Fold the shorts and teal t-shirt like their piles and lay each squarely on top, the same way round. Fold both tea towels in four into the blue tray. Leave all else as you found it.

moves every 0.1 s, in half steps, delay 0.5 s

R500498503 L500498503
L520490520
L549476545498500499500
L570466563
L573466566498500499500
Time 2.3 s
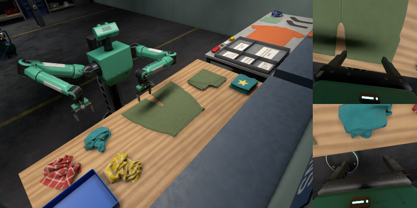C542 R354730471500600500431500428110e273643504 L460730518500600499431500428110e517686592

L574466564498500499500
L572470560498500499500
L575470560500500497500e524486585
L575470560500500497500e519482582
L575470560498500499500
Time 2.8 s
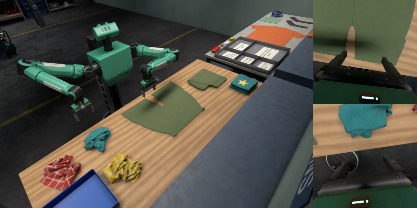C542 R354730471500600500431500428110e273643504 L472725528501600498431499428110e523685602

L576472558498498499500
L578474557498498496500
L576476556
L576478556500500497500
L581478557498500499500
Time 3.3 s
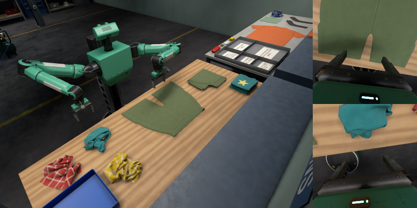C542 R354730471500600500431500428110e273643504 L493717544503600497431499428110e531681626

L579478555497500497500
L578480554e493494560
L579482552500498497500
L580484554500496497500
L580486551497496497500
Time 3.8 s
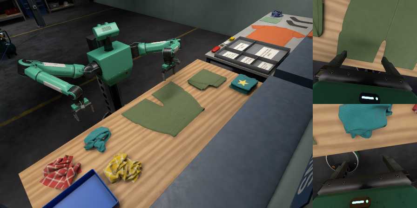C542 R354730471500600500431500428110e273643504 L515710559505600495431500428110e532681647

L583486551497496497500
L583484551500494497500
L583484548500494497500e493492523
L584486546498494496500
L584486546498494496500
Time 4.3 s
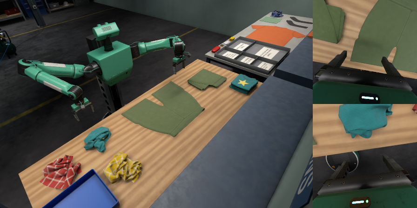C542 R354730471500600500431500428110e273644504 L537705573507600494432500426110e531681664

L587486546
L588486545498496496500
L588488542498494496500
L589488540498494496500
L591488539498494496500e506486478
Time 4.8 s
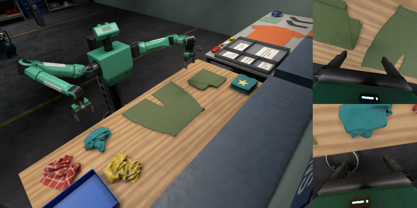C542 R354730471500600500431500428110e273644504 L561702586509599492436500423110e528681673

L591490539498494496500e505484476
L591490539498494496500e509484465
L592490537498496496500
L593492536500496494500
L595492534500494494500
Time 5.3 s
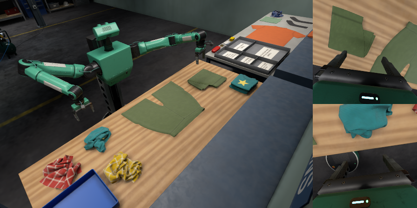C542 R354730471500600500431500428110e273644504 L586699598511599491440499420110e528680673

L567494524
L526496509
hold
hold
hold
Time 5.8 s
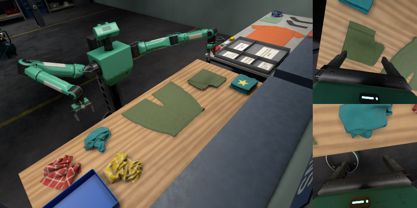C542 R354730471500600500431500428110e273643504 L612697609513599490444499417110e530676662

hold
L498498499
L496496499
hold
hold
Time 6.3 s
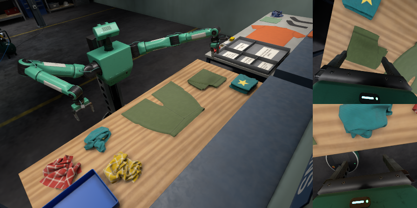C542 R354730471500600500431500428110e273643504 L619696611514598490445500417110e531673654

hold
B500501500
B500505497
B501513492
B502523486
B503532481
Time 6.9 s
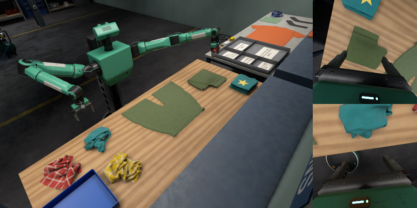C542 R354730471500600500431500428110e273643504 L618696610514598490445500417110e531673654

B504540476
B505547472
B505552468
R499498502 B506558465
B507563462
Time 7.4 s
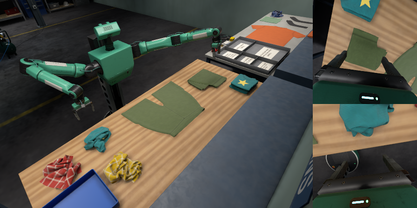C542 R355730475501600500429501429110e274643510 L622696608515598490443500418110e536673655

B507566460
B507567460
B507567460
B507567459
B507564461
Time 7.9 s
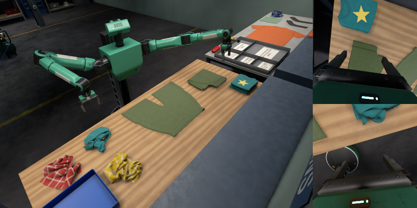C542 R360730495500600500422500438110e284643539 L641696598513598489434500425110e561673653

B507563462
B506558465
B505553468
B505546472
B504538477
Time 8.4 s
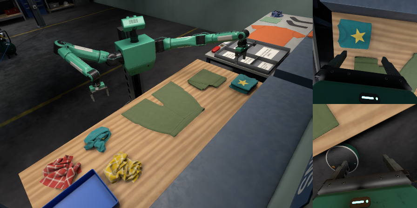C542 R372730522500600500413500451110e304643577 L666697580511598487423500436110e594673647

B503530482
B502523486
B501513492
hold
hold
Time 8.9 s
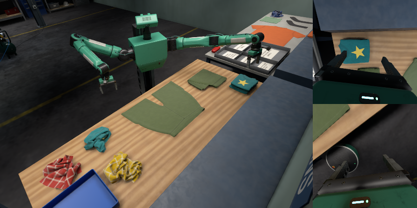C542 R385730543500600500407500463110e324643607 L683697562509598485415500447110e622673638

hold
hold
hold
L455506490498496499494
L408510481498494499488
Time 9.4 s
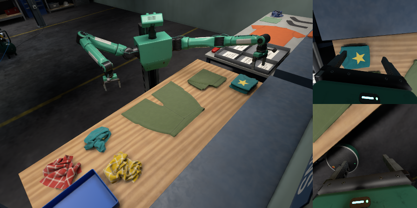C542 R390730550500600500406500467110e332643616 L689697555508598485413500451110e630673634

L392514478498494499500
L395518475497492500494
L399522473497492500500e505516510
L400524472497492500494e502510504
L403526471497492500500
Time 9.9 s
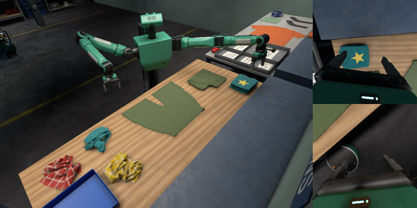C542 R390730549500600500406500467110e332643616 L685697554509598485414500449110e631674636

L404530473498494499494
L407532470498494499500
L411532468497492500494
L411536468497492500500e491510468
L414536468497494500494e489508467
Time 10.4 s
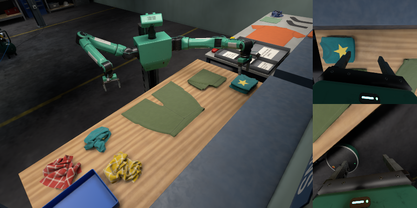C542 R390730549500600500406500467110e332643616 L657703547512598483418501443086e634680643

L415536466498494499500
L418540466498492499494
L422542464498492499500
L425542464497494500494
L426542460497494500500e475512449
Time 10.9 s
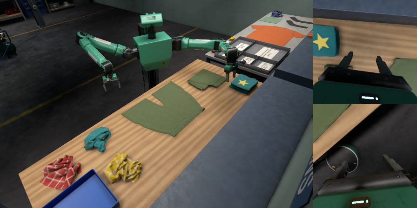C542 R390730549500600500406500467110e332643616 L632712539515597483422501437074e633684638

L428542458498492499494
L429544460
L432550459498498499495
L433554458497500500500
L436560458499502502495
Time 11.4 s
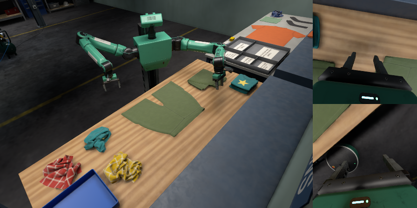C542 R390730549500600500406500467110e332643616 L609724528517597482426500432056e628689626

L439564458
L445560460e455526451
L467536477e472512471
hold
L502498504
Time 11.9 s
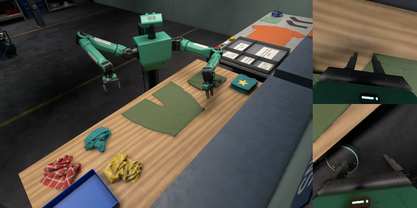C542 R390730549500600500406500467110e332643616 L590737516519597482429500429045e619694611

hold
hold
hold
L503496503
hold
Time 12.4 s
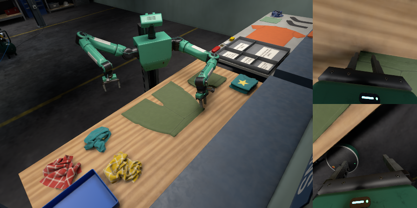C542 R389730549500600500406500467110e332643616 L578750508518597482429500430040e610699601

hold
hold
hold
R504498501500502497500
R514500502501506493500
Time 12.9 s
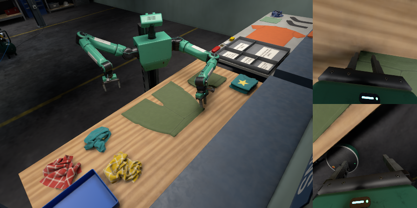C542 R390730549500600500406500467110e332643616 L578750508518597482429500430040e611700602

R526502501501512487500
R538502499500520479500
R554498496502526470500
R568496495505532464500
R579490492508538457500
R590482488512546450500
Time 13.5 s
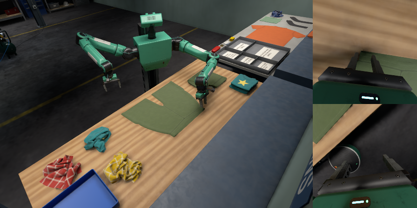C542 R392731549504600500405504470110e331644615 L578749508518597482429500430040e611699602

R597470483517552443500e482558484
R602456477525556437500e483564480
R601444471534558434500e488560474
R601430463545560430500e489566467
R595418455553562427500e494568461
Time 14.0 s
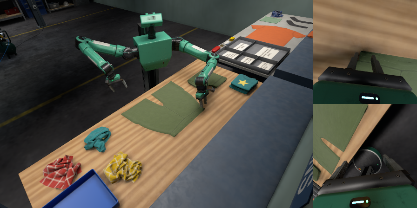C542 R409730547537593499407537500110e328651614 L578749508518597482429500430040e611699602

R586410447564562423500e498568456
R572408441575556422500e505566449
R565408432585552420500e508570438
R553418427592548421500e515566437
R546430423601544423500
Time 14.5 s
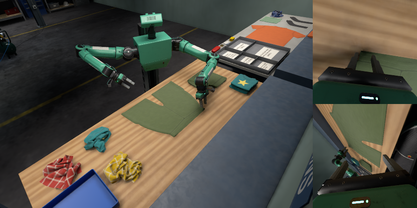C542 R436715538582557489460569560110e325667608 L578749508518597482429500430040e611700602

R541452422608538427500
R543468423614534427500
R545488433614530435500
R551510444619528439500e551524417
R558528460618526446500e555516418
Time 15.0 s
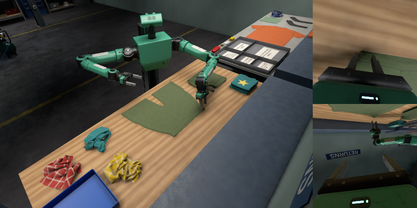C542 R454692519594507466534501594110e326684594 L578750508518597482429500430040e611699602

R564538478618526452500e561502418
R568546501615524462500e565492422
R568552522611524472500e566484427
R562554541605526483500e566474433
R554556557599530493500e568466437
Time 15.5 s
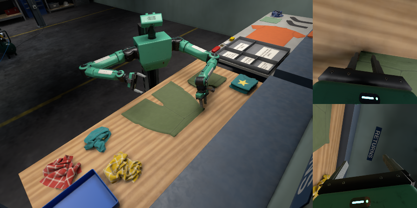C542 R466690500580504440522405523110e336695574 L578749508518597482429500430040e611699602

R543552569591532502500e567460444 Le497506497
R533548578585532512500e567454450 Le497504497
R520542584575532520500e566450457
R506534585566534525500e563452464
R494524580555534529500e556452472
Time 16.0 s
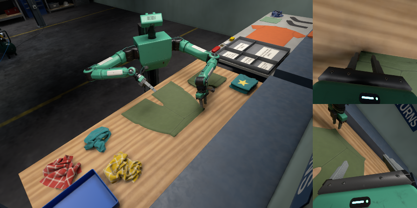C542 R484704504571545446486434427110e353692554 L579750508518597482429500430040e611699602

R486516578545532531500e554452478
R480510572538530533500e550454482
R478504563531526532500e543458487
R476498556525524529500e542462491
R476494546519522527500e535468493
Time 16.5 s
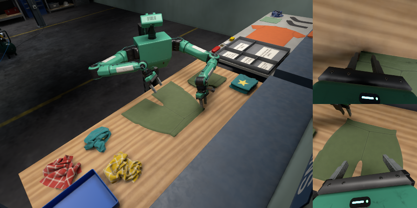C542 R489716525546585474461493408110e370679542 L579749508518597482429500430040e611700602

R477494538513518525500e531474495
R481494528510514519500e524480497
R486494519507510514500
R491496513503506508500
R495498509502502504500
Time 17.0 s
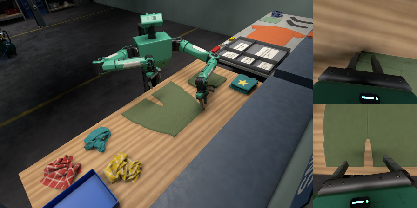C542 R484718543515599494437504422110e382667538 L579750508518597482429500430040e611700602

hold
R502498501500500500500
hold
hold
hold
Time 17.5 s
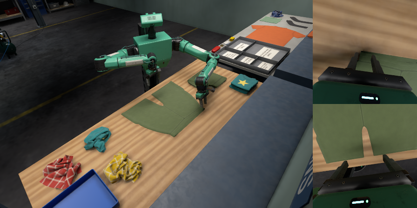C542 R480717549500600500429500429110e387661537 L579750508518597482429500430040e611700602

hold
R499496504
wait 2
R503500508500500500489
R525502535
R550506564500500500480
R561512576e585482484
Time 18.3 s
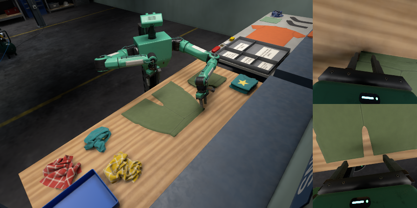C542 R480717549500600500429500429110e387661537 L579750508518597482429500430040e611700602

R561518576500500500489
R556522575
R553526573501500498490
R550528570
R549532569500500500489
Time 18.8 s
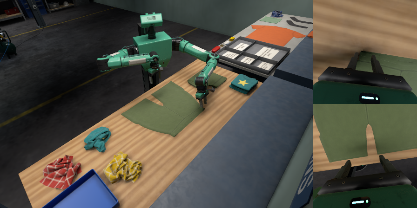C542 R485717556500600500429500429089e395659535 L578749508518597482429500430040e611700602

R544534565e587504504
R544538565501500498494e586508508
R541540562
R538546560501500498494
R537554558 L499498502
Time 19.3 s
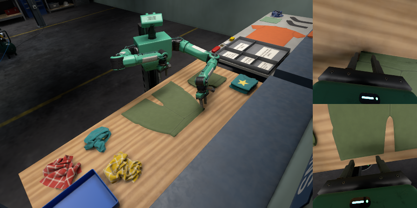C542 R501724576500600500429500429068e421657532 L579750508518597482429500430040e611700602

R535560554500500500495
R532568554
R526568549
R515542532
hold
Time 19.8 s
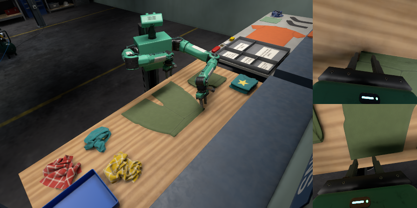C542 R514736593500600500429500430045e445660535 L579750508518597482429500430040e611700602

hold
hold
hold
R499500502
hold
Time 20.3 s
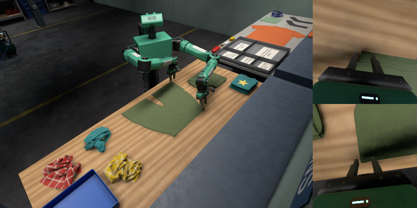C542 R522752606499600500429499430040e464669540 L579750508518597482429500430040e611700602

R497500500
hold
hold
hold
R490516499 L492520501
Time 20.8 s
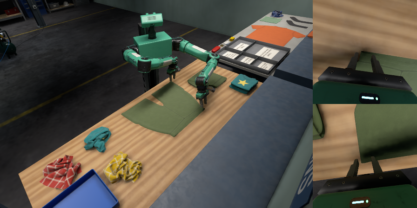C542 R522752606500600500429500430040e464669539 L579750508518597482429500430040e611700602

R484534500e495514493 L484542500
R486536498 L486548498501498498500
R489532498 L489540498
R492524501 L492528501
R494518500 L496520502
R496516502 L499514502
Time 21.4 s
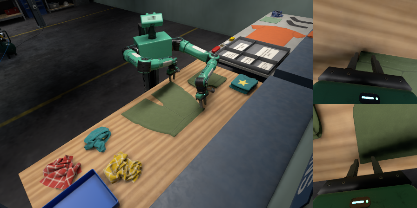C542 R521756606500600500429500430040e464671539 L578754508518597482429500430040e610702601

R499514502 L497516503
R500510500 L497520503
R498510499 L499522502
hold
hold
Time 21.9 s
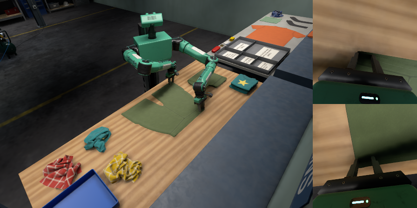C542 R519763605500600500429500430040e464674538 L576761507518597482429500429040e608706601

R500508500 L497514503e498500499
R498506499501500498494 L497508503501500498494e498496496
R497506497 L497506500
R495506496501500498490 L496506499503500500493
R495506496 L494506498
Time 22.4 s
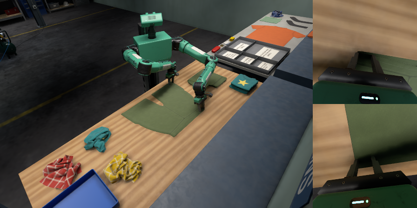C542 R519764605500600499429499430040e465675539 L576762507518596481429499429040e608706601

R493506496500500500493 L494506498501500498495
R492506493 L493506496
R491506495500500500494 L493506496501500498493
R491506495 L493506496
R491506495501500498495 L493506496500500500495
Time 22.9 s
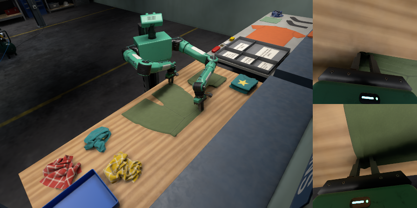C542 R519764605500600500429500430028e464675538 L575762507518597481429500429027e608705600

R491506495 L494506495
R491506495502500501495 L492506493500500500494
R491506495500500503495 L491506495500500500494
R491506495500500500500 L494506495
R493506496
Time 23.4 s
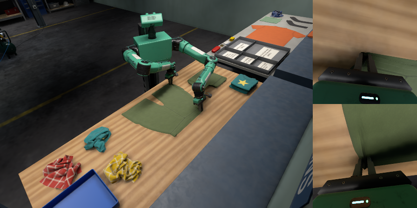C542 R518764604500600500429500429011e463675538 L574761506519597482430500429011e607705599

hold
R496506499500500500490
hold
hold
R494474495 L494488498
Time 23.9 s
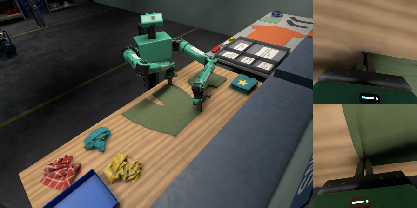C542 R516764602500600500429500429006e460675537 L573761505518597482430500429008e606705598

R489444491e474460496 L491470495
R485428490 L490458494
R482426490 L490456496
R483430486 L491460495
R482432481 L491466495
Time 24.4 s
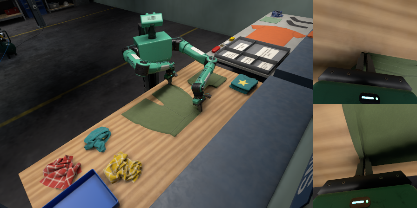C542 R516763602500600500429500429004e460675536 L573761505518597482430500429008e605705598

R479434479 L491470495500500500490
R476434476 L492470493
R471436475 L492472493
R470438471 L490474494
R468442470e436472500 L488476492e489484485
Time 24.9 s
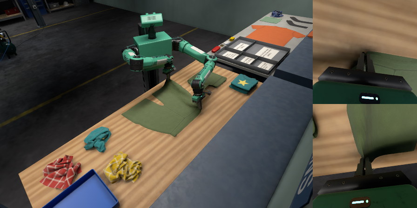C542 R512744598501600500429500429004e451663535 L571751503518597482430500429006e604701596

R468444467 L490476494
R466446466 L490476494
R465450464 L491480492
R460452460 L491480492
R459456459 L490480494
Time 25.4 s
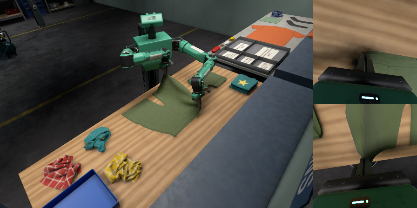C542 R505726590501600500429501429004e435655534 L569744501518597482429500429004e602698594

R457458458 L488480492
R459462459 L490484494
R474476475 L494490498
R492492493499500502500
hold
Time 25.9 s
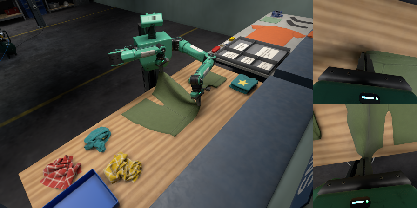C542 R495712580501600501429501429004e416650535 L566739498518597482430500429004e600694591

hold
hold
L499498502
R499498504 L499498502
hold
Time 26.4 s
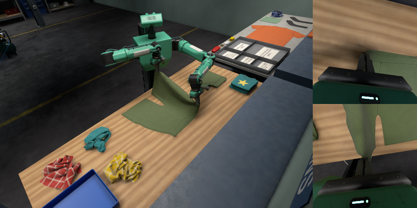C542 R488706572500600500429500429004e403650536 L564736497518597482430500429004e598693589

L499498502
R500498503
hold
hold
hold
hold
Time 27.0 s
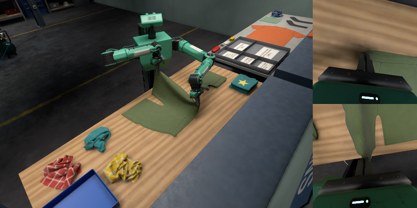C542 R488706573500600500429500429004e403650536 L564736497518597482430500429004e598693589

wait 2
B503494500
B508484500
B514472500
B520461500
L491500498 B524453500
B526448501
B526447501
L502496504 B525449500
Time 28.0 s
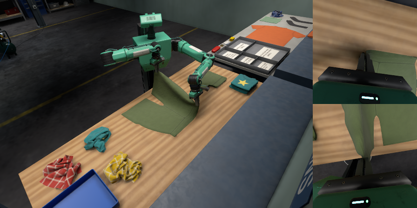C542 R486706570499600500429499429004e401650534 L562736494518597482430499429004e595693587

B523453500
B521459500
B516469500
B509481500
hold
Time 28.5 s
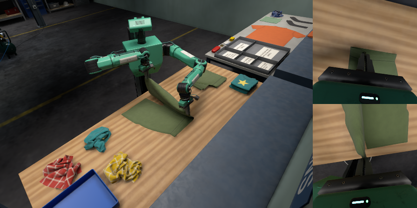C542 R464706547500600500429500429004e381650513 L540736471518597482430500429004e575693566

hold
R503496505
hold
hold
hold
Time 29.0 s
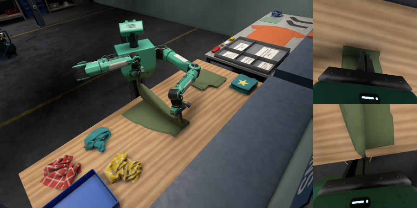C542 R450706533500600501429501429004e366650497 L526737457519597482430501429004e560693550

hold
hold
hold
hold
hold
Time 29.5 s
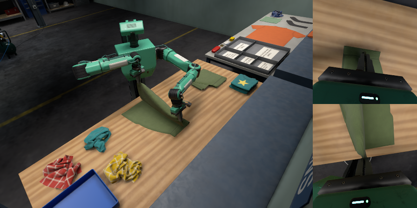C542 R451706533500600500429500429004e366650497 L527736457518597482430500429004e560693550

hold
hold
R482514487505500494500 L496502499501500496500
R467528471512500486500 L493508496504498490500
R459536465516502485500 L487510494505496488500
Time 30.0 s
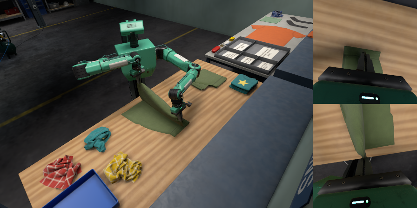C542 R451706533500600500429500429004e366650497 L527736458518597482430500429004e560693550

R459536467515502486500 L487510494505498488500
R465536470513500485500 L491512495502498489500
R468536472513500485500 L493512496502498489500
R468540472515500486500 L493514496504498490500
R470540474513500488500 L491514495504498490500
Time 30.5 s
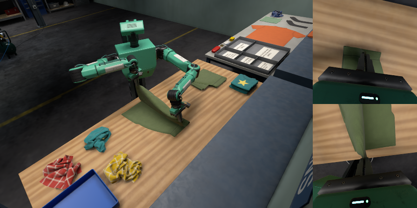C542 R447710529506600506430509429004e358656497 L526738457523596484431505428004e558693549

R471542475512502486500 L494516495505496488500
R474542478513502485500e447538531 L494516495505496488500
R473544479515500486500 L493516496504498490500
R476544479513500488500 L493516496504498490500
R477546480510500488500 L495520496504496490500
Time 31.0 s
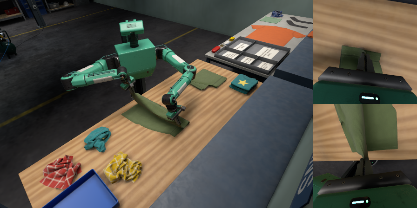C542 R437722521520596520432528432004e336673501 L523742455533594488433514427004e551693544

R477546480510500488500 L494518495504496490500
R479550482512502486500 L494518495505496491500
R479552484513500488500 L494520495505496491500
R480552483512500489500 L494522498504496490500
R482554484512500486500 L494522498504496490500
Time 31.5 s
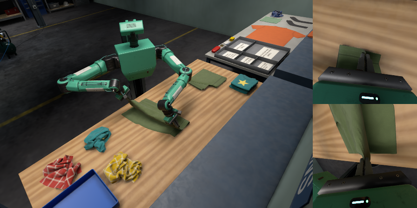C542 R429734514532589532436545437004e321685509 L521747453543590493437524426004e543694540

R482554487512500486500 L495522496504496490500
R484552488512502489500 L495520496504496490500
R491532495 L496512499
R499510502501500498500e503500497
hold
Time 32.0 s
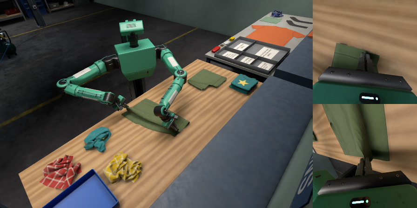C542 R423749508542580542443559444004e313693516 L519754451551586499443532425004e533697536

hold
hold
hold
R502496501
L505500504
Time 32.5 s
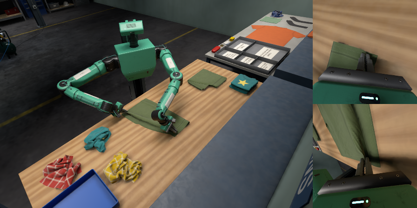C542 R420759506548574547447567448004e311697519 L518758450555583502446537424004e525700534

hold
R502498501
hold
hold
R511470512492500506500 L508484509498502506500
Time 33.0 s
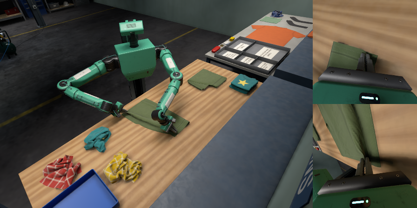C542 R420758506548574547447567448004e311697518 L518758450555584502446537424004e525700534

R520442520485500514500 L512470513494506513500e554482515
R526432525481498518500 L517466517491506516500e562480520
R526434525481498518500 L515466516493506515500e555482522
R526438525484500518500 L512468516493506515500
R526440525486500517500 L511470515493506515500
R529440531485500514500 L514472515494504513500
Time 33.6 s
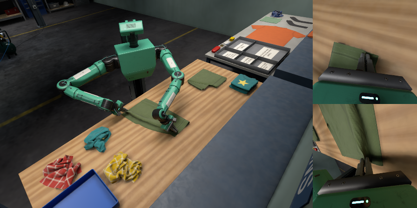C542 R422754507545578544444563445004e312696518 L519756450553585500444534425004e528700535

R532442533487500512500e544458467 L515474516496504510500
R535440536492500509500 L515474516498502506500
R537440537496500505500 L515476516
R540440540497498503500 L514478517
R541444541497498503500 L517480517
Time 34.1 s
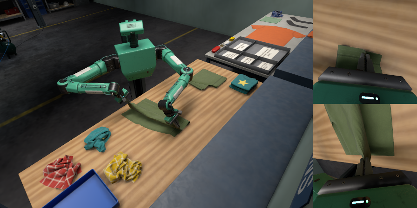C542 R429737513530590530436543437004e319687511 L522747454540591490436520426004e545695541

R543450545497500503500 L517480517
R544458546497500503500 L517482520
R547470549497500503500e568460477 L522484524
R552480553 L528486529
R560486560 L537486537
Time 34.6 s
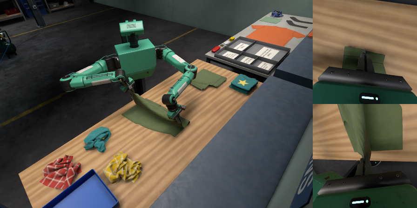C542 R439721523524594524433534434004e332677503 L526741458536592488434517427004e553693545

R564490566 L543488545
R560492562 L541490544
R546498548 L532494533e532494530
R517514523 L511502515
R490534496 L491512495
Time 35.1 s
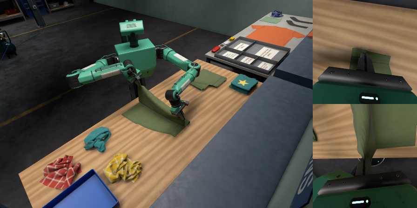C542 R452712536522595522432531433004e350666496 L533737464536592488434517427004e560691550

R471552478e464536498 L478524483
R462562470501500498500e449546501 L474528478
R459558467501500498500e439548503 L474526478
R458550466503500497500 L476522479501500498500
R456544465503500497500 L475520481
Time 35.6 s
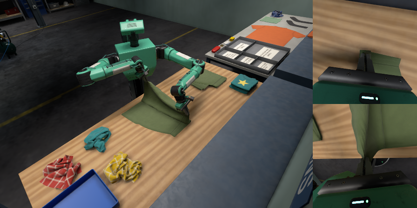C542 R464714547522595522432531433004e370661492 L540737472536592488434516427004e569690558

R455544461503500497500 L473518479
R454542458503500497500 L476516479500500497500
R456540459503500497500 L477518480
R457542461505500494500 L477518480501498496500
R461542463509500489500 L480518483504496493500
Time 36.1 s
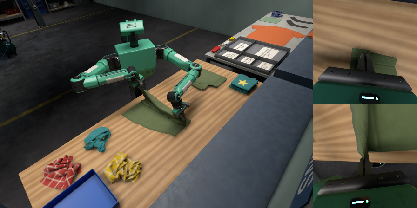C542 R452731537525594524433535434004e351675494 L533745465537592490434518427004e561694551

R461542463515500486500 L480520483505496488500
R462542464516502485500e438530541 L482518484506496487500
R462542467516502482500e445526542 L482518484506494487500
R461542466516500482500e452530540 L483518486505494485500
R462542464517500483500e459532536 L483518486505494485500
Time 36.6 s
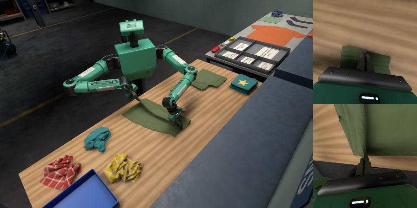C542 R441742527529591529435541436004e335684500 L527750459540591491436521426004e553696546

R467538468516500485500 L485516487505496488500
R479522482508500491500 L490510494504498493500
R494504495
R503498503500500500500
hold
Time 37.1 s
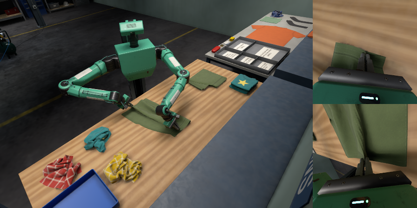C542 R430754517543580542443560444004e318693512 L522756454551586499443533425004e538699538

R500498503
L500498503500498500500
hold
hold
hold
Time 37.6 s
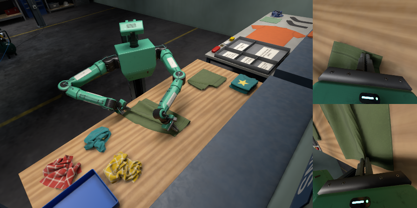C542 R426758513548574547447567448004e314697516 L520758453555583502446537424004e530700536

R509462508492500509500 L508482507496504507500
R517426514481500518500 L514464512491508516500e556478514
R524414521478500523500 L520456517490508521500
R524420524479500521500 L518460516491506519500
R523424522479498521500e546446463 L515462513490506518500
R526428525483498520500e555440461 L514464515491506516500
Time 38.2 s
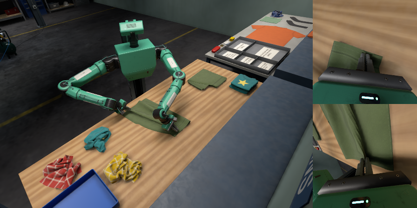C542 R426758513548574547447567448004e314697516 L520758453555583502447537424004e530700536

R532426530488500514500 L517464520496504510500
R538424536493500508500 L521464521499502504500
R543426539496500505500 L520464523
R544430544496500505500 L520466523
R546438548497500503500 L523470522
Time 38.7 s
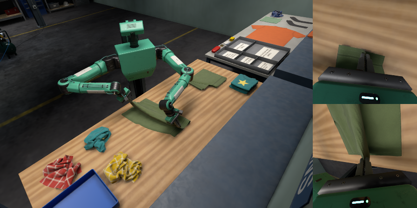C542 R432738517531590531436544437004e322685509 L524748456541591491436521426004e548695542

R549444550497500503500 L525472527
R552452550e575448483 L526474528
R555458553 L531476532
R557466560 L532480536
R560470562 L535482539
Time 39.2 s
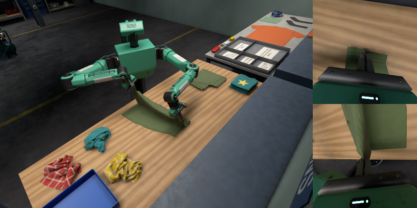C542 R444716528523594523432533434004e341668499 L530738461536593488434516427004e558691549

R561474564 L538482541e538492533
R560482562 L538484541e537492537
R537490540 L525490527e520498520
Le506502505
hold
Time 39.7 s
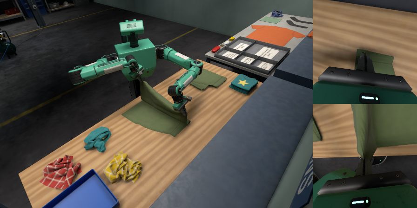C542 R457705541522595522432531434004e359657496 L537732469536592488434516427004e566689555

hold
R497498503499498502500
hold
hold
L500496503
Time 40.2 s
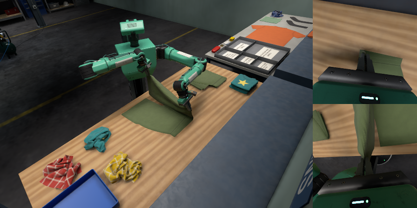C542 R470701553522595522432531434004e376650495 L545729476536593488434516427004e573687562

hold
hold
L499498502
hold
hold
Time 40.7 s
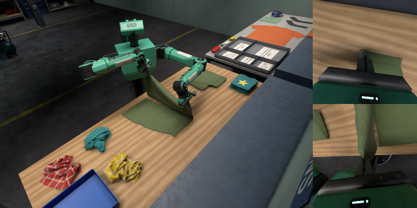C542 R469701553522595522432531433004e376650495 L545729476536593488434516427004e573687562

hold
hold
hold
hold
hold
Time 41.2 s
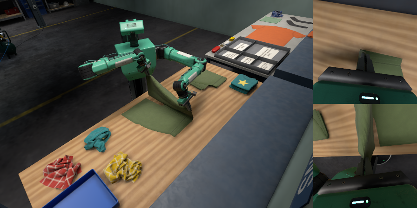C542 R469701553522595522432531433004e376650495 L545729476536593488434516427004e573687562

hold
hold
hold
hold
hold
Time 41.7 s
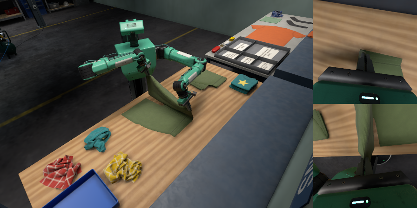C542 R469701553522595522432531433004e376650495 L545729476536593488434516427004e573687562

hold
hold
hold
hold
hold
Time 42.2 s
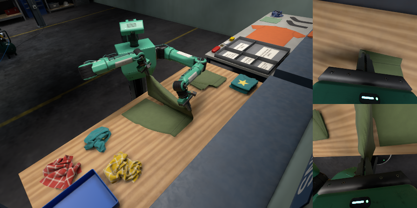C542 R469701553522595522432531433004e376650495 L545729476536593488434516427004e573687562

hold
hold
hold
R482512484 L488502492
R464528469 L479508482
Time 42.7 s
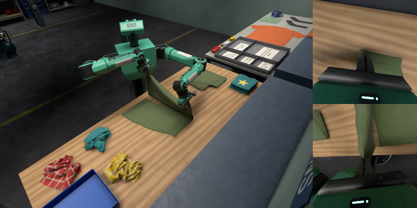C542 R469701553522595522432531433004e376650495 L545729476536593488434516427004e573687562

R456534462 L474512478
R459534465 L475514481
R464536469500500497500e441536501 L478516483
R464540471501500496500e438538504 L479518484500500500500e474506478
R464540471503502497500 L480520483501500498500
R465542470 L479520482
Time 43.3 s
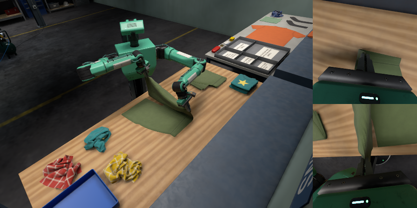C542 R464705548522595522432531433004e368655494 L542731473536593489434517427004e570688559

R467544471501500498500 L479524484501500498500
R468544472503500497500 L482524484
R468544472504500495500 L482522484500500497500
R468542472504500495500 L482520484500498497500
R468542472505500494500 L482520484501498496500
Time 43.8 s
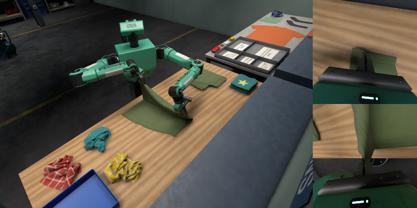C542 R455715540524594524433534434004e355664495 L537735468537592489434518427004e565690554

R468542472508500491500 L483520486504498493500
R470542474509500489500 L483520486502498491500
R470542474511500491500 L483520486502496491500
R471542472511500491500e454528529 L483520486504496493500
R471542472509500489500 L485518487504498493500
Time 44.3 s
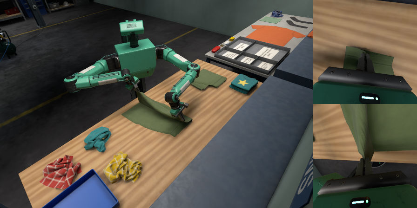C542 R446728531528592527434539435004e340676498 L531742463539592491435520426004e558693549

R471542472509500489500 L485518487502498491500
R471540475508500491500 L485518487502496491500
R471540475508500491500 L485520487504496493500
R470542474511500491500 L485520487504496493500
R471544472511502491500 L485520487502498491500e446506480
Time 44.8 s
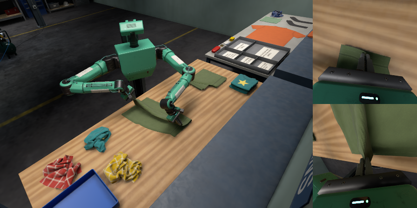C542 R437740523536586536439550439004e325687506 L526749459545589495439527425004e548696543

R474540475509502489500 L486518488502498491500
R485522487505500494500 L492508493
R496506499
hold
L502498504
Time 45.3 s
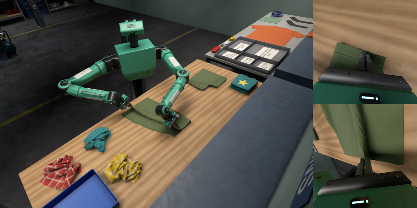C542 R429752515544579543444562445004e315694514 L522755454552586500444534424004e536699537

hold
hold
R502498501
R500498500
R495498496 L499498502
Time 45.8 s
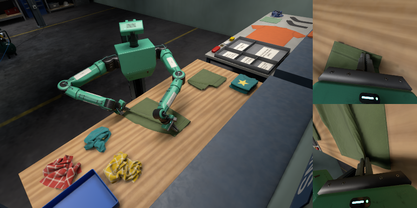C542 R425758512547575547447567448004e313697517 L520757452555584502446537424004e530699535

R491498492 L497498497
R488500490 L495500496
R488500490 L496500499
R492498493
L502498501
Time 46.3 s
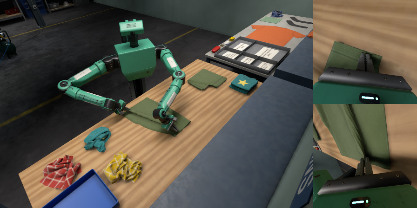C542 R425758511547575547447567448004e313697517 L520757452555584501446537424004e530699535

hold
hold
R499498502500500500510 L500498503500500500510
R498498499500500500516 L499498502500500500516
R497496497 L496498499
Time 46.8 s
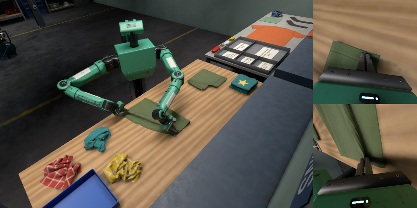C542 R422759509547575547447567448004e312697518 L519758451555584502446537424004e528699535

R495496496501500498523 L494498495500500500507
R494496495 L492498493
R491496492 L492498493496502502500
R483496486 L486498488490504505500
R477496478 L482498481486506507500
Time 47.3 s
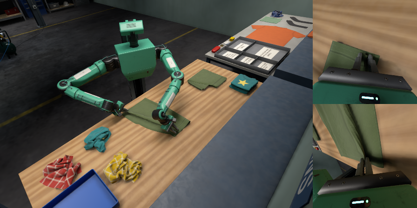C542 R422758508547575547447566448004e312696518 L518758451555584502446537424020e527699535

R472496471 L476496476483508507500
R469496468 L476496476482510508500
R473496474 L477496480484510510500
R480494480497500503500 L482494484485508508500
R489488488489500509500 L487488491490504505500
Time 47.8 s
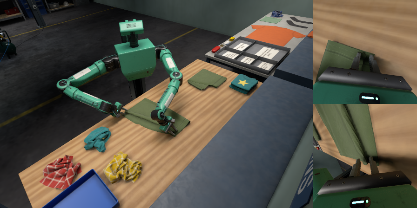C542 R418758505548574547447567448027e311696519 L515758447553585497444532424027e525700534

R497478492483500517500 L490480499495502503500
R501464493480500520500 L490468505
R505452491479500521500e513470485 L491458508500500500500e497476497
R506440490478500523500 L489450509e494470495
R505436488479500521500 L490448512
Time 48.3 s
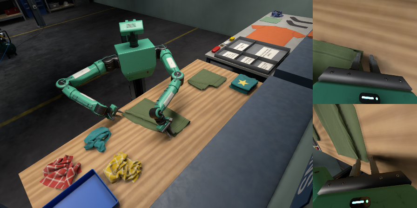C542 R411757497547576546446566447027e309696521 L509757441546587480436517425027e527700535

R502458494487500512500 L495466509
R502486501496500505500 L499488504
hold
hold
hold
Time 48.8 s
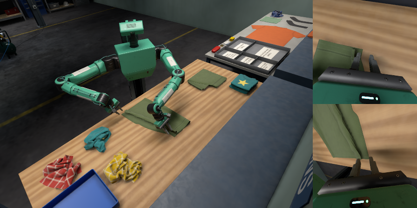C542 R411745494530591529435542436027e310689519 L506747442545587479435515425027e528695535

hold
R515498510496484499508 L505500515503516503508
R528500516492468501515 L509500526505532504515
R535500517490464502500 L512500529506536505500
R532500518489464501507 L508500528506536505507
R530500518490464499500 L503500527506536505500
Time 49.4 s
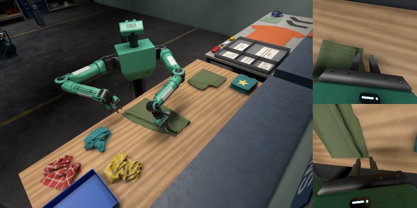C542 R411742493527593526434537435027e312687517 L505744443545587479436516425027e529693535

R528500516490466499507 L503500527506536505507e546500524
R529500515490464499500 L506500526506536505500e543498524
R531500516490464499508 L506500526506536505508e540500521
R531502516489464501500e539500473 L503502527506536505500
R528502516490466502507e538496475 L502502525506536505507
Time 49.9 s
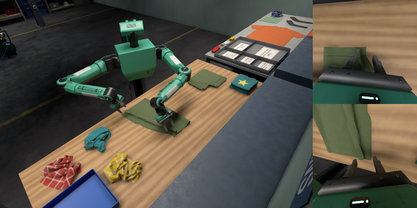C542 R418742496520595526453532418049e318687511 L507744448536589472418516445049e542693539

R529500515490464499500e542492476 L500496524506536505500
R529504515490464499507e541498477 L501502527507536504507
R529502515490464499500 L499500526506536505500
R528504514490464499508 L497502524506536505508
R528504514490466499500 L497502524506536505500
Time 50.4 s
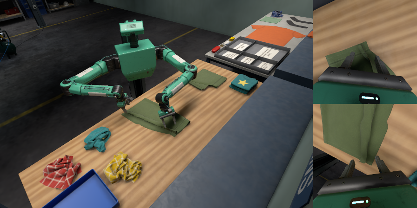C542 R426743500512597522484524404064e328687504 L508745455521592467404514478064e554693546

R528504514489466501507 L497502524506536505507
R527504515489464501500 L496502523505536504500
R528506514490464499507 L496500523505536504507
R526506512490466499500 L494500522506536505500
R526508512490464499507e540492487 L494502522506536505507
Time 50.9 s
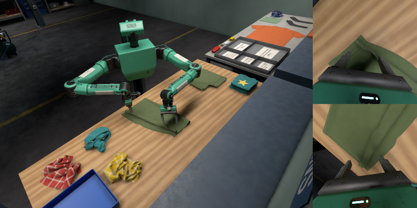C542 R434744504505599516518515403086e338685498 L507745461506594468401511513086e562694552

R526508512490464499500e542492489 L493504520506536505500
R528506514490466499503e542502489 L492504522506534505503
R528514514493476499500 L493508520503526503500
R528526514496486499500 L493518520502516501500
R528540514497492500500 L490538521
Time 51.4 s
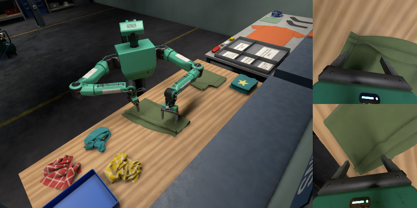C542 R442746507501600506553505415107e351685493 L506746467490596474414505550107e568697557

R528550514 L490548518
R519546509 L492542512500500500500
R506534502 L493530505
R491520492 L488514492
R483510486 L483508486
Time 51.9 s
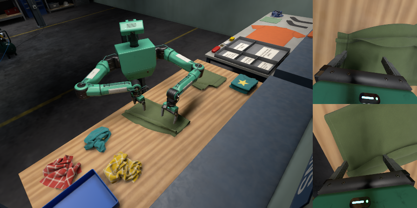C542 R449750510500600500571500430110e359686491 L504749472482596481428500569110e569699559

R488504490 L488502490
R494500498 L494500498
L500498503500500500500
hold
R498498499 L498498499
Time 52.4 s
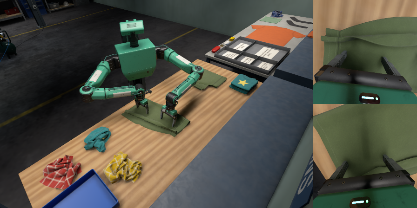C542 R453761510500600500572500431110e363692490 L502759473482597481428500570110e568704559

R485498484 L482498484
R468498470e464492508 L468498470e464498469
R461500463 L461498463e456492462
R462500464 L465498464e455496464
R466498466 L468498467
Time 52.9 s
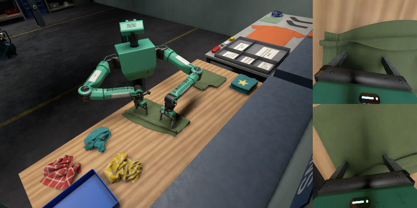C542 R451762509500600500572500431110e361693490 L501760472482597481428500570110e567705557

R469498468 L469498468
R470498471 L471500472
R470498471 L473500474
R474498472 L474498475
R475498473 L476496476
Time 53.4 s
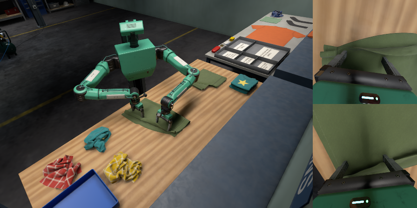C542 R443762501500600500572500431110e352691493 L493760464482597482428500570110e558704550

R476500476 L479498479
R476500479 L480498480
R479498479 L480498483
R480496480e490492505 L483496486
R483498483 L486496485
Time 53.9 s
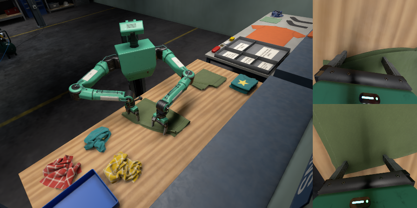C542 R435762492500600500572500431110e343691496 L485760456482597482428499570110e547704543

R483494483 L488494487
R485482484 L487484491e477486490
R485466487 L487470494
R488442490 L487448497
R491430492 L490438499
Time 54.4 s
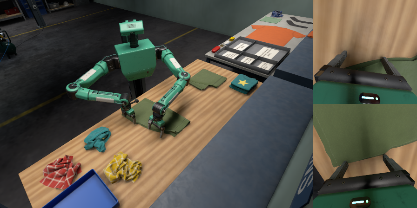C542 R428762485500600500572500431110e338690499 L479760450482597482428500570110e539704539

R495452496 L496454502
hold
hold
hold
R504498501500500500494 L515498537503500497494
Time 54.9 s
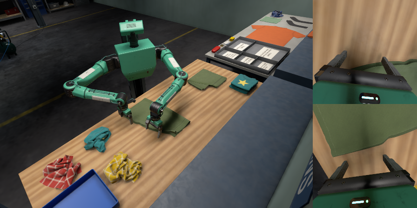C542 R424755481500600500572500430110e334687501 L475754447482597482428500570110e534700537

R508498499500502500488 L532498570504502495488
R517498499 L538500581505502494500e567494529
R520498499499500502493 L536502581508500494493
R520500496 L531500583507500495500
R524500494500502500494 L530502584507502495494
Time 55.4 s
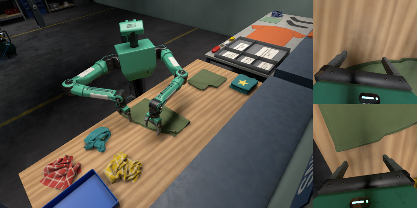C542 R423749480500600500572500431110e333685501 L474749448482597482428500570110e537698538

R530500496 L530502584508502494500
R531500498500500500494 L527502582508500494494
R532500496 L526504583508500494500
R532502496498502499495 L524504582508502494495
R537504497 L523504583508502494500e538496533
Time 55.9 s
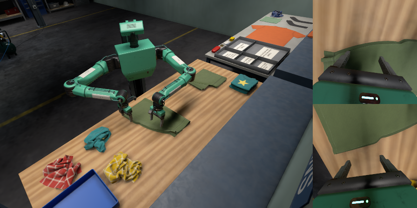C542 R427749479500600500571500430091e337685499 L483749467487598486429500570091e552697545

R543504500500500500495 L520506584507500495495e535496533
R551508502 L519512582508500494500e532500530
R560516504500500500495 L517516584508500494495
R565518504e563510483 L513516583507500495500
R564516505e567506484 L511516579507500495500
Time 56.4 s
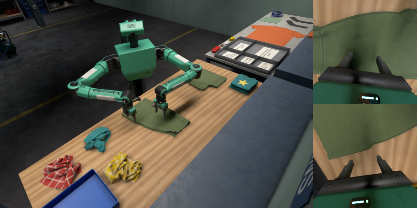C542 R435750477500600500571500429074e345686495 L490750489493599492430501571074e565697554

R540508506 L506512551
R513502503
L497498503501500498500
hold
hold
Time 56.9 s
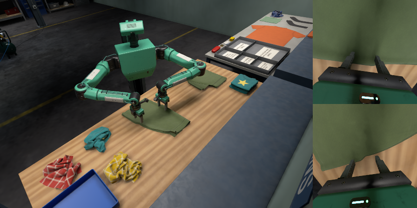C542 R450754477500600500570500429064e359687491 L495754511498600498430500571064e574697564

hold
R500518503 L494516498
R500536506 L488534495
R499536504 L490534496
R500524503 L497524500
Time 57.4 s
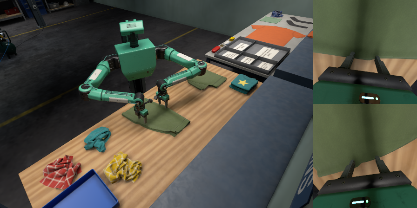C542 R456755477500600500570500429064e364688490 L496755517500600500430500571064e576697566

R500514503 L500516503
R500508503 L500510503
L499512502
R500504500
L500510503
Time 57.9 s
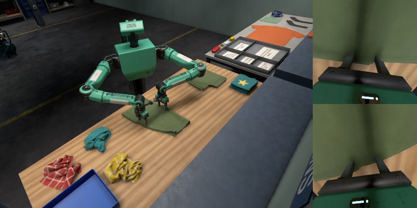C542 R456761478500600500570500429064e365691490 L495761516500600500429500571064e574700564

hold
R500504503500500500492 L499510502502500501492
hold
hold
hold
R500504500500500500493 L500510503500500500493
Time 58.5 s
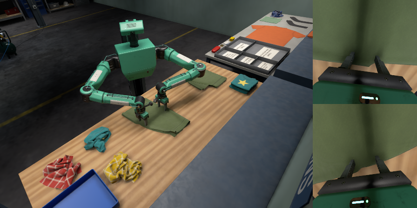C542 R456763478500600500571500429064e365692490 L495762516500600499429501571064e574701564

hold
R499504502
R499504502500500500493 L500510503503500500492
hold
R499504502500500500492 L499510504502500501493
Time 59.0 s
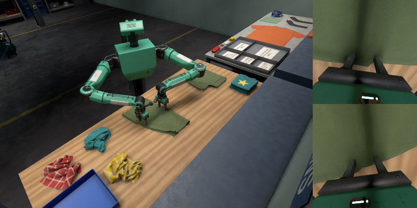C542 R456763478500600500571500429050e365692489 L495762516500600499429501571050e574701564

hold
R499504502500500500493 L500510503500500500492
hold
R499504502500500500493 L500512503502500501492
hold
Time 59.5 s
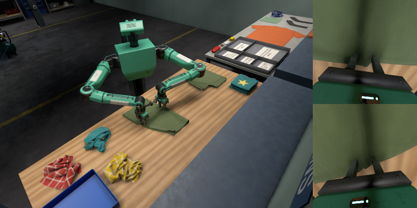C542 R456763478500600500571500429035e365692489 L495762516500600500429501571036e574701564

R500506500500500500492 L500512503501500498492
hold
R499506502500500500492 L500510503500500500493
R499506502500500500492 L500510503502500501493
R497508503500500503494 L502512504502500501495
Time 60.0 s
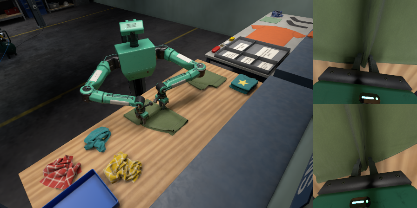C542 R456763478500600500571500429022e365692490 L494762516500600499429500571022e574701564

R497508503500500503494 L500512503501500498495
R497508503502500501495
R496508502502500501495
R497508503502500501495 L502512504502500501500
R497508503
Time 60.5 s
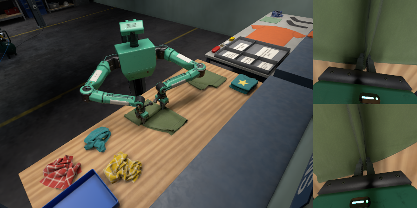C542 R456763478501600499571499429010e365692490 L494762516500600499429500571009e574701564

hold
hold
R497490503 L500490503
R497468503 L502470504
R497454503e498474499 L502454504
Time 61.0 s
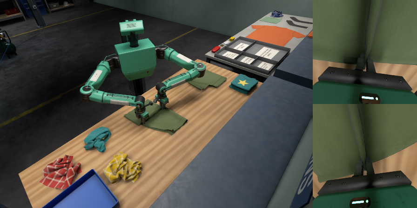C542 R456763478500600499571499429010e365692489 L495762516500600499429500571009e574701564

R497444503e497468500 L499442504e504464498
R497438503e499470502 L499436504e500474497
R499436502e501474498 L500436503e503468497
R500432500e502470501 L500434500
R500430500e500464503 L500430500
R499428502e500468503 L500426503
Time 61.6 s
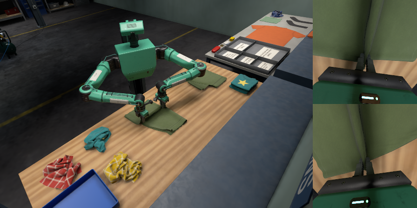C542 R456757478500600500571500429009e364689490 L495757516500600500429500571008e575699564

R499422502e503468503 L500422503
R499418502 L499418502
R499416502 L499416502
R499414502 L499414502
R500408503e508460507 L500410500
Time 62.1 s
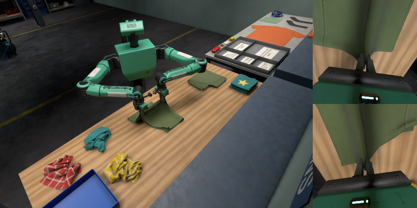C542 R456739478500600500571500429009e364680490 L495739516500600500429500571008e575689564

R500404503e511454509 L500406503e490432505
R500400503e513454509 L500400503e490416512
R499396502e515454510 L500394503e486410517
R499402502e516456512 L499400502e486422517
R500438503 L499436502e489456509
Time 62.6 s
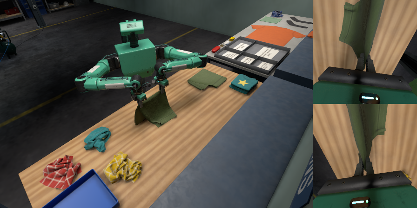C542 R456717478500600500571500429009e364670491 L495716516500600500429500571008e574677563

R500480503 Le496488502
hold
hold
L500498503
hold
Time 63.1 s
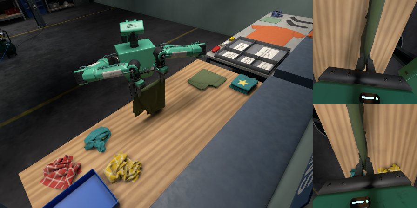C542 R456689478500600500571500429009e367657494 L495689517500600500430500571008e570656567

R497498503
R497498503
hold
hold
hold
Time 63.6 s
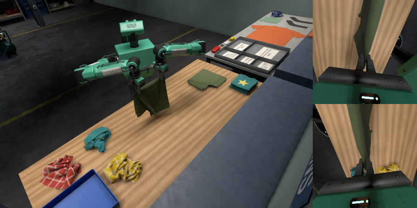C542 R456687478500600500571500429009e367655495 L495687516500600500430500571008e570654567

hold
hold
hold
hold
hold
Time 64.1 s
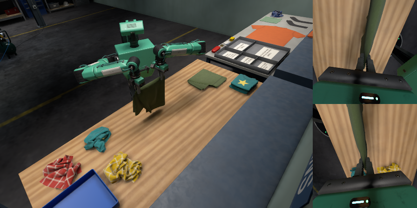C542 R456687478500600500571500429009e367655495 L495687516500600500430500571008e570654567

hold
hold
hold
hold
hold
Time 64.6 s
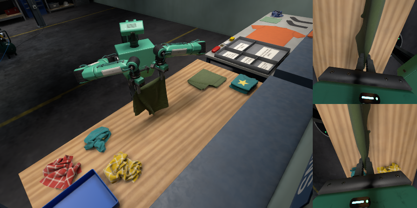C542 R456687478500600500571500429009e367655495 L495687516500600500430500571008e570654567

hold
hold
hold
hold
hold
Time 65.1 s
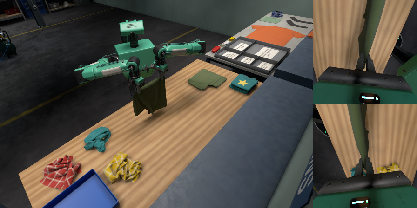C542 R456687478500600500571500429009e367655495 L495687516500600500430500571008e570654567

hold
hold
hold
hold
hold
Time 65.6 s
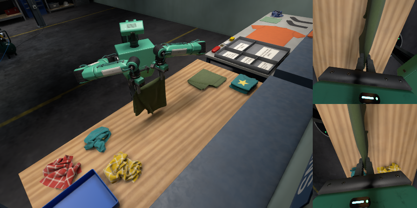C542 R456687478500600500571500429009e367655495 L495687516500600500430500571008e570654567

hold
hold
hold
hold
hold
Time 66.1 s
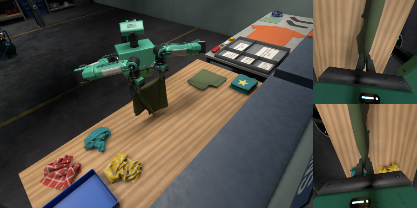C542 R456687478500600500571500429009e367655495 L495687516500600500430500571008e570654567

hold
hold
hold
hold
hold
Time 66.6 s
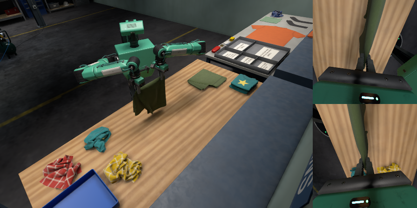C542 R456687478500600500571500429009e367655495 L495687516500600500430500571008e570654567

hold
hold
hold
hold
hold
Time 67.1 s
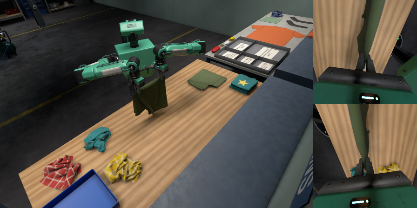C542 R456687478500600500571500429009e367655495 L495687516500600500430500571008e570654567

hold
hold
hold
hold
B498504503
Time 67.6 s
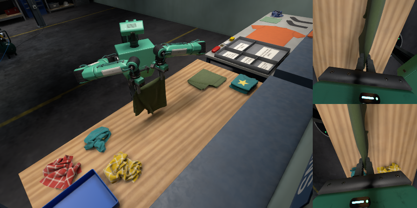C542 R456687478500600500571500429009e367655495 L495687516500600500430500571008e570654567

B494511508
B489519513
B485527519
R503496508 B480535524
B476541529
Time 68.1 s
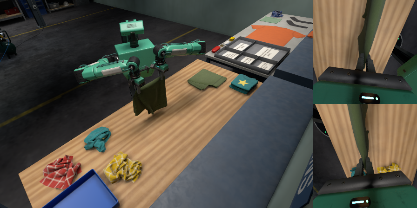C542 R456687478500600500571500429009e367655495 L495687516500600500430500571008e570654567

B473546533
B470551536
B468554538
B466557541
B466558542
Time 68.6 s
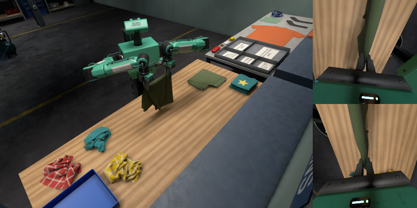C542 R473687490500600501575500433009e384655501 L510687531500600500426500567008e582654586

B466558541
B466557541
B467555540
B471550536
B473547533
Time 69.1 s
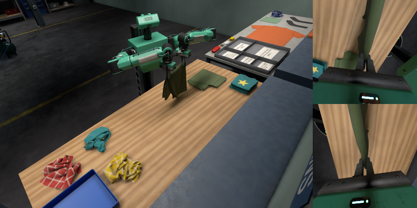C542 R512687523500600501583500445008e422655522 L543687568500600500417500556008e606654633

B476541529
B480534524
B485527519
B489519514
B494511508
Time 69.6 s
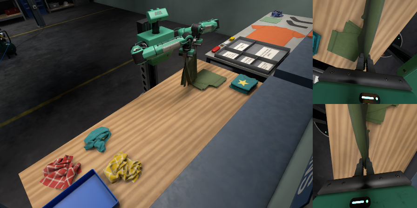C542 R549687565500600500591500458008e459655549 L572687614500600500409500543008e625654687

hold
hold
hold
hold
hold
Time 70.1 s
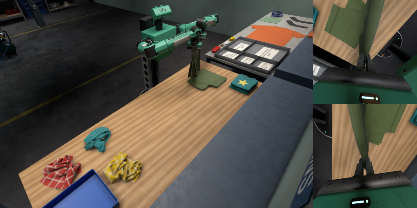C542 R566687590500600500594500466008e479656567 L585687642500600500406500535008e631654719

hold
hold
hold
hold
hold
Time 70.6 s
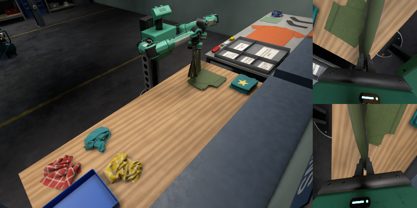C542 R567687591500600500594500466008e480656568 L586687642500600500406500534008e632654721

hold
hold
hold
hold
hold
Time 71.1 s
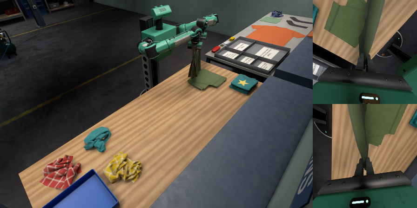C542 R567687591500600500594500466008e480656568 L586687643500600500406500534008e632654721

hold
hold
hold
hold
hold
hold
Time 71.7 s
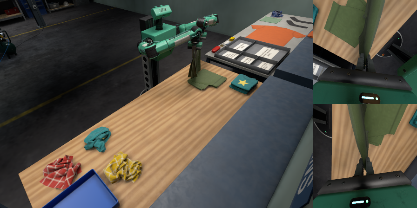C542 R567687591500600500594500466008e479656568 L586687643500600500406500534008e632654720

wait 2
R522496493498504499500 L536496483498504499500e499492504
R547496482498508496500 L573496465497508497500e496486505
R557496478497510495500 L587496461497510495500e498496499
R552496479494512495500 L582496463495510493500e499508492
R548494481495512493500 L574496464497510495500e499510486
R547494482497510495500 L573494465497512495500e499510483
R545496481497510495500 L570494465495512493500e497508482
R543498481497510495500 L567496465495510493500e496508480
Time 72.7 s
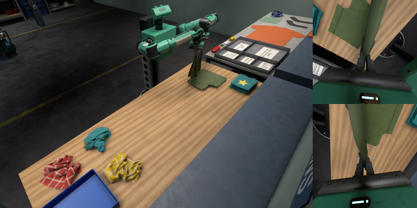C542 R572687589501600500593499463008e483655569 L593686638501600500407501537008e631652721

R540496482497510495500 L563496467495510493500e496508478
R540496482495512493500 L560496467497510495500e494506479
R537496482495512493500 L557496470497510495500
R536496483497510495500 L553496472495512493500
R533498483497510495500 L548496472495512493500
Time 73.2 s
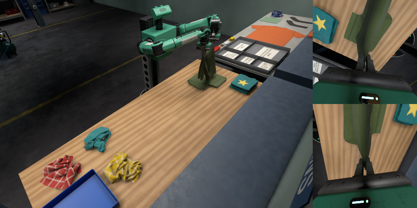C542 R586687583505600497588494453008e493654574 L615686628505600497412506547008e631654718

R531498482495512496500 L546496474497510495500
R529496482495512496500 L541496474497510495500
R527496484497510495500 L538498477495512493500
R524498484497510495500 L535496478495512493500
R524498484497512495500 L532496478497512495500e487500475
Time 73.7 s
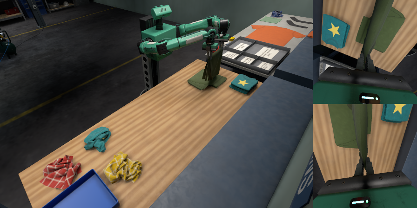C542 R598686577509599493583489445008e502654578 L632685619509599493417511555008e629655713

R522496484497512495500 L528496480495510496500
R519496484497510495500 L524496481497510495500
R517498483495508493500 L521498481497510495500
R516502482494508495500 L517500483495506493500
R513510485495504496500 L514510483495504493500
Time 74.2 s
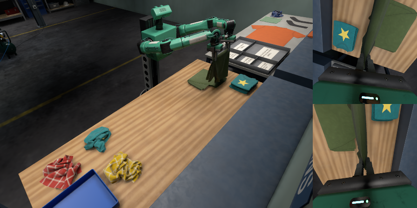C542 R606686572512599489576484437008e509655582 L644685611512599489424516563008e627657707

R512518486495502496500e513510506 L515520486495502496500
R510526488497500495500e510512501 L512526489495500496500
R508526491497500495500 L508526491495500496500
R502516494 L501514496
L497502500498500499500
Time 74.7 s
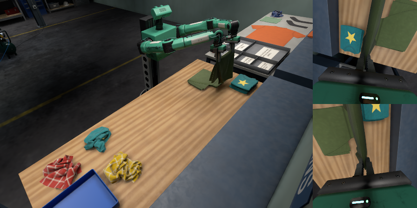C542 R612687567515598485569479431008e514655586 L651686605515598485431521569008e625657702

L497496503
hold
hold
hold
hold
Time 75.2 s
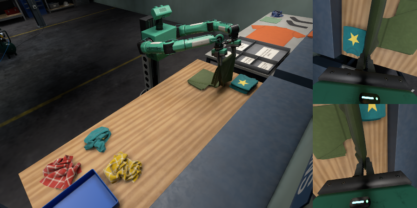C542 R616693564518597482568474431008e514658585 L654692602517597482432525569008e626661701

hold
hold
hold
hold
hold
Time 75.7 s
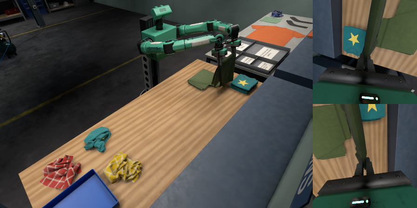C542 R616693564518597482568474431008e514658585 L654692602518597482432525569008e626661702

hold
hold
hold
hold
hold
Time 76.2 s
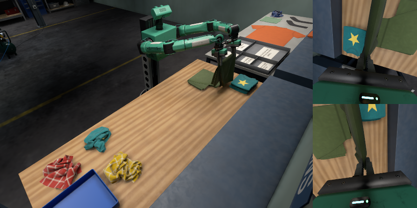C542 R616693564518597482568474431008e514658585 L654692602518597482432525569008e626661702

hold
R484510512497502497500 L484512512498502496500
R472526523495502496500 L472526523497502495500
R466530526495500496500 L468530528494500495500
R468528528494500495500 L468528528494500495500
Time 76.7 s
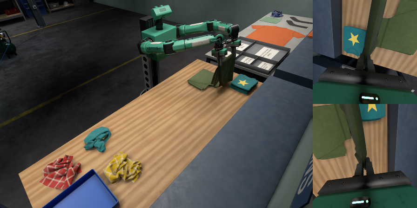C542 R616693564518597482568474431008e514658585 L654692602518597482432525569008e626661702

R471530528495500493500 L469530529494500495500
R471530528495500493500e469508478 L471530528494500495500
R471532528494500492500e472506481 L471532528492502493500
R471530528492500493500e475510483 L471530528492502493500
R471530528492500493500e476512485 L472530529492500493500
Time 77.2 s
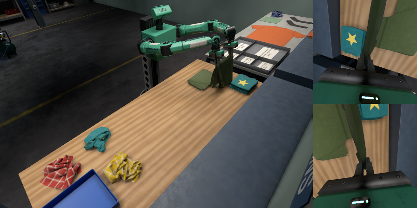C542 R611698568520596479567471432008e507659579 L650697606521596479433529568008e630663709

R471530528494500492500e478510486 L474530527494500492500
R471532528494500492500 L471530528494500492500
R472530526492500493500 L471530528492500493500
R472532526491500492500 L472532526491500492500
R472532526492500491500 L474532527491500492500
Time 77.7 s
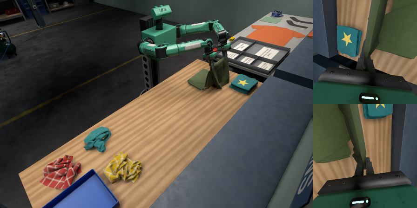C542 R604707575526593473565462434008e497661573 L642706613526593473435538566008e636667721

R472532526492500491500 L472532526492502491500
R473530525491500492500 L474530527492500491500
R473532525492500493500 L472530526491500492500
R474532527492500493500e494510495 L473530525491500492500
R474532527491500492500e495508496 L472532526492500491500
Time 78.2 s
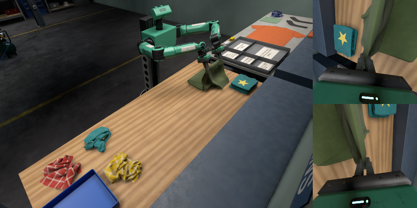C542 R597716582533588466562452437008e490664569 L635715621533588466438547563008e639672730

R472530526492500491500 L474532527492500491500
R472532526492502491500 L474530527491500492500
R472532526491502492500 L472532526491500492500
R472530526491500492500 L474532527492500491500
R472532526491500492500 L474532527492500491500e500518506
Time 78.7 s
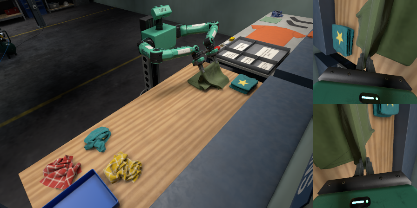C542 R590726589540582460558443442008e487667567 L628725627540582459442557558008e640676737

R472530526491500492500 L472530526492500491500
R472532526492500491500 L472530526492500491500
R472532526491500489500 L474532527491500492500
R472530526489500491500e517522504 L474530527491500492500
R472530526491500492500e520524507 L471530528492500491500
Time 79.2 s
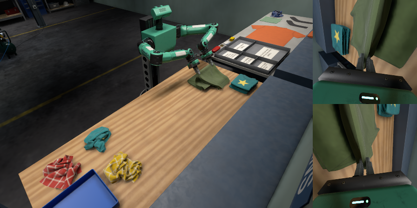C542 R582735597546575453553434446008e486671566 L621734635546575453447566553008e641683741

R472530526491500492500e519530506 L472530526491500489500
R472532526492500491500e520534507 L472532526491500489500
R473528525492500491500e519530506 L474528527492500491500
R483516517 L483514517
L492504506498500499500
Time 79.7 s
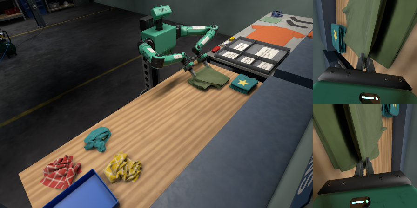C542 R575744604553567447547425453008e489678566 L614743642552567447453574548008e642689744

hold
hold
R497498500
L499498502
R498500499
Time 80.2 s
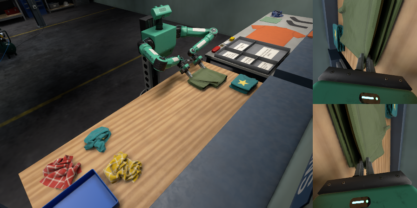C542 R569752610557559443541419458008e494685567 L608751648557559443459581542008e641697743

hold
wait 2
R496502502 L496502505
R493506505498502499509 L493504505
L495502503
R497498500500500500510 L497500503500500500508
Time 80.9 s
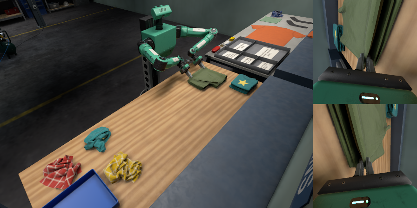C542 R569752610557559443542419458008e494685567 L608751648557559442459581542008e641697743

R500494500500500500506 L500496500
R501492498500500500504 L500496500502500501509
R501492498 L501492498
R498492499 L497494500
R492490506 L491492508
R484490515500500500503 L483490517
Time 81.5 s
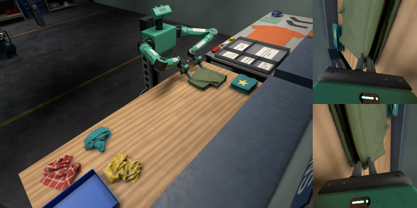C542 R569753610557559442541419458020e494686567 L608751649557558442459581541015e641698743

R474490527 L473488525
R466490534 L467488532498500499503
R468488531e512500505 L468486531
R473484525502500501507e509490505 L473484525502500501506
R481476518508500509500 L481478516511500509500e503472497
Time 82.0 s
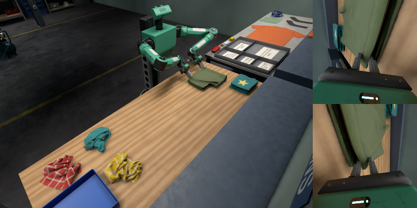C542 R569751610557559442541419458024e494685567 L607750649557559443458581542024e641697743

R488468511517500517506 L488468511518500516506
R491454508521500521500 L491452508521500521500
R491442508523500522505 L491440508523500522506
R492436506523500522500 L492434506523500522500
R495434503521500521504 L495434503523500522503
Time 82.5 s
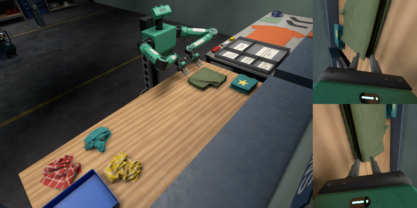C542 R561748618557559443542420458034e496685569 L600747657556559442458581542033e641698744

R501434498523500522500 L501434496523500522500
R508434491523500522503 L509434489522498524504
R519432482523500522500 L516432482523500525500e495458496
R525430474523500522503 L524430476523500522503
R530428468521500521500 L532428467521500521500
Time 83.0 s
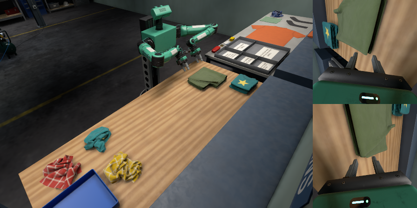C542 R559735620543579456556439444045e488674566 L598734659543579456445562556045e642684746

R532432467520500520500 L533432465521500521500
R521456479512500513500 L521456479512500513500
R505486494 L504486495503500503500
R497496503 L497498503
hold
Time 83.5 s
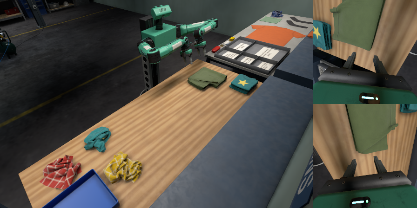C542 R563716616524594476566466433055e482665566 L602715655524594475434534567055e640671745

hold
hold
R500502500 L497502500
L497502500
hold
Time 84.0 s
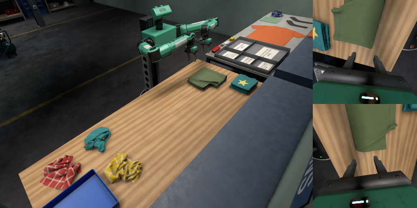C542 R567707612514598485569480430055e484663567 L606706650514598485432521570055e639668741

hold
R537512479500500500494e522508506
R576526458500500500488e543516511 L497498500
R590532454e549520514
R588532457501500498494e552524516
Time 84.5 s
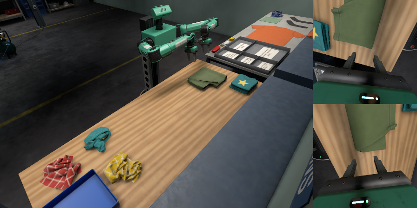C542 R568707612514598485569479430055e484663567 L606706650514598485432521570055e639668740

R579534460e551526518
R575532465498500499494
R574534466
R570536471498500499494
R563536476
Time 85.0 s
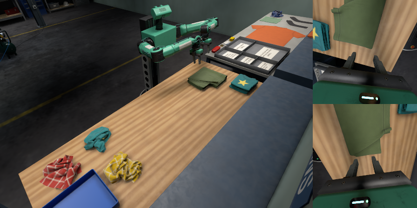C542 R581712604514598485569480430043e491665569 L606706650515598485432521570055e639668740

R561536479500500497493
R557536483
R552536489e545522531
R549540495e545522534
R547540498e544522535
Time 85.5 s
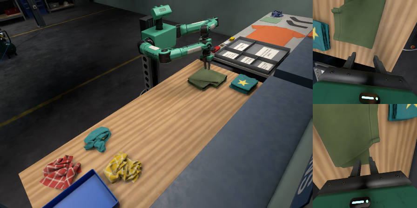C542 R602722595513598486569481430025e506672575 L606706650515598485432521570055e639668740

R546544502498500499500e545526539
R546546505e546536542
R539542507e544534541
R530540508
R516534503
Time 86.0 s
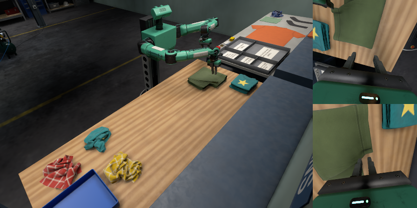C542 R618733590514598486569480430018e518679583 L606706650515598485432521570055e639668740

R503528500
R494522495
R489518491
R486514488
R486510488
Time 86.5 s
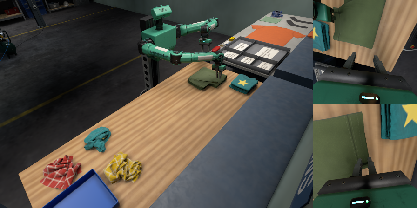C542 R630745592514598486569480430018e529686593 L606706650514598485432521570055e639668740

R485506487
R483502486
R482502484
R479502484500500500497
R479500482
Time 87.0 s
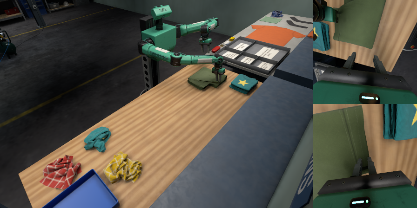C542 R629752590514598485569480430018e528690592 L606706650514598485432521570055e639668740

R477500480
R477502480e488496487
R477500478
R476498476
R474498475500500500503
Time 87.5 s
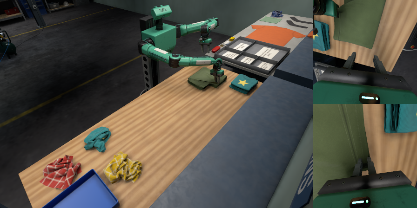C542 R625753586514598485569479430015e524691588 L606706650514598485432521570055e639668740

R471492478
R469480478
R465464480 L497498500
R460452482500500500504
R461446487
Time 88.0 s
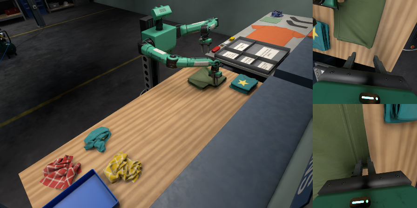C542 R620754580514598485569479430015e519690583 L606706650514598485432521570055e639669740

R460446494500500500508
R455444503e465466480
R447442512500500500507
R439440521
R435440529502500501507
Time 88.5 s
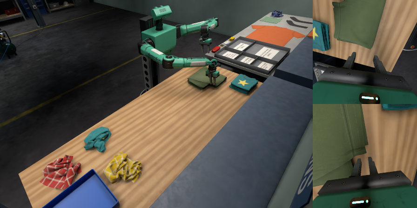C542 R611747574515598485569479430022e510686576 L606706650514598485432521570055e639669740

R432434536
R433436540
R456458526
hold
R499500502
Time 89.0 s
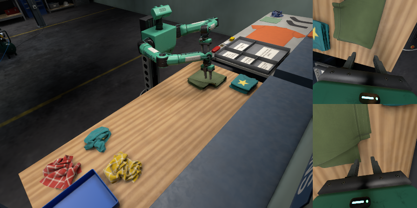C542 R598732576515598485569479431037e497677569 L606706650514598485432521570055e639668740

hold
hold
hold
R497496503
R497494503e503492503
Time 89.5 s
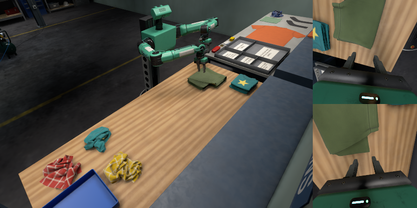C542 R585719583515598485569479430044e488672566 L606706650515598485432521570055e639668740

hold
hold
hold
hold
R499498502 B500498500
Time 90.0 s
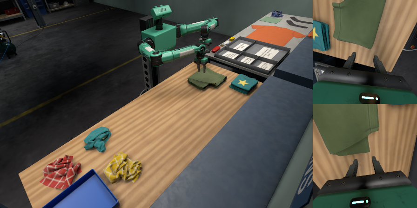C542 R586719583515598486569480430044e488672566 L606706650515598485432521570055e639668740

B500493500
B500487500
B499482500
B499476500
B499470500
B499465500
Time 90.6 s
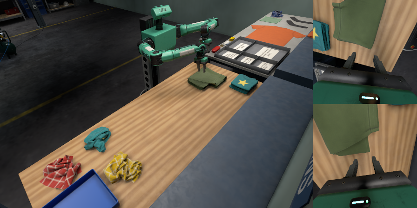C542 R585719583514598486569480430044e487671566 L606706650514598485432521570055e639668740

B499461500
B499456500
B499451500
B499447500
B499442500
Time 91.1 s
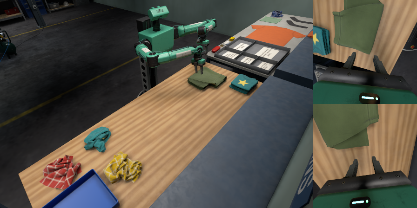C542 R577719575514598486569480430044e479671558 L598706642514598485432521570055e631668732

B498439500
B498436500
B498434500
B498431500
B498430500
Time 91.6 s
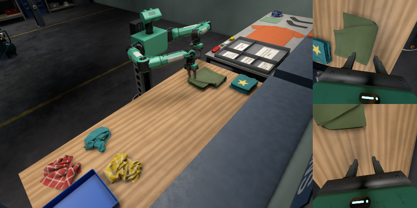C542 R559719558514598486569480430044e461671541 L580706624514598485432521570055e613668715

B498428500
B498428500
B498428500
B498429500
B498429500
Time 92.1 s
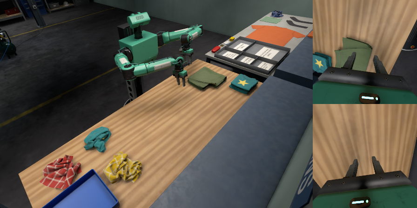C542 R533719533514598486569480430044e435671516 L554706600514598485432521570055e587668690

B498428500
B499430500
B499434500
B498435500
B498437500
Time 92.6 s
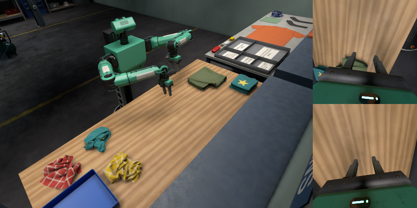C542 R504719505515598486569480430044e406671489 L525706572515598485432521570055e558668662

B498442500
B498445499
B499449500
B499453500
B499457500
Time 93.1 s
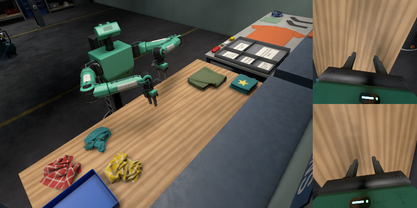C542 R477719479514598486569480430044e379671462 L497706545514598485432521570055e530668636

B499462500
B499468500
B499473500
B500478500
B500484500
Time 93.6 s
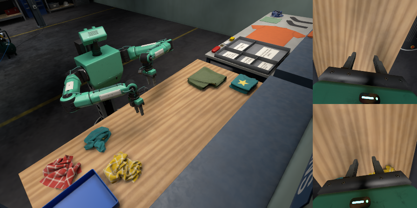C542 R455719458515598486569480430044e357671441 L476706524515598485432521570055e509668615

B500490500
B500495500
hold
hold
hold
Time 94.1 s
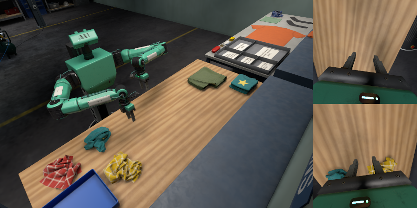C542 R443719446515598486569480430044e345671429 L463706513515598485432521570055e497668603

hold
R462502483502508501500 L475508483502496501500
R425506467506514502500 L452518467505490504500
R409508458507516504500 L440522456505488504500
R409508458507516504503e419508480 L440520456503488505497
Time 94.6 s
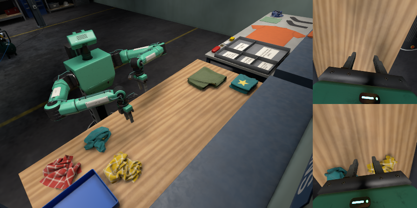C542 R441719444515598486569480430044e343671427 L461706511515598485432521570055e495668601

R415506464505516504500 L446520461503488505500
R415506464505518504500 L446522464503488505500
R415508464506516505500 L446522461503488505500e480502435
R415508461507516504500 L445522460503490505500e477502435
R415506461506516502500 L446520461503490505500e477508438
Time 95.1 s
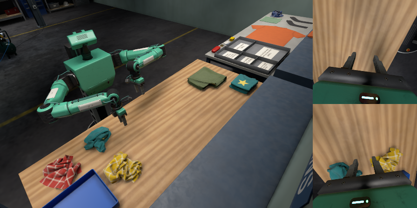C542 R428720438512599488563483424044e331673424 L453710505513598488427518566055e493668591

R415506464505516504500 L446520461503488505500e476510439
R415506464506518505500 L446520461503488505500
R416506462506518505503 L446522461503488505497
R416506462506516505500 L448522463503488505497
R417506465505516504500e434506515 L448522463503490505500
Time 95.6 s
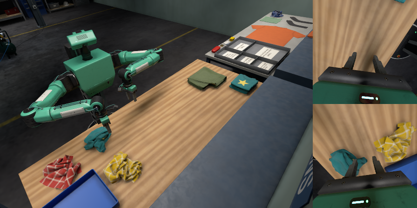C542 R402723426507599492549490413047e303676421 L437717492508599494419510557052e487669569

R417504465505516504500 L448522463503490505500
R423504467505516504500 L451520465502490507500
R453504481503510503500 L470510479500494503500
L490502496
hold
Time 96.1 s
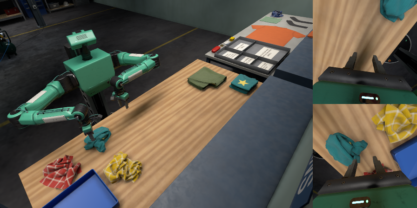C542 R381725416502600497536496407050e287679423 L423722482504600498413505548049e480672555

L502498504499500502500
hold
hold
L500496503
R502498501
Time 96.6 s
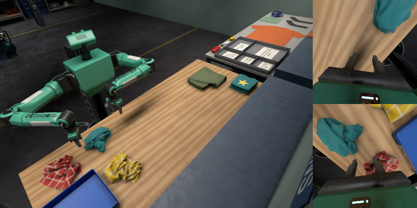C542 R365727409500600500526500403050e274681427 L413727474501600500410501543049e473675545

L499496504
hold
hold
hold
R516498506500514500503 L484500500497504503500
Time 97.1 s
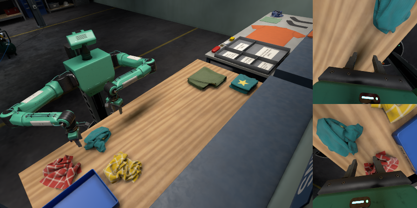C542 R365727409500600500526500403050e274681427 L413727474500600500410500543049e473675546

R532500509500528500504 L467502495495508503497e491500489
R537502509500532500500 L463506494495510503500
R535504509500534500500 L463508494493512505500
R533506510500534500500e535494490 L464510495493512505500
R532508512500532500505e531492492 L467514495493510505496
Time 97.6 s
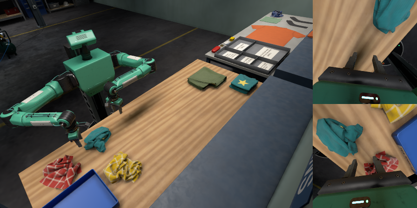C542 R366727409500600500524500403050e274681426 L413726474500600500410500543049e473675546

R528508511500532500500 L468518494493510505500
R526512509500532500500 L471520494493512505500
R526514509500534500500 L472522492495512503500
R525516511500534500504 L472524492493510505497
R521518513500532500500 L475524492493510505500
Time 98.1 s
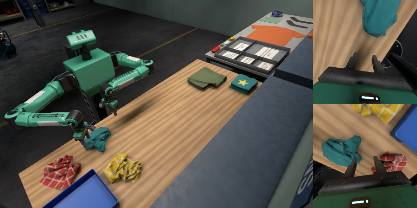C542 R376729411500600500493500400059e283680424 L402729472496600494415499552042e471676542

R519518514500532500500 L478526492493510505500
R518518513498534499500 L479528490493510505500
R518522513498532499503 L479530490493510502497
R517526514501524498500e518502497 L482532490495510503500
R512530513501516498500e515506497 L484534488
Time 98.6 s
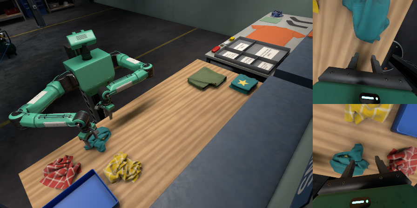C542 R383733413499600500462500408063e290680422 L395736469491599490421499561039e468681539

R509540514500510500500e515514497 L487544491499502502500
R508546512 L489546491497502500500e488522490
R506530508 L493530496e491512492
R503508505 L497506500e495504496
Le498504499
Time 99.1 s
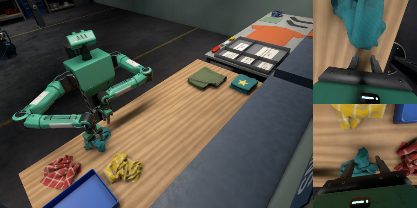C542 R388740416500600500438500422066e294682421 L389744466486598486426500568036e466688537

hold
hold
hold
hold
L502498504
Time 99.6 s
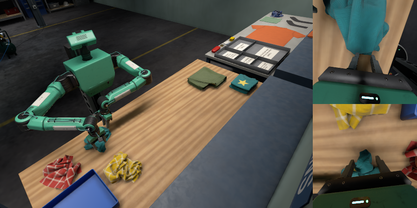C542 R389748418500600500436500423066e297684421 L387752464486598485427500569036e464693535

hold
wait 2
R496520505 L500514497
R495540506 L500528494
R496544505 L498530496
R498538506 L498524496
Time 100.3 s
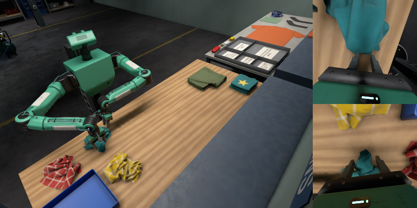C542 R389748418500600500436500423066e297684421 L387752464486598485427500568036e464693535

R498530506 L497520497
R499526504 L497516500
R500520503 L497514500
R500518503 L497512500
R499514502 L499508502
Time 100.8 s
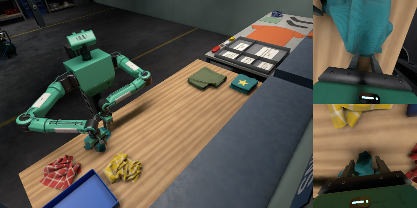C542 R389756418500600500436500423066e296687421 L387758463486598485427500569036e463696534

R499508502 L499506502
hold
R502500501 L499506502
hold
hold
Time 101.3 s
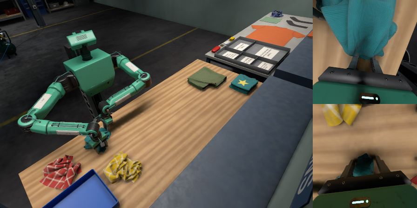C542 R388763419500600500436500423066e297690421 L387762462486598485427500568036e462699534

hold
hold
R499498502500500500491 L499506502502500501497
hold
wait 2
R500498503500500500490 L497506503500500500496
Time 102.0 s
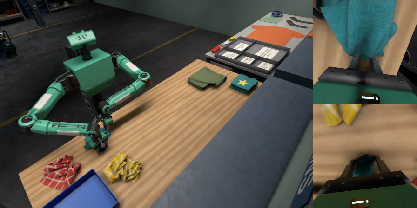C542 R388764418500600500436500423066e297691421 L387762462486598484427501568036e462699534

hold
hold
hold
R499498502500500500491 L499506504503500500495
hold
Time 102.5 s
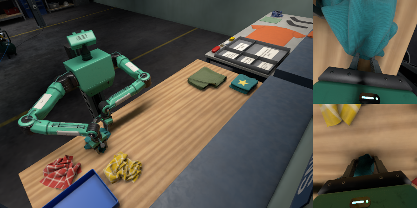C542 R388764418500600500436500423047e297691421 L387762461486598484427501568029e462699533

hold
hold
R502496501500500500491 L497506503502500501496
hold
R500498503
hold
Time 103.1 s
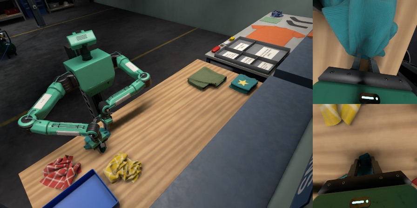C542 R388764418500600501436500423038e297691421 L387762461487598484427501568025e462699533

hold
R500498500498500499491 L499506504500502500496
hold
R500498503 L499506504502500501500
hold
R500498503499500502490 L499506504502500501494
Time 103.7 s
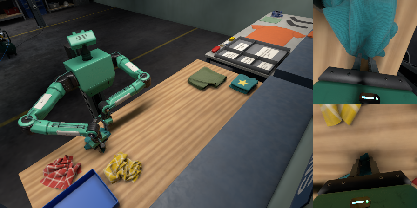C542 R388764419500600501436500423029e297691421 L387762461486598485427500568021e462699533

R500498503500500500490
hold
R499498502 L500506503501500498500
R499498502499500502495 L500506503501500498494
R500498503499500502495 L499506504500500500494
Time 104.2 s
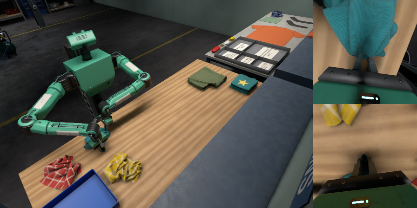C542 R388764418500600500436500423011e297691421 L387762461486598484427500568012e462699533

hold
hold
hold
R499498502500500500490
hold
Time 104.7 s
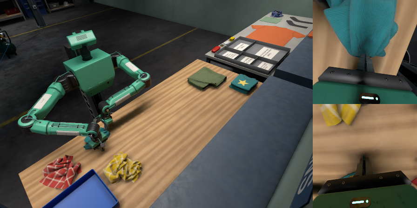C542 R388764418500600500436500423006e297691421 L387762461486598484427501568003e462699533

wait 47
R512464508e513482498 L514472515504500498500
R524432512 L530440526505500497500
R528418516 L538424530504500495500
R527422518 L538424530504500495500
R527424518e517486499 L536424529505500497500e523452522
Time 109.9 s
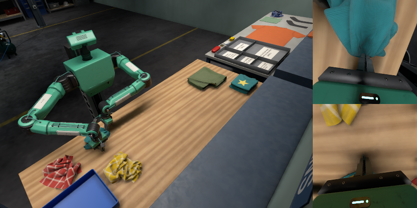C542 R388764418500600500436500423005e297691421 L387762461486598484427501568003e462699534

R527424518e527470499 L536424529505500497500
R528424519498496499500e528460501 L537426527
R531424519497494495500e527464502 L539426528
R533428520495494493500 L540430530
R534424522495492493500 L539424528499500502500
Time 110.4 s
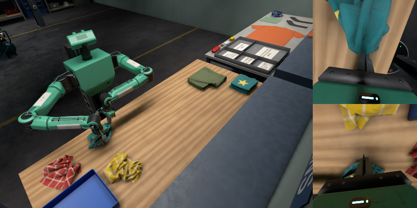C542 R395746422500600500436500423005e301685420 L395746468489599488427500568003e468690538

R533426523495492493500 L539426528
R533428523495492493500 L542428528
R533428523497492495500 L542430528499502502500
R534428524497492495500e535464509 L542428528
R534428524494492495500 L543428530
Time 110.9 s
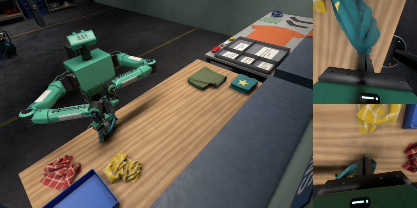C542 R403726426504600497439500421005e307676421 L406725475490599489427500568003e475678547

R533430523495494493500 L543430530
R531430522495492493500 L543430530499498502500e513472537
R531430522495492493500 L542430528e513472540
R532428525495490493500 L543430530497500503500e513478540
R530430523497486492500 L543432530495500506500e513486540
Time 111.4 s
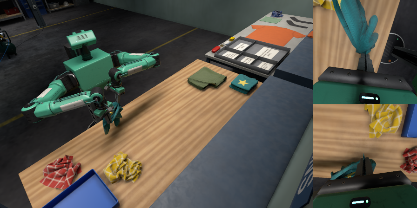C542 R413706432510599494445501416005e315668422 L418705482489599488427500569003e481670558

R530430523497486492500 L543432530495500506500e513488543
R530430523495486490500 L543430530495500506500e511490539
R530432523495486490500 L543430530495500506500e510488538
R530432523497486492500 L545430528493500505500e507486535
R529432525497486492500 L545432528493500505500e505488534
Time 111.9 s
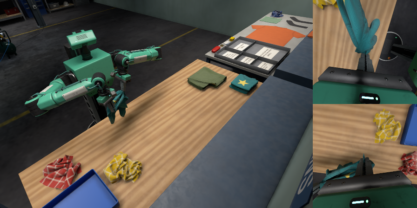C542 R422687438517598491452500412005e324658426 L430686489487598485427500568003e485662570

R529432525497486492500 L545434528495500506500e505490531
R527432524497486492500 L546432529493500505500e504488530
R524436524497488492500 L542438528493500505500e502490525
R515460516497492495500 L525462517
L506488505499500502500
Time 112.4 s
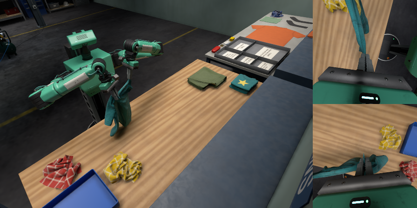C542 R431668444526596491464501407005e331650430 L442667497481596480427500568002e488658582

hold
hold
hold
hold
L496498502
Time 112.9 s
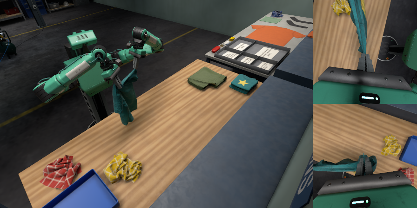C542 R437653449533594491474500404005e338643435 L453653503477594475427500568002e489655589

R496498502 L496498502
L496498502
hold
hold
hold
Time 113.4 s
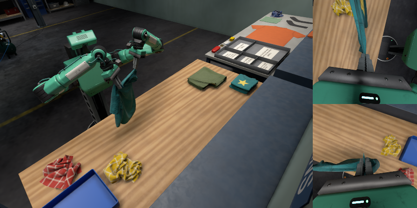C542 R437654449533594491474500404005e338643435 L452653503477594475427500568002e489655589

hold
hold
hold
hold
hold
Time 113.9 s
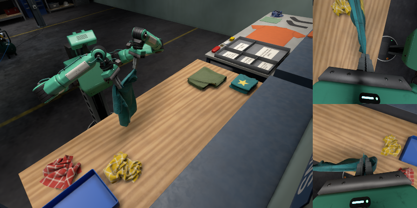C542 R437654449533594491474500404005e338643435 L452653503477594475427500568002e489655589

hold
hold
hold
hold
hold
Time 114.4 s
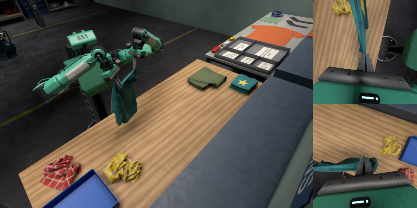C542 R437654449533594491474500404005e338643435 L452653503477594475427500568002e489655589

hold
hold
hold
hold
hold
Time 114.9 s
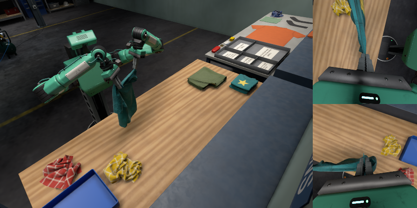C542 R437654449533594491474500404005e338643435 L452653503477594475427500568002e489655589

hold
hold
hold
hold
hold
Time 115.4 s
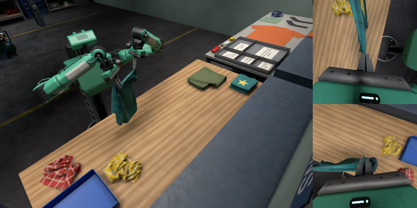C542 R437654449533594491474500404005e338643435 L452653503477594475427500568002e489655589

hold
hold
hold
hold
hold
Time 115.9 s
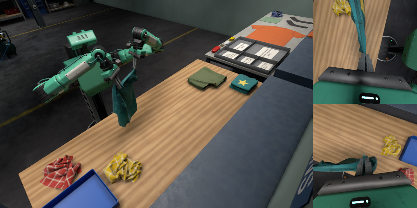C542 R437654449533594491474500404005e338643435 L452653503477594475427500568002e489655589

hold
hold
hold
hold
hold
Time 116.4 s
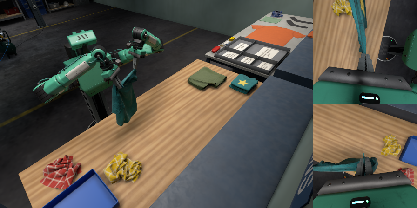C542 R437654449533594491474500404005e338643435 L452653503477594475427500568002e489655589

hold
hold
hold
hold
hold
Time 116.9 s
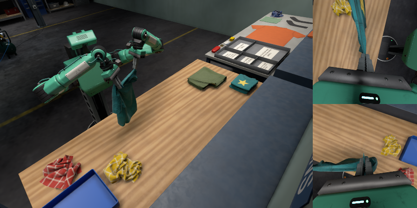C542 R437654449533594491474500404005e338643435 L452653503477594475427500568002e489655589

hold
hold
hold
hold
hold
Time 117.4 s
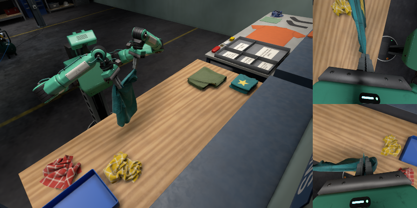C542 R437654449533594491474500404005e338643435 L452653503477594475427500568002e489655589

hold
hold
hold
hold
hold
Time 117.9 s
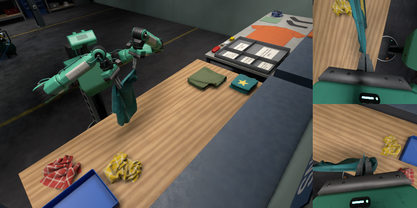C542 R437654449533594491474500404005e338643435 L452653503477594475427500568002e489655589

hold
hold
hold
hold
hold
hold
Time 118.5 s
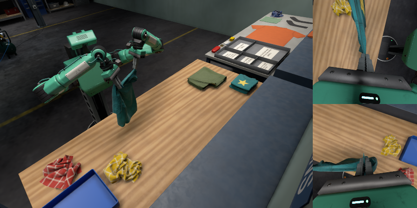C542 R437654449533594491474500404005e338643435 L452653503477594475427500568002e489655589

R491488537498506499500 L501488535499498489500e497474537
R484480573497514500500 L504480569500496479500e495456570
R480474591494518500500 L505474586499496473500e490452579
R481476586494518500500 L506478582499498473500e487460573
R484484576497516500500 L508484570500498476500e484464571
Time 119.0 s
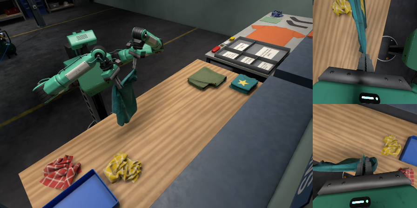C542 R437654449533594491474500404005e338643435 L452653503477594475427500568002e489655589

R487488570499516502500 L509486563501496474500e484468568
R485490569499518502500 L507488562501496474500e481470565
R484490568497518500500 L507490562501498474500e480476562
R482492566496518499500 L507490559499498473500e480482560
R483496565497516500500e507458541 L507492553500496476500e480486554
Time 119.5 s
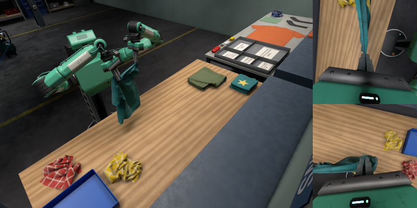C542 R434649466532593484461497408005e339636440 L453649519495596474427514566002e487645606

R485498563499510502500e499452544 L506496551500498484500e488498548
R483500565499506502500e504464538 L505500549
R484504568e512480529 L505504549
R485508566 L505506546
R485510563 L503508545
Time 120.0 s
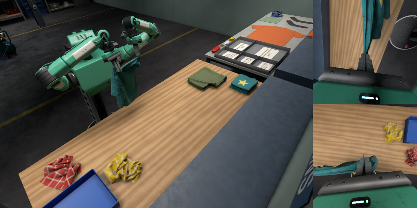C542 R430647485528593476446494416005e343627448 L456647536520594473431533564002e482638625

R486512556 L501510538
R486512544 L501512530
R489514528 L500516518
R496520510 L500520506
R503528497 L504526495
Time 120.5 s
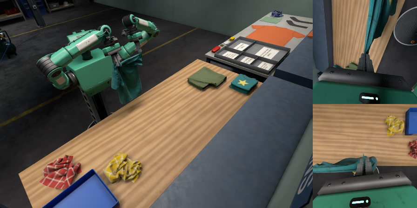C542 R427648504526593473442493419005e345618458 L459648550526593473432537563002e480641638

R509538487 L510536488
R514546481e509518484 L516546482e507518504
R520550477e509520484 L518550479
R521552476 L520554477
R522554474 L522556474
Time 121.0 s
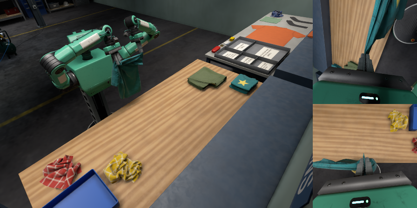C542 R425652514526593473442493419005e348617462 L460652557526593473432537563002e481647644

R522550474 L521550476
R512530484 L512530486
R501508496
hold
hold
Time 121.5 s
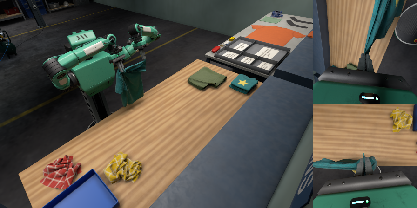C542 R430666509526593473442493419005e351622458 L466665552526593474432537563002e483652644

hold
hold
R497498497 L498498496
R495498496 L498498496
L497498497
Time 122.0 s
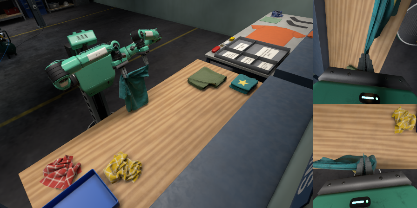C542 R434673506526593473442493419005e353626455 L469672549526593473432537563002e485655644

hold
hold
hold
hold
hold
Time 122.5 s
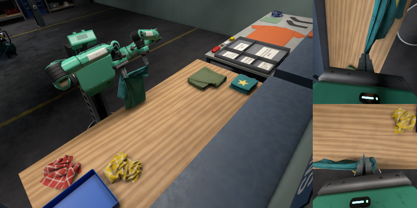C542 R434673505526593474442493419005e353626455 L469673548526593474432537563002e485655643

hold
R500502497 L498502499
R512524484 L512524486
R526548470 L524548473e509514492
R538562459 L533562465e510518488
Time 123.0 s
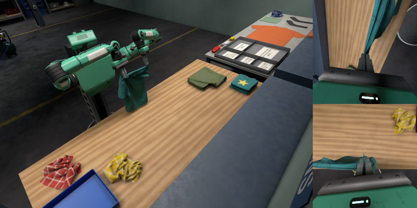C542 R434673505526593474442493419005e353626455 L469673548526593474432537563002e485655643

R541564456 L536564462e513520485
R541564456 L536566462
R541564456 L536564462
R543566453e522542487 L538566459
R546564450e522540490 L539564457
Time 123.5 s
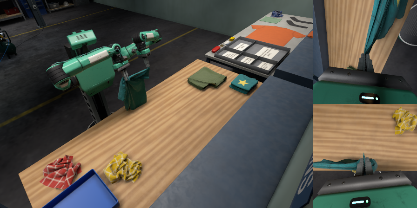C542 R437679502526593473442493419005e355630453 L472678545526593474432537564002e486657642

R545562451e523544491 L538562459
R545562454e525546493 L537562461
R542560457e524544494 L537560463
R539558457e524542497 L536558465
R538556459e523542498 L534556464
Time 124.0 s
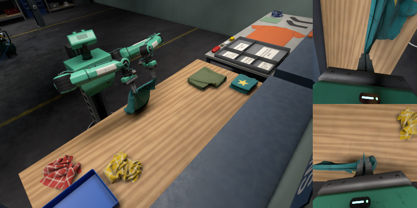C542 R450698489526593474442493419005e361641448 L483697533526593474432537564002e490663637

R538554459e524544500 L533554462
R537554461e523542501 L533554465
R537554463e523542504 L532552467
R537554461e526544507 L533554465
R538552459e525546508 L533554465500498497500
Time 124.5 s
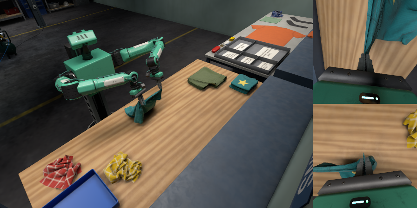C542 R463715476526593474442493419005e367652447 L494715523526593474432537564002e493668629

R537550461e528548511 L532550467
R536550462e524546512 L532548467498500499500
R536550462e530546518 L533548468
R536548462e530548521 L530550468
R537546463e527548524 L532548467
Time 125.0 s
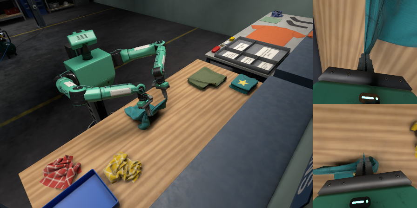C542 R474731465526593474442493419005e373664447 L504731512526593474432537564002e495674620

R536548462500502497500e530552526 L532548467
R534548464e533552532 L530546468
R530542465 L528542471
R518522479 L516522482
L502504494
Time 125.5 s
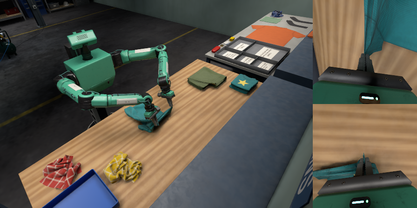C542 R486748453526593474442493419005e382679452 L515747502526593474432537563002e497681607

hold
R496496502
hold
hold
hold
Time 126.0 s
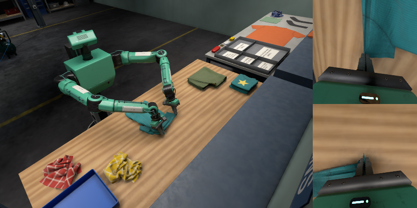C542 R494758445526593474442494419005e387687457 L522758495526593474432537563002e497686600

hold
hold
R497498500
hold
hold
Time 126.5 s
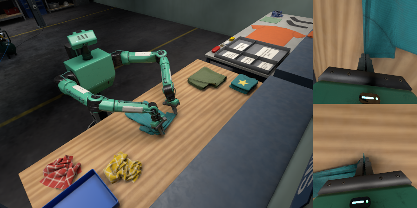C542 R494758445526593474441494419005e387687457 L522758495526593473432537563002e497686600

R496498502500500500512 L497496500500500500509
R496496502500500500528 L497494500500500500521
L497492500
R497494500500500500505 L499490502500500500506
R497484500 L502484504
R497472500 L505474507500500500503
R497456500 L509464514e499482510
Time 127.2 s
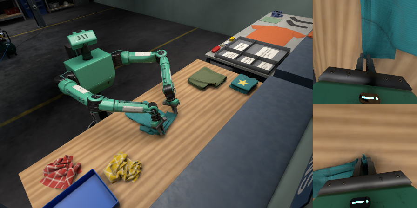C542 R494758445526593474442494419027e387687458 L522757495526593473432537563019e497686600

R496446502500498500500 L514458517
R493452499500492503500 L511460512502500501500
R490468496499484507500 L503468505503500503500
R482476490501478508500 L498474499505500504500
R473478485501474511500e486488488 L497476497506500505503
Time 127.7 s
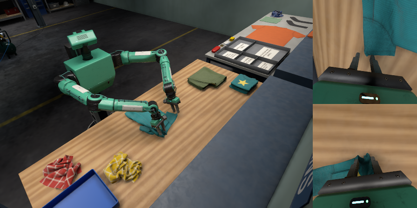C542 R494754445526593474442494419038e387686457 L523753496526593473432537563032e497684601

R462480480501474511500 L497478495506500505500
R453482475501474511500 L497480492506500505500
R444486467502474513500 L494482489506500505500
R439486460502474513500 L495482485506500505500
R432488457501474511500e455492461 L493486481506500505500
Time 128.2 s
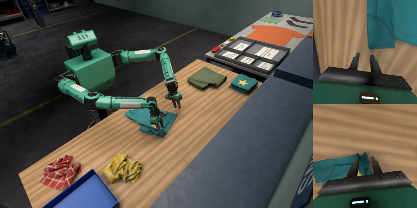C542 R491744443524594477453491412038e385681455 L526744498524594476431534564032e497680603

R423490452501474511497e449488458 L490488478506500505500
R415494448499474513500 L485490474505500504500
R418496451501476511500 L484492473505500504500
R450496470502484507500 L487496481
R481498489
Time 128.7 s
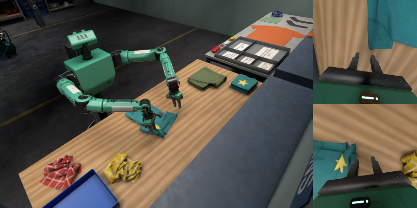C542 R478740435518597484479488403038e376678446 L525740495518597481430526566035e496678598

hold
hold
hold
hold
R497496500
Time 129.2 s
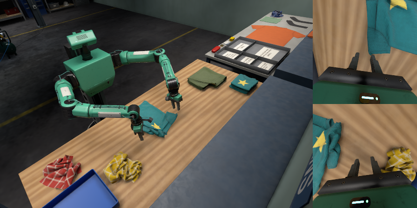C542 R460739424513598488500488401035e360675435 L522738489515598485429521567035e494677589

R497496500 L497496503
hold
hold
L497498500
hold
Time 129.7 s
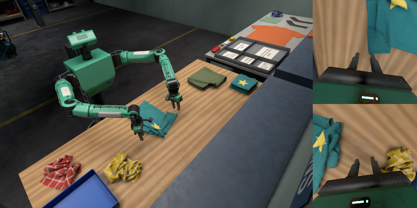C542 R460739424512599488499488401035e360675435 L522739489515598485429521567035e494677589

R495500506500508500500 L499500502500492500500
R493502515503524500500 L499502504499480502500
R492502522503534500500 L498502506497472503500
R492502525503536500500e510494506 L496502507496472505500e498498496
R493502523504538498503e512492508 L498502509496472505500
R492504525504538498500 L499502507496470502500
R492506525504536498500 L498502506496470502500
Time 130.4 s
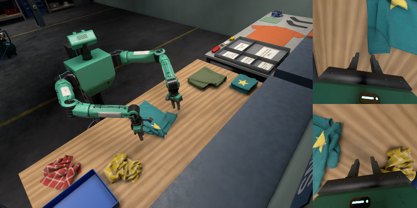C542 R460739424512599488497488401035e360675435 L522739489515598485427521565035e495677589

R493504523504536498500 L498502506496470505500
R492502525504536498500 L498502506496470505500
R492502525504536498500 L499504507497470503500
R490504523506536500500 L498502509497470503503
R490504523504536501500 L498502506496472502500
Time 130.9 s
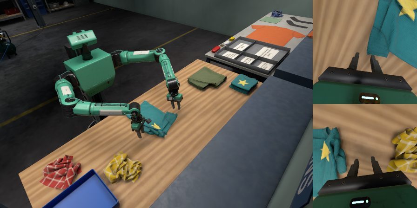C542 R458741430508599487463491408038e361674435 L522740491516598486411520542035e495677590

R492504525503536500500e512498508 L498502506496472502500
R492504525504536498500e510496506 L498504509496470505500e500500497
R493502523504536498500 L498504509496470505500e500498494
R492502522504536498500 L498502506497470503500
R490504523504536498500 L498502506497470503500
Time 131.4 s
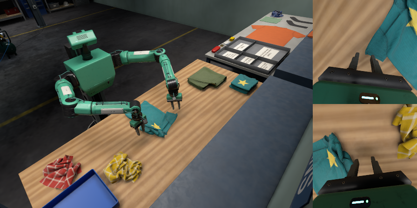C542 R457742437505599488433495426038e361674436 L522741493516598487403518514035e495678591

R492504525504536498500 L498502506495470503500
R492502525503538500500 L498502506495470503500
R493502523503538500500 L498504506497472503500
R493504523504536498500e505500504 L498504506497472503500
R492504525506536500500e505500504 L498502506497470503500
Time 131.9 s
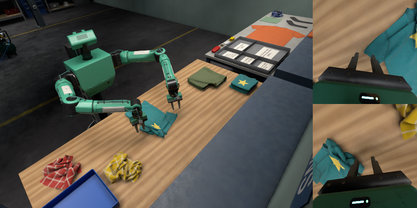C542 R455744443502599490411498454038e362673437 L523743494516598488402514485038e495677592

R492502525506536500500e507504504 L498502509497470503500
R492504525504536498500e506504502 L496502507495470503500
R492504525504536498500 L498504506495470503500
R492502525504536498500 L499502507497470503500
R493504523503536500500 L499502507497470503500
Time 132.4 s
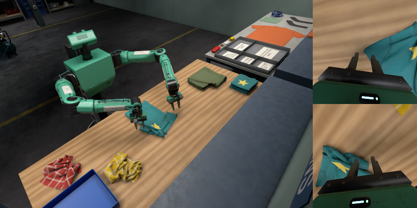C542 R454745450500600493401500488038e363672437 L523744496516598489410510458038e495679593

R493504523503538500500 L498502506495470503500e500500497
R492502525504536498500 L498504506495472503500
R493502523504536498500e503498503 L496502507497472503500
R496502517503528500500 L496500505497478503500
R495500509 L497500503499488502500
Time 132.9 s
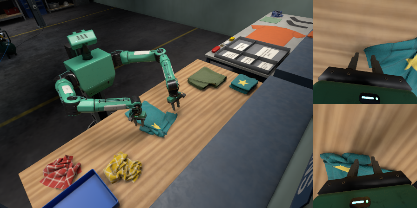C542 R452747456500600497403501523038e363672437 L523746497515598490426505433038e496679594

R496500502501502498500
R497498500
R497498500500500500500 L496496499
hold
R497502503 L498500499
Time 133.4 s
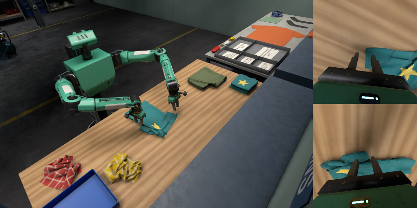C542 R451748462500600500416500554038e364672438 L523747499515598490446500416038e496679595

R495522509 L499520492
R493544515 L499540483
R494550516 L500546482
R494544513 L499540486
R495532509 L498528493
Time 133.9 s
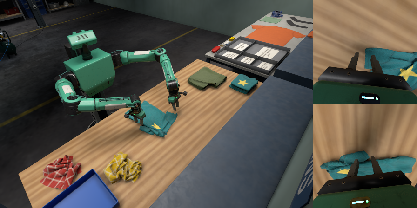C542 R451748463500600500416500555038e364672438 L523747499515598491447500415038e496679595

R496524505 L497522497
R497520500e507510504 L497518497e496506489
R498518499 L497514500
R497512500 L497510500
R497506500 L497506500
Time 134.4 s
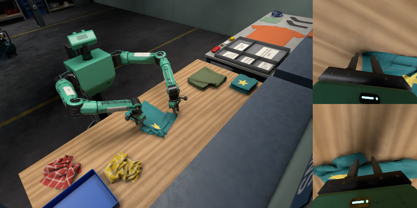C542 R450758466500600500416500555038e365677438 L523757495514599491447500415038e495684591

R497508500
hold
L499504502
hold
R497506500502500501496 L497504500501500498496
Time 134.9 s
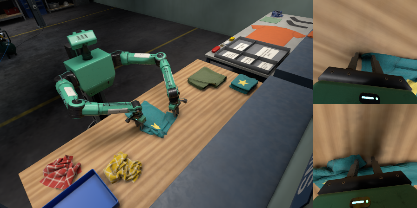C542 R450764466500600500416500555038e366679438 L523762495515598491447500415038e495686589

hold
L499504502
hold
R496506502502500501494 L499504502502500501494
hold
hold
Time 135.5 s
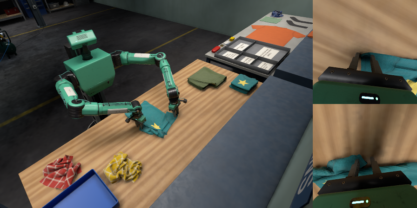C542 R451764466501600500416501555034e366680438 L523762495515598490447500415034e495686589

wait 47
R496506502500500503494 L499504502501500498493
hold
hold
R494506500502500501497 L499504504
hold
hold
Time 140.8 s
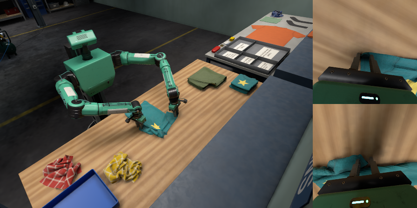C542 R451764466501600500416501555028e366680438 L523762495514598490447500415029e495686589

R497506500500498503497 L499504502500500500495
hold
hold
R496508502500500500495 L497504503503500500495
hold
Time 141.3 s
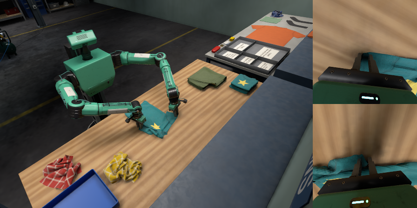C542 R451764466501600500416501555020e366680438 L523762495515598490447500415022e495686589

hold
R494506500502500501494 L499504502500500500494
R494506500502500501494 L499504502500500500494
hold
hold
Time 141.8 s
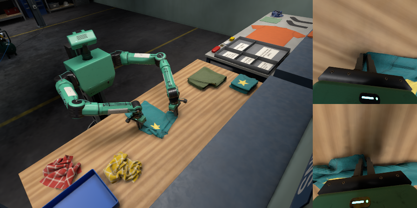C542 R451764466501600500416501554012e366680438 L523762495515598490447500415012e495686589

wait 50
R492488491500494503500 L496486502
R487468481500486503500 L493470502
R487454475500482500500 L492458501
R487448475500482500500 L490452502
R487448473500482500500e482476493 L492450503
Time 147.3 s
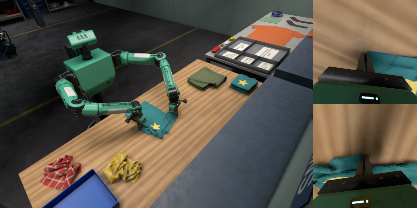C542 R451764466501600500416501554004e366680438 L523762495515598490447499415004e495686589

R488450471498482499500 L493450505
R489448470497480500500 L493450505500502500500e498474499
R491446468496476499500 L492448506
R490446465494472498500 L492446506498504499500
R493444459493468496500 L493444508498504499500
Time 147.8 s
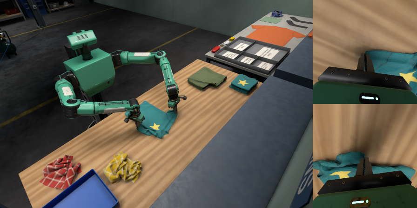C542 R448754461500600500409500542003e362676436 L522753495515598490447500415004e495683591

R493442457493468496500 L495444512498504499500
R493442457493468496500e480476496 L497442513498504499500
R494440455493468496500 L495438512497504500500
R494438458493468496500 L494436513497504500500
R493436459491468495500 L495434515500504500500e495472509
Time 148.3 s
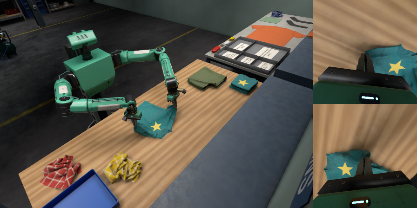C542 R446739451502600497402502520003e355669433 L520739496515598489445499416004e495676594

R492434467490468496500 L497432513500504500500
R490430472491468498500 L495430512498504499500
R490430478493470496500e483474501 L495430512498504499500
R490426484491474498500e485468505 L495426512497504497500
R488422487491478498500e486470507 L497422513497504497500
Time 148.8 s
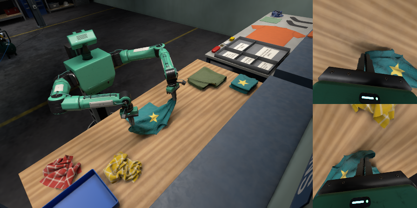C542 R445723439507599491401506488003e349662432 L520722500515598487442498419004e495670599

R488418490491482498500e488472508 L497418513498504496500
R488416490491482498500e491470511 L495414512497504495500
R489412491491480498500e492468512 L496412510497506495500
R488410492490482499500e497468513 L498410511498504496500
R490408494490482499500e500468516 L496408510498504496500
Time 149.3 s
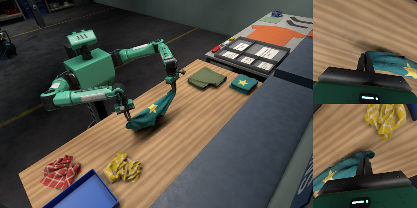C542 R443704432513598486408507461003e343655432 L519703503516597484439497421004e494663603

R491406495491482498500e501468517 L496406510497504495500
R493404496493482499500e503468521 L495402512497504495500
R493406499493482499500e507468522 L495404512497504495500
R493444502493490499500e507482514 L498442509
R496482499e505496504
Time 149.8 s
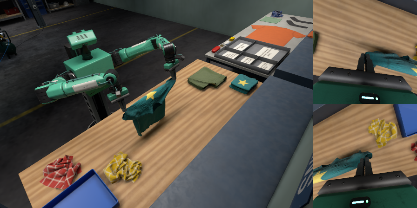C542 R440677430518596481418504442003e338644435 L519676507519596481435498424004e490652605

R500498497500500500500e504502501
L498500499501500498500
hold
hold
hold
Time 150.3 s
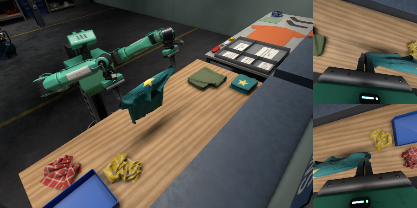C542 R439659429522595478426501433003e338637439 L518658509522595478433498426004e487645604

hold
hold
hold
hold
hold
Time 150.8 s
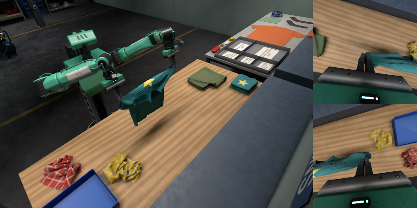C542 R439659429522595478426502433003e338637439 L518658509522595478433499426004e487645604

hold
hold
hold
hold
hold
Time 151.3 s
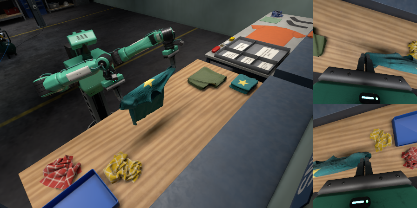C542 R439659429522595478425502433003e338637439 L518659509522595478433499426004e487645604

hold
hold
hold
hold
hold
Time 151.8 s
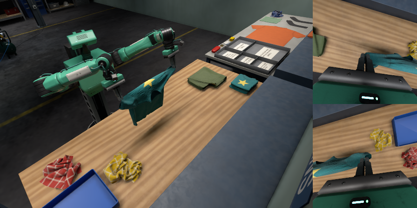C542 R439659429522595478425502433003e338637439 L518659509522595478433499426004e487645604

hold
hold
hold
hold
R522512474498500499500 L524510476498500499500
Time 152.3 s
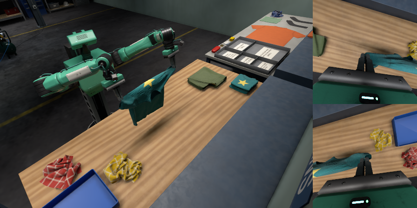C542 R439659429522595478425502433003e338637439 L518659509522595478433499426004e487645604

R547526448495500496500 L550522451495500496500
R558538439495500496500 L560532440497500495500e497510439
R554538444495500496500 L554532446497500495500
R542534454494500495500e544524507 L544530456495500493500
R536532462494500495500e539522507 L537530463495500493500
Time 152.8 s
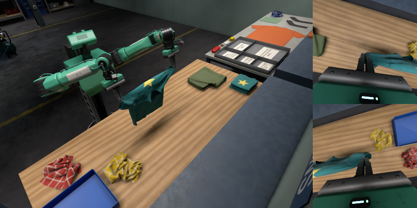C542 R440659428522595478426502433003e338637439 L519659508522595478433498426004e487645604

R533536465e539528507 L534534466497500495500
R532542467495498496500e537530503 L533540468497500495500
R529546470e531530503 L531542471
R524544473497500497500 L524544476497500497500
R516542482495500496500 L516544485497500497500
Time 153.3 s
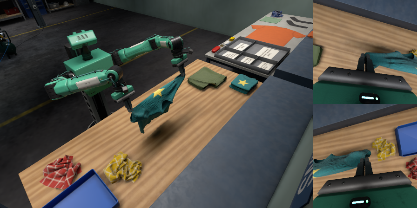C542 R454669414525593475425502433003e350643440 L533668493525593475433498426004e487648590

R507544492 L508544494498500496500
R493544502 L495542503
R484542512 L484540515498500499500
R473542522 L475542526
R468542531e466508478 L471544530e513518543
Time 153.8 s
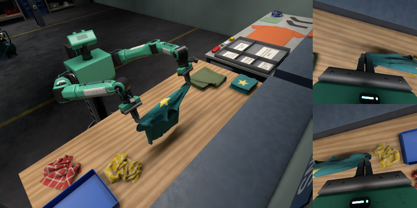C542 R463682405528592473426502433003e358650441 L542680485528592472433498426004e487654582

R465544531 L467544532e512514545
R464546532 L466544534500502500500e511516542
R461550535497498500500 L463548537501504498500e510520546
R460550537497496500500 L462550538501504498500e509522548
R457550540499496502500 L458550543501504498500e508522549
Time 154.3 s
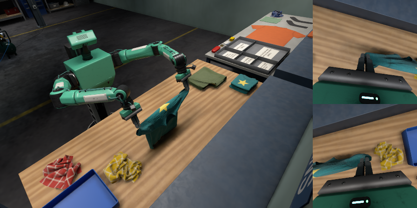C542 R460694408529591471426502433003e353656436 L539692487529591471433498426004e491660588

R453554542499496502500 L454552544500504497500e506522551
R452554546497494500500 L452554546500504497500e505522549
R452554546 L452554546501504498500
R451554545499496502500 L452554546501506498500
R451552545499496502500 L455552546
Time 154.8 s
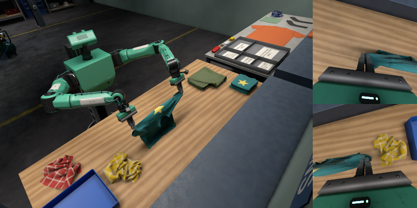C542 R451708417529591470427501431003e342658430 L530706497530591471431499428004e494664603

R454550544497496500500 L455550546501504498500
R456550541497496500500e482514493 L456548544501504496500
R459548538496496502500e487512494 L457548540500504497500
R459546538496496502500e485514493 L457548540500506497500
R459546538497496500500e490520494 L460546540
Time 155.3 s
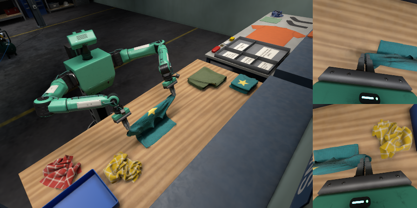C542 R439723429531590469430499428003e332662426 L518721509531590469428501431004e495670618

R460546537497496500500e488520492 L460544540501504496500
R460546534497494500500e495520496 L462544538501504496500
R461544535497494500500e495518496 L463542537500504497500
R461542535497496500500 L463542537500506497500
R463542534496496502500 L463542537501506496500
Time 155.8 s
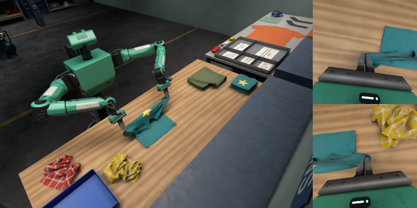C542 R428737440532589468433497426003e326666424 L507735520532589468425503434004e494677630

R463542534494496500500 L463540537501504496500e494510522
R464540532496496499500 L464540535500504497500
R464540532497496500500 L464540535500504497500
R465538531497496500500 L467536532501504496500
R480520520 L480520520
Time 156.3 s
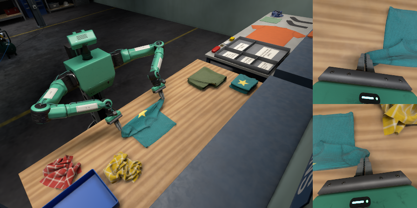C542 R418749450534588466436495423003e324671423 L497748530534588466423505437004e492682639

hold
hold
hold
hold
hold
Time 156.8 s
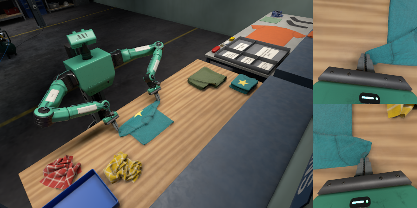C542 R409760459535587465439493421004e324678421 L488759539536587465421508440004e490686645

R497498500500500500514 L499498502500500500513
R496496499500500500525 L499496502500500500524
R496490499 L499488502
R497480500499500502507 L499478502500502500506
R497458497 L500458503
R494442498500500500507 L503442503500500500506
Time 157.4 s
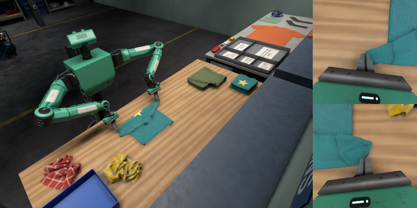C542 R409760459535587465439493421003e325678421 L488759539535587465421508440004e490687646

R493448499505500504500 L502448501503498503500
R500466500509502508514e495470503 L498466499509496508509
R516480500515506513500 L496482483515494516500
R530490502520508520514 L495492466519494521509e525474429
R547492504524506521500 L494494449520494523500
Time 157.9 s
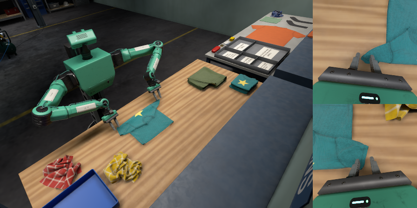C542 R408754459535587464439492421039e323676422 L489752539535587465420508440038e489685648

R557494504523506520514 L493494438521492521510
R565494504523508520500 L492494427521492521500
R572492502523508520514 L493494420520492523509
R575494502523506520500 L496496419520492523500
R574496500523506520514 L497496424520492523510e499494385
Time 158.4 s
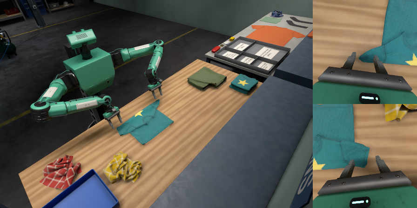C542 R413747459522594475437495423067e325668423 L488746534524594477422505437056e492680640

R566496497523508520500 L499496431520494523500
R559496493521508518500 L504496437519494521500
R557506486514504512500 L509506441511496512500
R555520479e558522531 L516516442503498503500
R552534476 L519528448
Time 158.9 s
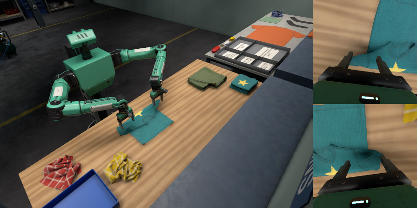C542 R433746459502600497432499426105e344671428 L487745513503600499427501432084e497677609

R548542475 L519536453
R531544482 L515538468
R518538489 L507534482
R503528497 L500526497e496512483
R496522505 L493520505
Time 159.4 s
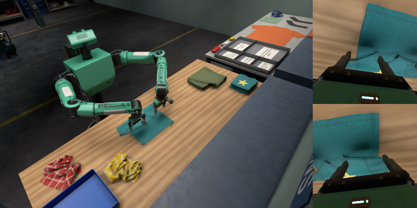C542 R450749455490599511429500429109e363678436 L490748496490599510429500429085e494679585

R488520511 L488518511
R483516514 L484516515
R488508511 L488508511
hold
R497498500
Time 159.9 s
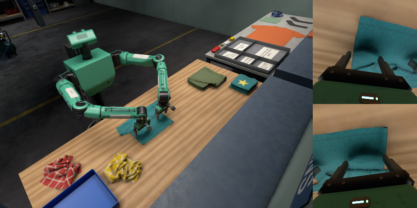C542 R456759452490599510429500429109e370685440 L492757490490599510429500429085e492684576

hold
hold
hold
hold
R499498502
hold
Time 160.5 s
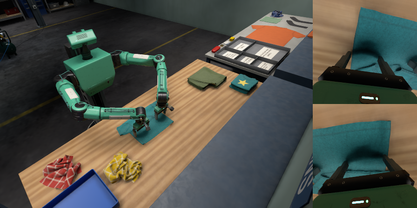C542 R454762454491599510429500429109e369687439 L490760492491599510429500429085e492685578

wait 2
R484498512 L489500519
R471498525e487490491 L481502537
R467496529 L476500540
R468496528 L473498535
R468498528 L469500529502500501500
R467498529e492502493 L468498528e504496517
R467498529e488496492 L467498529e504496520
R467498529502500501500 L467496532e504496522
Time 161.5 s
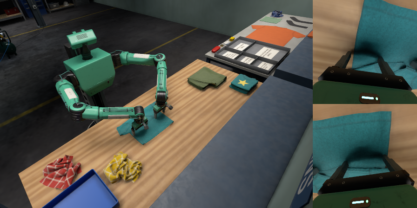C542 R450762459491599510429500429109e365684437 L487761498491599509429500429085e494685584

R467498529 L467498532
R467500529 L469500529
R467500529 L469500529
R468498531 L468498531
R467498532 L467496532
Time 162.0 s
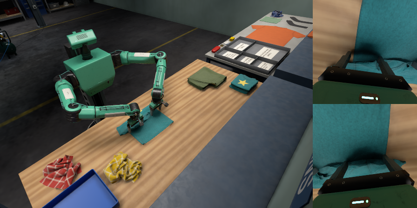C542 R442762466491599510429500429109e361683435 L480761505490599510429500429085e495684590

R465498531 L467496529
R465498531 L467498529e501494514
R467498532e496492499 L467498529
R466498534e496490499 L467498529
R465496531e494498498 L468498531
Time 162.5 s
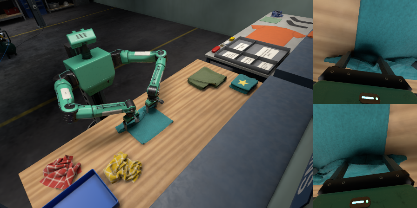C542 R434762474490599510429500429109e357682432 L472761514490599510429500429085e496684596

R464498532 L467498529
R468500531 L469498526
R480500520 L481498518
L493498508
R497498500
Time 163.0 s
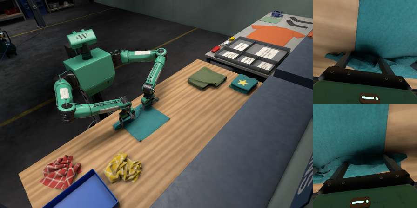C542 R425762483490599510429500429109e354680431 L463761522491599510429500429085e497683602

hold
R497494500 L497494500
R500474500 L501472496
R501452498 L505450491
R500446497 L506446490
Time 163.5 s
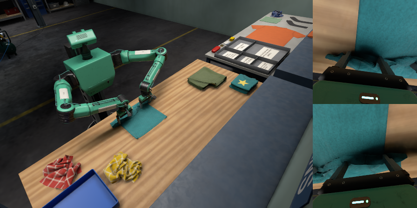C542 R420762488490599510429500429109e353680430 L458761527491599510429500429085e497683605

R501452496500498500494 L507452492500502500496e498476499
R501462496498490499500 L507462495498510499500e498480499
R499470492497482497488 L506472500498518499491e498488499
R496476486498476496500 L507478504496524499500e499492507
R492478482498472496490 L509478508494528498494
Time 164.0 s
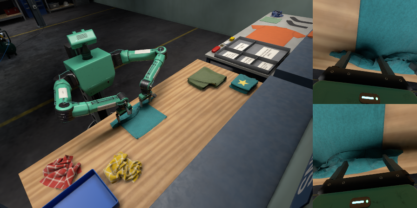C542 R420755487490599510429500429109e352677430 L459754525490599510429500430085e497681605

R486478477497470495500 L514478512494530498500
R481478470498470493491e471488491 L517480517496530499494
R479480463498470493500 L521484521496530499500
R474484459497470495490 L526484522494530498494
R470486455498470496500 L527486526494530498500
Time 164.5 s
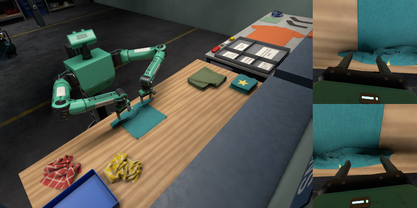C542 R420746485491599508441501420084e350673430 L462745525493599509419499441068e496676607

R467486453498470496490 L529488531494530498494
R464490447497470495500 L532490533495530496500
R462492443497470495490e440500487 L535492536495530496494
R459494441497470495500e435500489 L537494537496530499500
R459494443497472495500 L535494536496528499500
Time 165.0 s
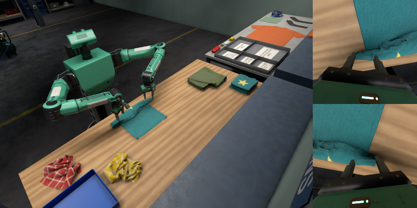C542 R415741475495600503467502406064e340670426 L468741530497600505406498467056e496675615

R473496464498484499500 L522496524497516497500
R491498489500496500500 L506498508
R500500500
hold
L497498500500500500500
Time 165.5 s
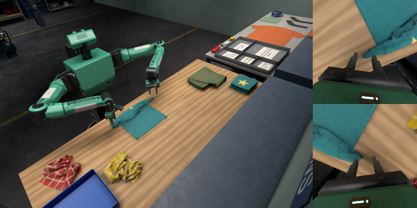C542 R405739460499600500495500400044e323670422 L478739540499600501400499496044e494677630

hold
R504502514500492500500 L487502497500508500500
R517506536500478500500 L472508489500524500500e504492477
R525512551500470500500 L462512486500534500500e506494471
R525516554500468500500 L461514484500536500500
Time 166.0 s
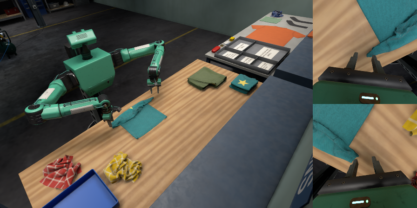C542 R403739457500600500500500400044e317671421 L481739542500600500400500500044e493678634

R523516549498466499500 L461518484500536500497
R522518545498466499500 L465518485500536500500
R520522541500466500500 L466520487500536500500
R520524535501468498500 L469522487499536502500
R519524533501468498500e541512511 L471524485499536502500
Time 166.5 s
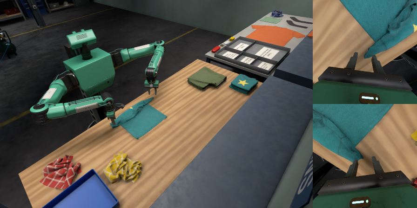C542 R407741465500600500517500401044e324672422 L475741539500600500402500519044e494677631

R518524531500468500500e542510513 L474524488500536500500
R517526526500470500497e538516511 L475526489500534500500
R517528523500476500500e533520510 L478528489500526500500
R514532520501484498500e531522511 L481530489500516500500
R512536516 L482532490
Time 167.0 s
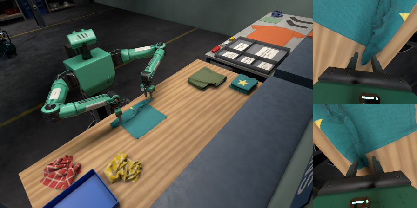C542 R413748476500600500547500412044e337675424 L466747535500600500414500552041e496679623

R509534511 L487530494498502499500
R503528505 L493526496
R499520502498500499500 L497518500
R497516500 L499514502
R499508502 L499508502
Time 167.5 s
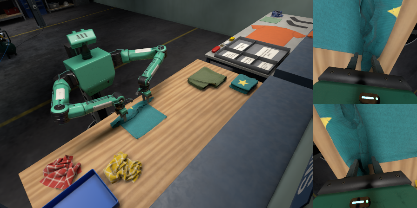C542 R419756483500600500566501424041e346679427 L460755531500600501429500571041e497682615

hold
L497500500500500500497
L497500500500500500509
hold
hold
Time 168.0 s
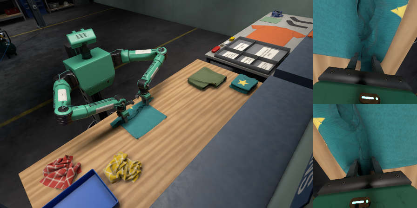C542 R420763484500600500566500424041e349683428 L459762531500600500430500571041e497685613

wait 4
R497498500500500500492 L496500502500500500492
R496498502500500500485 L495500503500500500490
L495500503500500500490
R496498502500500500478 L496500505500500500490
R496500502 L496500505
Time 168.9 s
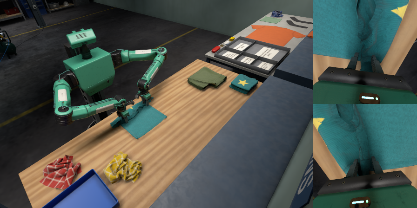C542 R420763484500600500565500424041e349683428 L459762531500600500430500571040e497685613

R497500503500500500471 L495500503498500499490
R497498503 L493500505498500499490
R497498503500500500494 L495500506500500500495
R496498502500500500494 L493500505500500500495
R496500502 L495500503
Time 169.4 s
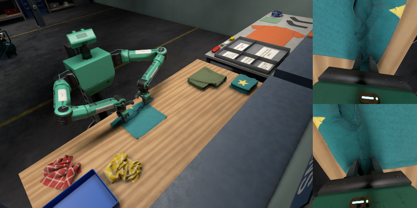C542 R419763484500600500565500424031e349683428 L458762531500600500430500571020e497686613

hold
R497498503
hold
hold
hold
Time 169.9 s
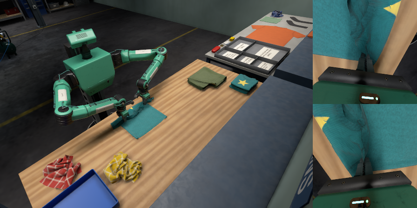C542 R419763484500600500565500424004e349683428 L457762532500600500430500571004e497686614

R489480506500498500500 L497480500
R480460514500496500500 L499458502
R478450513498496499500 L499448502
R482450508500496500500 L500446500
R488446505500496500500 L501446498
R492444503500494500500e489466498 L503444497
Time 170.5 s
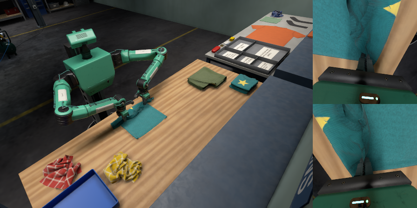C542 R419763485500600500565500424004e349683428 L457762532500600500430500571004e497686614

R493444499e489466501 L503442497e498470499
R494440498500496500500e487470499 L503438497e497468500
R498436493498496499500e487468499 L505436494498500499500e496470499
R503432487495498496500e486464501 L512432489497500497500
R511428478495500496500e487464502 L520428483494500495500
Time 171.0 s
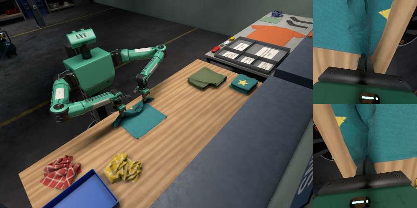C542 R415750487500600500568500427004e346677427 L458749532500600500430501571004e497680616

R518424470495500496500e487468502 L525424477495500493500
R524422466495500493500e488464505 L532420469495500493500
R530420460495500493500 L536420465495500493500
R532418457494500495500 L539420465494500495500
R535420456494500495500 L540422463494500495500
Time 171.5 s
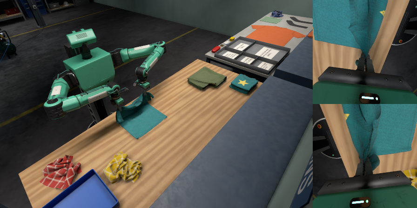C542 R414733486502600498571498429004e342667428 L460732531501600498430502571004e496672617

R537426458494500495500 L538424462495500493500
R537428458492500493500 L538426462495500493500e492468472
R535432459492500493500 L538430462492500493500e491468474
R537432463492500493500 L536434462494500492500
R538434462492500493500e516470519 L538434459494500492500
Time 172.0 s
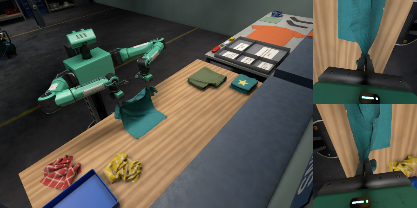C542 R422712475507600494570491430004e339657429 L469710523506600493430509571004e494664615

R539438457494500492500 L541438459492498493500
R542436457494500492500 L542438457492498493500
R542438457492500493500 L544438456494500492500
R545440454492500493500 L545438454494500492500
R546440453491502492500 L546440453492500491500e484474457
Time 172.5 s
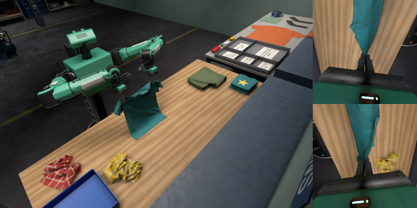C542 R433692464512599488570483430004e342650433 L480690512512599488431517570004e492655608

R548442451492500491500 L548442451492500491500e481474455
R548444451494500492500 L548444451494500492500e481478449
R550446448492500493500 L550444448492500493500e479480442
R548450451492500493500 L548450451492500493500
R529470470 L528470471495500493500
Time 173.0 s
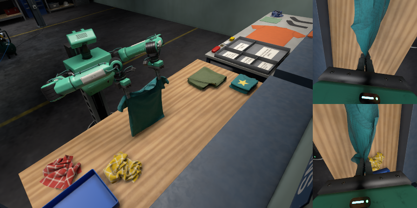C542 R445675451517597483569476432004e348644438 L492674499517597483431525568004e489649597

L508488491
R496496502497500497500
hold
R497498500
hold
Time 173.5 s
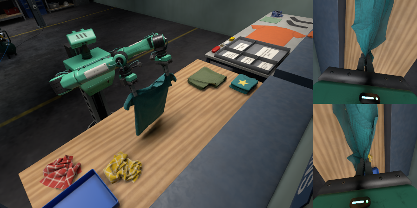C542 R459660437523595477567468433004e358639446 L506659485523595477433532567004e484643584

hold
R499500502
L497500503
hold
L497498500
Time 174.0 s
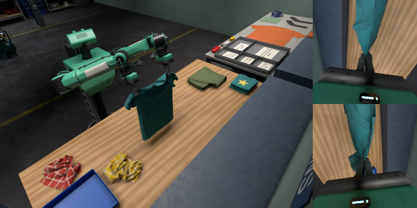C542 R460659436524594476566466434004e359639447 L508657484524594476434534567004e483642583

hold
hold
hold
hold
hold
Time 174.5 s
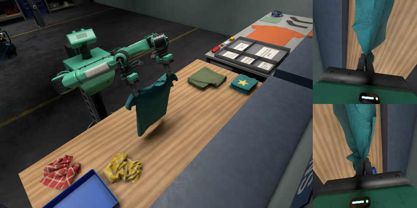C542 R460659436524594476567466434004e359639447 L508658484524594476434534567004e483643583

hold
hold
hold
hold
hold
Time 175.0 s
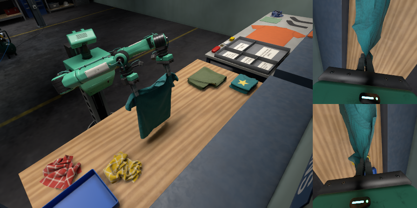C542 R460659436524594476567466434004e359639447 L508658484524594476434534567004e483642583

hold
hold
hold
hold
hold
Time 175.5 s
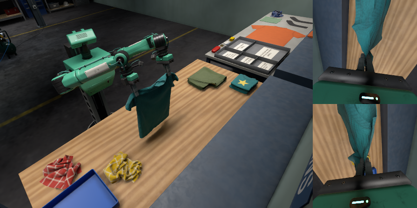C542 R460659436524594476567466434004e359639447 L508658484524594476434534567004e483642583

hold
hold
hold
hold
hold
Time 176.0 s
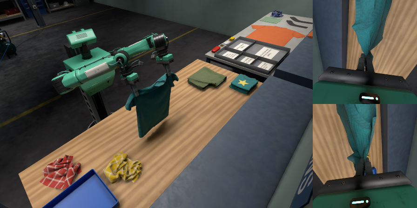C542 R460659436524594476567466434004e359639447 L508658484524594476434534567004e483642583

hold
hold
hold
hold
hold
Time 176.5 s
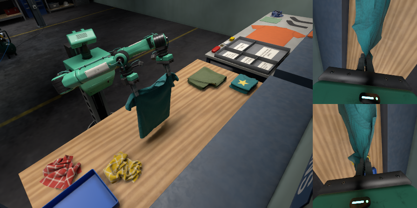C542 R460659436524594476567466434004e359639447 L508658484524594476434534567004e483642583

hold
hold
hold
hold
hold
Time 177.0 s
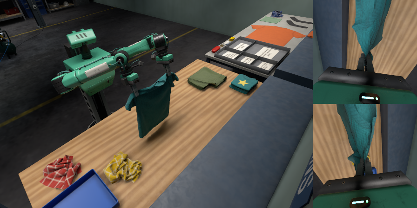C542 R460659436524594476567466434004e359639447 L508658484524594476434534567004e483642583

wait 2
R516500469497500497500e519504511 L522500477497500497500
R535502438494500495500e534512519 L548502451494500495500
R539508431495500493500e540518518 L554508444494500492500
R535512438494500492500 L547510448494500492500
R530510450491500492500 L538510459494500492500
R527514460492500493500 L533510468492500491500
R523518467494502495500 L528518474492500493500
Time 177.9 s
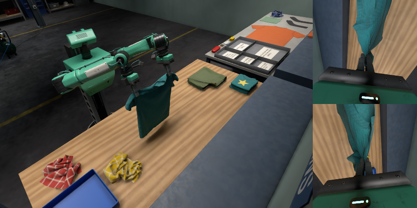C542 R462659434525594475566465434004e360639448 L510658482525594475434535566004e483643581

R522526474495502496500 L524526476495500496500
R518534479495500496500 L520532480497500495500
R513538485495500496500 L515538486e502518489
R500538497497500497500 L503538497497500497500
R488538508 L492536509
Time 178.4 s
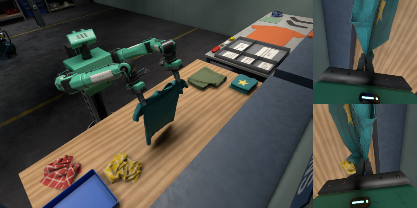C542 R472663418530591470564458436004e369644452 L523661469530590470436543564004e479646569

R480538517e474514472 L480538520
R472542526e467510468 L472542526
R467542529e461508469 L468544531
R464544532e465514470 L466544534
R466544534498500499500 L466546534
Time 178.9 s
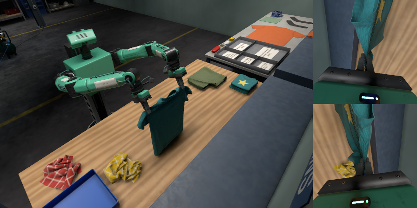C542 R477673413533589467563454437004e371649450 L528671464533589467438546563004e481651567

R466546534 L466546534498500499500
R461548535498500499500 L463550537497500497500
R459550538498500496500 L460550540497500497500e516518543
R457550540498500496500 L457550540e513518543
R455552540498500499500 L455552543498500499500e511518542
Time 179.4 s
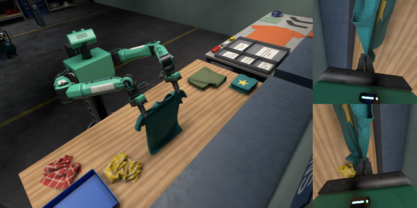C542 R470685419533588466562453438004e360651441 L521683470533588466438548562004e488655579

R455552543498500499500 L455552543497500497500
R454552544497500497500e475512486 L456552544498500496500
R452554543e476512488 L455554546498500496500
R455552543498500499500e479514487 L454552544
R455552543497500497500 L454552544498500499500
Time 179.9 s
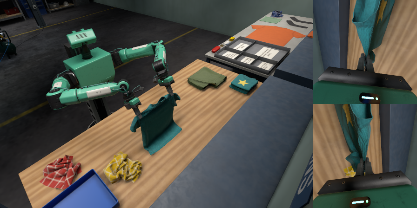C542 R461699429536586464561449439004e348655433 L511697480535586464439550561004e492661593

R456550541497500497500 L456550544497500497500
R457550540498500499500 L459548541497500497500
R457546540498500499500 L460546540
R459544538497500497500 L460544537497500497500
R460546537497500497500 L459544538498500496500
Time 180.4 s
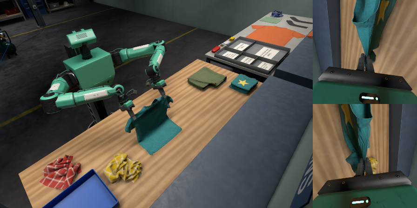C542 R449714441538584462560446440004e341659429 L499712492538584462441554560004e495666605

R461544535497500497500e503516497 L462544538498500496500e500516516
R460544537497500497500 L462544538497500497500
R463542537497500497500 L463542537497500497500
R463542537497500497500 L463542537
R461544535 L463542537498500496500
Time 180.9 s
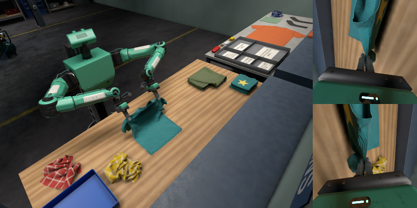C542 R437728453541582460558443442004e337664426 L488726503540582459442557558004e496673614

R461542535497500497500 L463540537
R461542535497502497500e517526502 L463542537497500497500
R463538534497502497500e517522502 L464538535495500496500
R464538535497500497500 L464538535
R464540535497500497500 L463538534498500496500
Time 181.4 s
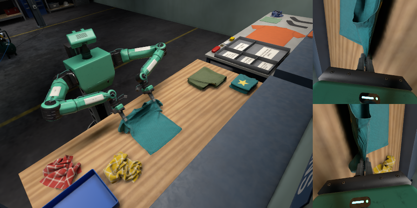C542 R427740463543580458556440444004e338670425 L478739514542580457444560557004e496679619

R464538532496500499500 L466538534498500496500
R467534529496500499500 L467534532497500497500
R479520519 L479520521e498514499
hold
R497500500
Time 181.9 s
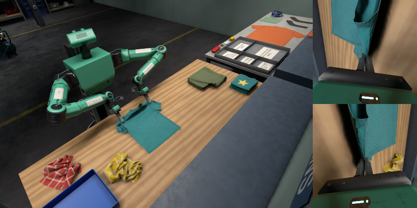C542 R418752472545577455554437445004e342678426 L468750523545577455446564555004e496686622

hold
hold
hold
hold
hold
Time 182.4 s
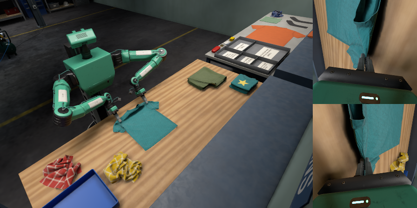C542 R411759479546576454554435447004e346685427 L462758530546575453447566553004e496692622

hold
hold
hold
R497496500506500505516 L497498500506500505516
R497496500512500510521 L497496500512500510521
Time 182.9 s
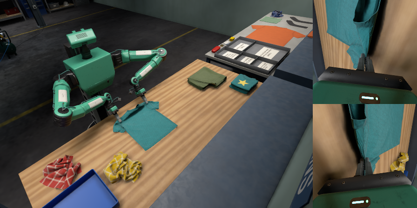C542 R412759479546576454554435447004e346685427 L462758529546576453447566554004e496692622

R496500502515500516500e487484497 L495498503515498516500
R491502508518500519500 L491500508518498519500
R485502514520500520500 L485504514520500520500
R480504517521500521500 L483504517521500521500
R480504520521500521500 L479502519523500522500
R476502522521500521500 L476500522521500521503
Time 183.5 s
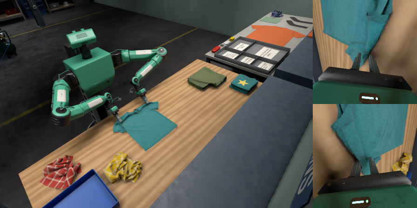C542 R411759479541581458557441443025e344684426 L462758530542581458443559557025e496690622

R472500526523500522500 L471500528520500523500
R468498531523500522503e493502499 L468498531520500523500e500486497
R475494526518500519500e496498499 L475492523520500520500
R480488514517500517504e491492498 L484484515517500517503
R486464501514500512500 L497464513514500512500
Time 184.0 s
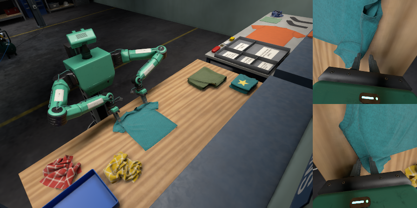C542 R407760483524594476566466434025e341681425 L458759534524594476434534567025e496686621

R488440492509500508500 L507440514511500509500
R482434487506500508500 L511434515508500509500
R482438481506502508505 L515438516508498507505
R481454473506512505500 L525454517505488504500
R482470463503524503500 L537472516502476501500
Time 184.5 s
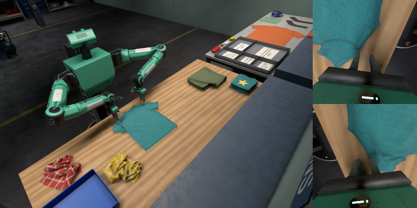C542 R401758488506600494570492429030e339681424 L452757540506600494430509571031e496683621

R484478449500528500500 L549482516500470500500
R484482436500530500504e441490494 L562486517501470498504
R482486426500532500500 L575490517501470498500e489498538
R482490423500528500500 L575494517500472500500e488496535
R487494451500516500500 L546496511500482500500e494502522
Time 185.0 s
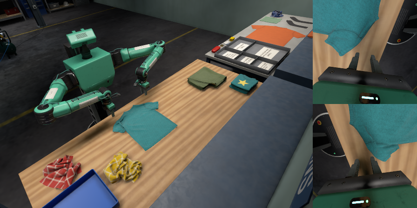C542 R397743483500600500566500425035e329673423 L458742544500600500425500566036e495677628

R495498485
L502498501
L499498502
hold
hold
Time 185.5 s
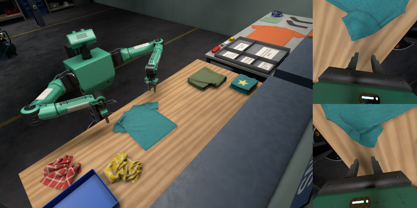C542 R392739464500600501543501410039e312672421 L476739549500600500410500543040e492676640

hold
L497498500
R499498502500502500500
hold
hold
B501499501
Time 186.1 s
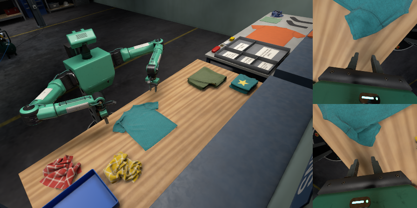C542 R392739464500600500543500410039e310672421 L477739549500600500410500543040e491677641

B505494509
B512486525
B521477541
R498502496 L498498496 B529470553
B533465561
B534465563
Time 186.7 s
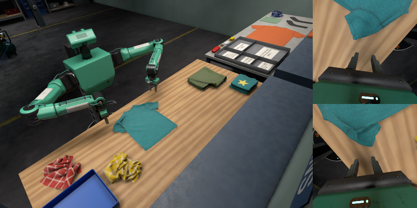C542 R393739464500600500542500409039e310672421 L477739549500600500409500542040e491677641

B532467561
B527471552
B520478540
B512487523
hold
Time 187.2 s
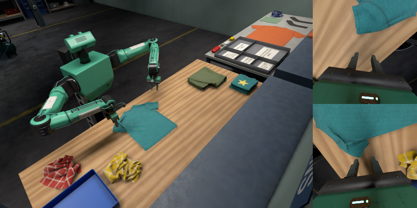C542 R413740454500600501558501419039e337672400 L480739553500600500403500525040e479677646

hold
hold
hold
hold
hold
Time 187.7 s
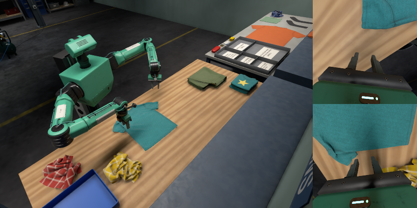C542 R430739450500600501570501428039e367672383 L482739558500600500401500510040e465677650

hold
hold
R524498503500516497500 L500498494500494500500
R550500504500532494500 L499500489500486500500
R560500504498536493500 L499500486500484500500
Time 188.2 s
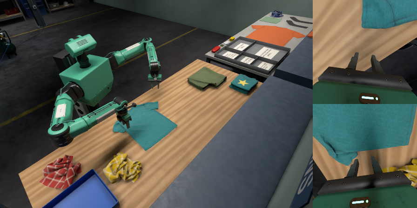C542 R430739450500600500570501428039e367672383 L482739558500600500401500510040e465677650

R559498506498536493500 L499500486500484500500
R559498509498536493500 L499500486500484500500
R560498510499538492500e544492525 L497500485500482500500
R560500510499536492500 L499502483500484500500
R560500510498536493500 L500502484501484498500
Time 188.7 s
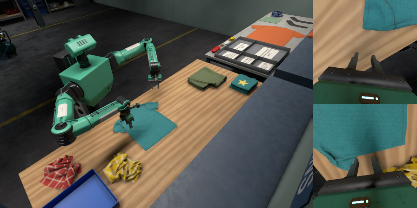C542 R438739451502600500558499418039e371672384 L482739557500600500400500503040e466677649

R560500510498536493500 L500502484501484498500
R562500511499536492497 L499504483500484500500
R563500512499536492497 L499504483498484499500
R563500512498536493500 L500504484498484499500
R562502514498536493500 L500502484500484500500e511494481
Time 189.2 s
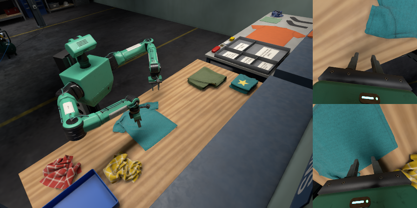C542 R455740453508600496525494403039e383670390 L482740553500600500401500488040e469677645

R563502515499536492500 L500504484500484500500e511492481
R562502514499536492500 L499504483500484500500
R563502515499536492500 L499506483500484500500
R565502517499534492500 L499506483500484500500
R565504517499534492500e546506553 L500506482500482500500
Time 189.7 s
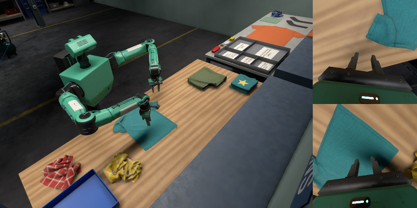C542 R473740456512599491490492401036e396671399 L483741548500600500404500472040e472677641

R566508518498532490500e545508558 L500508482500480500500
R568510519499528489500e544514559 L502510483501478498500
R568516522499528489500 L502514483501478498500
R570518521498528487500 L501514480500478500500
R570520523498528487500 L501516480498478499500
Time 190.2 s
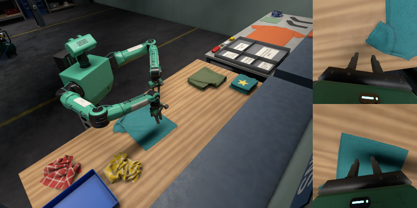C542 R492742461515598486456493410036e409672411 L483743543500600500410500457040e474676636

R567520524499526489500 L500516482498480499500
R538512514501514493500 L498510490500488500500
R510502504500504497500 L498500496
hold
hold
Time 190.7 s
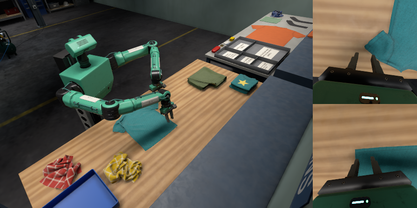C542 R511746466519596479432497427036e421676428 L485747538500600500421500439040e477677631

hold
hold
hold
L498498499
hold
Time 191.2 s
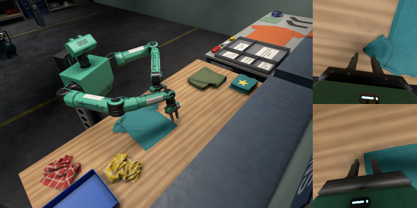C542 R519748469520595477425500434036e426680438 L485749536500600500426500433040e478678628

hold
L497498500
hold
R498512499 L500510500
R501536498 L500532500
R501550498e507530514 L500544500
R501546498e505526512 L500542500
R498536499e504524511 L500534500
R497528500 L497526497
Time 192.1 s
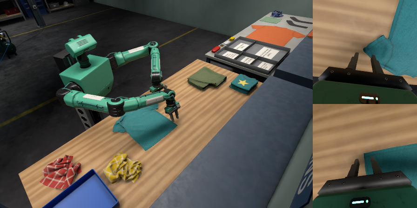C542 R519749469520595477425500433036e426680438 L485749537500600500425500433040e478678628

R497520500 L496518499
R497514500 L497514500
R497508500 L498508499
L498504499
hold
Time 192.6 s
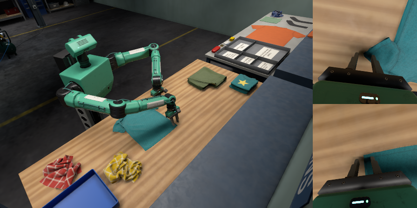C542 R520760469520595477425500433036e427686440 L486759537500600500425500433040e479682627

hold
R494504498501500498495 L497502497501500498494
R493504496501500498488 L495502496501500498487
R494504495 L495502496
R495504496500500500493 L494502498500500500492
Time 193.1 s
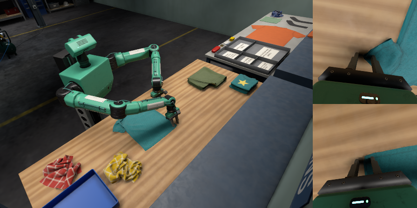C542 R520763469520595477425500433036e427689441 L486763537500600500425500433039e479684627

R492504493 L493502496e503496487
R491504495502500501494 L493504496500500500493
R492504493 L491502495
R494504495500500500494 L493502496503500500494
R492504493500500500494 L491502495503500500494
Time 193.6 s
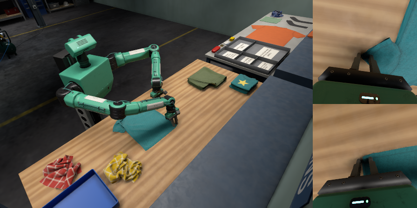C542 R519763468521595477425500433017e427688440 L485763536500600500425500433019e480684626

R491504492 L491504495500500500500
hold
L496502499
hold
hold
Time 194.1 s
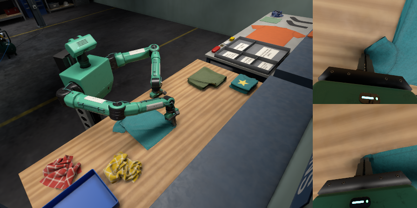C542 R518763468521595477426500433003e426688438 L484763535500600500425500434003e480683625

R495492496 L491474495
R494480495 L488446490
R492474493e498484493 L483436486
R491474492e497482495 L481442486e502482491
R492476493503500497500 L479448482503500497500e506476478
R491480495504498495500 L476456479505500497500e509472465
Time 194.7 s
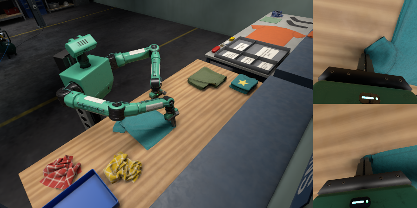C542 R517763467521595477426500433003e426688437 L483762534500600500425500434003e480683624

R489482491507498492500 L473458474507500492500
R488484487508498491500 L468460470508500491500
R486484488508496491500 L462460464508500491500
R485484490508496491500 L459464462508500491500
R484486488508496491500 L457470461508500491500
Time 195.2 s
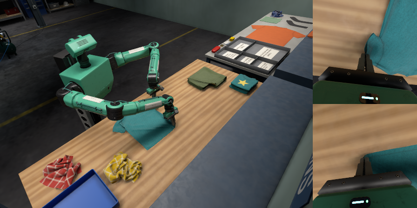C542 R516757466522595478426502433003e424684434 L478747530501600501425502434003e481677622

R483488486508496491500 L456474459509500492500e506470423
R483492486509496492500 L456482459511500491500
R483494486509496492500 L457490461509500489500
R485498487509496489500 L458500463509500489500
R484500488509496489500 L461508466509500489500
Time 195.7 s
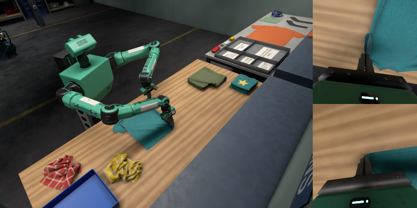C542 R513753463530594485428512431003e419681424 L469737521510599508426512434003e483669609

R484502488509494489500 L461516466510500488500
R485504487510494488500 L459522465510500488500
R485506487510496488500 L459528465510500488500e485502410
R484506488509496489500 L462532467510500488500
R485506490509494489500e474514472 L464534471509502489500
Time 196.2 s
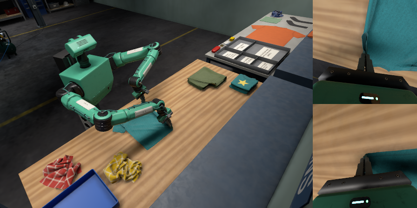C542 R509752459539592494433524430003e412682413 L457734511519597517428525436003e484662587

R488508490510496488500e473514474 L467536474509502489500
R487510491510496488500 L470538477510500488500
R487512491511494491500 L473542476510500488500
R488510492511494491500 L476544479509500489500
R488512495509496489500 L479546484508500491500
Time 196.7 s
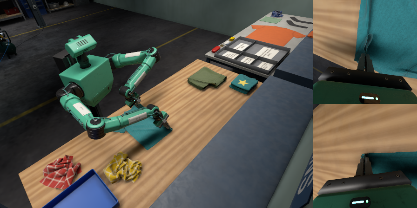C542 R505754455548587505439537430003e403686404 L447742501530592527432540439003e480662562

R494506498 L485528493504500493500
hold
hold
R499498504
hold
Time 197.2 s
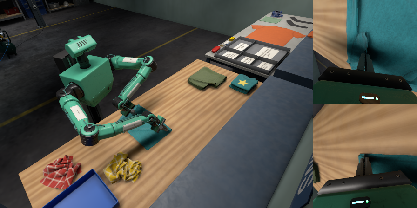C542 R502758452556581516447550431003e395690396 L439754494539585535436553443003e473669542

hold
R498498499 L492500501
R495500496 L483500501
R495500496 L479500503
R495498496 L480500501e492502485
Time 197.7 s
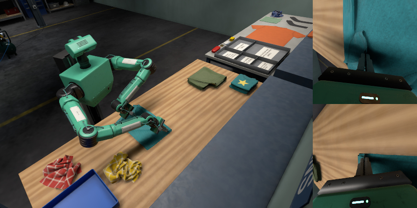C542 R501758452558580517448552432003e393692395 L438757494541584536438555444003e471672537

L489500501e494498489
L496500502
hold
hold
hold
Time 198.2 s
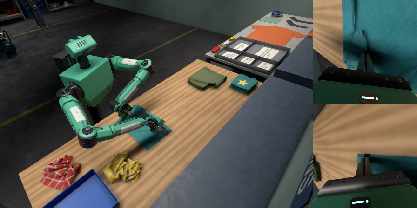C542 R501759451558580517448552432003e392692395 L435757493541584536438555444003e470672536

hold
L499500504
R500498503
hold
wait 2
R496498502499500502511 L497498500497500503511
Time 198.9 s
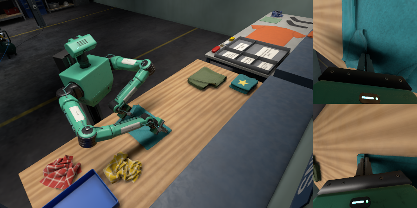C542 R501759451558580517448552432003e392692394 L434757493541584536438554444003e470672534

R494496498496502505521 L494498498496500505521
R491496495495504506500 L491498495495500506500
R488498492492504506500 L488498492492500509500
R485502487488504511500 L484500488490500512500
R480502483487506515500 L480502483488500514500
R476502479487506515500 L476500479487500515500
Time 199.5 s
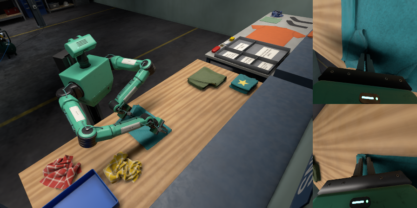C542 R500759450557581516448551431023e392692395 L434757493540585535437553443016e470672535

R471498475487506515503 L473498476484500515503
R467492471486506517500 L471492472484500515500
R464480469486508517503 L470482471484500518506
R461458466484508515500e494460498 L467460468484500518500
R455442464483508517504e490450496 L464444466483500517504
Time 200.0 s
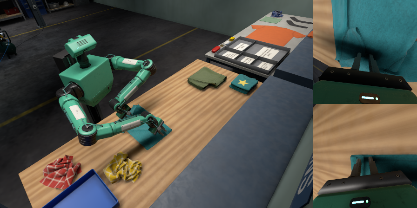C542 R497759446549587506440539430024e393688395 L430757489530591528432541439024e472674537

R450448460484506518500e481456491 L462450462483500517500
R446466456486506517500e479468490 L459468459486500517503
R443484450490506512500e465482480 L453486451488500514500
R438496449492504509500e454492473 L448500447492500509500
R431506443493504508500e450498472 L442510442493500508500
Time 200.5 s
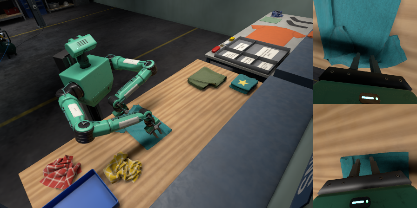C542 R487753437536593491431519430034e391681394 L421751480515598514427520435034e474676540

R432510447493504508503 L441514443492500506500
R458506469 L462508467
L487502491499500502503
hold
L502498504
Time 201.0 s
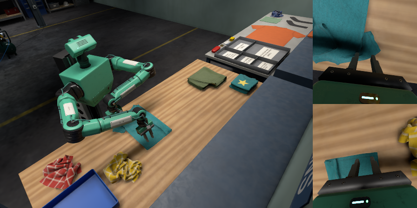C542 R469747422523595479426503433034e378672387 L406747465502600502425503434037e468679531

hold
hold
hold
R499522502 L497524497
R497548500 L494550492e491524486
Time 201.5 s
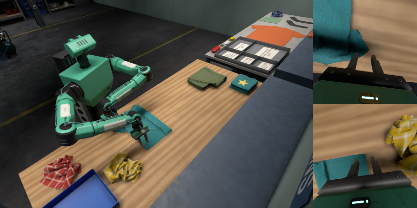C542 R464748418521595477425500434037e374673385 L402748461500600501425500434040e465681527

R497552500 L494552492
R499540502 L494540495
R497532503 L496532502
R497524503 L497524503
R497516503 L499518502
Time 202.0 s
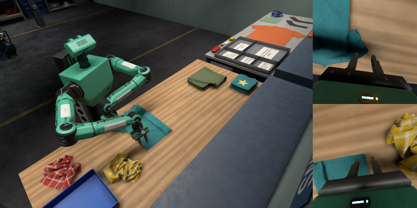C542 R463752417521595477425500434037e374674385 L401752460500600501425500434040e465682526

R499510502 L499512502
hold
R499502502
Re507498504
hold
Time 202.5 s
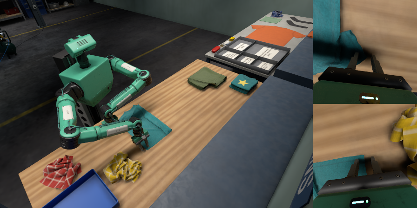C542 R463763417521595477425500434037e376680385 L400762458500600501425500434040e463688524

hold
R500502503 L502502504
R503502505499500502494 L503502505499500502493
R505502507 L506502508
R506500508500500500487 L506502508500500500493
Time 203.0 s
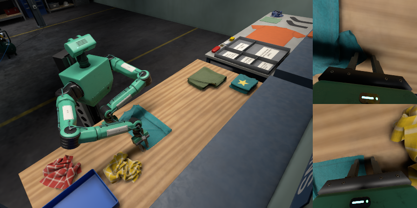C542 R463763417521595477425500434037e376680385 L400763458500600501425501434040e463688524

R505502507 L506502508
R503502505500500500495 L505504507500500500492
R505502507 L506502508
R505502507499500502493 L506502508500500500494
R505502507 L506504508
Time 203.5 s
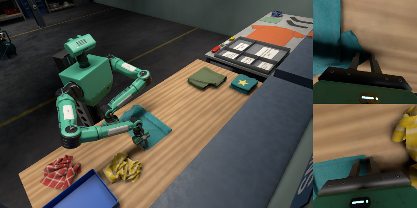C542 R464763418521595477425500434024e377680386 L401763459500600500425500434026e464688525

R505502507 L506504508
hold
hold
R500502503500500500494 L502504504500500500494
R500502503500500500494 L502502504500500500494
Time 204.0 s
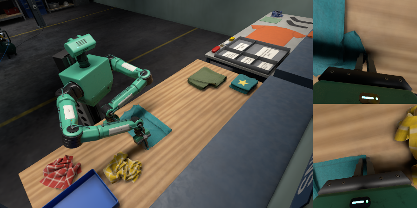C542 R465763419521595477425500434011e378680387 L402763460500600500425500434012e465688526

hold
hold
hold
hold
hold
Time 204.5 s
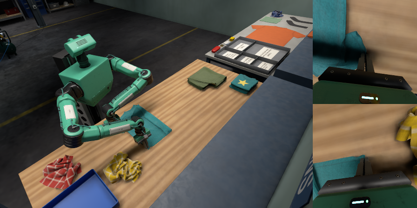C542 R466763419521595477425500434003e379680387 L403763461500600500425500434003e466688527

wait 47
R500492506 L505476510
R502480507 L511448515
R504472511 L515436516
R505472512 L516442519
R508476512499500502500 L519448521497500503500e522468535
R509480511496502505500e522486514 L520454525495500506500e524476542
R511482512493502508500 L528456529493500508500
R512482513492504509500 L531458532493500508500
R511484515492504509500 L534460537492500509500
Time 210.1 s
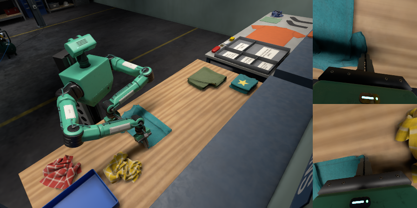C542 R467760420520595477425500434002e380679387 L405754463500600500425500434003e468684530

R512484516491504508500 L535462539492498509500
R515484516491504508500 L538468541492500509500
R516488519492504509500 L540474543492500509500
R516492519492504509500 L539484544492500509500
R515494516492504509500 L537490540492500509500
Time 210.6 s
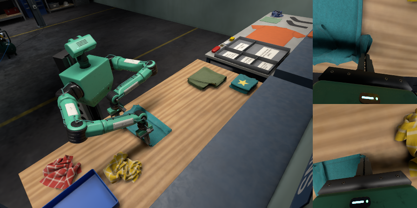C542 R470755423515595473424493435002e386675391 L412741470495600496425493434003e475678543

R515498516491504511500 L537500540491500511500
R514500517489504509500 L537508540490500512500
R516504519489504509500 L538516541490500512500
R516506519490504512500 L536522541490500512500e505534589
R514506517490506512500 L535526539490500512500
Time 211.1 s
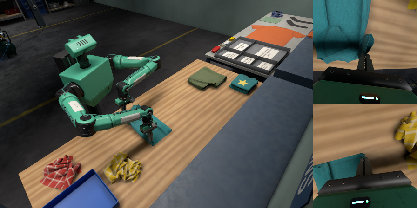C542 R474752427506593465423482439002e395673398 L423733481486598487427481435003e484679564

R515506516489506509500 L535530539491500511500
R514508515489504509500 L531532535491500511500
R511510512491504511500 L528532532490500512500
R509512511491504511500 L526536531490500512500
R509512511491504511500 L525540529491498511500
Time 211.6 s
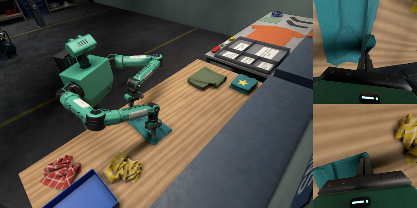C542 R479753432495590457423469444002e406674408 L434736492475594478429467437003e487687588

R509512511489504509500e532514549 L523544525491498511500
R508512509491504508500 L520544523491500508500
R505506504495502506500 L511528515493500505500e489514525
R500502500 Le496500505
hold
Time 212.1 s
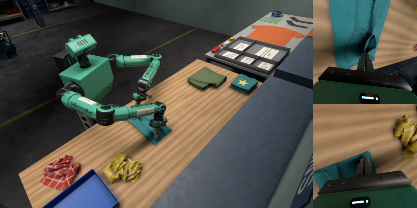C542 R483756436484584449424456452002e416677419 L444746501465588469434453441003e484698609

hold
hold
hold
L496498499
R497498497 L497498497
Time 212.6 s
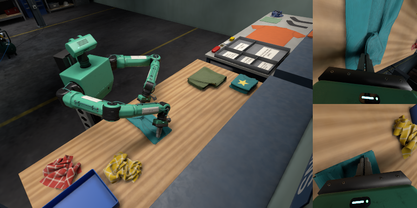C542 R485758438476580444426448457002e421679428 L448754506459584463438445444003e481704618

L497498497
R497498497
hold
hold
hold
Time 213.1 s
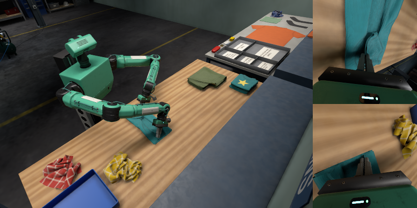C542 R485758438477580444426448457002e421679428 L448755506460584463437445444003e481704618

R500498503
R503498505 L499500502
R505500507 L499502502
R503500505
hold
R499498502
hold
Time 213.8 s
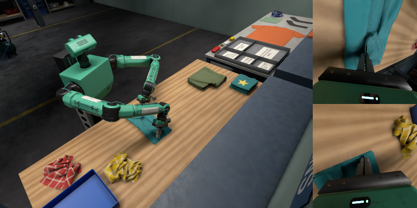C542 R485758437477580444426448457002e421679428 L448754505460584463437445444003e481704618

hold
hold
R500498500504498495511 L502498501503500497511
R502498504508496491520 L503498505505500494521
R505498507510496488500 L505498507507500492500
R509498511512496486500 L509498511509500489500
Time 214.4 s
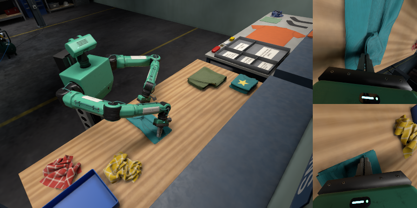C542 R486758439477580444426448457002e422680429 L448755506460584463437445444003e481705618

R514498517516492482500 L515498516512500486500
R519498521520490480500 L520498523515500486500
R519498521520492480500 L523498525516500485500
R516498519518492479505 L524498524516500482503
R505484507517492480500 L523486520514502483500
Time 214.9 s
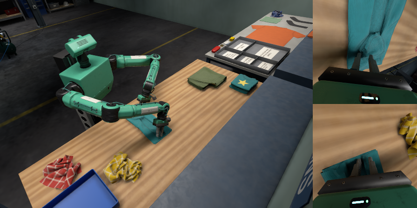C542 R488758440484584449424456452022e420679426 L450755507463587467435451442024e481703618

R495472496513494485500 L518474513513502485500
R494478495508496491500 L509480505508500491500
R496492499
L499498502
hold
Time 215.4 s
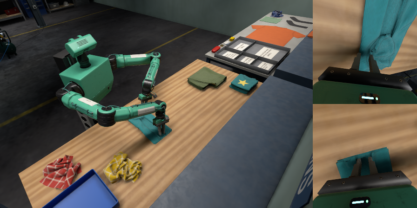C542 R493758445504593463423480440028e416679419 L456755513477595479429469437027e482698617

hold
hold
hold
R497496500 L498498499
R497488500e503488505 L498488499e501486496
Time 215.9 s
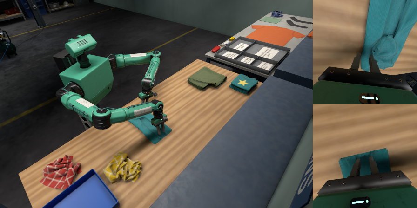C542 R492755445510594468423487437027e411677413 L458752515482597484428475435027e483694615

R498472499e503474505 L497472500e500472497
R497456500e503464503 L497458500e500462497
R497450500e502458501 L497450500e501456496
R497452500e503460503 L497452500e501458496
R497458500e503464503 L497458500e501462496
R497468500e503470503 L498468499e501466496
R497484500e505482504 L498484499e501480496
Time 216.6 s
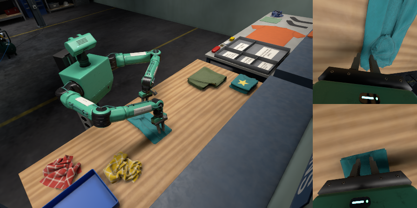C542 R492751444510594468423487437027e411674413 L458747514482597484428475435027e483691615

hold
hold
hold
hold
R488496490503484500500 L520498499500514494500
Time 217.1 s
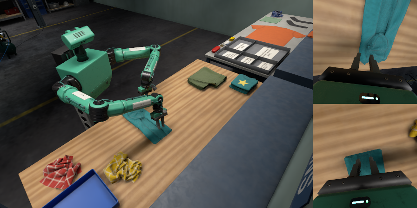C542 R492740445510594468423487437027e411663413 L458736514482597484428476435027e483679615

R480498480507470501503 L542498494498528490503
R477500475507466501500 L549498487499532489500
R478500476507466501500 L547500482498530487500
R480498477506466502500 L547502480498530487500
R480498480506466502500e468502470 L544502480498532487503
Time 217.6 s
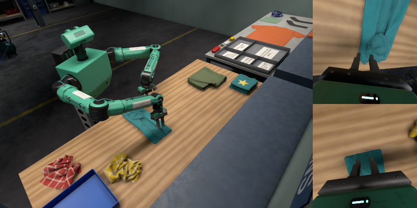C542 R492740444511594468424487436027e411662413 L459737514482597484426476437027e483678615

R483500483507466501500e471504472 L542502476498532487500
R483500483507464501504e470504474 L543502471498532487500
R485500484507466501500e474512478 L542502467498532487500
R486500488507466501500e477516480 L540502466496530489500
R489500491507466501500e478508483 L541502464496530489500
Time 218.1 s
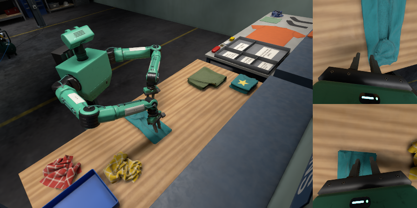C542 R486740438517596479449491414030e401662403 L472737510488598487409484462033e484678611

R492502493506466502500 L540504463498532487503
R495500496504466501500 L538502462498532490500
R497500497503466500503 L538502459497532495500e503502457
R495504496501466498500 L535508454494532498500e502502452
R498506496501464498500 L533510449494534500500e501510448
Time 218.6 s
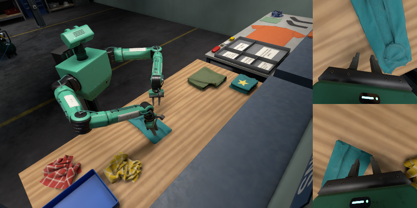C542 R483741434521597493481497402034e392663395 L485738501495599487401494492033e486677603

R500508497501464498500 L530510444494534500500
R500508497500466497500 L527512439494534500500
R498512499500466497500 L524514436494534500500
R500514497501464498500 L522516432496534502500
R500514497501466498500 L522516426496534502500
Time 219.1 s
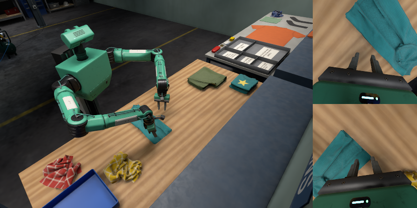C542 R482742432521598503514500401037e388666392 L495740489496599485403499523036e487678591

R501514498500466497500 L519518424493534502500
R501514498500464497500e510514506 L517520422493534502500
R500516500498468499500 L517518425494532500500
R500508500498482499500 L508510454496518499500
R499500502500494500500 L501502487
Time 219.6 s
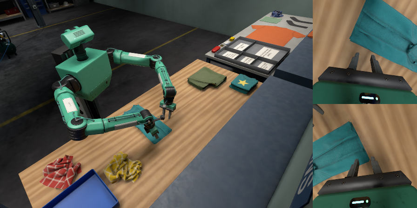C542 R482746431520597511547501412037e387670391 L503744471488598484416498554036e485683572

R499496504 L500498506500500497500
hold
L499498502
hold
R497508503502500501500 L496506502502500501500
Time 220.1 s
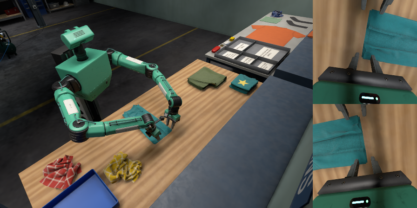C542 R483750430518597516568500427037e387674391 L507749453482597484432499573036e477687547

R496524505506500505500 L493522505506500505500
R496534505508500507500 L493534505506500508500
R495536503509500508500 L495532503506500508500
R496530505508500507500 L496528505508500507500
R497522503505500504500 L496522505506500502500
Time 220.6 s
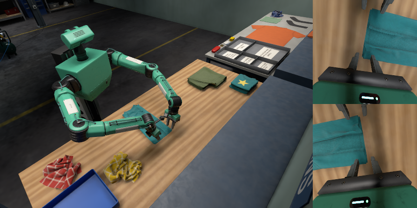C542 R483750431518597516568500426037e387674391 L507749453483597484432500574036e476687547

R497518503 L496518505
R497518503 L499516504
R500514503 L499514504500500500500
R499510502e512504508 L497510503
R499506502 L497506503
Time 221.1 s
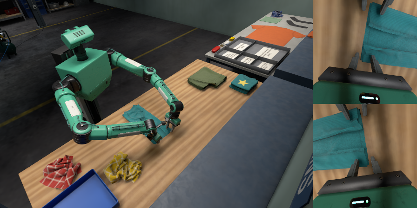C542 R482759431512597524568510427037e389680393 L506758453476597491433490573036e472691539

hold
hold
R497502503 L495502506
R495502506500500500493 L493502508500500500494
R493500508 L492502509
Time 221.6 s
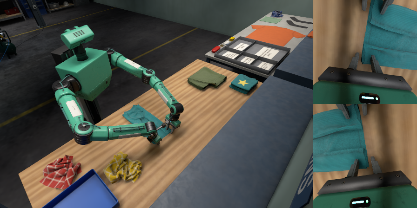C542 R482763431511596524568510427037e390682394 L506762454476597491433490573036e470693537

R493500508500500500493 L492502509500500503493
R493500508 L492502509
R495502506499500502494 L492502509500500500494e503498503
R495502506 L492502509
R495502506500500500494 L493502508500500500494
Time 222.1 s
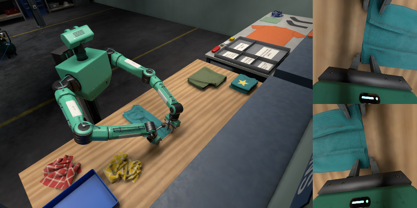C542 R482763432511596524568510427030e390682394 L506762454476597491433490573030e470693538

R493502508 L492502509
R493502508 L492504509
hold
R496502505
hold
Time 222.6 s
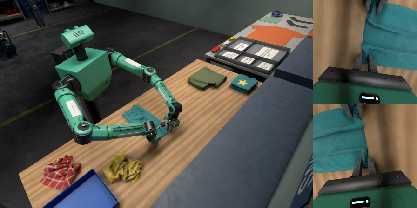C542 R480763433511597524568510427012e389682393 L504762455476597491433490573012e472693541

R497502503500500500494 L496504505500500500494
R497502503500500500494 L498504506500500500494
hold
hold
hold
L499504504500498500490
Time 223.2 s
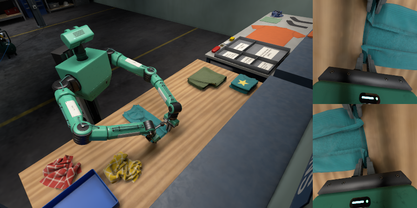C542 R480763434511596524568510427012e389682393 L503762456476597491433490573012e473693543

R499502502499500502490
L499504504500500500500
hold
hold
hold
hold
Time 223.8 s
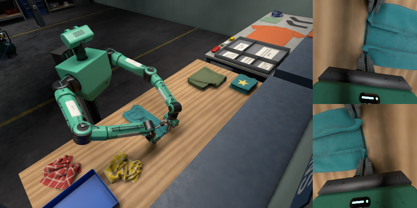C542 R480763434511596524568510427005e389682393 L503762456476597491432490573004e473693543

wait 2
R492474506498500499500 L492476509
R485446514 L487448515498500499500
R483434520497500497500e488462490 L483436520497500497500
R480436523 L479436521497500497500
R478438523497500497500 L476438524496500499500e521470542
R475442526497500497500 L475440526496500499500
R472442529495500496500 L471442530497500497500
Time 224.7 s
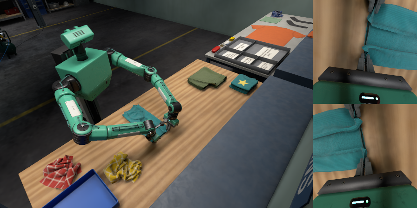C542 R479761434511597524568510427004e388681392 L503760457476597491432489573004e474692544

R468444533495500496500 L470444535495502496500
R467446538495500496500 L467448538495502496500
R466452539495500496500e491468498 L466452539495500496500
R463462539497500497500 L464460538496500499500e509480550
R462468541495500496500 L463466539496500499500
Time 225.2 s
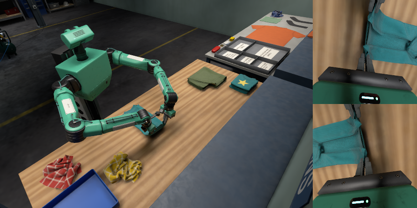C542 R474744440514597521568506427004e384671389 L497743462478597488432494573004e481684558

R461474543495498496500 L462472541495500496500
R456476544495498496500 L458478546494500495500
R457476547494500495500 L457476547494500495500
R454480550494500495500 L454478550495500496500
R454484550494500495500 L454484550495500496500
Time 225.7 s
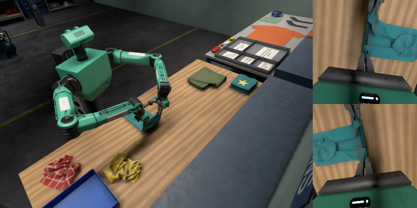C542 R465731450518597517568500426004e380662387 L489730472482597484432500573004e486678574

R454490550495500496500 L454490550495502496500e498496551
R455498549494500498500 L454498547495502496500e496498550
R455504546494500495500 L455504546494500495500e495498549
R456514544494500495500 L457514547494500495500e493510547
R456524544494500495500 L458522546494500495500e492516543
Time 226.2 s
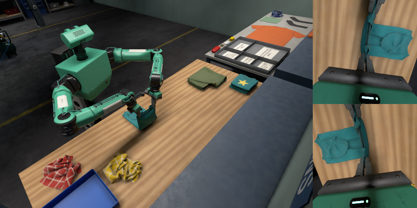C542 R454725462523597512568493427004e379657388 L477723484487597479432507573004e487675589

R459528544494498495500 L459528544494500495500
R459534544494498495500 L458532543495500496500
R459536541494500495500e545514531 L459536541495500496500
R463536537494500495500 L464536538494500495500
R466538536495500496500 L466538536494500495500
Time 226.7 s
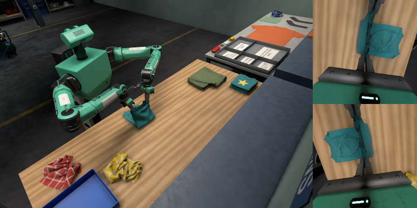C542 R441725475527596507567486427004e384655391 L465724498492596474433514573004e486675604

R467542535494500495500 L466542534494502495500
R467546532494500495500 L468546533495502493500
R468550531494500495500 L470548532494500495500
R471554528494500495500 L469552529494500495500
R473552525494500495500 L473552525494500495500
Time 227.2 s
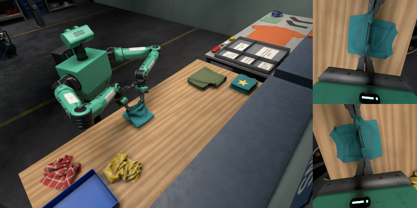C542 R431735486532595501566478429004e395659398 L455734509497595469433521571004e483680616

R484532515e522528527 L484532515
R493510505e508502512 L493508505
Re500496500 L497500500e503494497
L498498499500500497500
hold
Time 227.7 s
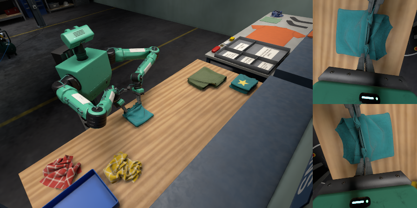C542 R423748495537593496565471430004e408671409 L447747518501593463435529571004e478689625

hold
L497500500
hold
R495506503502500501500 L495506503503500503500
R491514508503500503500 L491514508505500504500
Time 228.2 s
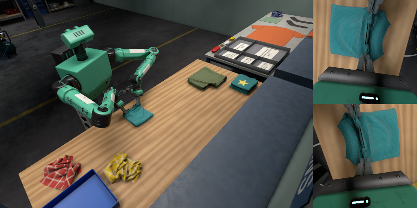C542 R421753497538592495565469430004e411674413 L445751520503592462436531570004e477691627

R489518509505500504500 L488518511505500504500
R489516509505500504500 L489516509505500504500
R492510506503500503500 L492510506
L496502502
hold
hold
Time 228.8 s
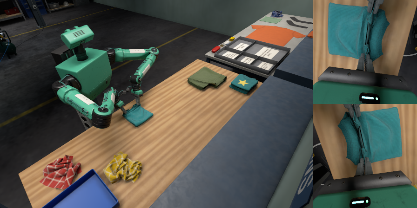C542 R420754498537593496565471430004e411676413 L444753521501593463435529571004e477692627

R496498502503500503510 L496498502505500504510
R493498505508500507520 L493498505508500507520
R491498508511500509500 L492498506509500508500
R488500508511500509500 L489498509511500509500
R484502512512500510500 L485500514512500510500
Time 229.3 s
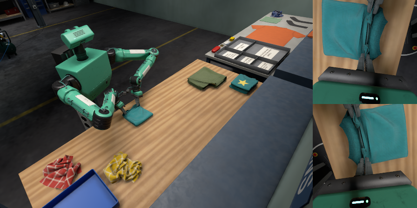C542 R419757500535594498566474429004e411678413 L443756522499594465435526571004e477693627

R481504518514500512500 L480502517514500512500
R479504521514500512500 L477504520514500512500
R479504521514500512500 L479504521514500512500
R483502517512500510500 L483502517511500512500
R488496511511500509503 L486496509509500511503
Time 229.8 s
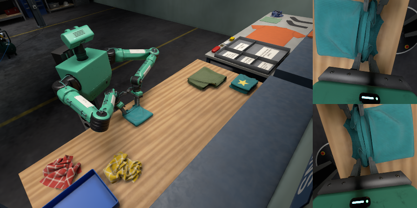C542 R417757502528596505567485427024e409679410 L441756524492596473433515573024e478692625

R493480505508500507500e492480488 L492480506509500508500
R496462502506500505500e494466489 L496462502506500505500
R497454500 L498454499503500503500
R497454497503500503504 L500456500503500503505
R499460489 L507460498
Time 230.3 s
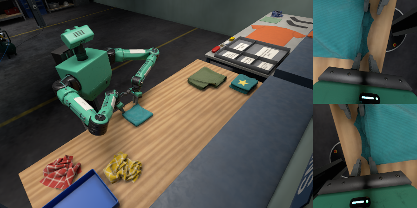C542 R413758507517597517568501427025e406683407 L436757529481597484432499574025e478691624

R501464480502500501504 L515466497502500501503
R503468469 L527468497
R504470456500500500503 L535470496500500500503
R504470443 L544472495e499478504
R505472433500500500503 L552474495501500498503e500478506
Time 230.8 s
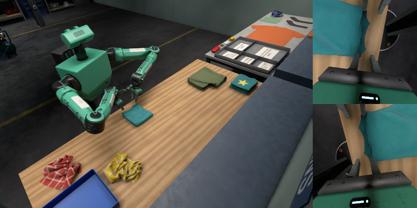C542 R412748507513597522568507427031e404676405 L436747530477597489432493573032e480687623

R509474423 L561478494e500480506
R510478416500500500503 L569480494502500501503
R510480409 L576482495
R509484410 L573486495
R504490443500500500500 L544492498
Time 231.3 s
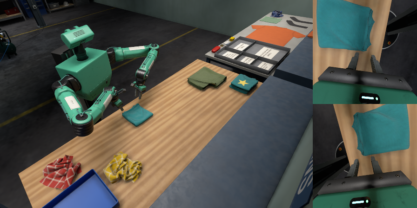C542 R414739495513597522568508427041e392668395 L446739529477597489433492573041e480681625

R500496482 L516496500
hold
R500498503
hold
hold
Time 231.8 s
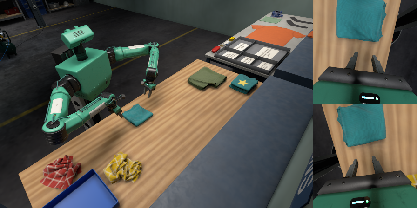C542 R417734471513597523568508427044e365664381 L466734527476597490433491573044e480678626

L508502460506500502500
L520504419509500505500
L520508404510500506500
L515510412510500506500e522502392
Re502494501 L506512423510500506500
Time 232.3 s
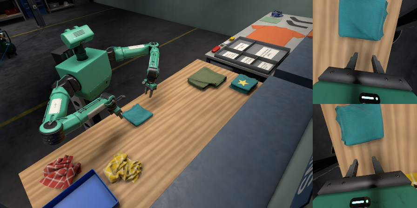C542 R417734470512597523568508427044e362664380 L467734527477597490433491573044e480678626

L501512432510500504500
L490516441509500505500
L482520447509500508500
L472526450511498509500
L467532450509498508500
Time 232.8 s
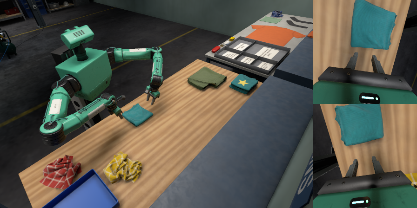C542 R417734470512597523568508427044e362664380 L471736506471596499433481572044e486679603

L464536453509498508500e488524431
L466538460511498509500e486524437
L475536473509498508500e487524451
L485534487508498507500e489522470
L493528496
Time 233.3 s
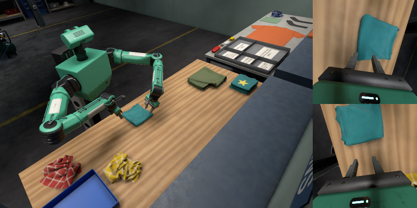C542 R417734470513597523568508427044e362663380 L466742490464593508435468569044e486683580

L496524502
L498524506
L496522507
L493520508
L492518509
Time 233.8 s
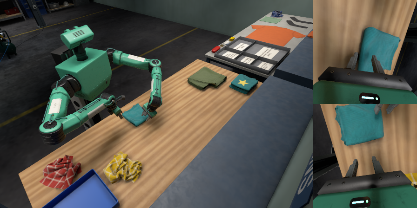C542 R417734470513597523568508427044e362663380 L460753481457589516437457565044e483689566

L493510508
hold
hold
L495506506
L493506508502500501492
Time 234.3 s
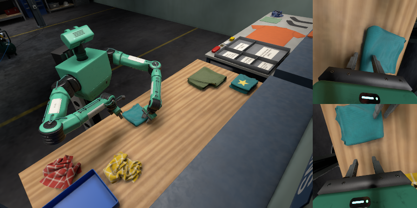C542 R417734470513597523568508427044e362663380 L459759482457589516437458565044e482693566

L491508511
L492506509500500503494
L491508511
L491506511502500501494
L490508512
L491506511502500501493
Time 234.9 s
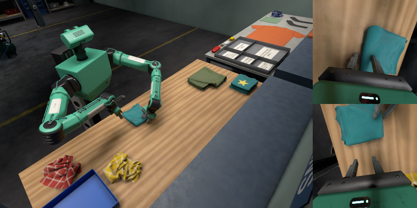C542 R417734470513597523568508427044e362663380 L458760483457589515436459565036e482693566

L491508511
L492506509502500501494
L491506511
L491504508502500501494
L491506508502500501494
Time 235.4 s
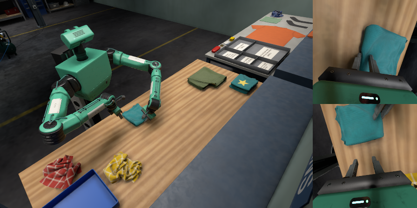C542 R417734470513597523568508427044e362663380 L457760484457589515436459565024e482694568

L496502505
L496502505
hold
hold
hold
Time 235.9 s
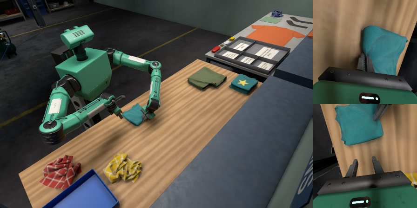C542 R417734470513597523568508427044e362663380 L456761485457589515436458565004e482695569

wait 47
L495480506498502499500
L493458508494502495500e508474512
L495446506492502493500e510466516
L493446508492502493500e508470515
L493448508492502493500e508470518
L491450508491502492500
L490450512489502491500
L488448514489500491500
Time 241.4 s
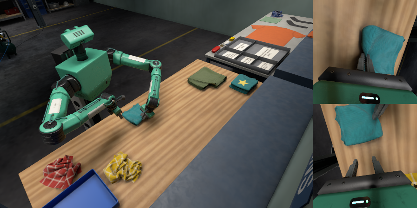C542 R417734470512597523568508427044e362663380 L455757486459590514436461566004e483692571

L488450514489500491500
L488452514489500491500
L490452515489500491500
L490450512489500491500
L490448512491500492500e503468521
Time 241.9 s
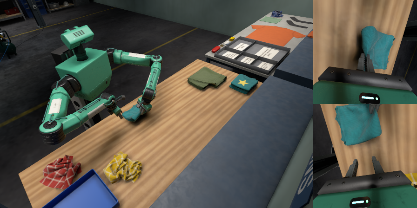C542 R417734470513597523568508427044e362663380 L453743488466594507435472571004e485683576

L491448513492500493500e503464515
L492448512494500495500
L492448512494500495500
L492450512494500495500
L494448510494500495500
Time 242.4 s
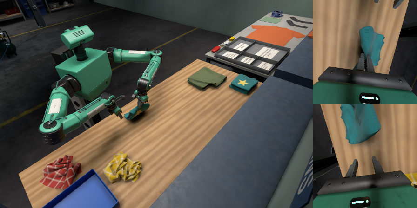C542 R417734470513597523568508427044e362663380 L451730491475597497433486573004e487676584

L494448510494500495500
L494452510494500495500
L495470506495500496500
L497488503
hold
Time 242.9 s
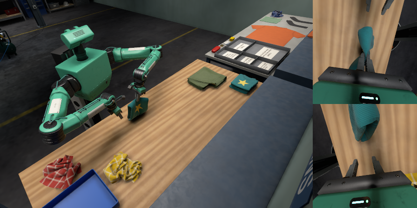C542 R417734470512597523568508427044e362663380 L448716494481598490432494573004e487667589

hold
hold
hold
hold
L500500503
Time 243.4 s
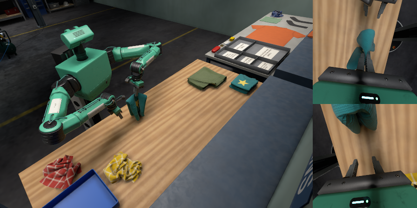C542 R417734470513597523568508427044e362663380 L447706496485598486432500573004e486663591

hold
hold
hold
hold
hold
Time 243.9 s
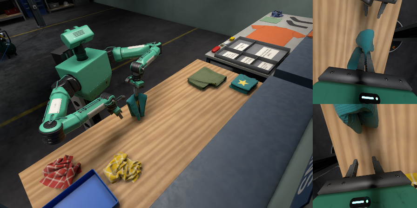C542 R417734470513597523568508427044e362663380 L448706496485598486432500573004e486663591

hold
hold
hold
hold
hold
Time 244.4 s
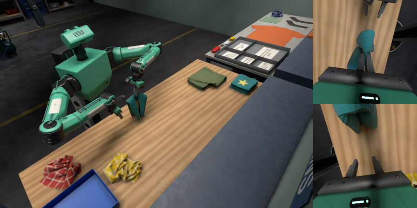C542 R417734470513597523568508427044e362663380 L448707496485598486432500573004e487663591

hold
hold
hold
hold
R503482503503500497500 L517484520500488500500
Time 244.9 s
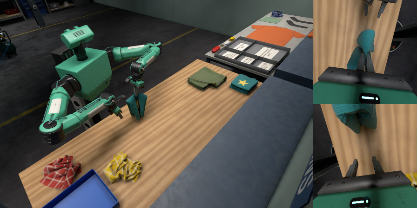C542 R417734470513597523568508427044e362663380 L448707496485598486432500573004e487663591

R509466502504502493500 L538468538500474500500
R510458504502502491500 L547462546500468500500e493482563
R512460505502502491500 L547466543500468500500e490478557
R512462505504502490500 L548468542500470500500
R512464505505502491500 L548468542501470498500
R512464505505504491500 L547466543501470498500
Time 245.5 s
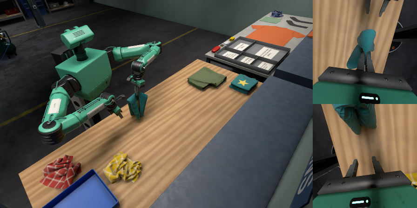C542 R417731470514596524568508427044e361662380 L451704499486598485427500569004e486662593

R513464506504504490500 L546470545500470500500
R513466506504502490500 L549472545500468500500
R513468506502502491500 L549474545500468500500
R513472506502502491500 L549478545501468498500
R515472507504502490500e499488502 L550480546501468498500e483492541
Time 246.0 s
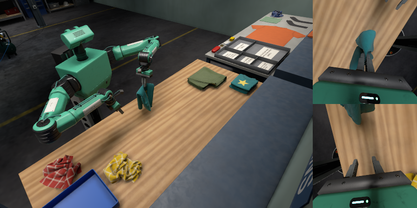C542 R421721471523594527566505425044e358659379 L465695510491598482410500544004e484658610

R515474507505502491500 L552482547500470500500e482492542
R513478509505502491500 L552482547500470500500
R513480509504502493500 L552486547501468498500
R513480509505502494500 L550488546501470496500
R515480510505502494500 L552488547501470496500
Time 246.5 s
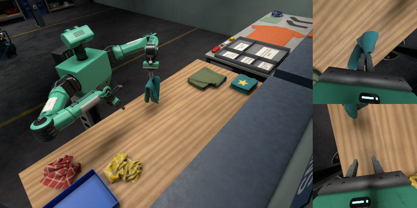C542 R426712473533590529565501424044e356656380 L480688524498598480401500512004e478656626

R515480510502502494500 L550488549503470497500
R516480512502504494500 L553488549503468497500
R517480514505502494500 L553488549503468497500
R517482514505502494500 L553490549503470497500e490496515
R518482513505502494500 L553490549501470498500e488494516
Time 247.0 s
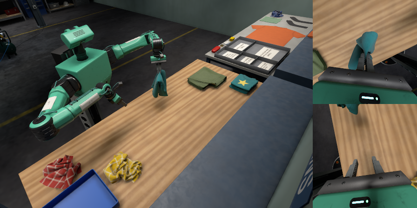C542 R430707475539587532563500423044e357655380 L494685535504598480401501485004e475656634

R518482513505502494500 L553488551501468498500
R518484516505502494500 L552490550503470497500
R520484517505502494500 L552492550501470496500
R521484516504502493500 L556490551501468496500
R520486517502502494500 L555490553503468497500
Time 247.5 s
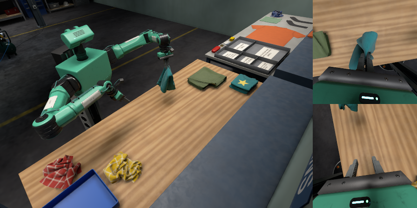C542 R435702478544583534561500421044e360653381 L509682549511598484410503457004e471656641

R520488517504502495500 L553492551503470497500
R521488518505502494500 L553494551503470497500e500490497
R521488518505502494500e520496507 L553494551503468497500
R521490518505504494500e523494510 L555492553503468497500
R523492520504502493500 L555494553503470497500
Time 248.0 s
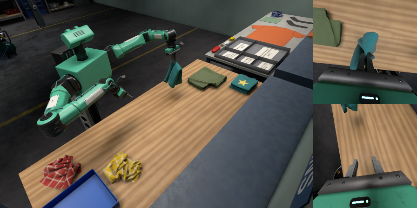C542 R442697483550579536560499420044e366652383 L527680565517598490429505430004e468656645

R523494520504502493500 L556496551501470496500
R521494518505502494500 L553496549501472496500
R511496512 L529496531503482497500
L505496510
hold
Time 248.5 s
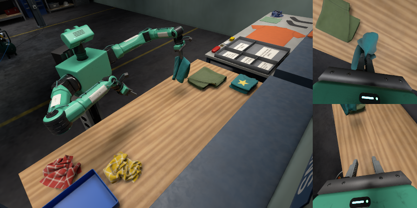C542 R448695488554575538558500418044e371651385 L541679578521598497450507413004e468654645

hold
hold
hold
R498500499 L497498497
L498496496
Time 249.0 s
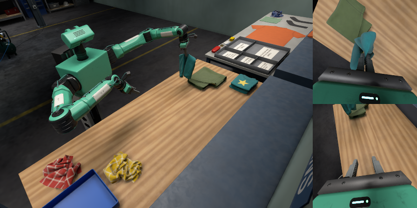C542 R452694491557572540557500418044e376652387 L551679586523597501466509406004e469654643

hold
L496496499
hold
hold
hold
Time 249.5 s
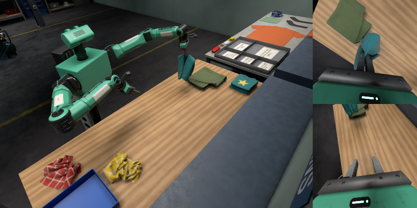C542 R452694491557572540557500418044e376652387 L551679586523597501466509407004e469654643

hold
hold
hold
hold
hold
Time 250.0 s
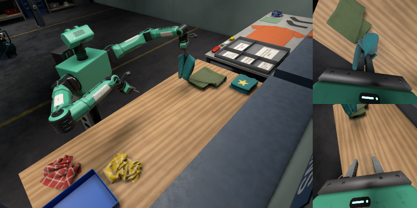C542 R452694491557572540557500418044e376652387 L550679586523597501466509407004e469654643

hold
hold
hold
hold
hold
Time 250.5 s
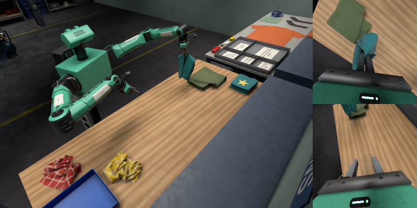C542 R452694491557572540557500418044e376652387 L551679586523597501466509407004e469654643

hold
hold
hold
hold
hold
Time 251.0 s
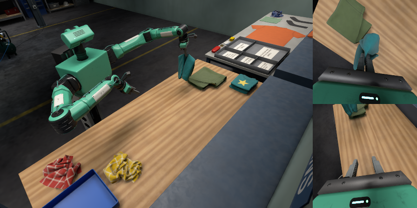C542 R452694491557572540557500418044e376652387 L551679586523597501466509407004e469654643

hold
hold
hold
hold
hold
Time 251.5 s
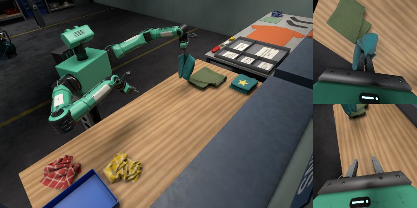C542 R452694491557572540557500418044e376652387 L551679586523597501466509407004e469654643

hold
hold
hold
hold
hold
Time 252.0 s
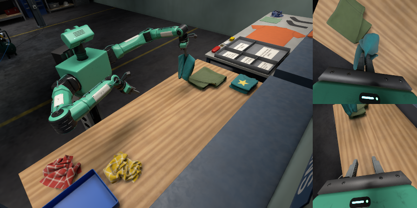C542 R452694491557572540557500418044e376652387 L551679586523597501466509407004e469654643

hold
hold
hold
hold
R503502460491490498500 L479504460500506500500
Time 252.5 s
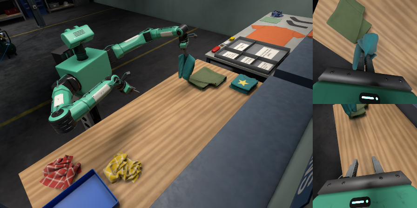C542 R452694491557572540557500418044e376652387 L551679586523597501466509407004e469654643

R509508423482478493500 L462512422501514498500
R510510409481474491500 L456514407504518498500
R512510413480476493500 L459516409504516498500e518494468
R516510421478476494500e462508486 L461520416503516500500
R515510428480474493500e471510491 L462520422501516498500
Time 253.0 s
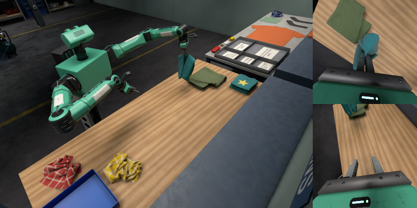C542 R452695490556572540558499419044e376652387 L550679585523597501465509407004e469654643

R516510429478474492500e474510491 L463522420501516498500
R516512432478476492500 L465524422503516500500
R518512436480476493500 L467526422504514498500
R520514440481478494500 L472524423504512495500
R520516443483480496500 L473528421504510495500
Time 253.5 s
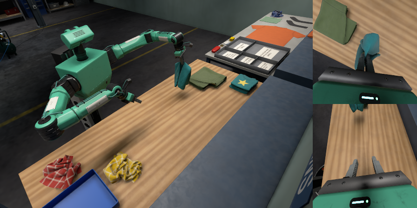C542 R456698467551577539575481437044e362656381 L539684561524597500451513414004e473654636

R519516445484480494500 L475530422504510495500
R517518446482480493500 L476532424503510497500e520504440
R519518448481480494500 L475534425504508495500e518502436
R519518453483480496500 L475534431504508495500e516504439
R520518459484480494500 L475536434504510495500
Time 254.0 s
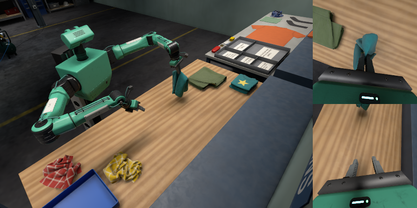C542 R462702449547580536586467461044e357659379 L531692539527596501441517421004e479655625

R519516463484480494500 L475536444504510495500
R520514467482480493500 L468536451505508497500
R521514473484482494500e517500504 L466534460505506494500
R520514477485484495500 L465536464505504494500
R520510480485486495500 L467538468505502494500
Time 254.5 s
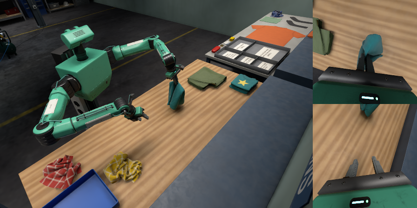C542 R467707434545584532590458484044e357662379 L525702518530595502435522427004e484656609

R520510480487486497500 L468538472507500492500
R517510480488486495500 L470538474507500492500
R516510482488484495500 L470538474508500494500
R516508485485484495500 L471538475508500494500e501512450
R516508485485486495500 L473538476507500492500e499512452
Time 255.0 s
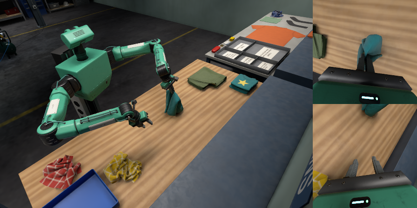C542 R473712426543586528588453507044e360663380 L516713505535593506432529433004e486659597

R515510486488486495500 L473540476507500492500e498514453
R512510486488486495500 L473538476507500492500
R509508489487484497500 L473536476508500491500
R509508492487486497500 L474532478507502492500
R509510492490488496500 L473534479507502492500
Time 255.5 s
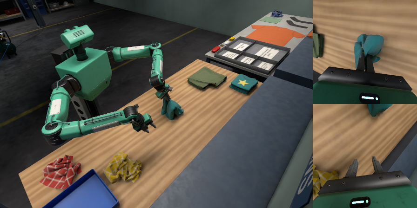C542 R478715420543587524584452526044e365665381 L508724497541590512435539435004e486662585

R508512494493492496500 L475534481507500492500
R510512495493492496500 L476532479507500492500
R510512495494492498497 L476532479508500494500
R508514497493492499500 L476532479508500494500
R508514499491492498500e516502506 L477532480507500492500
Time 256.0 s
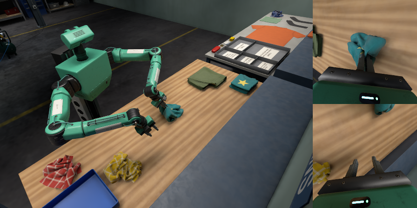C542 R482719416543588520577453543044e368666382 L501735490548586518438548438004e485667573

R508512499493492496500e512500505 L476532482507500492500
R507510498494492498500 L477530480507500492500
R507510498493492499500 L476528479507500492500
R506506500491492498500 L477524480507500492500
R504504501493492496500 L477522480507500492500e478514455
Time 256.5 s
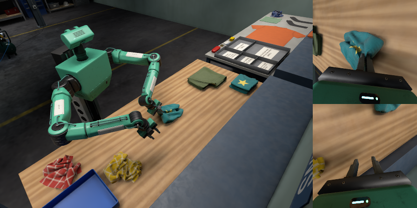C542 R485723414543589518572455552041e370668383 L495745484554581524441556442004e483672560

R502502501494492498500 L479518482507500492500
L476516479505502494500
R500498503498498499500 L475516481504502495500
L477512480503500497500
L477510480503500497500
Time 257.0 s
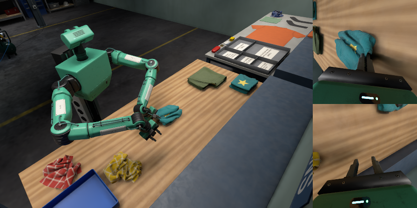C542 R487726413544589515567457561041e372668383 L488753478559575530446564446004e478678548

L477508480503500497500
L477506480503500497500
L486502488
hold
R499498504
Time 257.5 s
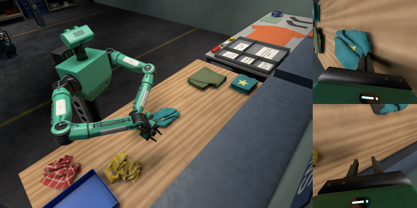C542 R487727413544588515564457564041e372668383 L482758472563571533449569449004e472682537

hold
hold
hold
L499498504
R499496504
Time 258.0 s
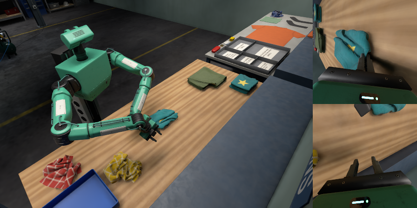C542 R487727413544588515564457564041e372668383 L479759468564569534450571450004e468685532

L500498506
hold
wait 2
L497498500500500500520
L494498498500500500522
L482498487
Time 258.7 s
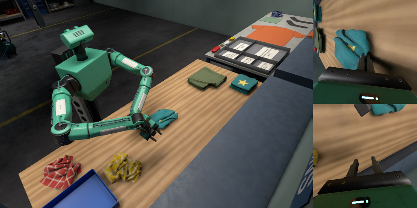C542 R487726413544588515564457564041e372668384 L479759469564569534450571450004e469685532

L470498474500500500503e477502469
R499498502 L467494468
L467490471497502500504
L473476495490504502500
L476462516483506507504
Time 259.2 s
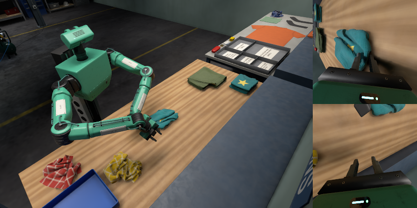C542 R487726414544588515564457564041e372668384 L477759467564569534450571450026e468685531

L472450532479506509500e539460547
L466446539481506507500e534440543
L465452544481506507500e532444546
L469460548482506506500e532464554
Re506498502 L476462558482506506500e533476566
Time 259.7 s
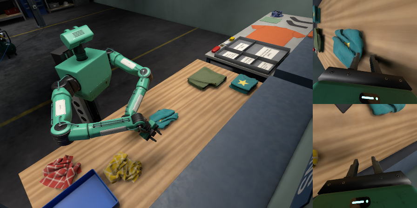C542 R487727413544588515564457563041e372668384 L470755463563571530448568448036e465684527

L481468565482504506503e533482571
L485470572480504504500e534482583
L485472572482506506500
L489484546489504504500
hold
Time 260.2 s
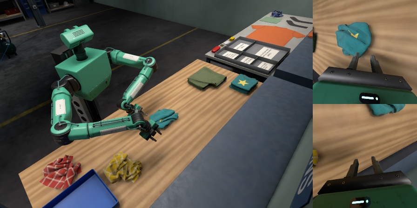C542 R487726413544588515564457564041e372668384 L461743474560579511440554441036e475671541

hold
hold
R499512531500494500500 L506506500503506500503
R501526559503486500503 L510514498504514498504
R502532568504484501500 L512516495503518497500
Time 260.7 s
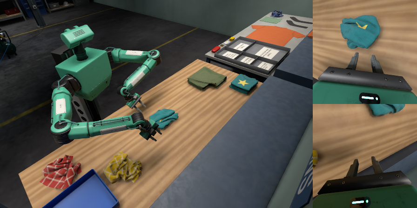C542 R487726414544588515564457564041e372667384 L458736489557582496435542436039e483666561

R502532565504486501504 L511516494503518497500
R502530565504486498500 L509514492504518498500
R501532567504486498500 L509514492503518500503
R501532567506484500500 L508516494501518498500
R502532565506484500503 L508516494503518497500
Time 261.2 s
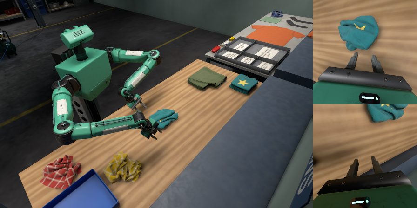C542 R488731421543588519560456567044e374669384 L460739488558582494432544442043e483667561

R502530565504486501500 L509514492504518498500
R500530564504486501500e533518520 L511514494504518498504
R501530567504484498500 L510516495504518498500e500496503
R500528561504486498500 L508514494501516498500
R500518537503492500500 L504508495501510498500
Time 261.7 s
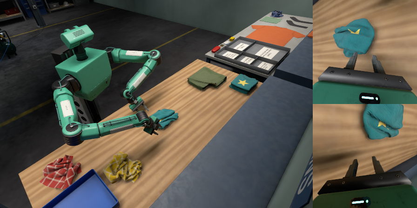C542 R488740439540587529550453573048e381676388 L463744485558581487424547456046e483668563

R499506513500498500503
R499498502500500500500 L499498502
hold
hold
hold
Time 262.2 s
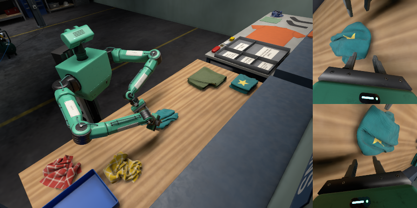C542 R489749455535586537540450577048e388681392 L466748483556580481419550471050e484667563

R502508504 L503508500
R503520508 L508520499
R505524510 L510524498
R505522510 L510522498
R505522510 L510522498
R505524510 L508522499
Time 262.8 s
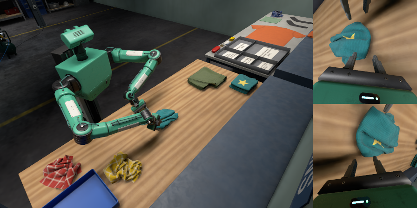C542 R489749456535586538540450577051e389682393 L466748483556580481419550471050e484667564

R505522510 L510522498
R506520508 L508520499
R505514507 L507512501
R502506507500500500491 L506508502500500500492
R502504510 L510510504e500500500
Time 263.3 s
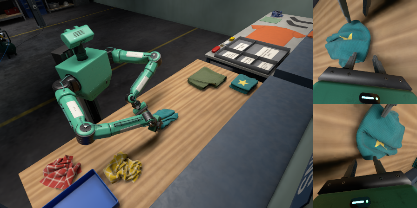C542 R491756458535586538540450577051e391686395 L469754482556580481419550471050e484672563

R504506511500500500491 L516512506498498499485
R505506510 L516510506
R505506510500500500492 L512508505501500498493
R505504510 L516510506501500498500
R505502510500500500490 L513508506500500497490
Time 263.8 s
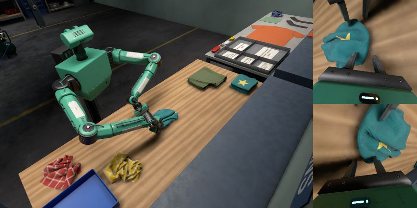C542 R492760459535586538540450577043e393689397 L470758481556580480418550471049e484674564

R505504510 L516512506500498497490
R503504508501500498494 L510508504500500500494
R502504507 L512510505
R502502507 L510508504
R502502507498500499495 L510508504500498497495
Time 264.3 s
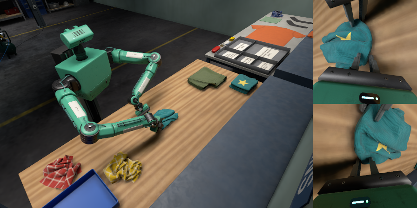C542 R493762462535586538540450577017e395690399 L473760482556581480418550471017e484674565

R502502504499500502495 L510508504500498497495
hold
R500500500500500500500
hold
hold
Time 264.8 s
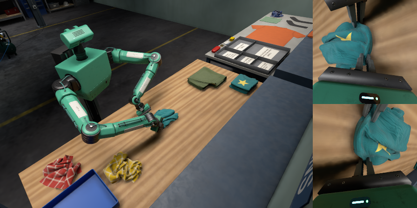C542 R494762463535585538539449577010e396691400 L474760483555581480418549471010e484674566

R500502503
hold
hold
hold
hold
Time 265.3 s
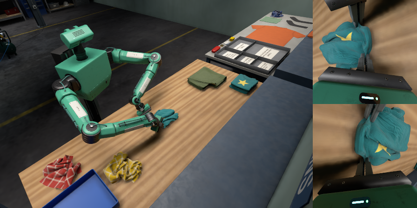C542 R494763463535586538539450577004e396691400 L475761483556580480418550471004e484675566

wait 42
R499500502 L504504501
hold
hold
R504474501495508503500e513472503 L505480507497490503500
R509448502490516505500e517450504 L505454510496480507500
R510434506489518506500e519446509 L501438511495478509500
R508436507489518506500e521452513 L499436513494478510500
R509438508489516506500e525454517 L503440515494480510500
R513438509491512508500e529456522 L507440517494482510500e504474530
R516440512489510509500 L508440518494484510500e504470535
R516440512489510509500 L511440518492484509500e502472534
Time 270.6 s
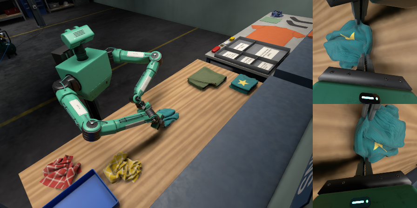C542 R496756463535588531547454576004e398685400 L476755484555582484420546462004e485673568

R515446516489510509500 L510444519491484511500e501476538
R519440514489510506500 L511440520492484512500e500478537
R515442513491508508500 L510442519494488510500e500482537
R515440513491506508500 L510442516492492509500e498480538
R514442515491504508500 L511442515491494508500
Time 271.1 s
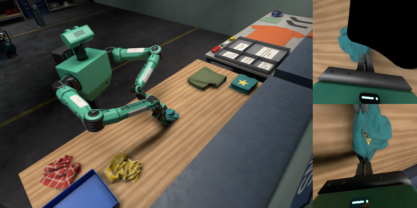C542 R500739466532593518559465573004e404671405 L478738488548587488424535446004e486664576

R512440513491502508500 L511440515492496509500
R512440513491502508500 L511440515492496509500
R514440512491502508500 L511440515493496508500
R514440512491502508500e523468549 L511440515493496508500
R512440513491502508500e521464552 L512440513491498508500
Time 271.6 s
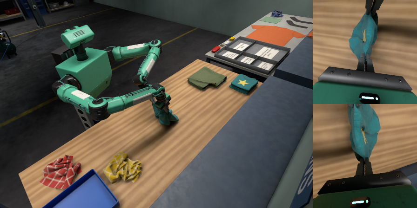C542 R505723469526596507567477571004e412660414 L481722493541590486428523435004e486658587

R512438513491502508500 L509440514491498508500
R511444512491502508500 L509444514493496508500
R505464507 L505464507496498505500
L500488500e499496504
Le500496500
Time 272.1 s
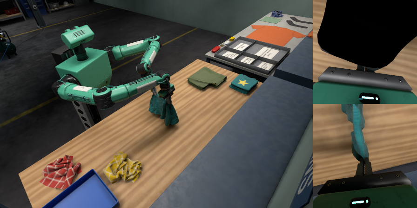C542 R509707473518598498570488571004e418651426 L485706497534592481429512431004e485653598

hold
hold
hold
R496498499
R495498496 L496498499
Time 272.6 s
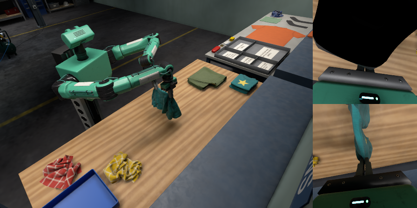C542 R511697475514599493571495570004e421645435 L487696500530593477429506430004e483650604

hold
hold
R497498500
hold
hold
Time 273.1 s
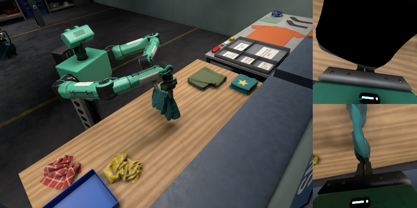C542 R511697475514599493571495570004e421645435 L487696500530593477429506430004e483649604

hold
hold
hold
hold
hold
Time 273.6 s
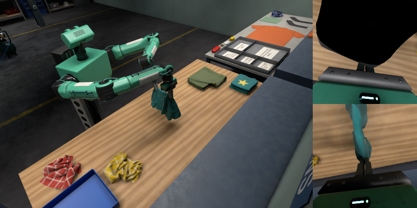C542 R511697475514599493571495570004e421645434 L487696500530593477429506430004e483649604

hold
hold
hold
hold
hold
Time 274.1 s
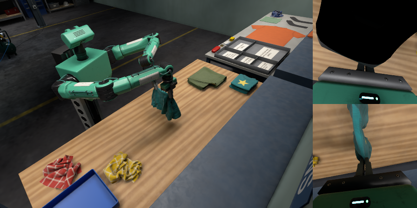C542 R511697475514599493571495570004e421645434 L487696500530593477429506430004e483649604

hold
hold
hold
hold
hold
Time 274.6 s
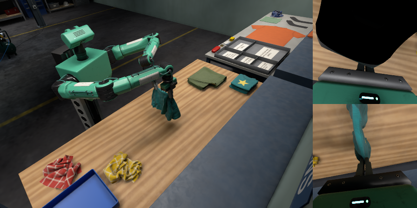C542 R511697475514599493571495570004e421645434 L487696500530593477429506430004e483649604

R462498501502516501500 L477498514499514502500
R427498505500530503500 L457498529499530502500
R413496506499534502500e470478458 L447496534499536502500
R413496509499534502500e470478464 L447496531499534502500
R414498508500536503500e472480468 L450500528500534503500
R411502508500536503500e472480471 L451500526500536503500
R408500508500536503500e471480472 L451498523499536504500
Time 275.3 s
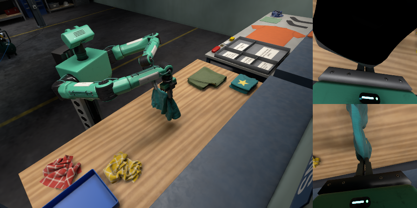C542 R506698475513599493576495564004e418643430 L484697502528593475424505435004e483651609

R407498509500536506500e473482474 L449498522499534504500
R404498510500536506500e473482476 L448498521499534504500
R403500511499536504500e473480479 L447498518500534503500
R404500512499536504500 L449498516500536503500
R408498515500534506500 L450498518499536504500
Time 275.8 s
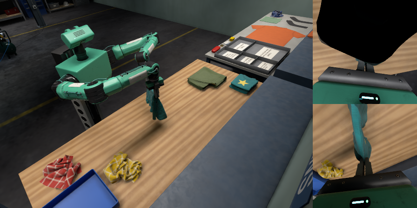C542 R485697477509599488592496539004e410638421 L472697510518593467408504462004e481653619

R408500521500534506500e481484489 L452500519499534504500
R407502525500536506500e481480491 L453500520500534503500
R408502526502536504500e484482497 L453500520502536504500
R411504529502536504500e487484499 L456504520502536504500
R418506530500536506500e493484505 L462506517502534504500
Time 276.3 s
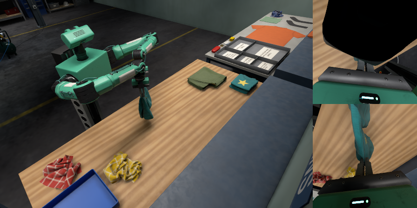C542 R460697480503599486600498506004e402632415 L458696515503593463400501494004e479656625

R420506534502536507500e496484507 L464504517502534504500
R421508540503536505500e499484510 L464508517502534504500
R419512544503536505500e504486514 L466512515502536504500
R425516544503534505500e508488518 L468516515502536504500
R436520540503534505500e510492516 L473520513503532505500
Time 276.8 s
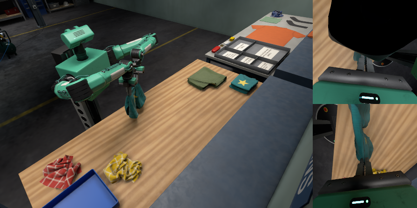C542 R436698487495599487596501473004e397626413 L446697521488593465404498528004e478659629

R454528529505530507500e511504509 L479526509505528507500
R475534513508522509500e511522494 L489534504508524507500
R493550499511514512500e516544479 L500550497509514508500e510522479
R505562491514506512500e518560473 L506562490511504512500
R512562486514500512500 L512562486511500512500
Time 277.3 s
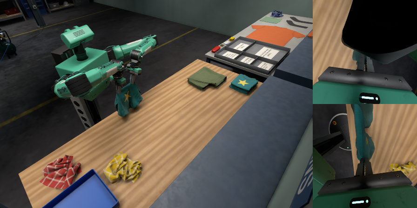C542 R416701498488599492582505443004e397621417 L437701526474593473419494558004e478663629

R516556482512500510500 L514556483512500510500
R521548476511500509500 L520548477512500510500
R526542470512500510500 L526542470512498510500
R530540465511500512500 L533540465511498509500
R536540462509500511500 L536540462511500509500
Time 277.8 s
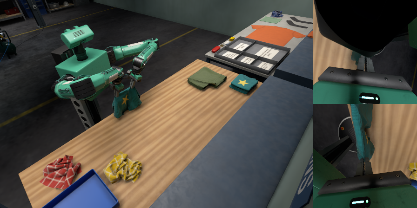C542 R411714501478598502569517430004e401628415 L436713526462591485431483570004e480669624

R537538463511500509500e491546477 L536538462511500509500e512518447
R536536462511500509500e491544479 L534538464512500510500e510516445
R534536464511500509500e495544485 L536536465511500509500
R533538465511500509500 L533536465509500508500
R532538467508500509500 L532538467509500508500
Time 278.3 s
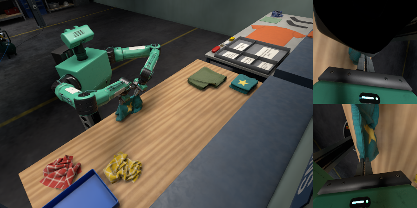C542 R418728494467594513566533433004e401646406 L443727519452588495433467567004e484678614

R534538466509500508500 L532538467509500508500
R533538468509500508500 L532538467508500507500
R532538467509500508500 L533538468508500507500
R530534468508500507500e507534504 L532534469509500508500
R530532468506500508500e512528508 L529532470509498508500
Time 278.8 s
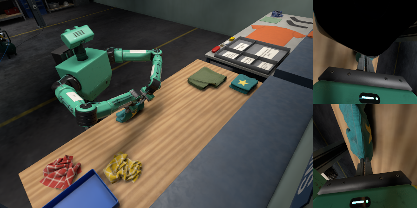C542 R428739484458588523562546437004e399658401 L453738509444582504438454563004e486683599

R529530470506500508500 L529530470508498507500
R529526472508500507500 L529528472506500505500e492518442
R529520472505500504500 L528520471505500504500e489510445
R526520473503500503500 L526520473503500503500e488512447
R525518474 L525518474502500501500e488512447
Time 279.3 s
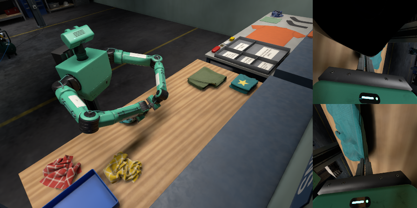C542 R438749474451582530558557442004e399670400 L463748499437576511442443559004e485690584

R522516477502500501500 L522514477502500501500e487510451
R512506486 L513506488
R503500497
hold
hold
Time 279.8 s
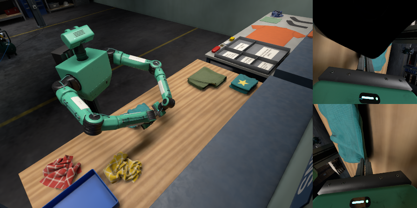C542 R446757466446577535555563445004e402677403 L471756491432572515445437555004e482694570

hold
hold
L500500500
R500498503
hold
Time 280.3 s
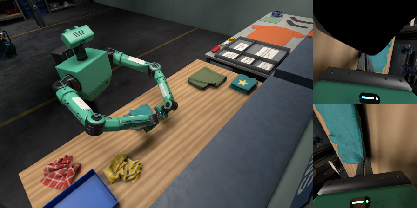C542 R449759462445576535554564446004e403679404 L474758487431571516446436554004e481695564

hold
hold
hold
R500500500500500500517 L500498500500500500517
R503500497500500500522 L501498498500500500522
R508498491 L508498491
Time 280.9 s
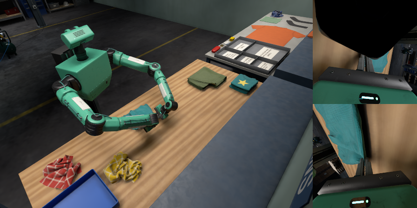C542 R449759462445576535554564446004e403679404 L474758487432571516446436554004e481695564

R514496483 L516496485
R522494477 L522494477
R526492473500500500508 L525492474500500500508
R522482477 L521482479
R515470486500500500506e509486508 L515468486500500497506
R508448494e502470501 L507448492
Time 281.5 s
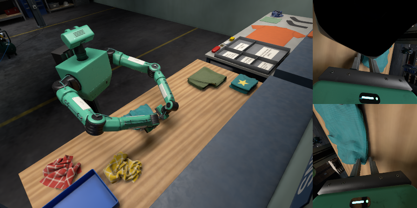C542 R451759461445576535554564446026e403679405 L476758485431571516446436554026e480696562

R503436497e501468498 L504436495500500500500
R500456497 L500456500
L499484502
R499498502
hold
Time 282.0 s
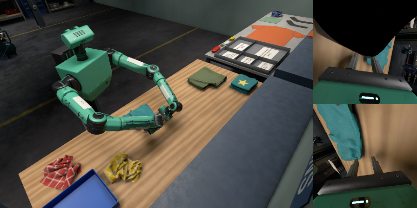C542 R457752455445576536554565446040e405676406 L482751479432571516446436554040e478692553

hold
hold
L497498503
R497498503 L496498505
hold
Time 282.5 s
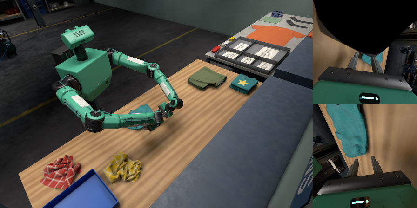C542 R457747454445576536554565446040e404673405 L483746479431571516446436554040e479690553

hold
hold
B501503496
B503512484
B506523467
R502498504 B509534451
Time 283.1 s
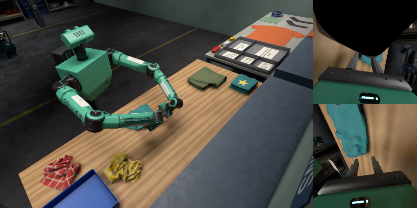C542 R457746454445576536554565446040e404673405 L482746479431571516446436554040e479690554

B511541441
B512544437
B512544436
B511539443
B509532453
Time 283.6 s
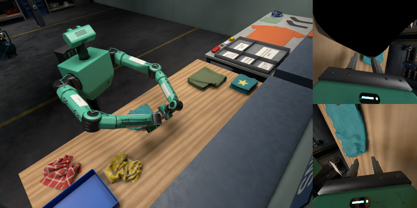C542 R455746452448576540550564442040e401673406 L482745475433571521450436558040e483690550

B506523466
B502511485
hold
hold
hold
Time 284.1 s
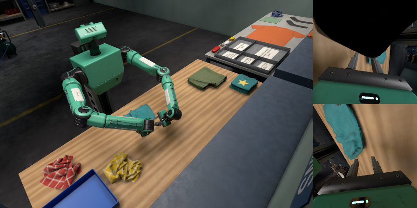C542 R449746446458576550535564432040e385673414 L481746463439571536465435568040e498690536

hold
hold
hold
hold
R483500520492498491500 L489500531492496491500
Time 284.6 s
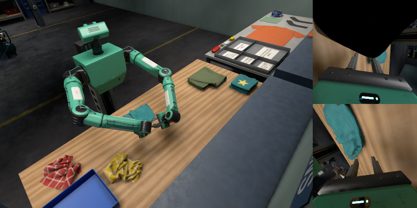C542 R448746445461576552532564431040e381673417 L479745460441571538468436569040e502690531

R470500538484494478500 L480502557483494483500
R464498548481494473500 L477500573477494480500
R464498548483494474500e455472485 L476500574476492479500e558482601
R464500545481492476500 L475500571477492478500e548478594
R464502545480492475500 L475500571479492479500e539480592
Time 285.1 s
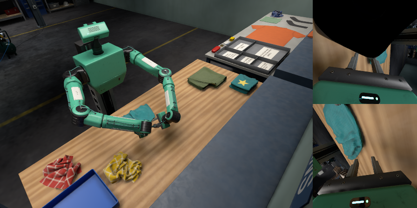C542 R448747446461576551533564430040e381673417 L479746461442572538467436569040e502690531

R465502546481494473500 L474502573479492479500e532482586
R464498548483494474500 L474500573479492479500
R462498547483492474500 L475498571479492479500
R464498545481492473500 L478498571479492479500
R464500545480494475500 L478500571479492479500
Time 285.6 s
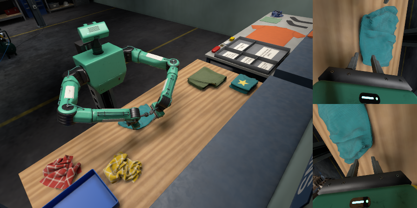C542 R438747458478592534551540424040e368665412 L473747480457588517451461578040e519685558

R464500545481494476500 L475500571479494479500
R465498546483492474500 L475498571479494479500
R464498545481492473500e510498504 L477498570477492478500
R464498545480494475500 L477498570477492478500
R469496542483494477500 L479496561482494481500
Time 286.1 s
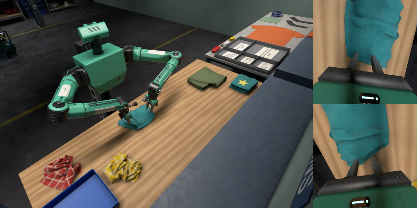C542 R428748470502599515563510423040e359658410 L467747499476597494439490578040e526681581

R483496525492496488500 L488498535491496489500
L496500510
R498500499500500500500
hold
hold
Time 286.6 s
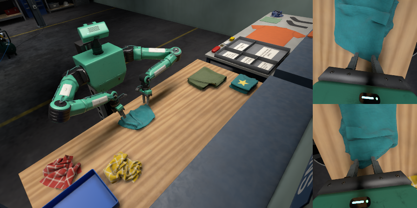C542 R419747483526597497567480428040e361657411 L461747519497596471434520573040e527681599

hold
L497498500
L498498499
L498500499e503496500
Le501496498
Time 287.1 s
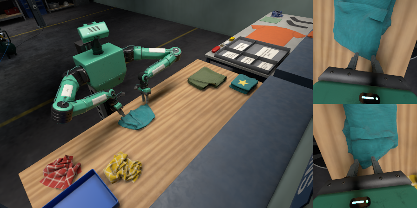C542 R418747485529596496567477429040e363659411 L461747521501595469434524571040e526682602

hold
hold
R499500502
R499502502
Re503498500 Le500492500
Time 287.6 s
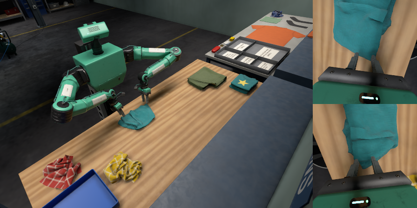C542 R418747485529596496567477429040e363659411 L460747521500595469434524571040e526682602

Re506494500 L499500502e497486500
Re506494500 Le497486500
Re506496500 Le497486500
Re504496498 Le497486500
Re503492500 L497498500e498484499
R499498502e503494500 Le498486499
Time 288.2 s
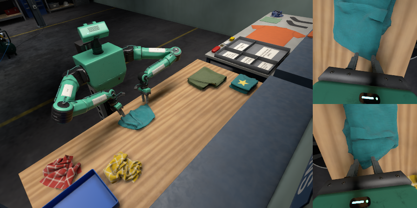C542 R418747485529596496567477429040e363659411 L460747521500595469434524571040e526681602

Re502494501 Le498488499
L497496503
R497498500e498496499 Le499496502
L499498502
hold
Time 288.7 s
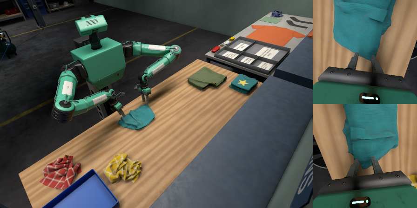C542 R418747485529596496567477429040e365658411 L461747521500595469434523571040e526677601

hold
hold
R483508514501498498500 L490510521
R468520525503498497500 L483522541502498501500
R466522524503498497500 L482526542503496503500
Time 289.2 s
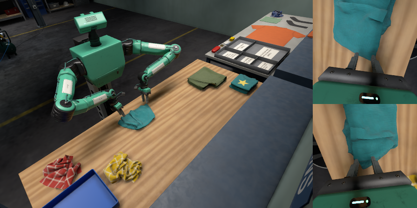C542 R418747485529596496567477429040e366657411 L460747521501595469434524571040e525675601

R474522517503496500500 L487526534503496503500
R485522511 L491526519
R496520505501498498500 L498526506
R499520502 L499524502
R497520500 L497522500
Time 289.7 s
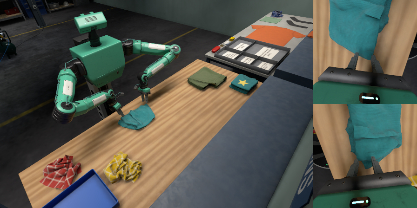C542 R414750487530595497567477430040e365661411 L459750525500595470433523571040e524677604

R496518502 L496522502
R499516502e492522501 L499520502
R502510501e489520498 L500512500
R501502498500500500491e486514498 L501502498500500500491e502496494
R502498494e489506498 L504502495e502492494
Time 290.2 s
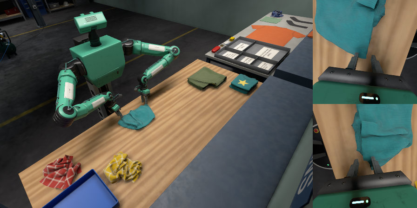C542 R411756490531595499569477431040e364667411 L458757530500596471432521570040e523682607

R507500492500500500484 L508502491498498499484
R507502492 L509504489
R505502494500500500477 L509504489498500499477
R504500495 L510504488
R504500495500500500493 L508502491498500499492
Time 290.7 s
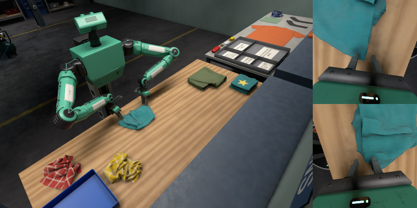C542 R411759490531595499569477431040e361673411 L457761530499596471432521570040e523684607

R504500495 L504502493
R503500497 L501502496
L501502496
hold
R498500499500500500495 L501502496497500500495
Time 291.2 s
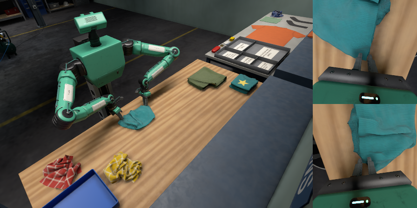C542 R413760488530595499569478431017e361672411 L459762528499596472432520570017e523683606

R498498499500500500495 L501500496497500500495
L499500502
hold
hold
hold
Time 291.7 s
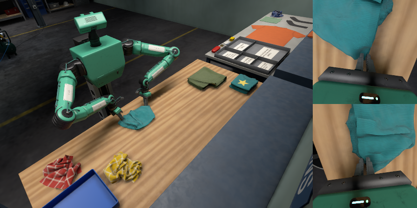C542 R414760487530595499569478431009e360672411 L460762527499596472432520570009e523683606

R499500502
hold
hold
hold
hold
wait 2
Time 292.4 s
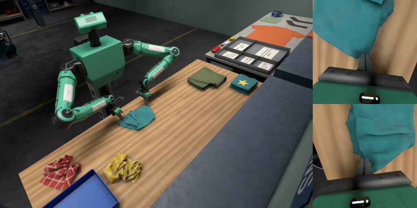C542 R414760487530595499569478431003e360672410 L460762527499595470432521570002e523683606

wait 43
R497500500
hold
hold
R500500500
hold
R500498500 L499498502
R503484497 L503486497
R507470492 L508470494
R508466491 L509460492
R508466491 L508460491
R508466491 L508462488
R508468491e497468497 L509464489
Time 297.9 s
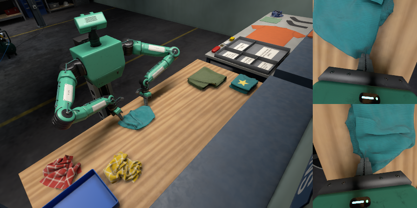C542 R414760487530595499569478431003e360672410 L460762527499595470432521570002e523683606

R504480495e501474498 L504478495
R501492498
hold
hold
hold
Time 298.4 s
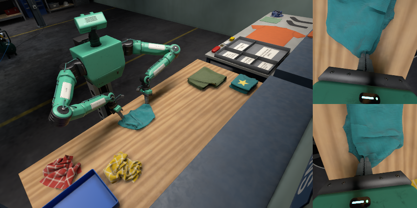C542 R417752484530595499569478431003e359664409 L463753524499596470432521570002e524677606

R507474485502500501500 L511472491502500501500
R516452469503500503500 L523448480503500503500
R521446463505500504500 L528442474505500504500
R523450462506500505500 L528446471505500504500e506456487
R525454458506500505500 L529452470505500504500
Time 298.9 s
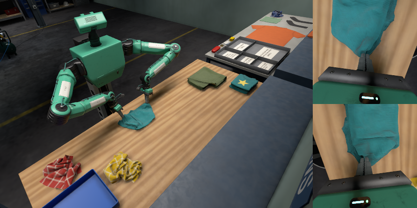C542 R417749483530595499569478431003e359661409 L464750523499596471432521570002e525675606

R527460457505500504500 L530458468503500503500
R528466458505500504500 L532462467505500504500
R530470457505500504500 L532468467505500504500
R533470452505500504500 L534472464505500504500
R535472454503500505500e500480503 L536474462505500504500
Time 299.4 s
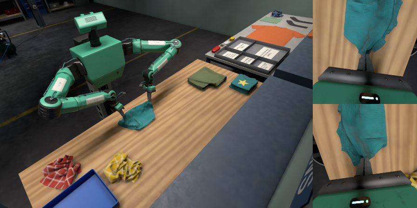C542 R423736473526596504569484430003e351646408 L471736516496597474431516571002e526665605

R536476452503500505500e507484504 L537474461503500505500
R538478451505500504500e510494504 L538478459503500505500
R539482449505500504500e510500501 L539484457505498504500
R540488450505500504500e516504500 L539488457505498504500
R539496452505500504500e523510501 L539494457505500504500
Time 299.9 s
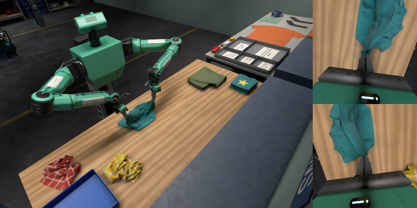C542 R431729461522597508570489429003e348640409 L480728507492597478431510571002e527660601

R539500452503500505500e530514502 L539500457505500504500
R541504453505502507500e533518502 L541504456505500504500
R541508453506502505500e537522503 L542508454505500504500
R539514455505500504500e539522504 L542514454506500505500
R537514458505500504500e540522506 L541516459505500504500
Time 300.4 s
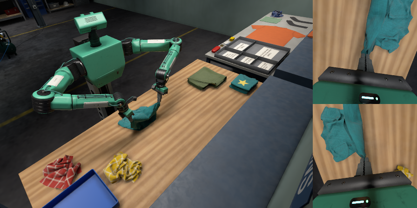C542 R443724447518598512570496429003e350638409 L491724495487598483430504571002e527658594

R524508476 L524510476503500503500
R507502492 L505502494
hold
L497496503
hold
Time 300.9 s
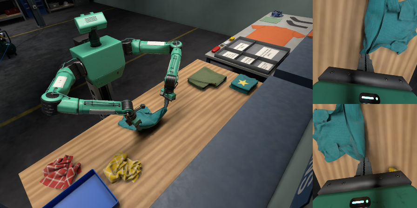C542 R454727434512598517570504429003e359643410 L503727482482598488430496571002e526659582

hold
L500500500
R499498502 L500498500
hold
hold
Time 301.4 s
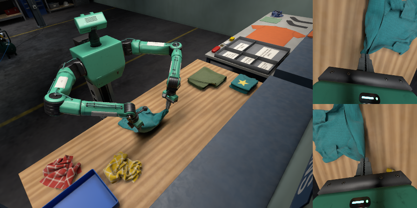C542 R456728432512598518570505429003e361644410 L505727480482598489430495571002e526660578

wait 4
R488464508 L491462511
R477430517 L482428521e506466518
R472416523e489478501 L478414529e503458521
R468420525e475464502 L475418529e500464521
R468424525e472456505 L475422529e500468521
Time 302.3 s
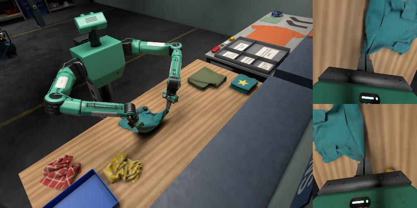C542 R456728432512598518570505429003e361644410 L505728480482598489430495571002e526661578

R469426526e472462505 L472424532e500470521
R465430531e473470503 L471428533e497472521
R463430531502498501500e472470505 L469430536e499470523
R460434534 L464432538502500501500
R459434538503500503500 L463434539503500503500
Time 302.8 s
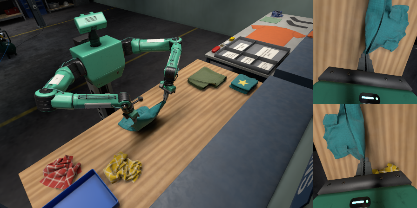C542 R450710436512598518570504429003e355637410 L500709486482598489430496571002e526652584

R456436541 L461436543
R453438542e471474509 L456438544502500504500
R454440544502500504500e472470510 L454438547
R452442546e472474510 L452440549
R451442547503500503500e472478510 L454442547503500503500e493470520
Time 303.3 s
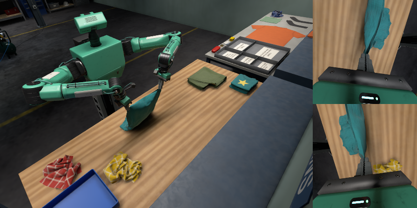C542 R440691445512598519570505429003e345627412 L492690496482598489430495571002e526644591

R451444547e472478510 L454442547
R451444547503500503500e475478510 L451442547503500503500
R452446549505500504500e478480510 L451446547505500504500
R451446550505498504500e478480513 L452446549505500504500
R450448549503498503500e478482513 L451446550505502504500
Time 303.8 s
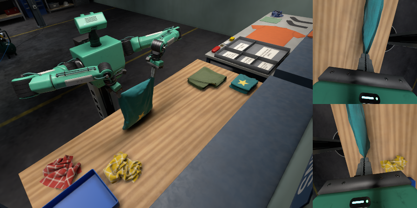C542 R428674457510598520570507429003e336619414 L480673509480597490430493571002e525637599

R448448550503500503500e478482513 L448448550
R451452547505500504500e481482513 L451452547502500504500
R468472531 L469472529
L489490509
L500498500502500501500
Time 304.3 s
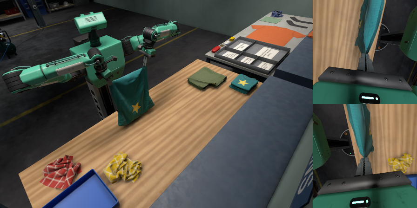C542 R415659470508597523570511429003e327613418 L467658522478597493430489571002e523629604

hold
hold
hold
hold
hold
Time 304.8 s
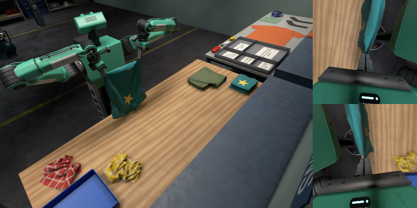C542 R407651478506597524570513430003e322609420 L459650530476597494431487571002e521624608

L500500500
hold
hold
hold
hold
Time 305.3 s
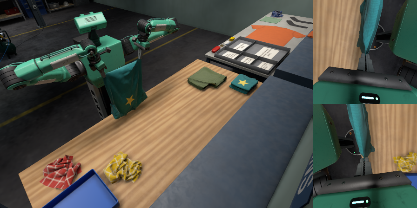C542 R407651478506597525570514430003e323609420 L459650530476597495431487571002e521624608

hold
hold
hold
hold
hold
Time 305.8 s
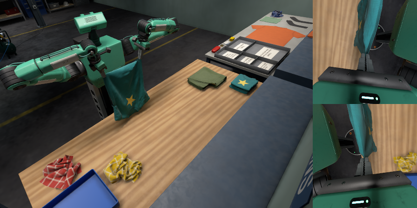C542 R407651478506597525570514430003e323609420 L459650530476597495431487571002e521624608

hold
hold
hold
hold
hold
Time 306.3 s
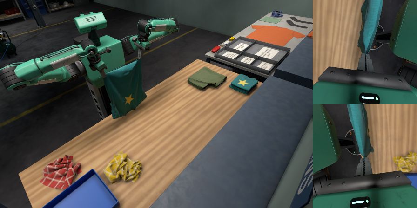C542 R407651478506597525570514430003e323609420 L459650530476597495431487571002e521624608

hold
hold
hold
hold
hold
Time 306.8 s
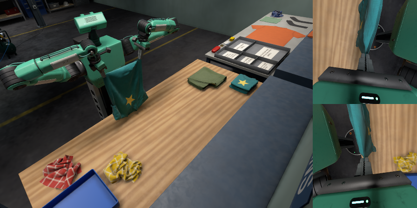C542 R407651478506597525570514430003e323609420 L459650530476597495431487571002e521624608

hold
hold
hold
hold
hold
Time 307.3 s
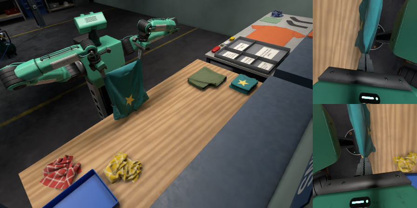C542 R407651478506597525570514430003e323609420 L459650530476597495431487571002e521624608

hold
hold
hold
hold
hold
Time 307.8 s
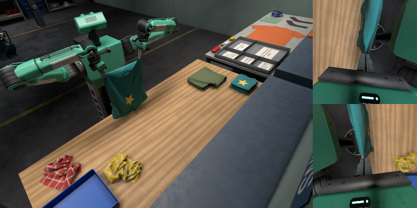C542 R407651478506597525570514430003e323609420 L459650530476597495431487571002e521624608

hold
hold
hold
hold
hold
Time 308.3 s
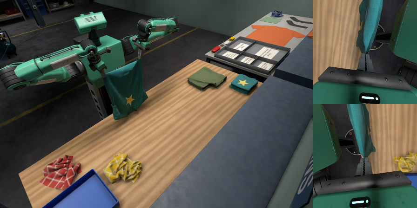C542 R407651478506597525570514430003e323609420 L459650530476597495431487571002e521624608

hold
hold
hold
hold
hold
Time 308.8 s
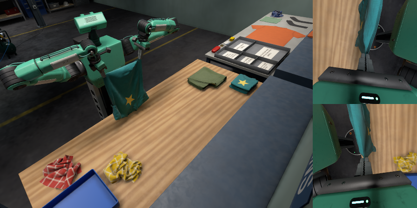C542 R407651478506597525570514430003e323609420 L459650530476597495431487571002e521624608

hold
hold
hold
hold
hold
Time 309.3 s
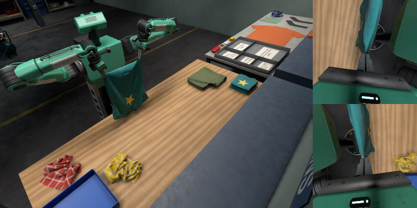C542 R407651478506597525570514430003e323609420 L459650530476597495431487571002e521624608

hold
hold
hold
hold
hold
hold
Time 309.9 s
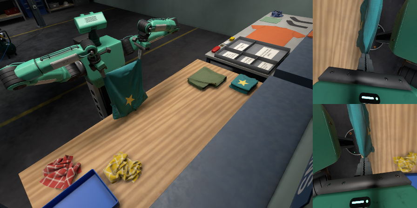C542 R407651478506597525570514430003e323609420 L459650530476597495431487571002e521624608

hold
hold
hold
R487514512504500501500 L487514515502500504500
R475530523508502499500 L478530526501500508500
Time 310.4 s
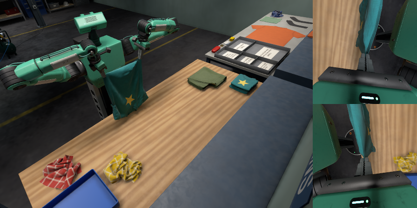C542 R407651478506597525570514430003e323609420 L459650530476597495431487571002e521624608

R476536522510502501500 L479536524499498510500
R483536514510502501500 L484536518501498511500
R492538506511502502500e492524491 L493538508502498513500
R500538497515500505500 L501538498504498514500
R512538486515500507500 L512538489508500515500
R522540477513502509500 L523540480509500514500
R530542468515502510500 L532542469509498514500e509528484
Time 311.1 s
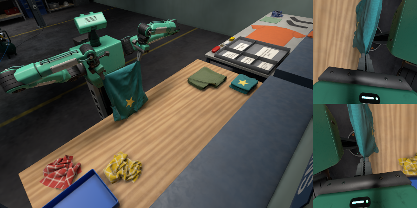C542 R403658482506595530569518430003e320613419 L456657534470595495431482570002e522628611

R534540464516502509500 L537540463508498515500e509528481
R540540460515502507500 L540542460508498515500e508528472
R540540460513502509500 L540544460509498514500e509530471
R538544462513500509500 L537544463508498512500e506524466
R536544465512500508500 L536544465509498511500
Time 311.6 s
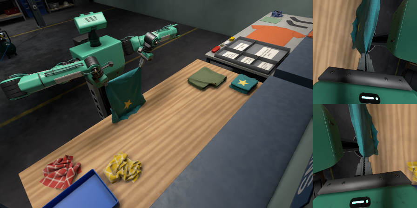C542 R406669478500590543567532432002e321621415 L459668531457590500434468568002e524637612

R534544466508502507500e541520493 L534544466508498509500
R534546466506502505500 L533546465506500508500
R536548465508500507500 L534548466506500505500
R536548465506500508500 L536550465506500505500
R536548465506500508500 L536550462508500507500
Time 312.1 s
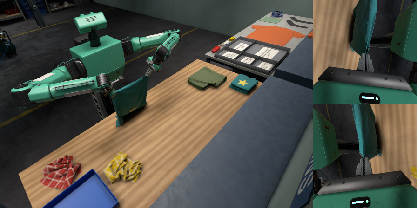C542 R418683466492582557562548438002e332631410 L472682518444582508439452563002e526646604

R537550463508500507500e554526499 L534550464508500507500
R536550462506500505500 L536550465506500505500
R534548464505500507500 L536550465506500505500e496520449
R536550465503500505500 L536548465506500505500
R537550463503500503500 L536548465
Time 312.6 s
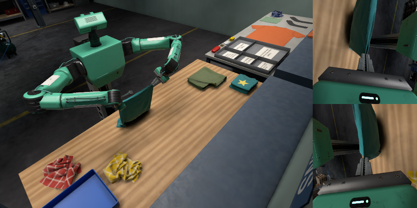C542 R428695456487578562558556441002e342637409 L481694509439578513442444559002e527652596

R537550463498500499500e552528508 L537552463500500497500
R538552462493500496500 L538552462497500492500
R538552462491500495500 L538552462494500492500
R538552462491500495500 L538554462494500492500
R540554460491498495500 L537552461495502490500e485516447
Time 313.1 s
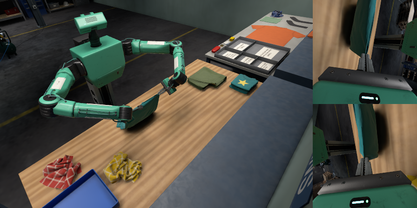C542 R438710446483573566555563445002e355645409 L491709498434573519446437556002e526659583

R538554462492498493500 L537552461495502490500e482516447
R537552463492500493500 L538550462494502492500e481522446
R537548463491500495500 L536550465494500492500e479524450
R537550463485498493500 L536550465493500486500e479522448
R539548465482498490500 L537548463489502482500e480518456
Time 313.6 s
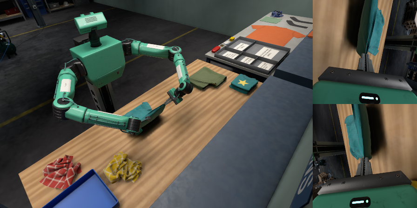C542 R449725434484577562557558442002e367653411 L502724487438577516443442558002e524666571

R537550463482498487500 L537550461487502481500e477518456
R538548462481498486500 L537550461489502480500
R537548463479498487500 L534548464489502480500
R534546466481500489500 L533544465487502481500
R531540471482500490500e534524524 L531540471487502481500
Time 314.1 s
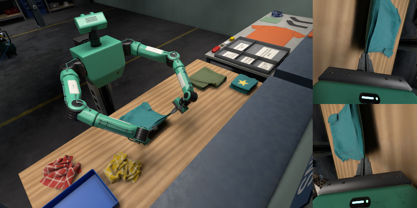C542 R460739424488583555561549438002e380662416 L513738476445583513439450562002e519671558

R528536474482498490500e537522524 L526538473490502481500
R525532477482498493500e535520527 L524532476493502483500
R520528480485500495500 L518528479495502488500
R509518489493500496500 L509516489497500492500
R501504496497500497500
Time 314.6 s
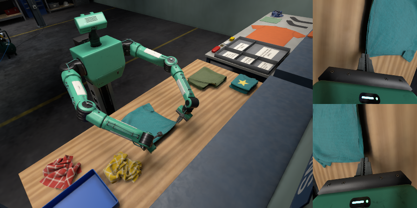C542 R470753413497592540567532433002e389669421 L523752465460592504434468568002e513675549

L499496502
R497496503
hold
hold
hold
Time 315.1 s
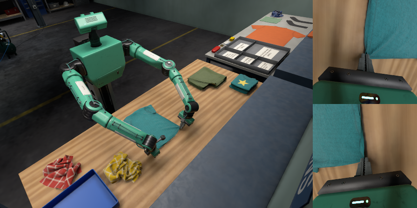C542 R476761408501595530569521431002e395673426 L528760460471596500432479570002e509679542

R496496505 L495496503
L493496505
R496496505 L496496505
hold
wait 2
B503500500
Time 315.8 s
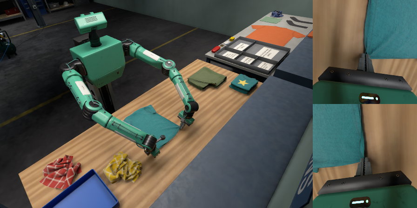C542 R476761408501596529569521430002e395672426 L528760460471596500432479570002e509679543

B513500500
B524500500
B530500500
B530500500
B523500500
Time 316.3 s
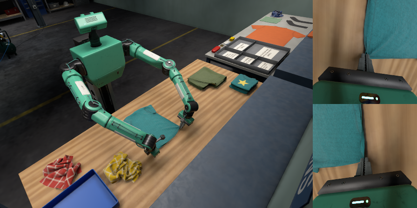C542 R476760408501596529569521430002e395672426 L528759460471596500432479570002e510679543

B512500500
hold
hold
hold
hold
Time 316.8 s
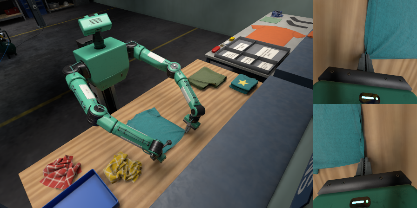C542 R486761398501595530569521430002e404673417 L538760450471596500432479570002e518679534

hold
hold
hold
hold
hold
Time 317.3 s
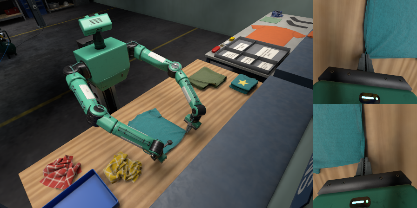C542 R486760398501596529569521430002e405672415 L539759449471596500432480570002e521679533

R503498497500500500519 L499498502500500500519
R508498491498500499524 L501498498498500499524
R517498483492500493500 L513498488492500493500
R524498473485500487500 L524498478486498485503
R519494475483504486500 L524498478485494484500
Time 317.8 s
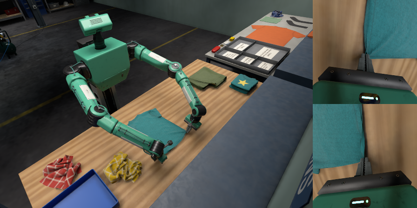C542 R486760397501596529569521430002e405672415 L539759449471596500432480570002e520679532

R510488485488508487505 L517492486486486485503
R501474498491512492500 L508480497492478488500
R494458510494516495500e476456479 L500468503495472490500
R487444515495518496500 L498458506495470493500
R484438518497520497504 L498454509495470493505
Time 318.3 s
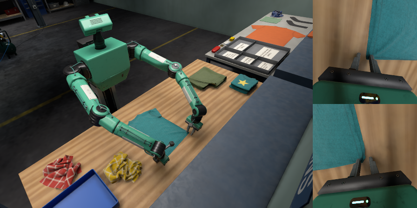C542 R491760392507597522570511429026e407673416 L543759445478597493430489570028e520679532

R483442522498518499500 L496460507495470493500e516466519
R482448527498518499500 L496468507495468496500
R479460530502522501500 L496478507499470502500
R477468538506526505500 L496488507499470507500
R475476553508526509500e496466502 L495496506499470510500
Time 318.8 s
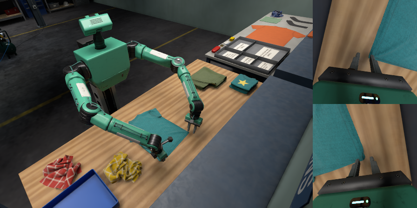C542 R491750393516598513559502419035e399662410 L545752445490598483415500552036e526673541

R474478567508528509503e497462503 L493498508501472511500
R473478580509528508500e493466502 L491496508499472513500
R468478589509528508500e497468503 L491494508499470513500
R467480596508528509500e502466507 L493494508499472513500
R470482601508528509500e511466512 L495494506499472513500
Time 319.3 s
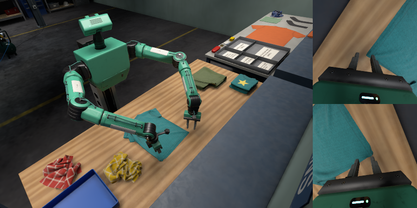C542 R486739402517598511540504408035e391649405 L544746446495597478403501524036e530666547

R472486603509528508500e511472512 L495498506499472513500
R473488601509528508500e510494506 L492498506499472513500
R476490598511528509500 L492496506501470511500
R478492595509526508500 L492496506501472511500
R482496591509526505500 L493498505499474510500
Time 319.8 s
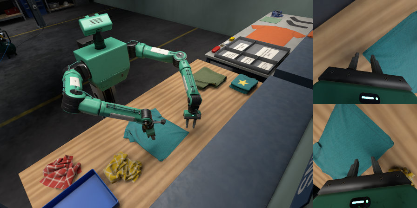C542 R478734425512598514513512402038e389637406 L543746448490597476401489497036e531667549

R485500585510526504500 L495498506498474506500
R489502580510524501500e528490519 L493500505497476503500
R490506579508524499500e533486523 L493500505497476503500
R492512580508524499500e537494524 L493502505496476502500
R493516578510524498500e540492530 L492502503496478502500
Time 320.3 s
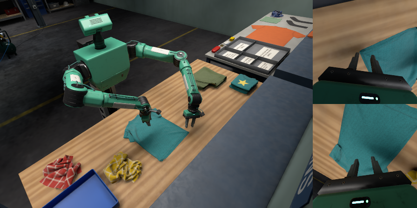C542 R472732452510598519486520403038e392631409 L541745449485595473407477470036e532667553

R496518578510524498500e545494534 L492504503497478500500e502494504
R497522577508522499500e545512528 L493504505497476500500e502492501
R497526577508522499500e543530521 L492504503496476502500
R498530575510524498500e541542520 L492506503497478503500
R502532574510524498500e538554514 L492506503499478502500
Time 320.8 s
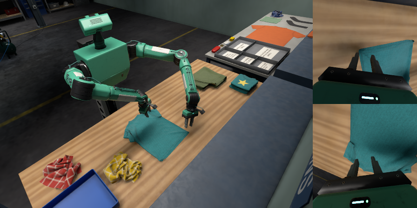C542 R470734475515596524463528411038e400627415 L540746450489594467418473450036e533667557

R501532569508522499500 L489506504497478500500
R500518543506514500500 L493504502497486500500
R498504514501506498500
R497498500
hold
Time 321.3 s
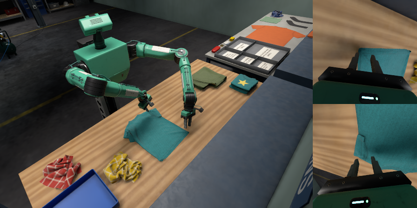C542 R470742496522594527445535424038e413629424 L538748451495593463431470434036e534665559

hold
hold
R497500497
hold
R497500497
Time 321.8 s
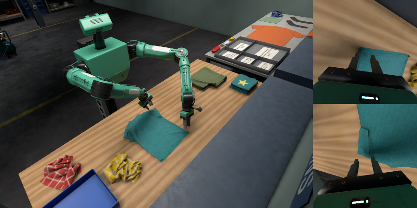C542 R471745503525593528439537431038e418636427 L538749451498592461437469429036e534665560

hold
hold
hold
R497522503 L504512501
R499544504 L511526499
R502546504e516538509 L511532499
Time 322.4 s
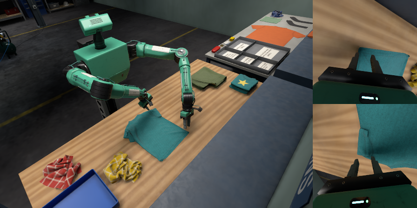C542 R471746503525593528439537430038e418637426 L538749451498592461437469429036e534665560

R502538504 L506528500
R499532504 L499524502
R499528504 L496522502
R500520503 L497518500
R500516503 L497516500
R500508503 L496510499
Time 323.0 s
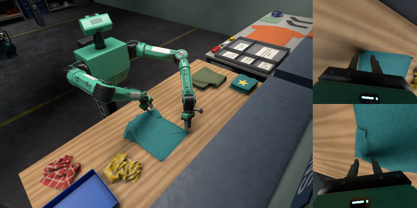C542 R472753503525593528439537430038e420643427 L540754451498592461437469428036e534668559

R500504503500500500493 L494508498500500500495
R502502504 L491508495
R505502507500500500487 L489508491500500500493e494504482
R505502507 L488510490
R503502505500500500492 L489508488499500502492
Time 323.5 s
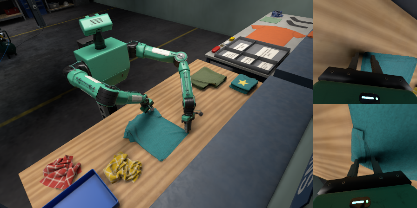C542 R472760504525593528439537430038e422650428 L540760451498592461437469429036e533672558

R502502504 L486510485
R502500504500500500494 L488508487497500500492
R503500503 L488510487
R503500503 L491508489
hold
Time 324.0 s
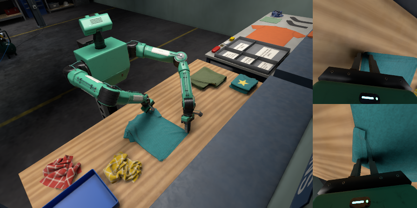C542 R474762506525593528439537430016e424651430 L539761451499593462437470428017e532671556

R497500500
R496500499501500498495 L491508492497502500495
R498500499501500498495 L491508492497502500495
R498498499
L497504500499500502500
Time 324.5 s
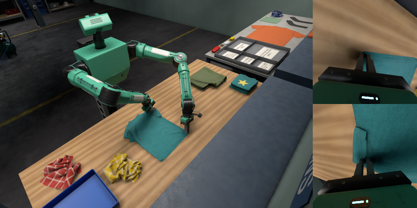C542 R475762507524593528439537430010e425652430 L538761449499593463438470428010e532672554

hold
hold
hold
hold
hold
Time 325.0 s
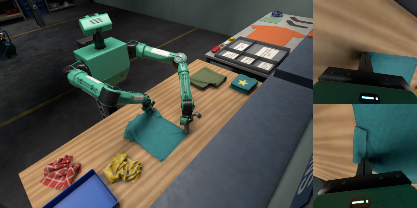C542 R475762507525593528439538431002e424652430 L537762448499592462437470429000e532672554

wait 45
R493488496e500484503 L497494500505500494500
R489476491e492470493 L494482498511500491500
R488470490 L492472493512500489500
R486470488 L492468493512500489500
R486472488 L493470496511498491500
R489472491 L495470493511500491500
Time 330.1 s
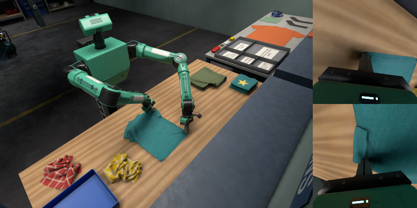C542 R475762507525593528439538431002e424651430 L537762448498592462437469429000e532672554

R491482495 L495482496508500494500
hold
R497500500
R499500502
hold
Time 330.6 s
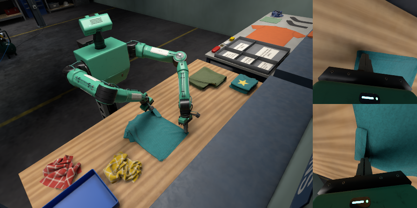C542 R472755504525593528439538431002e421645428 L536756446507595471435482426000e531665548

hold
L497498500
hold
hold
L502504510506500500515
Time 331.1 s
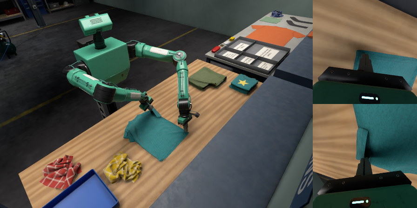C542 R472753503525593528439538431002e420643427 L536754446509596474435486425000e530664546

L507510519511500496529
L507512522514502496500
L507512519514502496520
L505514515514500496500e490504478
L502514510511500496500e488502474
R496498502 L497514503
L499516502
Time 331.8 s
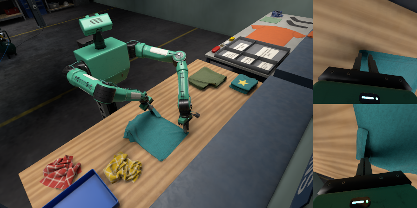C542 R472753503525593528439538431002e420643427 L537756449511598481434492425029e530664545

L499518502
L497516500501500498500
L496510499
L494508498500500500493
L491508495
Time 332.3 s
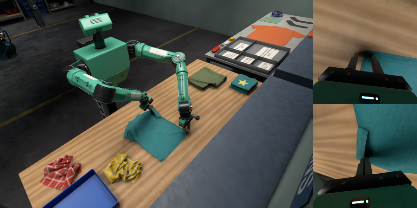C542 R472753504525593528439538431002e420643427 L538760451513598488434499425040e528664542

L491506495501500498493
L490506494
L491508495501500498493
L493506496
L493506496500500500493
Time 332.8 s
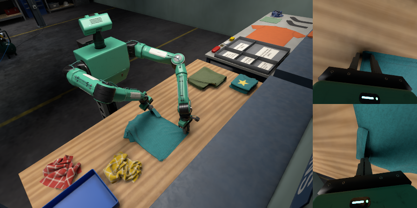C542 R472753504525593528439538430002e420643427 L538762450513598488434499425033e527666541

L491508495
L493508496502500501494
L491506498502500501494
L494506500
hold
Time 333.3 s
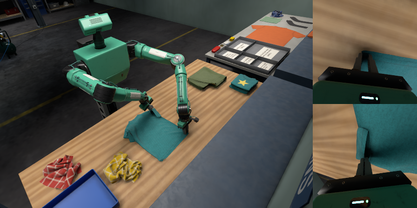C542 R472753504525593528439538431002e420643427 L537762449513598488434500425011e526667539

hold
hold
hold
hold
hold
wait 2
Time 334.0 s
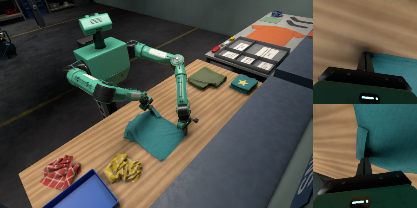C542 R472753504525593528439538431002e420643427 L536762448512599488434499425003e526667538

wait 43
L496494499503500497500
L493482496505500494500
L492472493507500492500
L491468495508500494500
L491468495508500494500
L494472495505500494500e488482474
L497482497504500495500e492490485
Le495500493
L497498500
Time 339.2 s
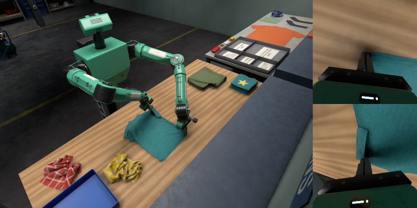C542 R472753504525593528439538431002e420643427 L535758447516598492434505425003e525665536

hold
hold
hold
hold
R489486485503500497500 L493494496503500497500
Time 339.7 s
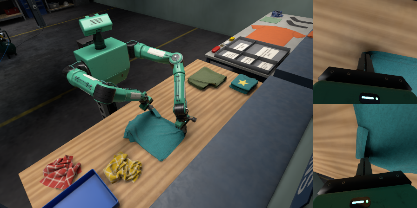C542 R472753504525593528439538431002e420643427 L534754446520598496434511425003e524661533

R482474469504500495500 L487490491508500494500
R479474460505500494500e458478466 L483488486511500491500
R477478462507500495500e457482468 L483490486509500489500
R480482465507500495500e447504457 L485492487508500491500
R480486465505500494500e438520449 L486496488509500492500
R479494463505500494500e441520455 L486498488511500491500
R476500463507500495500e442524460 L485500487512500489500
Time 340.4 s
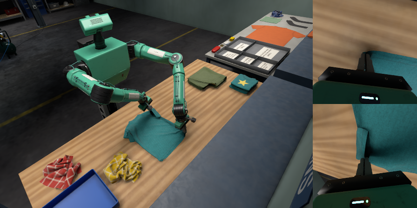C542 R470750500526592530439540431002e416641423 L533753445522598499434514426003e522660530

R476504463507500495500e438536462 L485500487512500489500
R476506463507500492500e431540461 L485504487512500489500
R477508462507500492500e429544465 L486504485513500488500
R478512465507500495500e437534472 L485506487513500488500
R479516466507500495500e448532481 L486508488512500489500
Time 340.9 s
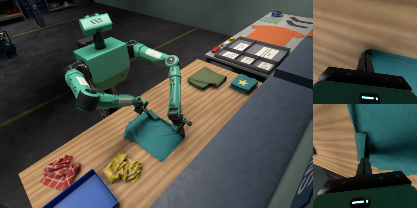C542 R465746489531588535442547434002e401642412 L529752441530595508436526428003e515660521

R481516467505500494500e445534481 L491508489512500489500
R481520470505500494500 L491510489509500489500
R481524473504500495500e450540488 L488512492509500489500
R483528474504500495500e448550490 L491512492511500491500e448548471
R481532476504502495500 L490514494511500491500e449554477
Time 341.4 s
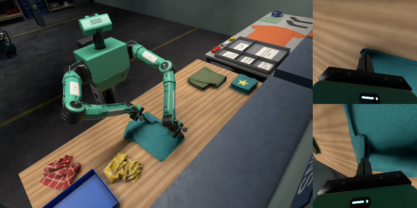C542 R458749479536584541444554437002e382652402 L525754436540590520440542432003e505664510

R491520486503502497500 L493510499
R498504499
hold
hold
hold
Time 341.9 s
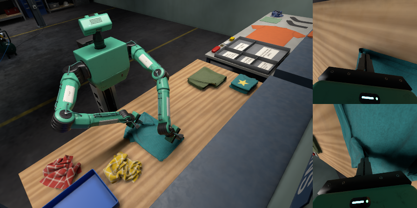C542 R453755470540580545447560440002e367663398 L522757433548583529445554437003e493672502

hold
hold
R500498506 L500496506
hold
hold
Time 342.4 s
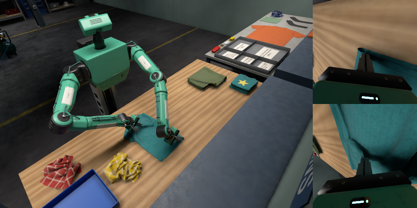C542 R452758468541579546448561441002e365665398 L522759433550581531446557438003e490675501

hold
R499500502 L497500503
R496502499 L496500502
R494504498 L494500500e488520495
R494504498 L494500500e490524496
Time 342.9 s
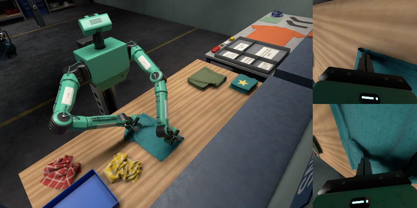C542 R452758468541579546448561441002e365665398 L522758433550581531446557438003e490675501

R494504498 L496502502
R496504499500500500520 L497502500500500500519
R497502500
R496498499500498500514 L494498500500500500511
R489496491 L488496492
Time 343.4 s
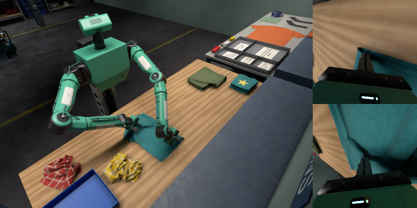C542 R451759467541579546448561441002e364665398 L521759432550581531446557438003e489676501

R480496480 L479496482
R474490475 L473492476
R474486478 L475486481
R486490488 L487488491
R498496499500500500503 L497494500498502499503
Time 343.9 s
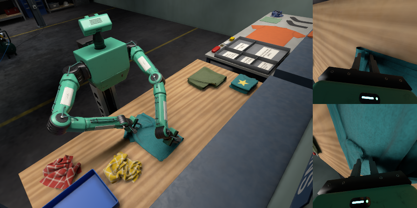C542 R450759465541579546448562441024e362666397 L520759431550581531446557438024e488678500

L502498504498502499503
L500498506500500500500
hold
R497498503
hold
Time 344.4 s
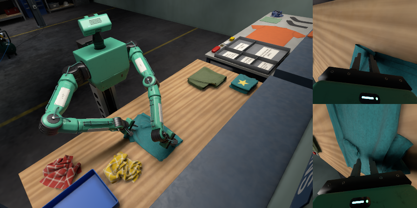C542 R444757460541579547448562441025e353665396 L514758425550581531446557438025e478681496

hold
hold
hold
hold
L502496507
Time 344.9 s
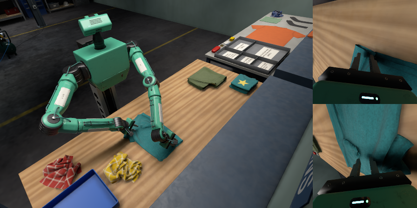C542 R444758460541578547448562441027e353665396 L515758425550581531446557438028e478681496

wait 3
R494474492492502506507 L494474513493500505506
R489448482485500511500e503442497 L489448519488500511500
R489438480484500512505 L489436525485500514511
R485446471484500512500 L481442531483498517500e580438545
R487452457483500514500 L476446540481498518500
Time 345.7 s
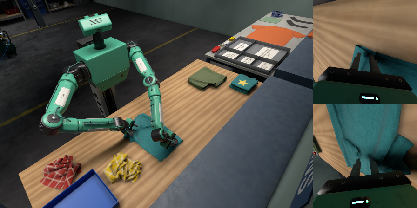C542 R445758460541579547448562441027e353665396 L515758426550581531446557438028e478681496

R492458442484502512500 L471450555484498521500
R499464433485502508500 L471458567487498521500
R506470423485502505500e493472505 L469464579489498519500e571470580
R512474415483502507500e500480503 L466466585487498521500e564474585
R518478415483502507500e509482502 L462472586487496521500e560484586
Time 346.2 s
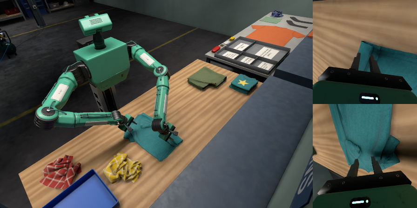C542 R442746454534587537443550435039e351652396 L512746430542588522441545433028e499666506

R525484419485502505500e521484503 L456478584489496519500e550494580
R534490427485502505500e537488503 L449486575489498519500e539502574
R542496439486502507500e550492504 L442492564487498521500e533508563
R553500445485502505500 L432496555489500519500e522512548
R561504447486500504500 L418498548488500516500e515514534
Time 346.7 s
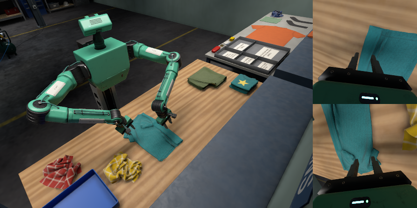C542 R442737433527594523438535429039e348643397 L504735448526596509435524428039e520654528

R566508449486500504500 L405498539488500516500e508520518
R567512450486502504500 L399500531488500516500e505520504
R568512455486502504500e542512510 L402500518487500518500e498522496
R561512463489502504500e573518516 L408498508487500518500
R553514472489500504500 L419498496488500516500
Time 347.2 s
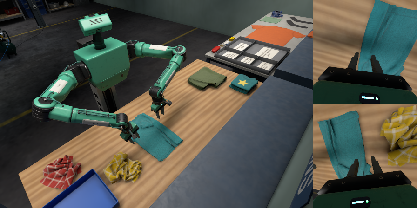C542 R453735414522597510435522427039e357640398 L490731466509600497434504425039e530654546

R545516478489500504500 L431502485490500515500
R538516483490500502500 L436512473490500512500
R533520486493500502500 L435522465491500511500e479534460
R530524489496500502500 L432532459491502511500e471536451
R528526492494500500500 L431540454491502511500
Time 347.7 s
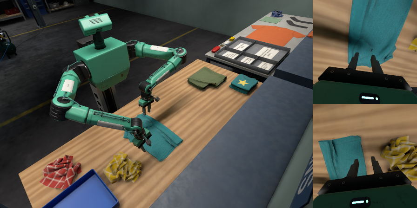C542 R471738400517598499434511426039e377643401 L464731473493599485435485426039e531659547

R523530498493500502500 L432546447491500511500
R519524503 L437544448491500511500
R509514505 L464526471
hold
L499498502
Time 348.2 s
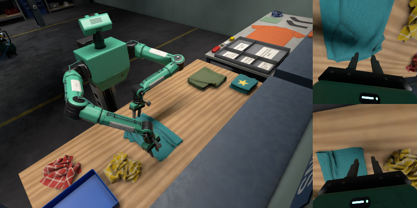C542 R482744395514599492434503425039e390648405 L445736465482595477437470428039e525668537

hold
hold
hold
L500500500
L501500498
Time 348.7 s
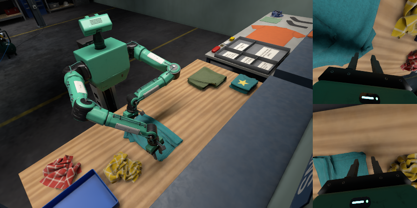C542 R486749395513599489434501425039e395652407 L433745455475593472439463430039e518678528

hold
hold
hold
R503520497e515516507 L493518499
R504542493 L487536497
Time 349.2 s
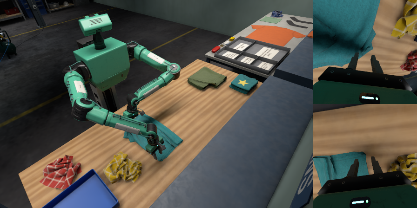C542 R486749395513599489434501425039e395652407 L433745455475593472439463430039e517678528

R502548494499500502500 L487540497
R501540496 L491536498e491520495
R500530500 L493530499e491512492
R500524503 L496524499e493514496
R500520503 L497520500
R499516502 L499516502
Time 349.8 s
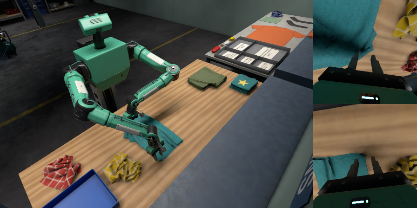C542 R486754394513599489434501425039e397655408 L432749454475593472439462430039e516681527

R499508504 L497510500
R500504506500500500492 L497504497500500500492
R503504508 L495502496
R503504508500500500493 L494500495500500500485
R505504510 L494500495
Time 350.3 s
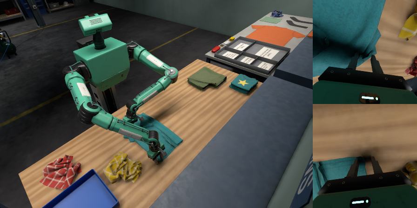C542 R487763393513599489434500425039e400661410 L430758453475593472439463430039e513686526

R505504510499500502493 L494502495500500500493
R504504511 L495502496
R504504511500500500493 L495502496500500500493
R503504508 L495502496
R502504507 L496500499
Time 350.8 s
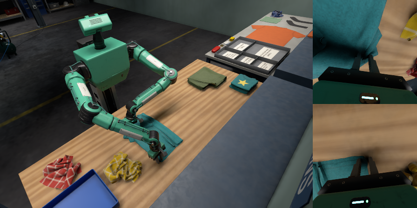C542 R488764394513599489434501425024e400662410 L429760452475593472439463430024e512687525

L497500500
hold
hold
R499504504500500500495 L499498502497500500495
R499504504500500500495 L499498502497500500495
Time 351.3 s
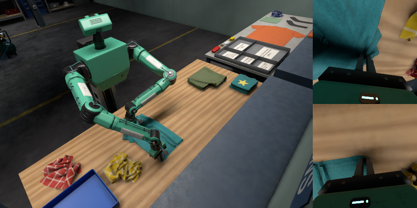C542 R489763395513599489434500425009e401662411 L428761450475593472439463430009e511688523

L499498502500500500495
hold
hold
hold
L500500503500500500490
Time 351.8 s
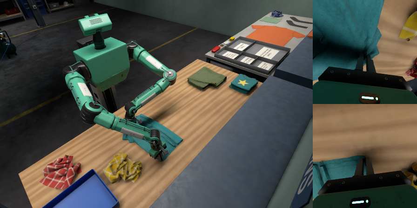C542 R490763396513598489434501425002e402662411 L427761450475593471439462430003e511688523

hold
hold
hold
hold
hold
hold
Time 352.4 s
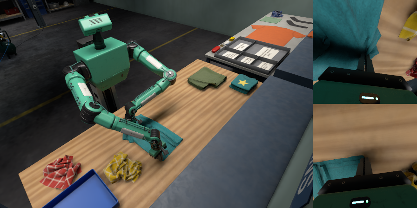C542 R490763396513598489434501425002e402662411 L427761450475593472439462430003e510688523

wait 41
R500492506495500503500 L505488504
R503480508493500505500 L508476507
R506472511493500505500 L511472509
R505468510492500506500e512494508 L512472508e513478506
R503466508493500508500 L510472506
R505470507495500506500 L508474507
R503482505 L505484507
L502494504
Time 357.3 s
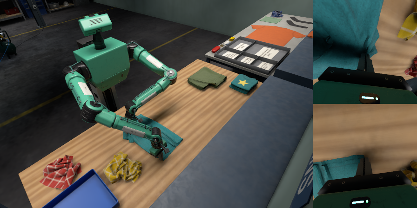C542 R490761397511598486434497425002e403661412 L429758450475593472439462430003e512687524

hold
hold
hold
R499498502499500502500
L497500500
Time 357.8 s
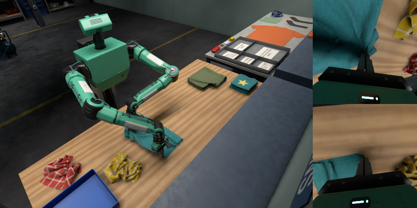C542 R492755398507598481434490425002e405657413 L431752452475593472439463430003e515682526

L493506496504500495500
L487514491509500492500
L482518487512500489500
L482518487512500489500
L484518488511500491500
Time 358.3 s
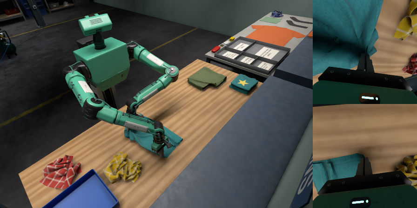C542 R491755398506598481434490425002e405657413 L431752452475593472439463430003e515682526

L484516491511500491515
L488508495
L494496498501500498511
L495480496e497484492
L494466495498500499511
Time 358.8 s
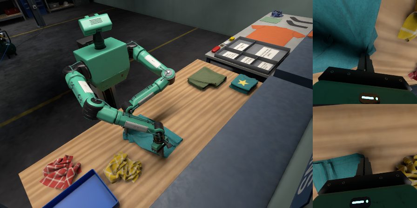C542 R491755398506598481434490425002e405657413 L427757448483597481437474427003e508682518

L491458495
L493458496
L497474497
L500490500
hold
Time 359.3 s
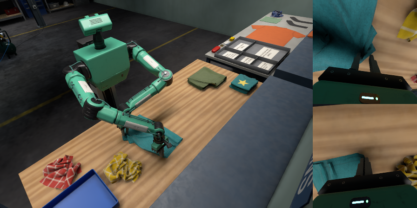C542 R492755398506598481434489425002e405657413 L425756446486598484436479426037e503681512

hold
L496506489504500498500
L495514475507500495500
L495516472507502492500
L495516475507500492500
L494516482507500492500
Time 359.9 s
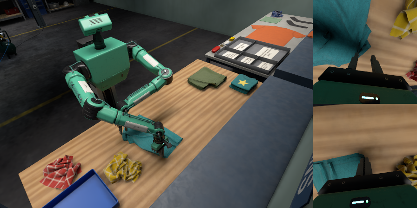C542 R491755398506598481434490425002e405657413 L424749445486598484436479426038e502677511

L498516487507500492500
L500518494507500495500
L500520500505500497500
L502520501
L502520501e494506498
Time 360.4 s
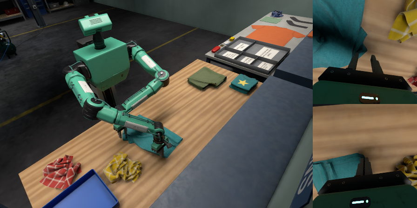C542 R491755398506598481434490425002e405657413 L423753439491599490435486425038e495678506

L500522503
L499520502
L500512503
L502508507500500500493
L505508510
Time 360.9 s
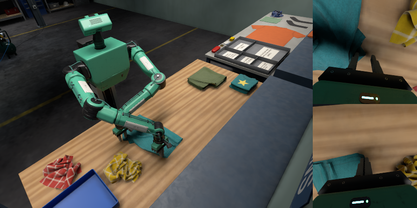C542 R491755398506598481434490425002e405657413 L422759437495600495434493425038e490681503

L506508511499500502493
L508508512
L506508511500500500492
L506508511
L505508510499500502494
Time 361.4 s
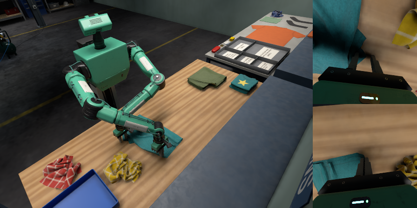C542 R491755398506598481434490425002e405657413 L422762437496600495434494425031e489681502

L506508511
L506508508500500500495
L505508507500500500495
hold
hold
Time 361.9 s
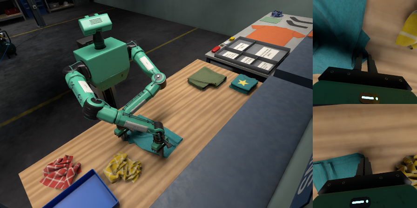C542 R491755398506598481434490425002e405657413 L424762439496600495434493425016e491681504

L502508504
hold
hold
hold
hold
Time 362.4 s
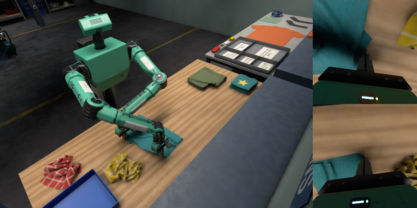C542 R491755398506598481434490425002e405657413 L425762440495600494434492425003e493681505

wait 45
R500496503496500502500 L503488508496498505500
R500496503495500503500 L504468511491496508500
R502496507493500505500 L507458514488496511500
R502494510493500505500 L507458517488496511500
R504494511492500506500 L509466521485496511500e542490534
R505496510489500509500 L512472523485496511500e544492538
R508496512488500511500 L516478527487496512500
R511494518488500511500e533514526 L521482531485498514500
R513494519488500511500 L522484535484498512500
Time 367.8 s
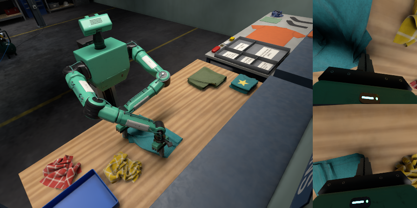C542 R492754399503597477435485426002e407656414 L426755442489599487437483424003e498680508

R513496519488500511500 L523488538485496511500
R513496519487500512500e535522536 L522496535486498509500
R511502520487500512500e538526538 L522504532488500511500
R513508519485500511500e535538539 L521510531488500511500
R511510518484500512500e534546540 L519514533488500508500
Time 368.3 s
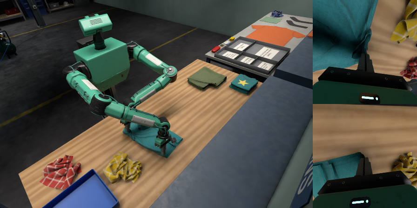C542 R494753401495594468437472428002e414656420 L431749449479594473442466426003e511679520

R511512518485500511500e536542544 L518516531488500508500
R511512518486500509500e533542544 L518520529491500508500
R511514518488500511500e526550546 L517524526492500506500
R510516516489500509500 L514528523493500505500
R503512508493500505500 L507518514
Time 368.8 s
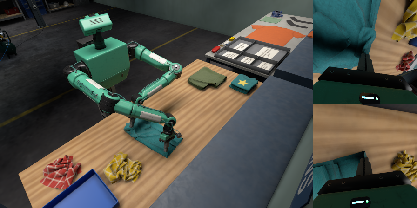C542 R498754406484588456441456433002e423661428 L437749458470587461447451431003e522684537

L500504506499500502500
hold
hold
L497500500
hold
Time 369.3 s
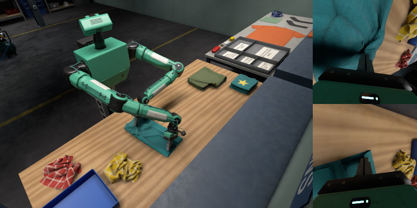C542 R502759411476581447446443438002e430672439 L442756465465582455450443435003e526690552

L496500499
R496496499
hold
hold
hold
R506498508 L502500504
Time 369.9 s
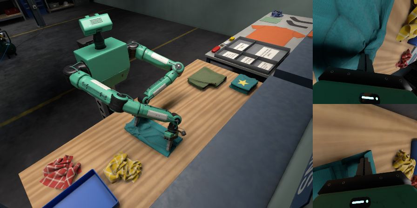C542 R502759411476581446446443438002e431673440 L442756465465582454451442435003e527690553

R514496515 L505500510
R517496517e512524529 L506500511
R517496517e514528530 L506500511
R514498515 L506500508
R514496515 L506500508
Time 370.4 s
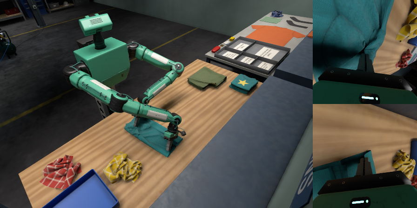C542 R502759411476581446446443438002e431672440 L442756465465582454451442435003e526691553

R508496509 L503500505
hold
hold
hold
hold
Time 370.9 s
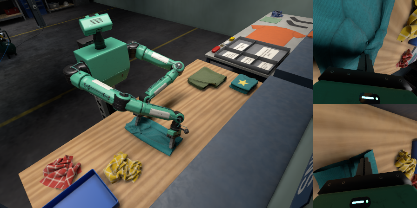C542 R507758415476581447446443438002e434677446 L445757467465582454451442435003e528690556

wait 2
L496498502
Le501492496
L497498500
hold
R496498502499500502517 L497498500500500500517
L499496502
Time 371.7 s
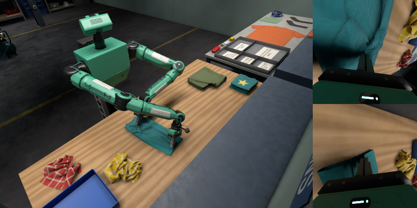C542 R508758416476581446446443438002e435677448 L445757468465582454451442435003e528690557

R500496503500500500507 L500496503500500500518
R505492510 L506492508
R513490519500500500504 L514488517500500500504
R514480523 L520478523
R511468520501498498506 L527470524501502498505
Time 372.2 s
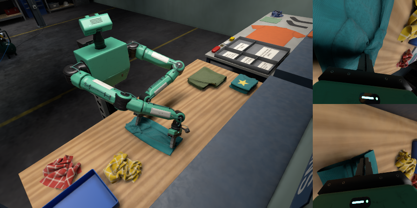C542 R508758416476581446446443439015e435677449 L445757468465582454451442435005e528689556

R502456507508490494500 L533458520504512493500
R488450495516484488505 L539450513506522487505
R481448486519482484500 L543448508507528482500e517412496
R482454487517482486500 L543456508507528482500e513422498
R488472495512488492500 L529472506506518490500
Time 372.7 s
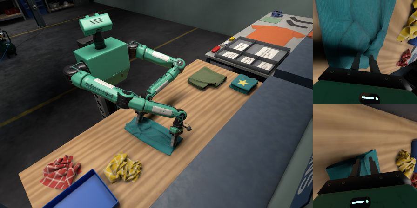C542 R511756419475581446446442439026e437678454 L448754471465582454451442435027e530686561

R494490500
Re502496504
hold
hold
hold
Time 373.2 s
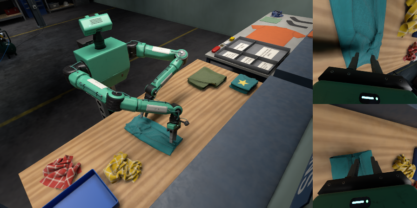C542 R509743418492589455451457424037e426663432 L461741475468588466431453445037e535666563

hold
hold
R496498499
hold
hold
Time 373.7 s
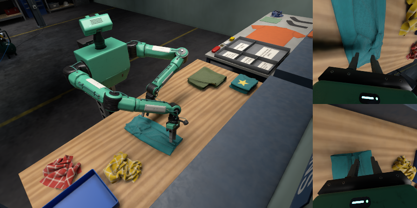C542 R510743418492589456451458423037e426662432 L461741475468589467430454445037e535666563

hold
R491490492507490495503 L524488503501512493503
R483482486515478492500 L550478504502524486500
R477480478517472493500 L562476501500528484500
R474482472515470495500 L568478501500530484500
R472484471514470493500 L578480499500528484500
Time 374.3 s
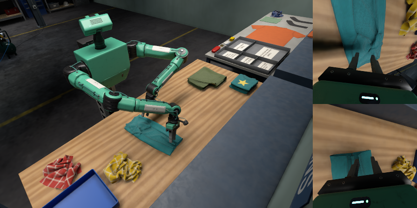C542 R509743418492590456451458423037e426662432 L461741475468589467430454445037e535666563

R471486469514470493500 L582482497499528486500
R472488468515470495500 L583484493499530486500e502484510
R475490471515470495500 L579486489499528486500
R478492473514470493500 L575488483500528484500
R483494477514470493500 L572492478500530484500
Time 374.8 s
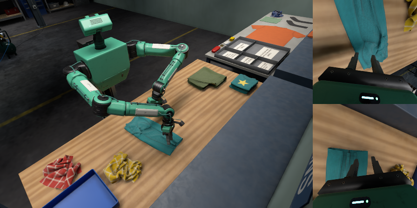C542 R505739412506594467468471410040e414659420 L477736476472593475414464463040e536659567

R492494485514468496500 L560494470499528486500
R498498493513468498500 L551498465498528487500e493496465
R501500498510468498500e500512500 L543502460496526489500
R503502497508468499500 L538504459495524490500
R504502498507468501500 L534508455494526492500
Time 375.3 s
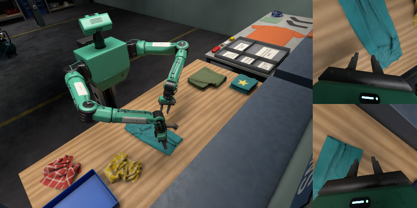C542 R498737404518597484495485401040e399659409 L500732472479596481404476488040e537655570

R504508501507466501500 L532514454495526493500
R506510500507466501500 L531516452495526493500
R504512498507468501500 L529518451494524492500
R503512500506468500500 L528520453494524492500e482520453
R502514501506466500500 L525520453494526495500e479520450
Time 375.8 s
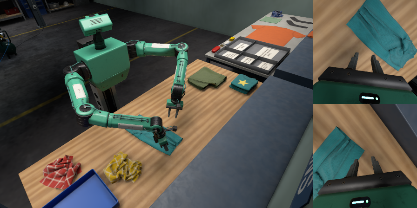C542 R499737402522598501526496403040e395662407 L513733461484597483402486514040e535655562

R503516505506466500500 L521522452494528498500
R505522510503466500500 L516526451496528499500
R511526515503466500500 L512532450494528500500
R514526517503470500500 L507532453494526500500
R507516514500482500500 L502520473497516500500
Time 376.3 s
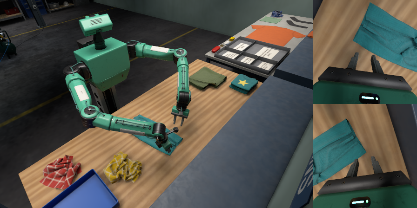C542 R500741402518597515555502417040e399669410 L522738447485597482408493539040e532661550

L498504493
hold
R497496503500500500500
hold
R499500502
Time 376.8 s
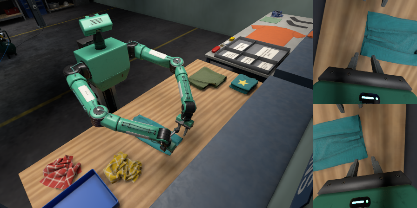C542 R503748405512596524578506437040e407675417 L525747434480596483421494561040e524670535

hold
hold
R497496503
R500496503 L499496502
hold
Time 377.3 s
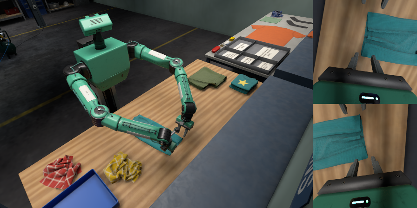C542 R503748405512596524578505438040e408675417 L525747434480596483422494562040e523671533

hold
hold
R502522504 L501522498
R509544505500500500497 L502544494
R510550506 L502550494
R505540504 L503540497e480524477
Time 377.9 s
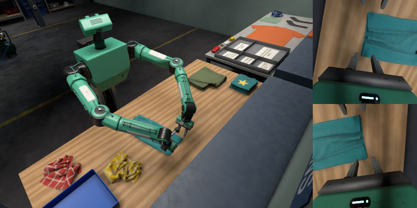C542 R504748405512596524578505438040e409675418 L525747434480596483422494562040e523671533

R497532503 L499532502
R496524502 L497524503
R496522502 L497522503
R497516503 L499516502
R496508505 L496508502
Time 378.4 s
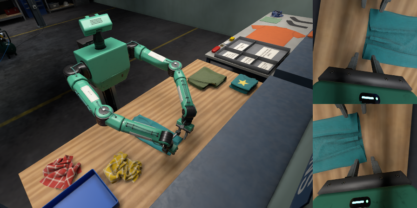C542 R506756406512596524578506438037e413680422 L526754432479596483421494562040e520676531

R493500505498500499494 L495502503498500499491
R491502508e501496496 L492502506
R488500508500500500493e497496495 L489502509500500500486
R488502508 L491504508
R490502505500500500493 L492504506501500498492
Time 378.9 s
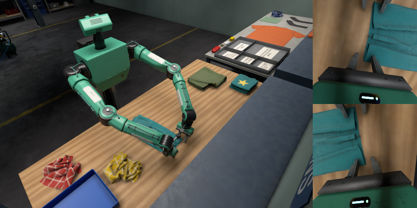C542 R506763406512596524578506438037e415684426 L526762432479596483422494562040e518680529

R491502508 L491504508
R492502506500500500492 L492504509500500500494
R492502506 L492504509
R492504506 L493506505
hold
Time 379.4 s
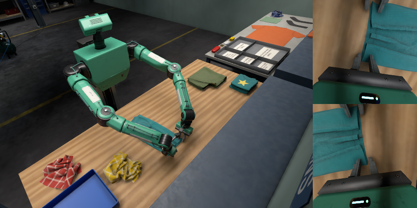C542 R504763407512596523578505438024e413683423 L525762433480596482421495562024e519679531

hold
hold
R496502502500500500495 L496504505500500500495
R496502502500500500495 L496504505500500500495
hold
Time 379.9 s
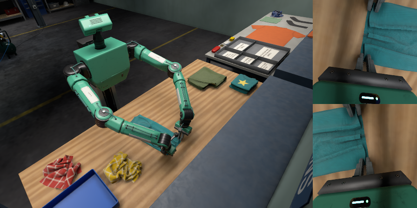C542 R503763408512596523578505438009e410683421 L524762434480596482421495562010e520679532

hold
hold
hold
hold
hold
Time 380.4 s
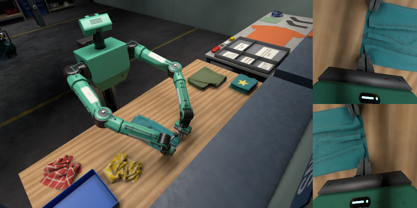C542 R503763408512596523578505438002e410683421 L523762435480596482421495562003e520679532

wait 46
R493490505498500499500 L495492506500500497500
R488476508495500496500 L492480509498500496500
R485466505497500495500 L491470511497500495500
R485462505497500495500 L491464511494500495500e515474516
R488464505495500493500 L494464510494500495500
R488466505495500493500 L494466510497500495500
R488468505497500495500 L492468509497500495500
R488468505498500496500e485480487 L491470508
R493478505 L495480506498500499500
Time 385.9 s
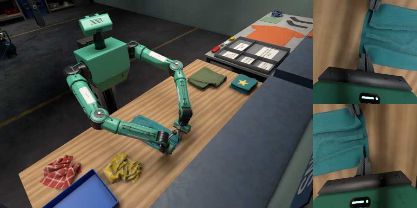C542 R501759409515597521578502438002e404680416 L522758436483597481421498562003e523676536

R497492503498500499500 L497492503498500499500
hold
hold
hold
hold
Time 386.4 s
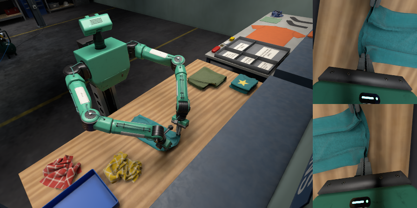C542 R498751410520596518578495438002e396674410 L521749438487597477421504562003e527669541

R485476511497500497500 L485476514497500497500
R470454522495500493500 L472456523495500493500
R461446527494500492500 L465448528494500492500
R459452528494500492500 L460454531494500492500e513460527
R461460530494500492500 L460460531494500492500e512464526
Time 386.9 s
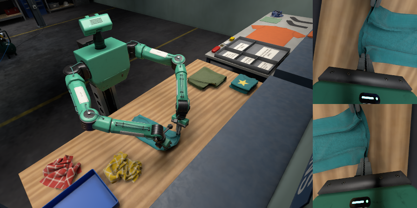C542 R498750410520596517578495438002e396674409 L521749438488596476421505562003e527668541

R457466531494500492500e458476482 L460464531494500492500e512472523
R453468533494500492500e449474482 L454468534494500492500
R450466536494498489500e452478485 L450468536492500491500
R445474542494498489500e448486487 L443474541494500489500
R444474544492500491500e450484488 L444474544494500489500
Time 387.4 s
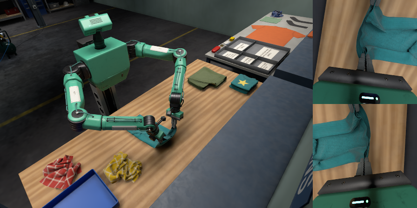C542 R489738417527596511577485439002e382666402 L511737445495595471422515561003e532658550

R442478545492500491500 L441478544491500489500
R442486542492498491500 L441484544492500491500
R442492542492498491500 L441490544495500490500
R441500544494500492500 L441500544495500490500
R439508545495500493500 L441510544495500493500
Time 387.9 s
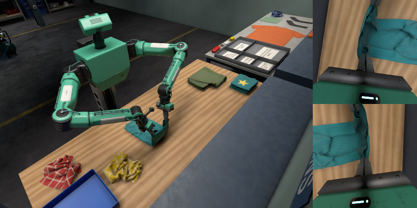C542 R476730426535593505576474440002e370661398 L499729455503593465424525559003e533652555

R441516547495500493500 L439516545495500493500e496516483
R442522545495500493500 L441520544495500493500e496522480
R445526542495500493500e470522501 L442524542495500493500e491528477
R448528539495500496500 L446528541497500495500e494532474
R453526536497500497500e490512502 L454528534497500495500e491534477
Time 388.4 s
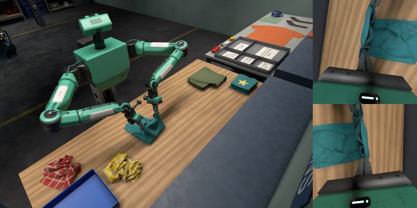C542 R460728438544590499573463443002e356660396 L483727467512590458426537557003e534650558

R456536536498498499500e480532504 L457534534e493540475
R461536533498498499500e479542506 L458536533e490542478
R461540530498500499500e483538507 L461540530e489544480
R462544528e486536507 L464544530498500499500e489546480
R468542528e488534505 L468542528
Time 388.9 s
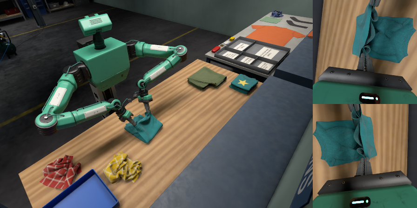C542 R445735449549587494571457444002e347665396 L468734478517587454428543555003e533657552

R471538525498500499500e489532506 L471538525
R476534522e492528506 L475534520
R477532520 L477532520
R480528517 L480528517
R483524514 L483526514
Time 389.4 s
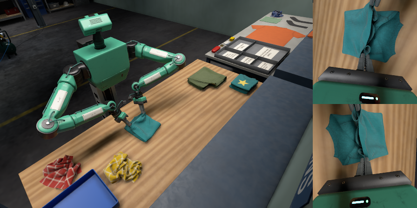C542 R434746457550586494571455445002e343675398 L457745486518586453429545554003e529669546

R491514508 L489514509498502499500
R497504503
L500500503500500500500
L500500503
hold
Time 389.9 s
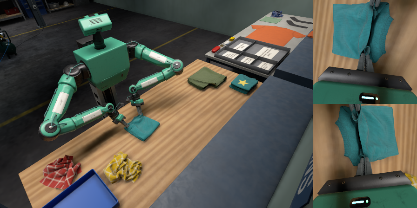C542 R428756462551586493570454446002e340683400 L451755491518586453429545554003e526679542

hold
hold
R500500503 L500500503
hold
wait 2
R492500509 L492500509
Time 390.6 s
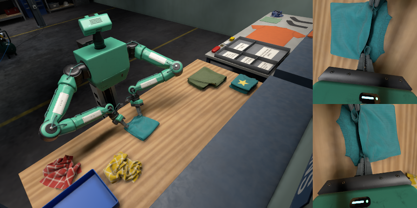C542 R428757463550586493571454446002e340685401 L450756492519586453429545555003e525682542

R485502514500500500519 L485502514500500500518
R487500512 L487502512
R492498506500500500521 L491500508500500500518
R488500511503500503500 L488500511503500503500
R479500519505500507516 L480500517505500507500
R473498522508500509500 L473496522506500511500
R475494520509500514507 L473492522509500514508e503496503
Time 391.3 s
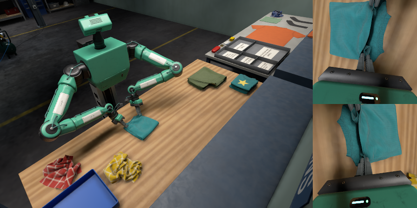C542 R426758464550586493571455446002e339686401 L448757493519586453429545555016e524683542

R485482514506504521500 L487482515511500518500e515476516
R496470505499506528505 L498470509509502521505e528462535
R503470500492506530500 L506470505504502520500
R505474497488506529504e589472495 L509474502501502517504
R507478495482506527500 L508478497497502516500
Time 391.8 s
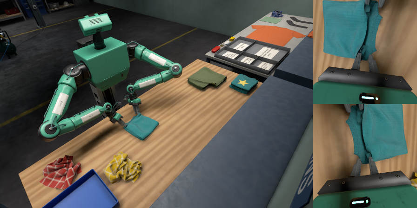C542 R421758468545589498573461443031e338686401 L443756497513589457427538556031e523686542

R509482492479506524504 L508482494495502515504
R512486492479508524500 L511486491495502512500
R514488493480508523500 L513488488494504510500
R510494495488504514500 L508494494496502507500
hold
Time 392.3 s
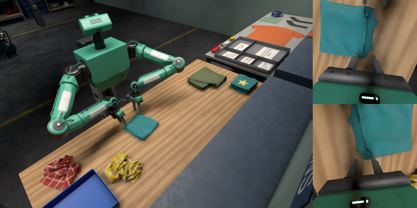C542 R420751468521597491577478440040e353680399 L443750498497592461423522559040e529678549

R497498500499500502500
R496498502
hold
R499502502500500500507 L499502502500500500507
R499518502498500496500 L490516502498500496500
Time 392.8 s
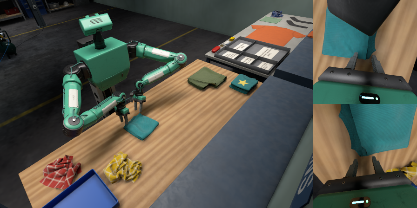C542 R423748466503597476578483439044e374677401 L446747496487590458422517560044e533674559

R497536503495500493506 L482530503498500490512
R496538502494500492500 L485534503499498489500
R497534500495500493500 L490534502498498490500
R500530500 L495530503
R499526502498500499500 L500526503e496512499
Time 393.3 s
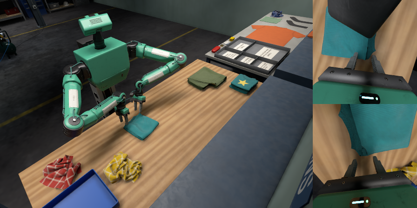C542 R423749466503597475578482440051e375677402 L446748496488590458422518560051e533675559

R500522503e503508503 L500524503
R499518502e503504503 L499520502
R500512500 L500510500
R503504500500500500492 L503504497500500500492
R507506495 L507504495
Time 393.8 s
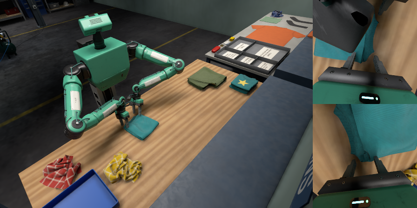C542 R423759466508596472577476440056e374684403 L443757496495590457423524559056e529684554

R512506492498500499485 L511504491498500499490
R511506491 L512506492
R509506492500500497490 L509504492500500500492
R514506491 L514506491
R511504494498500499492 L511504491500500497490
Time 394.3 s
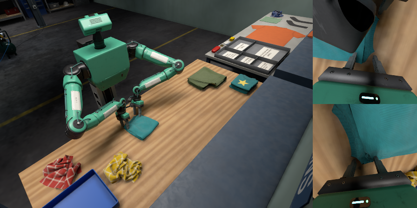C542 R423762466508596472577476440048e375685404 L443760496494590457423524559048e529686554

R509506492 L511504491498498496490
R508506494498500499491 L507504495498500499493
R511506491 L507506495
R507506495500500500494 L507506495500500500492
R504506495 L507508495
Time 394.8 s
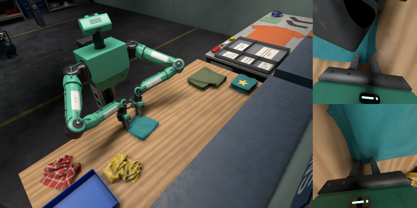C542 R425763464508596472577476441023e375685404 L446761494494590457423523560023e529684555

R501508496500500500495
R501508496500500500495 L503508500
hold
hold
hold
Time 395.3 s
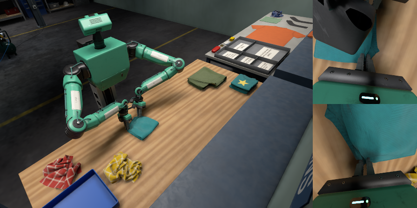C542 R427763463508595471577476441010e375684403 L448761493495590456423525559008e530683556

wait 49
R501494496 L505496497
R504480493 L508482494
R507472492 L508474494502500501495
R507466495500502500490 L505466497
R505464497 L505464497e505466497
R504464495 L507466495
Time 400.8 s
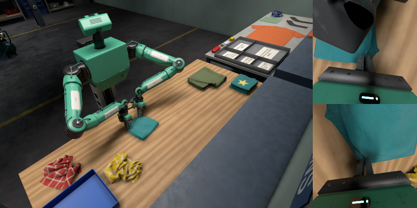C542 R428763463509595472577475441006e375684403 L448761493495590456423525559008e530683556

R505468494 L507468495
R505470494 L507470495
R504480498 L503482497
hold
hold
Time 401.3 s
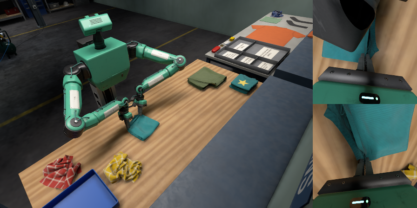C542 R430755461508596472576476440005e375679402 L450754491494590457423524560004e532677556

hold
hold
hold
hold
hold
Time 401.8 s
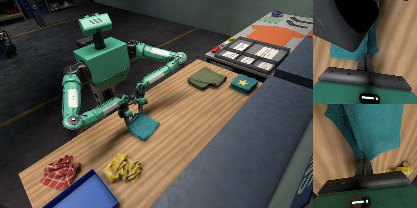C542 R431749459508596472576476440005e374676401 L452748489494590457423524560004e533672556

R507480495500498500500e503480497 L507482495500498500500
R515462489500496500500 L516464488500496500500
R519456487500496500500 L522458484500496500500
R519460487500496500500 L522460484500496500500
R520462486498496499500 L523462483498496499500
R523462483498496499500 L523464483498496499500e503462505
R523462483 L523464483
R524464481 L526464483
R527466481 L526466483500498500500
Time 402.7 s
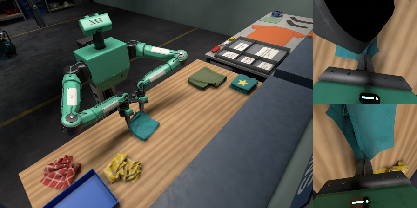C542 R434743457509596472578476442005e375670400 L455742487495590457422524558004e534666557

R528468480 L527468481
R528468480500498500500 L528468480
R528470480 L527470481
R516482490 L515482489
R504494498
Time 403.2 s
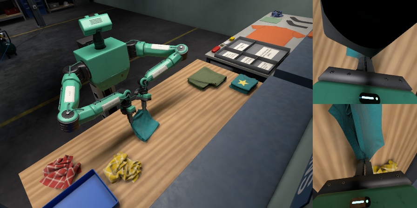C542 R440733452510596472579476444005e375663400 L462732482496590456421524556004e535657560

hold
hold
L499500502
hold
hold
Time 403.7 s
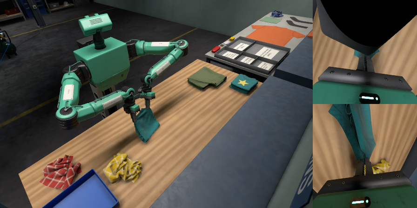C542 R448725447510596473580476444005e375659400 L469725477497590456420524555004e535650563

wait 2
R508478491500498503500 L508478491503498503500
R516458482503498505500e503470500 L517458480505498507500e497486503
R520452480505498507500 L520452477505498507500e499466507
R520452480505498507500 L520454480503498505500e498460506
R518452479505498507500 L514452481505498507500
R517452478505496507500 L510450482503496508500
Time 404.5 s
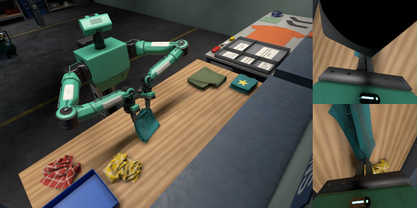C542 R448725447509596473580476445005e375659400 L469724477496590457420524556004e535650563

R510454477502494510500 L503454481502494510500
R504452471501490511500 L496454478504490511500
R496452462502488513500 L484452470502488513500
R484452452501488514500 L472450459502488513500
R475450444501486514500e471472496 L461450450502486513500e484478452
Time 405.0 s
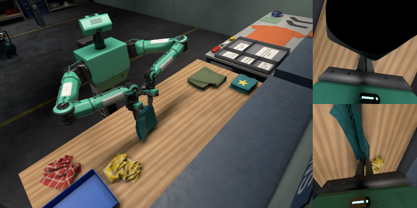C542 R454712441503597477582484445005e376651400 L474711471491592461418516555004e535642564

R470452440501486514500e467474495 L455452448501486514500e478480443
R469456438501488514500e469480497 L452456445501486514500e479484445
R470460440501488514500e471486496 L454462447501488514500
R473466442502486513500e474480499 L455466448501486511500
R476470445501484511500e476464503 L459470449501484511500
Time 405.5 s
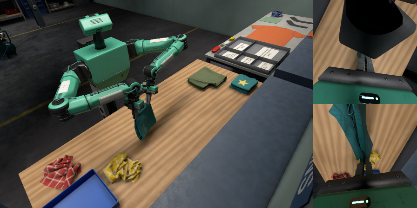C542 R453699430494598479588495453005e373645400 L470698462485591462412504546004e533638559

R476472442501484511500e479470503 L457472449501484511500
R476474442502484510500e480484501 L457474449502484510500
R476478442502482510500e480474504 L456476446502482510500
R473480442501482511500e482472506 L454480447502482510500
R475482446499484510500e487486502 L454484449499484510500
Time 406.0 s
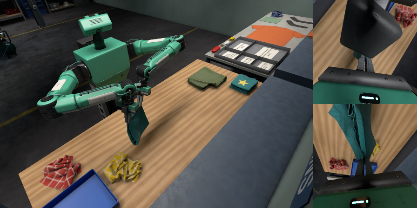C542 R445689413484597481594508465005e364639399 L457688447479590462406492534004e526632544

R476488448501484508500 L457488452499484510500
R478490449501484508500 L458490453499484510500
R477492451499484510500 L457492455501484508500
R478494455499484510500 L457494455501484508500
R477494456498484509500 L459494456498484509500e459500459
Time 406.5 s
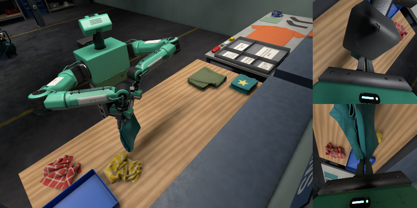C542 R438683396478595480597518481005e357630400 L445682431476589461403482519004e516630529

R476494458498484509500 L459494459498484509500e459498462
R479494463499484507500 L461494463499486507500e461500466
R489496480500490506500 L476496479500490506500e476504479
Le494508492
R502496504
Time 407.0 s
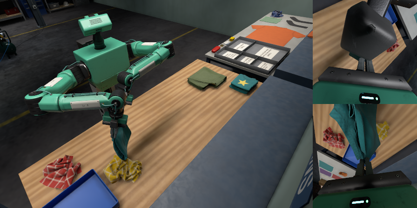C542 R431681381473594477596526496005e353631400 L433680417474587458404473504004e505630516

hold
hold
hold
hold
hold
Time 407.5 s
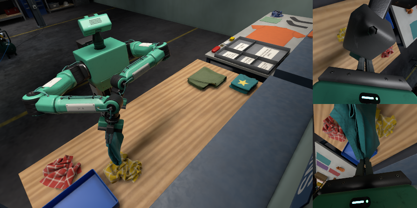C542 R428681374471592475595531504005e351631399 L426680410474586455405469495004e498629509

R500496506
hold
hold
hold
hold
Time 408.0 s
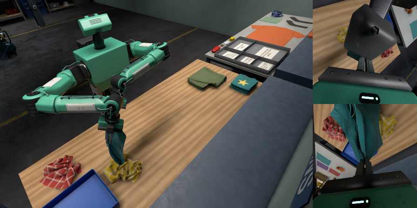C542 R428681374471592475595531504005e351631399 L426680411474586455405469496004e498629509

hold
hold
hold
hold
hold
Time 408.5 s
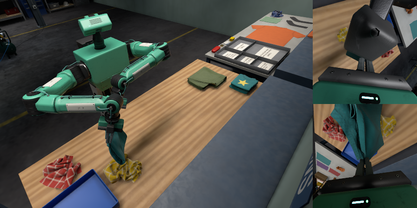C542 R428680374471592475595531504005e351631399 L426680411474586455405469496004e498629509

hold
hold
hold
B501504502
B502513507
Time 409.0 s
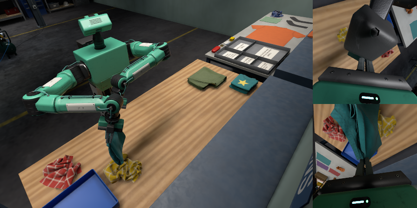C542 R428680374471592475595531504005e351631399 L426680411474586455405469496004e498629509

B504523513
B506533519
B507542525
B508550529
L499496504 B509556532
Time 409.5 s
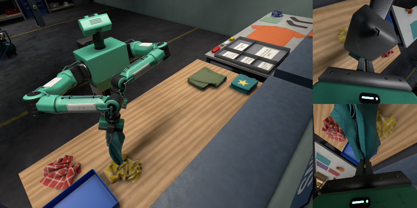C542 R429681375471592475595531504005e352631400 L427680411475586455405469495004e499629510

B510561535
B510563537
B510565538
B510564537
B509562536
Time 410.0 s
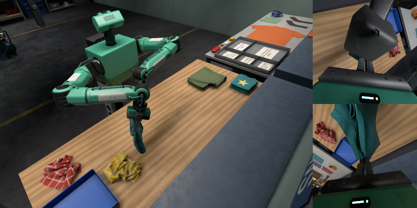C542 R464681394473592472594531513005e380631410 L459680430478586453406469487004e518629532

B509559534
B509553531
B508546527
B506537522
B504528517
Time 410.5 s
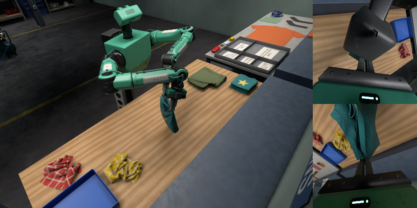C542 R513680429478592468591531526005e428631433 L503679464485585450409469473004e547629573

B503518511
B502508505
R495500496 B504505504
B509510508
B516519515
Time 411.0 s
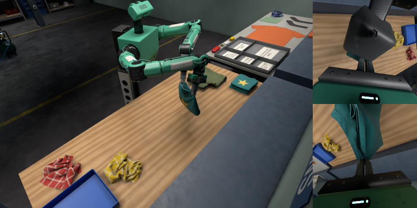C542 R546680460481592466588531535005e463631456 L533679493490585449412468464004e566629607

B523527522
B529534527
B534540532
B538544536
B540548539
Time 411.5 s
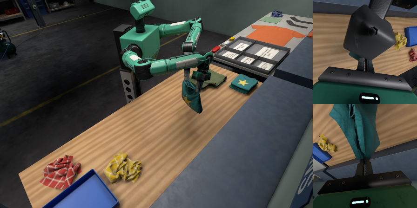C542 R555681465483593466587530538005e473631461 L540680499493586449413470461004e571629617

B542550541
B542550541
B540549539
B538547537
B535542535
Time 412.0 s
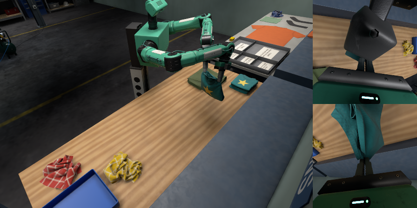C542 R598681494486592464582531548005e514631477 L580680525498586448419469451004e593629643

B531537531
B526530525
B520522518
B512514512
B505507506
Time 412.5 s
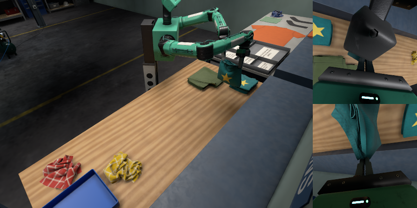C542 R645681535492592462574531560005e564631506 L622679563506585448427469440004e618629681

hold
hold
hold
hold
hold
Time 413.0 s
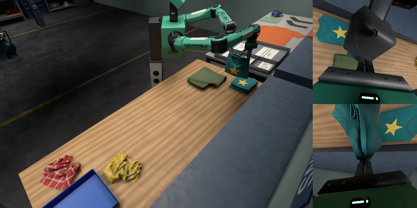C542 R666681558495592461569531565005e591631525 L641680584510585449432468434004e630629704

hold
hold
hold
hold
hold
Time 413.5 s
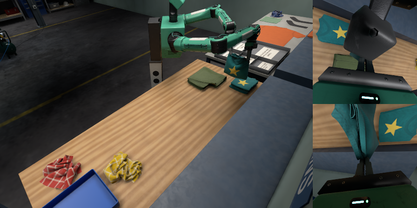C542 R666681557495592462569531565005e591631526 L641680584510586449432469434004e630629705

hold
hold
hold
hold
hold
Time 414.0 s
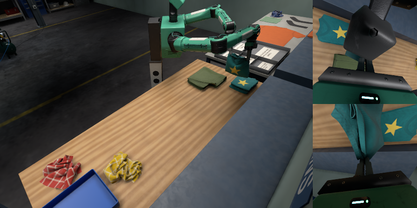C542 R666681557495592462569531565005e591631526 L641679584510586449431469434004e630629705

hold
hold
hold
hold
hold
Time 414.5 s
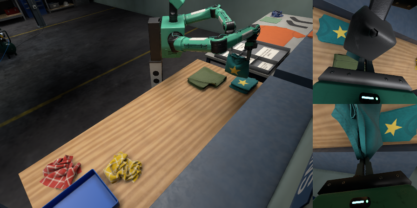C542 R666681557495592462569531565005e591631526 L641679584510586449432469434004e630629705

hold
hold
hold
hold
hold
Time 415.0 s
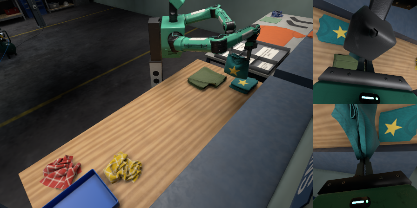C542 R666681557495592462569531565005e591631526 L641679584510586449432469434004e630629705

R495512485497502503500 L498514487497502503500
R493528468495502506500 L497530473495504506500
R496538462493502508500 L499538467492504506500
R496538465493504508500 L501536469492504506500
R496536470492504506500 L498536475492504506500
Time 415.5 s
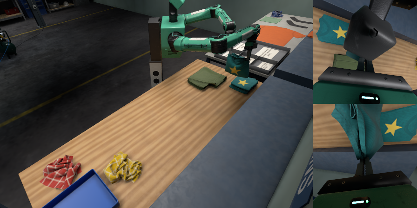C542 R666681557495592462569531565005e591631526 L641679584510586449432469434004e630629705

R498534475492502506500 L500536479492502506500
R498536477493502508500 L501538480493502508500e501544480
R503540479492502509500 L501540480493502508500e500544482
R504542480491502508500 L503542481492502506500e500548484
R506542484492500506500 L506542484491500508500e500552484
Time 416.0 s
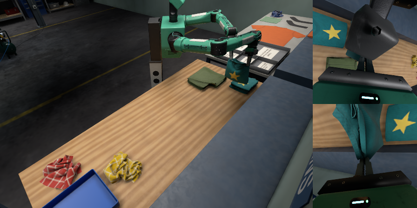C542 R665690548488590458569538561005e591635524 L641688576503583445431462439004e631638700

R503542487493498508500e522518517 L505542485492500509500e501552487
R503542487492500509500e523516520 L503544487493500508500
R503544487492500509500e524520521 L503546487493500508500
R504542490493500508500 L504542490493500508500
R502524494 L501524496
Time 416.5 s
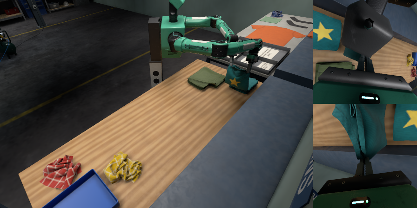C542 R666701542481585452567547557005e594639526 L642700570496579439432453443004e631650696

L499506502497498500500
hold
hold
hold
hold
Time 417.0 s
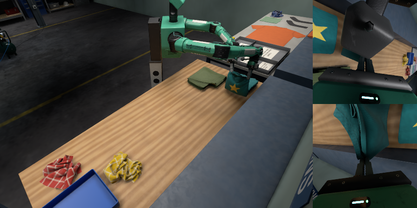C542 R668713538474581447563556554005e599644529 L644712566490575435436445446003e631663693

R500498503 L500498503
R500498506
R499496504 L499496504
hold
hold
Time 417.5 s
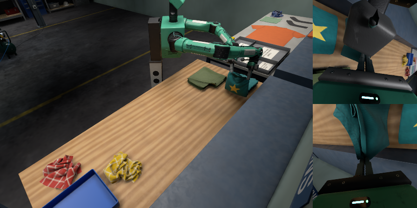C542 R668714538474581447563555554005e599645529 L644713566491575434436445446003e631664694

hold
hold
hold
hold
hold
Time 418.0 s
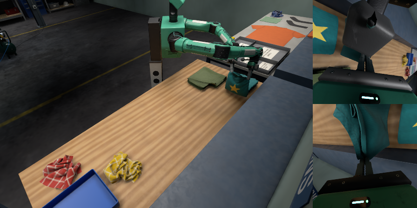C542 R668714538474581447563555554005e600645530 L645713566491575434436445446003e631664694

hold
hold
hold
hold
R508508512499500502500 L508508512499500502500
R517518523497500503500 L517518523
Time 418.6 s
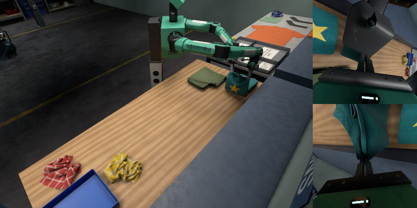C542 R668714538474581447563555554005e599645530 L645713566491575434436445446003e631664694

R523518528 L523520528497500503500
R523512528497498500500 L522514527
R523506525 L522506527
R522502524499500502500 L520500525
R522498527 L522498527
R525496529 L526498528
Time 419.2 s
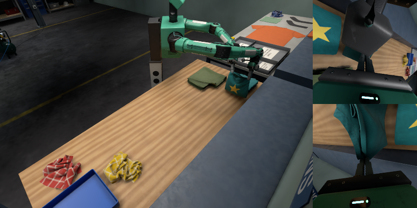C542 R671717541473580446563557553005e602647533 L648715569490574434437444447003e631666696

R526496531 L526498531
R525498529 L525496529e502502513
R525498529 L526496531e502504513
R525496529 L526496528e501506511
R525496529500498497500 L523498528e502502510
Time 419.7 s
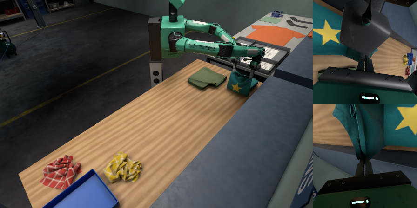C542 R678718548473579445562558553005e609649541 L655717576490574433437443447003e632670701

R525498529 L525498529501500498500e501502511
R525498527503500497500 L526498531
R525498529 L525498529501500498500
R525500529501500498500 L525500529503500497500
R523498528 L523500528
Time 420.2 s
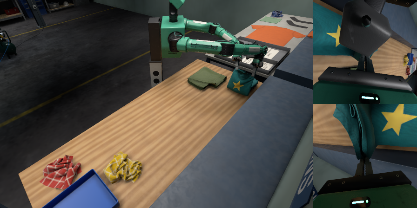C542 R686718556473579446562558553005e615651552 L663717583489574433437443447003e633670706

R512496516500498497500 L514498517
L502498507
R497498500500500500500
hold
hold
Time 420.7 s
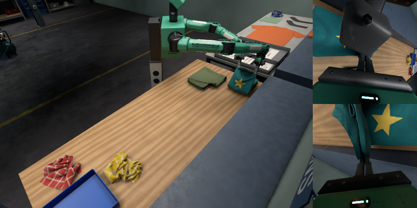C542 R694719563475581447564555554005e620654562 L670718591491575435436445446003e633670710

hold
hold
R493496502 L496496502
hold
L496496502
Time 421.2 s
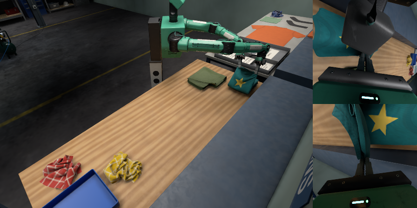C542 R695719564475581447564555554005e621654565 L672718592491575435436445446003e633671711

hold
L497498503
hold
hold
R507500514501500498500 L508502512501500498500
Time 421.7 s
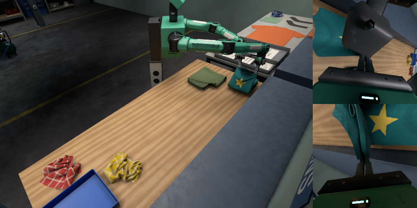C542 R695719564475581447564555554005e621654564 L671718592491575435436445446003e633671711

R517506523 L519506524503500497500
R522510527501500498500 L523510528
R519512524501500496500 L520512525501500498500
R516512522501498496500 L517514523503500497500
R514514517503498497500 L516514519504498495500
R514518517504500495500 L514518517504500495500
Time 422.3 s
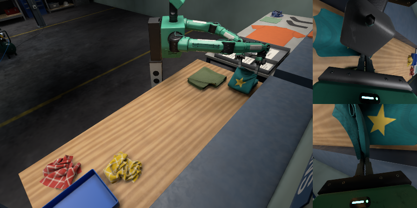C542 R697719566476582448564554555005e621655566 L673718593492576435435447446003e633671711

R511522518504500495500 L514522517504500495500e497506497
R511526518503500497500 L512526516504500495500e498506493
R510528516502500494500 L512526516504500495500
R508526515502498494500 L511528515504500495500
R505528512504498495500 L509528514502500494500
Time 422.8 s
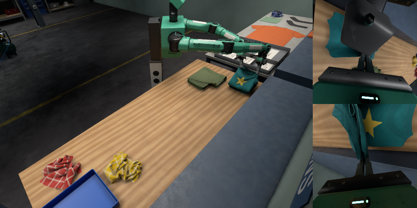C542 R703724571478584450566551556005e624659576 L679723599494578437434450444003e633672714

R504526511504500495500 L508528512504500495500
R504526511502500494500 L507528514504498495500
R502528510502500494500 L506528511504498495500
R498526509504498495500 L506526511504500495500
R493514508 L502516507
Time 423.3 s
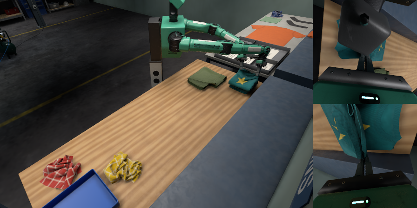C542 R707732575481586453567546558005e626666586 L683731603497580440432454443004e633674713

hold
hold
hold
hold
Re498500493
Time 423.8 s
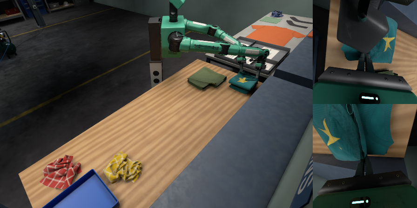C542 R710740578485588456569541559005e625673597 L686739606500582443430459441004e632678713

R489496498
R489496498501500498500
hold
hold
hold
R490496502500500500500
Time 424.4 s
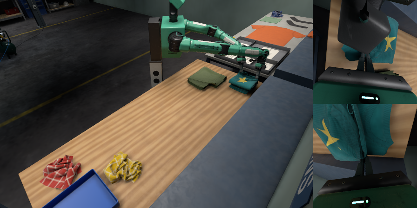C542 R710740578485588455569541559005e625673597 L686739606500582443430459441004e632678713

hold
hold
R489496498 L496498499 B501501500
R484496494 L491498495 B503503500
R481496491 L487498491 B505505500
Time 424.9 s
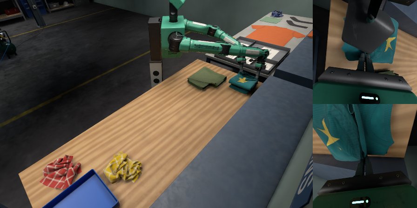C542 R709740578486589456569541559005e625672592 L686739606500582443430459441004e632678713

R478498489 L484498488e499494489 B506507500
R476496485 L482498487 B508509500
R475494483 L479496484 B509510500
R476496485 L478498483 B509510500
R478498483 L479498484 B509510500
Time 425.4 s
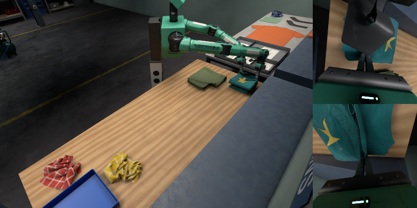C542 R709740577486589456570541559005e626670589 L685739605500582443430459441004e633678713

R479496484 L481496486 B508509500
R482496487 L482496487 B507508500
R484496491 L485496490 B506506500
R488498495 L491498495 B504504500
R493498496
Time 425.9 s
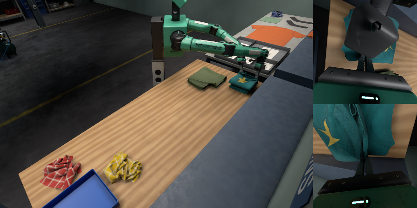C542 R709740577486589456569541559005e628666578 L685739605500582443430459441004e637677716

L496498502
hold
hold
hold
hold
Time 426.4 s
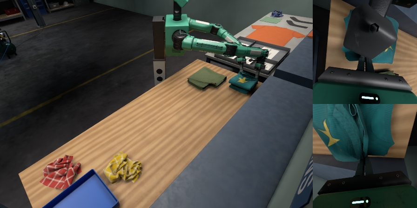C542 R709740578486589456569541559005e630665575 L686739605500582443430459441004e641677718

hold
R502488507 L500488506
R509480511501498498500 L505480510501498498500
R511482515 L508482512503496497500
R511490515501498498500 L508490512
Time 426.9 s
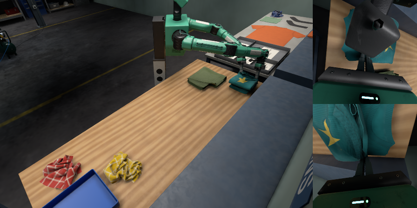C542 R709740577486589456570541559005e630665575 L686739605500582443430459441004e641677718

R511498515500496497500 L508498512501498498500
R511504512501496496500 L508506512501498498500
R509512514 L506514511503496497500
R508516512501498498500 L506516511
R502510510501498498500 L503510508
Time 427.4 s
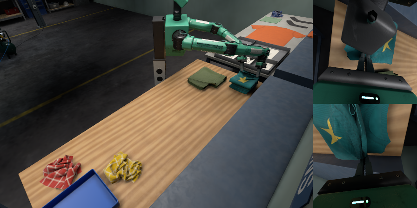C542 R711737580486589457569540560005e631664577 L687736607502583444431461440004e642675719

hold
hold
hold
hold
hold
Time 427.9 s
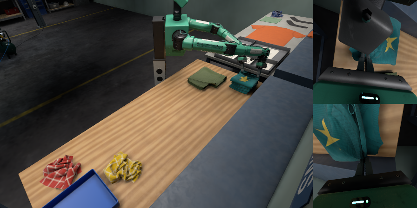C542 R715741583489590457569538562005e632667583 L690740610504583445432462438004e642676720

R500498503
R500500503
hold
hold
R497496500
hold
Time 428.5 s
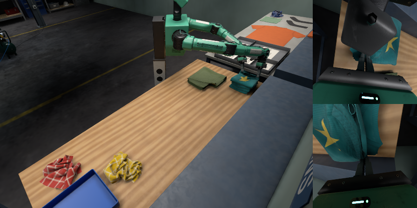C542 R715741583489590457569538562005e632667582 L690740610504583445432462438004e642676720

R497496503500500500514 L499498504501500498515
R500496506501500498500 L500496506
R506496511504500495500 L506496511504500495503
R513496519508500491500 L516496519508500491500
R519496524512500486503 L523496525512500486500
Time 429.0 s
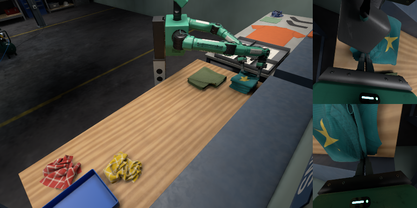C542 R715741583489590457569538562005e633667584 L690740610505583445432462438004e642676720

R522496527514500483500 L525498529513500485500
R523494528514500483500 L525494529514500483503
R522488527514500483500 L523488528516500482500e505468491
R517474523516500482508 L517476523516500482505
R506450511516500482500 L506452511516500485500
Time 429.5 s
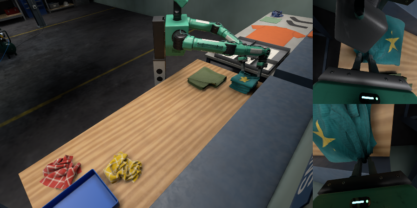C542 R718741586494592462570531564022e633667585 L693739613509585449430469436021e642674720

R493434496514500483503e481460433 L494434498515500486504
R473428479510500488500e475456425 L474430478510500488500e499474486
R465438473508500494500 L467442471507500492500
R479468484 L479470484
hold
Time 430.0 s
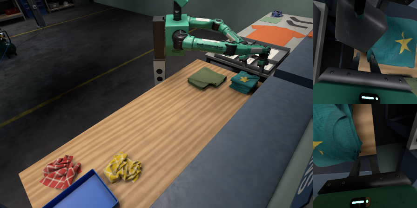C542 R725737592509596475574510567030e632666580 L700736619523589461426490433029e643666721

R500500506
Re505502510 Le498474487
hold
hold
hold
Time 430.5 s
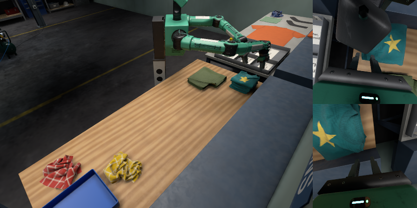C542 R720724588517597482574499567033e625656562 L695722614530590468426500433033e643657718

R497498503
hold
hold
L499498502
hold
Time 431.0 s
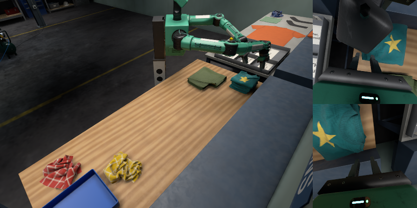C542 R720724588516597482574500567033e625656562 L695723614530590467426500433033e643653717

hold
R468508485500498506492 L480508472493498499492
R438520470499498513484 L460520442487496499484
R434528464499498513500 L455526432486496498500
R444530470499498513494 L465524446486498498494
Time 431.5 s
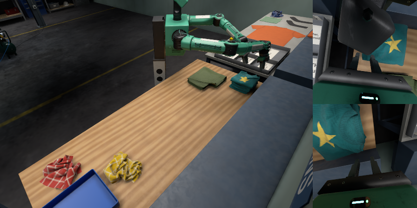C542 R720724588516597482574500567033e625656562 L695723615529590467426500433033e643653717

R459532480499498513500 L475530465484498500500
R474532491499498513500 L484530481487498499500e497526492
R485534495498500509500e508516515 L488536492492498501500e498526490
R491538498498500506500e511516518 L491538495495500503500e495534493
R496530499497500503500 L496532499e495534496
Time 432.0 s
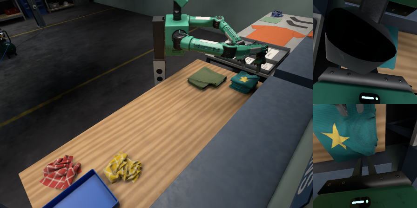C542 R709729581509598482573506568011e621657554 L688728603531587460428494431011e642657712

R500524503 L500524506497500500500e497522500
R508516512499500502500 L508514512497500500500
R514510520 L514510520
R517506523 L517508523
R517504520500500497500 L516504522
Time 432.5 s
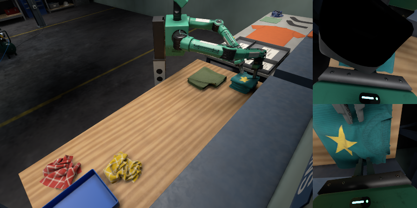C542 R704739579500598481571513569011e620661553 L685738598530583453428487431011e642664710

R516502519 L516502522501500498500
R517500520503500497500 L517500520503500497500
R517498520 L517500520
R517500520501500498500 L519500521501498498500
R517500520503500497500 L517500523503500497500
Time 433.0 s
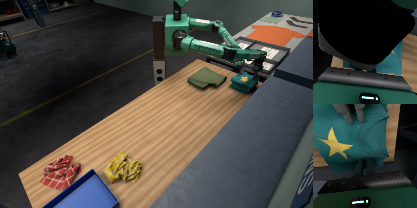C542 R708743582499598481571514569011e623664559 L689742602529583452428486432011e642668712

R516500522 L516500522503500497500
R516500522501500496500 L516500522503500497500
R517500523501500496500 L517500520503500497500
R517498520503500497500 L517500520503500497500
R517498520504500495500 L516500522504500495500e500496500
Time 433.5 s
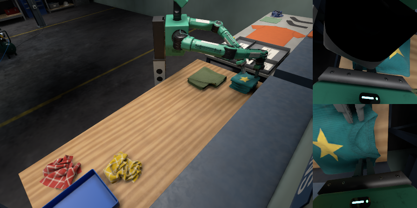C542 R713744587501598482572512569011e627666565 L694743607531583454429489431011e642669715

R517498520504500495500 L516498522504500495500
R517498520504500495500 L517496520504500495500
R516494522505500494500 L517494520505500494500
R514486520507500492500 L517486520507500492500
R506468511507500492500 L508470512505500494500
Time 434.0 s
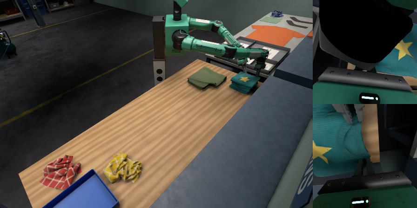C542 R718745593504599485572508569011e629668572 L700743612533584456428493431011e642669717

R497452503505500494504 L499454504504500495504
R494442498 L494442500504498495500
R490440496503500497509e496466483 L493440496503498497509e504464495
R482442490 L484442488e501464490
R474444478500500500509 L473446479500500500509
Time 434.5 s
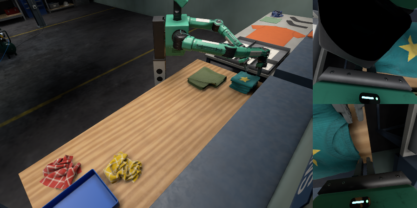C542 R724743598509599490572500569011e631669577 L705742617538584460428500431011e643667718

R464446469 L464448469
R459452465 L462452464
R474470478 L474470478
L490488494
R499498504 L499498504
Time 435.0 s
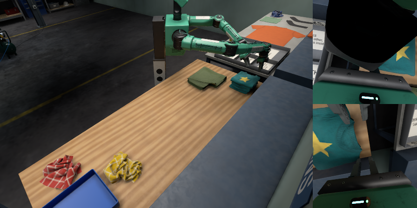C542 R721728596512599492572496569033e628660568 L702727615540584463428503430033e643657718

hold
R490494505500502500500 L495496509502500501500
R466482521503508500500 L477484536503494505500
R439472540506516500500 L461474569503486508500e504468556
R427468551506520502500 L455470588504484511500e502462568
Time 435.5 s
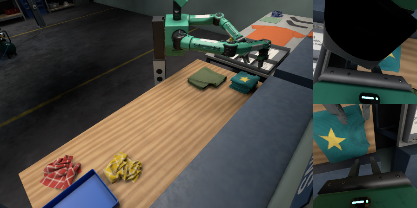C542 R715721590512599492572497569033e623655557 L696719609540584463428503430033e643651715

R427470553507522504500e487484481 L454472590505484512500e498464570
R432474555507522504500e488484484 L455476588505484512500e495470570
R433480553507520504500e492492488 L455480585507482514500e492472564
R433482556507520504500e492494491 L454484587507482514500e491478566
R433482559507522504500 L454486587505484512500e488482569
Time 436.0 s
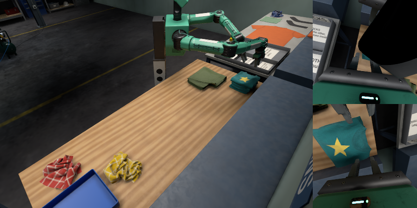C542 R707717595511599494578495563033e620653553 L691716619539586467433502426033e643647723

R435488560507522504500 L452490588505484512500e486484565
R436494561507520504500 L452494588507482514500e484486561
R438496563509520502500 L452498588507482514500e482490564
R441498562509522502500 L452502588507482514500e480494562
R442500564507522504500 L451502587507482514500e478496565
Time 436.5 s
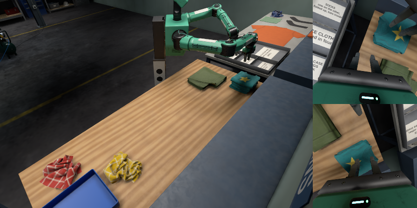C542 R689711610509600499589493545033e616649547 L679710643533591477445499416033e642637742

R441502565507520504503 L451502587505484512500e475500566
R442502566507520504500 L452504588505484512500e471498567
R445504566507520504500 L452508588505482515503e469500563
R445508566509522502500 L451510587507482514500
R447510568509522502500 L452510586507482514500
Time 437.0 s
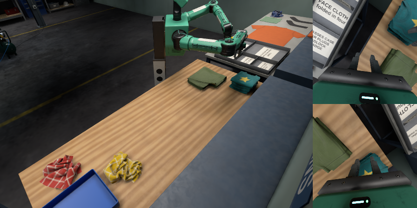C542 R672710627507600504596492525033e616648547 L667710667525596487460498408033e637633761

R448512569507520504500 L452514586505482512500
R454514566507518504500 L455516580505484512500
R470508540506512502500 L470510550e476504534
R488502511
hold
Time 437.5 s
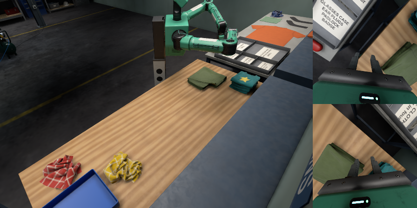C542 R657712645507599510600493504036e620649552 L654712690515599494476498403036e628632780

hold
hold
hold
hold
R500498497 L497498497
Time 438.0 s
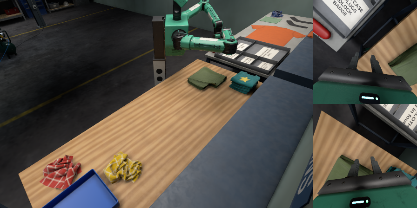C542 R649714657506599513600495493036e624652559 L647715704509600498484499401036e620634792

R500498497
L497498497
hold
hold
B498498497
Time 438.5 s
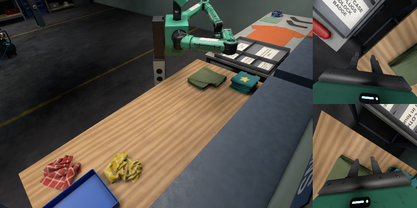C542 R650714657506599514600495493036e624652559 L647715704509600498484500401036e620634792

L498498499 B492492489
B484483477
B476475465
B469468454
B463463446
B459459441
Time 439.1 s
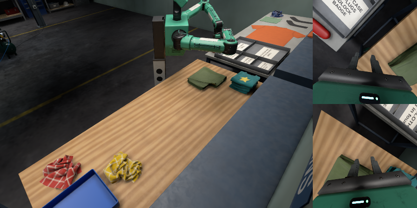C542 R650714656506599513600495493036e623652558 L647715703509600498484499401036e620634791

B456457437
B455457436
B456457437
B459459440
B464464447
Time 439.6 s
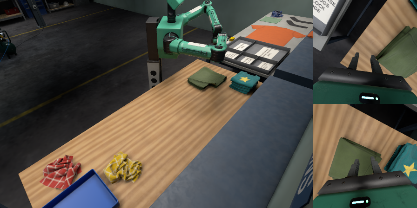C542 R630714624508599513597495478036e590652531 L635714671509600497470500405036e622634762

B469469454
B476476465
B484484477
B493492489
hold
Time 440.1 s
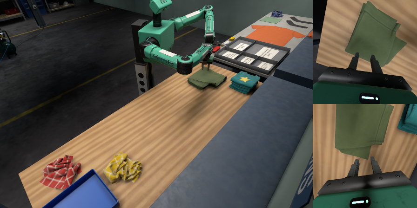C542 R585714576511599510589495454036e518652495 L602714620508600495446500416036e612634708

hold
hold
hold
hold
hold
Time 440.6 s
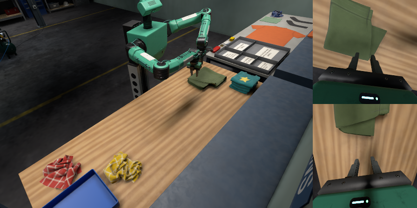C542 R565714562512599509584495446036e496652489 L586714604507600494438500421036e606634694

hold
hold
B499496499
B498489496
B496479493
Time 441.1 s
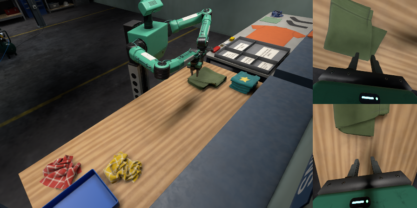C542 R566714562512599509584495446036e497652489 L587714605507600494438500421036e606634695

B494470490
B492461487
B491454485
B489447483
B488443482
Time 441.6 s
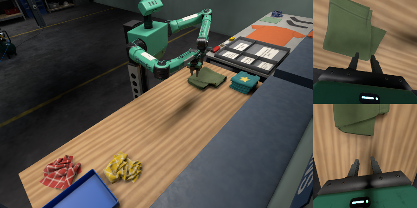C542 R565714561511599509584495445036e494652488 L586715603507600494438499421036e605634692

B488439480
B487436478
B486435478
B486434478
B487436479
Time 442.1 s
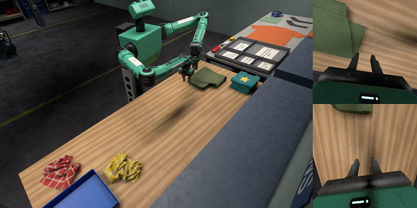C542 R544714538512599508581495441036e470652470 L568714580507600494434500425036e592634668

B487438480
B488442481
B489448482
B491455485
B493461487
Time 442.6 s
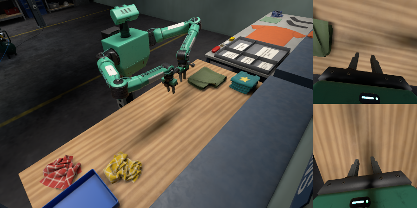C542 R510714507513599507576495435036e431652444 L537714546506600493428500430036e568634633

B494471490
B496479493
B498488496
B499495499
B500493500
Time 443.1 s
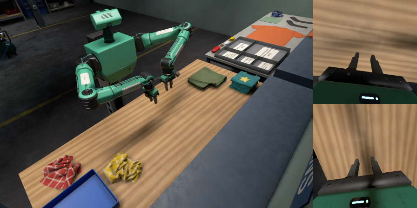C542 R478714481514599507571495430036e395652425 L508714519506600493423500436036e545634603

B500486500
B500477501
B500469501
B500462500
B500455500
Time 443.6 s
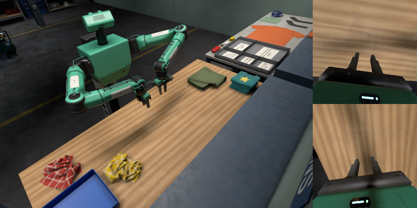C542 R468714474514599506569495428036e383652419 L498714510506600493422500437036e537634594

B500450501
B500443501
B500439500
B500435500
B500434500
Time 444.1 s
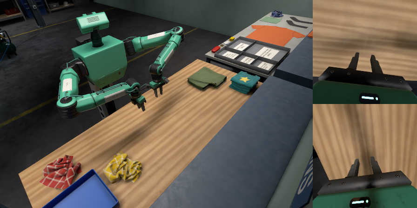C542 R458714464513599506569495428036e373652409 L488714501505600493422500437036e527634584

B500431500
B500431500
B500431500
B500433500
B500435501
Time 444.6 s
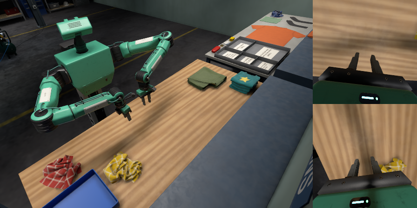C542 R435714442513599506569495428036e351652387 L465714479505600493422500437036e504634562

B500438501
B500442500
B500449500
B500454500
B500462500
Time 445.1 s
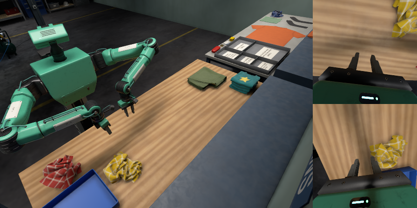C542 R408714416513599506569495428036e324652361 L438714453505600493422500437036e477634536

B500468500
B500476500
B500484500
B500492500
hold
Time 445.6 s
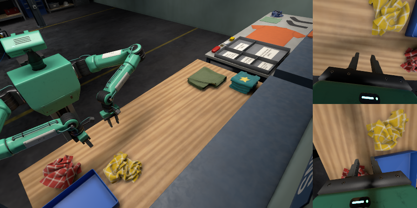C542 R386714394514599506569495428036e302652340 L416714431506600493422500437036e455634515

hold
R517528499 L511528494500496500500
R529556494500498503500 L520556483500494500500
R536568492500496506500 L524568478500494500500
R539566492 L525566480498494499500
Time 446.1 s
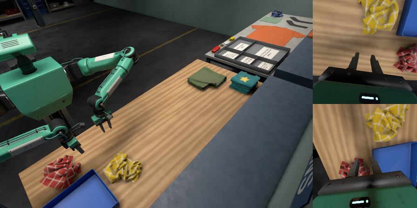C542 R377714386514599506569495428036e294652332 L407714423506600493422500437036e447634507

R536564495499498502500 L524564481498492499500e501528472
R535564496499498504500e540530521 L521562481498492499497
R536564495 L523562480498492499500
R536564495499498502500 L524566481498494499500
R535564493499496502500 L524566481500494497500
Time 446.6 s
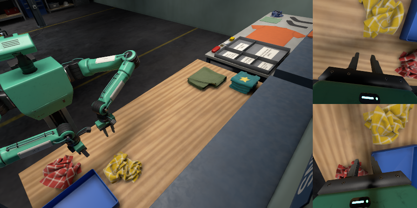C542 R384724385511599507571497429036e299658334 L412725420505600493425500434036e448640503

R534560495500498503500 L521560481498494499500
R520534496 L512534489498496499500
hold
L497496500
hold
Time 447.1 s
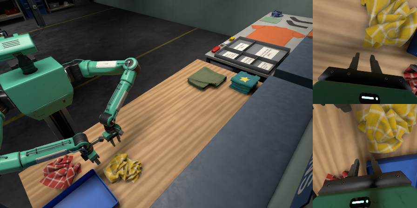C542 R395743384507600506572499431036e309668339 L419743415506600493429500429033e448649497

hold
hold
R498500499 L498498499
R497500497 L497498497
hold
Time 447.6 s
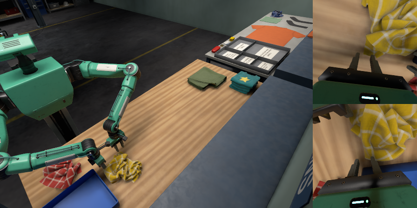C542 R400751383506600506573500431036e314673343 L422752412507599493432500427033e448654494

hold
hold
R504480495497488500500 L497494503498514499500
R509460489494476500500 L498490506497530500500e500490506
R513454488494474500500 L498490506497534500500
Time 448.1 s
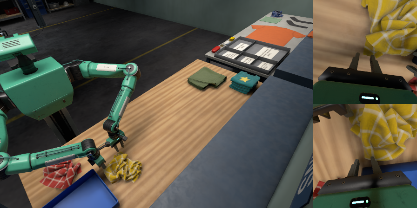C542 R400752382506600506573500431036e313673343 L422752411508599493432500427033e447654493

R515456486494474500500 L498492506500534500500
R516460485494474500500 L499492504500536500500
R516464485494474500500e516478509 L497492503497536500500
R515474486494474500500e518480510 L495494503497534500500
R516480485494474500500 L497496503497534500500
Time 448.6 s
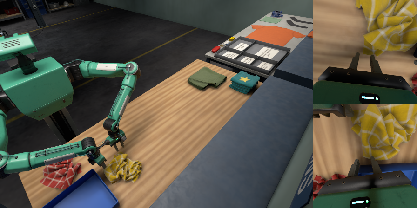C542 R401747381505600504580499440036e314670343 L423751412506599490422499438033e448653494

R516486482494474500500 L497496500498534499500
R519492482494474500500 L496498499498534499500
R519496482494474500500 L494498500499534502500
R517496483494474500500 L496498502499534502500e500496500
R519496482496474499500 L496498502498534499500
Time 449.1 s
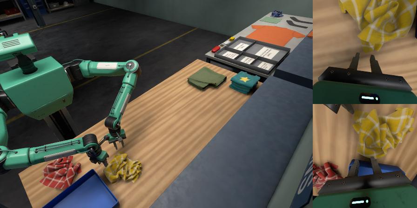C542 R406738376503600501593497462036e318664345 L422749413503599487406498467033e448652498

R520496480496474499500 L494498500498534499500
R520496480494474500500 L493500499497534500500
R520496480493474499500 L496500499497534500500
R520496480493474499500 L497500500497534500500
R521496479494474500500 L494500500498534499500
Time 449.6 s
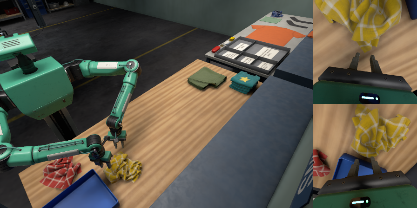C542 R412736371503600497599497487036e322662347 L422749413498599486400498500033e448652499

R523498480494474500500 L493502499500534500500e499500492
R523498480494474500500 L493502499499534502500
R522498477494474500500 L494502498497534500500
R524496478496474499500 L493504499498534499500
R522496477496474499500 L493504499498534499500
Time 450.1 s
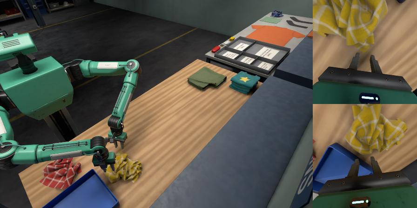C542 R418736365504600492599497513036e326662351 L421750413494599485406499533033e449652501

R521498479494476500500e522500524 L494504498497532500500
R512498486496486499500 L494502498500518500500
L497498500500506500500
hold
hold
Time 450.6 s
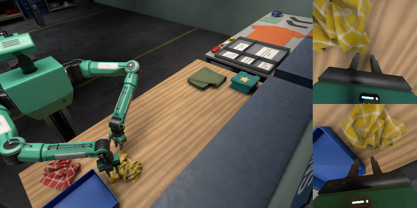C542 R426735359505599489593499537036e331663355 L420751413489599487422500562033e449653500

hold
hold
hold
R496498502
hold
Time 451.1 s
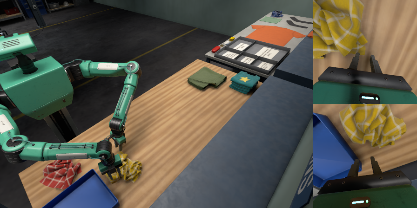C542 R428735357506599488589500546036e333663358 L420752412487598487430500571033e449655499

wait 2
L493498496 B500500501
L488498490 B500502503
L481498479500502500500e495502469 B500505507
L475498471500504500500e493498457 B501508511
L470498464500506500500 B501511514
L466498457500508500500 B501513515
L460500455500508500500 B501514517
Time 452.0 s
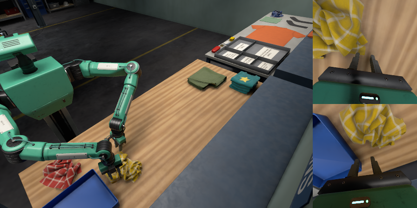C542 R428736357506599488589500546036e333663358 L419752412487598487429500571033e449655499

L457498452498506499500 B501514519
L460498452498506499500e486508440 B500514519
L460498452500508500500e484504442 B500514517
L463498457500506500500 B501512515
L468498464500506500500 B501510514
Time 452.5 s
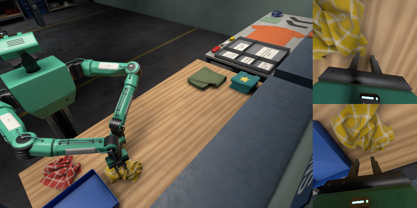C542 R437736366507599488587500549036e342663362 L419752411487598488430500571033e450655498

L477498472 B500508511
L483498483498502499500 B500506507
L489496491
hold
hold
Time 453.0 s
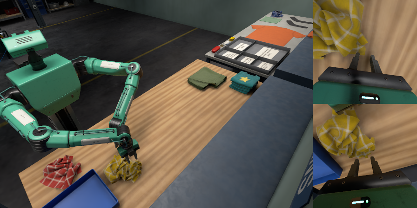C542 R450735381508599488584500555036e355663371 L419752412487598488430500571033e450656499

hold
hold
R489502464500496500500 L497498500503500497500
R482508426500490500500 L496500499504500495503
R478514415500488500500 L494502495505500494500
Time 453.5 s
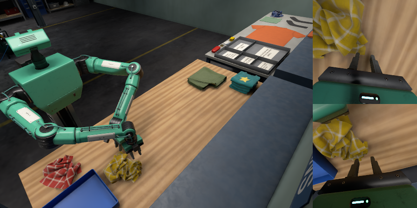C542 R454735387508599488582500557036e360663374 L420752412488598487429500571033e451657500

R480520425500490500500 L493502496505500494500
R484524439498490499500 L496502499505500494500
R488528450498488499500e492518493 L499504502507500495500
R490532462500488500500e499520502 L497506503505500497500
R491536471500490500500e500524506 L496508502504500495500
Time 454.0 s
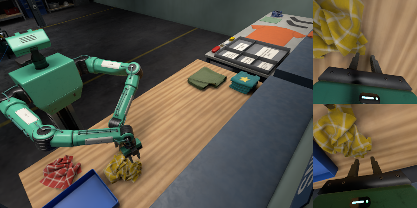C542 R452737379508599489580500560036e357664371 L419752412489599489429500571036e450657498

R493540483500492500500 L497510500504500495500
R497542495498494499500 L499512502
R497554500 L499518502501500498500
R496556502500500500500 L499522502
R497536503 L499516502
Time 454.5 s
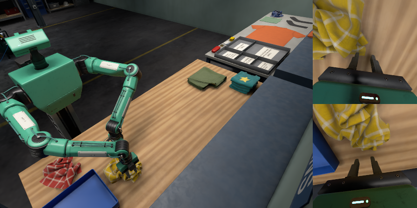C542 R449744362509599490573500568036e352668366 L419753411494600494429500571036e448656494

hold
hold
hold
hold
hold
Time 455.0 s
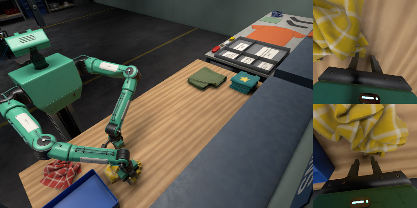C542 R448758360510599490570500572036e353677369 L419758411496600496429500571036e447659491

L497498503
R499496504 L499498504
hold
hold
hold
R497510503 L497508503
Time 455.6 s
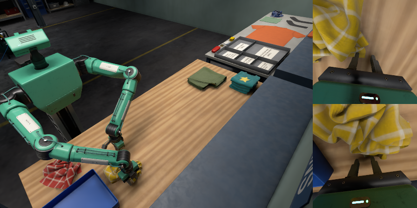C542 R448760360510599490570500571036e353677369 L419759411496600496429500571036e447659491

R496520507 L497518503
R495520509 L497520503
R495514509 L499514502
R496506507 L500508500
R496502507500500500495 L501504498500500500495
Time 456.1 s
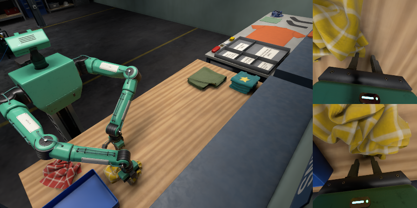C542 R449760360510599490570500571036e353677370 L419759412496600496429500571036e447659492

R502502507 L504504495
R505502507500500500492 L505504494502500501493
R505502510 L505504494e495502488
R503502508500500500492 L505504494500500500493e497502492
R503502508e514500517 L505504494
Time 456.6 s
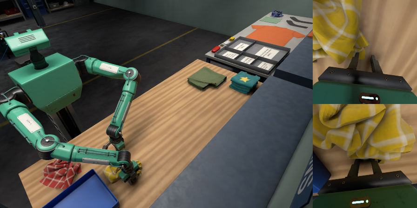C542 R448764362510599490570500571036e354680371 L419763412496600496429500571036e447662491

R503502505499500502494 L505504497500500500493
R503502505 L505504497
R500502506 L501504498
hold
L500504500
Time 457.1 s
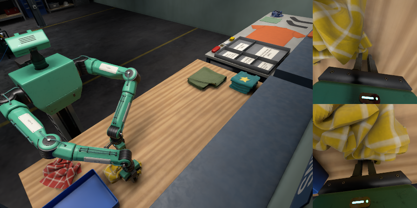C542 R450764364510599491570499571016e355680373 L421763410497600496429500571017e447661490

R497502503500500500495 L500504500500502500495
R497502503500500500495 L500504500500500500495
hold
hold
hold
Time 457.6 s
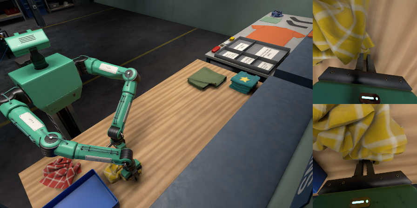C542 R451764365510599490570500571010e356680374 L421763409497600496429500571010e446661489

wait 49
R497494500 L497494500
R497486503500500500540 L498484499500502500540
R505486510500500500540 L508484488500502500540
R510490516500500500536 L516488479500500500540
R508496515 L513496485500500500523
R500500506 L504502495
hold
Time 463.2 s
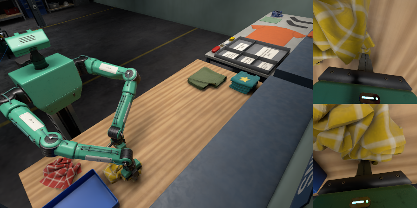C542 R451763365510599490570500571000e356679374 L422762409497600496429500571000e446661489

hold
hold
hold
R508498507500500500490 L507500501500500500491
R515498510500500500490 L514500499
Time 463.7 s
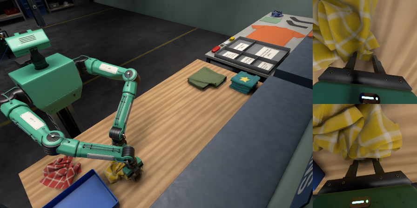C542 R453762367510599490570500571044e358679376 L425760406496600496430500571048e446661488

R509498508498500499494 L510500498
R500500503 L503502500
R496506499500500500500 L497508500
R496510502 L497512500
R496506502 L497510500
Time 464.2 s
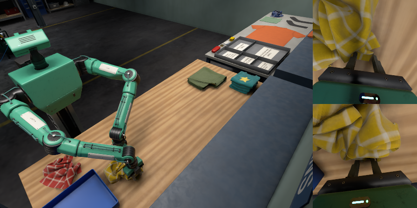C542 R454762368510599491570500571034e359679378 L425761406496600496430500571039e446662488

hold
R497502500
R497502500500500500496 L499504502500500500493
hold
hold
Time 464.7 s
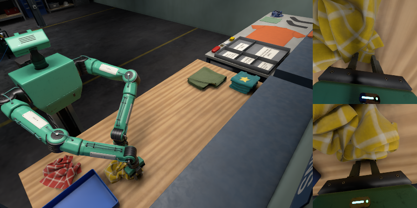C542 R455763369510599490570500571029e361681381 L426762405496600496430500571039e446663488

hold
R496502502500500500496 L497504503502498501493
hold
L497502503
R496502499500500500494 L497502503500500500493
hold
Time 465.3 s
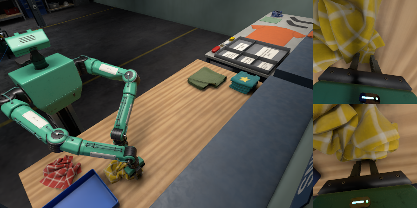C542 R456763369510599491570500571025e361681381 L427763405497600496430501571032e446663488

R494502500 L499504502
R494502500497500500496 L499504502502500501493
hold
hold
R496502502500500500494 L496502502500500500494
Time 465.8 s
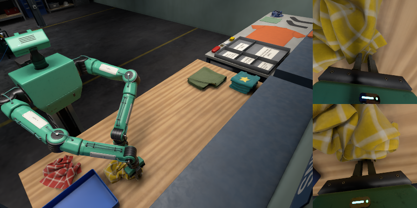C542 R456763369510599491570499571015e361681381 L427762405497600496429501571018e446664488

R496502502500500500494 L496502502500500500494
L497504503
hold
hold
hold
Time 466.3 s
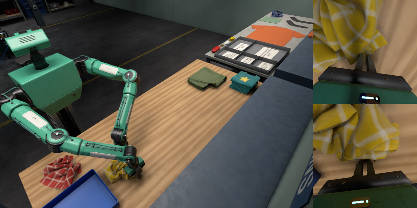C542 R456763369510599490570500571012e361681381 L427762405496600496429500571011e446664488

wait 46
R496502499
hold
hold
L498470506e501478498
L498436509
L499422510
L497428513499500502500
L501430517497500503500
L502432523496500505500e511464533
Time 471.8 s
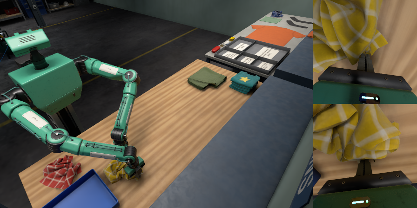C542 R456763368510599490570500571002e361681381 L426762406496600496429500571003e446664488

L504434530496500505500
L505436534496500505500
L507438541498500506500
L510440546496500505500
L511442552496500505500e509474566
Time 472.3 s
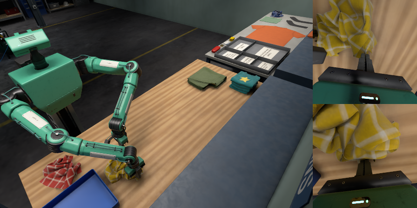C542 R456763368510599490570500571001e361681381 L427742409495600494429501571003e449652495

L511444557496500505500e506474569
L513446561496500505500
L514450560
L507470538500500503500
L499490510
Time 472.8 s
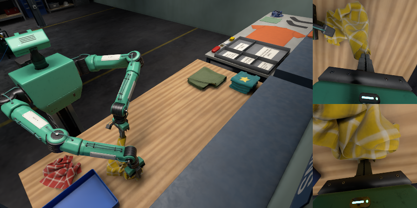C542 R456763368510599490570500571001e361681381 L430725420491599490429501571003e453643511

hold
R494502500
hold
hold
hold
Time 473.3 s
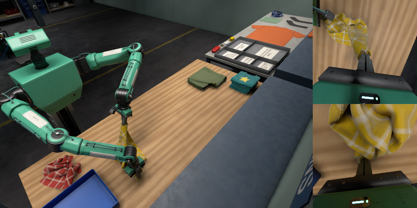C542 R456763369510599490570500571001e361681381 L433714434488598487429500571003e454638530

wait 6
L509504523499496502500
L523510547497490500500
L528512556496488502500e497510561
L527512555497488503500
L526510552499488502500
L524510552499488502500
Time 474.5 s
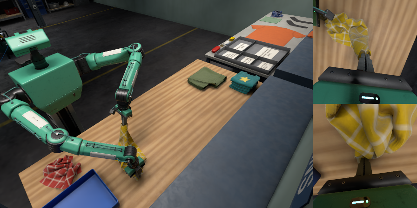C542 R456763368510599490570500571001e361681381 L433714434488598488429500571003e454638530

L525512554499490502500
L527512555499490502500e488512556
L526510552499488502500e487512555
L526510552496488502500e484514555
L525512551496488502500e483516554
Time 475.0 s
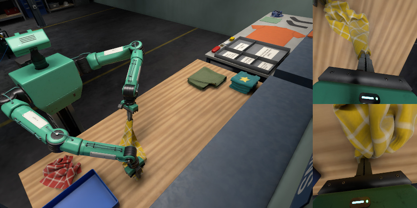C542 R456763368510599490570500571001e361681381 L441717448487598484422500563003e453641547

L526510552499488502500e482512548
L525510554499488502500
L525510551499490502500
L514506530500494500500
L503500508
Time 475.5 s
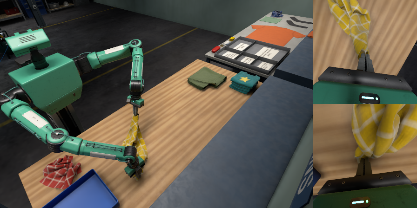C542 R456763368510599490570500571001e361681381 L449721462487597480416500554003e449645564

hold
hold
hold
hold
hold
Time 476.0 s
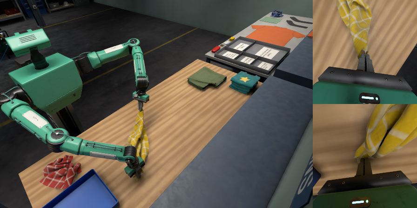C542 R456763369510599490570500571001e361681381 L456724475488597477411500546003e444648577

hold
hold
R495474503 L503484503
R493446505 L509470505
R492430503500500500495 L513464506
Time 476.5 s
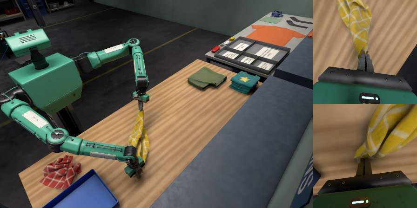C542 R456763369510599490570500571001e361681381 L456724475488597477411500546003e444648577

R488430508e496458478 L513464506
R489432506504498498500 L513466506499502502500
R489434506505496497500 L516466506
R489436506507496498500 L520466504497504500500
R486436507507496498500 L520466504497506500500
R483434507505496497500 L521466503499504502500e502490494
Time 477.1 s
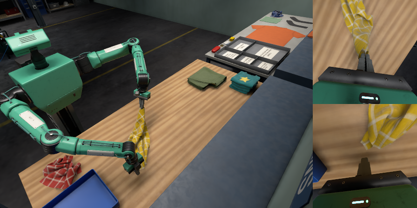C542 R455752369510599490570500571000e359676376 L459718477488597477411500546003e443648578

R483436507505498497500 L523466501499504502500e505486488
R482436506508498497500 L527466499497504500500
R479436506508496497500e481468479 L527466499497504500500
R476436503505496497500 L528466498499504502500
R475436505505496497500 L530466496499504502500
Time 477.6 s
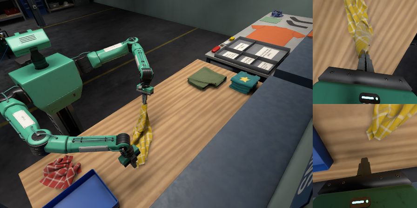C542 R452735371513599495568495574000e354665367 L464709478486596476413500549003e442646580

R474438506507496498500 L532466496497504500500
R472438505508498497500 L534466498497504500500
R470438504507498495500 L535468496500504500500
R469438502505496497500e473472482 L535466493500506500500
R466438502507496498500 L538466493497506500500
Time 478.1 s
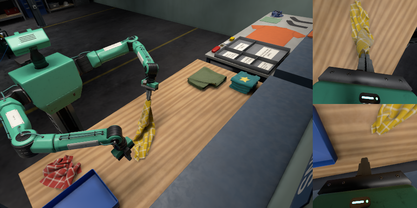C542 R447717373516599501565489575000e347656359 L473701478484595475415499553003e443643578

R465440504507496498500 L541466493497504500500e512488468
R465440504505496497500 L543466493497504500500e514480459
R462440504505496497500 L542468491
R459440502507496498500 L543468490500504500500
R462444501507498498500 L540470490499504502500
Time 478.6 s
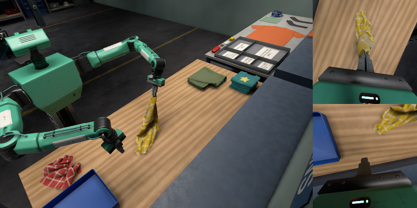C542 R440700374520598507562482576000e338649352 L483692476482595474418500557003e445641572

R477466502504498498500 L525480493
R490488502
hold
hold
hold
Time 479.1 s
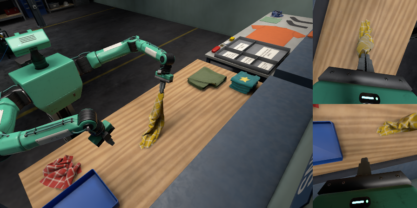C542 R431684375522597514559475577000e329643347 L496683474479594473420500560003e448638563

hold
R497500497 L496496499
R497500497
R496500499 L494496500
hold
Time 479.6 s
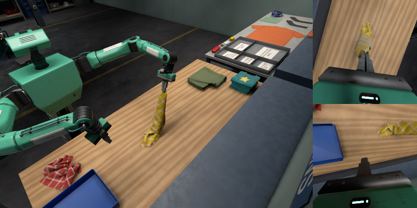C542 R429681375522596515558474577000e326642346 L498682474479594473420500560003e449637560

hold
hold
hold
hold
hold
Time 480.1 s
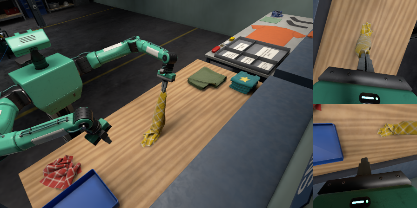C542 R429682375522596515558474577000e326642346 L498682474479594473420500560003e449637560

hold
R496494499e503492503 L496494499
R496486499e503484503 L496486499e502488491
R497476500e504480501 L497476500e502478491
R497466500e504470501 L497464500e502468491
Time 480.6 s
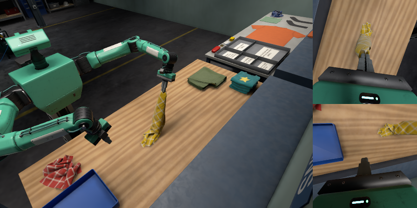C542 R429682375522596515558474577000e326642346 L498682474479594473420500560003e449637560

R496458499e504462501 L497456500e502460491
R494450500e504458501 L496448499e502456491
R496444502e505454504 L496442499e502454491
R497450500e506458502 L496450499e502458491
R497454500e506460502 L497452500e502458491
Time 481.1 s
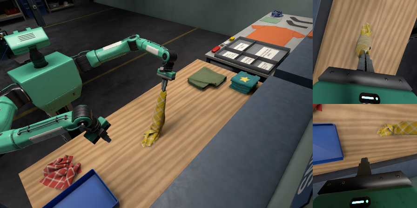C542 R429678375522596515558474577000e326639346 L498678473479594473420500560003e449634560

R497456500e504458501 L497454500e502456491
R496456499e504458501 L496454499e502456491
R496454499e504460501 L494454500e502456491
R496452499e506458502 L496452502e502456491
R497456500e506460502 L497454500e502458491
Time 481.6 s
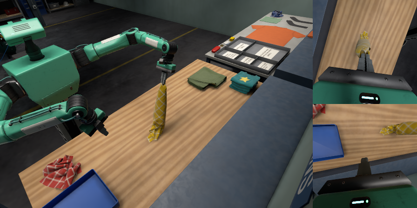C542 R429664375522596515558474577000e326626346 L498665473479594473420500560003e449622560

R497456500e506460502 L496454499e504458490
R497454500e504458501 L496454499e502458491
R496456499e504458501 L496454499e502458491
R494454500e504458501 L497452500e502456491
R494454500e506460502 L496454502e502456491
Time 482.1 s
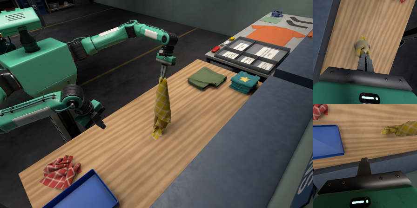C542 R429652375522596515558474577000e326614346 L498652474479594473420500560003e449610560

R496458499e506462502 L494458500e502458491
R497468500e504466501 L496466499e504464493
R497480500e504476501 L496478499e505474491
hold
L497496500
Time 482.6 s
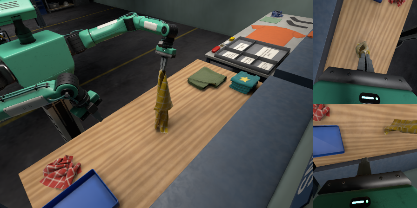C542 R429640375522596515558474577000e326602346 L498640473479594473420500560003e449598560

hold
R496494499
hold
hold
hold
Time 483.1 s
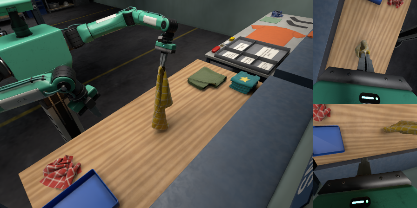C542 R429635375522596515558474577000e326594345 L498634474479594473420500560003e449589561

hold
hold
hold
hold
hold
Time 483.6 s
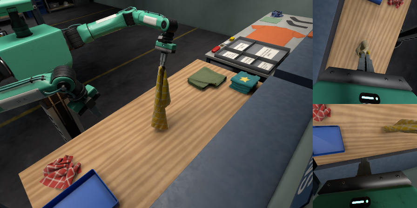C542 R429634375522596515558474577000e326594345 L498634474479594473420500560003e449589561

hold
hold
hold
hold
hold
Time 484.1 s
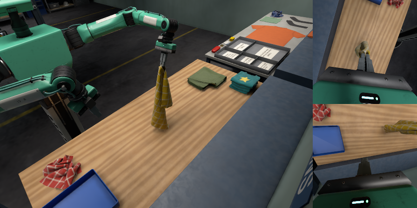C542 R429634375522596515558474577000e326594345 L498634473479594473420500560003e449589561

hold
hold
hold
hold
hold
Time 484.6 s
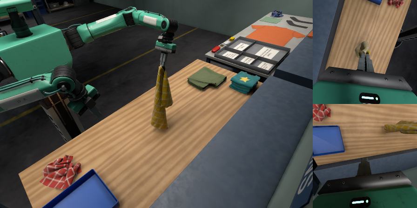C542 R429634375522596515558474577000e326594345 L498634473479594473420500560003e449589561

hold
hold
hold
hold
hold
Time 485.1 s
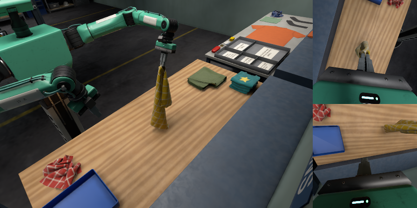C542 R429634375522596515558474577000e326594345 L498634474479594473420500560003e449589561

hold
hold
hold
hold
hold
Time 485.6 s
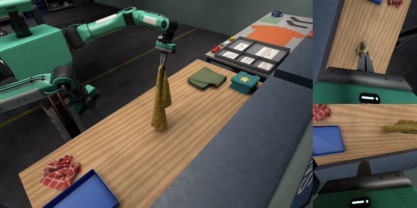C542 R429634375522596515558474577000e326594345 L498634473479594473420500560003e449589561

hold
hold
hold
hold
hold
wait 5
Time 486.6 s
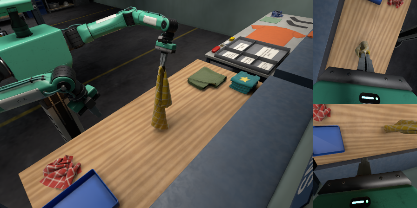C542 R429634375522596515558474577000e326594345 L498634473479594473420500560003e449589561

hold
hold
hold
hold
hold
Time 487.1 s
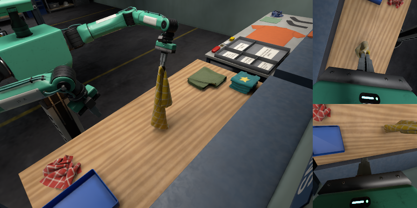C542 R429634375522596515558474577000e326594345 L498634474479594473420500560003e449589561

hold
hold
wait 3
R495510503506512505510 L490496496498502499500
R493522505511522512507 L484496491
R492526506514524515500 L479496490
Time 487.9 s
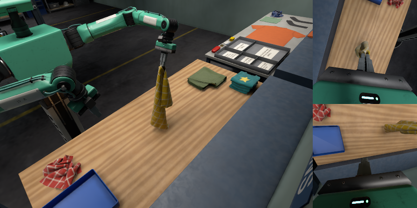C542 R429634375522596515558474577000e326594345 L498634473479594473420500560003e449589561

R493524508514524515505 L479496490
R493526508514524515500 L481496491500502500500
R494526510514524515500 L479496490
R494526510512524513500 L479496490
R492528512514524515505 L479494490
R494528513514524515500e515518507 L479494490500502500500
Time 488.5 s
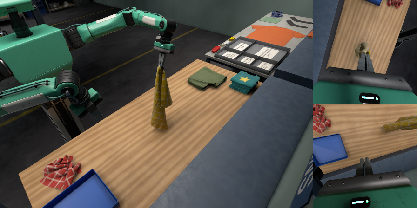C542 R428639376517597520572474565005e327596346 L495634472479594472421501561003e449589561

R497526513514524515500e516516509 L481496489
R497528513512524513500e515520507 L481496489
R495530515514524515505e510524506 L479496490
R495528515514524515500e512520508 L481496491500502500500
R495530515512524513500 L481496491e502496489
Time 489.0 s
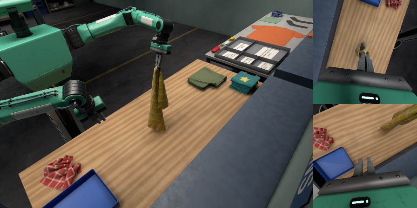C542 R427647379509595530588479543013e330601347 L491633469479594473421500562003e449589562

R495530515512524513500 L479494490
R497528516514524515505 L481494489
R496532517514524515500 L479498490500502500500
R498530517515524510500 L479496490
R500530518516524503500 L479496490
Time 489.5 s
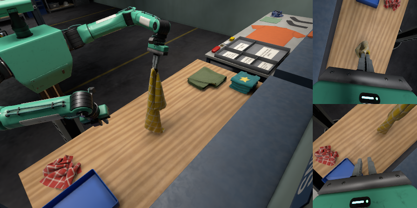C542 R427656383504591540597488519018e332606348 L487634467479594473422500563003e449589561

R500530518518524494503 L479496490
R501530520519524490500 L478496489500502500500
R503530521518524489500 L478494489
R506532521519524490500 L481496489500502500500
R506534524519524490503 L481496489
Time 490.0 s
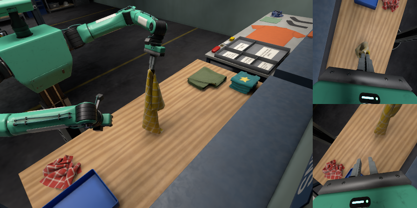C542 R428664388504586551600499494023e333612348 L482633464478594473423500564003e448588561

R506534524519524490500 L479496490500502500500
R506534524519524490500 L479496490
R506534524519524490500e480544501 L479496490e502492489
R506534526518524489503 L478496489500502500500
R506534529518524489500 L478496489
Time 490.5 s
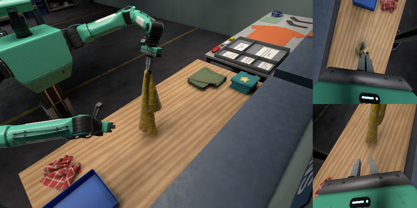C542 R430674394524575562595494471029e325624345 L477632461478594474424500565003e449588560

R508534528519524490500 L481496489500502500500
R509536526519524490500 L481496489
R508536528518522492503 L479496490500502500500
R506536529518524492500 L479496490
R508538528518524489500e487554521 L479496490
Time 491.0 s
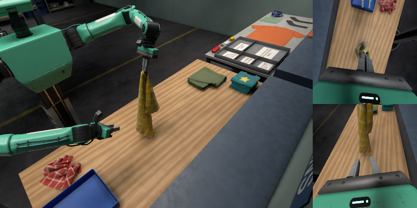C542 R433684401545560566585492449032e318636344 L473632458478594474425500566003e449587559

R506540529518524489500 L478496489500502500500
R508536528518522492500 L481496489
R504520517511514494500 L487496494
hold
L496498499
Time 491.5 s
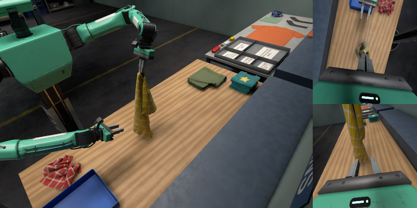C542 R436695409564544563571496430035e313650348 L468632455477594474426500567003e449586558

hold
hold
hold
R497496503
hold
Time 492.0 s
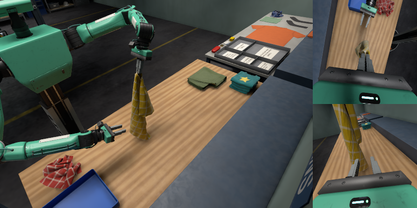C542 R438701413575534557561500421035e310661353 L465631453477594475426500567003e449586557

hold
hold
hold
hold
hold
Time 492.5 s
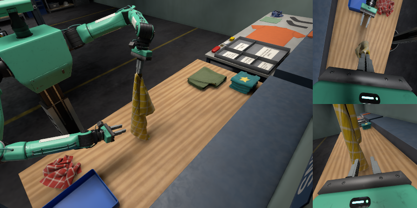C542 R438701414574534557561500421035e310661353 L465632453477594475426500567003e449586557

hold
hold
hold
hold
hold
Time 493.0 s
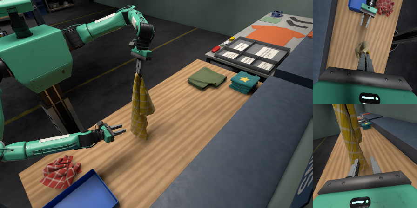C542 R438701414574534557561500421035e310661353 L465632453477594475426500567003e449586557

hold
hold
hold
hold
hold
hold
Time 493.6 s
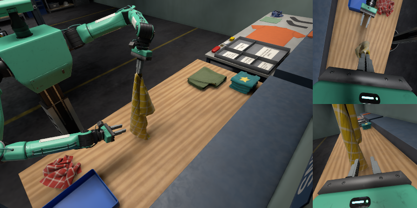C542 R438701414574534557561500421035e310661353 L465632453477594475426500567003e449586557

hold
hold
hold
R515500513505500494500
R533502523510500488500
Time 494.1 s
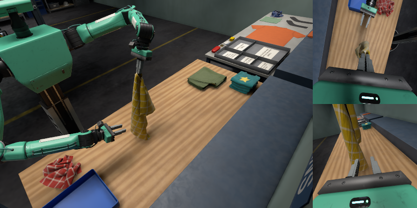C542 R438701414574534557561500421035e310661353 L465632453477594475426500567003e449586557

R538504530513500485500
R538500530512500484497
R535500530512502484500
R533500529510502485500e526546570
R532500530510502488500e530532563
R533496532509500489500
R533498532506500490500
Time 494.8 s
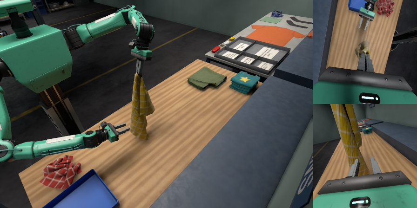C542 R444702418576525560562500421035e312673363 L465632453477594475426500567003e449586557

R530496529506502490500
R516498519505502494497
R503496505501500498497
hold
hold
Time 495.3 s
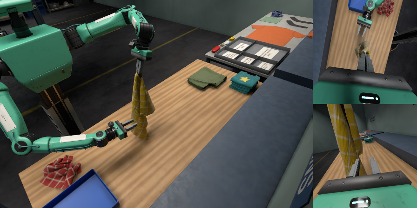C542 R454702427579509561562500421032e319684381 L465632453477594475426500567003e449586556

R496498499
hold
hold
hold
hold
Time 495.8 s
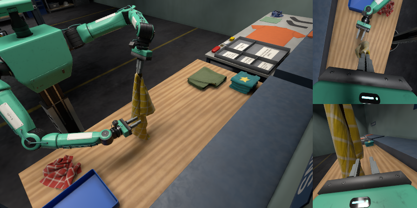C542 R459702431579503561561500421029e323687389 L465632453477594475426500567003e449586556

hold
hold
hold
hold
hold
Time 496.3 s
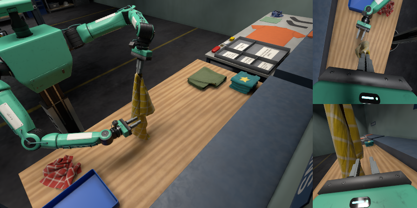C542 R459702431579503561561500421029e323687389 L465632453477594475426500567003e449586556

hold
hold
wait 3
R500502506
R504506511
R502506513
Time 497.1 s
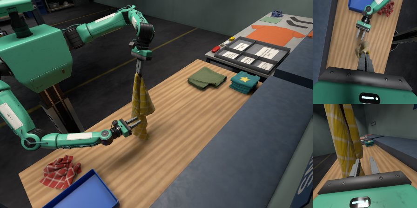C542 R459702431579503561561500421029e323687389 L465632453477594475426500567003e449586556

R498502511
R494500510
R490498512
R485498514
R484498515
R489498509
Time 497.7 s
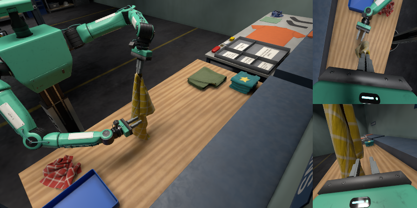C542 R460703433579503561561500421029e324688391 L465632453477594475426500567003e449586556

hold
hold
hold
hold
hold
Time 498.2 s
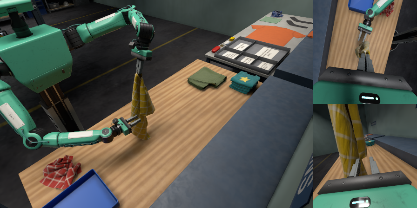C542 R458704436579503561561500421029e322689391 L465632453477594475426500567003e449586556

hold
hold
hold
hold
hold
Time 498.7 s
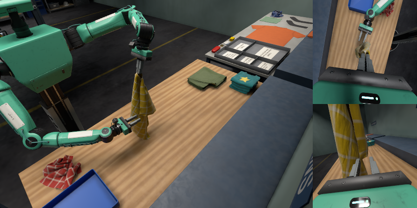C542 R457704437579503561561500421029e322689391 L465632453477594475426500567003e449586556

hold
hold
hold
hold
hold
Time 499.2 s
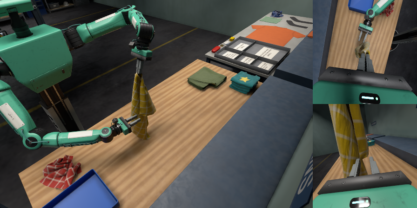C542 R457704437579503561561500421029e322689391 L465632453477594475426500567003e449586556

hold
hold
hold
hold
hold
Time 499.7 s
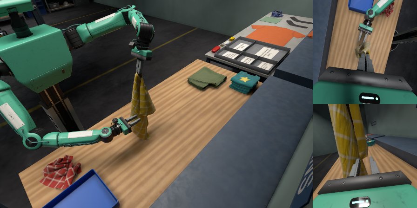C542 R457704437579503561561500421029e322689391 L465632453477594475426500567003e449586556

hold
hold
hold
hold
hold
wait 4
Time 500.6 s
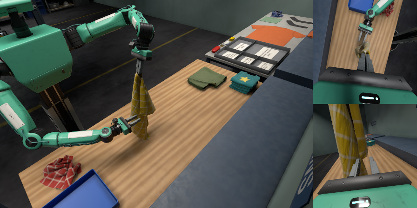C542 R457704437579503561561500421029e322689391 L465632453477594475426500567003e449586556

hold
R497512500503500497500
R498526499505500494500
R498528499507500492500e508514539
R498522499505500491500
R497518497504500493500
R498512499505500494500
R506506502505502494500
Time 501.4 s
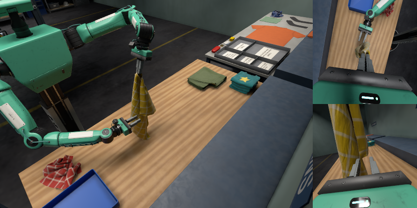C542 R458706437579501561561500421029e322690393 L465632453477594475426500567003e449586556

R514502512505502494500
R520500520504500495500
R523500522504500495500
R518498516504500495500
R512496510503500497500
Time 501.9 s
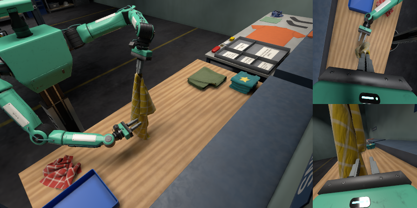C542 R459712437579492561561500421029e324693404 L465632453477594475426500567003e449586556

R505490507
R500482503
R497476500
R496470502
R497464503e499496486
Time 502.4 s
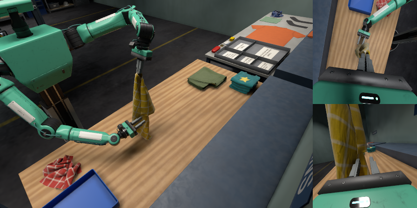C542 R464712441578486561561500421029e331691411 L465632453477594475426500567003e449586556

R497462503501500498500e500494482
R496474499e502496489
hold
hold
hold
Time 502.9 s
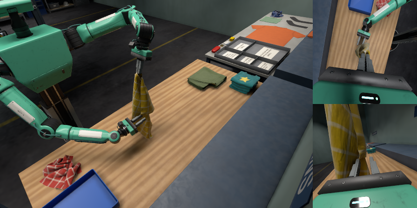C542 R465707442578486561561500421029e331691410 L465632453477594475426500567003e449586556

hold
hold
hold
hold
hold
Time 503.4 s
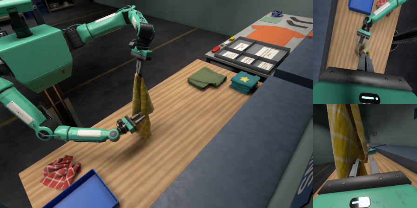C542 R465703442578486560561500421029e330691407 L465632453477594475426500567003e449586556

hold
hold
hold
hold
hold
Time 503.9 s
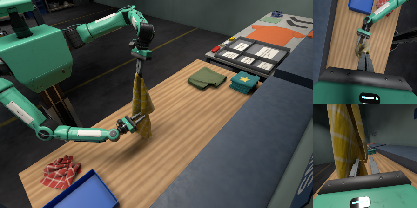C542 R465703442578486560561500421029e330691408 L465632453477594475426500567003e449586556

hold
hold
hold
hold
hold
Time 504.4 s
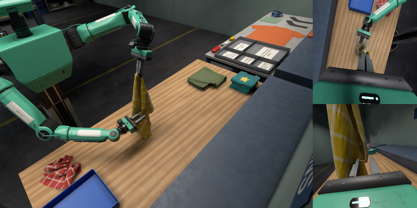C542 R465703442578486560561500421029e330691408 L465632453477594475426500567003e449586556

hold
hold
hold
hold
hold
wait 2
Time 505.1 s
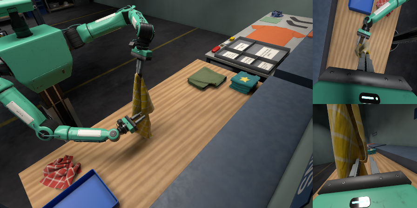C542 R465703442578486560561500421029e330691408 L465632453477594475426500567003e449586556

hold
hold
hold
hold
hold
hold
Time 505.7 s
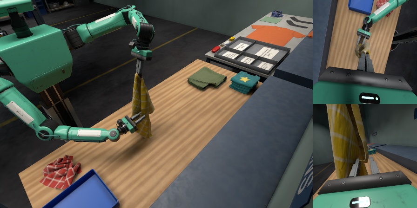C542 R465703442578486560561500421029e330691408 L465632453477594475426500567003e449586556

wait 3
R497496503500500500493
R499494507500500500485
R499492507
R498494506498500499493
R497494503498500499493
R497496503500500500495
R496496502
hold
hold
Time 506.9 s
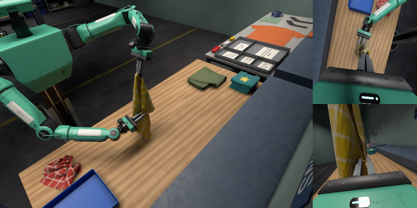C542 R465702443578486560561500421014e330691408 L465632453477594475426500567003e449586556

hold
hold
hold
hold
hold
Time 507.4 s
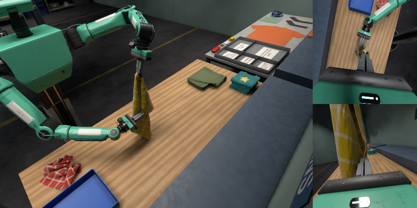C542 R465702444578486561561500421002e330691408 L465632453477594475426500567003e449586556

hold
hold
hold
hold
R482492484493500508500 L496496499500508494500
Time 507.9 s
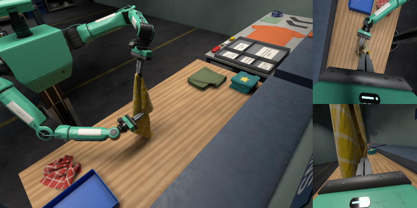C542 R465702444578486561561500421002e330691408 L465632453477594475426500567003e449586556

R467488471486498517500 L494496498501518490500e501492490
R458486463483498520500 L491496495501520490500
R458482463486498519500 L491498495501520490500
R458482466486498519500 L493500499501520490500
R458480469483496520500e493424386 L496498502501520490500
R458478469483496520500e499408388 L497498500498520490500
R456476465484498518500e501398398 L494496498497522492500
R453472462484498518500 L493498496497524495500
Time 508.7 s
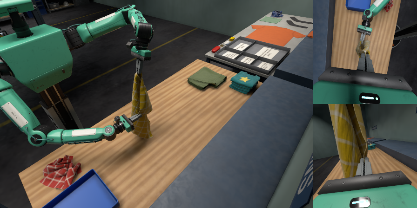C542 R460700439579499561561499421002e324689394 L465631453480595477434504575003e449585555

R453468462486496519500 L493498496497524495500
R454466465486496519500 L494498498495524493500
R452462467484498518500 L494496500494524495500e501498496
R454460468484498518500 L494496500494524495500
R457460470484496518500 L494496500495524493500
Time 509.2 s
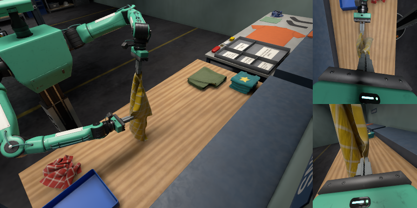C542 R449695429576523561562499422002e321668363 L464632453484597480450510586003e449585554

R461462474484496518500e503388484 L494498500497524495500
R466460476486498517500e504394493 L494498498497524495500
R466460478486498517500e503406500 L494498498495524493500
R467458480486498517500e496420502 L496498499495524493500
R469456481486498517500e492428503 L496498499495524493500
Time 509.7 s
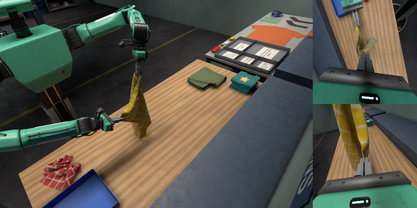C542 R437686418570544557563500423002e322629344 L464631452484597479473516595003e450585554

R470458482487498515500e492438506 L494498498497524495500
R472454484487498515500e489442506 L494496498497526495500
R472454484487498515500e491450508 L494498498494526495500
R473454485487498515500e488450508 L494498500494524495500
R475454486487498515500e491454511 L494498500495524493500
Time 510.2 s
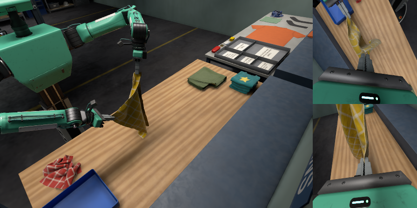C542 R427676411561562550564499423002e321599342 L463631451485597479497521598003e450586554

R478452489487498515500e494456513 L496498499495524493500
R481450491487498515500e498458514 L496496499497524495500
R481450491487498515500e503460518 L496498499497524495500
R482450493486498517500e503458521 L494498498495524493500
R483450496486498517500e504458522 L494498498495524493500
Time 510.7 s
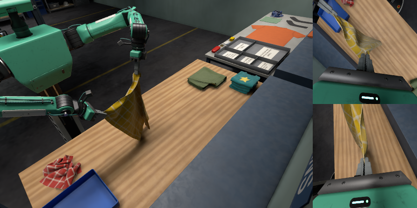C542 R420663405550575543565499424002e317581344 L463632451485597478521524595003e450587554

R481446497485498514500e503458524 L496498499495526493500
R482446500485498514500e505460525 L494498500497526495500
R482444500487498515500e508462528 L494498500497524495500
R484442500487498515500 L494496498495524493500
R486446501487500515500 L494498498495522493500
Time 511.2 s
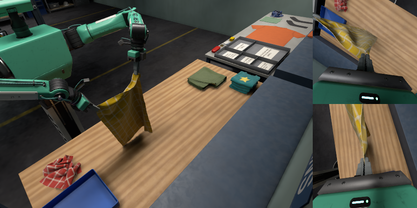C542 R415650403537587533567500425002e315568349 L462632450486597478544526586003e450588554

R489468501492500509500 L496498499498514496500
hold
hold
R497498497500500500500
R497498500
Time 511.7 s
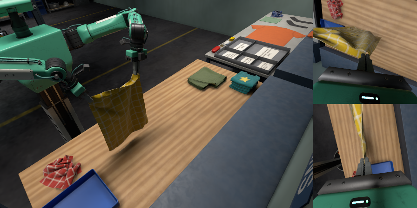C542 R411635402524595521568500426002e315555356 L462631450486597478565526572003e451589554

hold
hold
L496498502
L496498502
R496500499
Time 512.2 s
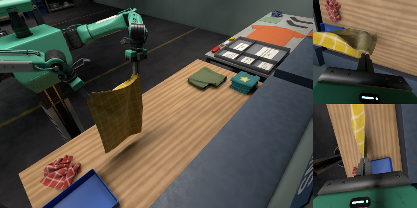C542 R410631402519596518568500426002e316553358 L462632450487597478570525567003e451589553

hold
hold
R496498502
hold
hold
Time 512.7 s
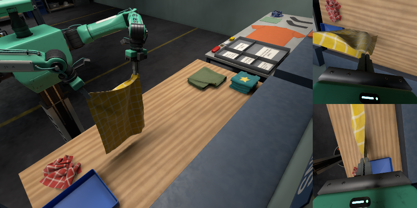C542 R410631403519596518568500426002e316553358 L461632450487597478570525567003e451589554

hold
L497498500
hold
hold
hold
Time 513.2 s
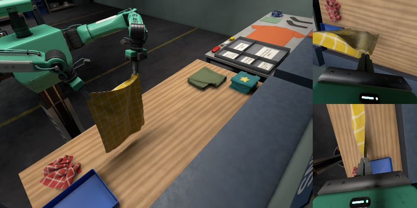C542 R410631403519596518568500426002e316553358 L461632450487597478570525567003e451589554

hold
hold
hold
hold
hold
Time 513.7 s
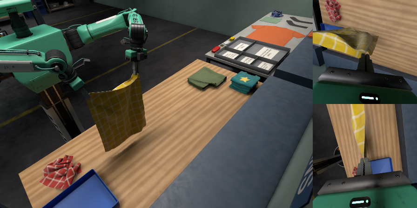C542 R410631403519596518568500426002e316553358 L462632450487597478570525567003e451590554

hold
hold
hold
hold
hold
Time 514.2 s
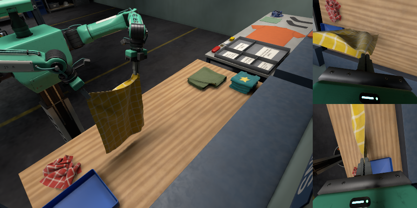C542 R410631403519596518568500426002e316553358 L462632450487597478570525567003e451590554

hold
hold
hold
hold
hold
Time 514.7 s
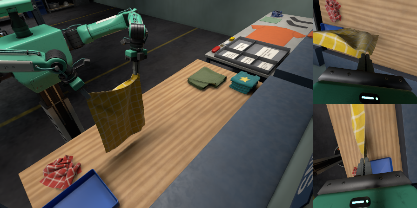C542 R410631403519596518568500426002e316553358 L462632450487597478570525567003e451590554

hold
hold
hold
R497498497 L497498497
R503498487 L503496487
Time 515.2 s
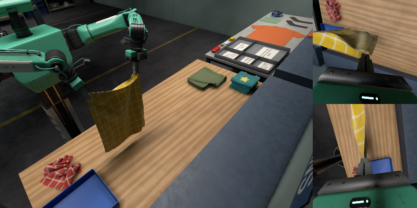C542 R410631403519596518568500426002e316553358 L462632450487597478570525567003e451590554

R509496474499500502500 L511494475502502501500
R513496466e510510498 L512494468504502501500
R513498466e508508499 L513496466503502500500
R512496468497500500500 L512494468503502500500
R511494469 L512492471503502500500e504492456
R511496469 L512494471e504490453
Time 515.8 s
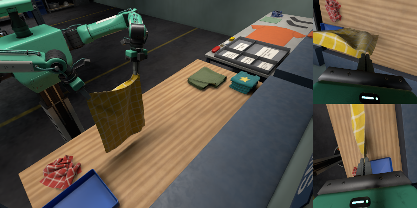C542 R411631402519596518568500426002e316553358 L462631449487597478570525567003e451589552

R511498469 L512494471503502500500e502494454
R512496468499500502500 L512494471e502496452
R512496468 L513496469503502500500
R512496471497500500500 L513494469
R511498472 L509494474503502500500
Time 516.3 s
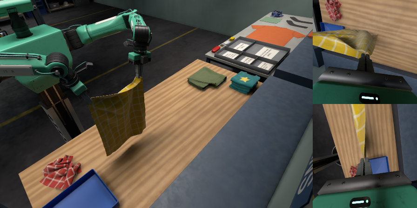C542 R415631393518597517568500426002e318555358 L467631440485597481571524567003e453588541

R498504493497500503500 L498504493504502498500
R484510512496500505500 L484512512504500495500
R476516524495500503500e508492509 L476516524502500494500
R474520527495500503500e508492509 L474520527502500494500
R472528529497498503500e507500504 L472528529503500497500
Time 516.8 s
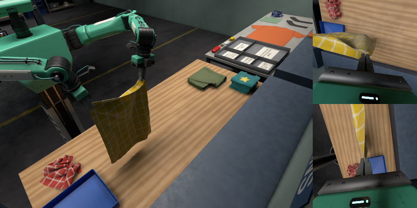C542 R420630384517597516568500426002e320558357 L471630432484597484572523566003e453586530

R474534527 L474534527
R471540528 L471540528
R468542528 L469542529e501514530
R467542532 L467540532502500501500e500512524
R466540534 L466538534503500503500e500516524
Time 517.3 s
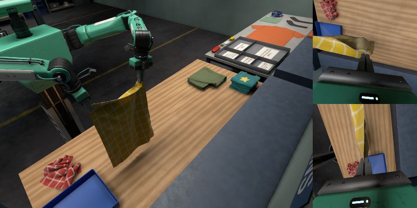C542 R417634386514598512567499426002e320557358 L468634434488598487573518566003e453587532

R464542535 L464542535503500503500e500520524
R467544535 L466544534503500503500e500520521
R467546535 L467546535503500503500e499520526
R466546534e514516496 L466546534503500503500e499520523
R464544535e510528488 L464544535505500504500e497520521
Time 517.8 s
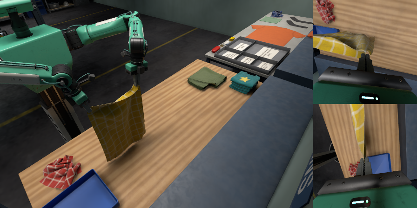C542 R409645394513598512568500427002e320557357 L461645442488599488573517566003e453591541

R463546534 L463544537e497520521
R463544534e518522497 L463544534503500503500e497518521
R463544537e518534489 L463544537503500505500e497518519
R464544535e519532493 L464542535
R464542535e521524500 L464542535505500504500
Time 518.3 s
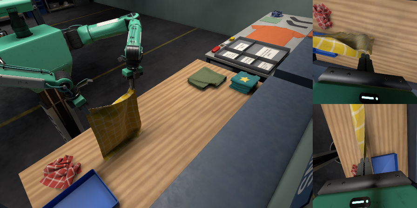C542 R401658404513598512568500427002e322558358 L452658452485599491572517567003e453596550

R463542537e522534496 L463542537506500505500
R464542535e522540493 L464540535505500504500
R464542535502500501500e526530504 L463540537505500504500
R461542535e529520512 L463540537506500505500
R460540537e532520515 L463540537506500505500
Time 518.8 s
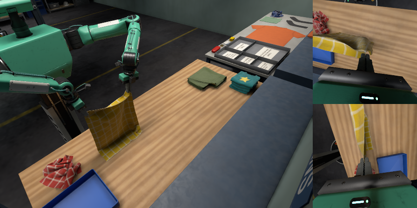C542 R391671414513598512568499427002e326565356 L443671462482598494572518568003e451601557

R462540538e534526513 L460540537506500505500
R462540538 L462540538505500504500
R460542537 L462540538505500504500
R460540537 L463538537506500505500
R463538537 L462538538506500505500
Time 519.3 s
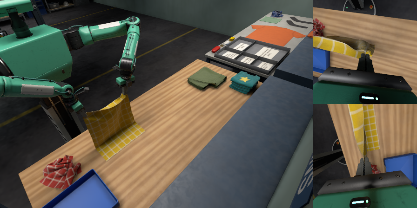C542 R382684424513598512568500427002e333572357 L434683472478597499571517569003e450606563

R463538537 L462538538505500504500
R461536535 L463536534505502504500
R476522522 L477520520
hold
hold
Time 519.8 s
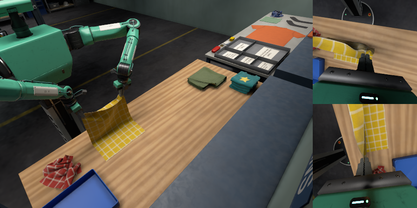C542 R372695434513598512568500427002e342581361 L424695482473596503570517570003e448611568

L497498500
R497498500
hold
hold
hold
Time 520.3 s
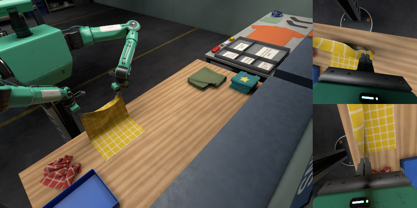C542 R366703442513598512568500427002e348592362 L418702489470595506570517569003e447614571

hold
hold
hold
hold
hold
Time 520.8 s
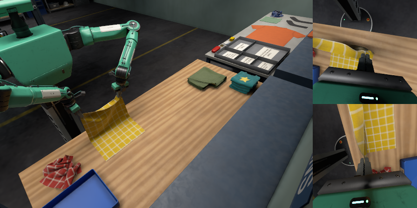C542 R366703442513598512568500427002e348592362 L418702490470595507570517569003e447614571

hold
hold
hold
hold
hold
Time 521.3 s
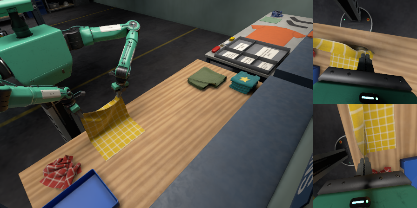C542 R366703442513598512568500427002e348592362 L418702489470595507570517569003e447614571

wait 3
R506514487506500505500 L506514487e509502474
R517530475512500510500e470532464 L515530473e517506459
R524534466515500513500e458552453 L522534466
R524532463514500515500e459554456 L526528464
R524524466511500512500e459560462 L526524464500498497500
R526520467508500512500e470548474 L526520467498500496500
R527520465505498512500e485530487 L527518465495500496500
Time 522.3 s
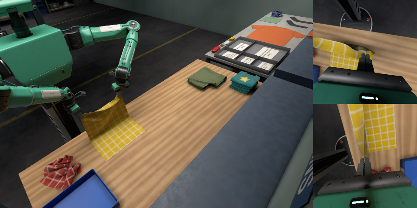C542 R367704441511598514568502427002e347592362 L418704489470595507570517569003e448614569

R529520464505498512500 L529518464495500496500
R529520464505500512500 L530520462495500496500
R527522463507500514500 L529522464
R526524464506498511500 L526524467498500496500
R524528466506498511500 L524526466498500493500
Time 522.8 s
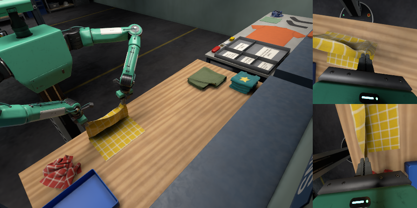C542 R374712431498597525566520428002e337606351 L426712479471596507570516570003e451617558

R523532467506498511500 L523530467497500492500
R523534470505498510500e509540511 L522532469498500493500e504514456
R523536470505498510500e511542515 L523534470499502492500
R522536471506500511500e510546516 L522536471498502493500
R518540473508500509500e514546520 L519540475498500493500
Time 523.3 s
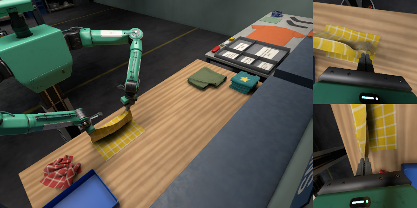C542 R383719421486594531564532430002e335615350 L434718469474596504570517569003e453621549

R518542476505498510500 L518540476498500493500
R517542478505498510500 L517540480498500493500
R517544480505498510500 L517542483498500493500
R516546482505498510500 L516544482498500493500
R513546485505496510500 L513546485498500493500
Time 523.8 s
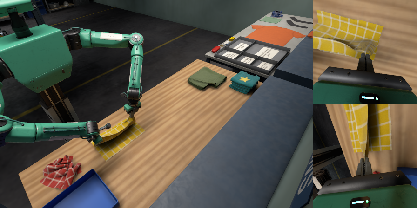C542 R390728412476590536561543434002e336626353 L441728460480598502572513568003e454625538

R509550487505498510500 L510548485498502493500
R506550490503498508500e525550554 L508548491498502493500e491528468
R504552493505498507500e524552558 L504550493498500493500e491528471
R503548497506500505500e518552558 L503548497498500493500e490530475
R498528499 L500528497
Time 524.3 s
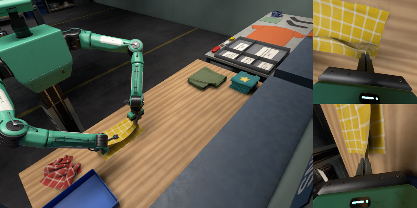C542 R395741406466585541558553438002e341639361 L447740454485599501572510568003e453632530

hold
L497496500500500497500
hold
R497498500
hold
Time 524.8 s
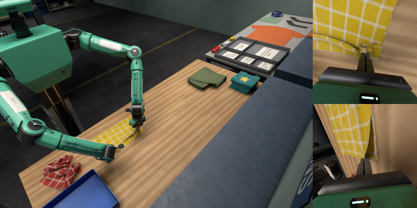C542 R398756404459579546554562442002e347654375 L449756451491600499573507567003e450641523

hold
L498498499
R498496499
hold
R497498500
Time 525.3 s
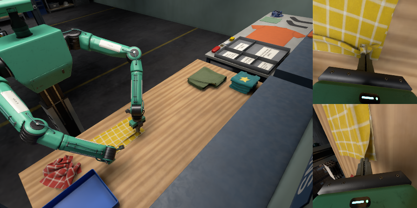C542 R397756403459579545554561442002e347654375 L449756451492600499574507567003e450641523

hold
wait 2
R497464503497500495500 L497464503502500504500
R496430505492502488500 L495432506502498510500
R492418506490504484500e477420429 L493420508502498510500
R487422512490504484500e477422441 L488422511502500510500
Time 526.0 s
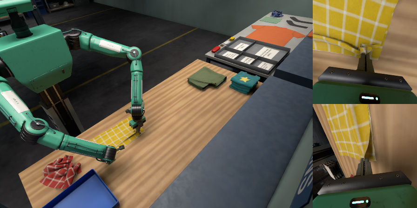C542 R398756403459579545554561442002e347654375 L449756451492600499574507567003e450641523

R484426515492504485500e478430452 L487426512502500510500
R481428518493502486500 L484430515502500510500
R478428523492502488500 L479430521503500508500e506464526
R472430526491502486500 L474430527502498507500e505462531
R465432531491500486500 L467432532502498507500
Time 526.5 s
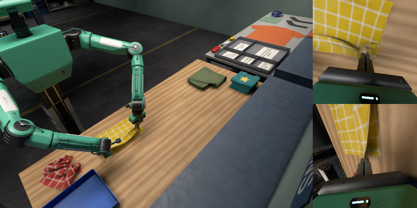C542 R397743405468586540558552437002e343642363 L449742452486599500572510568003e452635528

R463436537492500488500 L461436535502500507500
R462442538492502488500e492442491 L462442538500500506500
R460450540492502488500e498442496 L460452540500500506500e496486523
R460458540491500486500 L460458540503500505500e495482536
R460466540491500486500 L459464541503500505500e494484534
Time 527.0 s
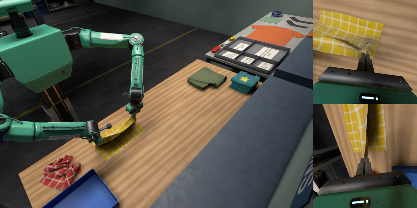C542 R391724411481593533563537432002e337622352 L443723458478598502571514569003e454624538

R459468541492500485500 L459468541503500503500
R455472543490500484500 L458472543503500503500
R455474543490502484500 L456474541503500503500
R455480543489502485500 L455478543503500503500
R456486544491500486500 L456486544505500504500
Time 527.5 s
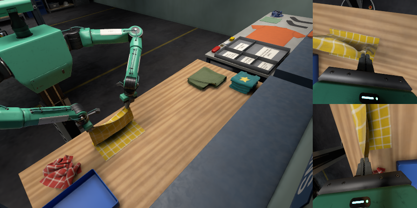C542 R381710421493597524566523429002e335605350 L433709469474596503570517569003e453617551

R458492543492500488500 L458492543505500504500
R456502544494500492500 L456500541505500504500
R456510544 L455508543505500504500e492500522
R462516538 L462516538505500504500
R467520529e519534514 L468518531505500504500
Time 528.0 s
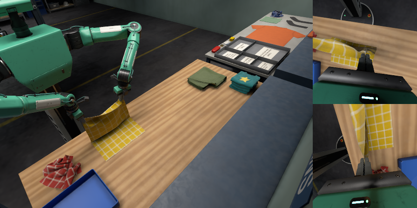C542 R370703434508599515568505427002e338596353 L422703481472596506570516570003e450614562

R472522523e517534514 L473522525505500504500
R480524517e511532509 L481524518e500508500
R484528512e506534508 L485528514e500512503
R491528508e505528504 L491526508
R495518503e503514503 L493516505
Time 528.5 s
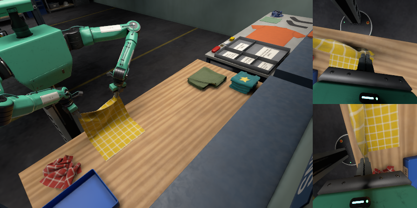C542 R360705445513598512568500427002e345604358 L412706493468594509569516570003e447614570

R496506502 L494504500
R496500499
hold
hold
hold
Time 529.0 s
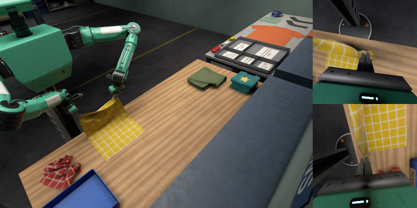C542 R356713449513598512568500427002e348614361 L408713497467594511569516571003e447617571

hold
hold
hold
hold
R510498482503500503500 L510500485495500496500
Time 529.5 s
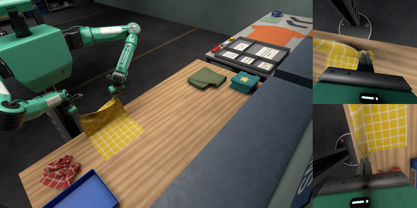C542 R356713449513598512568500427002e348615361 L408713497467594511569516571003e447618570

R526496464506500505500 L523502470491500492500
R534496458508500507500 L529504464489500491500
R534498461508500507500e467478468 L529506464491500489500
R533498462508500507500e464494471 L529506467491500489500
R531498464508500507500e468494475 L528506468491500489500
R531500464508500509500e470502477 L529506467491500486500
R533504462508500512500e475512481 L527506465489500485500
R533508462507500514500e482514487 L527510465490500484500
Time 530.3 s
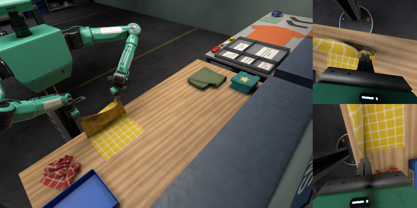C542 R362713442509598516568506427002e344609357 L413714491472596505570517570003e447618569

R531510464508500512500 L529512467492500485500
R531512464508498512500 L529510467492502485500
R531516464507498514500 L529512467492500485500
R529516467507498514500 L528514468492500485500
R529518467508500512500 L526516470493500486500
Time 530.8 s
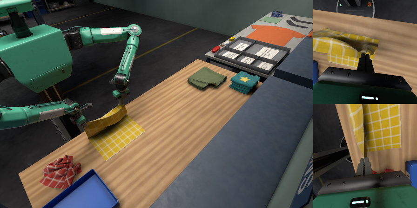C542 R372714431499597524567518428002e336609350 L422716481484599496572515568003e449619565

R529524467508500512500 L526518470495500490500
R526528467508498512500e508536509 L525522468495500490500e507510464
R526530470509498511500e514536515 L526524470497500492500
R525532471508498509500e511540515 L525524471498500493500
R522534474505498510500 L524528473
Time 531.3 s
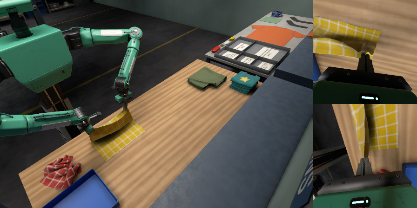C542 R381718422486594531564532431002e333615349 L430720472497599489574510567003e451621559

R521534476505498510500 L522530474500500500500
R519538475505500510500 L522532474502500501500
R518540476505498510500 L521534476503500503500
R518542479503498508500 L520538477503500503500
R516544482503498508500 L518540479503500503500
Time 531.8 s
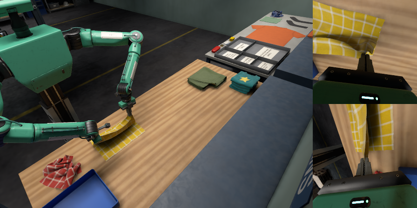C542 R389726413475589538561545435002e335625351 L438727463504599486574507567003e452624550

R514546483503498505500e526542541 L516540482503500503500
R513548485503498505500 L514542481503500503500
R509548487502498507500 L512544484505500504500
R508550488503498505500 L513544485506500502500
R506550490503500505500 L510546488506500502500
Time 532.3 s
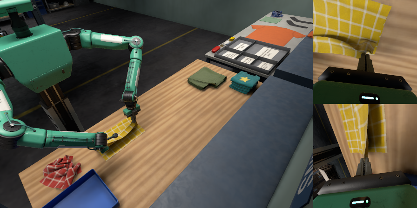C542 R395738406466584542557554438002e339637358 L445738457501599488574507567003e453630541

R504546493505500504500 L506544490506500505500
R500528497502500501500 L502526494
hold
hold
hold
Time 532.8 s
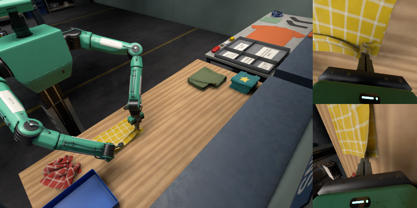C542 R399752402460580544555560441002e345650370 L449751452498600493574507567003e451637530

hold
hold
R491472508497500495500e492468464 L491474508502500501500e504482501
R483444517492502488500e475434425 L483448517505500504500
R477430517490504484500e472426423 L479438519505500504500
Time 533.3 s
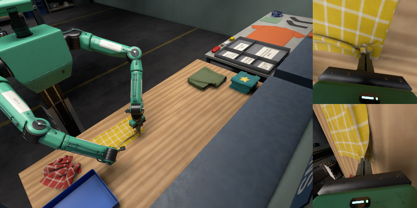C542 R399757402459579545554561442002e347656377 L450756451495600495574507567003e450642526

R475430520490504484500 L476438522505500504500
R476432524492502485500 L475440523505500504500
R474436527492502485500 L475442523503500505500
R471434528491502486500e482436466 L474444527503500505500
R469434529492502488500e488434474 L471442528503500505500
R468436531494500489500 L468444531503500505500
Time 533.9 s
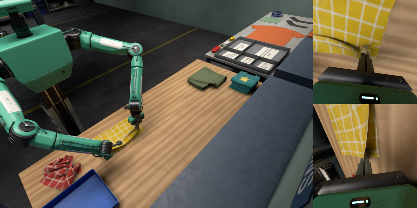C542 R397748405466585541557553438002e343644364 L448747453494600497573507567003e452635530

R467438532494500489500 L467444532505498507500
R467442532492502488500 L466448534505498507500
R466448534492502488500 L466454534502500507500e499472528
R464456535492500488500e503448500 L466460534502500507500e498476530
R464462535491500486500 L466462534503500508500
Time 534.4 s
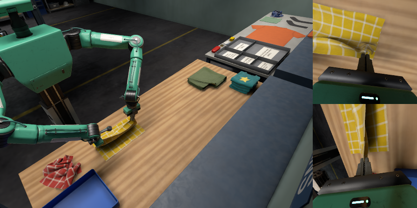C542 R390730412479592534562539432002e336626352 L441731460489599500573508568003e454627539

R462464538491500486500 L464466535505500510500
R459466541490500484500 L463468537505500510500
R459470541490500484500 L463470537503498508500
R459474541491502486500 L463472537502498510500
R459482538491502486500 L463478537502500510500
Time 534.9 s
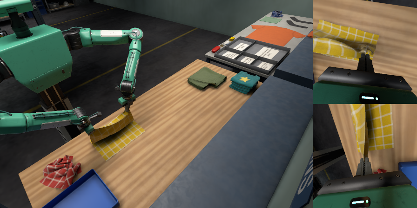C542 R381715421491596526566526429002e334610349 L432718470484599502572510568003e453619550

R462488538490500484500 L462486538505500510500
R460496540494500489500 L459494538506500508500
R457504540e524526518 L459502538503500505500e493496520
R459510538e524530521 L462508538503500505500
R463516537e523538520 L463514537505500504500
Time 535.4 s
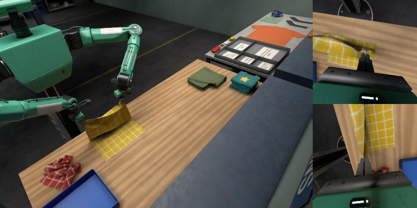C542 R371707432505598517568509427002e337601352 L423710480475597505570515569003e451617561

R469520529e517538517 L468518531505500504500
R477522520 L479520521503500503500
R485526511 L487524512
R490530505 L489528506
R495518503498500499500 L493518502
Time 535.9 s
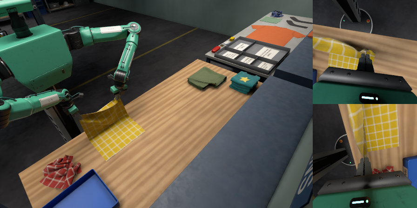C542 R361707443513598512568500426002e343607356 L413709491469595508569517570003e448616568

R496504502
hold
hold
hold
hold
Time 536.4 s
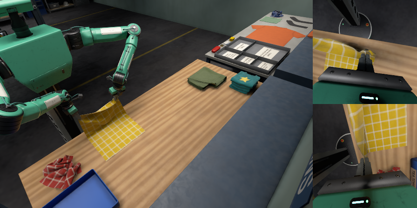C542 R356714448513598512568501427002e346617359 L408716497467594511569517570003e447619569

hold
hold
R513506482503500503500 L512504486497500495500
R529512467505500507500 L526512470494500489500
R534514461506500508500 L530516462492500488500
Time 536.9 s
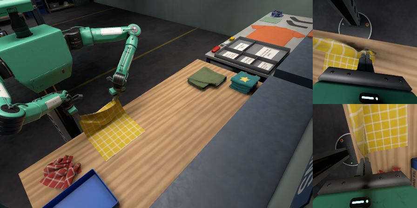C542 R356714449513598512568500426002e347618360 L408717497467594511569517570003e447620569

R533516462505500507500e479488479 L530518465491500489500
R531518464505500510500e473510479 L529520467492502488500
R529520467505500510500e479510484 L528522468495502488500
R529524467506500508500e484510488 L526524467495500490500
R529526467505500510500e479528487 L528526468495500490500
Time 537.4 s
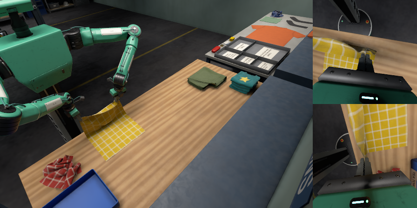C542 R360716444509599514568504427002e344614357 L412719492471596507570515570003e448621566

R529526467505500510500e479530487 L528526468495500490500
R527528465505500510500 L528526468495500490500
R528528468505498510500 L526526470496500489500
R528530468505498510500 L526528470497500492500
R526530470506500508500 L528528468497500495500
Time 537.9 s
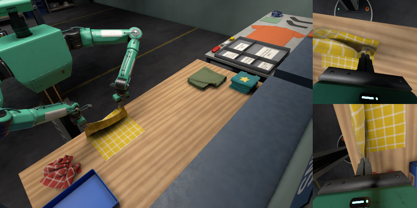C542 R368722435501598519567513427002e339616353 L419725484480598502572513569003e450623560

R526530470508500509500 L526526470498500493500
R525532468506498511500 L525526471497500492500
R525532468505498510500 L526528470495502493500e503512463
R525532471505500510500 L526528470497502495500
R526532470506500511500 L526526470498500493500
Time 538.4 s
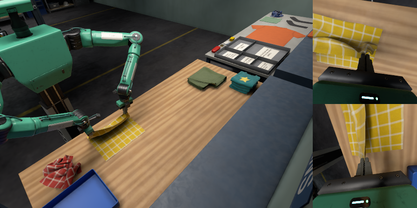C542 R377730426491597524566524429002e336623352 L428733475488599498573510568003e452627552

R526534470506498511500e514538523 L525528471
R525532471508498512500 L525528471
R525532471508498512500 L525528471
R525534471508498512500 L524528473
R524534473507498514500 L524528473
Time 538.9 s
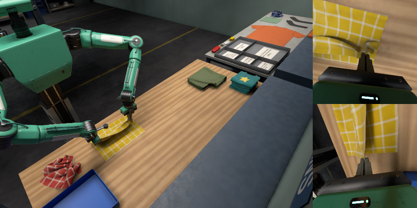C542 R384739418481594530564535431002e336632354 L436741466493600496574508567003e452631543

R522534474508498512500 L522528474
R522534474512498513500 L522528474
R519532475514500515500 L521524476
R510518485509500508500 L510512485498500499500
R500504497503500503500 L501502496
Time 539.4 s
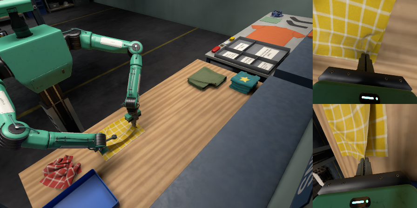C542 R392749409469588537560548436002e340644361 L443750458495600496574507567003e452637534

hold
hold
hold
R498498499
R498500499 L498504499501500498500
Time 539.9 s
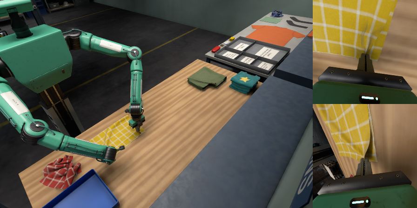C542 R398757403459579546554562442002e346657376 L449757452495600495573507567003e450642527

R497504500 L501514496503500497500
R498504499 L502520494504500495500
R498504499 L504520495505500494500
R497502500500500500510 L504516498504500495510
R497500500 L505510504e497504485
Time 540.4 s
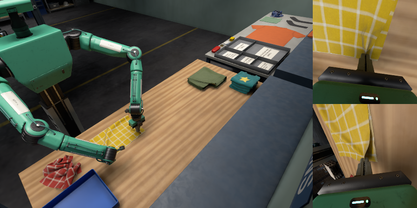C542 R398757403459579546554562442002e346657376 L449757452495600495574507567003e450642527

R497496500500500500511 L506502508501500498520
L508498509
R500496497 L506498511500500500512
R504496493 L508498509
R508494488 L508498509500500500511
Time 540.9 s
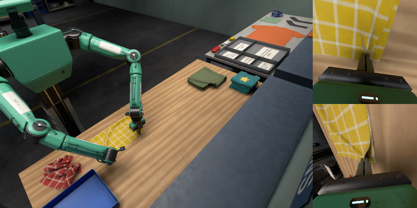C542 R398759403459579546554562442009e346658378 L450762451499600498574502568004e448645522

R513492482 L506498508
R517488480495500496503 L503496508
R517482480488500490500e506474484 L500492506
R513472482482500484500e495452454 L500482503
R506460487480500480500e488438437 L500466500
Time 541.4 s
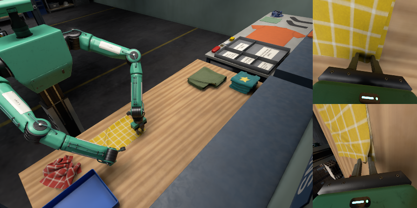C542 R399758402459579546553562442020e347658379 L453762453499600499574502568036e449644523

R500448494479500479506e480428432 L499446502
R495436503477500478500e481422439 L497430500
R492446506483500483500e486438458 L497440500
R493474505 L499470502
R497494503
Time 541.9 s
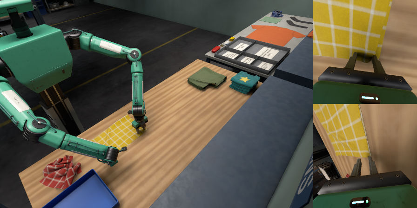C542 R404755397464585539557553438023e348653375 L454761455499600499574502568047e449643525

R498500499500500500500
hold
hold
hold
hold
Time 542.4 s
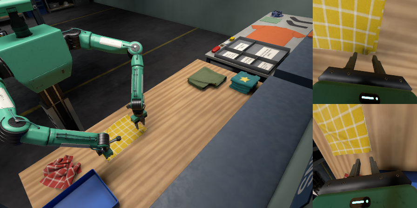C542 R404742397478595524564532431029e343635361 L454747455499600499574501567047e452635529

R499496502 L496498502
hold
hold
hold
R484494515497514497503 L497494497
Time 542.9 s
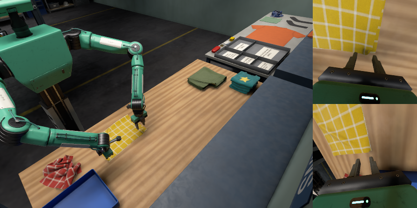C542 R404743397478595524564532431029e343635361 L455748455499600499574502567047e452635529

R471490530494526495504 L498492496500498500500
R467490535491530495500 L495492493
R469490536491532495500e495474488 L494494492503498500500
R470492538494532495500e499476492 L494496492
R473494537494530495504e494490492 L492496491
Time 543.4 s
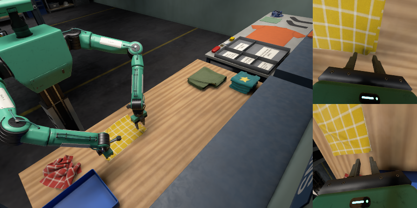C542 R404742397479595524563532429029e343635361 L455748455499600499574502567047e452635529

R472494539493530496500e488508492 L491496489
R473496537493532496500e485514493 L491496489502498501500
R473496537492532493500 L489496488
R474498539492530493504 L488496487501498498503
R477498538493530496500e500514503 L486498488501498498500
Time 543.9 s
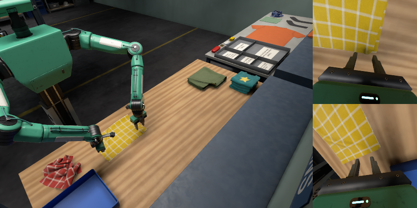C542 R396741407491597521541523412037e340628356 L454747453499600500573501569047e452635528

R477498538493532496500e492530501 L486498488
R477498538493532496500e493534505 L486498485502500501500
R477500538493532496505e505524512 L485496484
R481504547494532500500e516526522 L480498483502498501500
R487504555496532502503 L476500482502498501503
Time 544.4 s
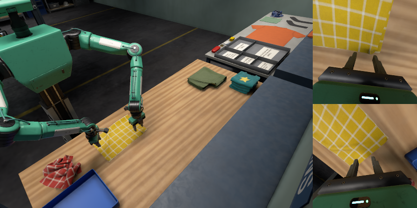C542 R389740418501599514515514402041e339628355 L451746450499600501572500570050e452635524

R493508563496532502500 L474502478
R499512568496532502503 L470504474
R505514571496532502500 L468504472500498500500
R508516570495532503503e535540560 L467506471
R515518566496532502500e534538564 L468506472
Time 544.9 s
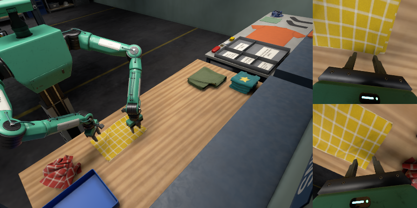C542 R384740429506600506484507402049e339636358 L447746445497600503571500570050e451636520

R519520561496530502500 L470508474
R519526554497528500500 L470514477502498501503
R523534549498526499500 L470520477e486514461
R527544545498524499500 L469532478e482522463
R527548539500522500500 L470538479
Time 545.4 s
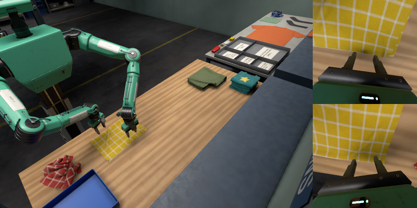C542 R386744448505600500454502411055e347647371 L439748438497600503570500571053e449639513

R516530524 L481524489
R503510508501504498500 L493506496
hold
hold
hold
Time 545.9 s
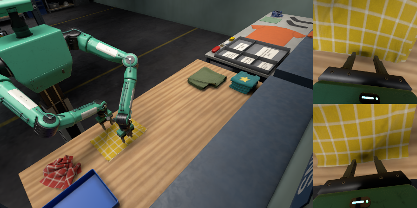C542 R394755462504600496433500426055e353659388 L431755431496600504570500572056e446643504

hold
hold
R500498500 L498498499
hold
hold
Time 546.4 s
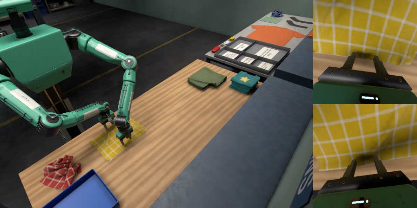C542 R395757464504600497430501429055e353663392 L430757430496600503570500572056e444646502

hold
R492516501 L497514500
R489532501e498514511 L496528499
R492530501 L496528499
R497518500 L497518500
R497508500 L497508500
L497504500500500497497
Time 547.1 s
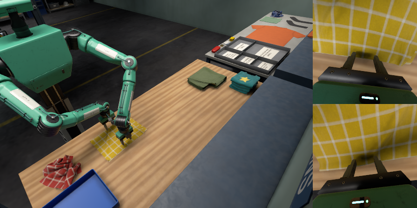C542 R395758464504600497430501428055e353663392 L430757430496600503570500572056e444646502

R498500499
R498500499500500500494 L497504500500500500493
hold
hold
hold
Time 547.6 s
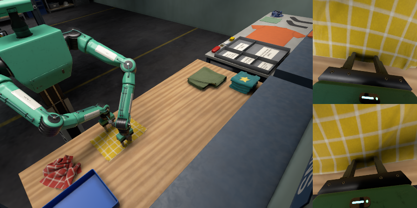C542 R394764465504600497430501428055e352665395 L430762430496600503570500572056e442650501

R498500499500500500491 L499504502501500498492
hold
hold
hold
R500498500498500499492 L499504502502500501492
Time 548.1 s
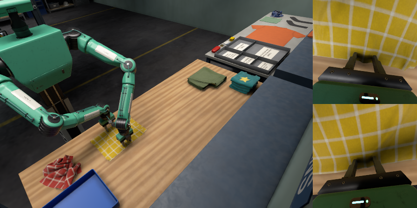C542 R394764465504600497430500428049e352665395 L430762430497600503570500572048e442650501

hold
R497500500
R497500500
hold
R497500500501500498492 L499504502500500500492
hold
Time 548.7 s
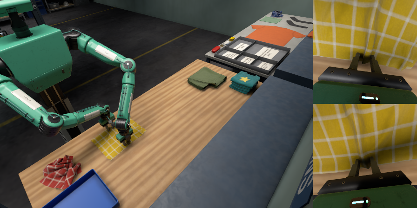C542 R394764465504600496430500428032e352665395 L430762430497600503570500572033e442650501

hold
hold
R500498500500500500492 L497504503501500498491
hold
R498500499
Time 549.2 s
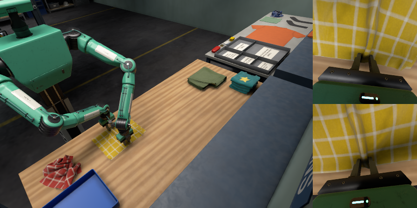C542 R394764465505600496430501428024e352666395 L430762430496600503570500572025e442650501

hold
R497500500500500500495 L497504503500500500494
hold
L497504500
R498498499500500500494 L497504500500500500494
R498500499500500500494 L496504502500500500494
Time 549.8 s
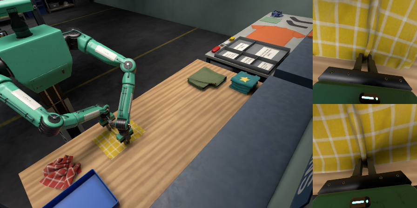C542 R394764465505600496430501428016e352666395 L430762430497600503570500572016e442650501

L497504500500502500495
L497504500500502500495
L497504500500500500500
hold
hold
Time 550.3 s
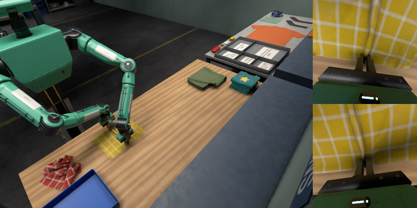C542 R394764464504600496430500428008e352665395 L430762430497600503569500572010e442650501

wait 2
R496466502498500499500 L496472499502500501500
R496434502497500497500e513466479 L496438499503500503500
R499422502498498496500e517456478 L498422499505498504500
R496424502497498497500e516458479 L497422500
R493420499498496499500e512458476 L500418500502496501500
R493418496500492500500e511456472 L502416501502492501490
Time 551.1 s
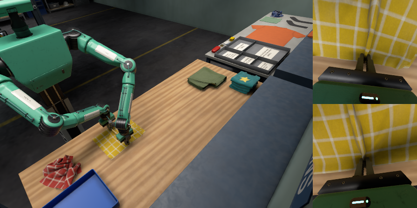C542 R394763464504600496430500428008e352665395 L430762430497600504570500571007e442650501

R492420493500490500500e508456472 L503416500500490500500e518452516
R491422489500490500500e506454471 L504418501500490500500e517452517
R488426487499492502500e504454471 L504422501500490500500e514456515
R488434487499490502500e502458473 L503430503500488500500
R489442482500484500500 L501438498500484500500
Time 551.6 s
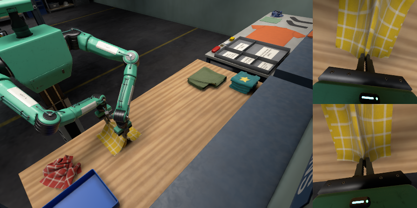C542 R394741464507600494432501426008e356655388 L430741430494600506568500573005e447639505

R487448475499478502500 L501446496500478500500
R486452467499474502500 L502450491497472500500
R487458457497472500500 L504454490497472500500
R486458449497472500500 L505456488497472500500
R487460441497472500500e472450450 L503458487498470499500
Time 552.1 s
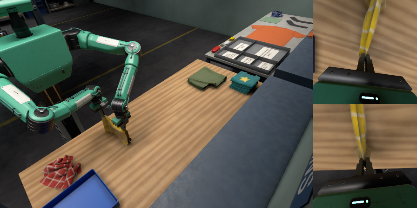C542 R392722461508600495440500420008e357642381 L431721431493600505560500580004e452626510

R488464437497472500500e468452451 L503462487498472499500
R488464431499472502500e459452446 L506464484497472500500
R489468430499474502500 L506466484499472502500
R491468428497472500500 L506468484499472502500e499486492
R492472430497472500500 L506470484497472500500e499484489
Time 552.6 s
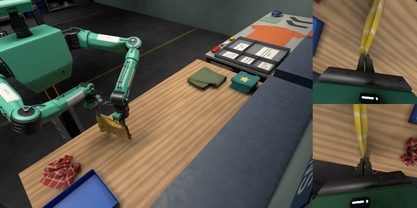C542 R389709450508600495462499407004e354631370 L433709428492600501538502592004e453621514

R494474431496474502500 L506472484497472500500
R497476434496472502495 L506474484497472500500
R500476436496472499500 L506476484497472497500
R502478433494474498500 L504478483497472497500
R502478433494474498500 L501478480495472496500
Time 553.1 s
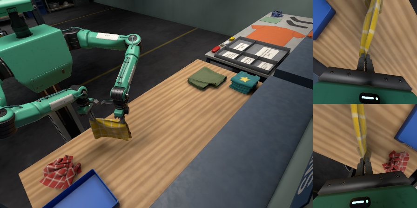C542 R387700430509599496489497401004e342617356 L435699424491600497512504599004e454617514

R505478433494472498500 L501478477494472495500
R508480430494472498500e457470479 L500478476494472495500
R510480427494474498500e458474482 L498480475494472498500
R512480425494472498500e458482482 L498480472494472498500e498490477
R515482425494472498500 L496482470495472496500
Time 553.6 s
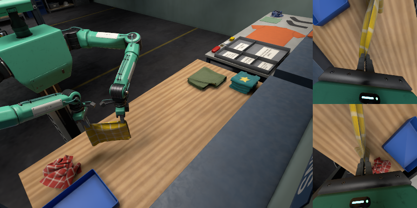C542 R387694411511599494515493401003e329609346 L436693419493599492485507599004e454614513

R516482424493474499500 L495482469495472496500
R517484425493474499500 L493484468495472496500
R519486426493472496500 L492484467495472496500
R520488425493472496500 L493488465494472495500
R522488426494474498500e481494494 L493488465493474496500
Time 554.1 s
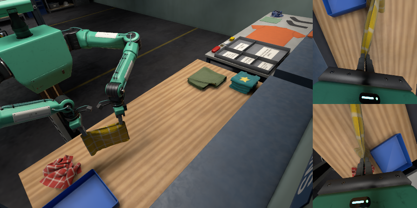C542 R391689391515599494540488409003e316602340 L436688411498599485460513591004e453612510

R522488426494474498500e487494497 L495490466494474498500
R522490429493474496500 L495492466495472496500
R522492429492476493500 L497492463495474493500
R523494427492478493500 L497492461495478493500e484496457
R525494429494480492500 L497494458494478492500e479492450
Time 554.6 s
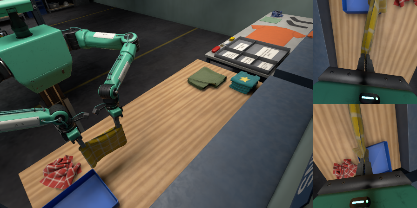C542 R396685370519598493562482424003e307600337 L434684401506598481438519576004e451610502

R526494427494480492500 L498496456495478490500e478500449
R526494427492480493500 L499496452495478490500e473504445
R526496433492480493500 L500496455497480492500
R517498459494488495500 L501496474497488495500
L501498496
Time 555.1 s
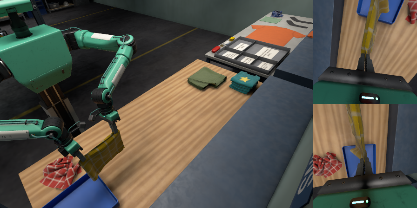C542 R403683351525597493577476441003e302600336 L432682390514597478423525559004e448609492

R499496502
hold
hold
hold
hold
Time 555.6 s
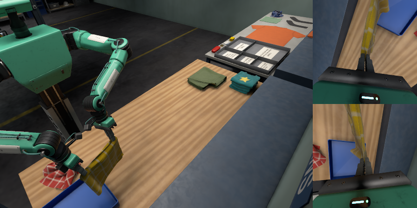C542 R409683335531595494584469455003e302603335 L432682378523595477416531545004e442608480

hold
hold
hold
hold
hold
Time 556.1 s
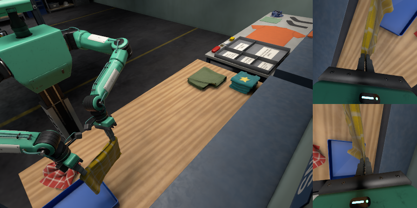C542 R409682335532595494584469455003e302603335 L432681379523595477416531545004e442608480

hold
hold
hold
hold
hold
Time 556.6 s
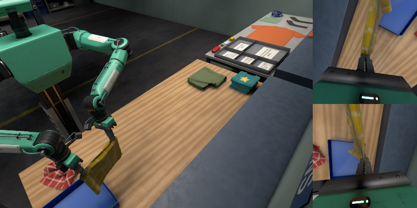C542 R409682335532595494584469455003e302603335 L432681379523595477416531545004e442608480

hold
hold
hold
R499500502
hold
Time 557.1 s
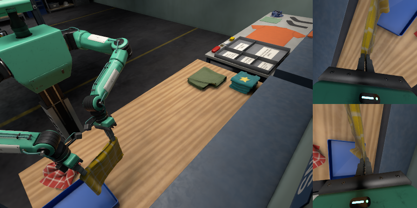C542 R409682335532595494584469455003e302603335 L432681379523595477416531545004e442608480

hold
hold
hold
hold
hold
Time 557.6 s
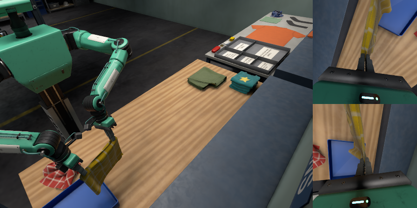C542 R409682335532595494584469455003e302603335 L432681379523595477416531545004e442608480

hold
hold
hold
hold
hold
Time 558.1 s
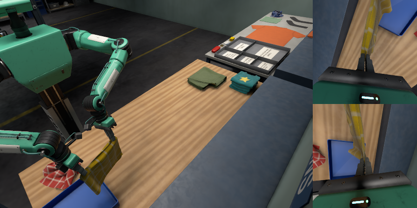C542 R409682335532595494584469455003e302603335 L432681379523595477416531545004e442608480

B500500497
B500500485
B500500468
B500500452
B500500442
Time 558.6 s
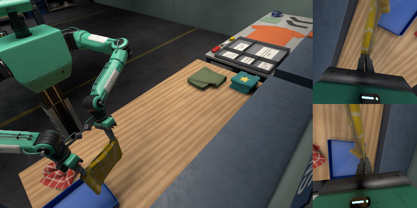C542 R409682335532595494584469455003e302603335 L432681379523595477416531545004e442608480

B500500437
B500500438
B500500445
B500500457
B500500473
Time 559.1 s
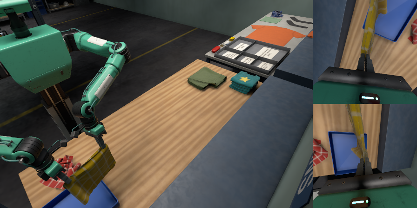C542 R391682325530595490578469446003e288603336 L418682365520595474422531554004e440608468

hold
hold
R502498504500500500500 L502498504500500500500 B500500500
hold
R496498502
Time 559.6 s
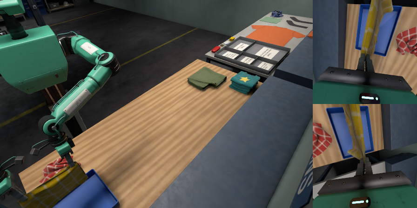C542 R355682310528595484566469431003e255603343 L390681344515595471434531568004e432608439

hold
R500502503 L503502505
R502512504e508518499 L505514507e498518499
R502528504e508534499 L503530505e498534499
R500542503e508548499 L502542504e498548499
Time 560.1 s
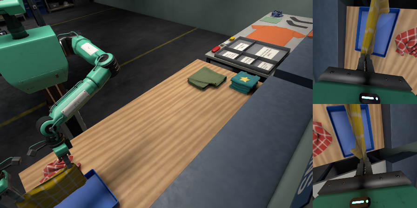C542 R354682310528595484566469431003e252603344 L389681344514595471434531569004e431608437

R500550500e508552499 L503548503e497552497
R499556502e508556499 L502556504e497556497
R499550504e507552501 L500552506e498554499
R500540503e506546500 L503544505e498548499
R500536503e506544500 L503538505e498546499
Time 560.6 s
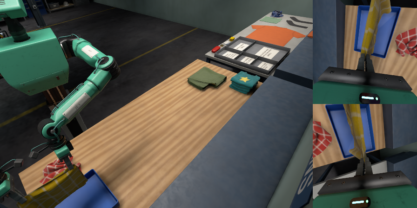C542 R354687310528595484566469431003e252607344 L389686344514595471434531569004e431612437

R500530503e506542500 L502532504e498542499
R500516503e506530500 L502518504e498528499
hold
hold
hold
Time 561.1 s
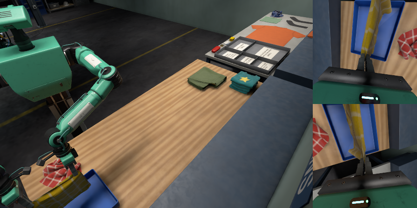C542 R354702310528595484565469431003e252620344 L389700343514594471434531569004e430625437

hold
hold
hold
hold
hold
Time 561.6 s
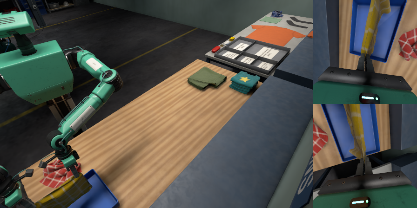C542 R354705310528595484565469431003e252626344 L389704344514595471435531569004e431631437

hold
hold
hold
hold
hold
R514506481497500500500 L517508486498500499500
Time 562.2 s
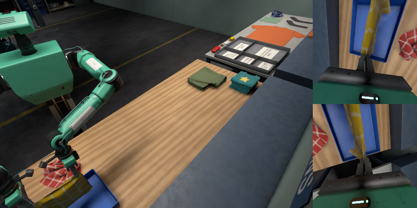C542 R354705310528595484565469431003e252626344 L389704344514595471435531569004e431631437

R530514460 L534518466
R538520451497500500500 L541522459500498497500
R536520452496500499500 L541522462
R532518457e554522502 L539520465498498496500
R530518460496500499500e554522505 L536520468
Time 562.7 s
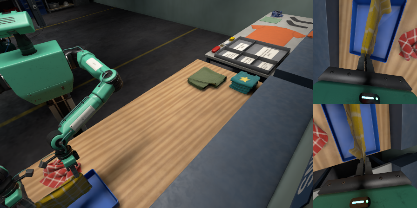C542 R354705310528595484565469431003e252626344 L389704344514595471435531569004e431631437

R530518460494500498500e554528505 L537518469498498496500
R531520461494500498500e554532507 L539520467497498495500
R534520458494500498500e560536510 L540524466497500495500
R534518458494502498500e562532514 L542520467497500495500
R529520464494502498500e558532516 L536522470497500495500
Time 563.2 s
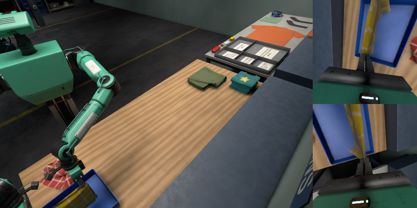C542 R363711298529594483566468432003e264631343 L398709332516594470434533568004e426637433

R521520473494502498500 L530522478497500495500
R509520484 L518522492
R500522497497502497500 L508524507498500496500
R490522512 L497524521
R479524524497500500500 L489524531
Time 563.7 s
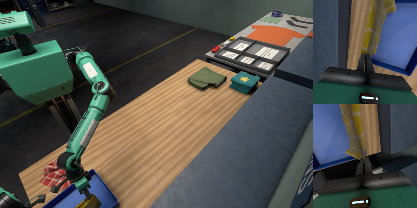C542 R373717287531593481566464434003e279639345 L408715321519593468434536566004e418642428

R475518532 L486520538e516502512
R476512534 L486516541
R474508536 L483512544
R474508536e478492494 L483512544
R476510534 L485512542
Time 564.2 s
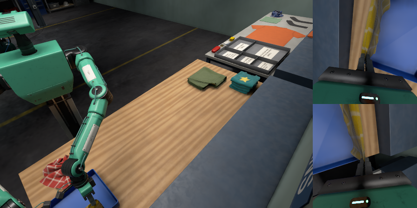C542 R376723284533592479565461434003e283644346 L410722319521592466435539566004e416647427

R476514534 L485516542
R477522533 L484524539
R477528530 L486532538
R477532530 L486536538e503514505
R475534529 L484536537
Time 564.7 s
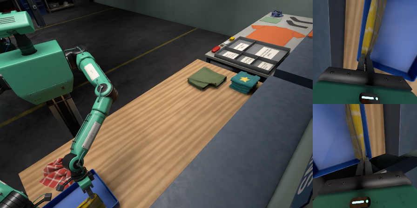C542 R370728293533592478565461435003e273642345 L405726328521592466436539566004e422646431

R475534529 L484534537
R475532529e492512501 L484536537
R476532527e494510500 L485536535
R476532524e493514502 L485536532
R478534523e492518503 L485536532
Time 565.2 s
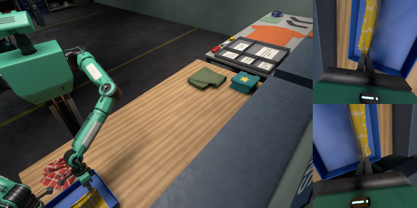C542 R365734302533592478565461435003e267643344 L400733337521592466436539566004e426648434

R477532520e492518503 L485534529
R477534520e495518503 L486534528
R479532519e495518503 L488534526
R481530516e497516503 L490532523
R481526513 L492528522
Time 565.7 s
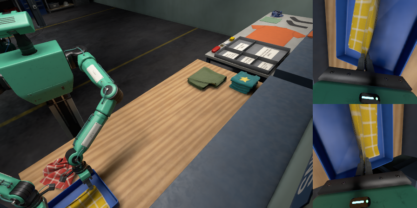C542 R359744310533592478565461435003e263646344 L394743345521592466436539566004e427652436

R488516508 L496518517
R493504502
L505502507
hold
hold
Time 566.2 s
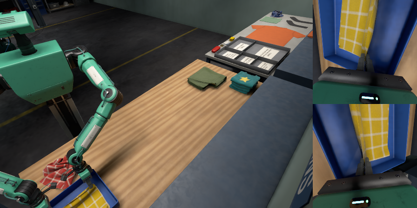C542 R355753315533592478565461435003e261650345 L390752350521592466436539566004e425657437

R492506501498502499500 L502508510
R489514504497502497512 L498514514498500496512
R490510505 L498512511
R493502502497500500519 L501504508501500498514
R499498504 L498498506500500500500
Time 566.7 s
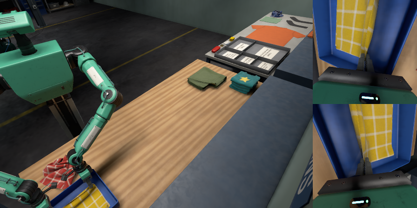C542 R354756317533592478565461435003e261651345 L388754351521592466435539566004e425659437

R498496506500500500500 L498498506500500500500
R494494510505500504500 L494496510505500504500
R490492515508500509500 L487492515509500508500
R487490518511500512500 L486488517511500512500
R489484519514500515500 L487484518514500515500e504488498
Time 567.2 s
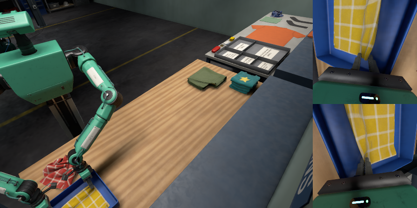C542 R352758317534591477564459435003e259652345 L388757353522591465436541565023e425660437

R493470515512500513500 L493472515512500513500
R496456510509500508507 L496456507508500509507
R496438507508500507500e500466494 L498440506508500507500
R496424505505500507507e497456495 L496426505506500505507
R498414506505500507500e490456496 L497414503506500505500
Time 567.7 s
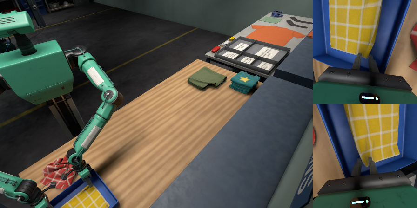C542 R350757319529594482566467433022e259650345 L386755355517594470434533567023e426660438

R496416507506500505500e495462496 L498416506506500505500
R499448504505500504500 L498448506505500504500
R500482503
hold
hold
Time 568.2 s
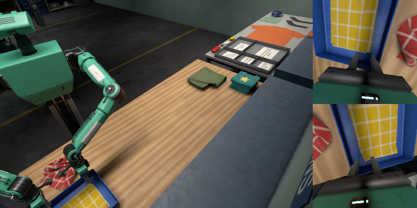C542 R348743321521597490569478431036e258641344 L384742357509597479432522570037e430652438

hold
hold
R500496506 L500498506
hold
L502498504
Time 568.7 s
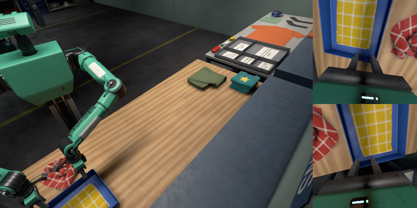C542 R348732322518598493569483430036e256635343 L384731357506598482431517571037e432646439

hold
hold
R491496513503498503500 L496498507503512503497
R479494524503496505500 L493498515505526504495
R475492526503494505500 L490500518506530502500
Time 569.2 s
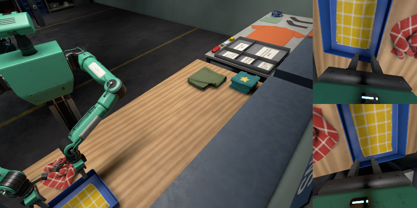C542 R348732322518598493569483430036e256635343 L384731358506598482431518571037e432646439

R474494527506492505500 L488500516507530504500
R474496527506494505500 L490498515507532504500
R473496525505494507500 L490500515507532504495
R475496526505494507500 L488500516507530504500
R475498529505494507500e494494500 L489500519507530504500e497500497
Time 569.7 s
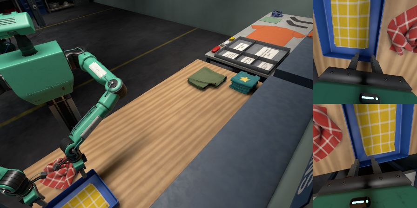C542 R345731325516599495571485431036e255635343 L383731359503599484441515579037e433646440

R475498529505494507500e494492500 L489500519506530502500
R474496527505494507503 L488500516506532502496
R475498529505494504500 L488500516507532504500
R476498527505494504500 L487500518506530505497
R475498529503494505500 L487502518503530503500
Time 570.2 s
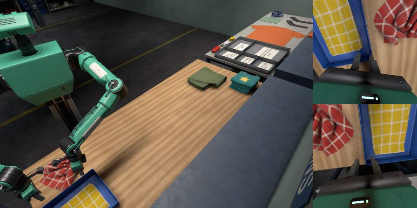C542 R338731332511599501576493435036e250634344 L380731363496600491466507594027e433647441

R476500527500494503500 L487504518501530498500
R477504530499494502500 L487506518501532498500
R477506530499494502500e487498502 L487506518500532500496e494502495
R475506529499492502500e490498502 L486508519498532499500e495502496
R477508530500492500500e487502502 L484510518498532499497e494504495
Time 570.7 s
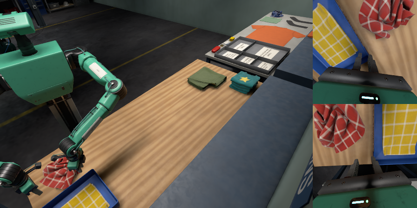C542 R331730339505600506579499439039e245632344 L376732367491600499496500600020e433648440

R477512530500494500500 L484512518500530500500e491504492
R475514529499494502500 L484514518500532500500e493510496
R478514529499494502500 L484516518498532499500e491512495
R478518531499494502500 L484518518498532499496e491512495
R478520529499494502500 L486518517500532500500e491512495
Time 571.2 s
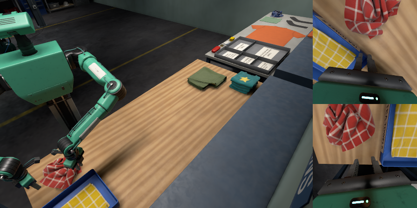C542 R324732346504600506583500445039e241632345 L372734372493600502526500596013e432648439

R478522529499494502500 L486520517500530500500e490512494
R478522529500494500500 L485520514498530499500e488510492
R479526527500494500500 L485522514498532499500e487512491
R481536528497492500500e490540505 L487530512498532499500
R481546528497492500500e492550506 L488536511498532499493
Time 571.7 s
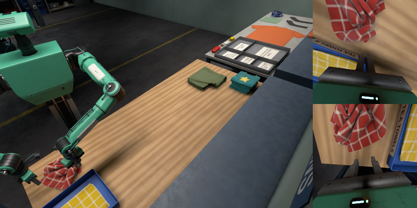C542 R317737354503600505586500450039e237633346 L368739376495600503555500584007e430650438

R482560527497494500500 L486544509498532499500
R486566525497494500500 L488548508498528499500
R493542518499496502500 L495530506498516499500
hold
hold
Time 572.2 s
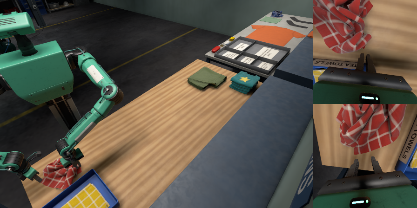C542 R312746361502600504590500456039e234639347 L364747379497600504577500564005e427653436

hold
R499498502
L499498502
R500498500
R500500500 L500498500
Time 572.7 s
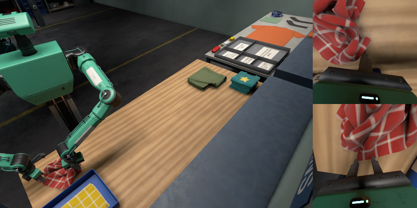C542 R309757365501600503591500459039e235647347 L362755380499600503587499550000e424658435

hold
hold
hold
R503516503 L496516502
R504532501 L492534501
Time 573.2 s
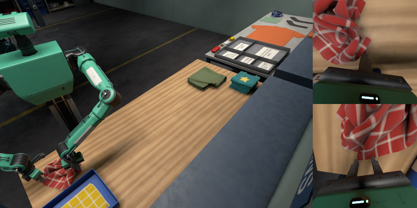C542 R309757364501600503591500459039e235647347 L362755380499600503587499550000e423658435

R503534500 L493534502
R502522501500500500495 L496524502
R499510504 L497518503
R499502504 L497512503
hold
hold
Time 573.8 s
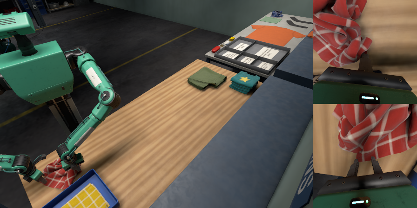C542 R309761364501600503591500459039e237649347 L361759379499600503587499550000e422661435

R499502502500500500492
hold
hold
R502502501500500500493
hold
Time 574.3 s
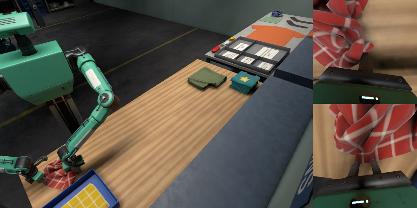C542 R309764364501600503591500459034e238651347 L360763379499600503587499550000e420663434

hold
R499502502
R499502502500500500491
hold
hold
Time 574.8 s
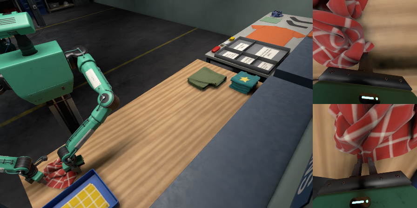C542 R309764364501600503591500459020e238651347 L360763379499600503587499550000e420663434

hold
R500502503500500500495
R500502503500500500495
hold
hold
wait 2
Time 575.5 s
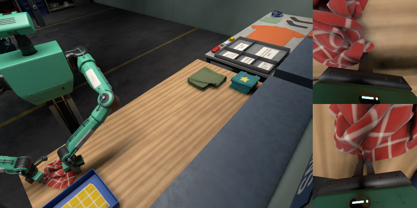C542 R309764364501600503591500459011e238651347 L360763379499600503587499550000e420664434

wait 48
R500480500500494500500
R500458500500488500500
R501448498500488500500e493464496
R503450497500486500500
R502450494500480500500
R504450490500476500500
R500448484500472500500
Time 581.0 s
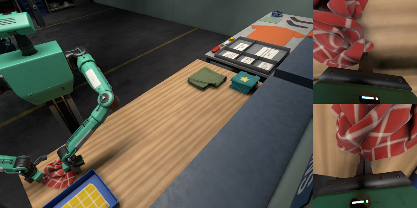C542 R309761364501600503592501462003e237650347 L360763379499600503587499550000e420663434

R498448477500470500500
R497450473500470500500
R498456472500468500500
R496468470500468500500
R494480471499468502500
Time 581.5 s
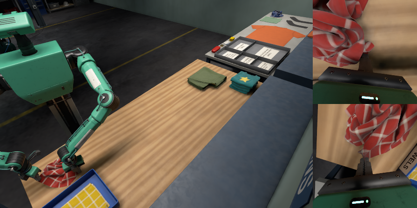C542 R310747361500600503598500480003e234641347 L360763379499600503587500550000e420663434

R495490472499468502500e492508503
R495498475500468500500
R493504475500468500500
R493506475500468500500
R493512475499466502500
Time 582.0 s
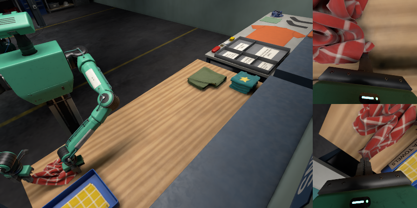C542 R309736353500600503600500510003e230633348 L360763379499600503587500550000e420663434

R493518478497468500500
R495512488498482499500 L502506504500500500500
R497502497
hold
hold
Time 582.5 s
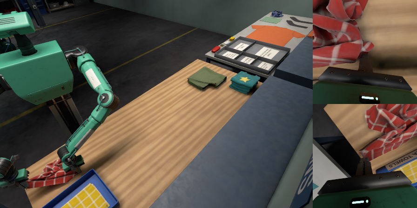C542 R307737345498600503591500540003e228634349 L360763379499600503587500550000e420663434

hold
hold
hold
R509498489500492500500
R517496478500486500500
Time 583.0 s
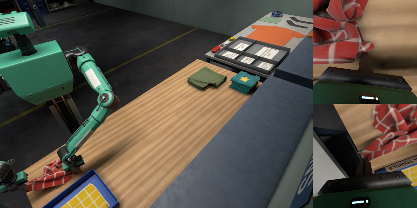C542 R306739343498600502586500551003e228635349 L360763379498600503587500550000e420663435

R519496475499484502500
R521496473499484502500
R519496475500486500500e528500492
R519498475500484500500e528498492
R518498473499484502500e531500492
R518496473499484502500e526504494
R519496472500484500500e526500494
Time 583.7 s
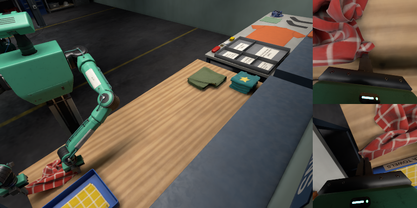C542 R309739338498600502581501559003e231635348 L360763379498600503587500550000e420663435

R515496476500486500500e525502495 Le495500496
R510496485
hold
hold
hold
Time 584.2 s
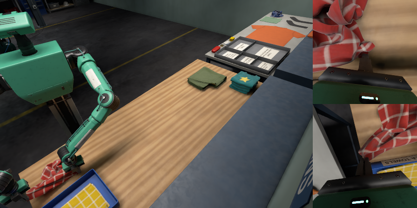C542 R315739330497600502571500570003e238635346 L360763379498600503587500550000e420663435

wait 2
R507502514499502502500 L518504510
R516506524499504502500 L534504513501498498500
R522508532499506502500 L544502514500496500500
R524508534500506500500 L542502515500496500500
R522508530500506500500 L541502514501496498500
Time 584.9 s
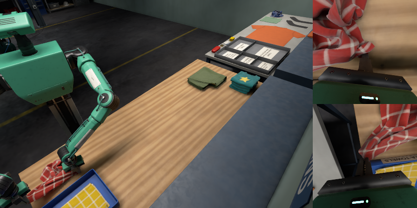C542 R317739327497600502568500574003e241635345 L360763379498600503587500550000e420663434

R522510530500506500500 L538502514501496498500
R523510528500506500500 L539502516500496500500
R525510527500506500500 L539502516500496500500
R527508526500508500500e531506498 L539502516e518490513
R527508526500508500500e531504498 L539502516500498497500e518492516
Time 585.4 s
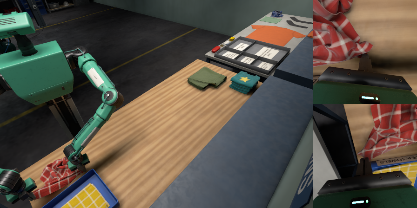C542 R322741333497600502571501570003e244637345 L368763381498600503586500552000e425662438

R524508524500506500500e528508498 L539502516e518498519
R523510525500506500500e527510499 L539502516500498500500e520498520
R523508525500506500500 L541502517
R525508527500506500500 L540502518500498500500
R523508525500506500500 L538502517
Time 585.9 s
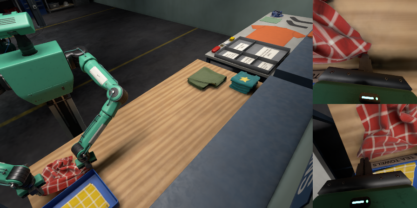C542 R328744340497600502576501565003e251639344 L378763384498600503584500554000e432660443

R524508524498506499500 L538502517501498498500
R524508524498508499500 L538502517501498498500
R522508524500506500500 L535502517
R512504513500504500500 L524502512
R503500505
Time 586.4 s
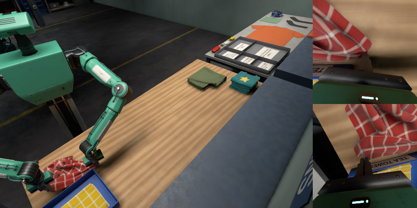C542 R335747347497600503579501561003e258641344 L388763388497600503583501556000e438659449

hold
R499498502
hold
hold
hold
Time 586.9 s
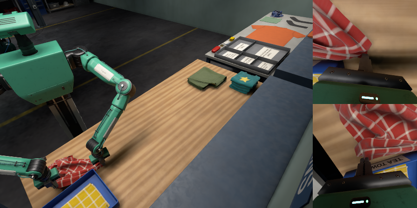C542 R340749351498600502582501557003e263644344 L396763391498600503582500557000e442658454

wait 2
L499500504496498502510
L497500503492498503513
L493500499493500505500
L493498496495500506509
L491498495
L491498495499500502509
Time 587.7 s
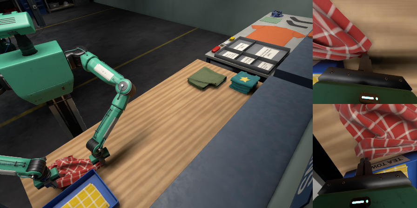C542 R340749351498600502582500557003e263644344 L396763391498600503582500557000e442658454

L490498496
L490498496500500500510
L491498495
L493498496
L494498498
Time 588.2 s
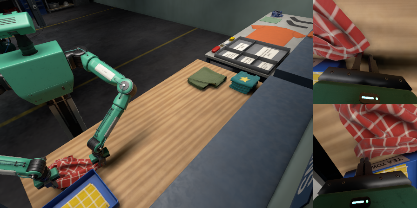C542 R340749351498600502582500557003e263644344 L394763390494600498582507557031e444659456

hold
hold
hold
hold
hold
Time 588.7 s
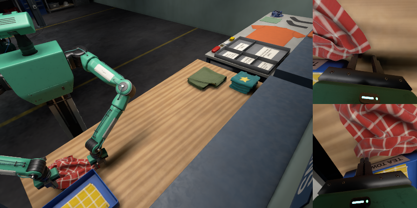C542 R340749351498600502582500557003e263644344 L392763388494600498582506557041e442659455

L498502499504500493493e484496476
L495504496509500487481
L491504492506500490500
L490504494504500495489
L490506496
L490506496500500500495
L490506496498500499495
L490506496498500499500
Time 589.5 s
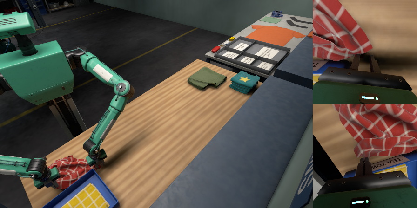C542 R340749351498600502582500557003e263644344 L391763387499600502582500557022e439658449

L493506499493500508500
L496506502488500516500
L502506504491500513500
hold
hold
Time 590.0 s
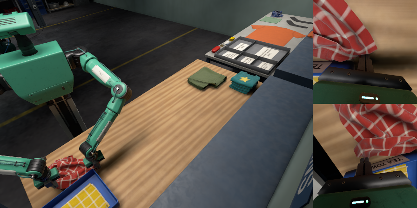C542 R340749351498600502582500557003e263644344 L389763385500600502582499557001e437659447

hold
L505508507500500500511
L509508511500500500519
L511508512
L511508512501500498508
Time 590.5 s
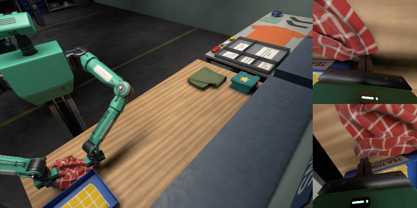C542 R340749351498600502582501557003e263644344 L388763385492600496582509557001e440660452

L511508512
L511508512500500500508
L511508512
L511508512
hold
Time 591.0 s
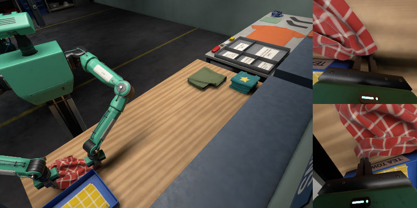C542 R340749351498600502582500557003e263644344 L389762385492600496582509557020e441660453

L505508507
hold
hold
L503508505505500494500
L503508505509500487494
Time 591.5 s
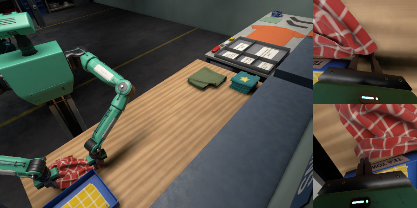C542 R340749351498600502582500557003e263644344 L391762387492600496582508557035e442659454

L500508503
L497506500503500497493
L499506502
L499506502500500500493
L497506500
L497506500501500498494
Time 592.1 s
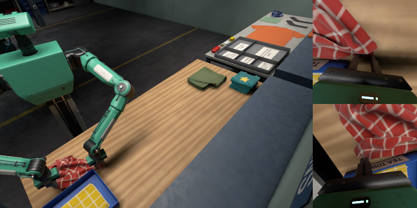C542 R340749351498600502582500557003e263644344 L392763387497600500582502557029e440659452

hold
L499506502
hold
L499506502500500500495
hold
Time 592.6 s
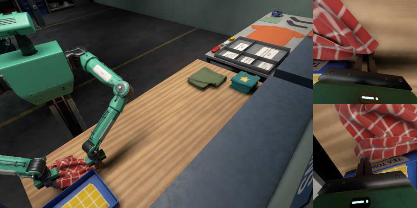C542 R340749351498600502582500557003e263644344 L391763387498600501582501557015e439659451

L500506503
hold
hold
hold
L500498503e497494495
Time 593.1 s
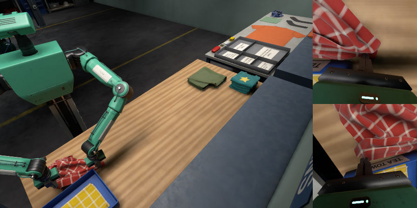C542 R340749351498600502582500557003e263644344 L391763386498600501582501557000e439659450

L500490506500500497524
L505490512499496502500
L510494519496494505500
L509498514493496508500
L503502505492498509500
L500508503495498506500
L499512502497500503507
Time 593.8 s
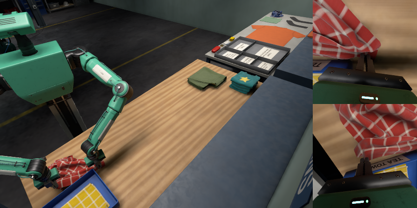C542 R340750351498600502582500557003e263644344 L391761386499600501582501557017e439658449

L502506504
L506506508500500500508
L508506509
L511506509502500501509
L511506509
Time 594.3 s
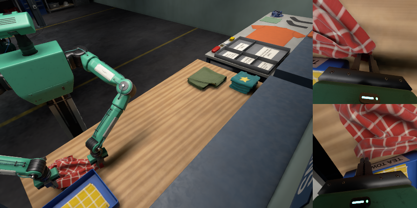C542 R340749351498600502582501557003e263644344 L392762388492600496580508560024e443659455

L508506509500500500500
L505506510
hold
hold
hold
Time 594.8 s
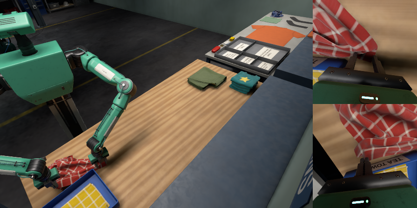C542 R340749351498600502582500557003e263644344 L394762389492600496580509560047e444659457

L502508504505500494500
L502508504512502486500
L500506503512502484500
L502502501510502485494
L500504503509502489500
L499506502
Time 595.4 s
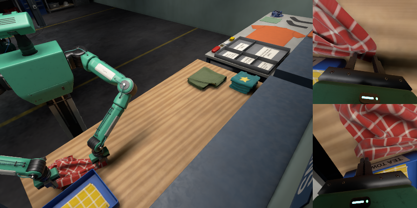C542 R340749351498600502582500557003e263644344 L394762390493600497580508560047e444658456

hold
L499508504500500500500
L499510504496500505500
L499510504492500509497
hold
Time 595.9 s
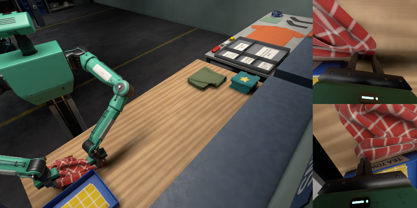C542 R340749351498600502582500557003e263644344 L394762390504600505581494558041e440657450

hold
hold
L502506504501500498495
hold
L503506505501500498493
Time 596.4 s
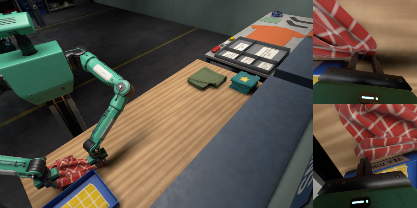C542 R340749351498600502582500557003e263644344 L394762389500600502581499558038e441658452

hold
L505506507501498498493
hold
L505506507503500497490
L505506507503500497490
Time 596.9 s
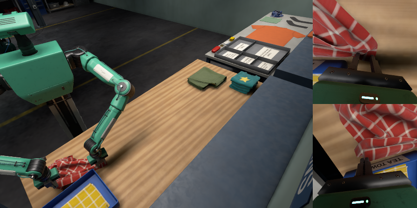C542 R340749351498600502582500557003e263644344 L394762389499600501581501558033e441658453

L505508507501500498494
L505506507501500498494
hold
hold
hold
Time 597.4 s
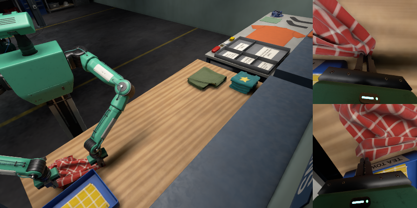C542 R340749351498600502582500557003e263644344 L393762389498600500581501558011e441658453

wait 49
R500494500 L503500505501500498500
R503490503 L502490504500500500500e500492494
R505484504 L500480503
R505480507e511488499 L500474503499500502500
R506478508500498500500e508488499 L499468504497498503500
R508478509501498498500e506490500 L498462506497498503500
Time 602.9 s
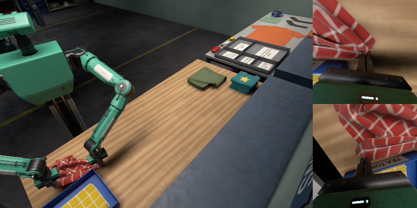C542 R341750352499600503582500557003e263644344 L393762389498600500581501558003e441658453

R505474510501498496500 L498456509497498503500
R505468510502496494500 L501450511497496503500
R506464511504496493500 L503442515496496505500
R507460514504496493500 L503438518496496505500
R507458514504496493500 L504436520496496505500
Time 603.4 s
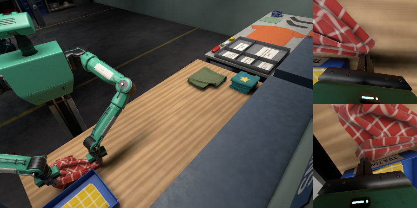C542 R342746353498600503582500557003e264642344 L393757389496600499581504559003e444655454

R507454514504496493500 L504432522496496505500
R507454514502496494500 L504432522497496503500e520458528
R507452514502496494500e490480499 L504432522497496503500
R509450514502496494500e493476499 L506432521497496503500
R511448515 L506434521497496503500
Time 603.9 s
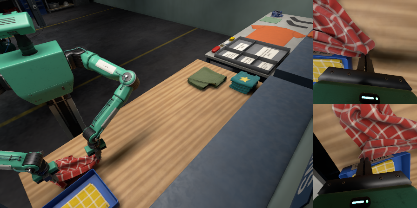C542 R344737355504600505580494560003e260638343 L393743392493600495579509561003e450647461

R510444516503498497500 L507436522
R511442518503496497500 L509436523499498502500
R513436519501496498500 L509432523499498502500
R514434520501496498500e511466502 L509430523500498503500
R517430523501496498500 L510432525500496503500
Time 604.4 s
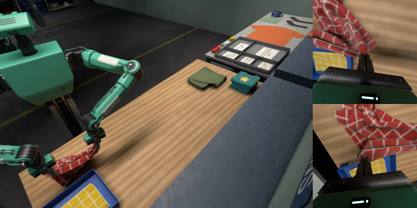C542 R347724358510599508577487562003e256632343 L395724398490599491576513564003e456636470

R517428523501496498500 L510432528499496502500
R517426523501496498500 L510430528499498502500e507466538
R517428523503496500500 L510432525499498502500
R511456515 L505458515
R503486505500498500500
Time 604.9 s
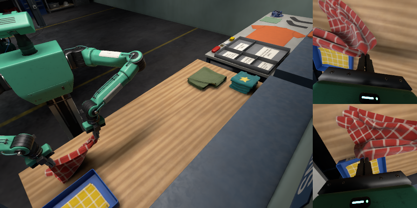C542 R350708363512599510575485564003e256625344 L398706404488599489574516565003e460627481

hold
hold
hold
hold
R497498503
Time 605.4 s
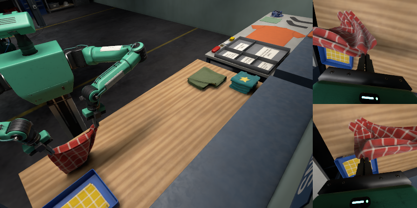C542 R355690368512599512573483567003e259617344 L401689410487598488572518567003e462620491

R497498503 L497498503
hold
hold
hold
R497496503
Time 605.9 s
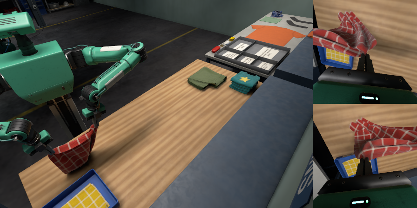C542 R355690368512599512572483567003e259617344 L401690410487598488573517567003e462620491

R497488503e503486500 L499488502e498490496
R499472502e503470500 L499472502e498472496
R499458502e503460500 L499456502e498460496
R497452503e503458500 L497452503e500458497
R497452503e503458500 L497452503e500458497
R499460502e503462500 L499462502e500462494
R497476500e503476500 L499476502e500474494
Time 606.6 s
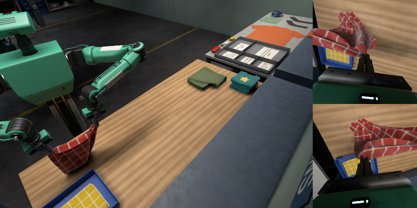C542 R355688368512599512572483567003e259613344 L401688410487598488572517567003e462617491

L499490502
R499498502
hold
hold
hold
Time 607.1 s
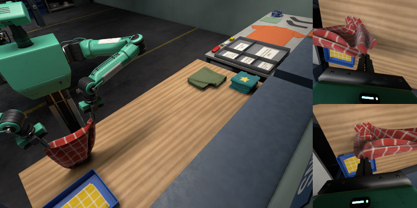C542 R355677368512599511572483567003e259604345 L400677410487598488573517567003e462607491

hold
hold
hold
hold
hold
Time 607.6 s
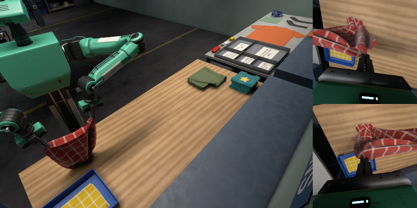C542 R355677368512599512572483567003e259602344 L401676410487598488573517567003e462606491

hold
hold
R506460505497500497500 L508458507498500496500
R515420510493500496500 L516418512495498493500
R518408516491500495500e512452510 L521406516495498493500
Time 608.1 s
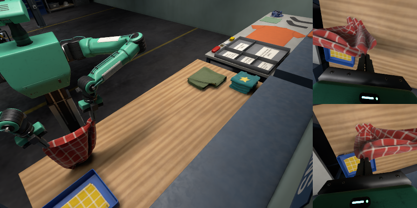C542 R355676368512599511572483567003e259602344 L401676410487598488573517567003e462606491

R522414517491500495500e516452512 L525412517495500493500
R526424512493500496500e525460511 L528424514497500492500
R531432511493500496500 L532432512497500492500
R532446512491500495500 L535444512495500493500
R534454513492500493500 L538454514495500493500e498484536
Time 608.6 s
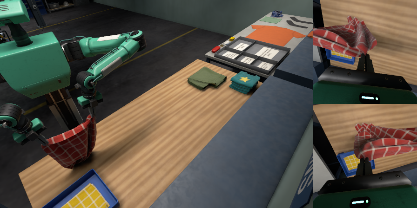C542 R357668368514599509572484567003e259599345 L403667411490599486573517567003e462602494

R539464516494500495500 L541464517495500493500
R547470517495500496500 L547470519495500493500
R557476520495500496500e559482514 L558474521497500495500
R565478519495500496500e562482517 L567478521497500497500
R569478518495500496500e568488519 L571480519495500496500
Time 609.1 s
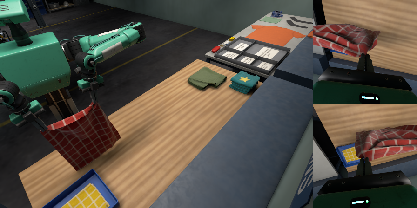C542 R365648372518598501572486569003e265587348 L411647415497598482574515566003e462595504

R571482516495500496500e568494519 L572482518495498496500
R569484512497500495500e565498519 L570484513495500496500
R564486508497500495500e560500520 L566486509497500495500
R557490502497500495500e552502519 L558490503497500495500
R549494495495500496500 L551492496497500495500
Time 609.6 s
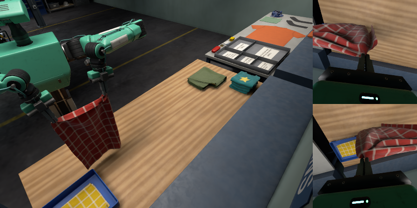C542 R380640376522597496571487569003e278582352 L426639420501598478574514566003e462596517

R542496491495500496500 L543496493
R539496489 L539498489
R536498486 L536498486498500499500
R534498485 L535498488
R534498485 L533498486
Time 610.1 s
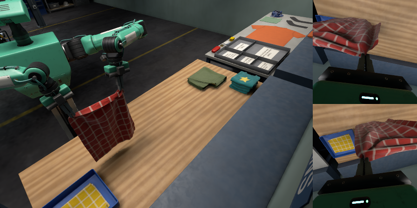C542 R399637379525597493571487570003e295580358 L446636423505596474575514565003e462599527

R532500485498500499500 L533498483498498499500
R530502481e529508515 L533500481
R528500477 L530500481
R525500477498500499500 L527500478500500497500
R524502478 L524502478e501494474
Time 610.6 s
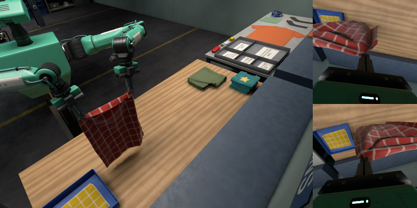C542 R411637375526596491570487570003e305583361 L458636419506596473575514565003e462600526

R512502486 L512502486498500499500e500494484
R501498496498500499500 L503498497
hold
hold
R494498500
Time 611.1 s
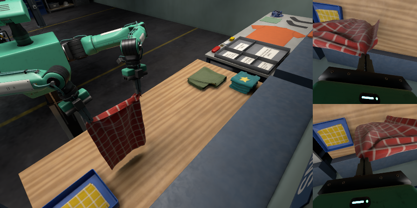C542 R421637370527596491570487570003e312585364 L468636414507596473575513565003e463600521

hold
R496500499 L496498499
R494498498 L496496499
R494498498 L496496499
hold
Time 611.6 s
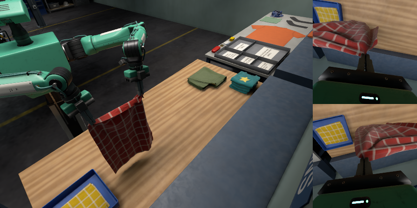C542 R423638368527596490570487570003e314586365 L470637412507596472575513565003e463599520

hold
hold
hold
hold
hold
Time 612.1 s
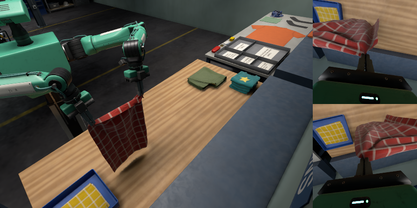C542 R423638367527596490570487570003e314586365 L470637411507596472575514565003e463599519

hold
hold
hold
hold
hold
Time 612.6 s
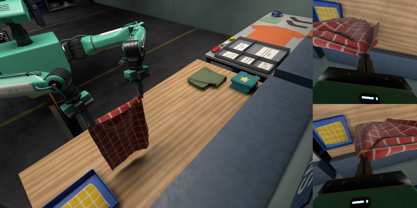C542 R423638367527596490570487570003e314586365 L470637411507596472575514565003e463599519

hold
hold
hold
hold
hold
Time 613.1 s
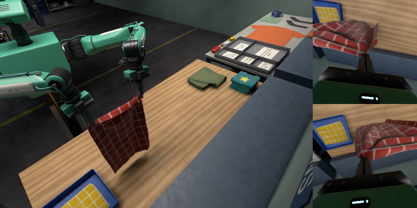C542 R423638367527596490570487570003e314586365 L470637411507596472575514565003e463599519

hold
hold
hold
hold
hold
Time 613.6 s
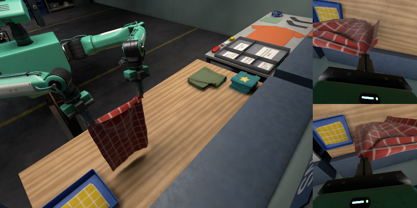C542 R423638367527596490570487570003e314586365 L470637411507596472575514565003e463599519

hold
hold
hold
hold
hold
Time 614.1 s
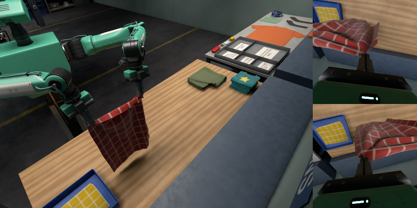C542 R423638367527596490570487570003e314586365 L470637411507596472575514565003e463599519

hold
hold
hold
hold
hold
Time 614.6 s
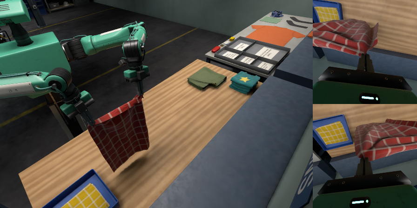C542 R423638367527596490570487570003e314586365 L470637411507596472575514565003e463599519

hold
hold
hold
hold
R499504513 L501502514
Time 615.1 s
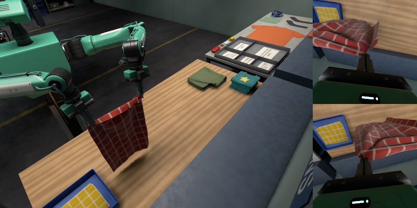C542 R423638367527596490570487570003e314586365 L470637411507596472575514565003e463599519

R503510527502500501500 L505508525502500501500
R498516530503500503500 L499516528503500503500
R486518525503500503500 L488520526505500504500
R473526522505500504500 L473526525505500504500
R466532524506500505500 L465530525505500504500
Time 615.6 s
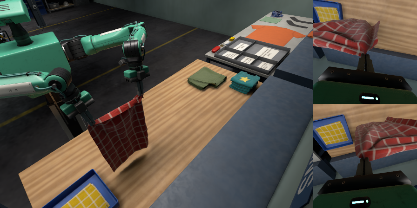C542 R423638367527596490570487570003e314586365 L470637412507596472575514565003e463599519

R462536528505500504500e491510489 L462534528506500502500
R461538530505500504500e488508490 L463538531505500504500
R461538530506500505500e489514488 L461538533506500505500
R461540533506500505500e488518487 L461538533506500505500
R458540530505500504500e489516488 L458538530506500505500
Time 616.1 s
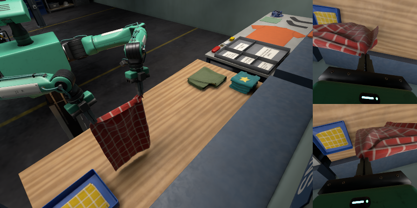C542 R421644374525597493571487569003e314588364 L468643419504597475574514565003e463602525

R455542530506500505500e489518488 L457540531506500505500
R455540530506500505500 L457540531506500505500
R455540530506498505500 L455540530506500505500
R454542532505498507500 L454542532505500504500
R454544532505500507500 L454542534505500504500e497508516
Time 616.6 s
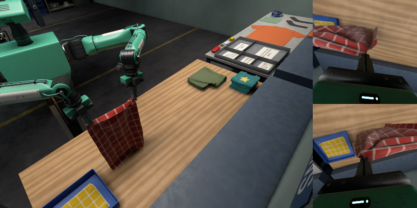C542 R411656383521598498572486569003e310591361 L458654427500598480574514566003e462606531

R454544534506500505500 L454542534506500505500e498508511
R454544534505500504500 L454542534505500507500e497508513
R454544534505500504500 L454542534506500505500e498512511
R456542536506500505500 L457540537506500505500e497516513
R460542537506500505500e501518496 L459542538506500505500e494514516
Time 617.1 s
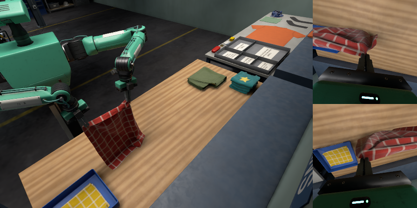C542 R399668391516599503572486568003e305595357 L447667435496599485573513567003e462611536

R462542538506500505500e504518498 L459542538506500505500e497512513
R460542540508500507500 L460540540506500505500e496510510
R457542540508500507500 L459540541508500507500
R457540540508500507500 L459540541508500507500
R458544543506500508500 L458542543508500507500
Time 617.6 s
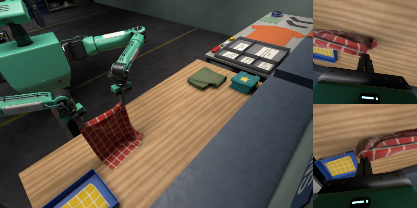C542 R388681401511599508573486567003e302601354 L435679445491599490572514568003e461614541

R459542541505500507500 L459540541506500505500
R458542543508498507500e507528501 L458540543506500505500
R459542541508498507500 L459540541506500508500
R462540538508500507500 L462540538506500508500
R463540537508500507500 L463540537508500507500
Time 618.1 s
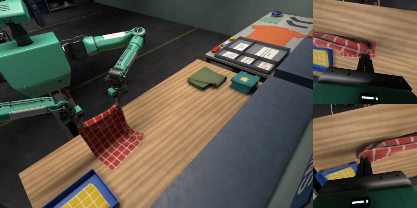C542 R377693412505599515574486566003e302607353 L425691456485599496572513568003e459617545

R466538534506500505500 L464538535508500507500
R468538531506500505500 L467536532506500505500
R469536529508500507500e507526504 L471534530506500505500
R472534526506500505500e506528505 L474534527506500505500e506502487
R478530523505500504500e503530503 L476530524506500505500e506498484
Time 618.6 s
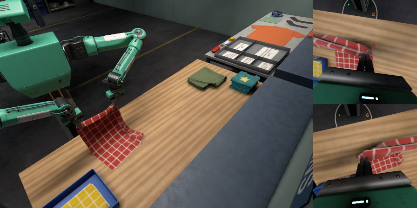C542 R367705423499598521574487566003e304615353 L414703467479598502571514569003e458620548

R485518514503500503500 L487516512e502504489
R492506503502500501500 L493504505e501504496
hold
R497498500 L497498500
hold
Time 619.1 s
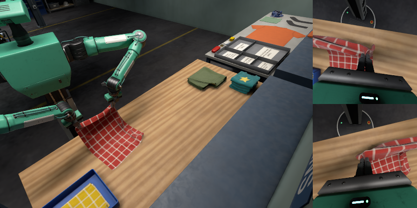C542 R360716431494596527575487565003e306623354 L407714476473596508570514570003e458623548

hold
R499498502
hold
R499498502
hold
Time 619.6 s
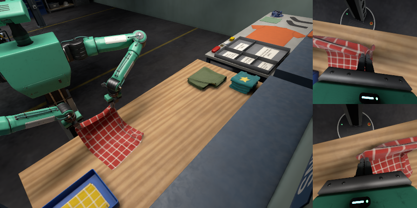C542 R359717432493596528575487565003e306626354 L406716477473596509570513570003e459623547

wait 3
R485498514508500507500 L487496512509500508500
R475496526515500513500 L473496525517498514500
R471496528518500516500 L469496529517498517500
R471496528518500519500 L471496528517500517500
R471498528517500517500 L472496529518500516500
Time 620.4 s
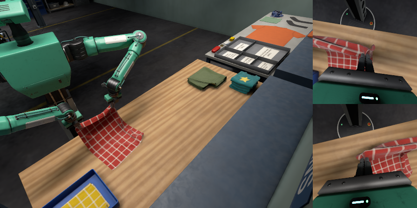C542 R359717432493596528575487565003e306626354 L406716477473596509570513570003e459623546

R471500528517500514500e496530505 L472498529518500516500
R472502529518500516500e493530502 L471500528515500516500
R475502526517500514500e495530503 L473500525514500515500
R483500517509500508500 L484500515511500509500
R492498506503500503500
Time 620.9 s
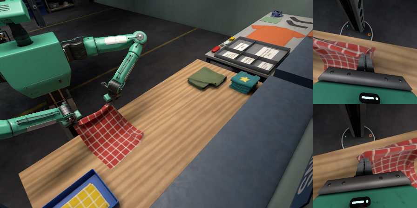C542 R353717439480589541577488563003e304632354 L400715483460589523568512572003e459624545

L496498502
hold
L497498500
hold
hold
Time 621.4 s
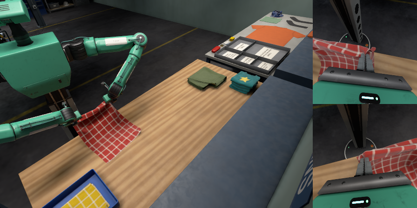C542 R348717445471580552578489561003e303639355 L394716489450580533567511574003e460625542

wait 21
R512502492489494491500 L503506503491494489500
R527504484482488481500 L507514504482488481500
R535504480479486479500 L510516506479488479500
R538508477480488477500 L513516501480490477500
R543512471481492479500e523474510 L520516489481492479500
R544516467481494479500e523474510 L530516478481494479500
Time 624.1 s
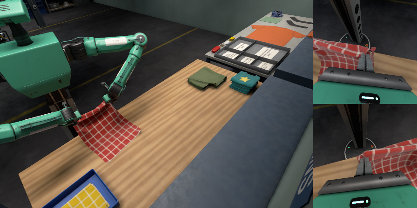C542 R348717445471580552578489561003e303639355 L394716489450580533567511574003e460625542

R543520466483496480500 L534516476486496480500
R539520470486498485500 L531518479489496482500
R538522472488498490500 L530520478491498486500
R536524470488500490500 L531522477492500488500
R535526472489500491500 L532524475493502486500
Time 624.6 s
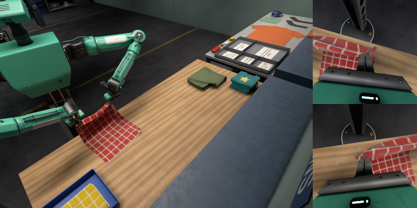C542 R358720439482592534569487571003e310631357 L399720488464592513561513578003e456624553

R533528471489500491500 L531524474495500488500
R533530471489500491500e516504512 L531524474494500489500
R533528471491500492500 L532526475494500489500
R535526472492500493500 L532528475497500492500
R532528472494500495500 L531528474498500493500
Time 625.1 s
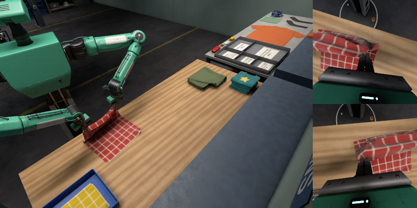C542 R370726430494598521566488575003e314630360 L408726482478598502561512578003e456625552

R531530471494500495500 L532528472497500492500
R529530472494500495500 L532528472495500493500
R531530474495500496500 L531528474497500495500
R531530474495500496500 L532528475497500495500
R529530472495500496500 L531528474497500495500
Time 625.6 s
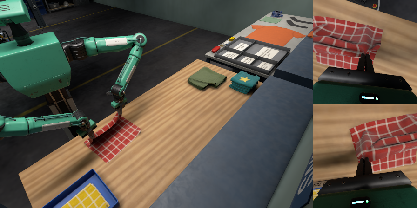C542 R380734422501599512565490576003e318633363 L418734474488599497563510577003e459627545

R529530472496500499500 L531528474
R528530474e514522520 L531528474501500498500
R531528474e517522523 L531530477503500497500
R531530474497500500500 L529530475
R528530474 L528528477
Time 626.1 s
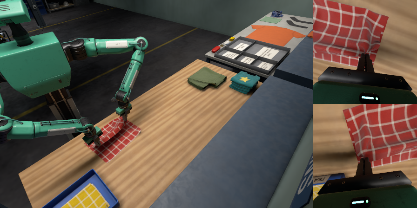C542 R389743414505600508564491576003e321639366 L427742466493600494563509577003e461631537

R528530474497500500500 L528528477503500497500
R528526474496500502500 L525526480
R516514485 L515514486
hold
R496498502 L499496502500500497500
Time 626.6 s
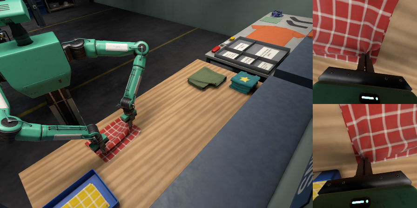C542 R398752406504600506564493576003e325646371 L436751459495600495564507577003e463634527

L497496503
hold
hold
hold
L499498502
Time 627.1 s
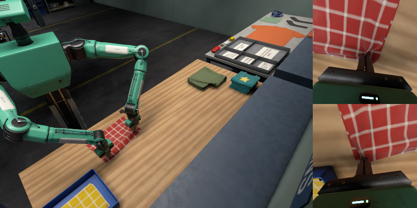C542 R404758401503600504564495576003e327651377 L441757454496600496564506577003e463637521

hold
hold
R505502497 L506502500
R510508495 L511508499
R505508497 L508508499
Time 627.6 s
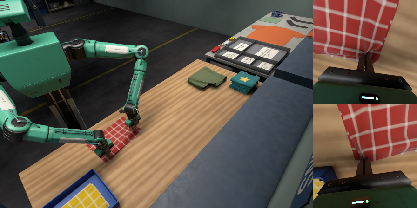C542 R404758402503600504564495576003e327651377 L442756454497600496564505577003e463637521

R500504497498500499513 L502504501500500500513
R494502495 L502502507e502494491
R487500491500500500519 L506500511501500498529e501496498
R485498487 L511498512e501496508
R488498484500500500508 L513500519500500500508
R486500483 L516500519
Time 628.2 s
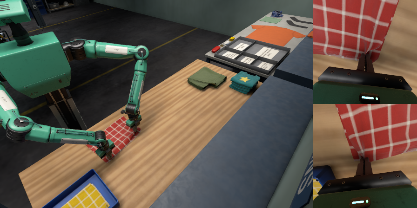C542 R406760401503600504564495576005e328653378 L444758454496600496564506577003e463637520

R483502480 L516502522
R481502476e491498489 L519500524e494502522
R480500472500500500503 L523500525500500500504e495506527
R478496470 L526498528e495502527
R478494473 L525494529
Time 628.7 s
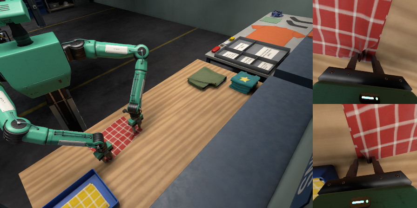C542 R403760397503600504564495576042e326653376 L447759457497600496564505577042e463636522

R483480480 L517480520
R488464490501500498507 L508464512500500500506
R494448500 L496446502
R499442507 L490440496
R501460508 L491460495
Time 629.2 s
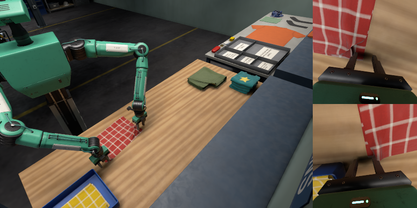C542 R398761390503600503564495576045e322652372 L454759464496600496564505577046e462636529

R499486504 L496486499
Re507496504
hold
hold
hold
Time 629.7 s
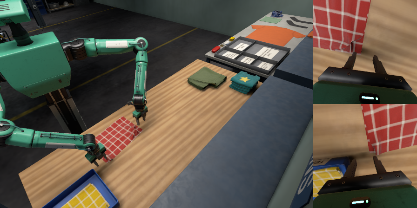C542 R397749389504600504564495576052e319645366 L455748466497600496564506577052e461631538

hold
R494498500
L494498500
hold
hold
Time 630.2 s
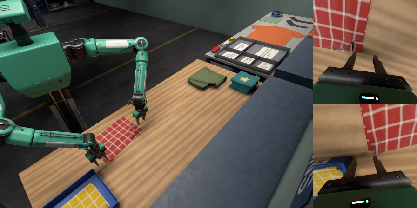C542 R397749389504600504564495576052e319643366 L455747466496600496564505577052e461631538

hold
R488490505499516502500 L497494497501500498500
R477484512500530503500 L497492495503500500500
R474484515503536503500 L494492492503500500500
R476484516503538503500 L494494492503500500500
R476484516500536503500 L492494491503500500500
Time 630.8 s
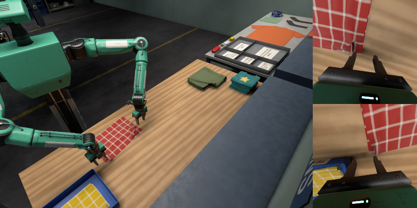C542 R397749389504600504564495576052e319643366 L454747466496600496564505577052e461631538

R476484516500536503500e495486493 L492494491503500500500
R476486519502536504500e498488496 L492494491503500500500
R479488519502536504500e500490497 L492494491503500500500
R477490520502538504500 L491494489503500500500
R477490520502538504500 L488496490504500501500
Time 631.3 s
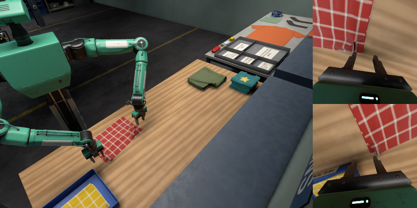C542 R392746392503600504582495557052e317640363 L454746464496600498564504577052e461631536

R479492521502536501500 L489496488
R479494521502536501500 L489496488503500500500
R477496520502536504500 L489496488e504502474
R479498521502536501503 L488498487501500498503e504502474
R479498527500536500500 L488498484e504500477
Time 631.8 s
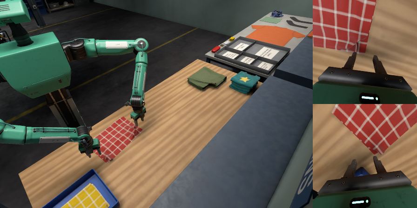C542 R387743397501600504597498525052e315637361 L452745461496600501564502577052e462631533

R481498528500536500500 L486498485
R482498530502536501500 L486498483
R484498531502536501500e505506504 L484500481
R485498532500538500500e506506505 L483500480
R487498534500538500500e506506505 L482500481
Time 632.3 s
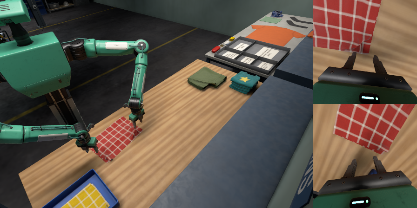C542 R381742402501600505599500490056e313636360 L450745458496600503564500577055e463632528

R485500535500536500500e503514505 L482500481
R488498535500536500500e505516507 L481500479
R490498533500536500500e506514508 L481500479
R490500533500536500500 L482500481
R491500535500536500500 L482500481
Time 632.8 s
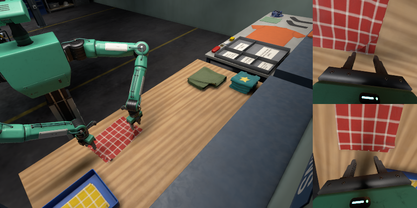C542 R377742410502600504589500455055e313638360 L446745453496600504564500577055e463633523

R492498533500536500500 L484500481
R494498534500536500500 L484500481
R497500534500536500500 L483500483
R498502536501536498500 L483500486
R498504538500538500500e514522517 L485500484
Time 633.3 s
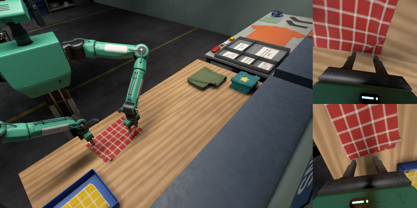C542 R375742420504600503568500427055e314641362 L442746447496600504564500577055e464634517

R503504539500536500500 L485502484
R504506541500536500500 L485502484
R507508541500536500500 L483502486
R507510541500536500500 L483502486
R510510540500538500500 L485504484
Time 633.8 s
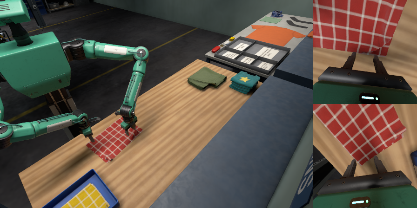C542 R374742430505600501535500406055e317649366 L437747441496600504564500577055e463637510

R513510540501538498500 L485504484
R513512537501536498500e517528533 L483504486
R513514537500536500500 L483504486
R515514534500536500500 L485506484
R517516533500536500500 L486510485
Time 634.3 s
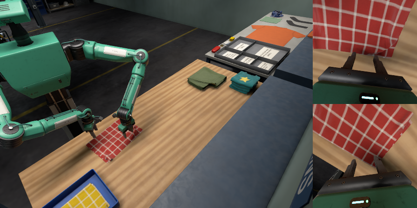C542 R377745440505600500504499400055e321656372 L434748438496600504564500577055e463638506

R518524531500536500500 L483514486
R518532531500536500500 L481518486
R519536530500536497500 L483522486
R519536527500534497500e509528542 L485524487
R511522515500520500500e508516528 L490514494
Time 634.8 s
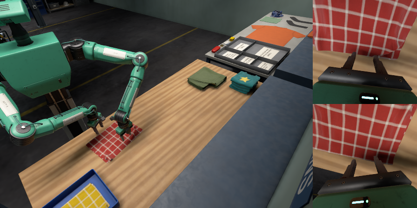C542 R381748451505600498468500405055e325665382 L430750433496600504564500577055e462641501

R502506507500506500500e502506510 L496504499
hold
hold
R497512500 L497514500
R499526502 L498530499e493512481
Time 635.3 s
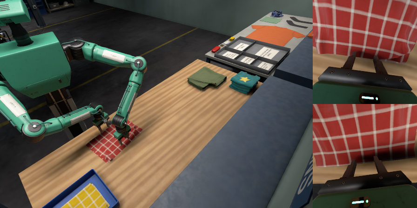C542 R387757459504600496438500422055e327674393 L426756429496600503563500577055e460645495

R499526502 L498528499e493512483
R499518502 L498518499
R499508502 L496508502
R496502502
R497502500500500500493 L499502502500500500493
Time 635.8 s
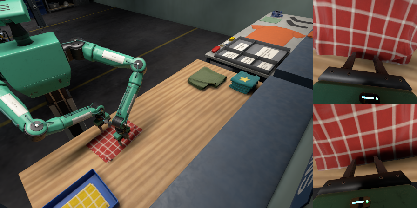C542 R387760460504600496436500423055e327676395 L426758429496600503563500577055e459646494

hold
hold
hold
R497502500501500498491 L497502503501500498492
hold
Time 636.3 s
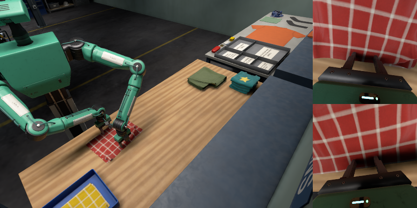C542 R387764460504600496436499423056e327678397 L426762428496600503564500577055e458648492

hold
L499500502
R497502500500500500492 L499502502502500501492
hold
L497502503
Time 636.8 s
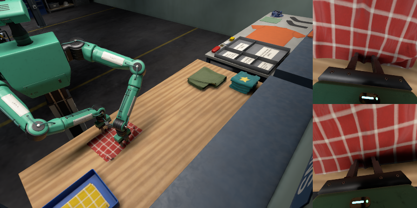C542 R387764460504600496436500423040e327678397 L426762428496600503564500577040e458648492

hold
R497502500500500500492 L497502503500500500492
hold
hold
hold
R497502500498500499492 L497502503501500498491
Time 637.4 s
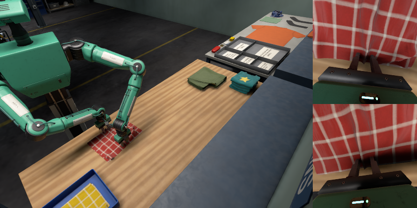C542 R387764460504600496436500423032e327678397 L426762428496600503564500577033e458648492

hold
hold
hold
R497502500500500500494 L500502503502500501494
hold
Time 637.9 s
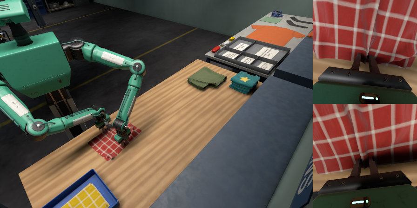C542 R387764460504600496436499423017e327678397 L426762428496600503564500577017e458648492

hold
hold
R497502500500500500494 L497502503500500500495
R497502500500500500494 L497502503500500500495
R497502500500500500495
R497502497500500500495 L499502502501500498500
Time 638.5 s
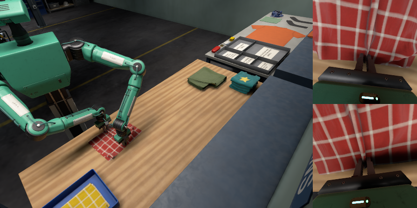C542 R387764460504600496436499423012e327678397 L426762428495600503564500577011e458648492

hold
R497502500
hold
R497502500500500500490
hold
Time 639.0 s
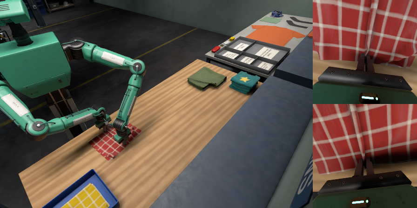C542 R388764460504600496436499423003e327678397 L426762428495600503564500577005e458648492

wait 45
R497468500498500499500 L499468502502500501500
R497436500498500496500e510470477 L497434500503500503500
R496420502498500496500e512462474 L498418499502498504500
R494420500497498497500e511464478 L497418500
R496418499498496499500e511462478 L497416500502496501500
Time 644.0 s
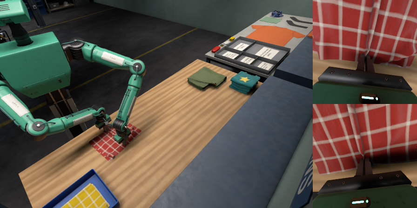C542 R388764460504600496436500423003e327678397 L426762428496600504564500577005e458648492

R495418496500494500500e510460477 L498414499502494501500
R492416491499494502500e508460475 L500414497502494501500
R491416489499494502500e507460474 L500416497500494500500
R491424486500492500500e504460474 L500422497501492498500
R489432485500490500500 L500430497501492498500
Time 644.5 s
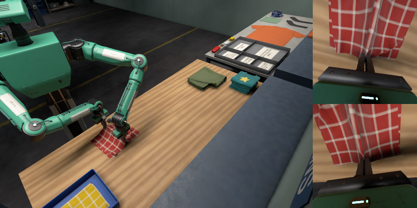C542 R388748460507600494436500423003e329671392 L426747428493600505563500577005e461640496

R487442478499486502500 L500440494500486500500
R484450470499480502500 L498450490499478502500
R483454459497476500500 L497454485497476500500
R479456445497474500500 L496454480497474500500
R477460435497474500500 L494458476497474500500e499484489
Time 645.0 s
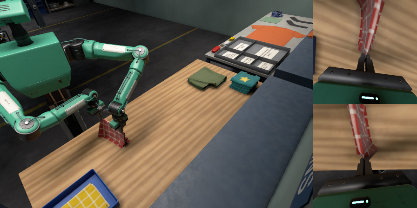C542 R386726457507600495441500419003e330659384 L426724428493600505558500581005e464629502

R475462428496474502500 L492462472497474500500e499484483
R473464424496474502500 L491466471497476500500
R472466420499474502500 L491468468497474500500
R473472418499474502500 L488472468499474502500
R473478421496476502500 L488476468497476500500
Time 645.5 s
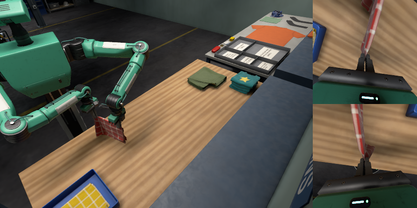C542 R382711445508600495460498408003e323647371 L427709424491600501539502592005e465623504

R476480424494476500500e443464462 L489480470498476499500
R477482429494478500500e445466466 L486482470497478497500
R477484429496480499500e442470469 L485484468496480499500
R475486428496480499500 L482486466496480499500e495492466
R476486427494480500500 L480486462496480499500e493490462
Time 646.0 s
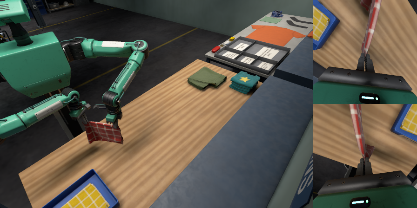C542 R376703426508600495481496402003e311638359 L425701416490599498518504598005e464621501

R476486424494482500500 L479486460495480496500e492496461
R476490424496482499500 L476488461495480496500
R476490424496480499500 L474490459496480499500
R476490424494480500500 L474490456496482499500
R477490422494482500500 L473490455495482496500
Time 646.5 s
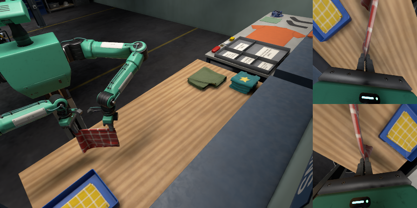C542 R370698405510599492502492400003e294630350 L421697407491599493497507600005e463620494

R479490424496482499500 L473492455495480496500
R480490422494480500500 L471494454497480497500
R480492422494480500500 L471494454497480497500e479496448
R483494422496482499500 L474494454494480498500e476498448
R483494422496482499500 L474494454494480498500e477500451
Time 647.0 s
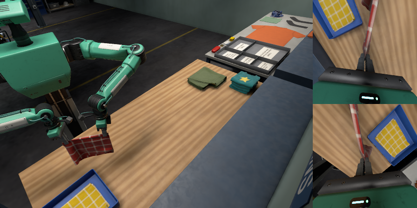C542 R365695384512599490521488403003e278625345 L414694395494599487479511597005e461619483

R485494423493482499500 L474496454496482499500e474500448
R486494422494482498500 L477496451495482496500e474500448
R487496423494484498500 L480496453495484496500
R490496423494486498500 L478496452495486496500
R492494421494486498500e482494500 L481496449497484495500
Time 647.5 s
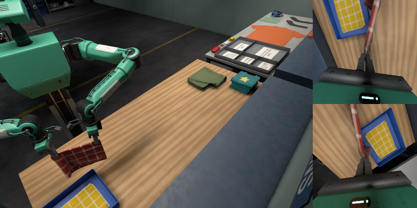C542 R360693362514598490538485409003e264622343 L406692382498598483461515591005e455619470

R492494421493486496500 L482498447497484495500
R493494423493486496500 L482498447494486495500
R494496421494486498500 L482496445494486495500e459496449
R494496421495486496500 L483498443495484496500
R496498419495486496500 L483498443495484496500
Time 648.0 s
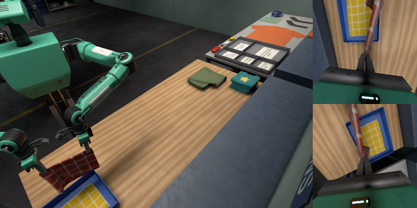C542 R357692341518598488552480417003e255621343 L399691368503598479447520583005e448619456

R496500425494486498500 L482500447497486495500
R498498453 L491498468498492496500
R499496489497498500500
R500496503
L503498508498500499500
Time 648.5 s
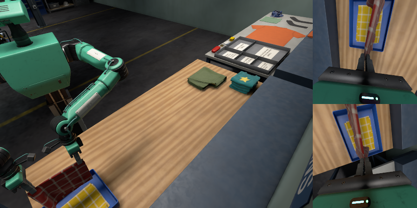C542 R355691319523596487563475426003e252621344 L393690352509597476436525573005e437619443

L503500505
hold
hold
hold
R500498503
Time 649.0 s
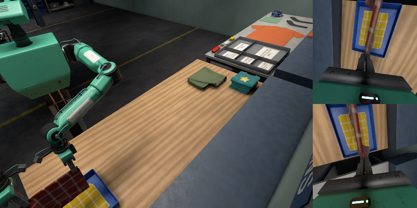C542 R355691309525596487568473432003e252622344 L391690344513596475432527568005e431620437

R500506503 L503508505
R500522503e508522499 L503522505e497524497
R500538503e506540500 L503538505e497542497
R500546500e506550500 L503548505e498550499
R500544500e506550500 L503546505e497550497
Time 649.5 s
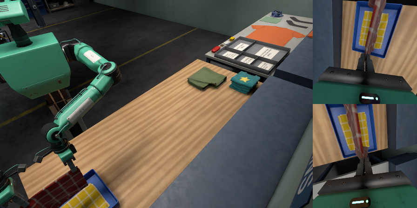C542 R354691308525596487568473432003e252622344 L390690344513596474432527568005e431620437

R500536503e506544500 L503536505e498544499
R500520503e506528500 L503520505e497528500
hold
hold
hold
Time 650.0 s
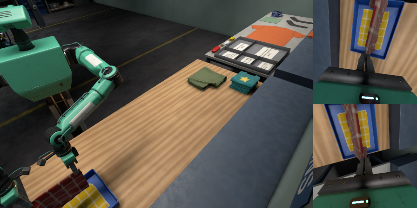C542 R354699309525596487568473432003e252629344 L390698344513596474432527568005e431627437

L503502505
hold
hold
hold
hold
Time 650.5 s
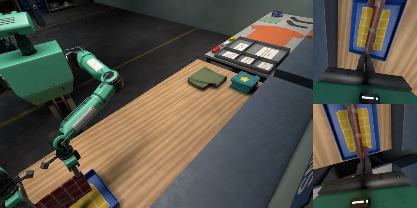C542 R354704309525596487568472432003e252635344 L390703344513596474432527568005e431633437

hold
hold
hold
hold
hold
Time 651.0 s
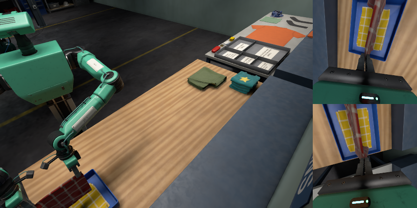C542 R355705309525596487568473432003e253635344 L391703344513596474432527568005e431633437

hold
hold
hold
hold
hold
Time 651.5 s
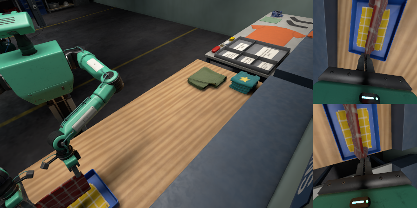C542 R355705309525596487568473432003e252635343 L391703344513596474432527568005e431633437

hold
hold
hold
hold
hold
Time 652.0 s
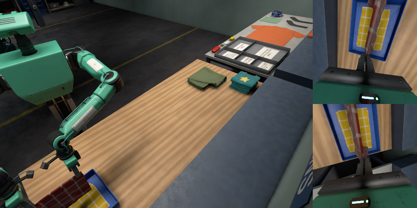C542 R355705309525596487568473432003e252635343 L391703344513596474432527568005e431633437

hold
R522506484497500497500 L525508490500500497500
R543514466495500496500 L546516471497500495500
R549520458495502496500 L554520465497500495500
R548520460495502496500 L553520466497500495500
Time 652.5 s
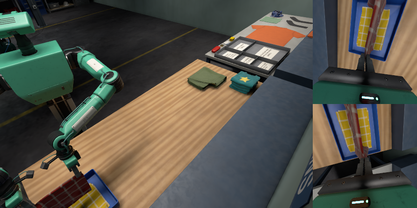C542 R355705309525596487568473432003e252635343 L391703344513596474432527568005e431633437

R541518464494500495500 L549520471497500495500
R540516466493500496500e557516504 L545518473495500493500e482514490
R539518465493502496500e563516507 L543518471495500493500
R540518463e567522511 L547520470497500495500
R540520463495502496500e565526514 L547524470497500495500
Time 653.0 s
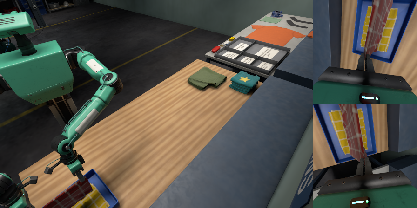C542 R362707302528595485567470432003e260638343 L398706338515595473433530568005e430636436

R536520465495502496500e563526515 L543522471497500495500
R526522473494500498500 L535522478497500495500
R517522483494500498500 L523524488497500495500
R501524498 L509524505
R487526512 L496526517
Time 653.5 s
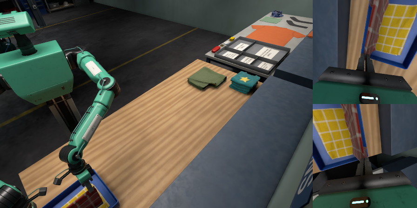C542 R373713292531593482566465434003e275643345 L409712328519593469434535566005e425640433

R479526521 L486528528
R473522525 L481524531
R471516530 L477518536
R468514533500502500500 L477514538
R466514534e467500495 L476514540e512500508
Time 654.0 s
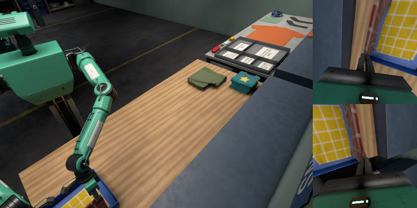C542 R380720286534592479565461435003e284648347 L416718322521592467435539565005e421645430

R468516533e471500496 L476518537e508500507
R471522530e474504499 L477522536
R472528529 L478528534
R474532527500500500500 L478534534
R475534526 L480534535
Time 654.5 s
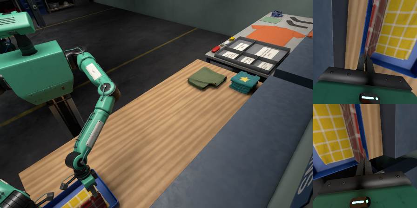C542 R374725293534592478565461435003e274649346 L409724329521592466435539565005e425647433

R474536527499500502500 L480536535501498498500
R474534527499500502500 L480536533
R475534526 L480536533
R476534524500500500500 L480536533
R476534524 L481536531
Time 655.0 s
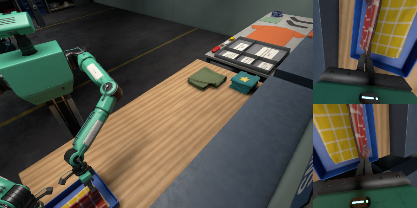C542 R366732301534591479565461435003e265650345 L402731337522592466435539565005e427648435

R478534523 L484534531e494516500
R479534521499500502500 L485536529
R480532520 L486534525
R480532517 L486534525
R484530515 L490530523
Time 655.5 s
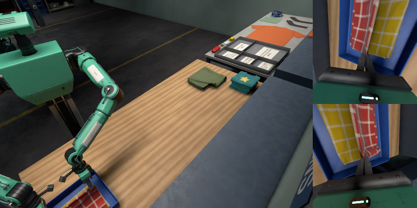C542 R360742308534592479565461435003e259654346 L395740344522592466434539564005e427653437

R488518511 L496520517
R493506505
hold
L506500508501498498500
hold
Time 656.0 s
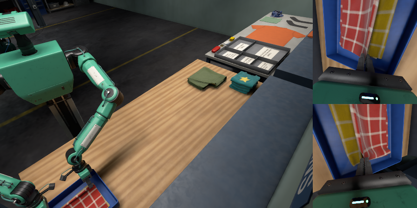C542 R355751313534592479566461436003e255658347 L390750350522592466434539564005e426658437

L505500507
hold
L505502507
R496506505498500499500 L502508510
R493512508497500497512e502504501 L499514513500500497511
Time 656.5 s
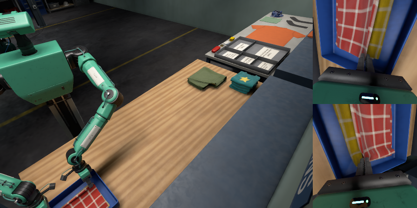C542 R354753315534592479566461436003e255659347 L389752351522592467434539564005e426660438

R492510506 L499510513
R495502503498502499514 L499504510498500499511
R498498506 L499498507
L499496507
R495496509503500505500 L495494509505500504500
R488494516508500509500 L488494514509500508500
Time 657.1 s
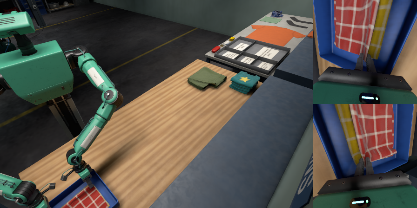C542 R353755315535591478566459437015e254660347 L389754352523591466434540564016e425661438

R487488521512500513500 L486490517512500513500
R486482519514500515503 L486484519514500515503e506490500
R490470515511500512500 L490472515511500512500
R494458510508500509507 L492456509508500509508
R496438507508500507500 L495438506508500507500
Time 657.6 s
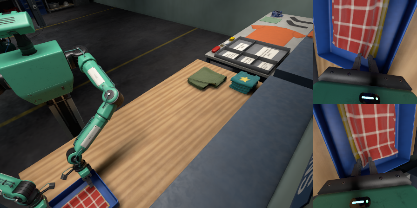C542 R351755316533592479566462435022e254659347 L387754354521592468433538564022e426661438

R496424507508500507506e502460491 L498426506506500505507
R496414507506500508500 L496414507505500507500
R496416507505500507500 L496418507506500508500e513454501
R496446507 L498448506e506474500
R499484504 L497482503e500498500
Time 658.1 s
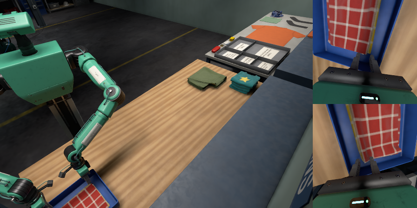C542 R349747320523597489569476432030e254655346 L384746357511597478430524568030e429657439

Le497502497
hold
hold
hold
R502496504 L500498506
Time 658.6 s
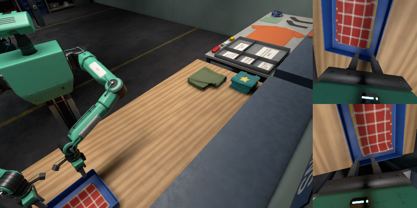C542 R347729321519598493570482431036e251644344 L383728358506598482429517569037e433646440

R503496505 L503500505
hold
L502498504
hold
hold
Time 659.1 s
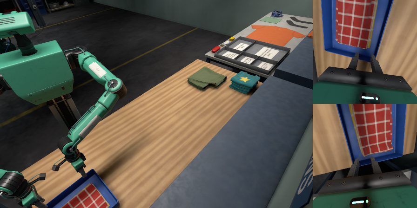C542 R348730321519598493570482431036e251644344 L383728358507598482429517569037e433646440

R483480520500500500516 L504480535500500500516
R467462538500500500531 L509462569500500500531
R461458545 L510458583
R458466548502500501521 L509466584500500500520
R456472544 L510474583
R455476543500500500510e457484507 L510478583502500501511e536480550
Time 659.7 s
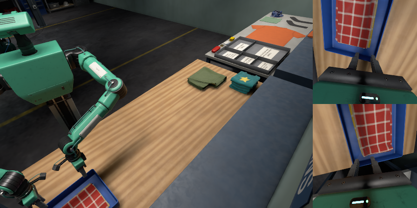C542 R348729322519598494570482431036e250643344 L384728359507598482429517569037e435645442

R452478546 L510480586
R451478550502498501511 L511480589501500498511
R451480550 L511484589
R448484550500500500511 L511486589502500501510
R447488549 L509490587
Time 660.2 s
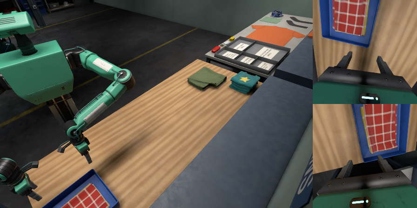C542 R338720332519598494570482431078e238640346 L386719378507598481429518568078e445640453

R449492546 L510492583
R469496529 L505496552
R491498511 Le503496508
L502502501
hold
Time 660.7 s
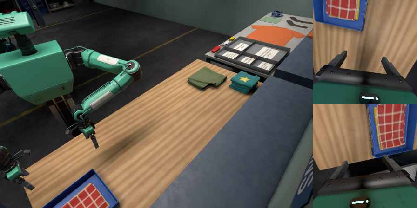C542 R324715345519598493570482431110e223637350 L390715402507598482429518568110e455637469

hold
hold
L499496504
R497496503
L499498502
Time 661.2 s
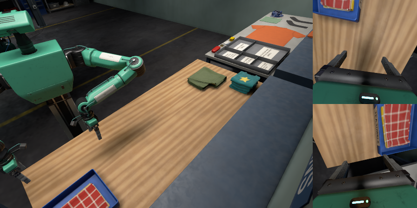C542 R317714351519598494570482431110e217636353 L391714413507598482429517569110e459636478

hold
hold
hold
hold
hold
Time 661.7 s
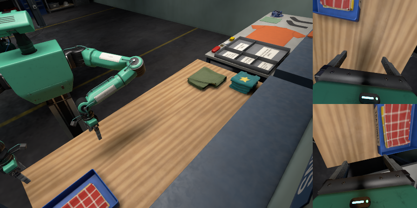C542 R317714351519598494570482431110e216636354 L391714413507598482429517569110e459636478

hold
hold
hold
hold
hold
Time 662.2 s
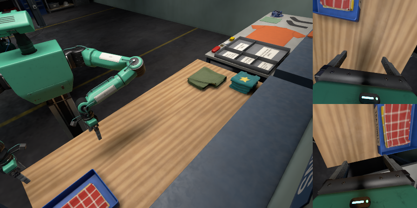C542 R317714351519598494570482431110e216636354 L391714413507598482429517569110e459636478

hold
hold
hold
hold
hold
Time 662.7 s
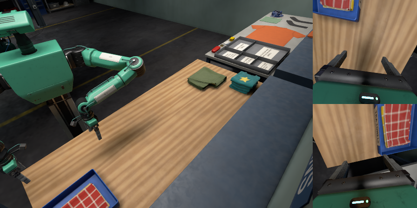C542 R317714351519598494570482431110e216636354 L391714413507598482429517569110e459636478

done
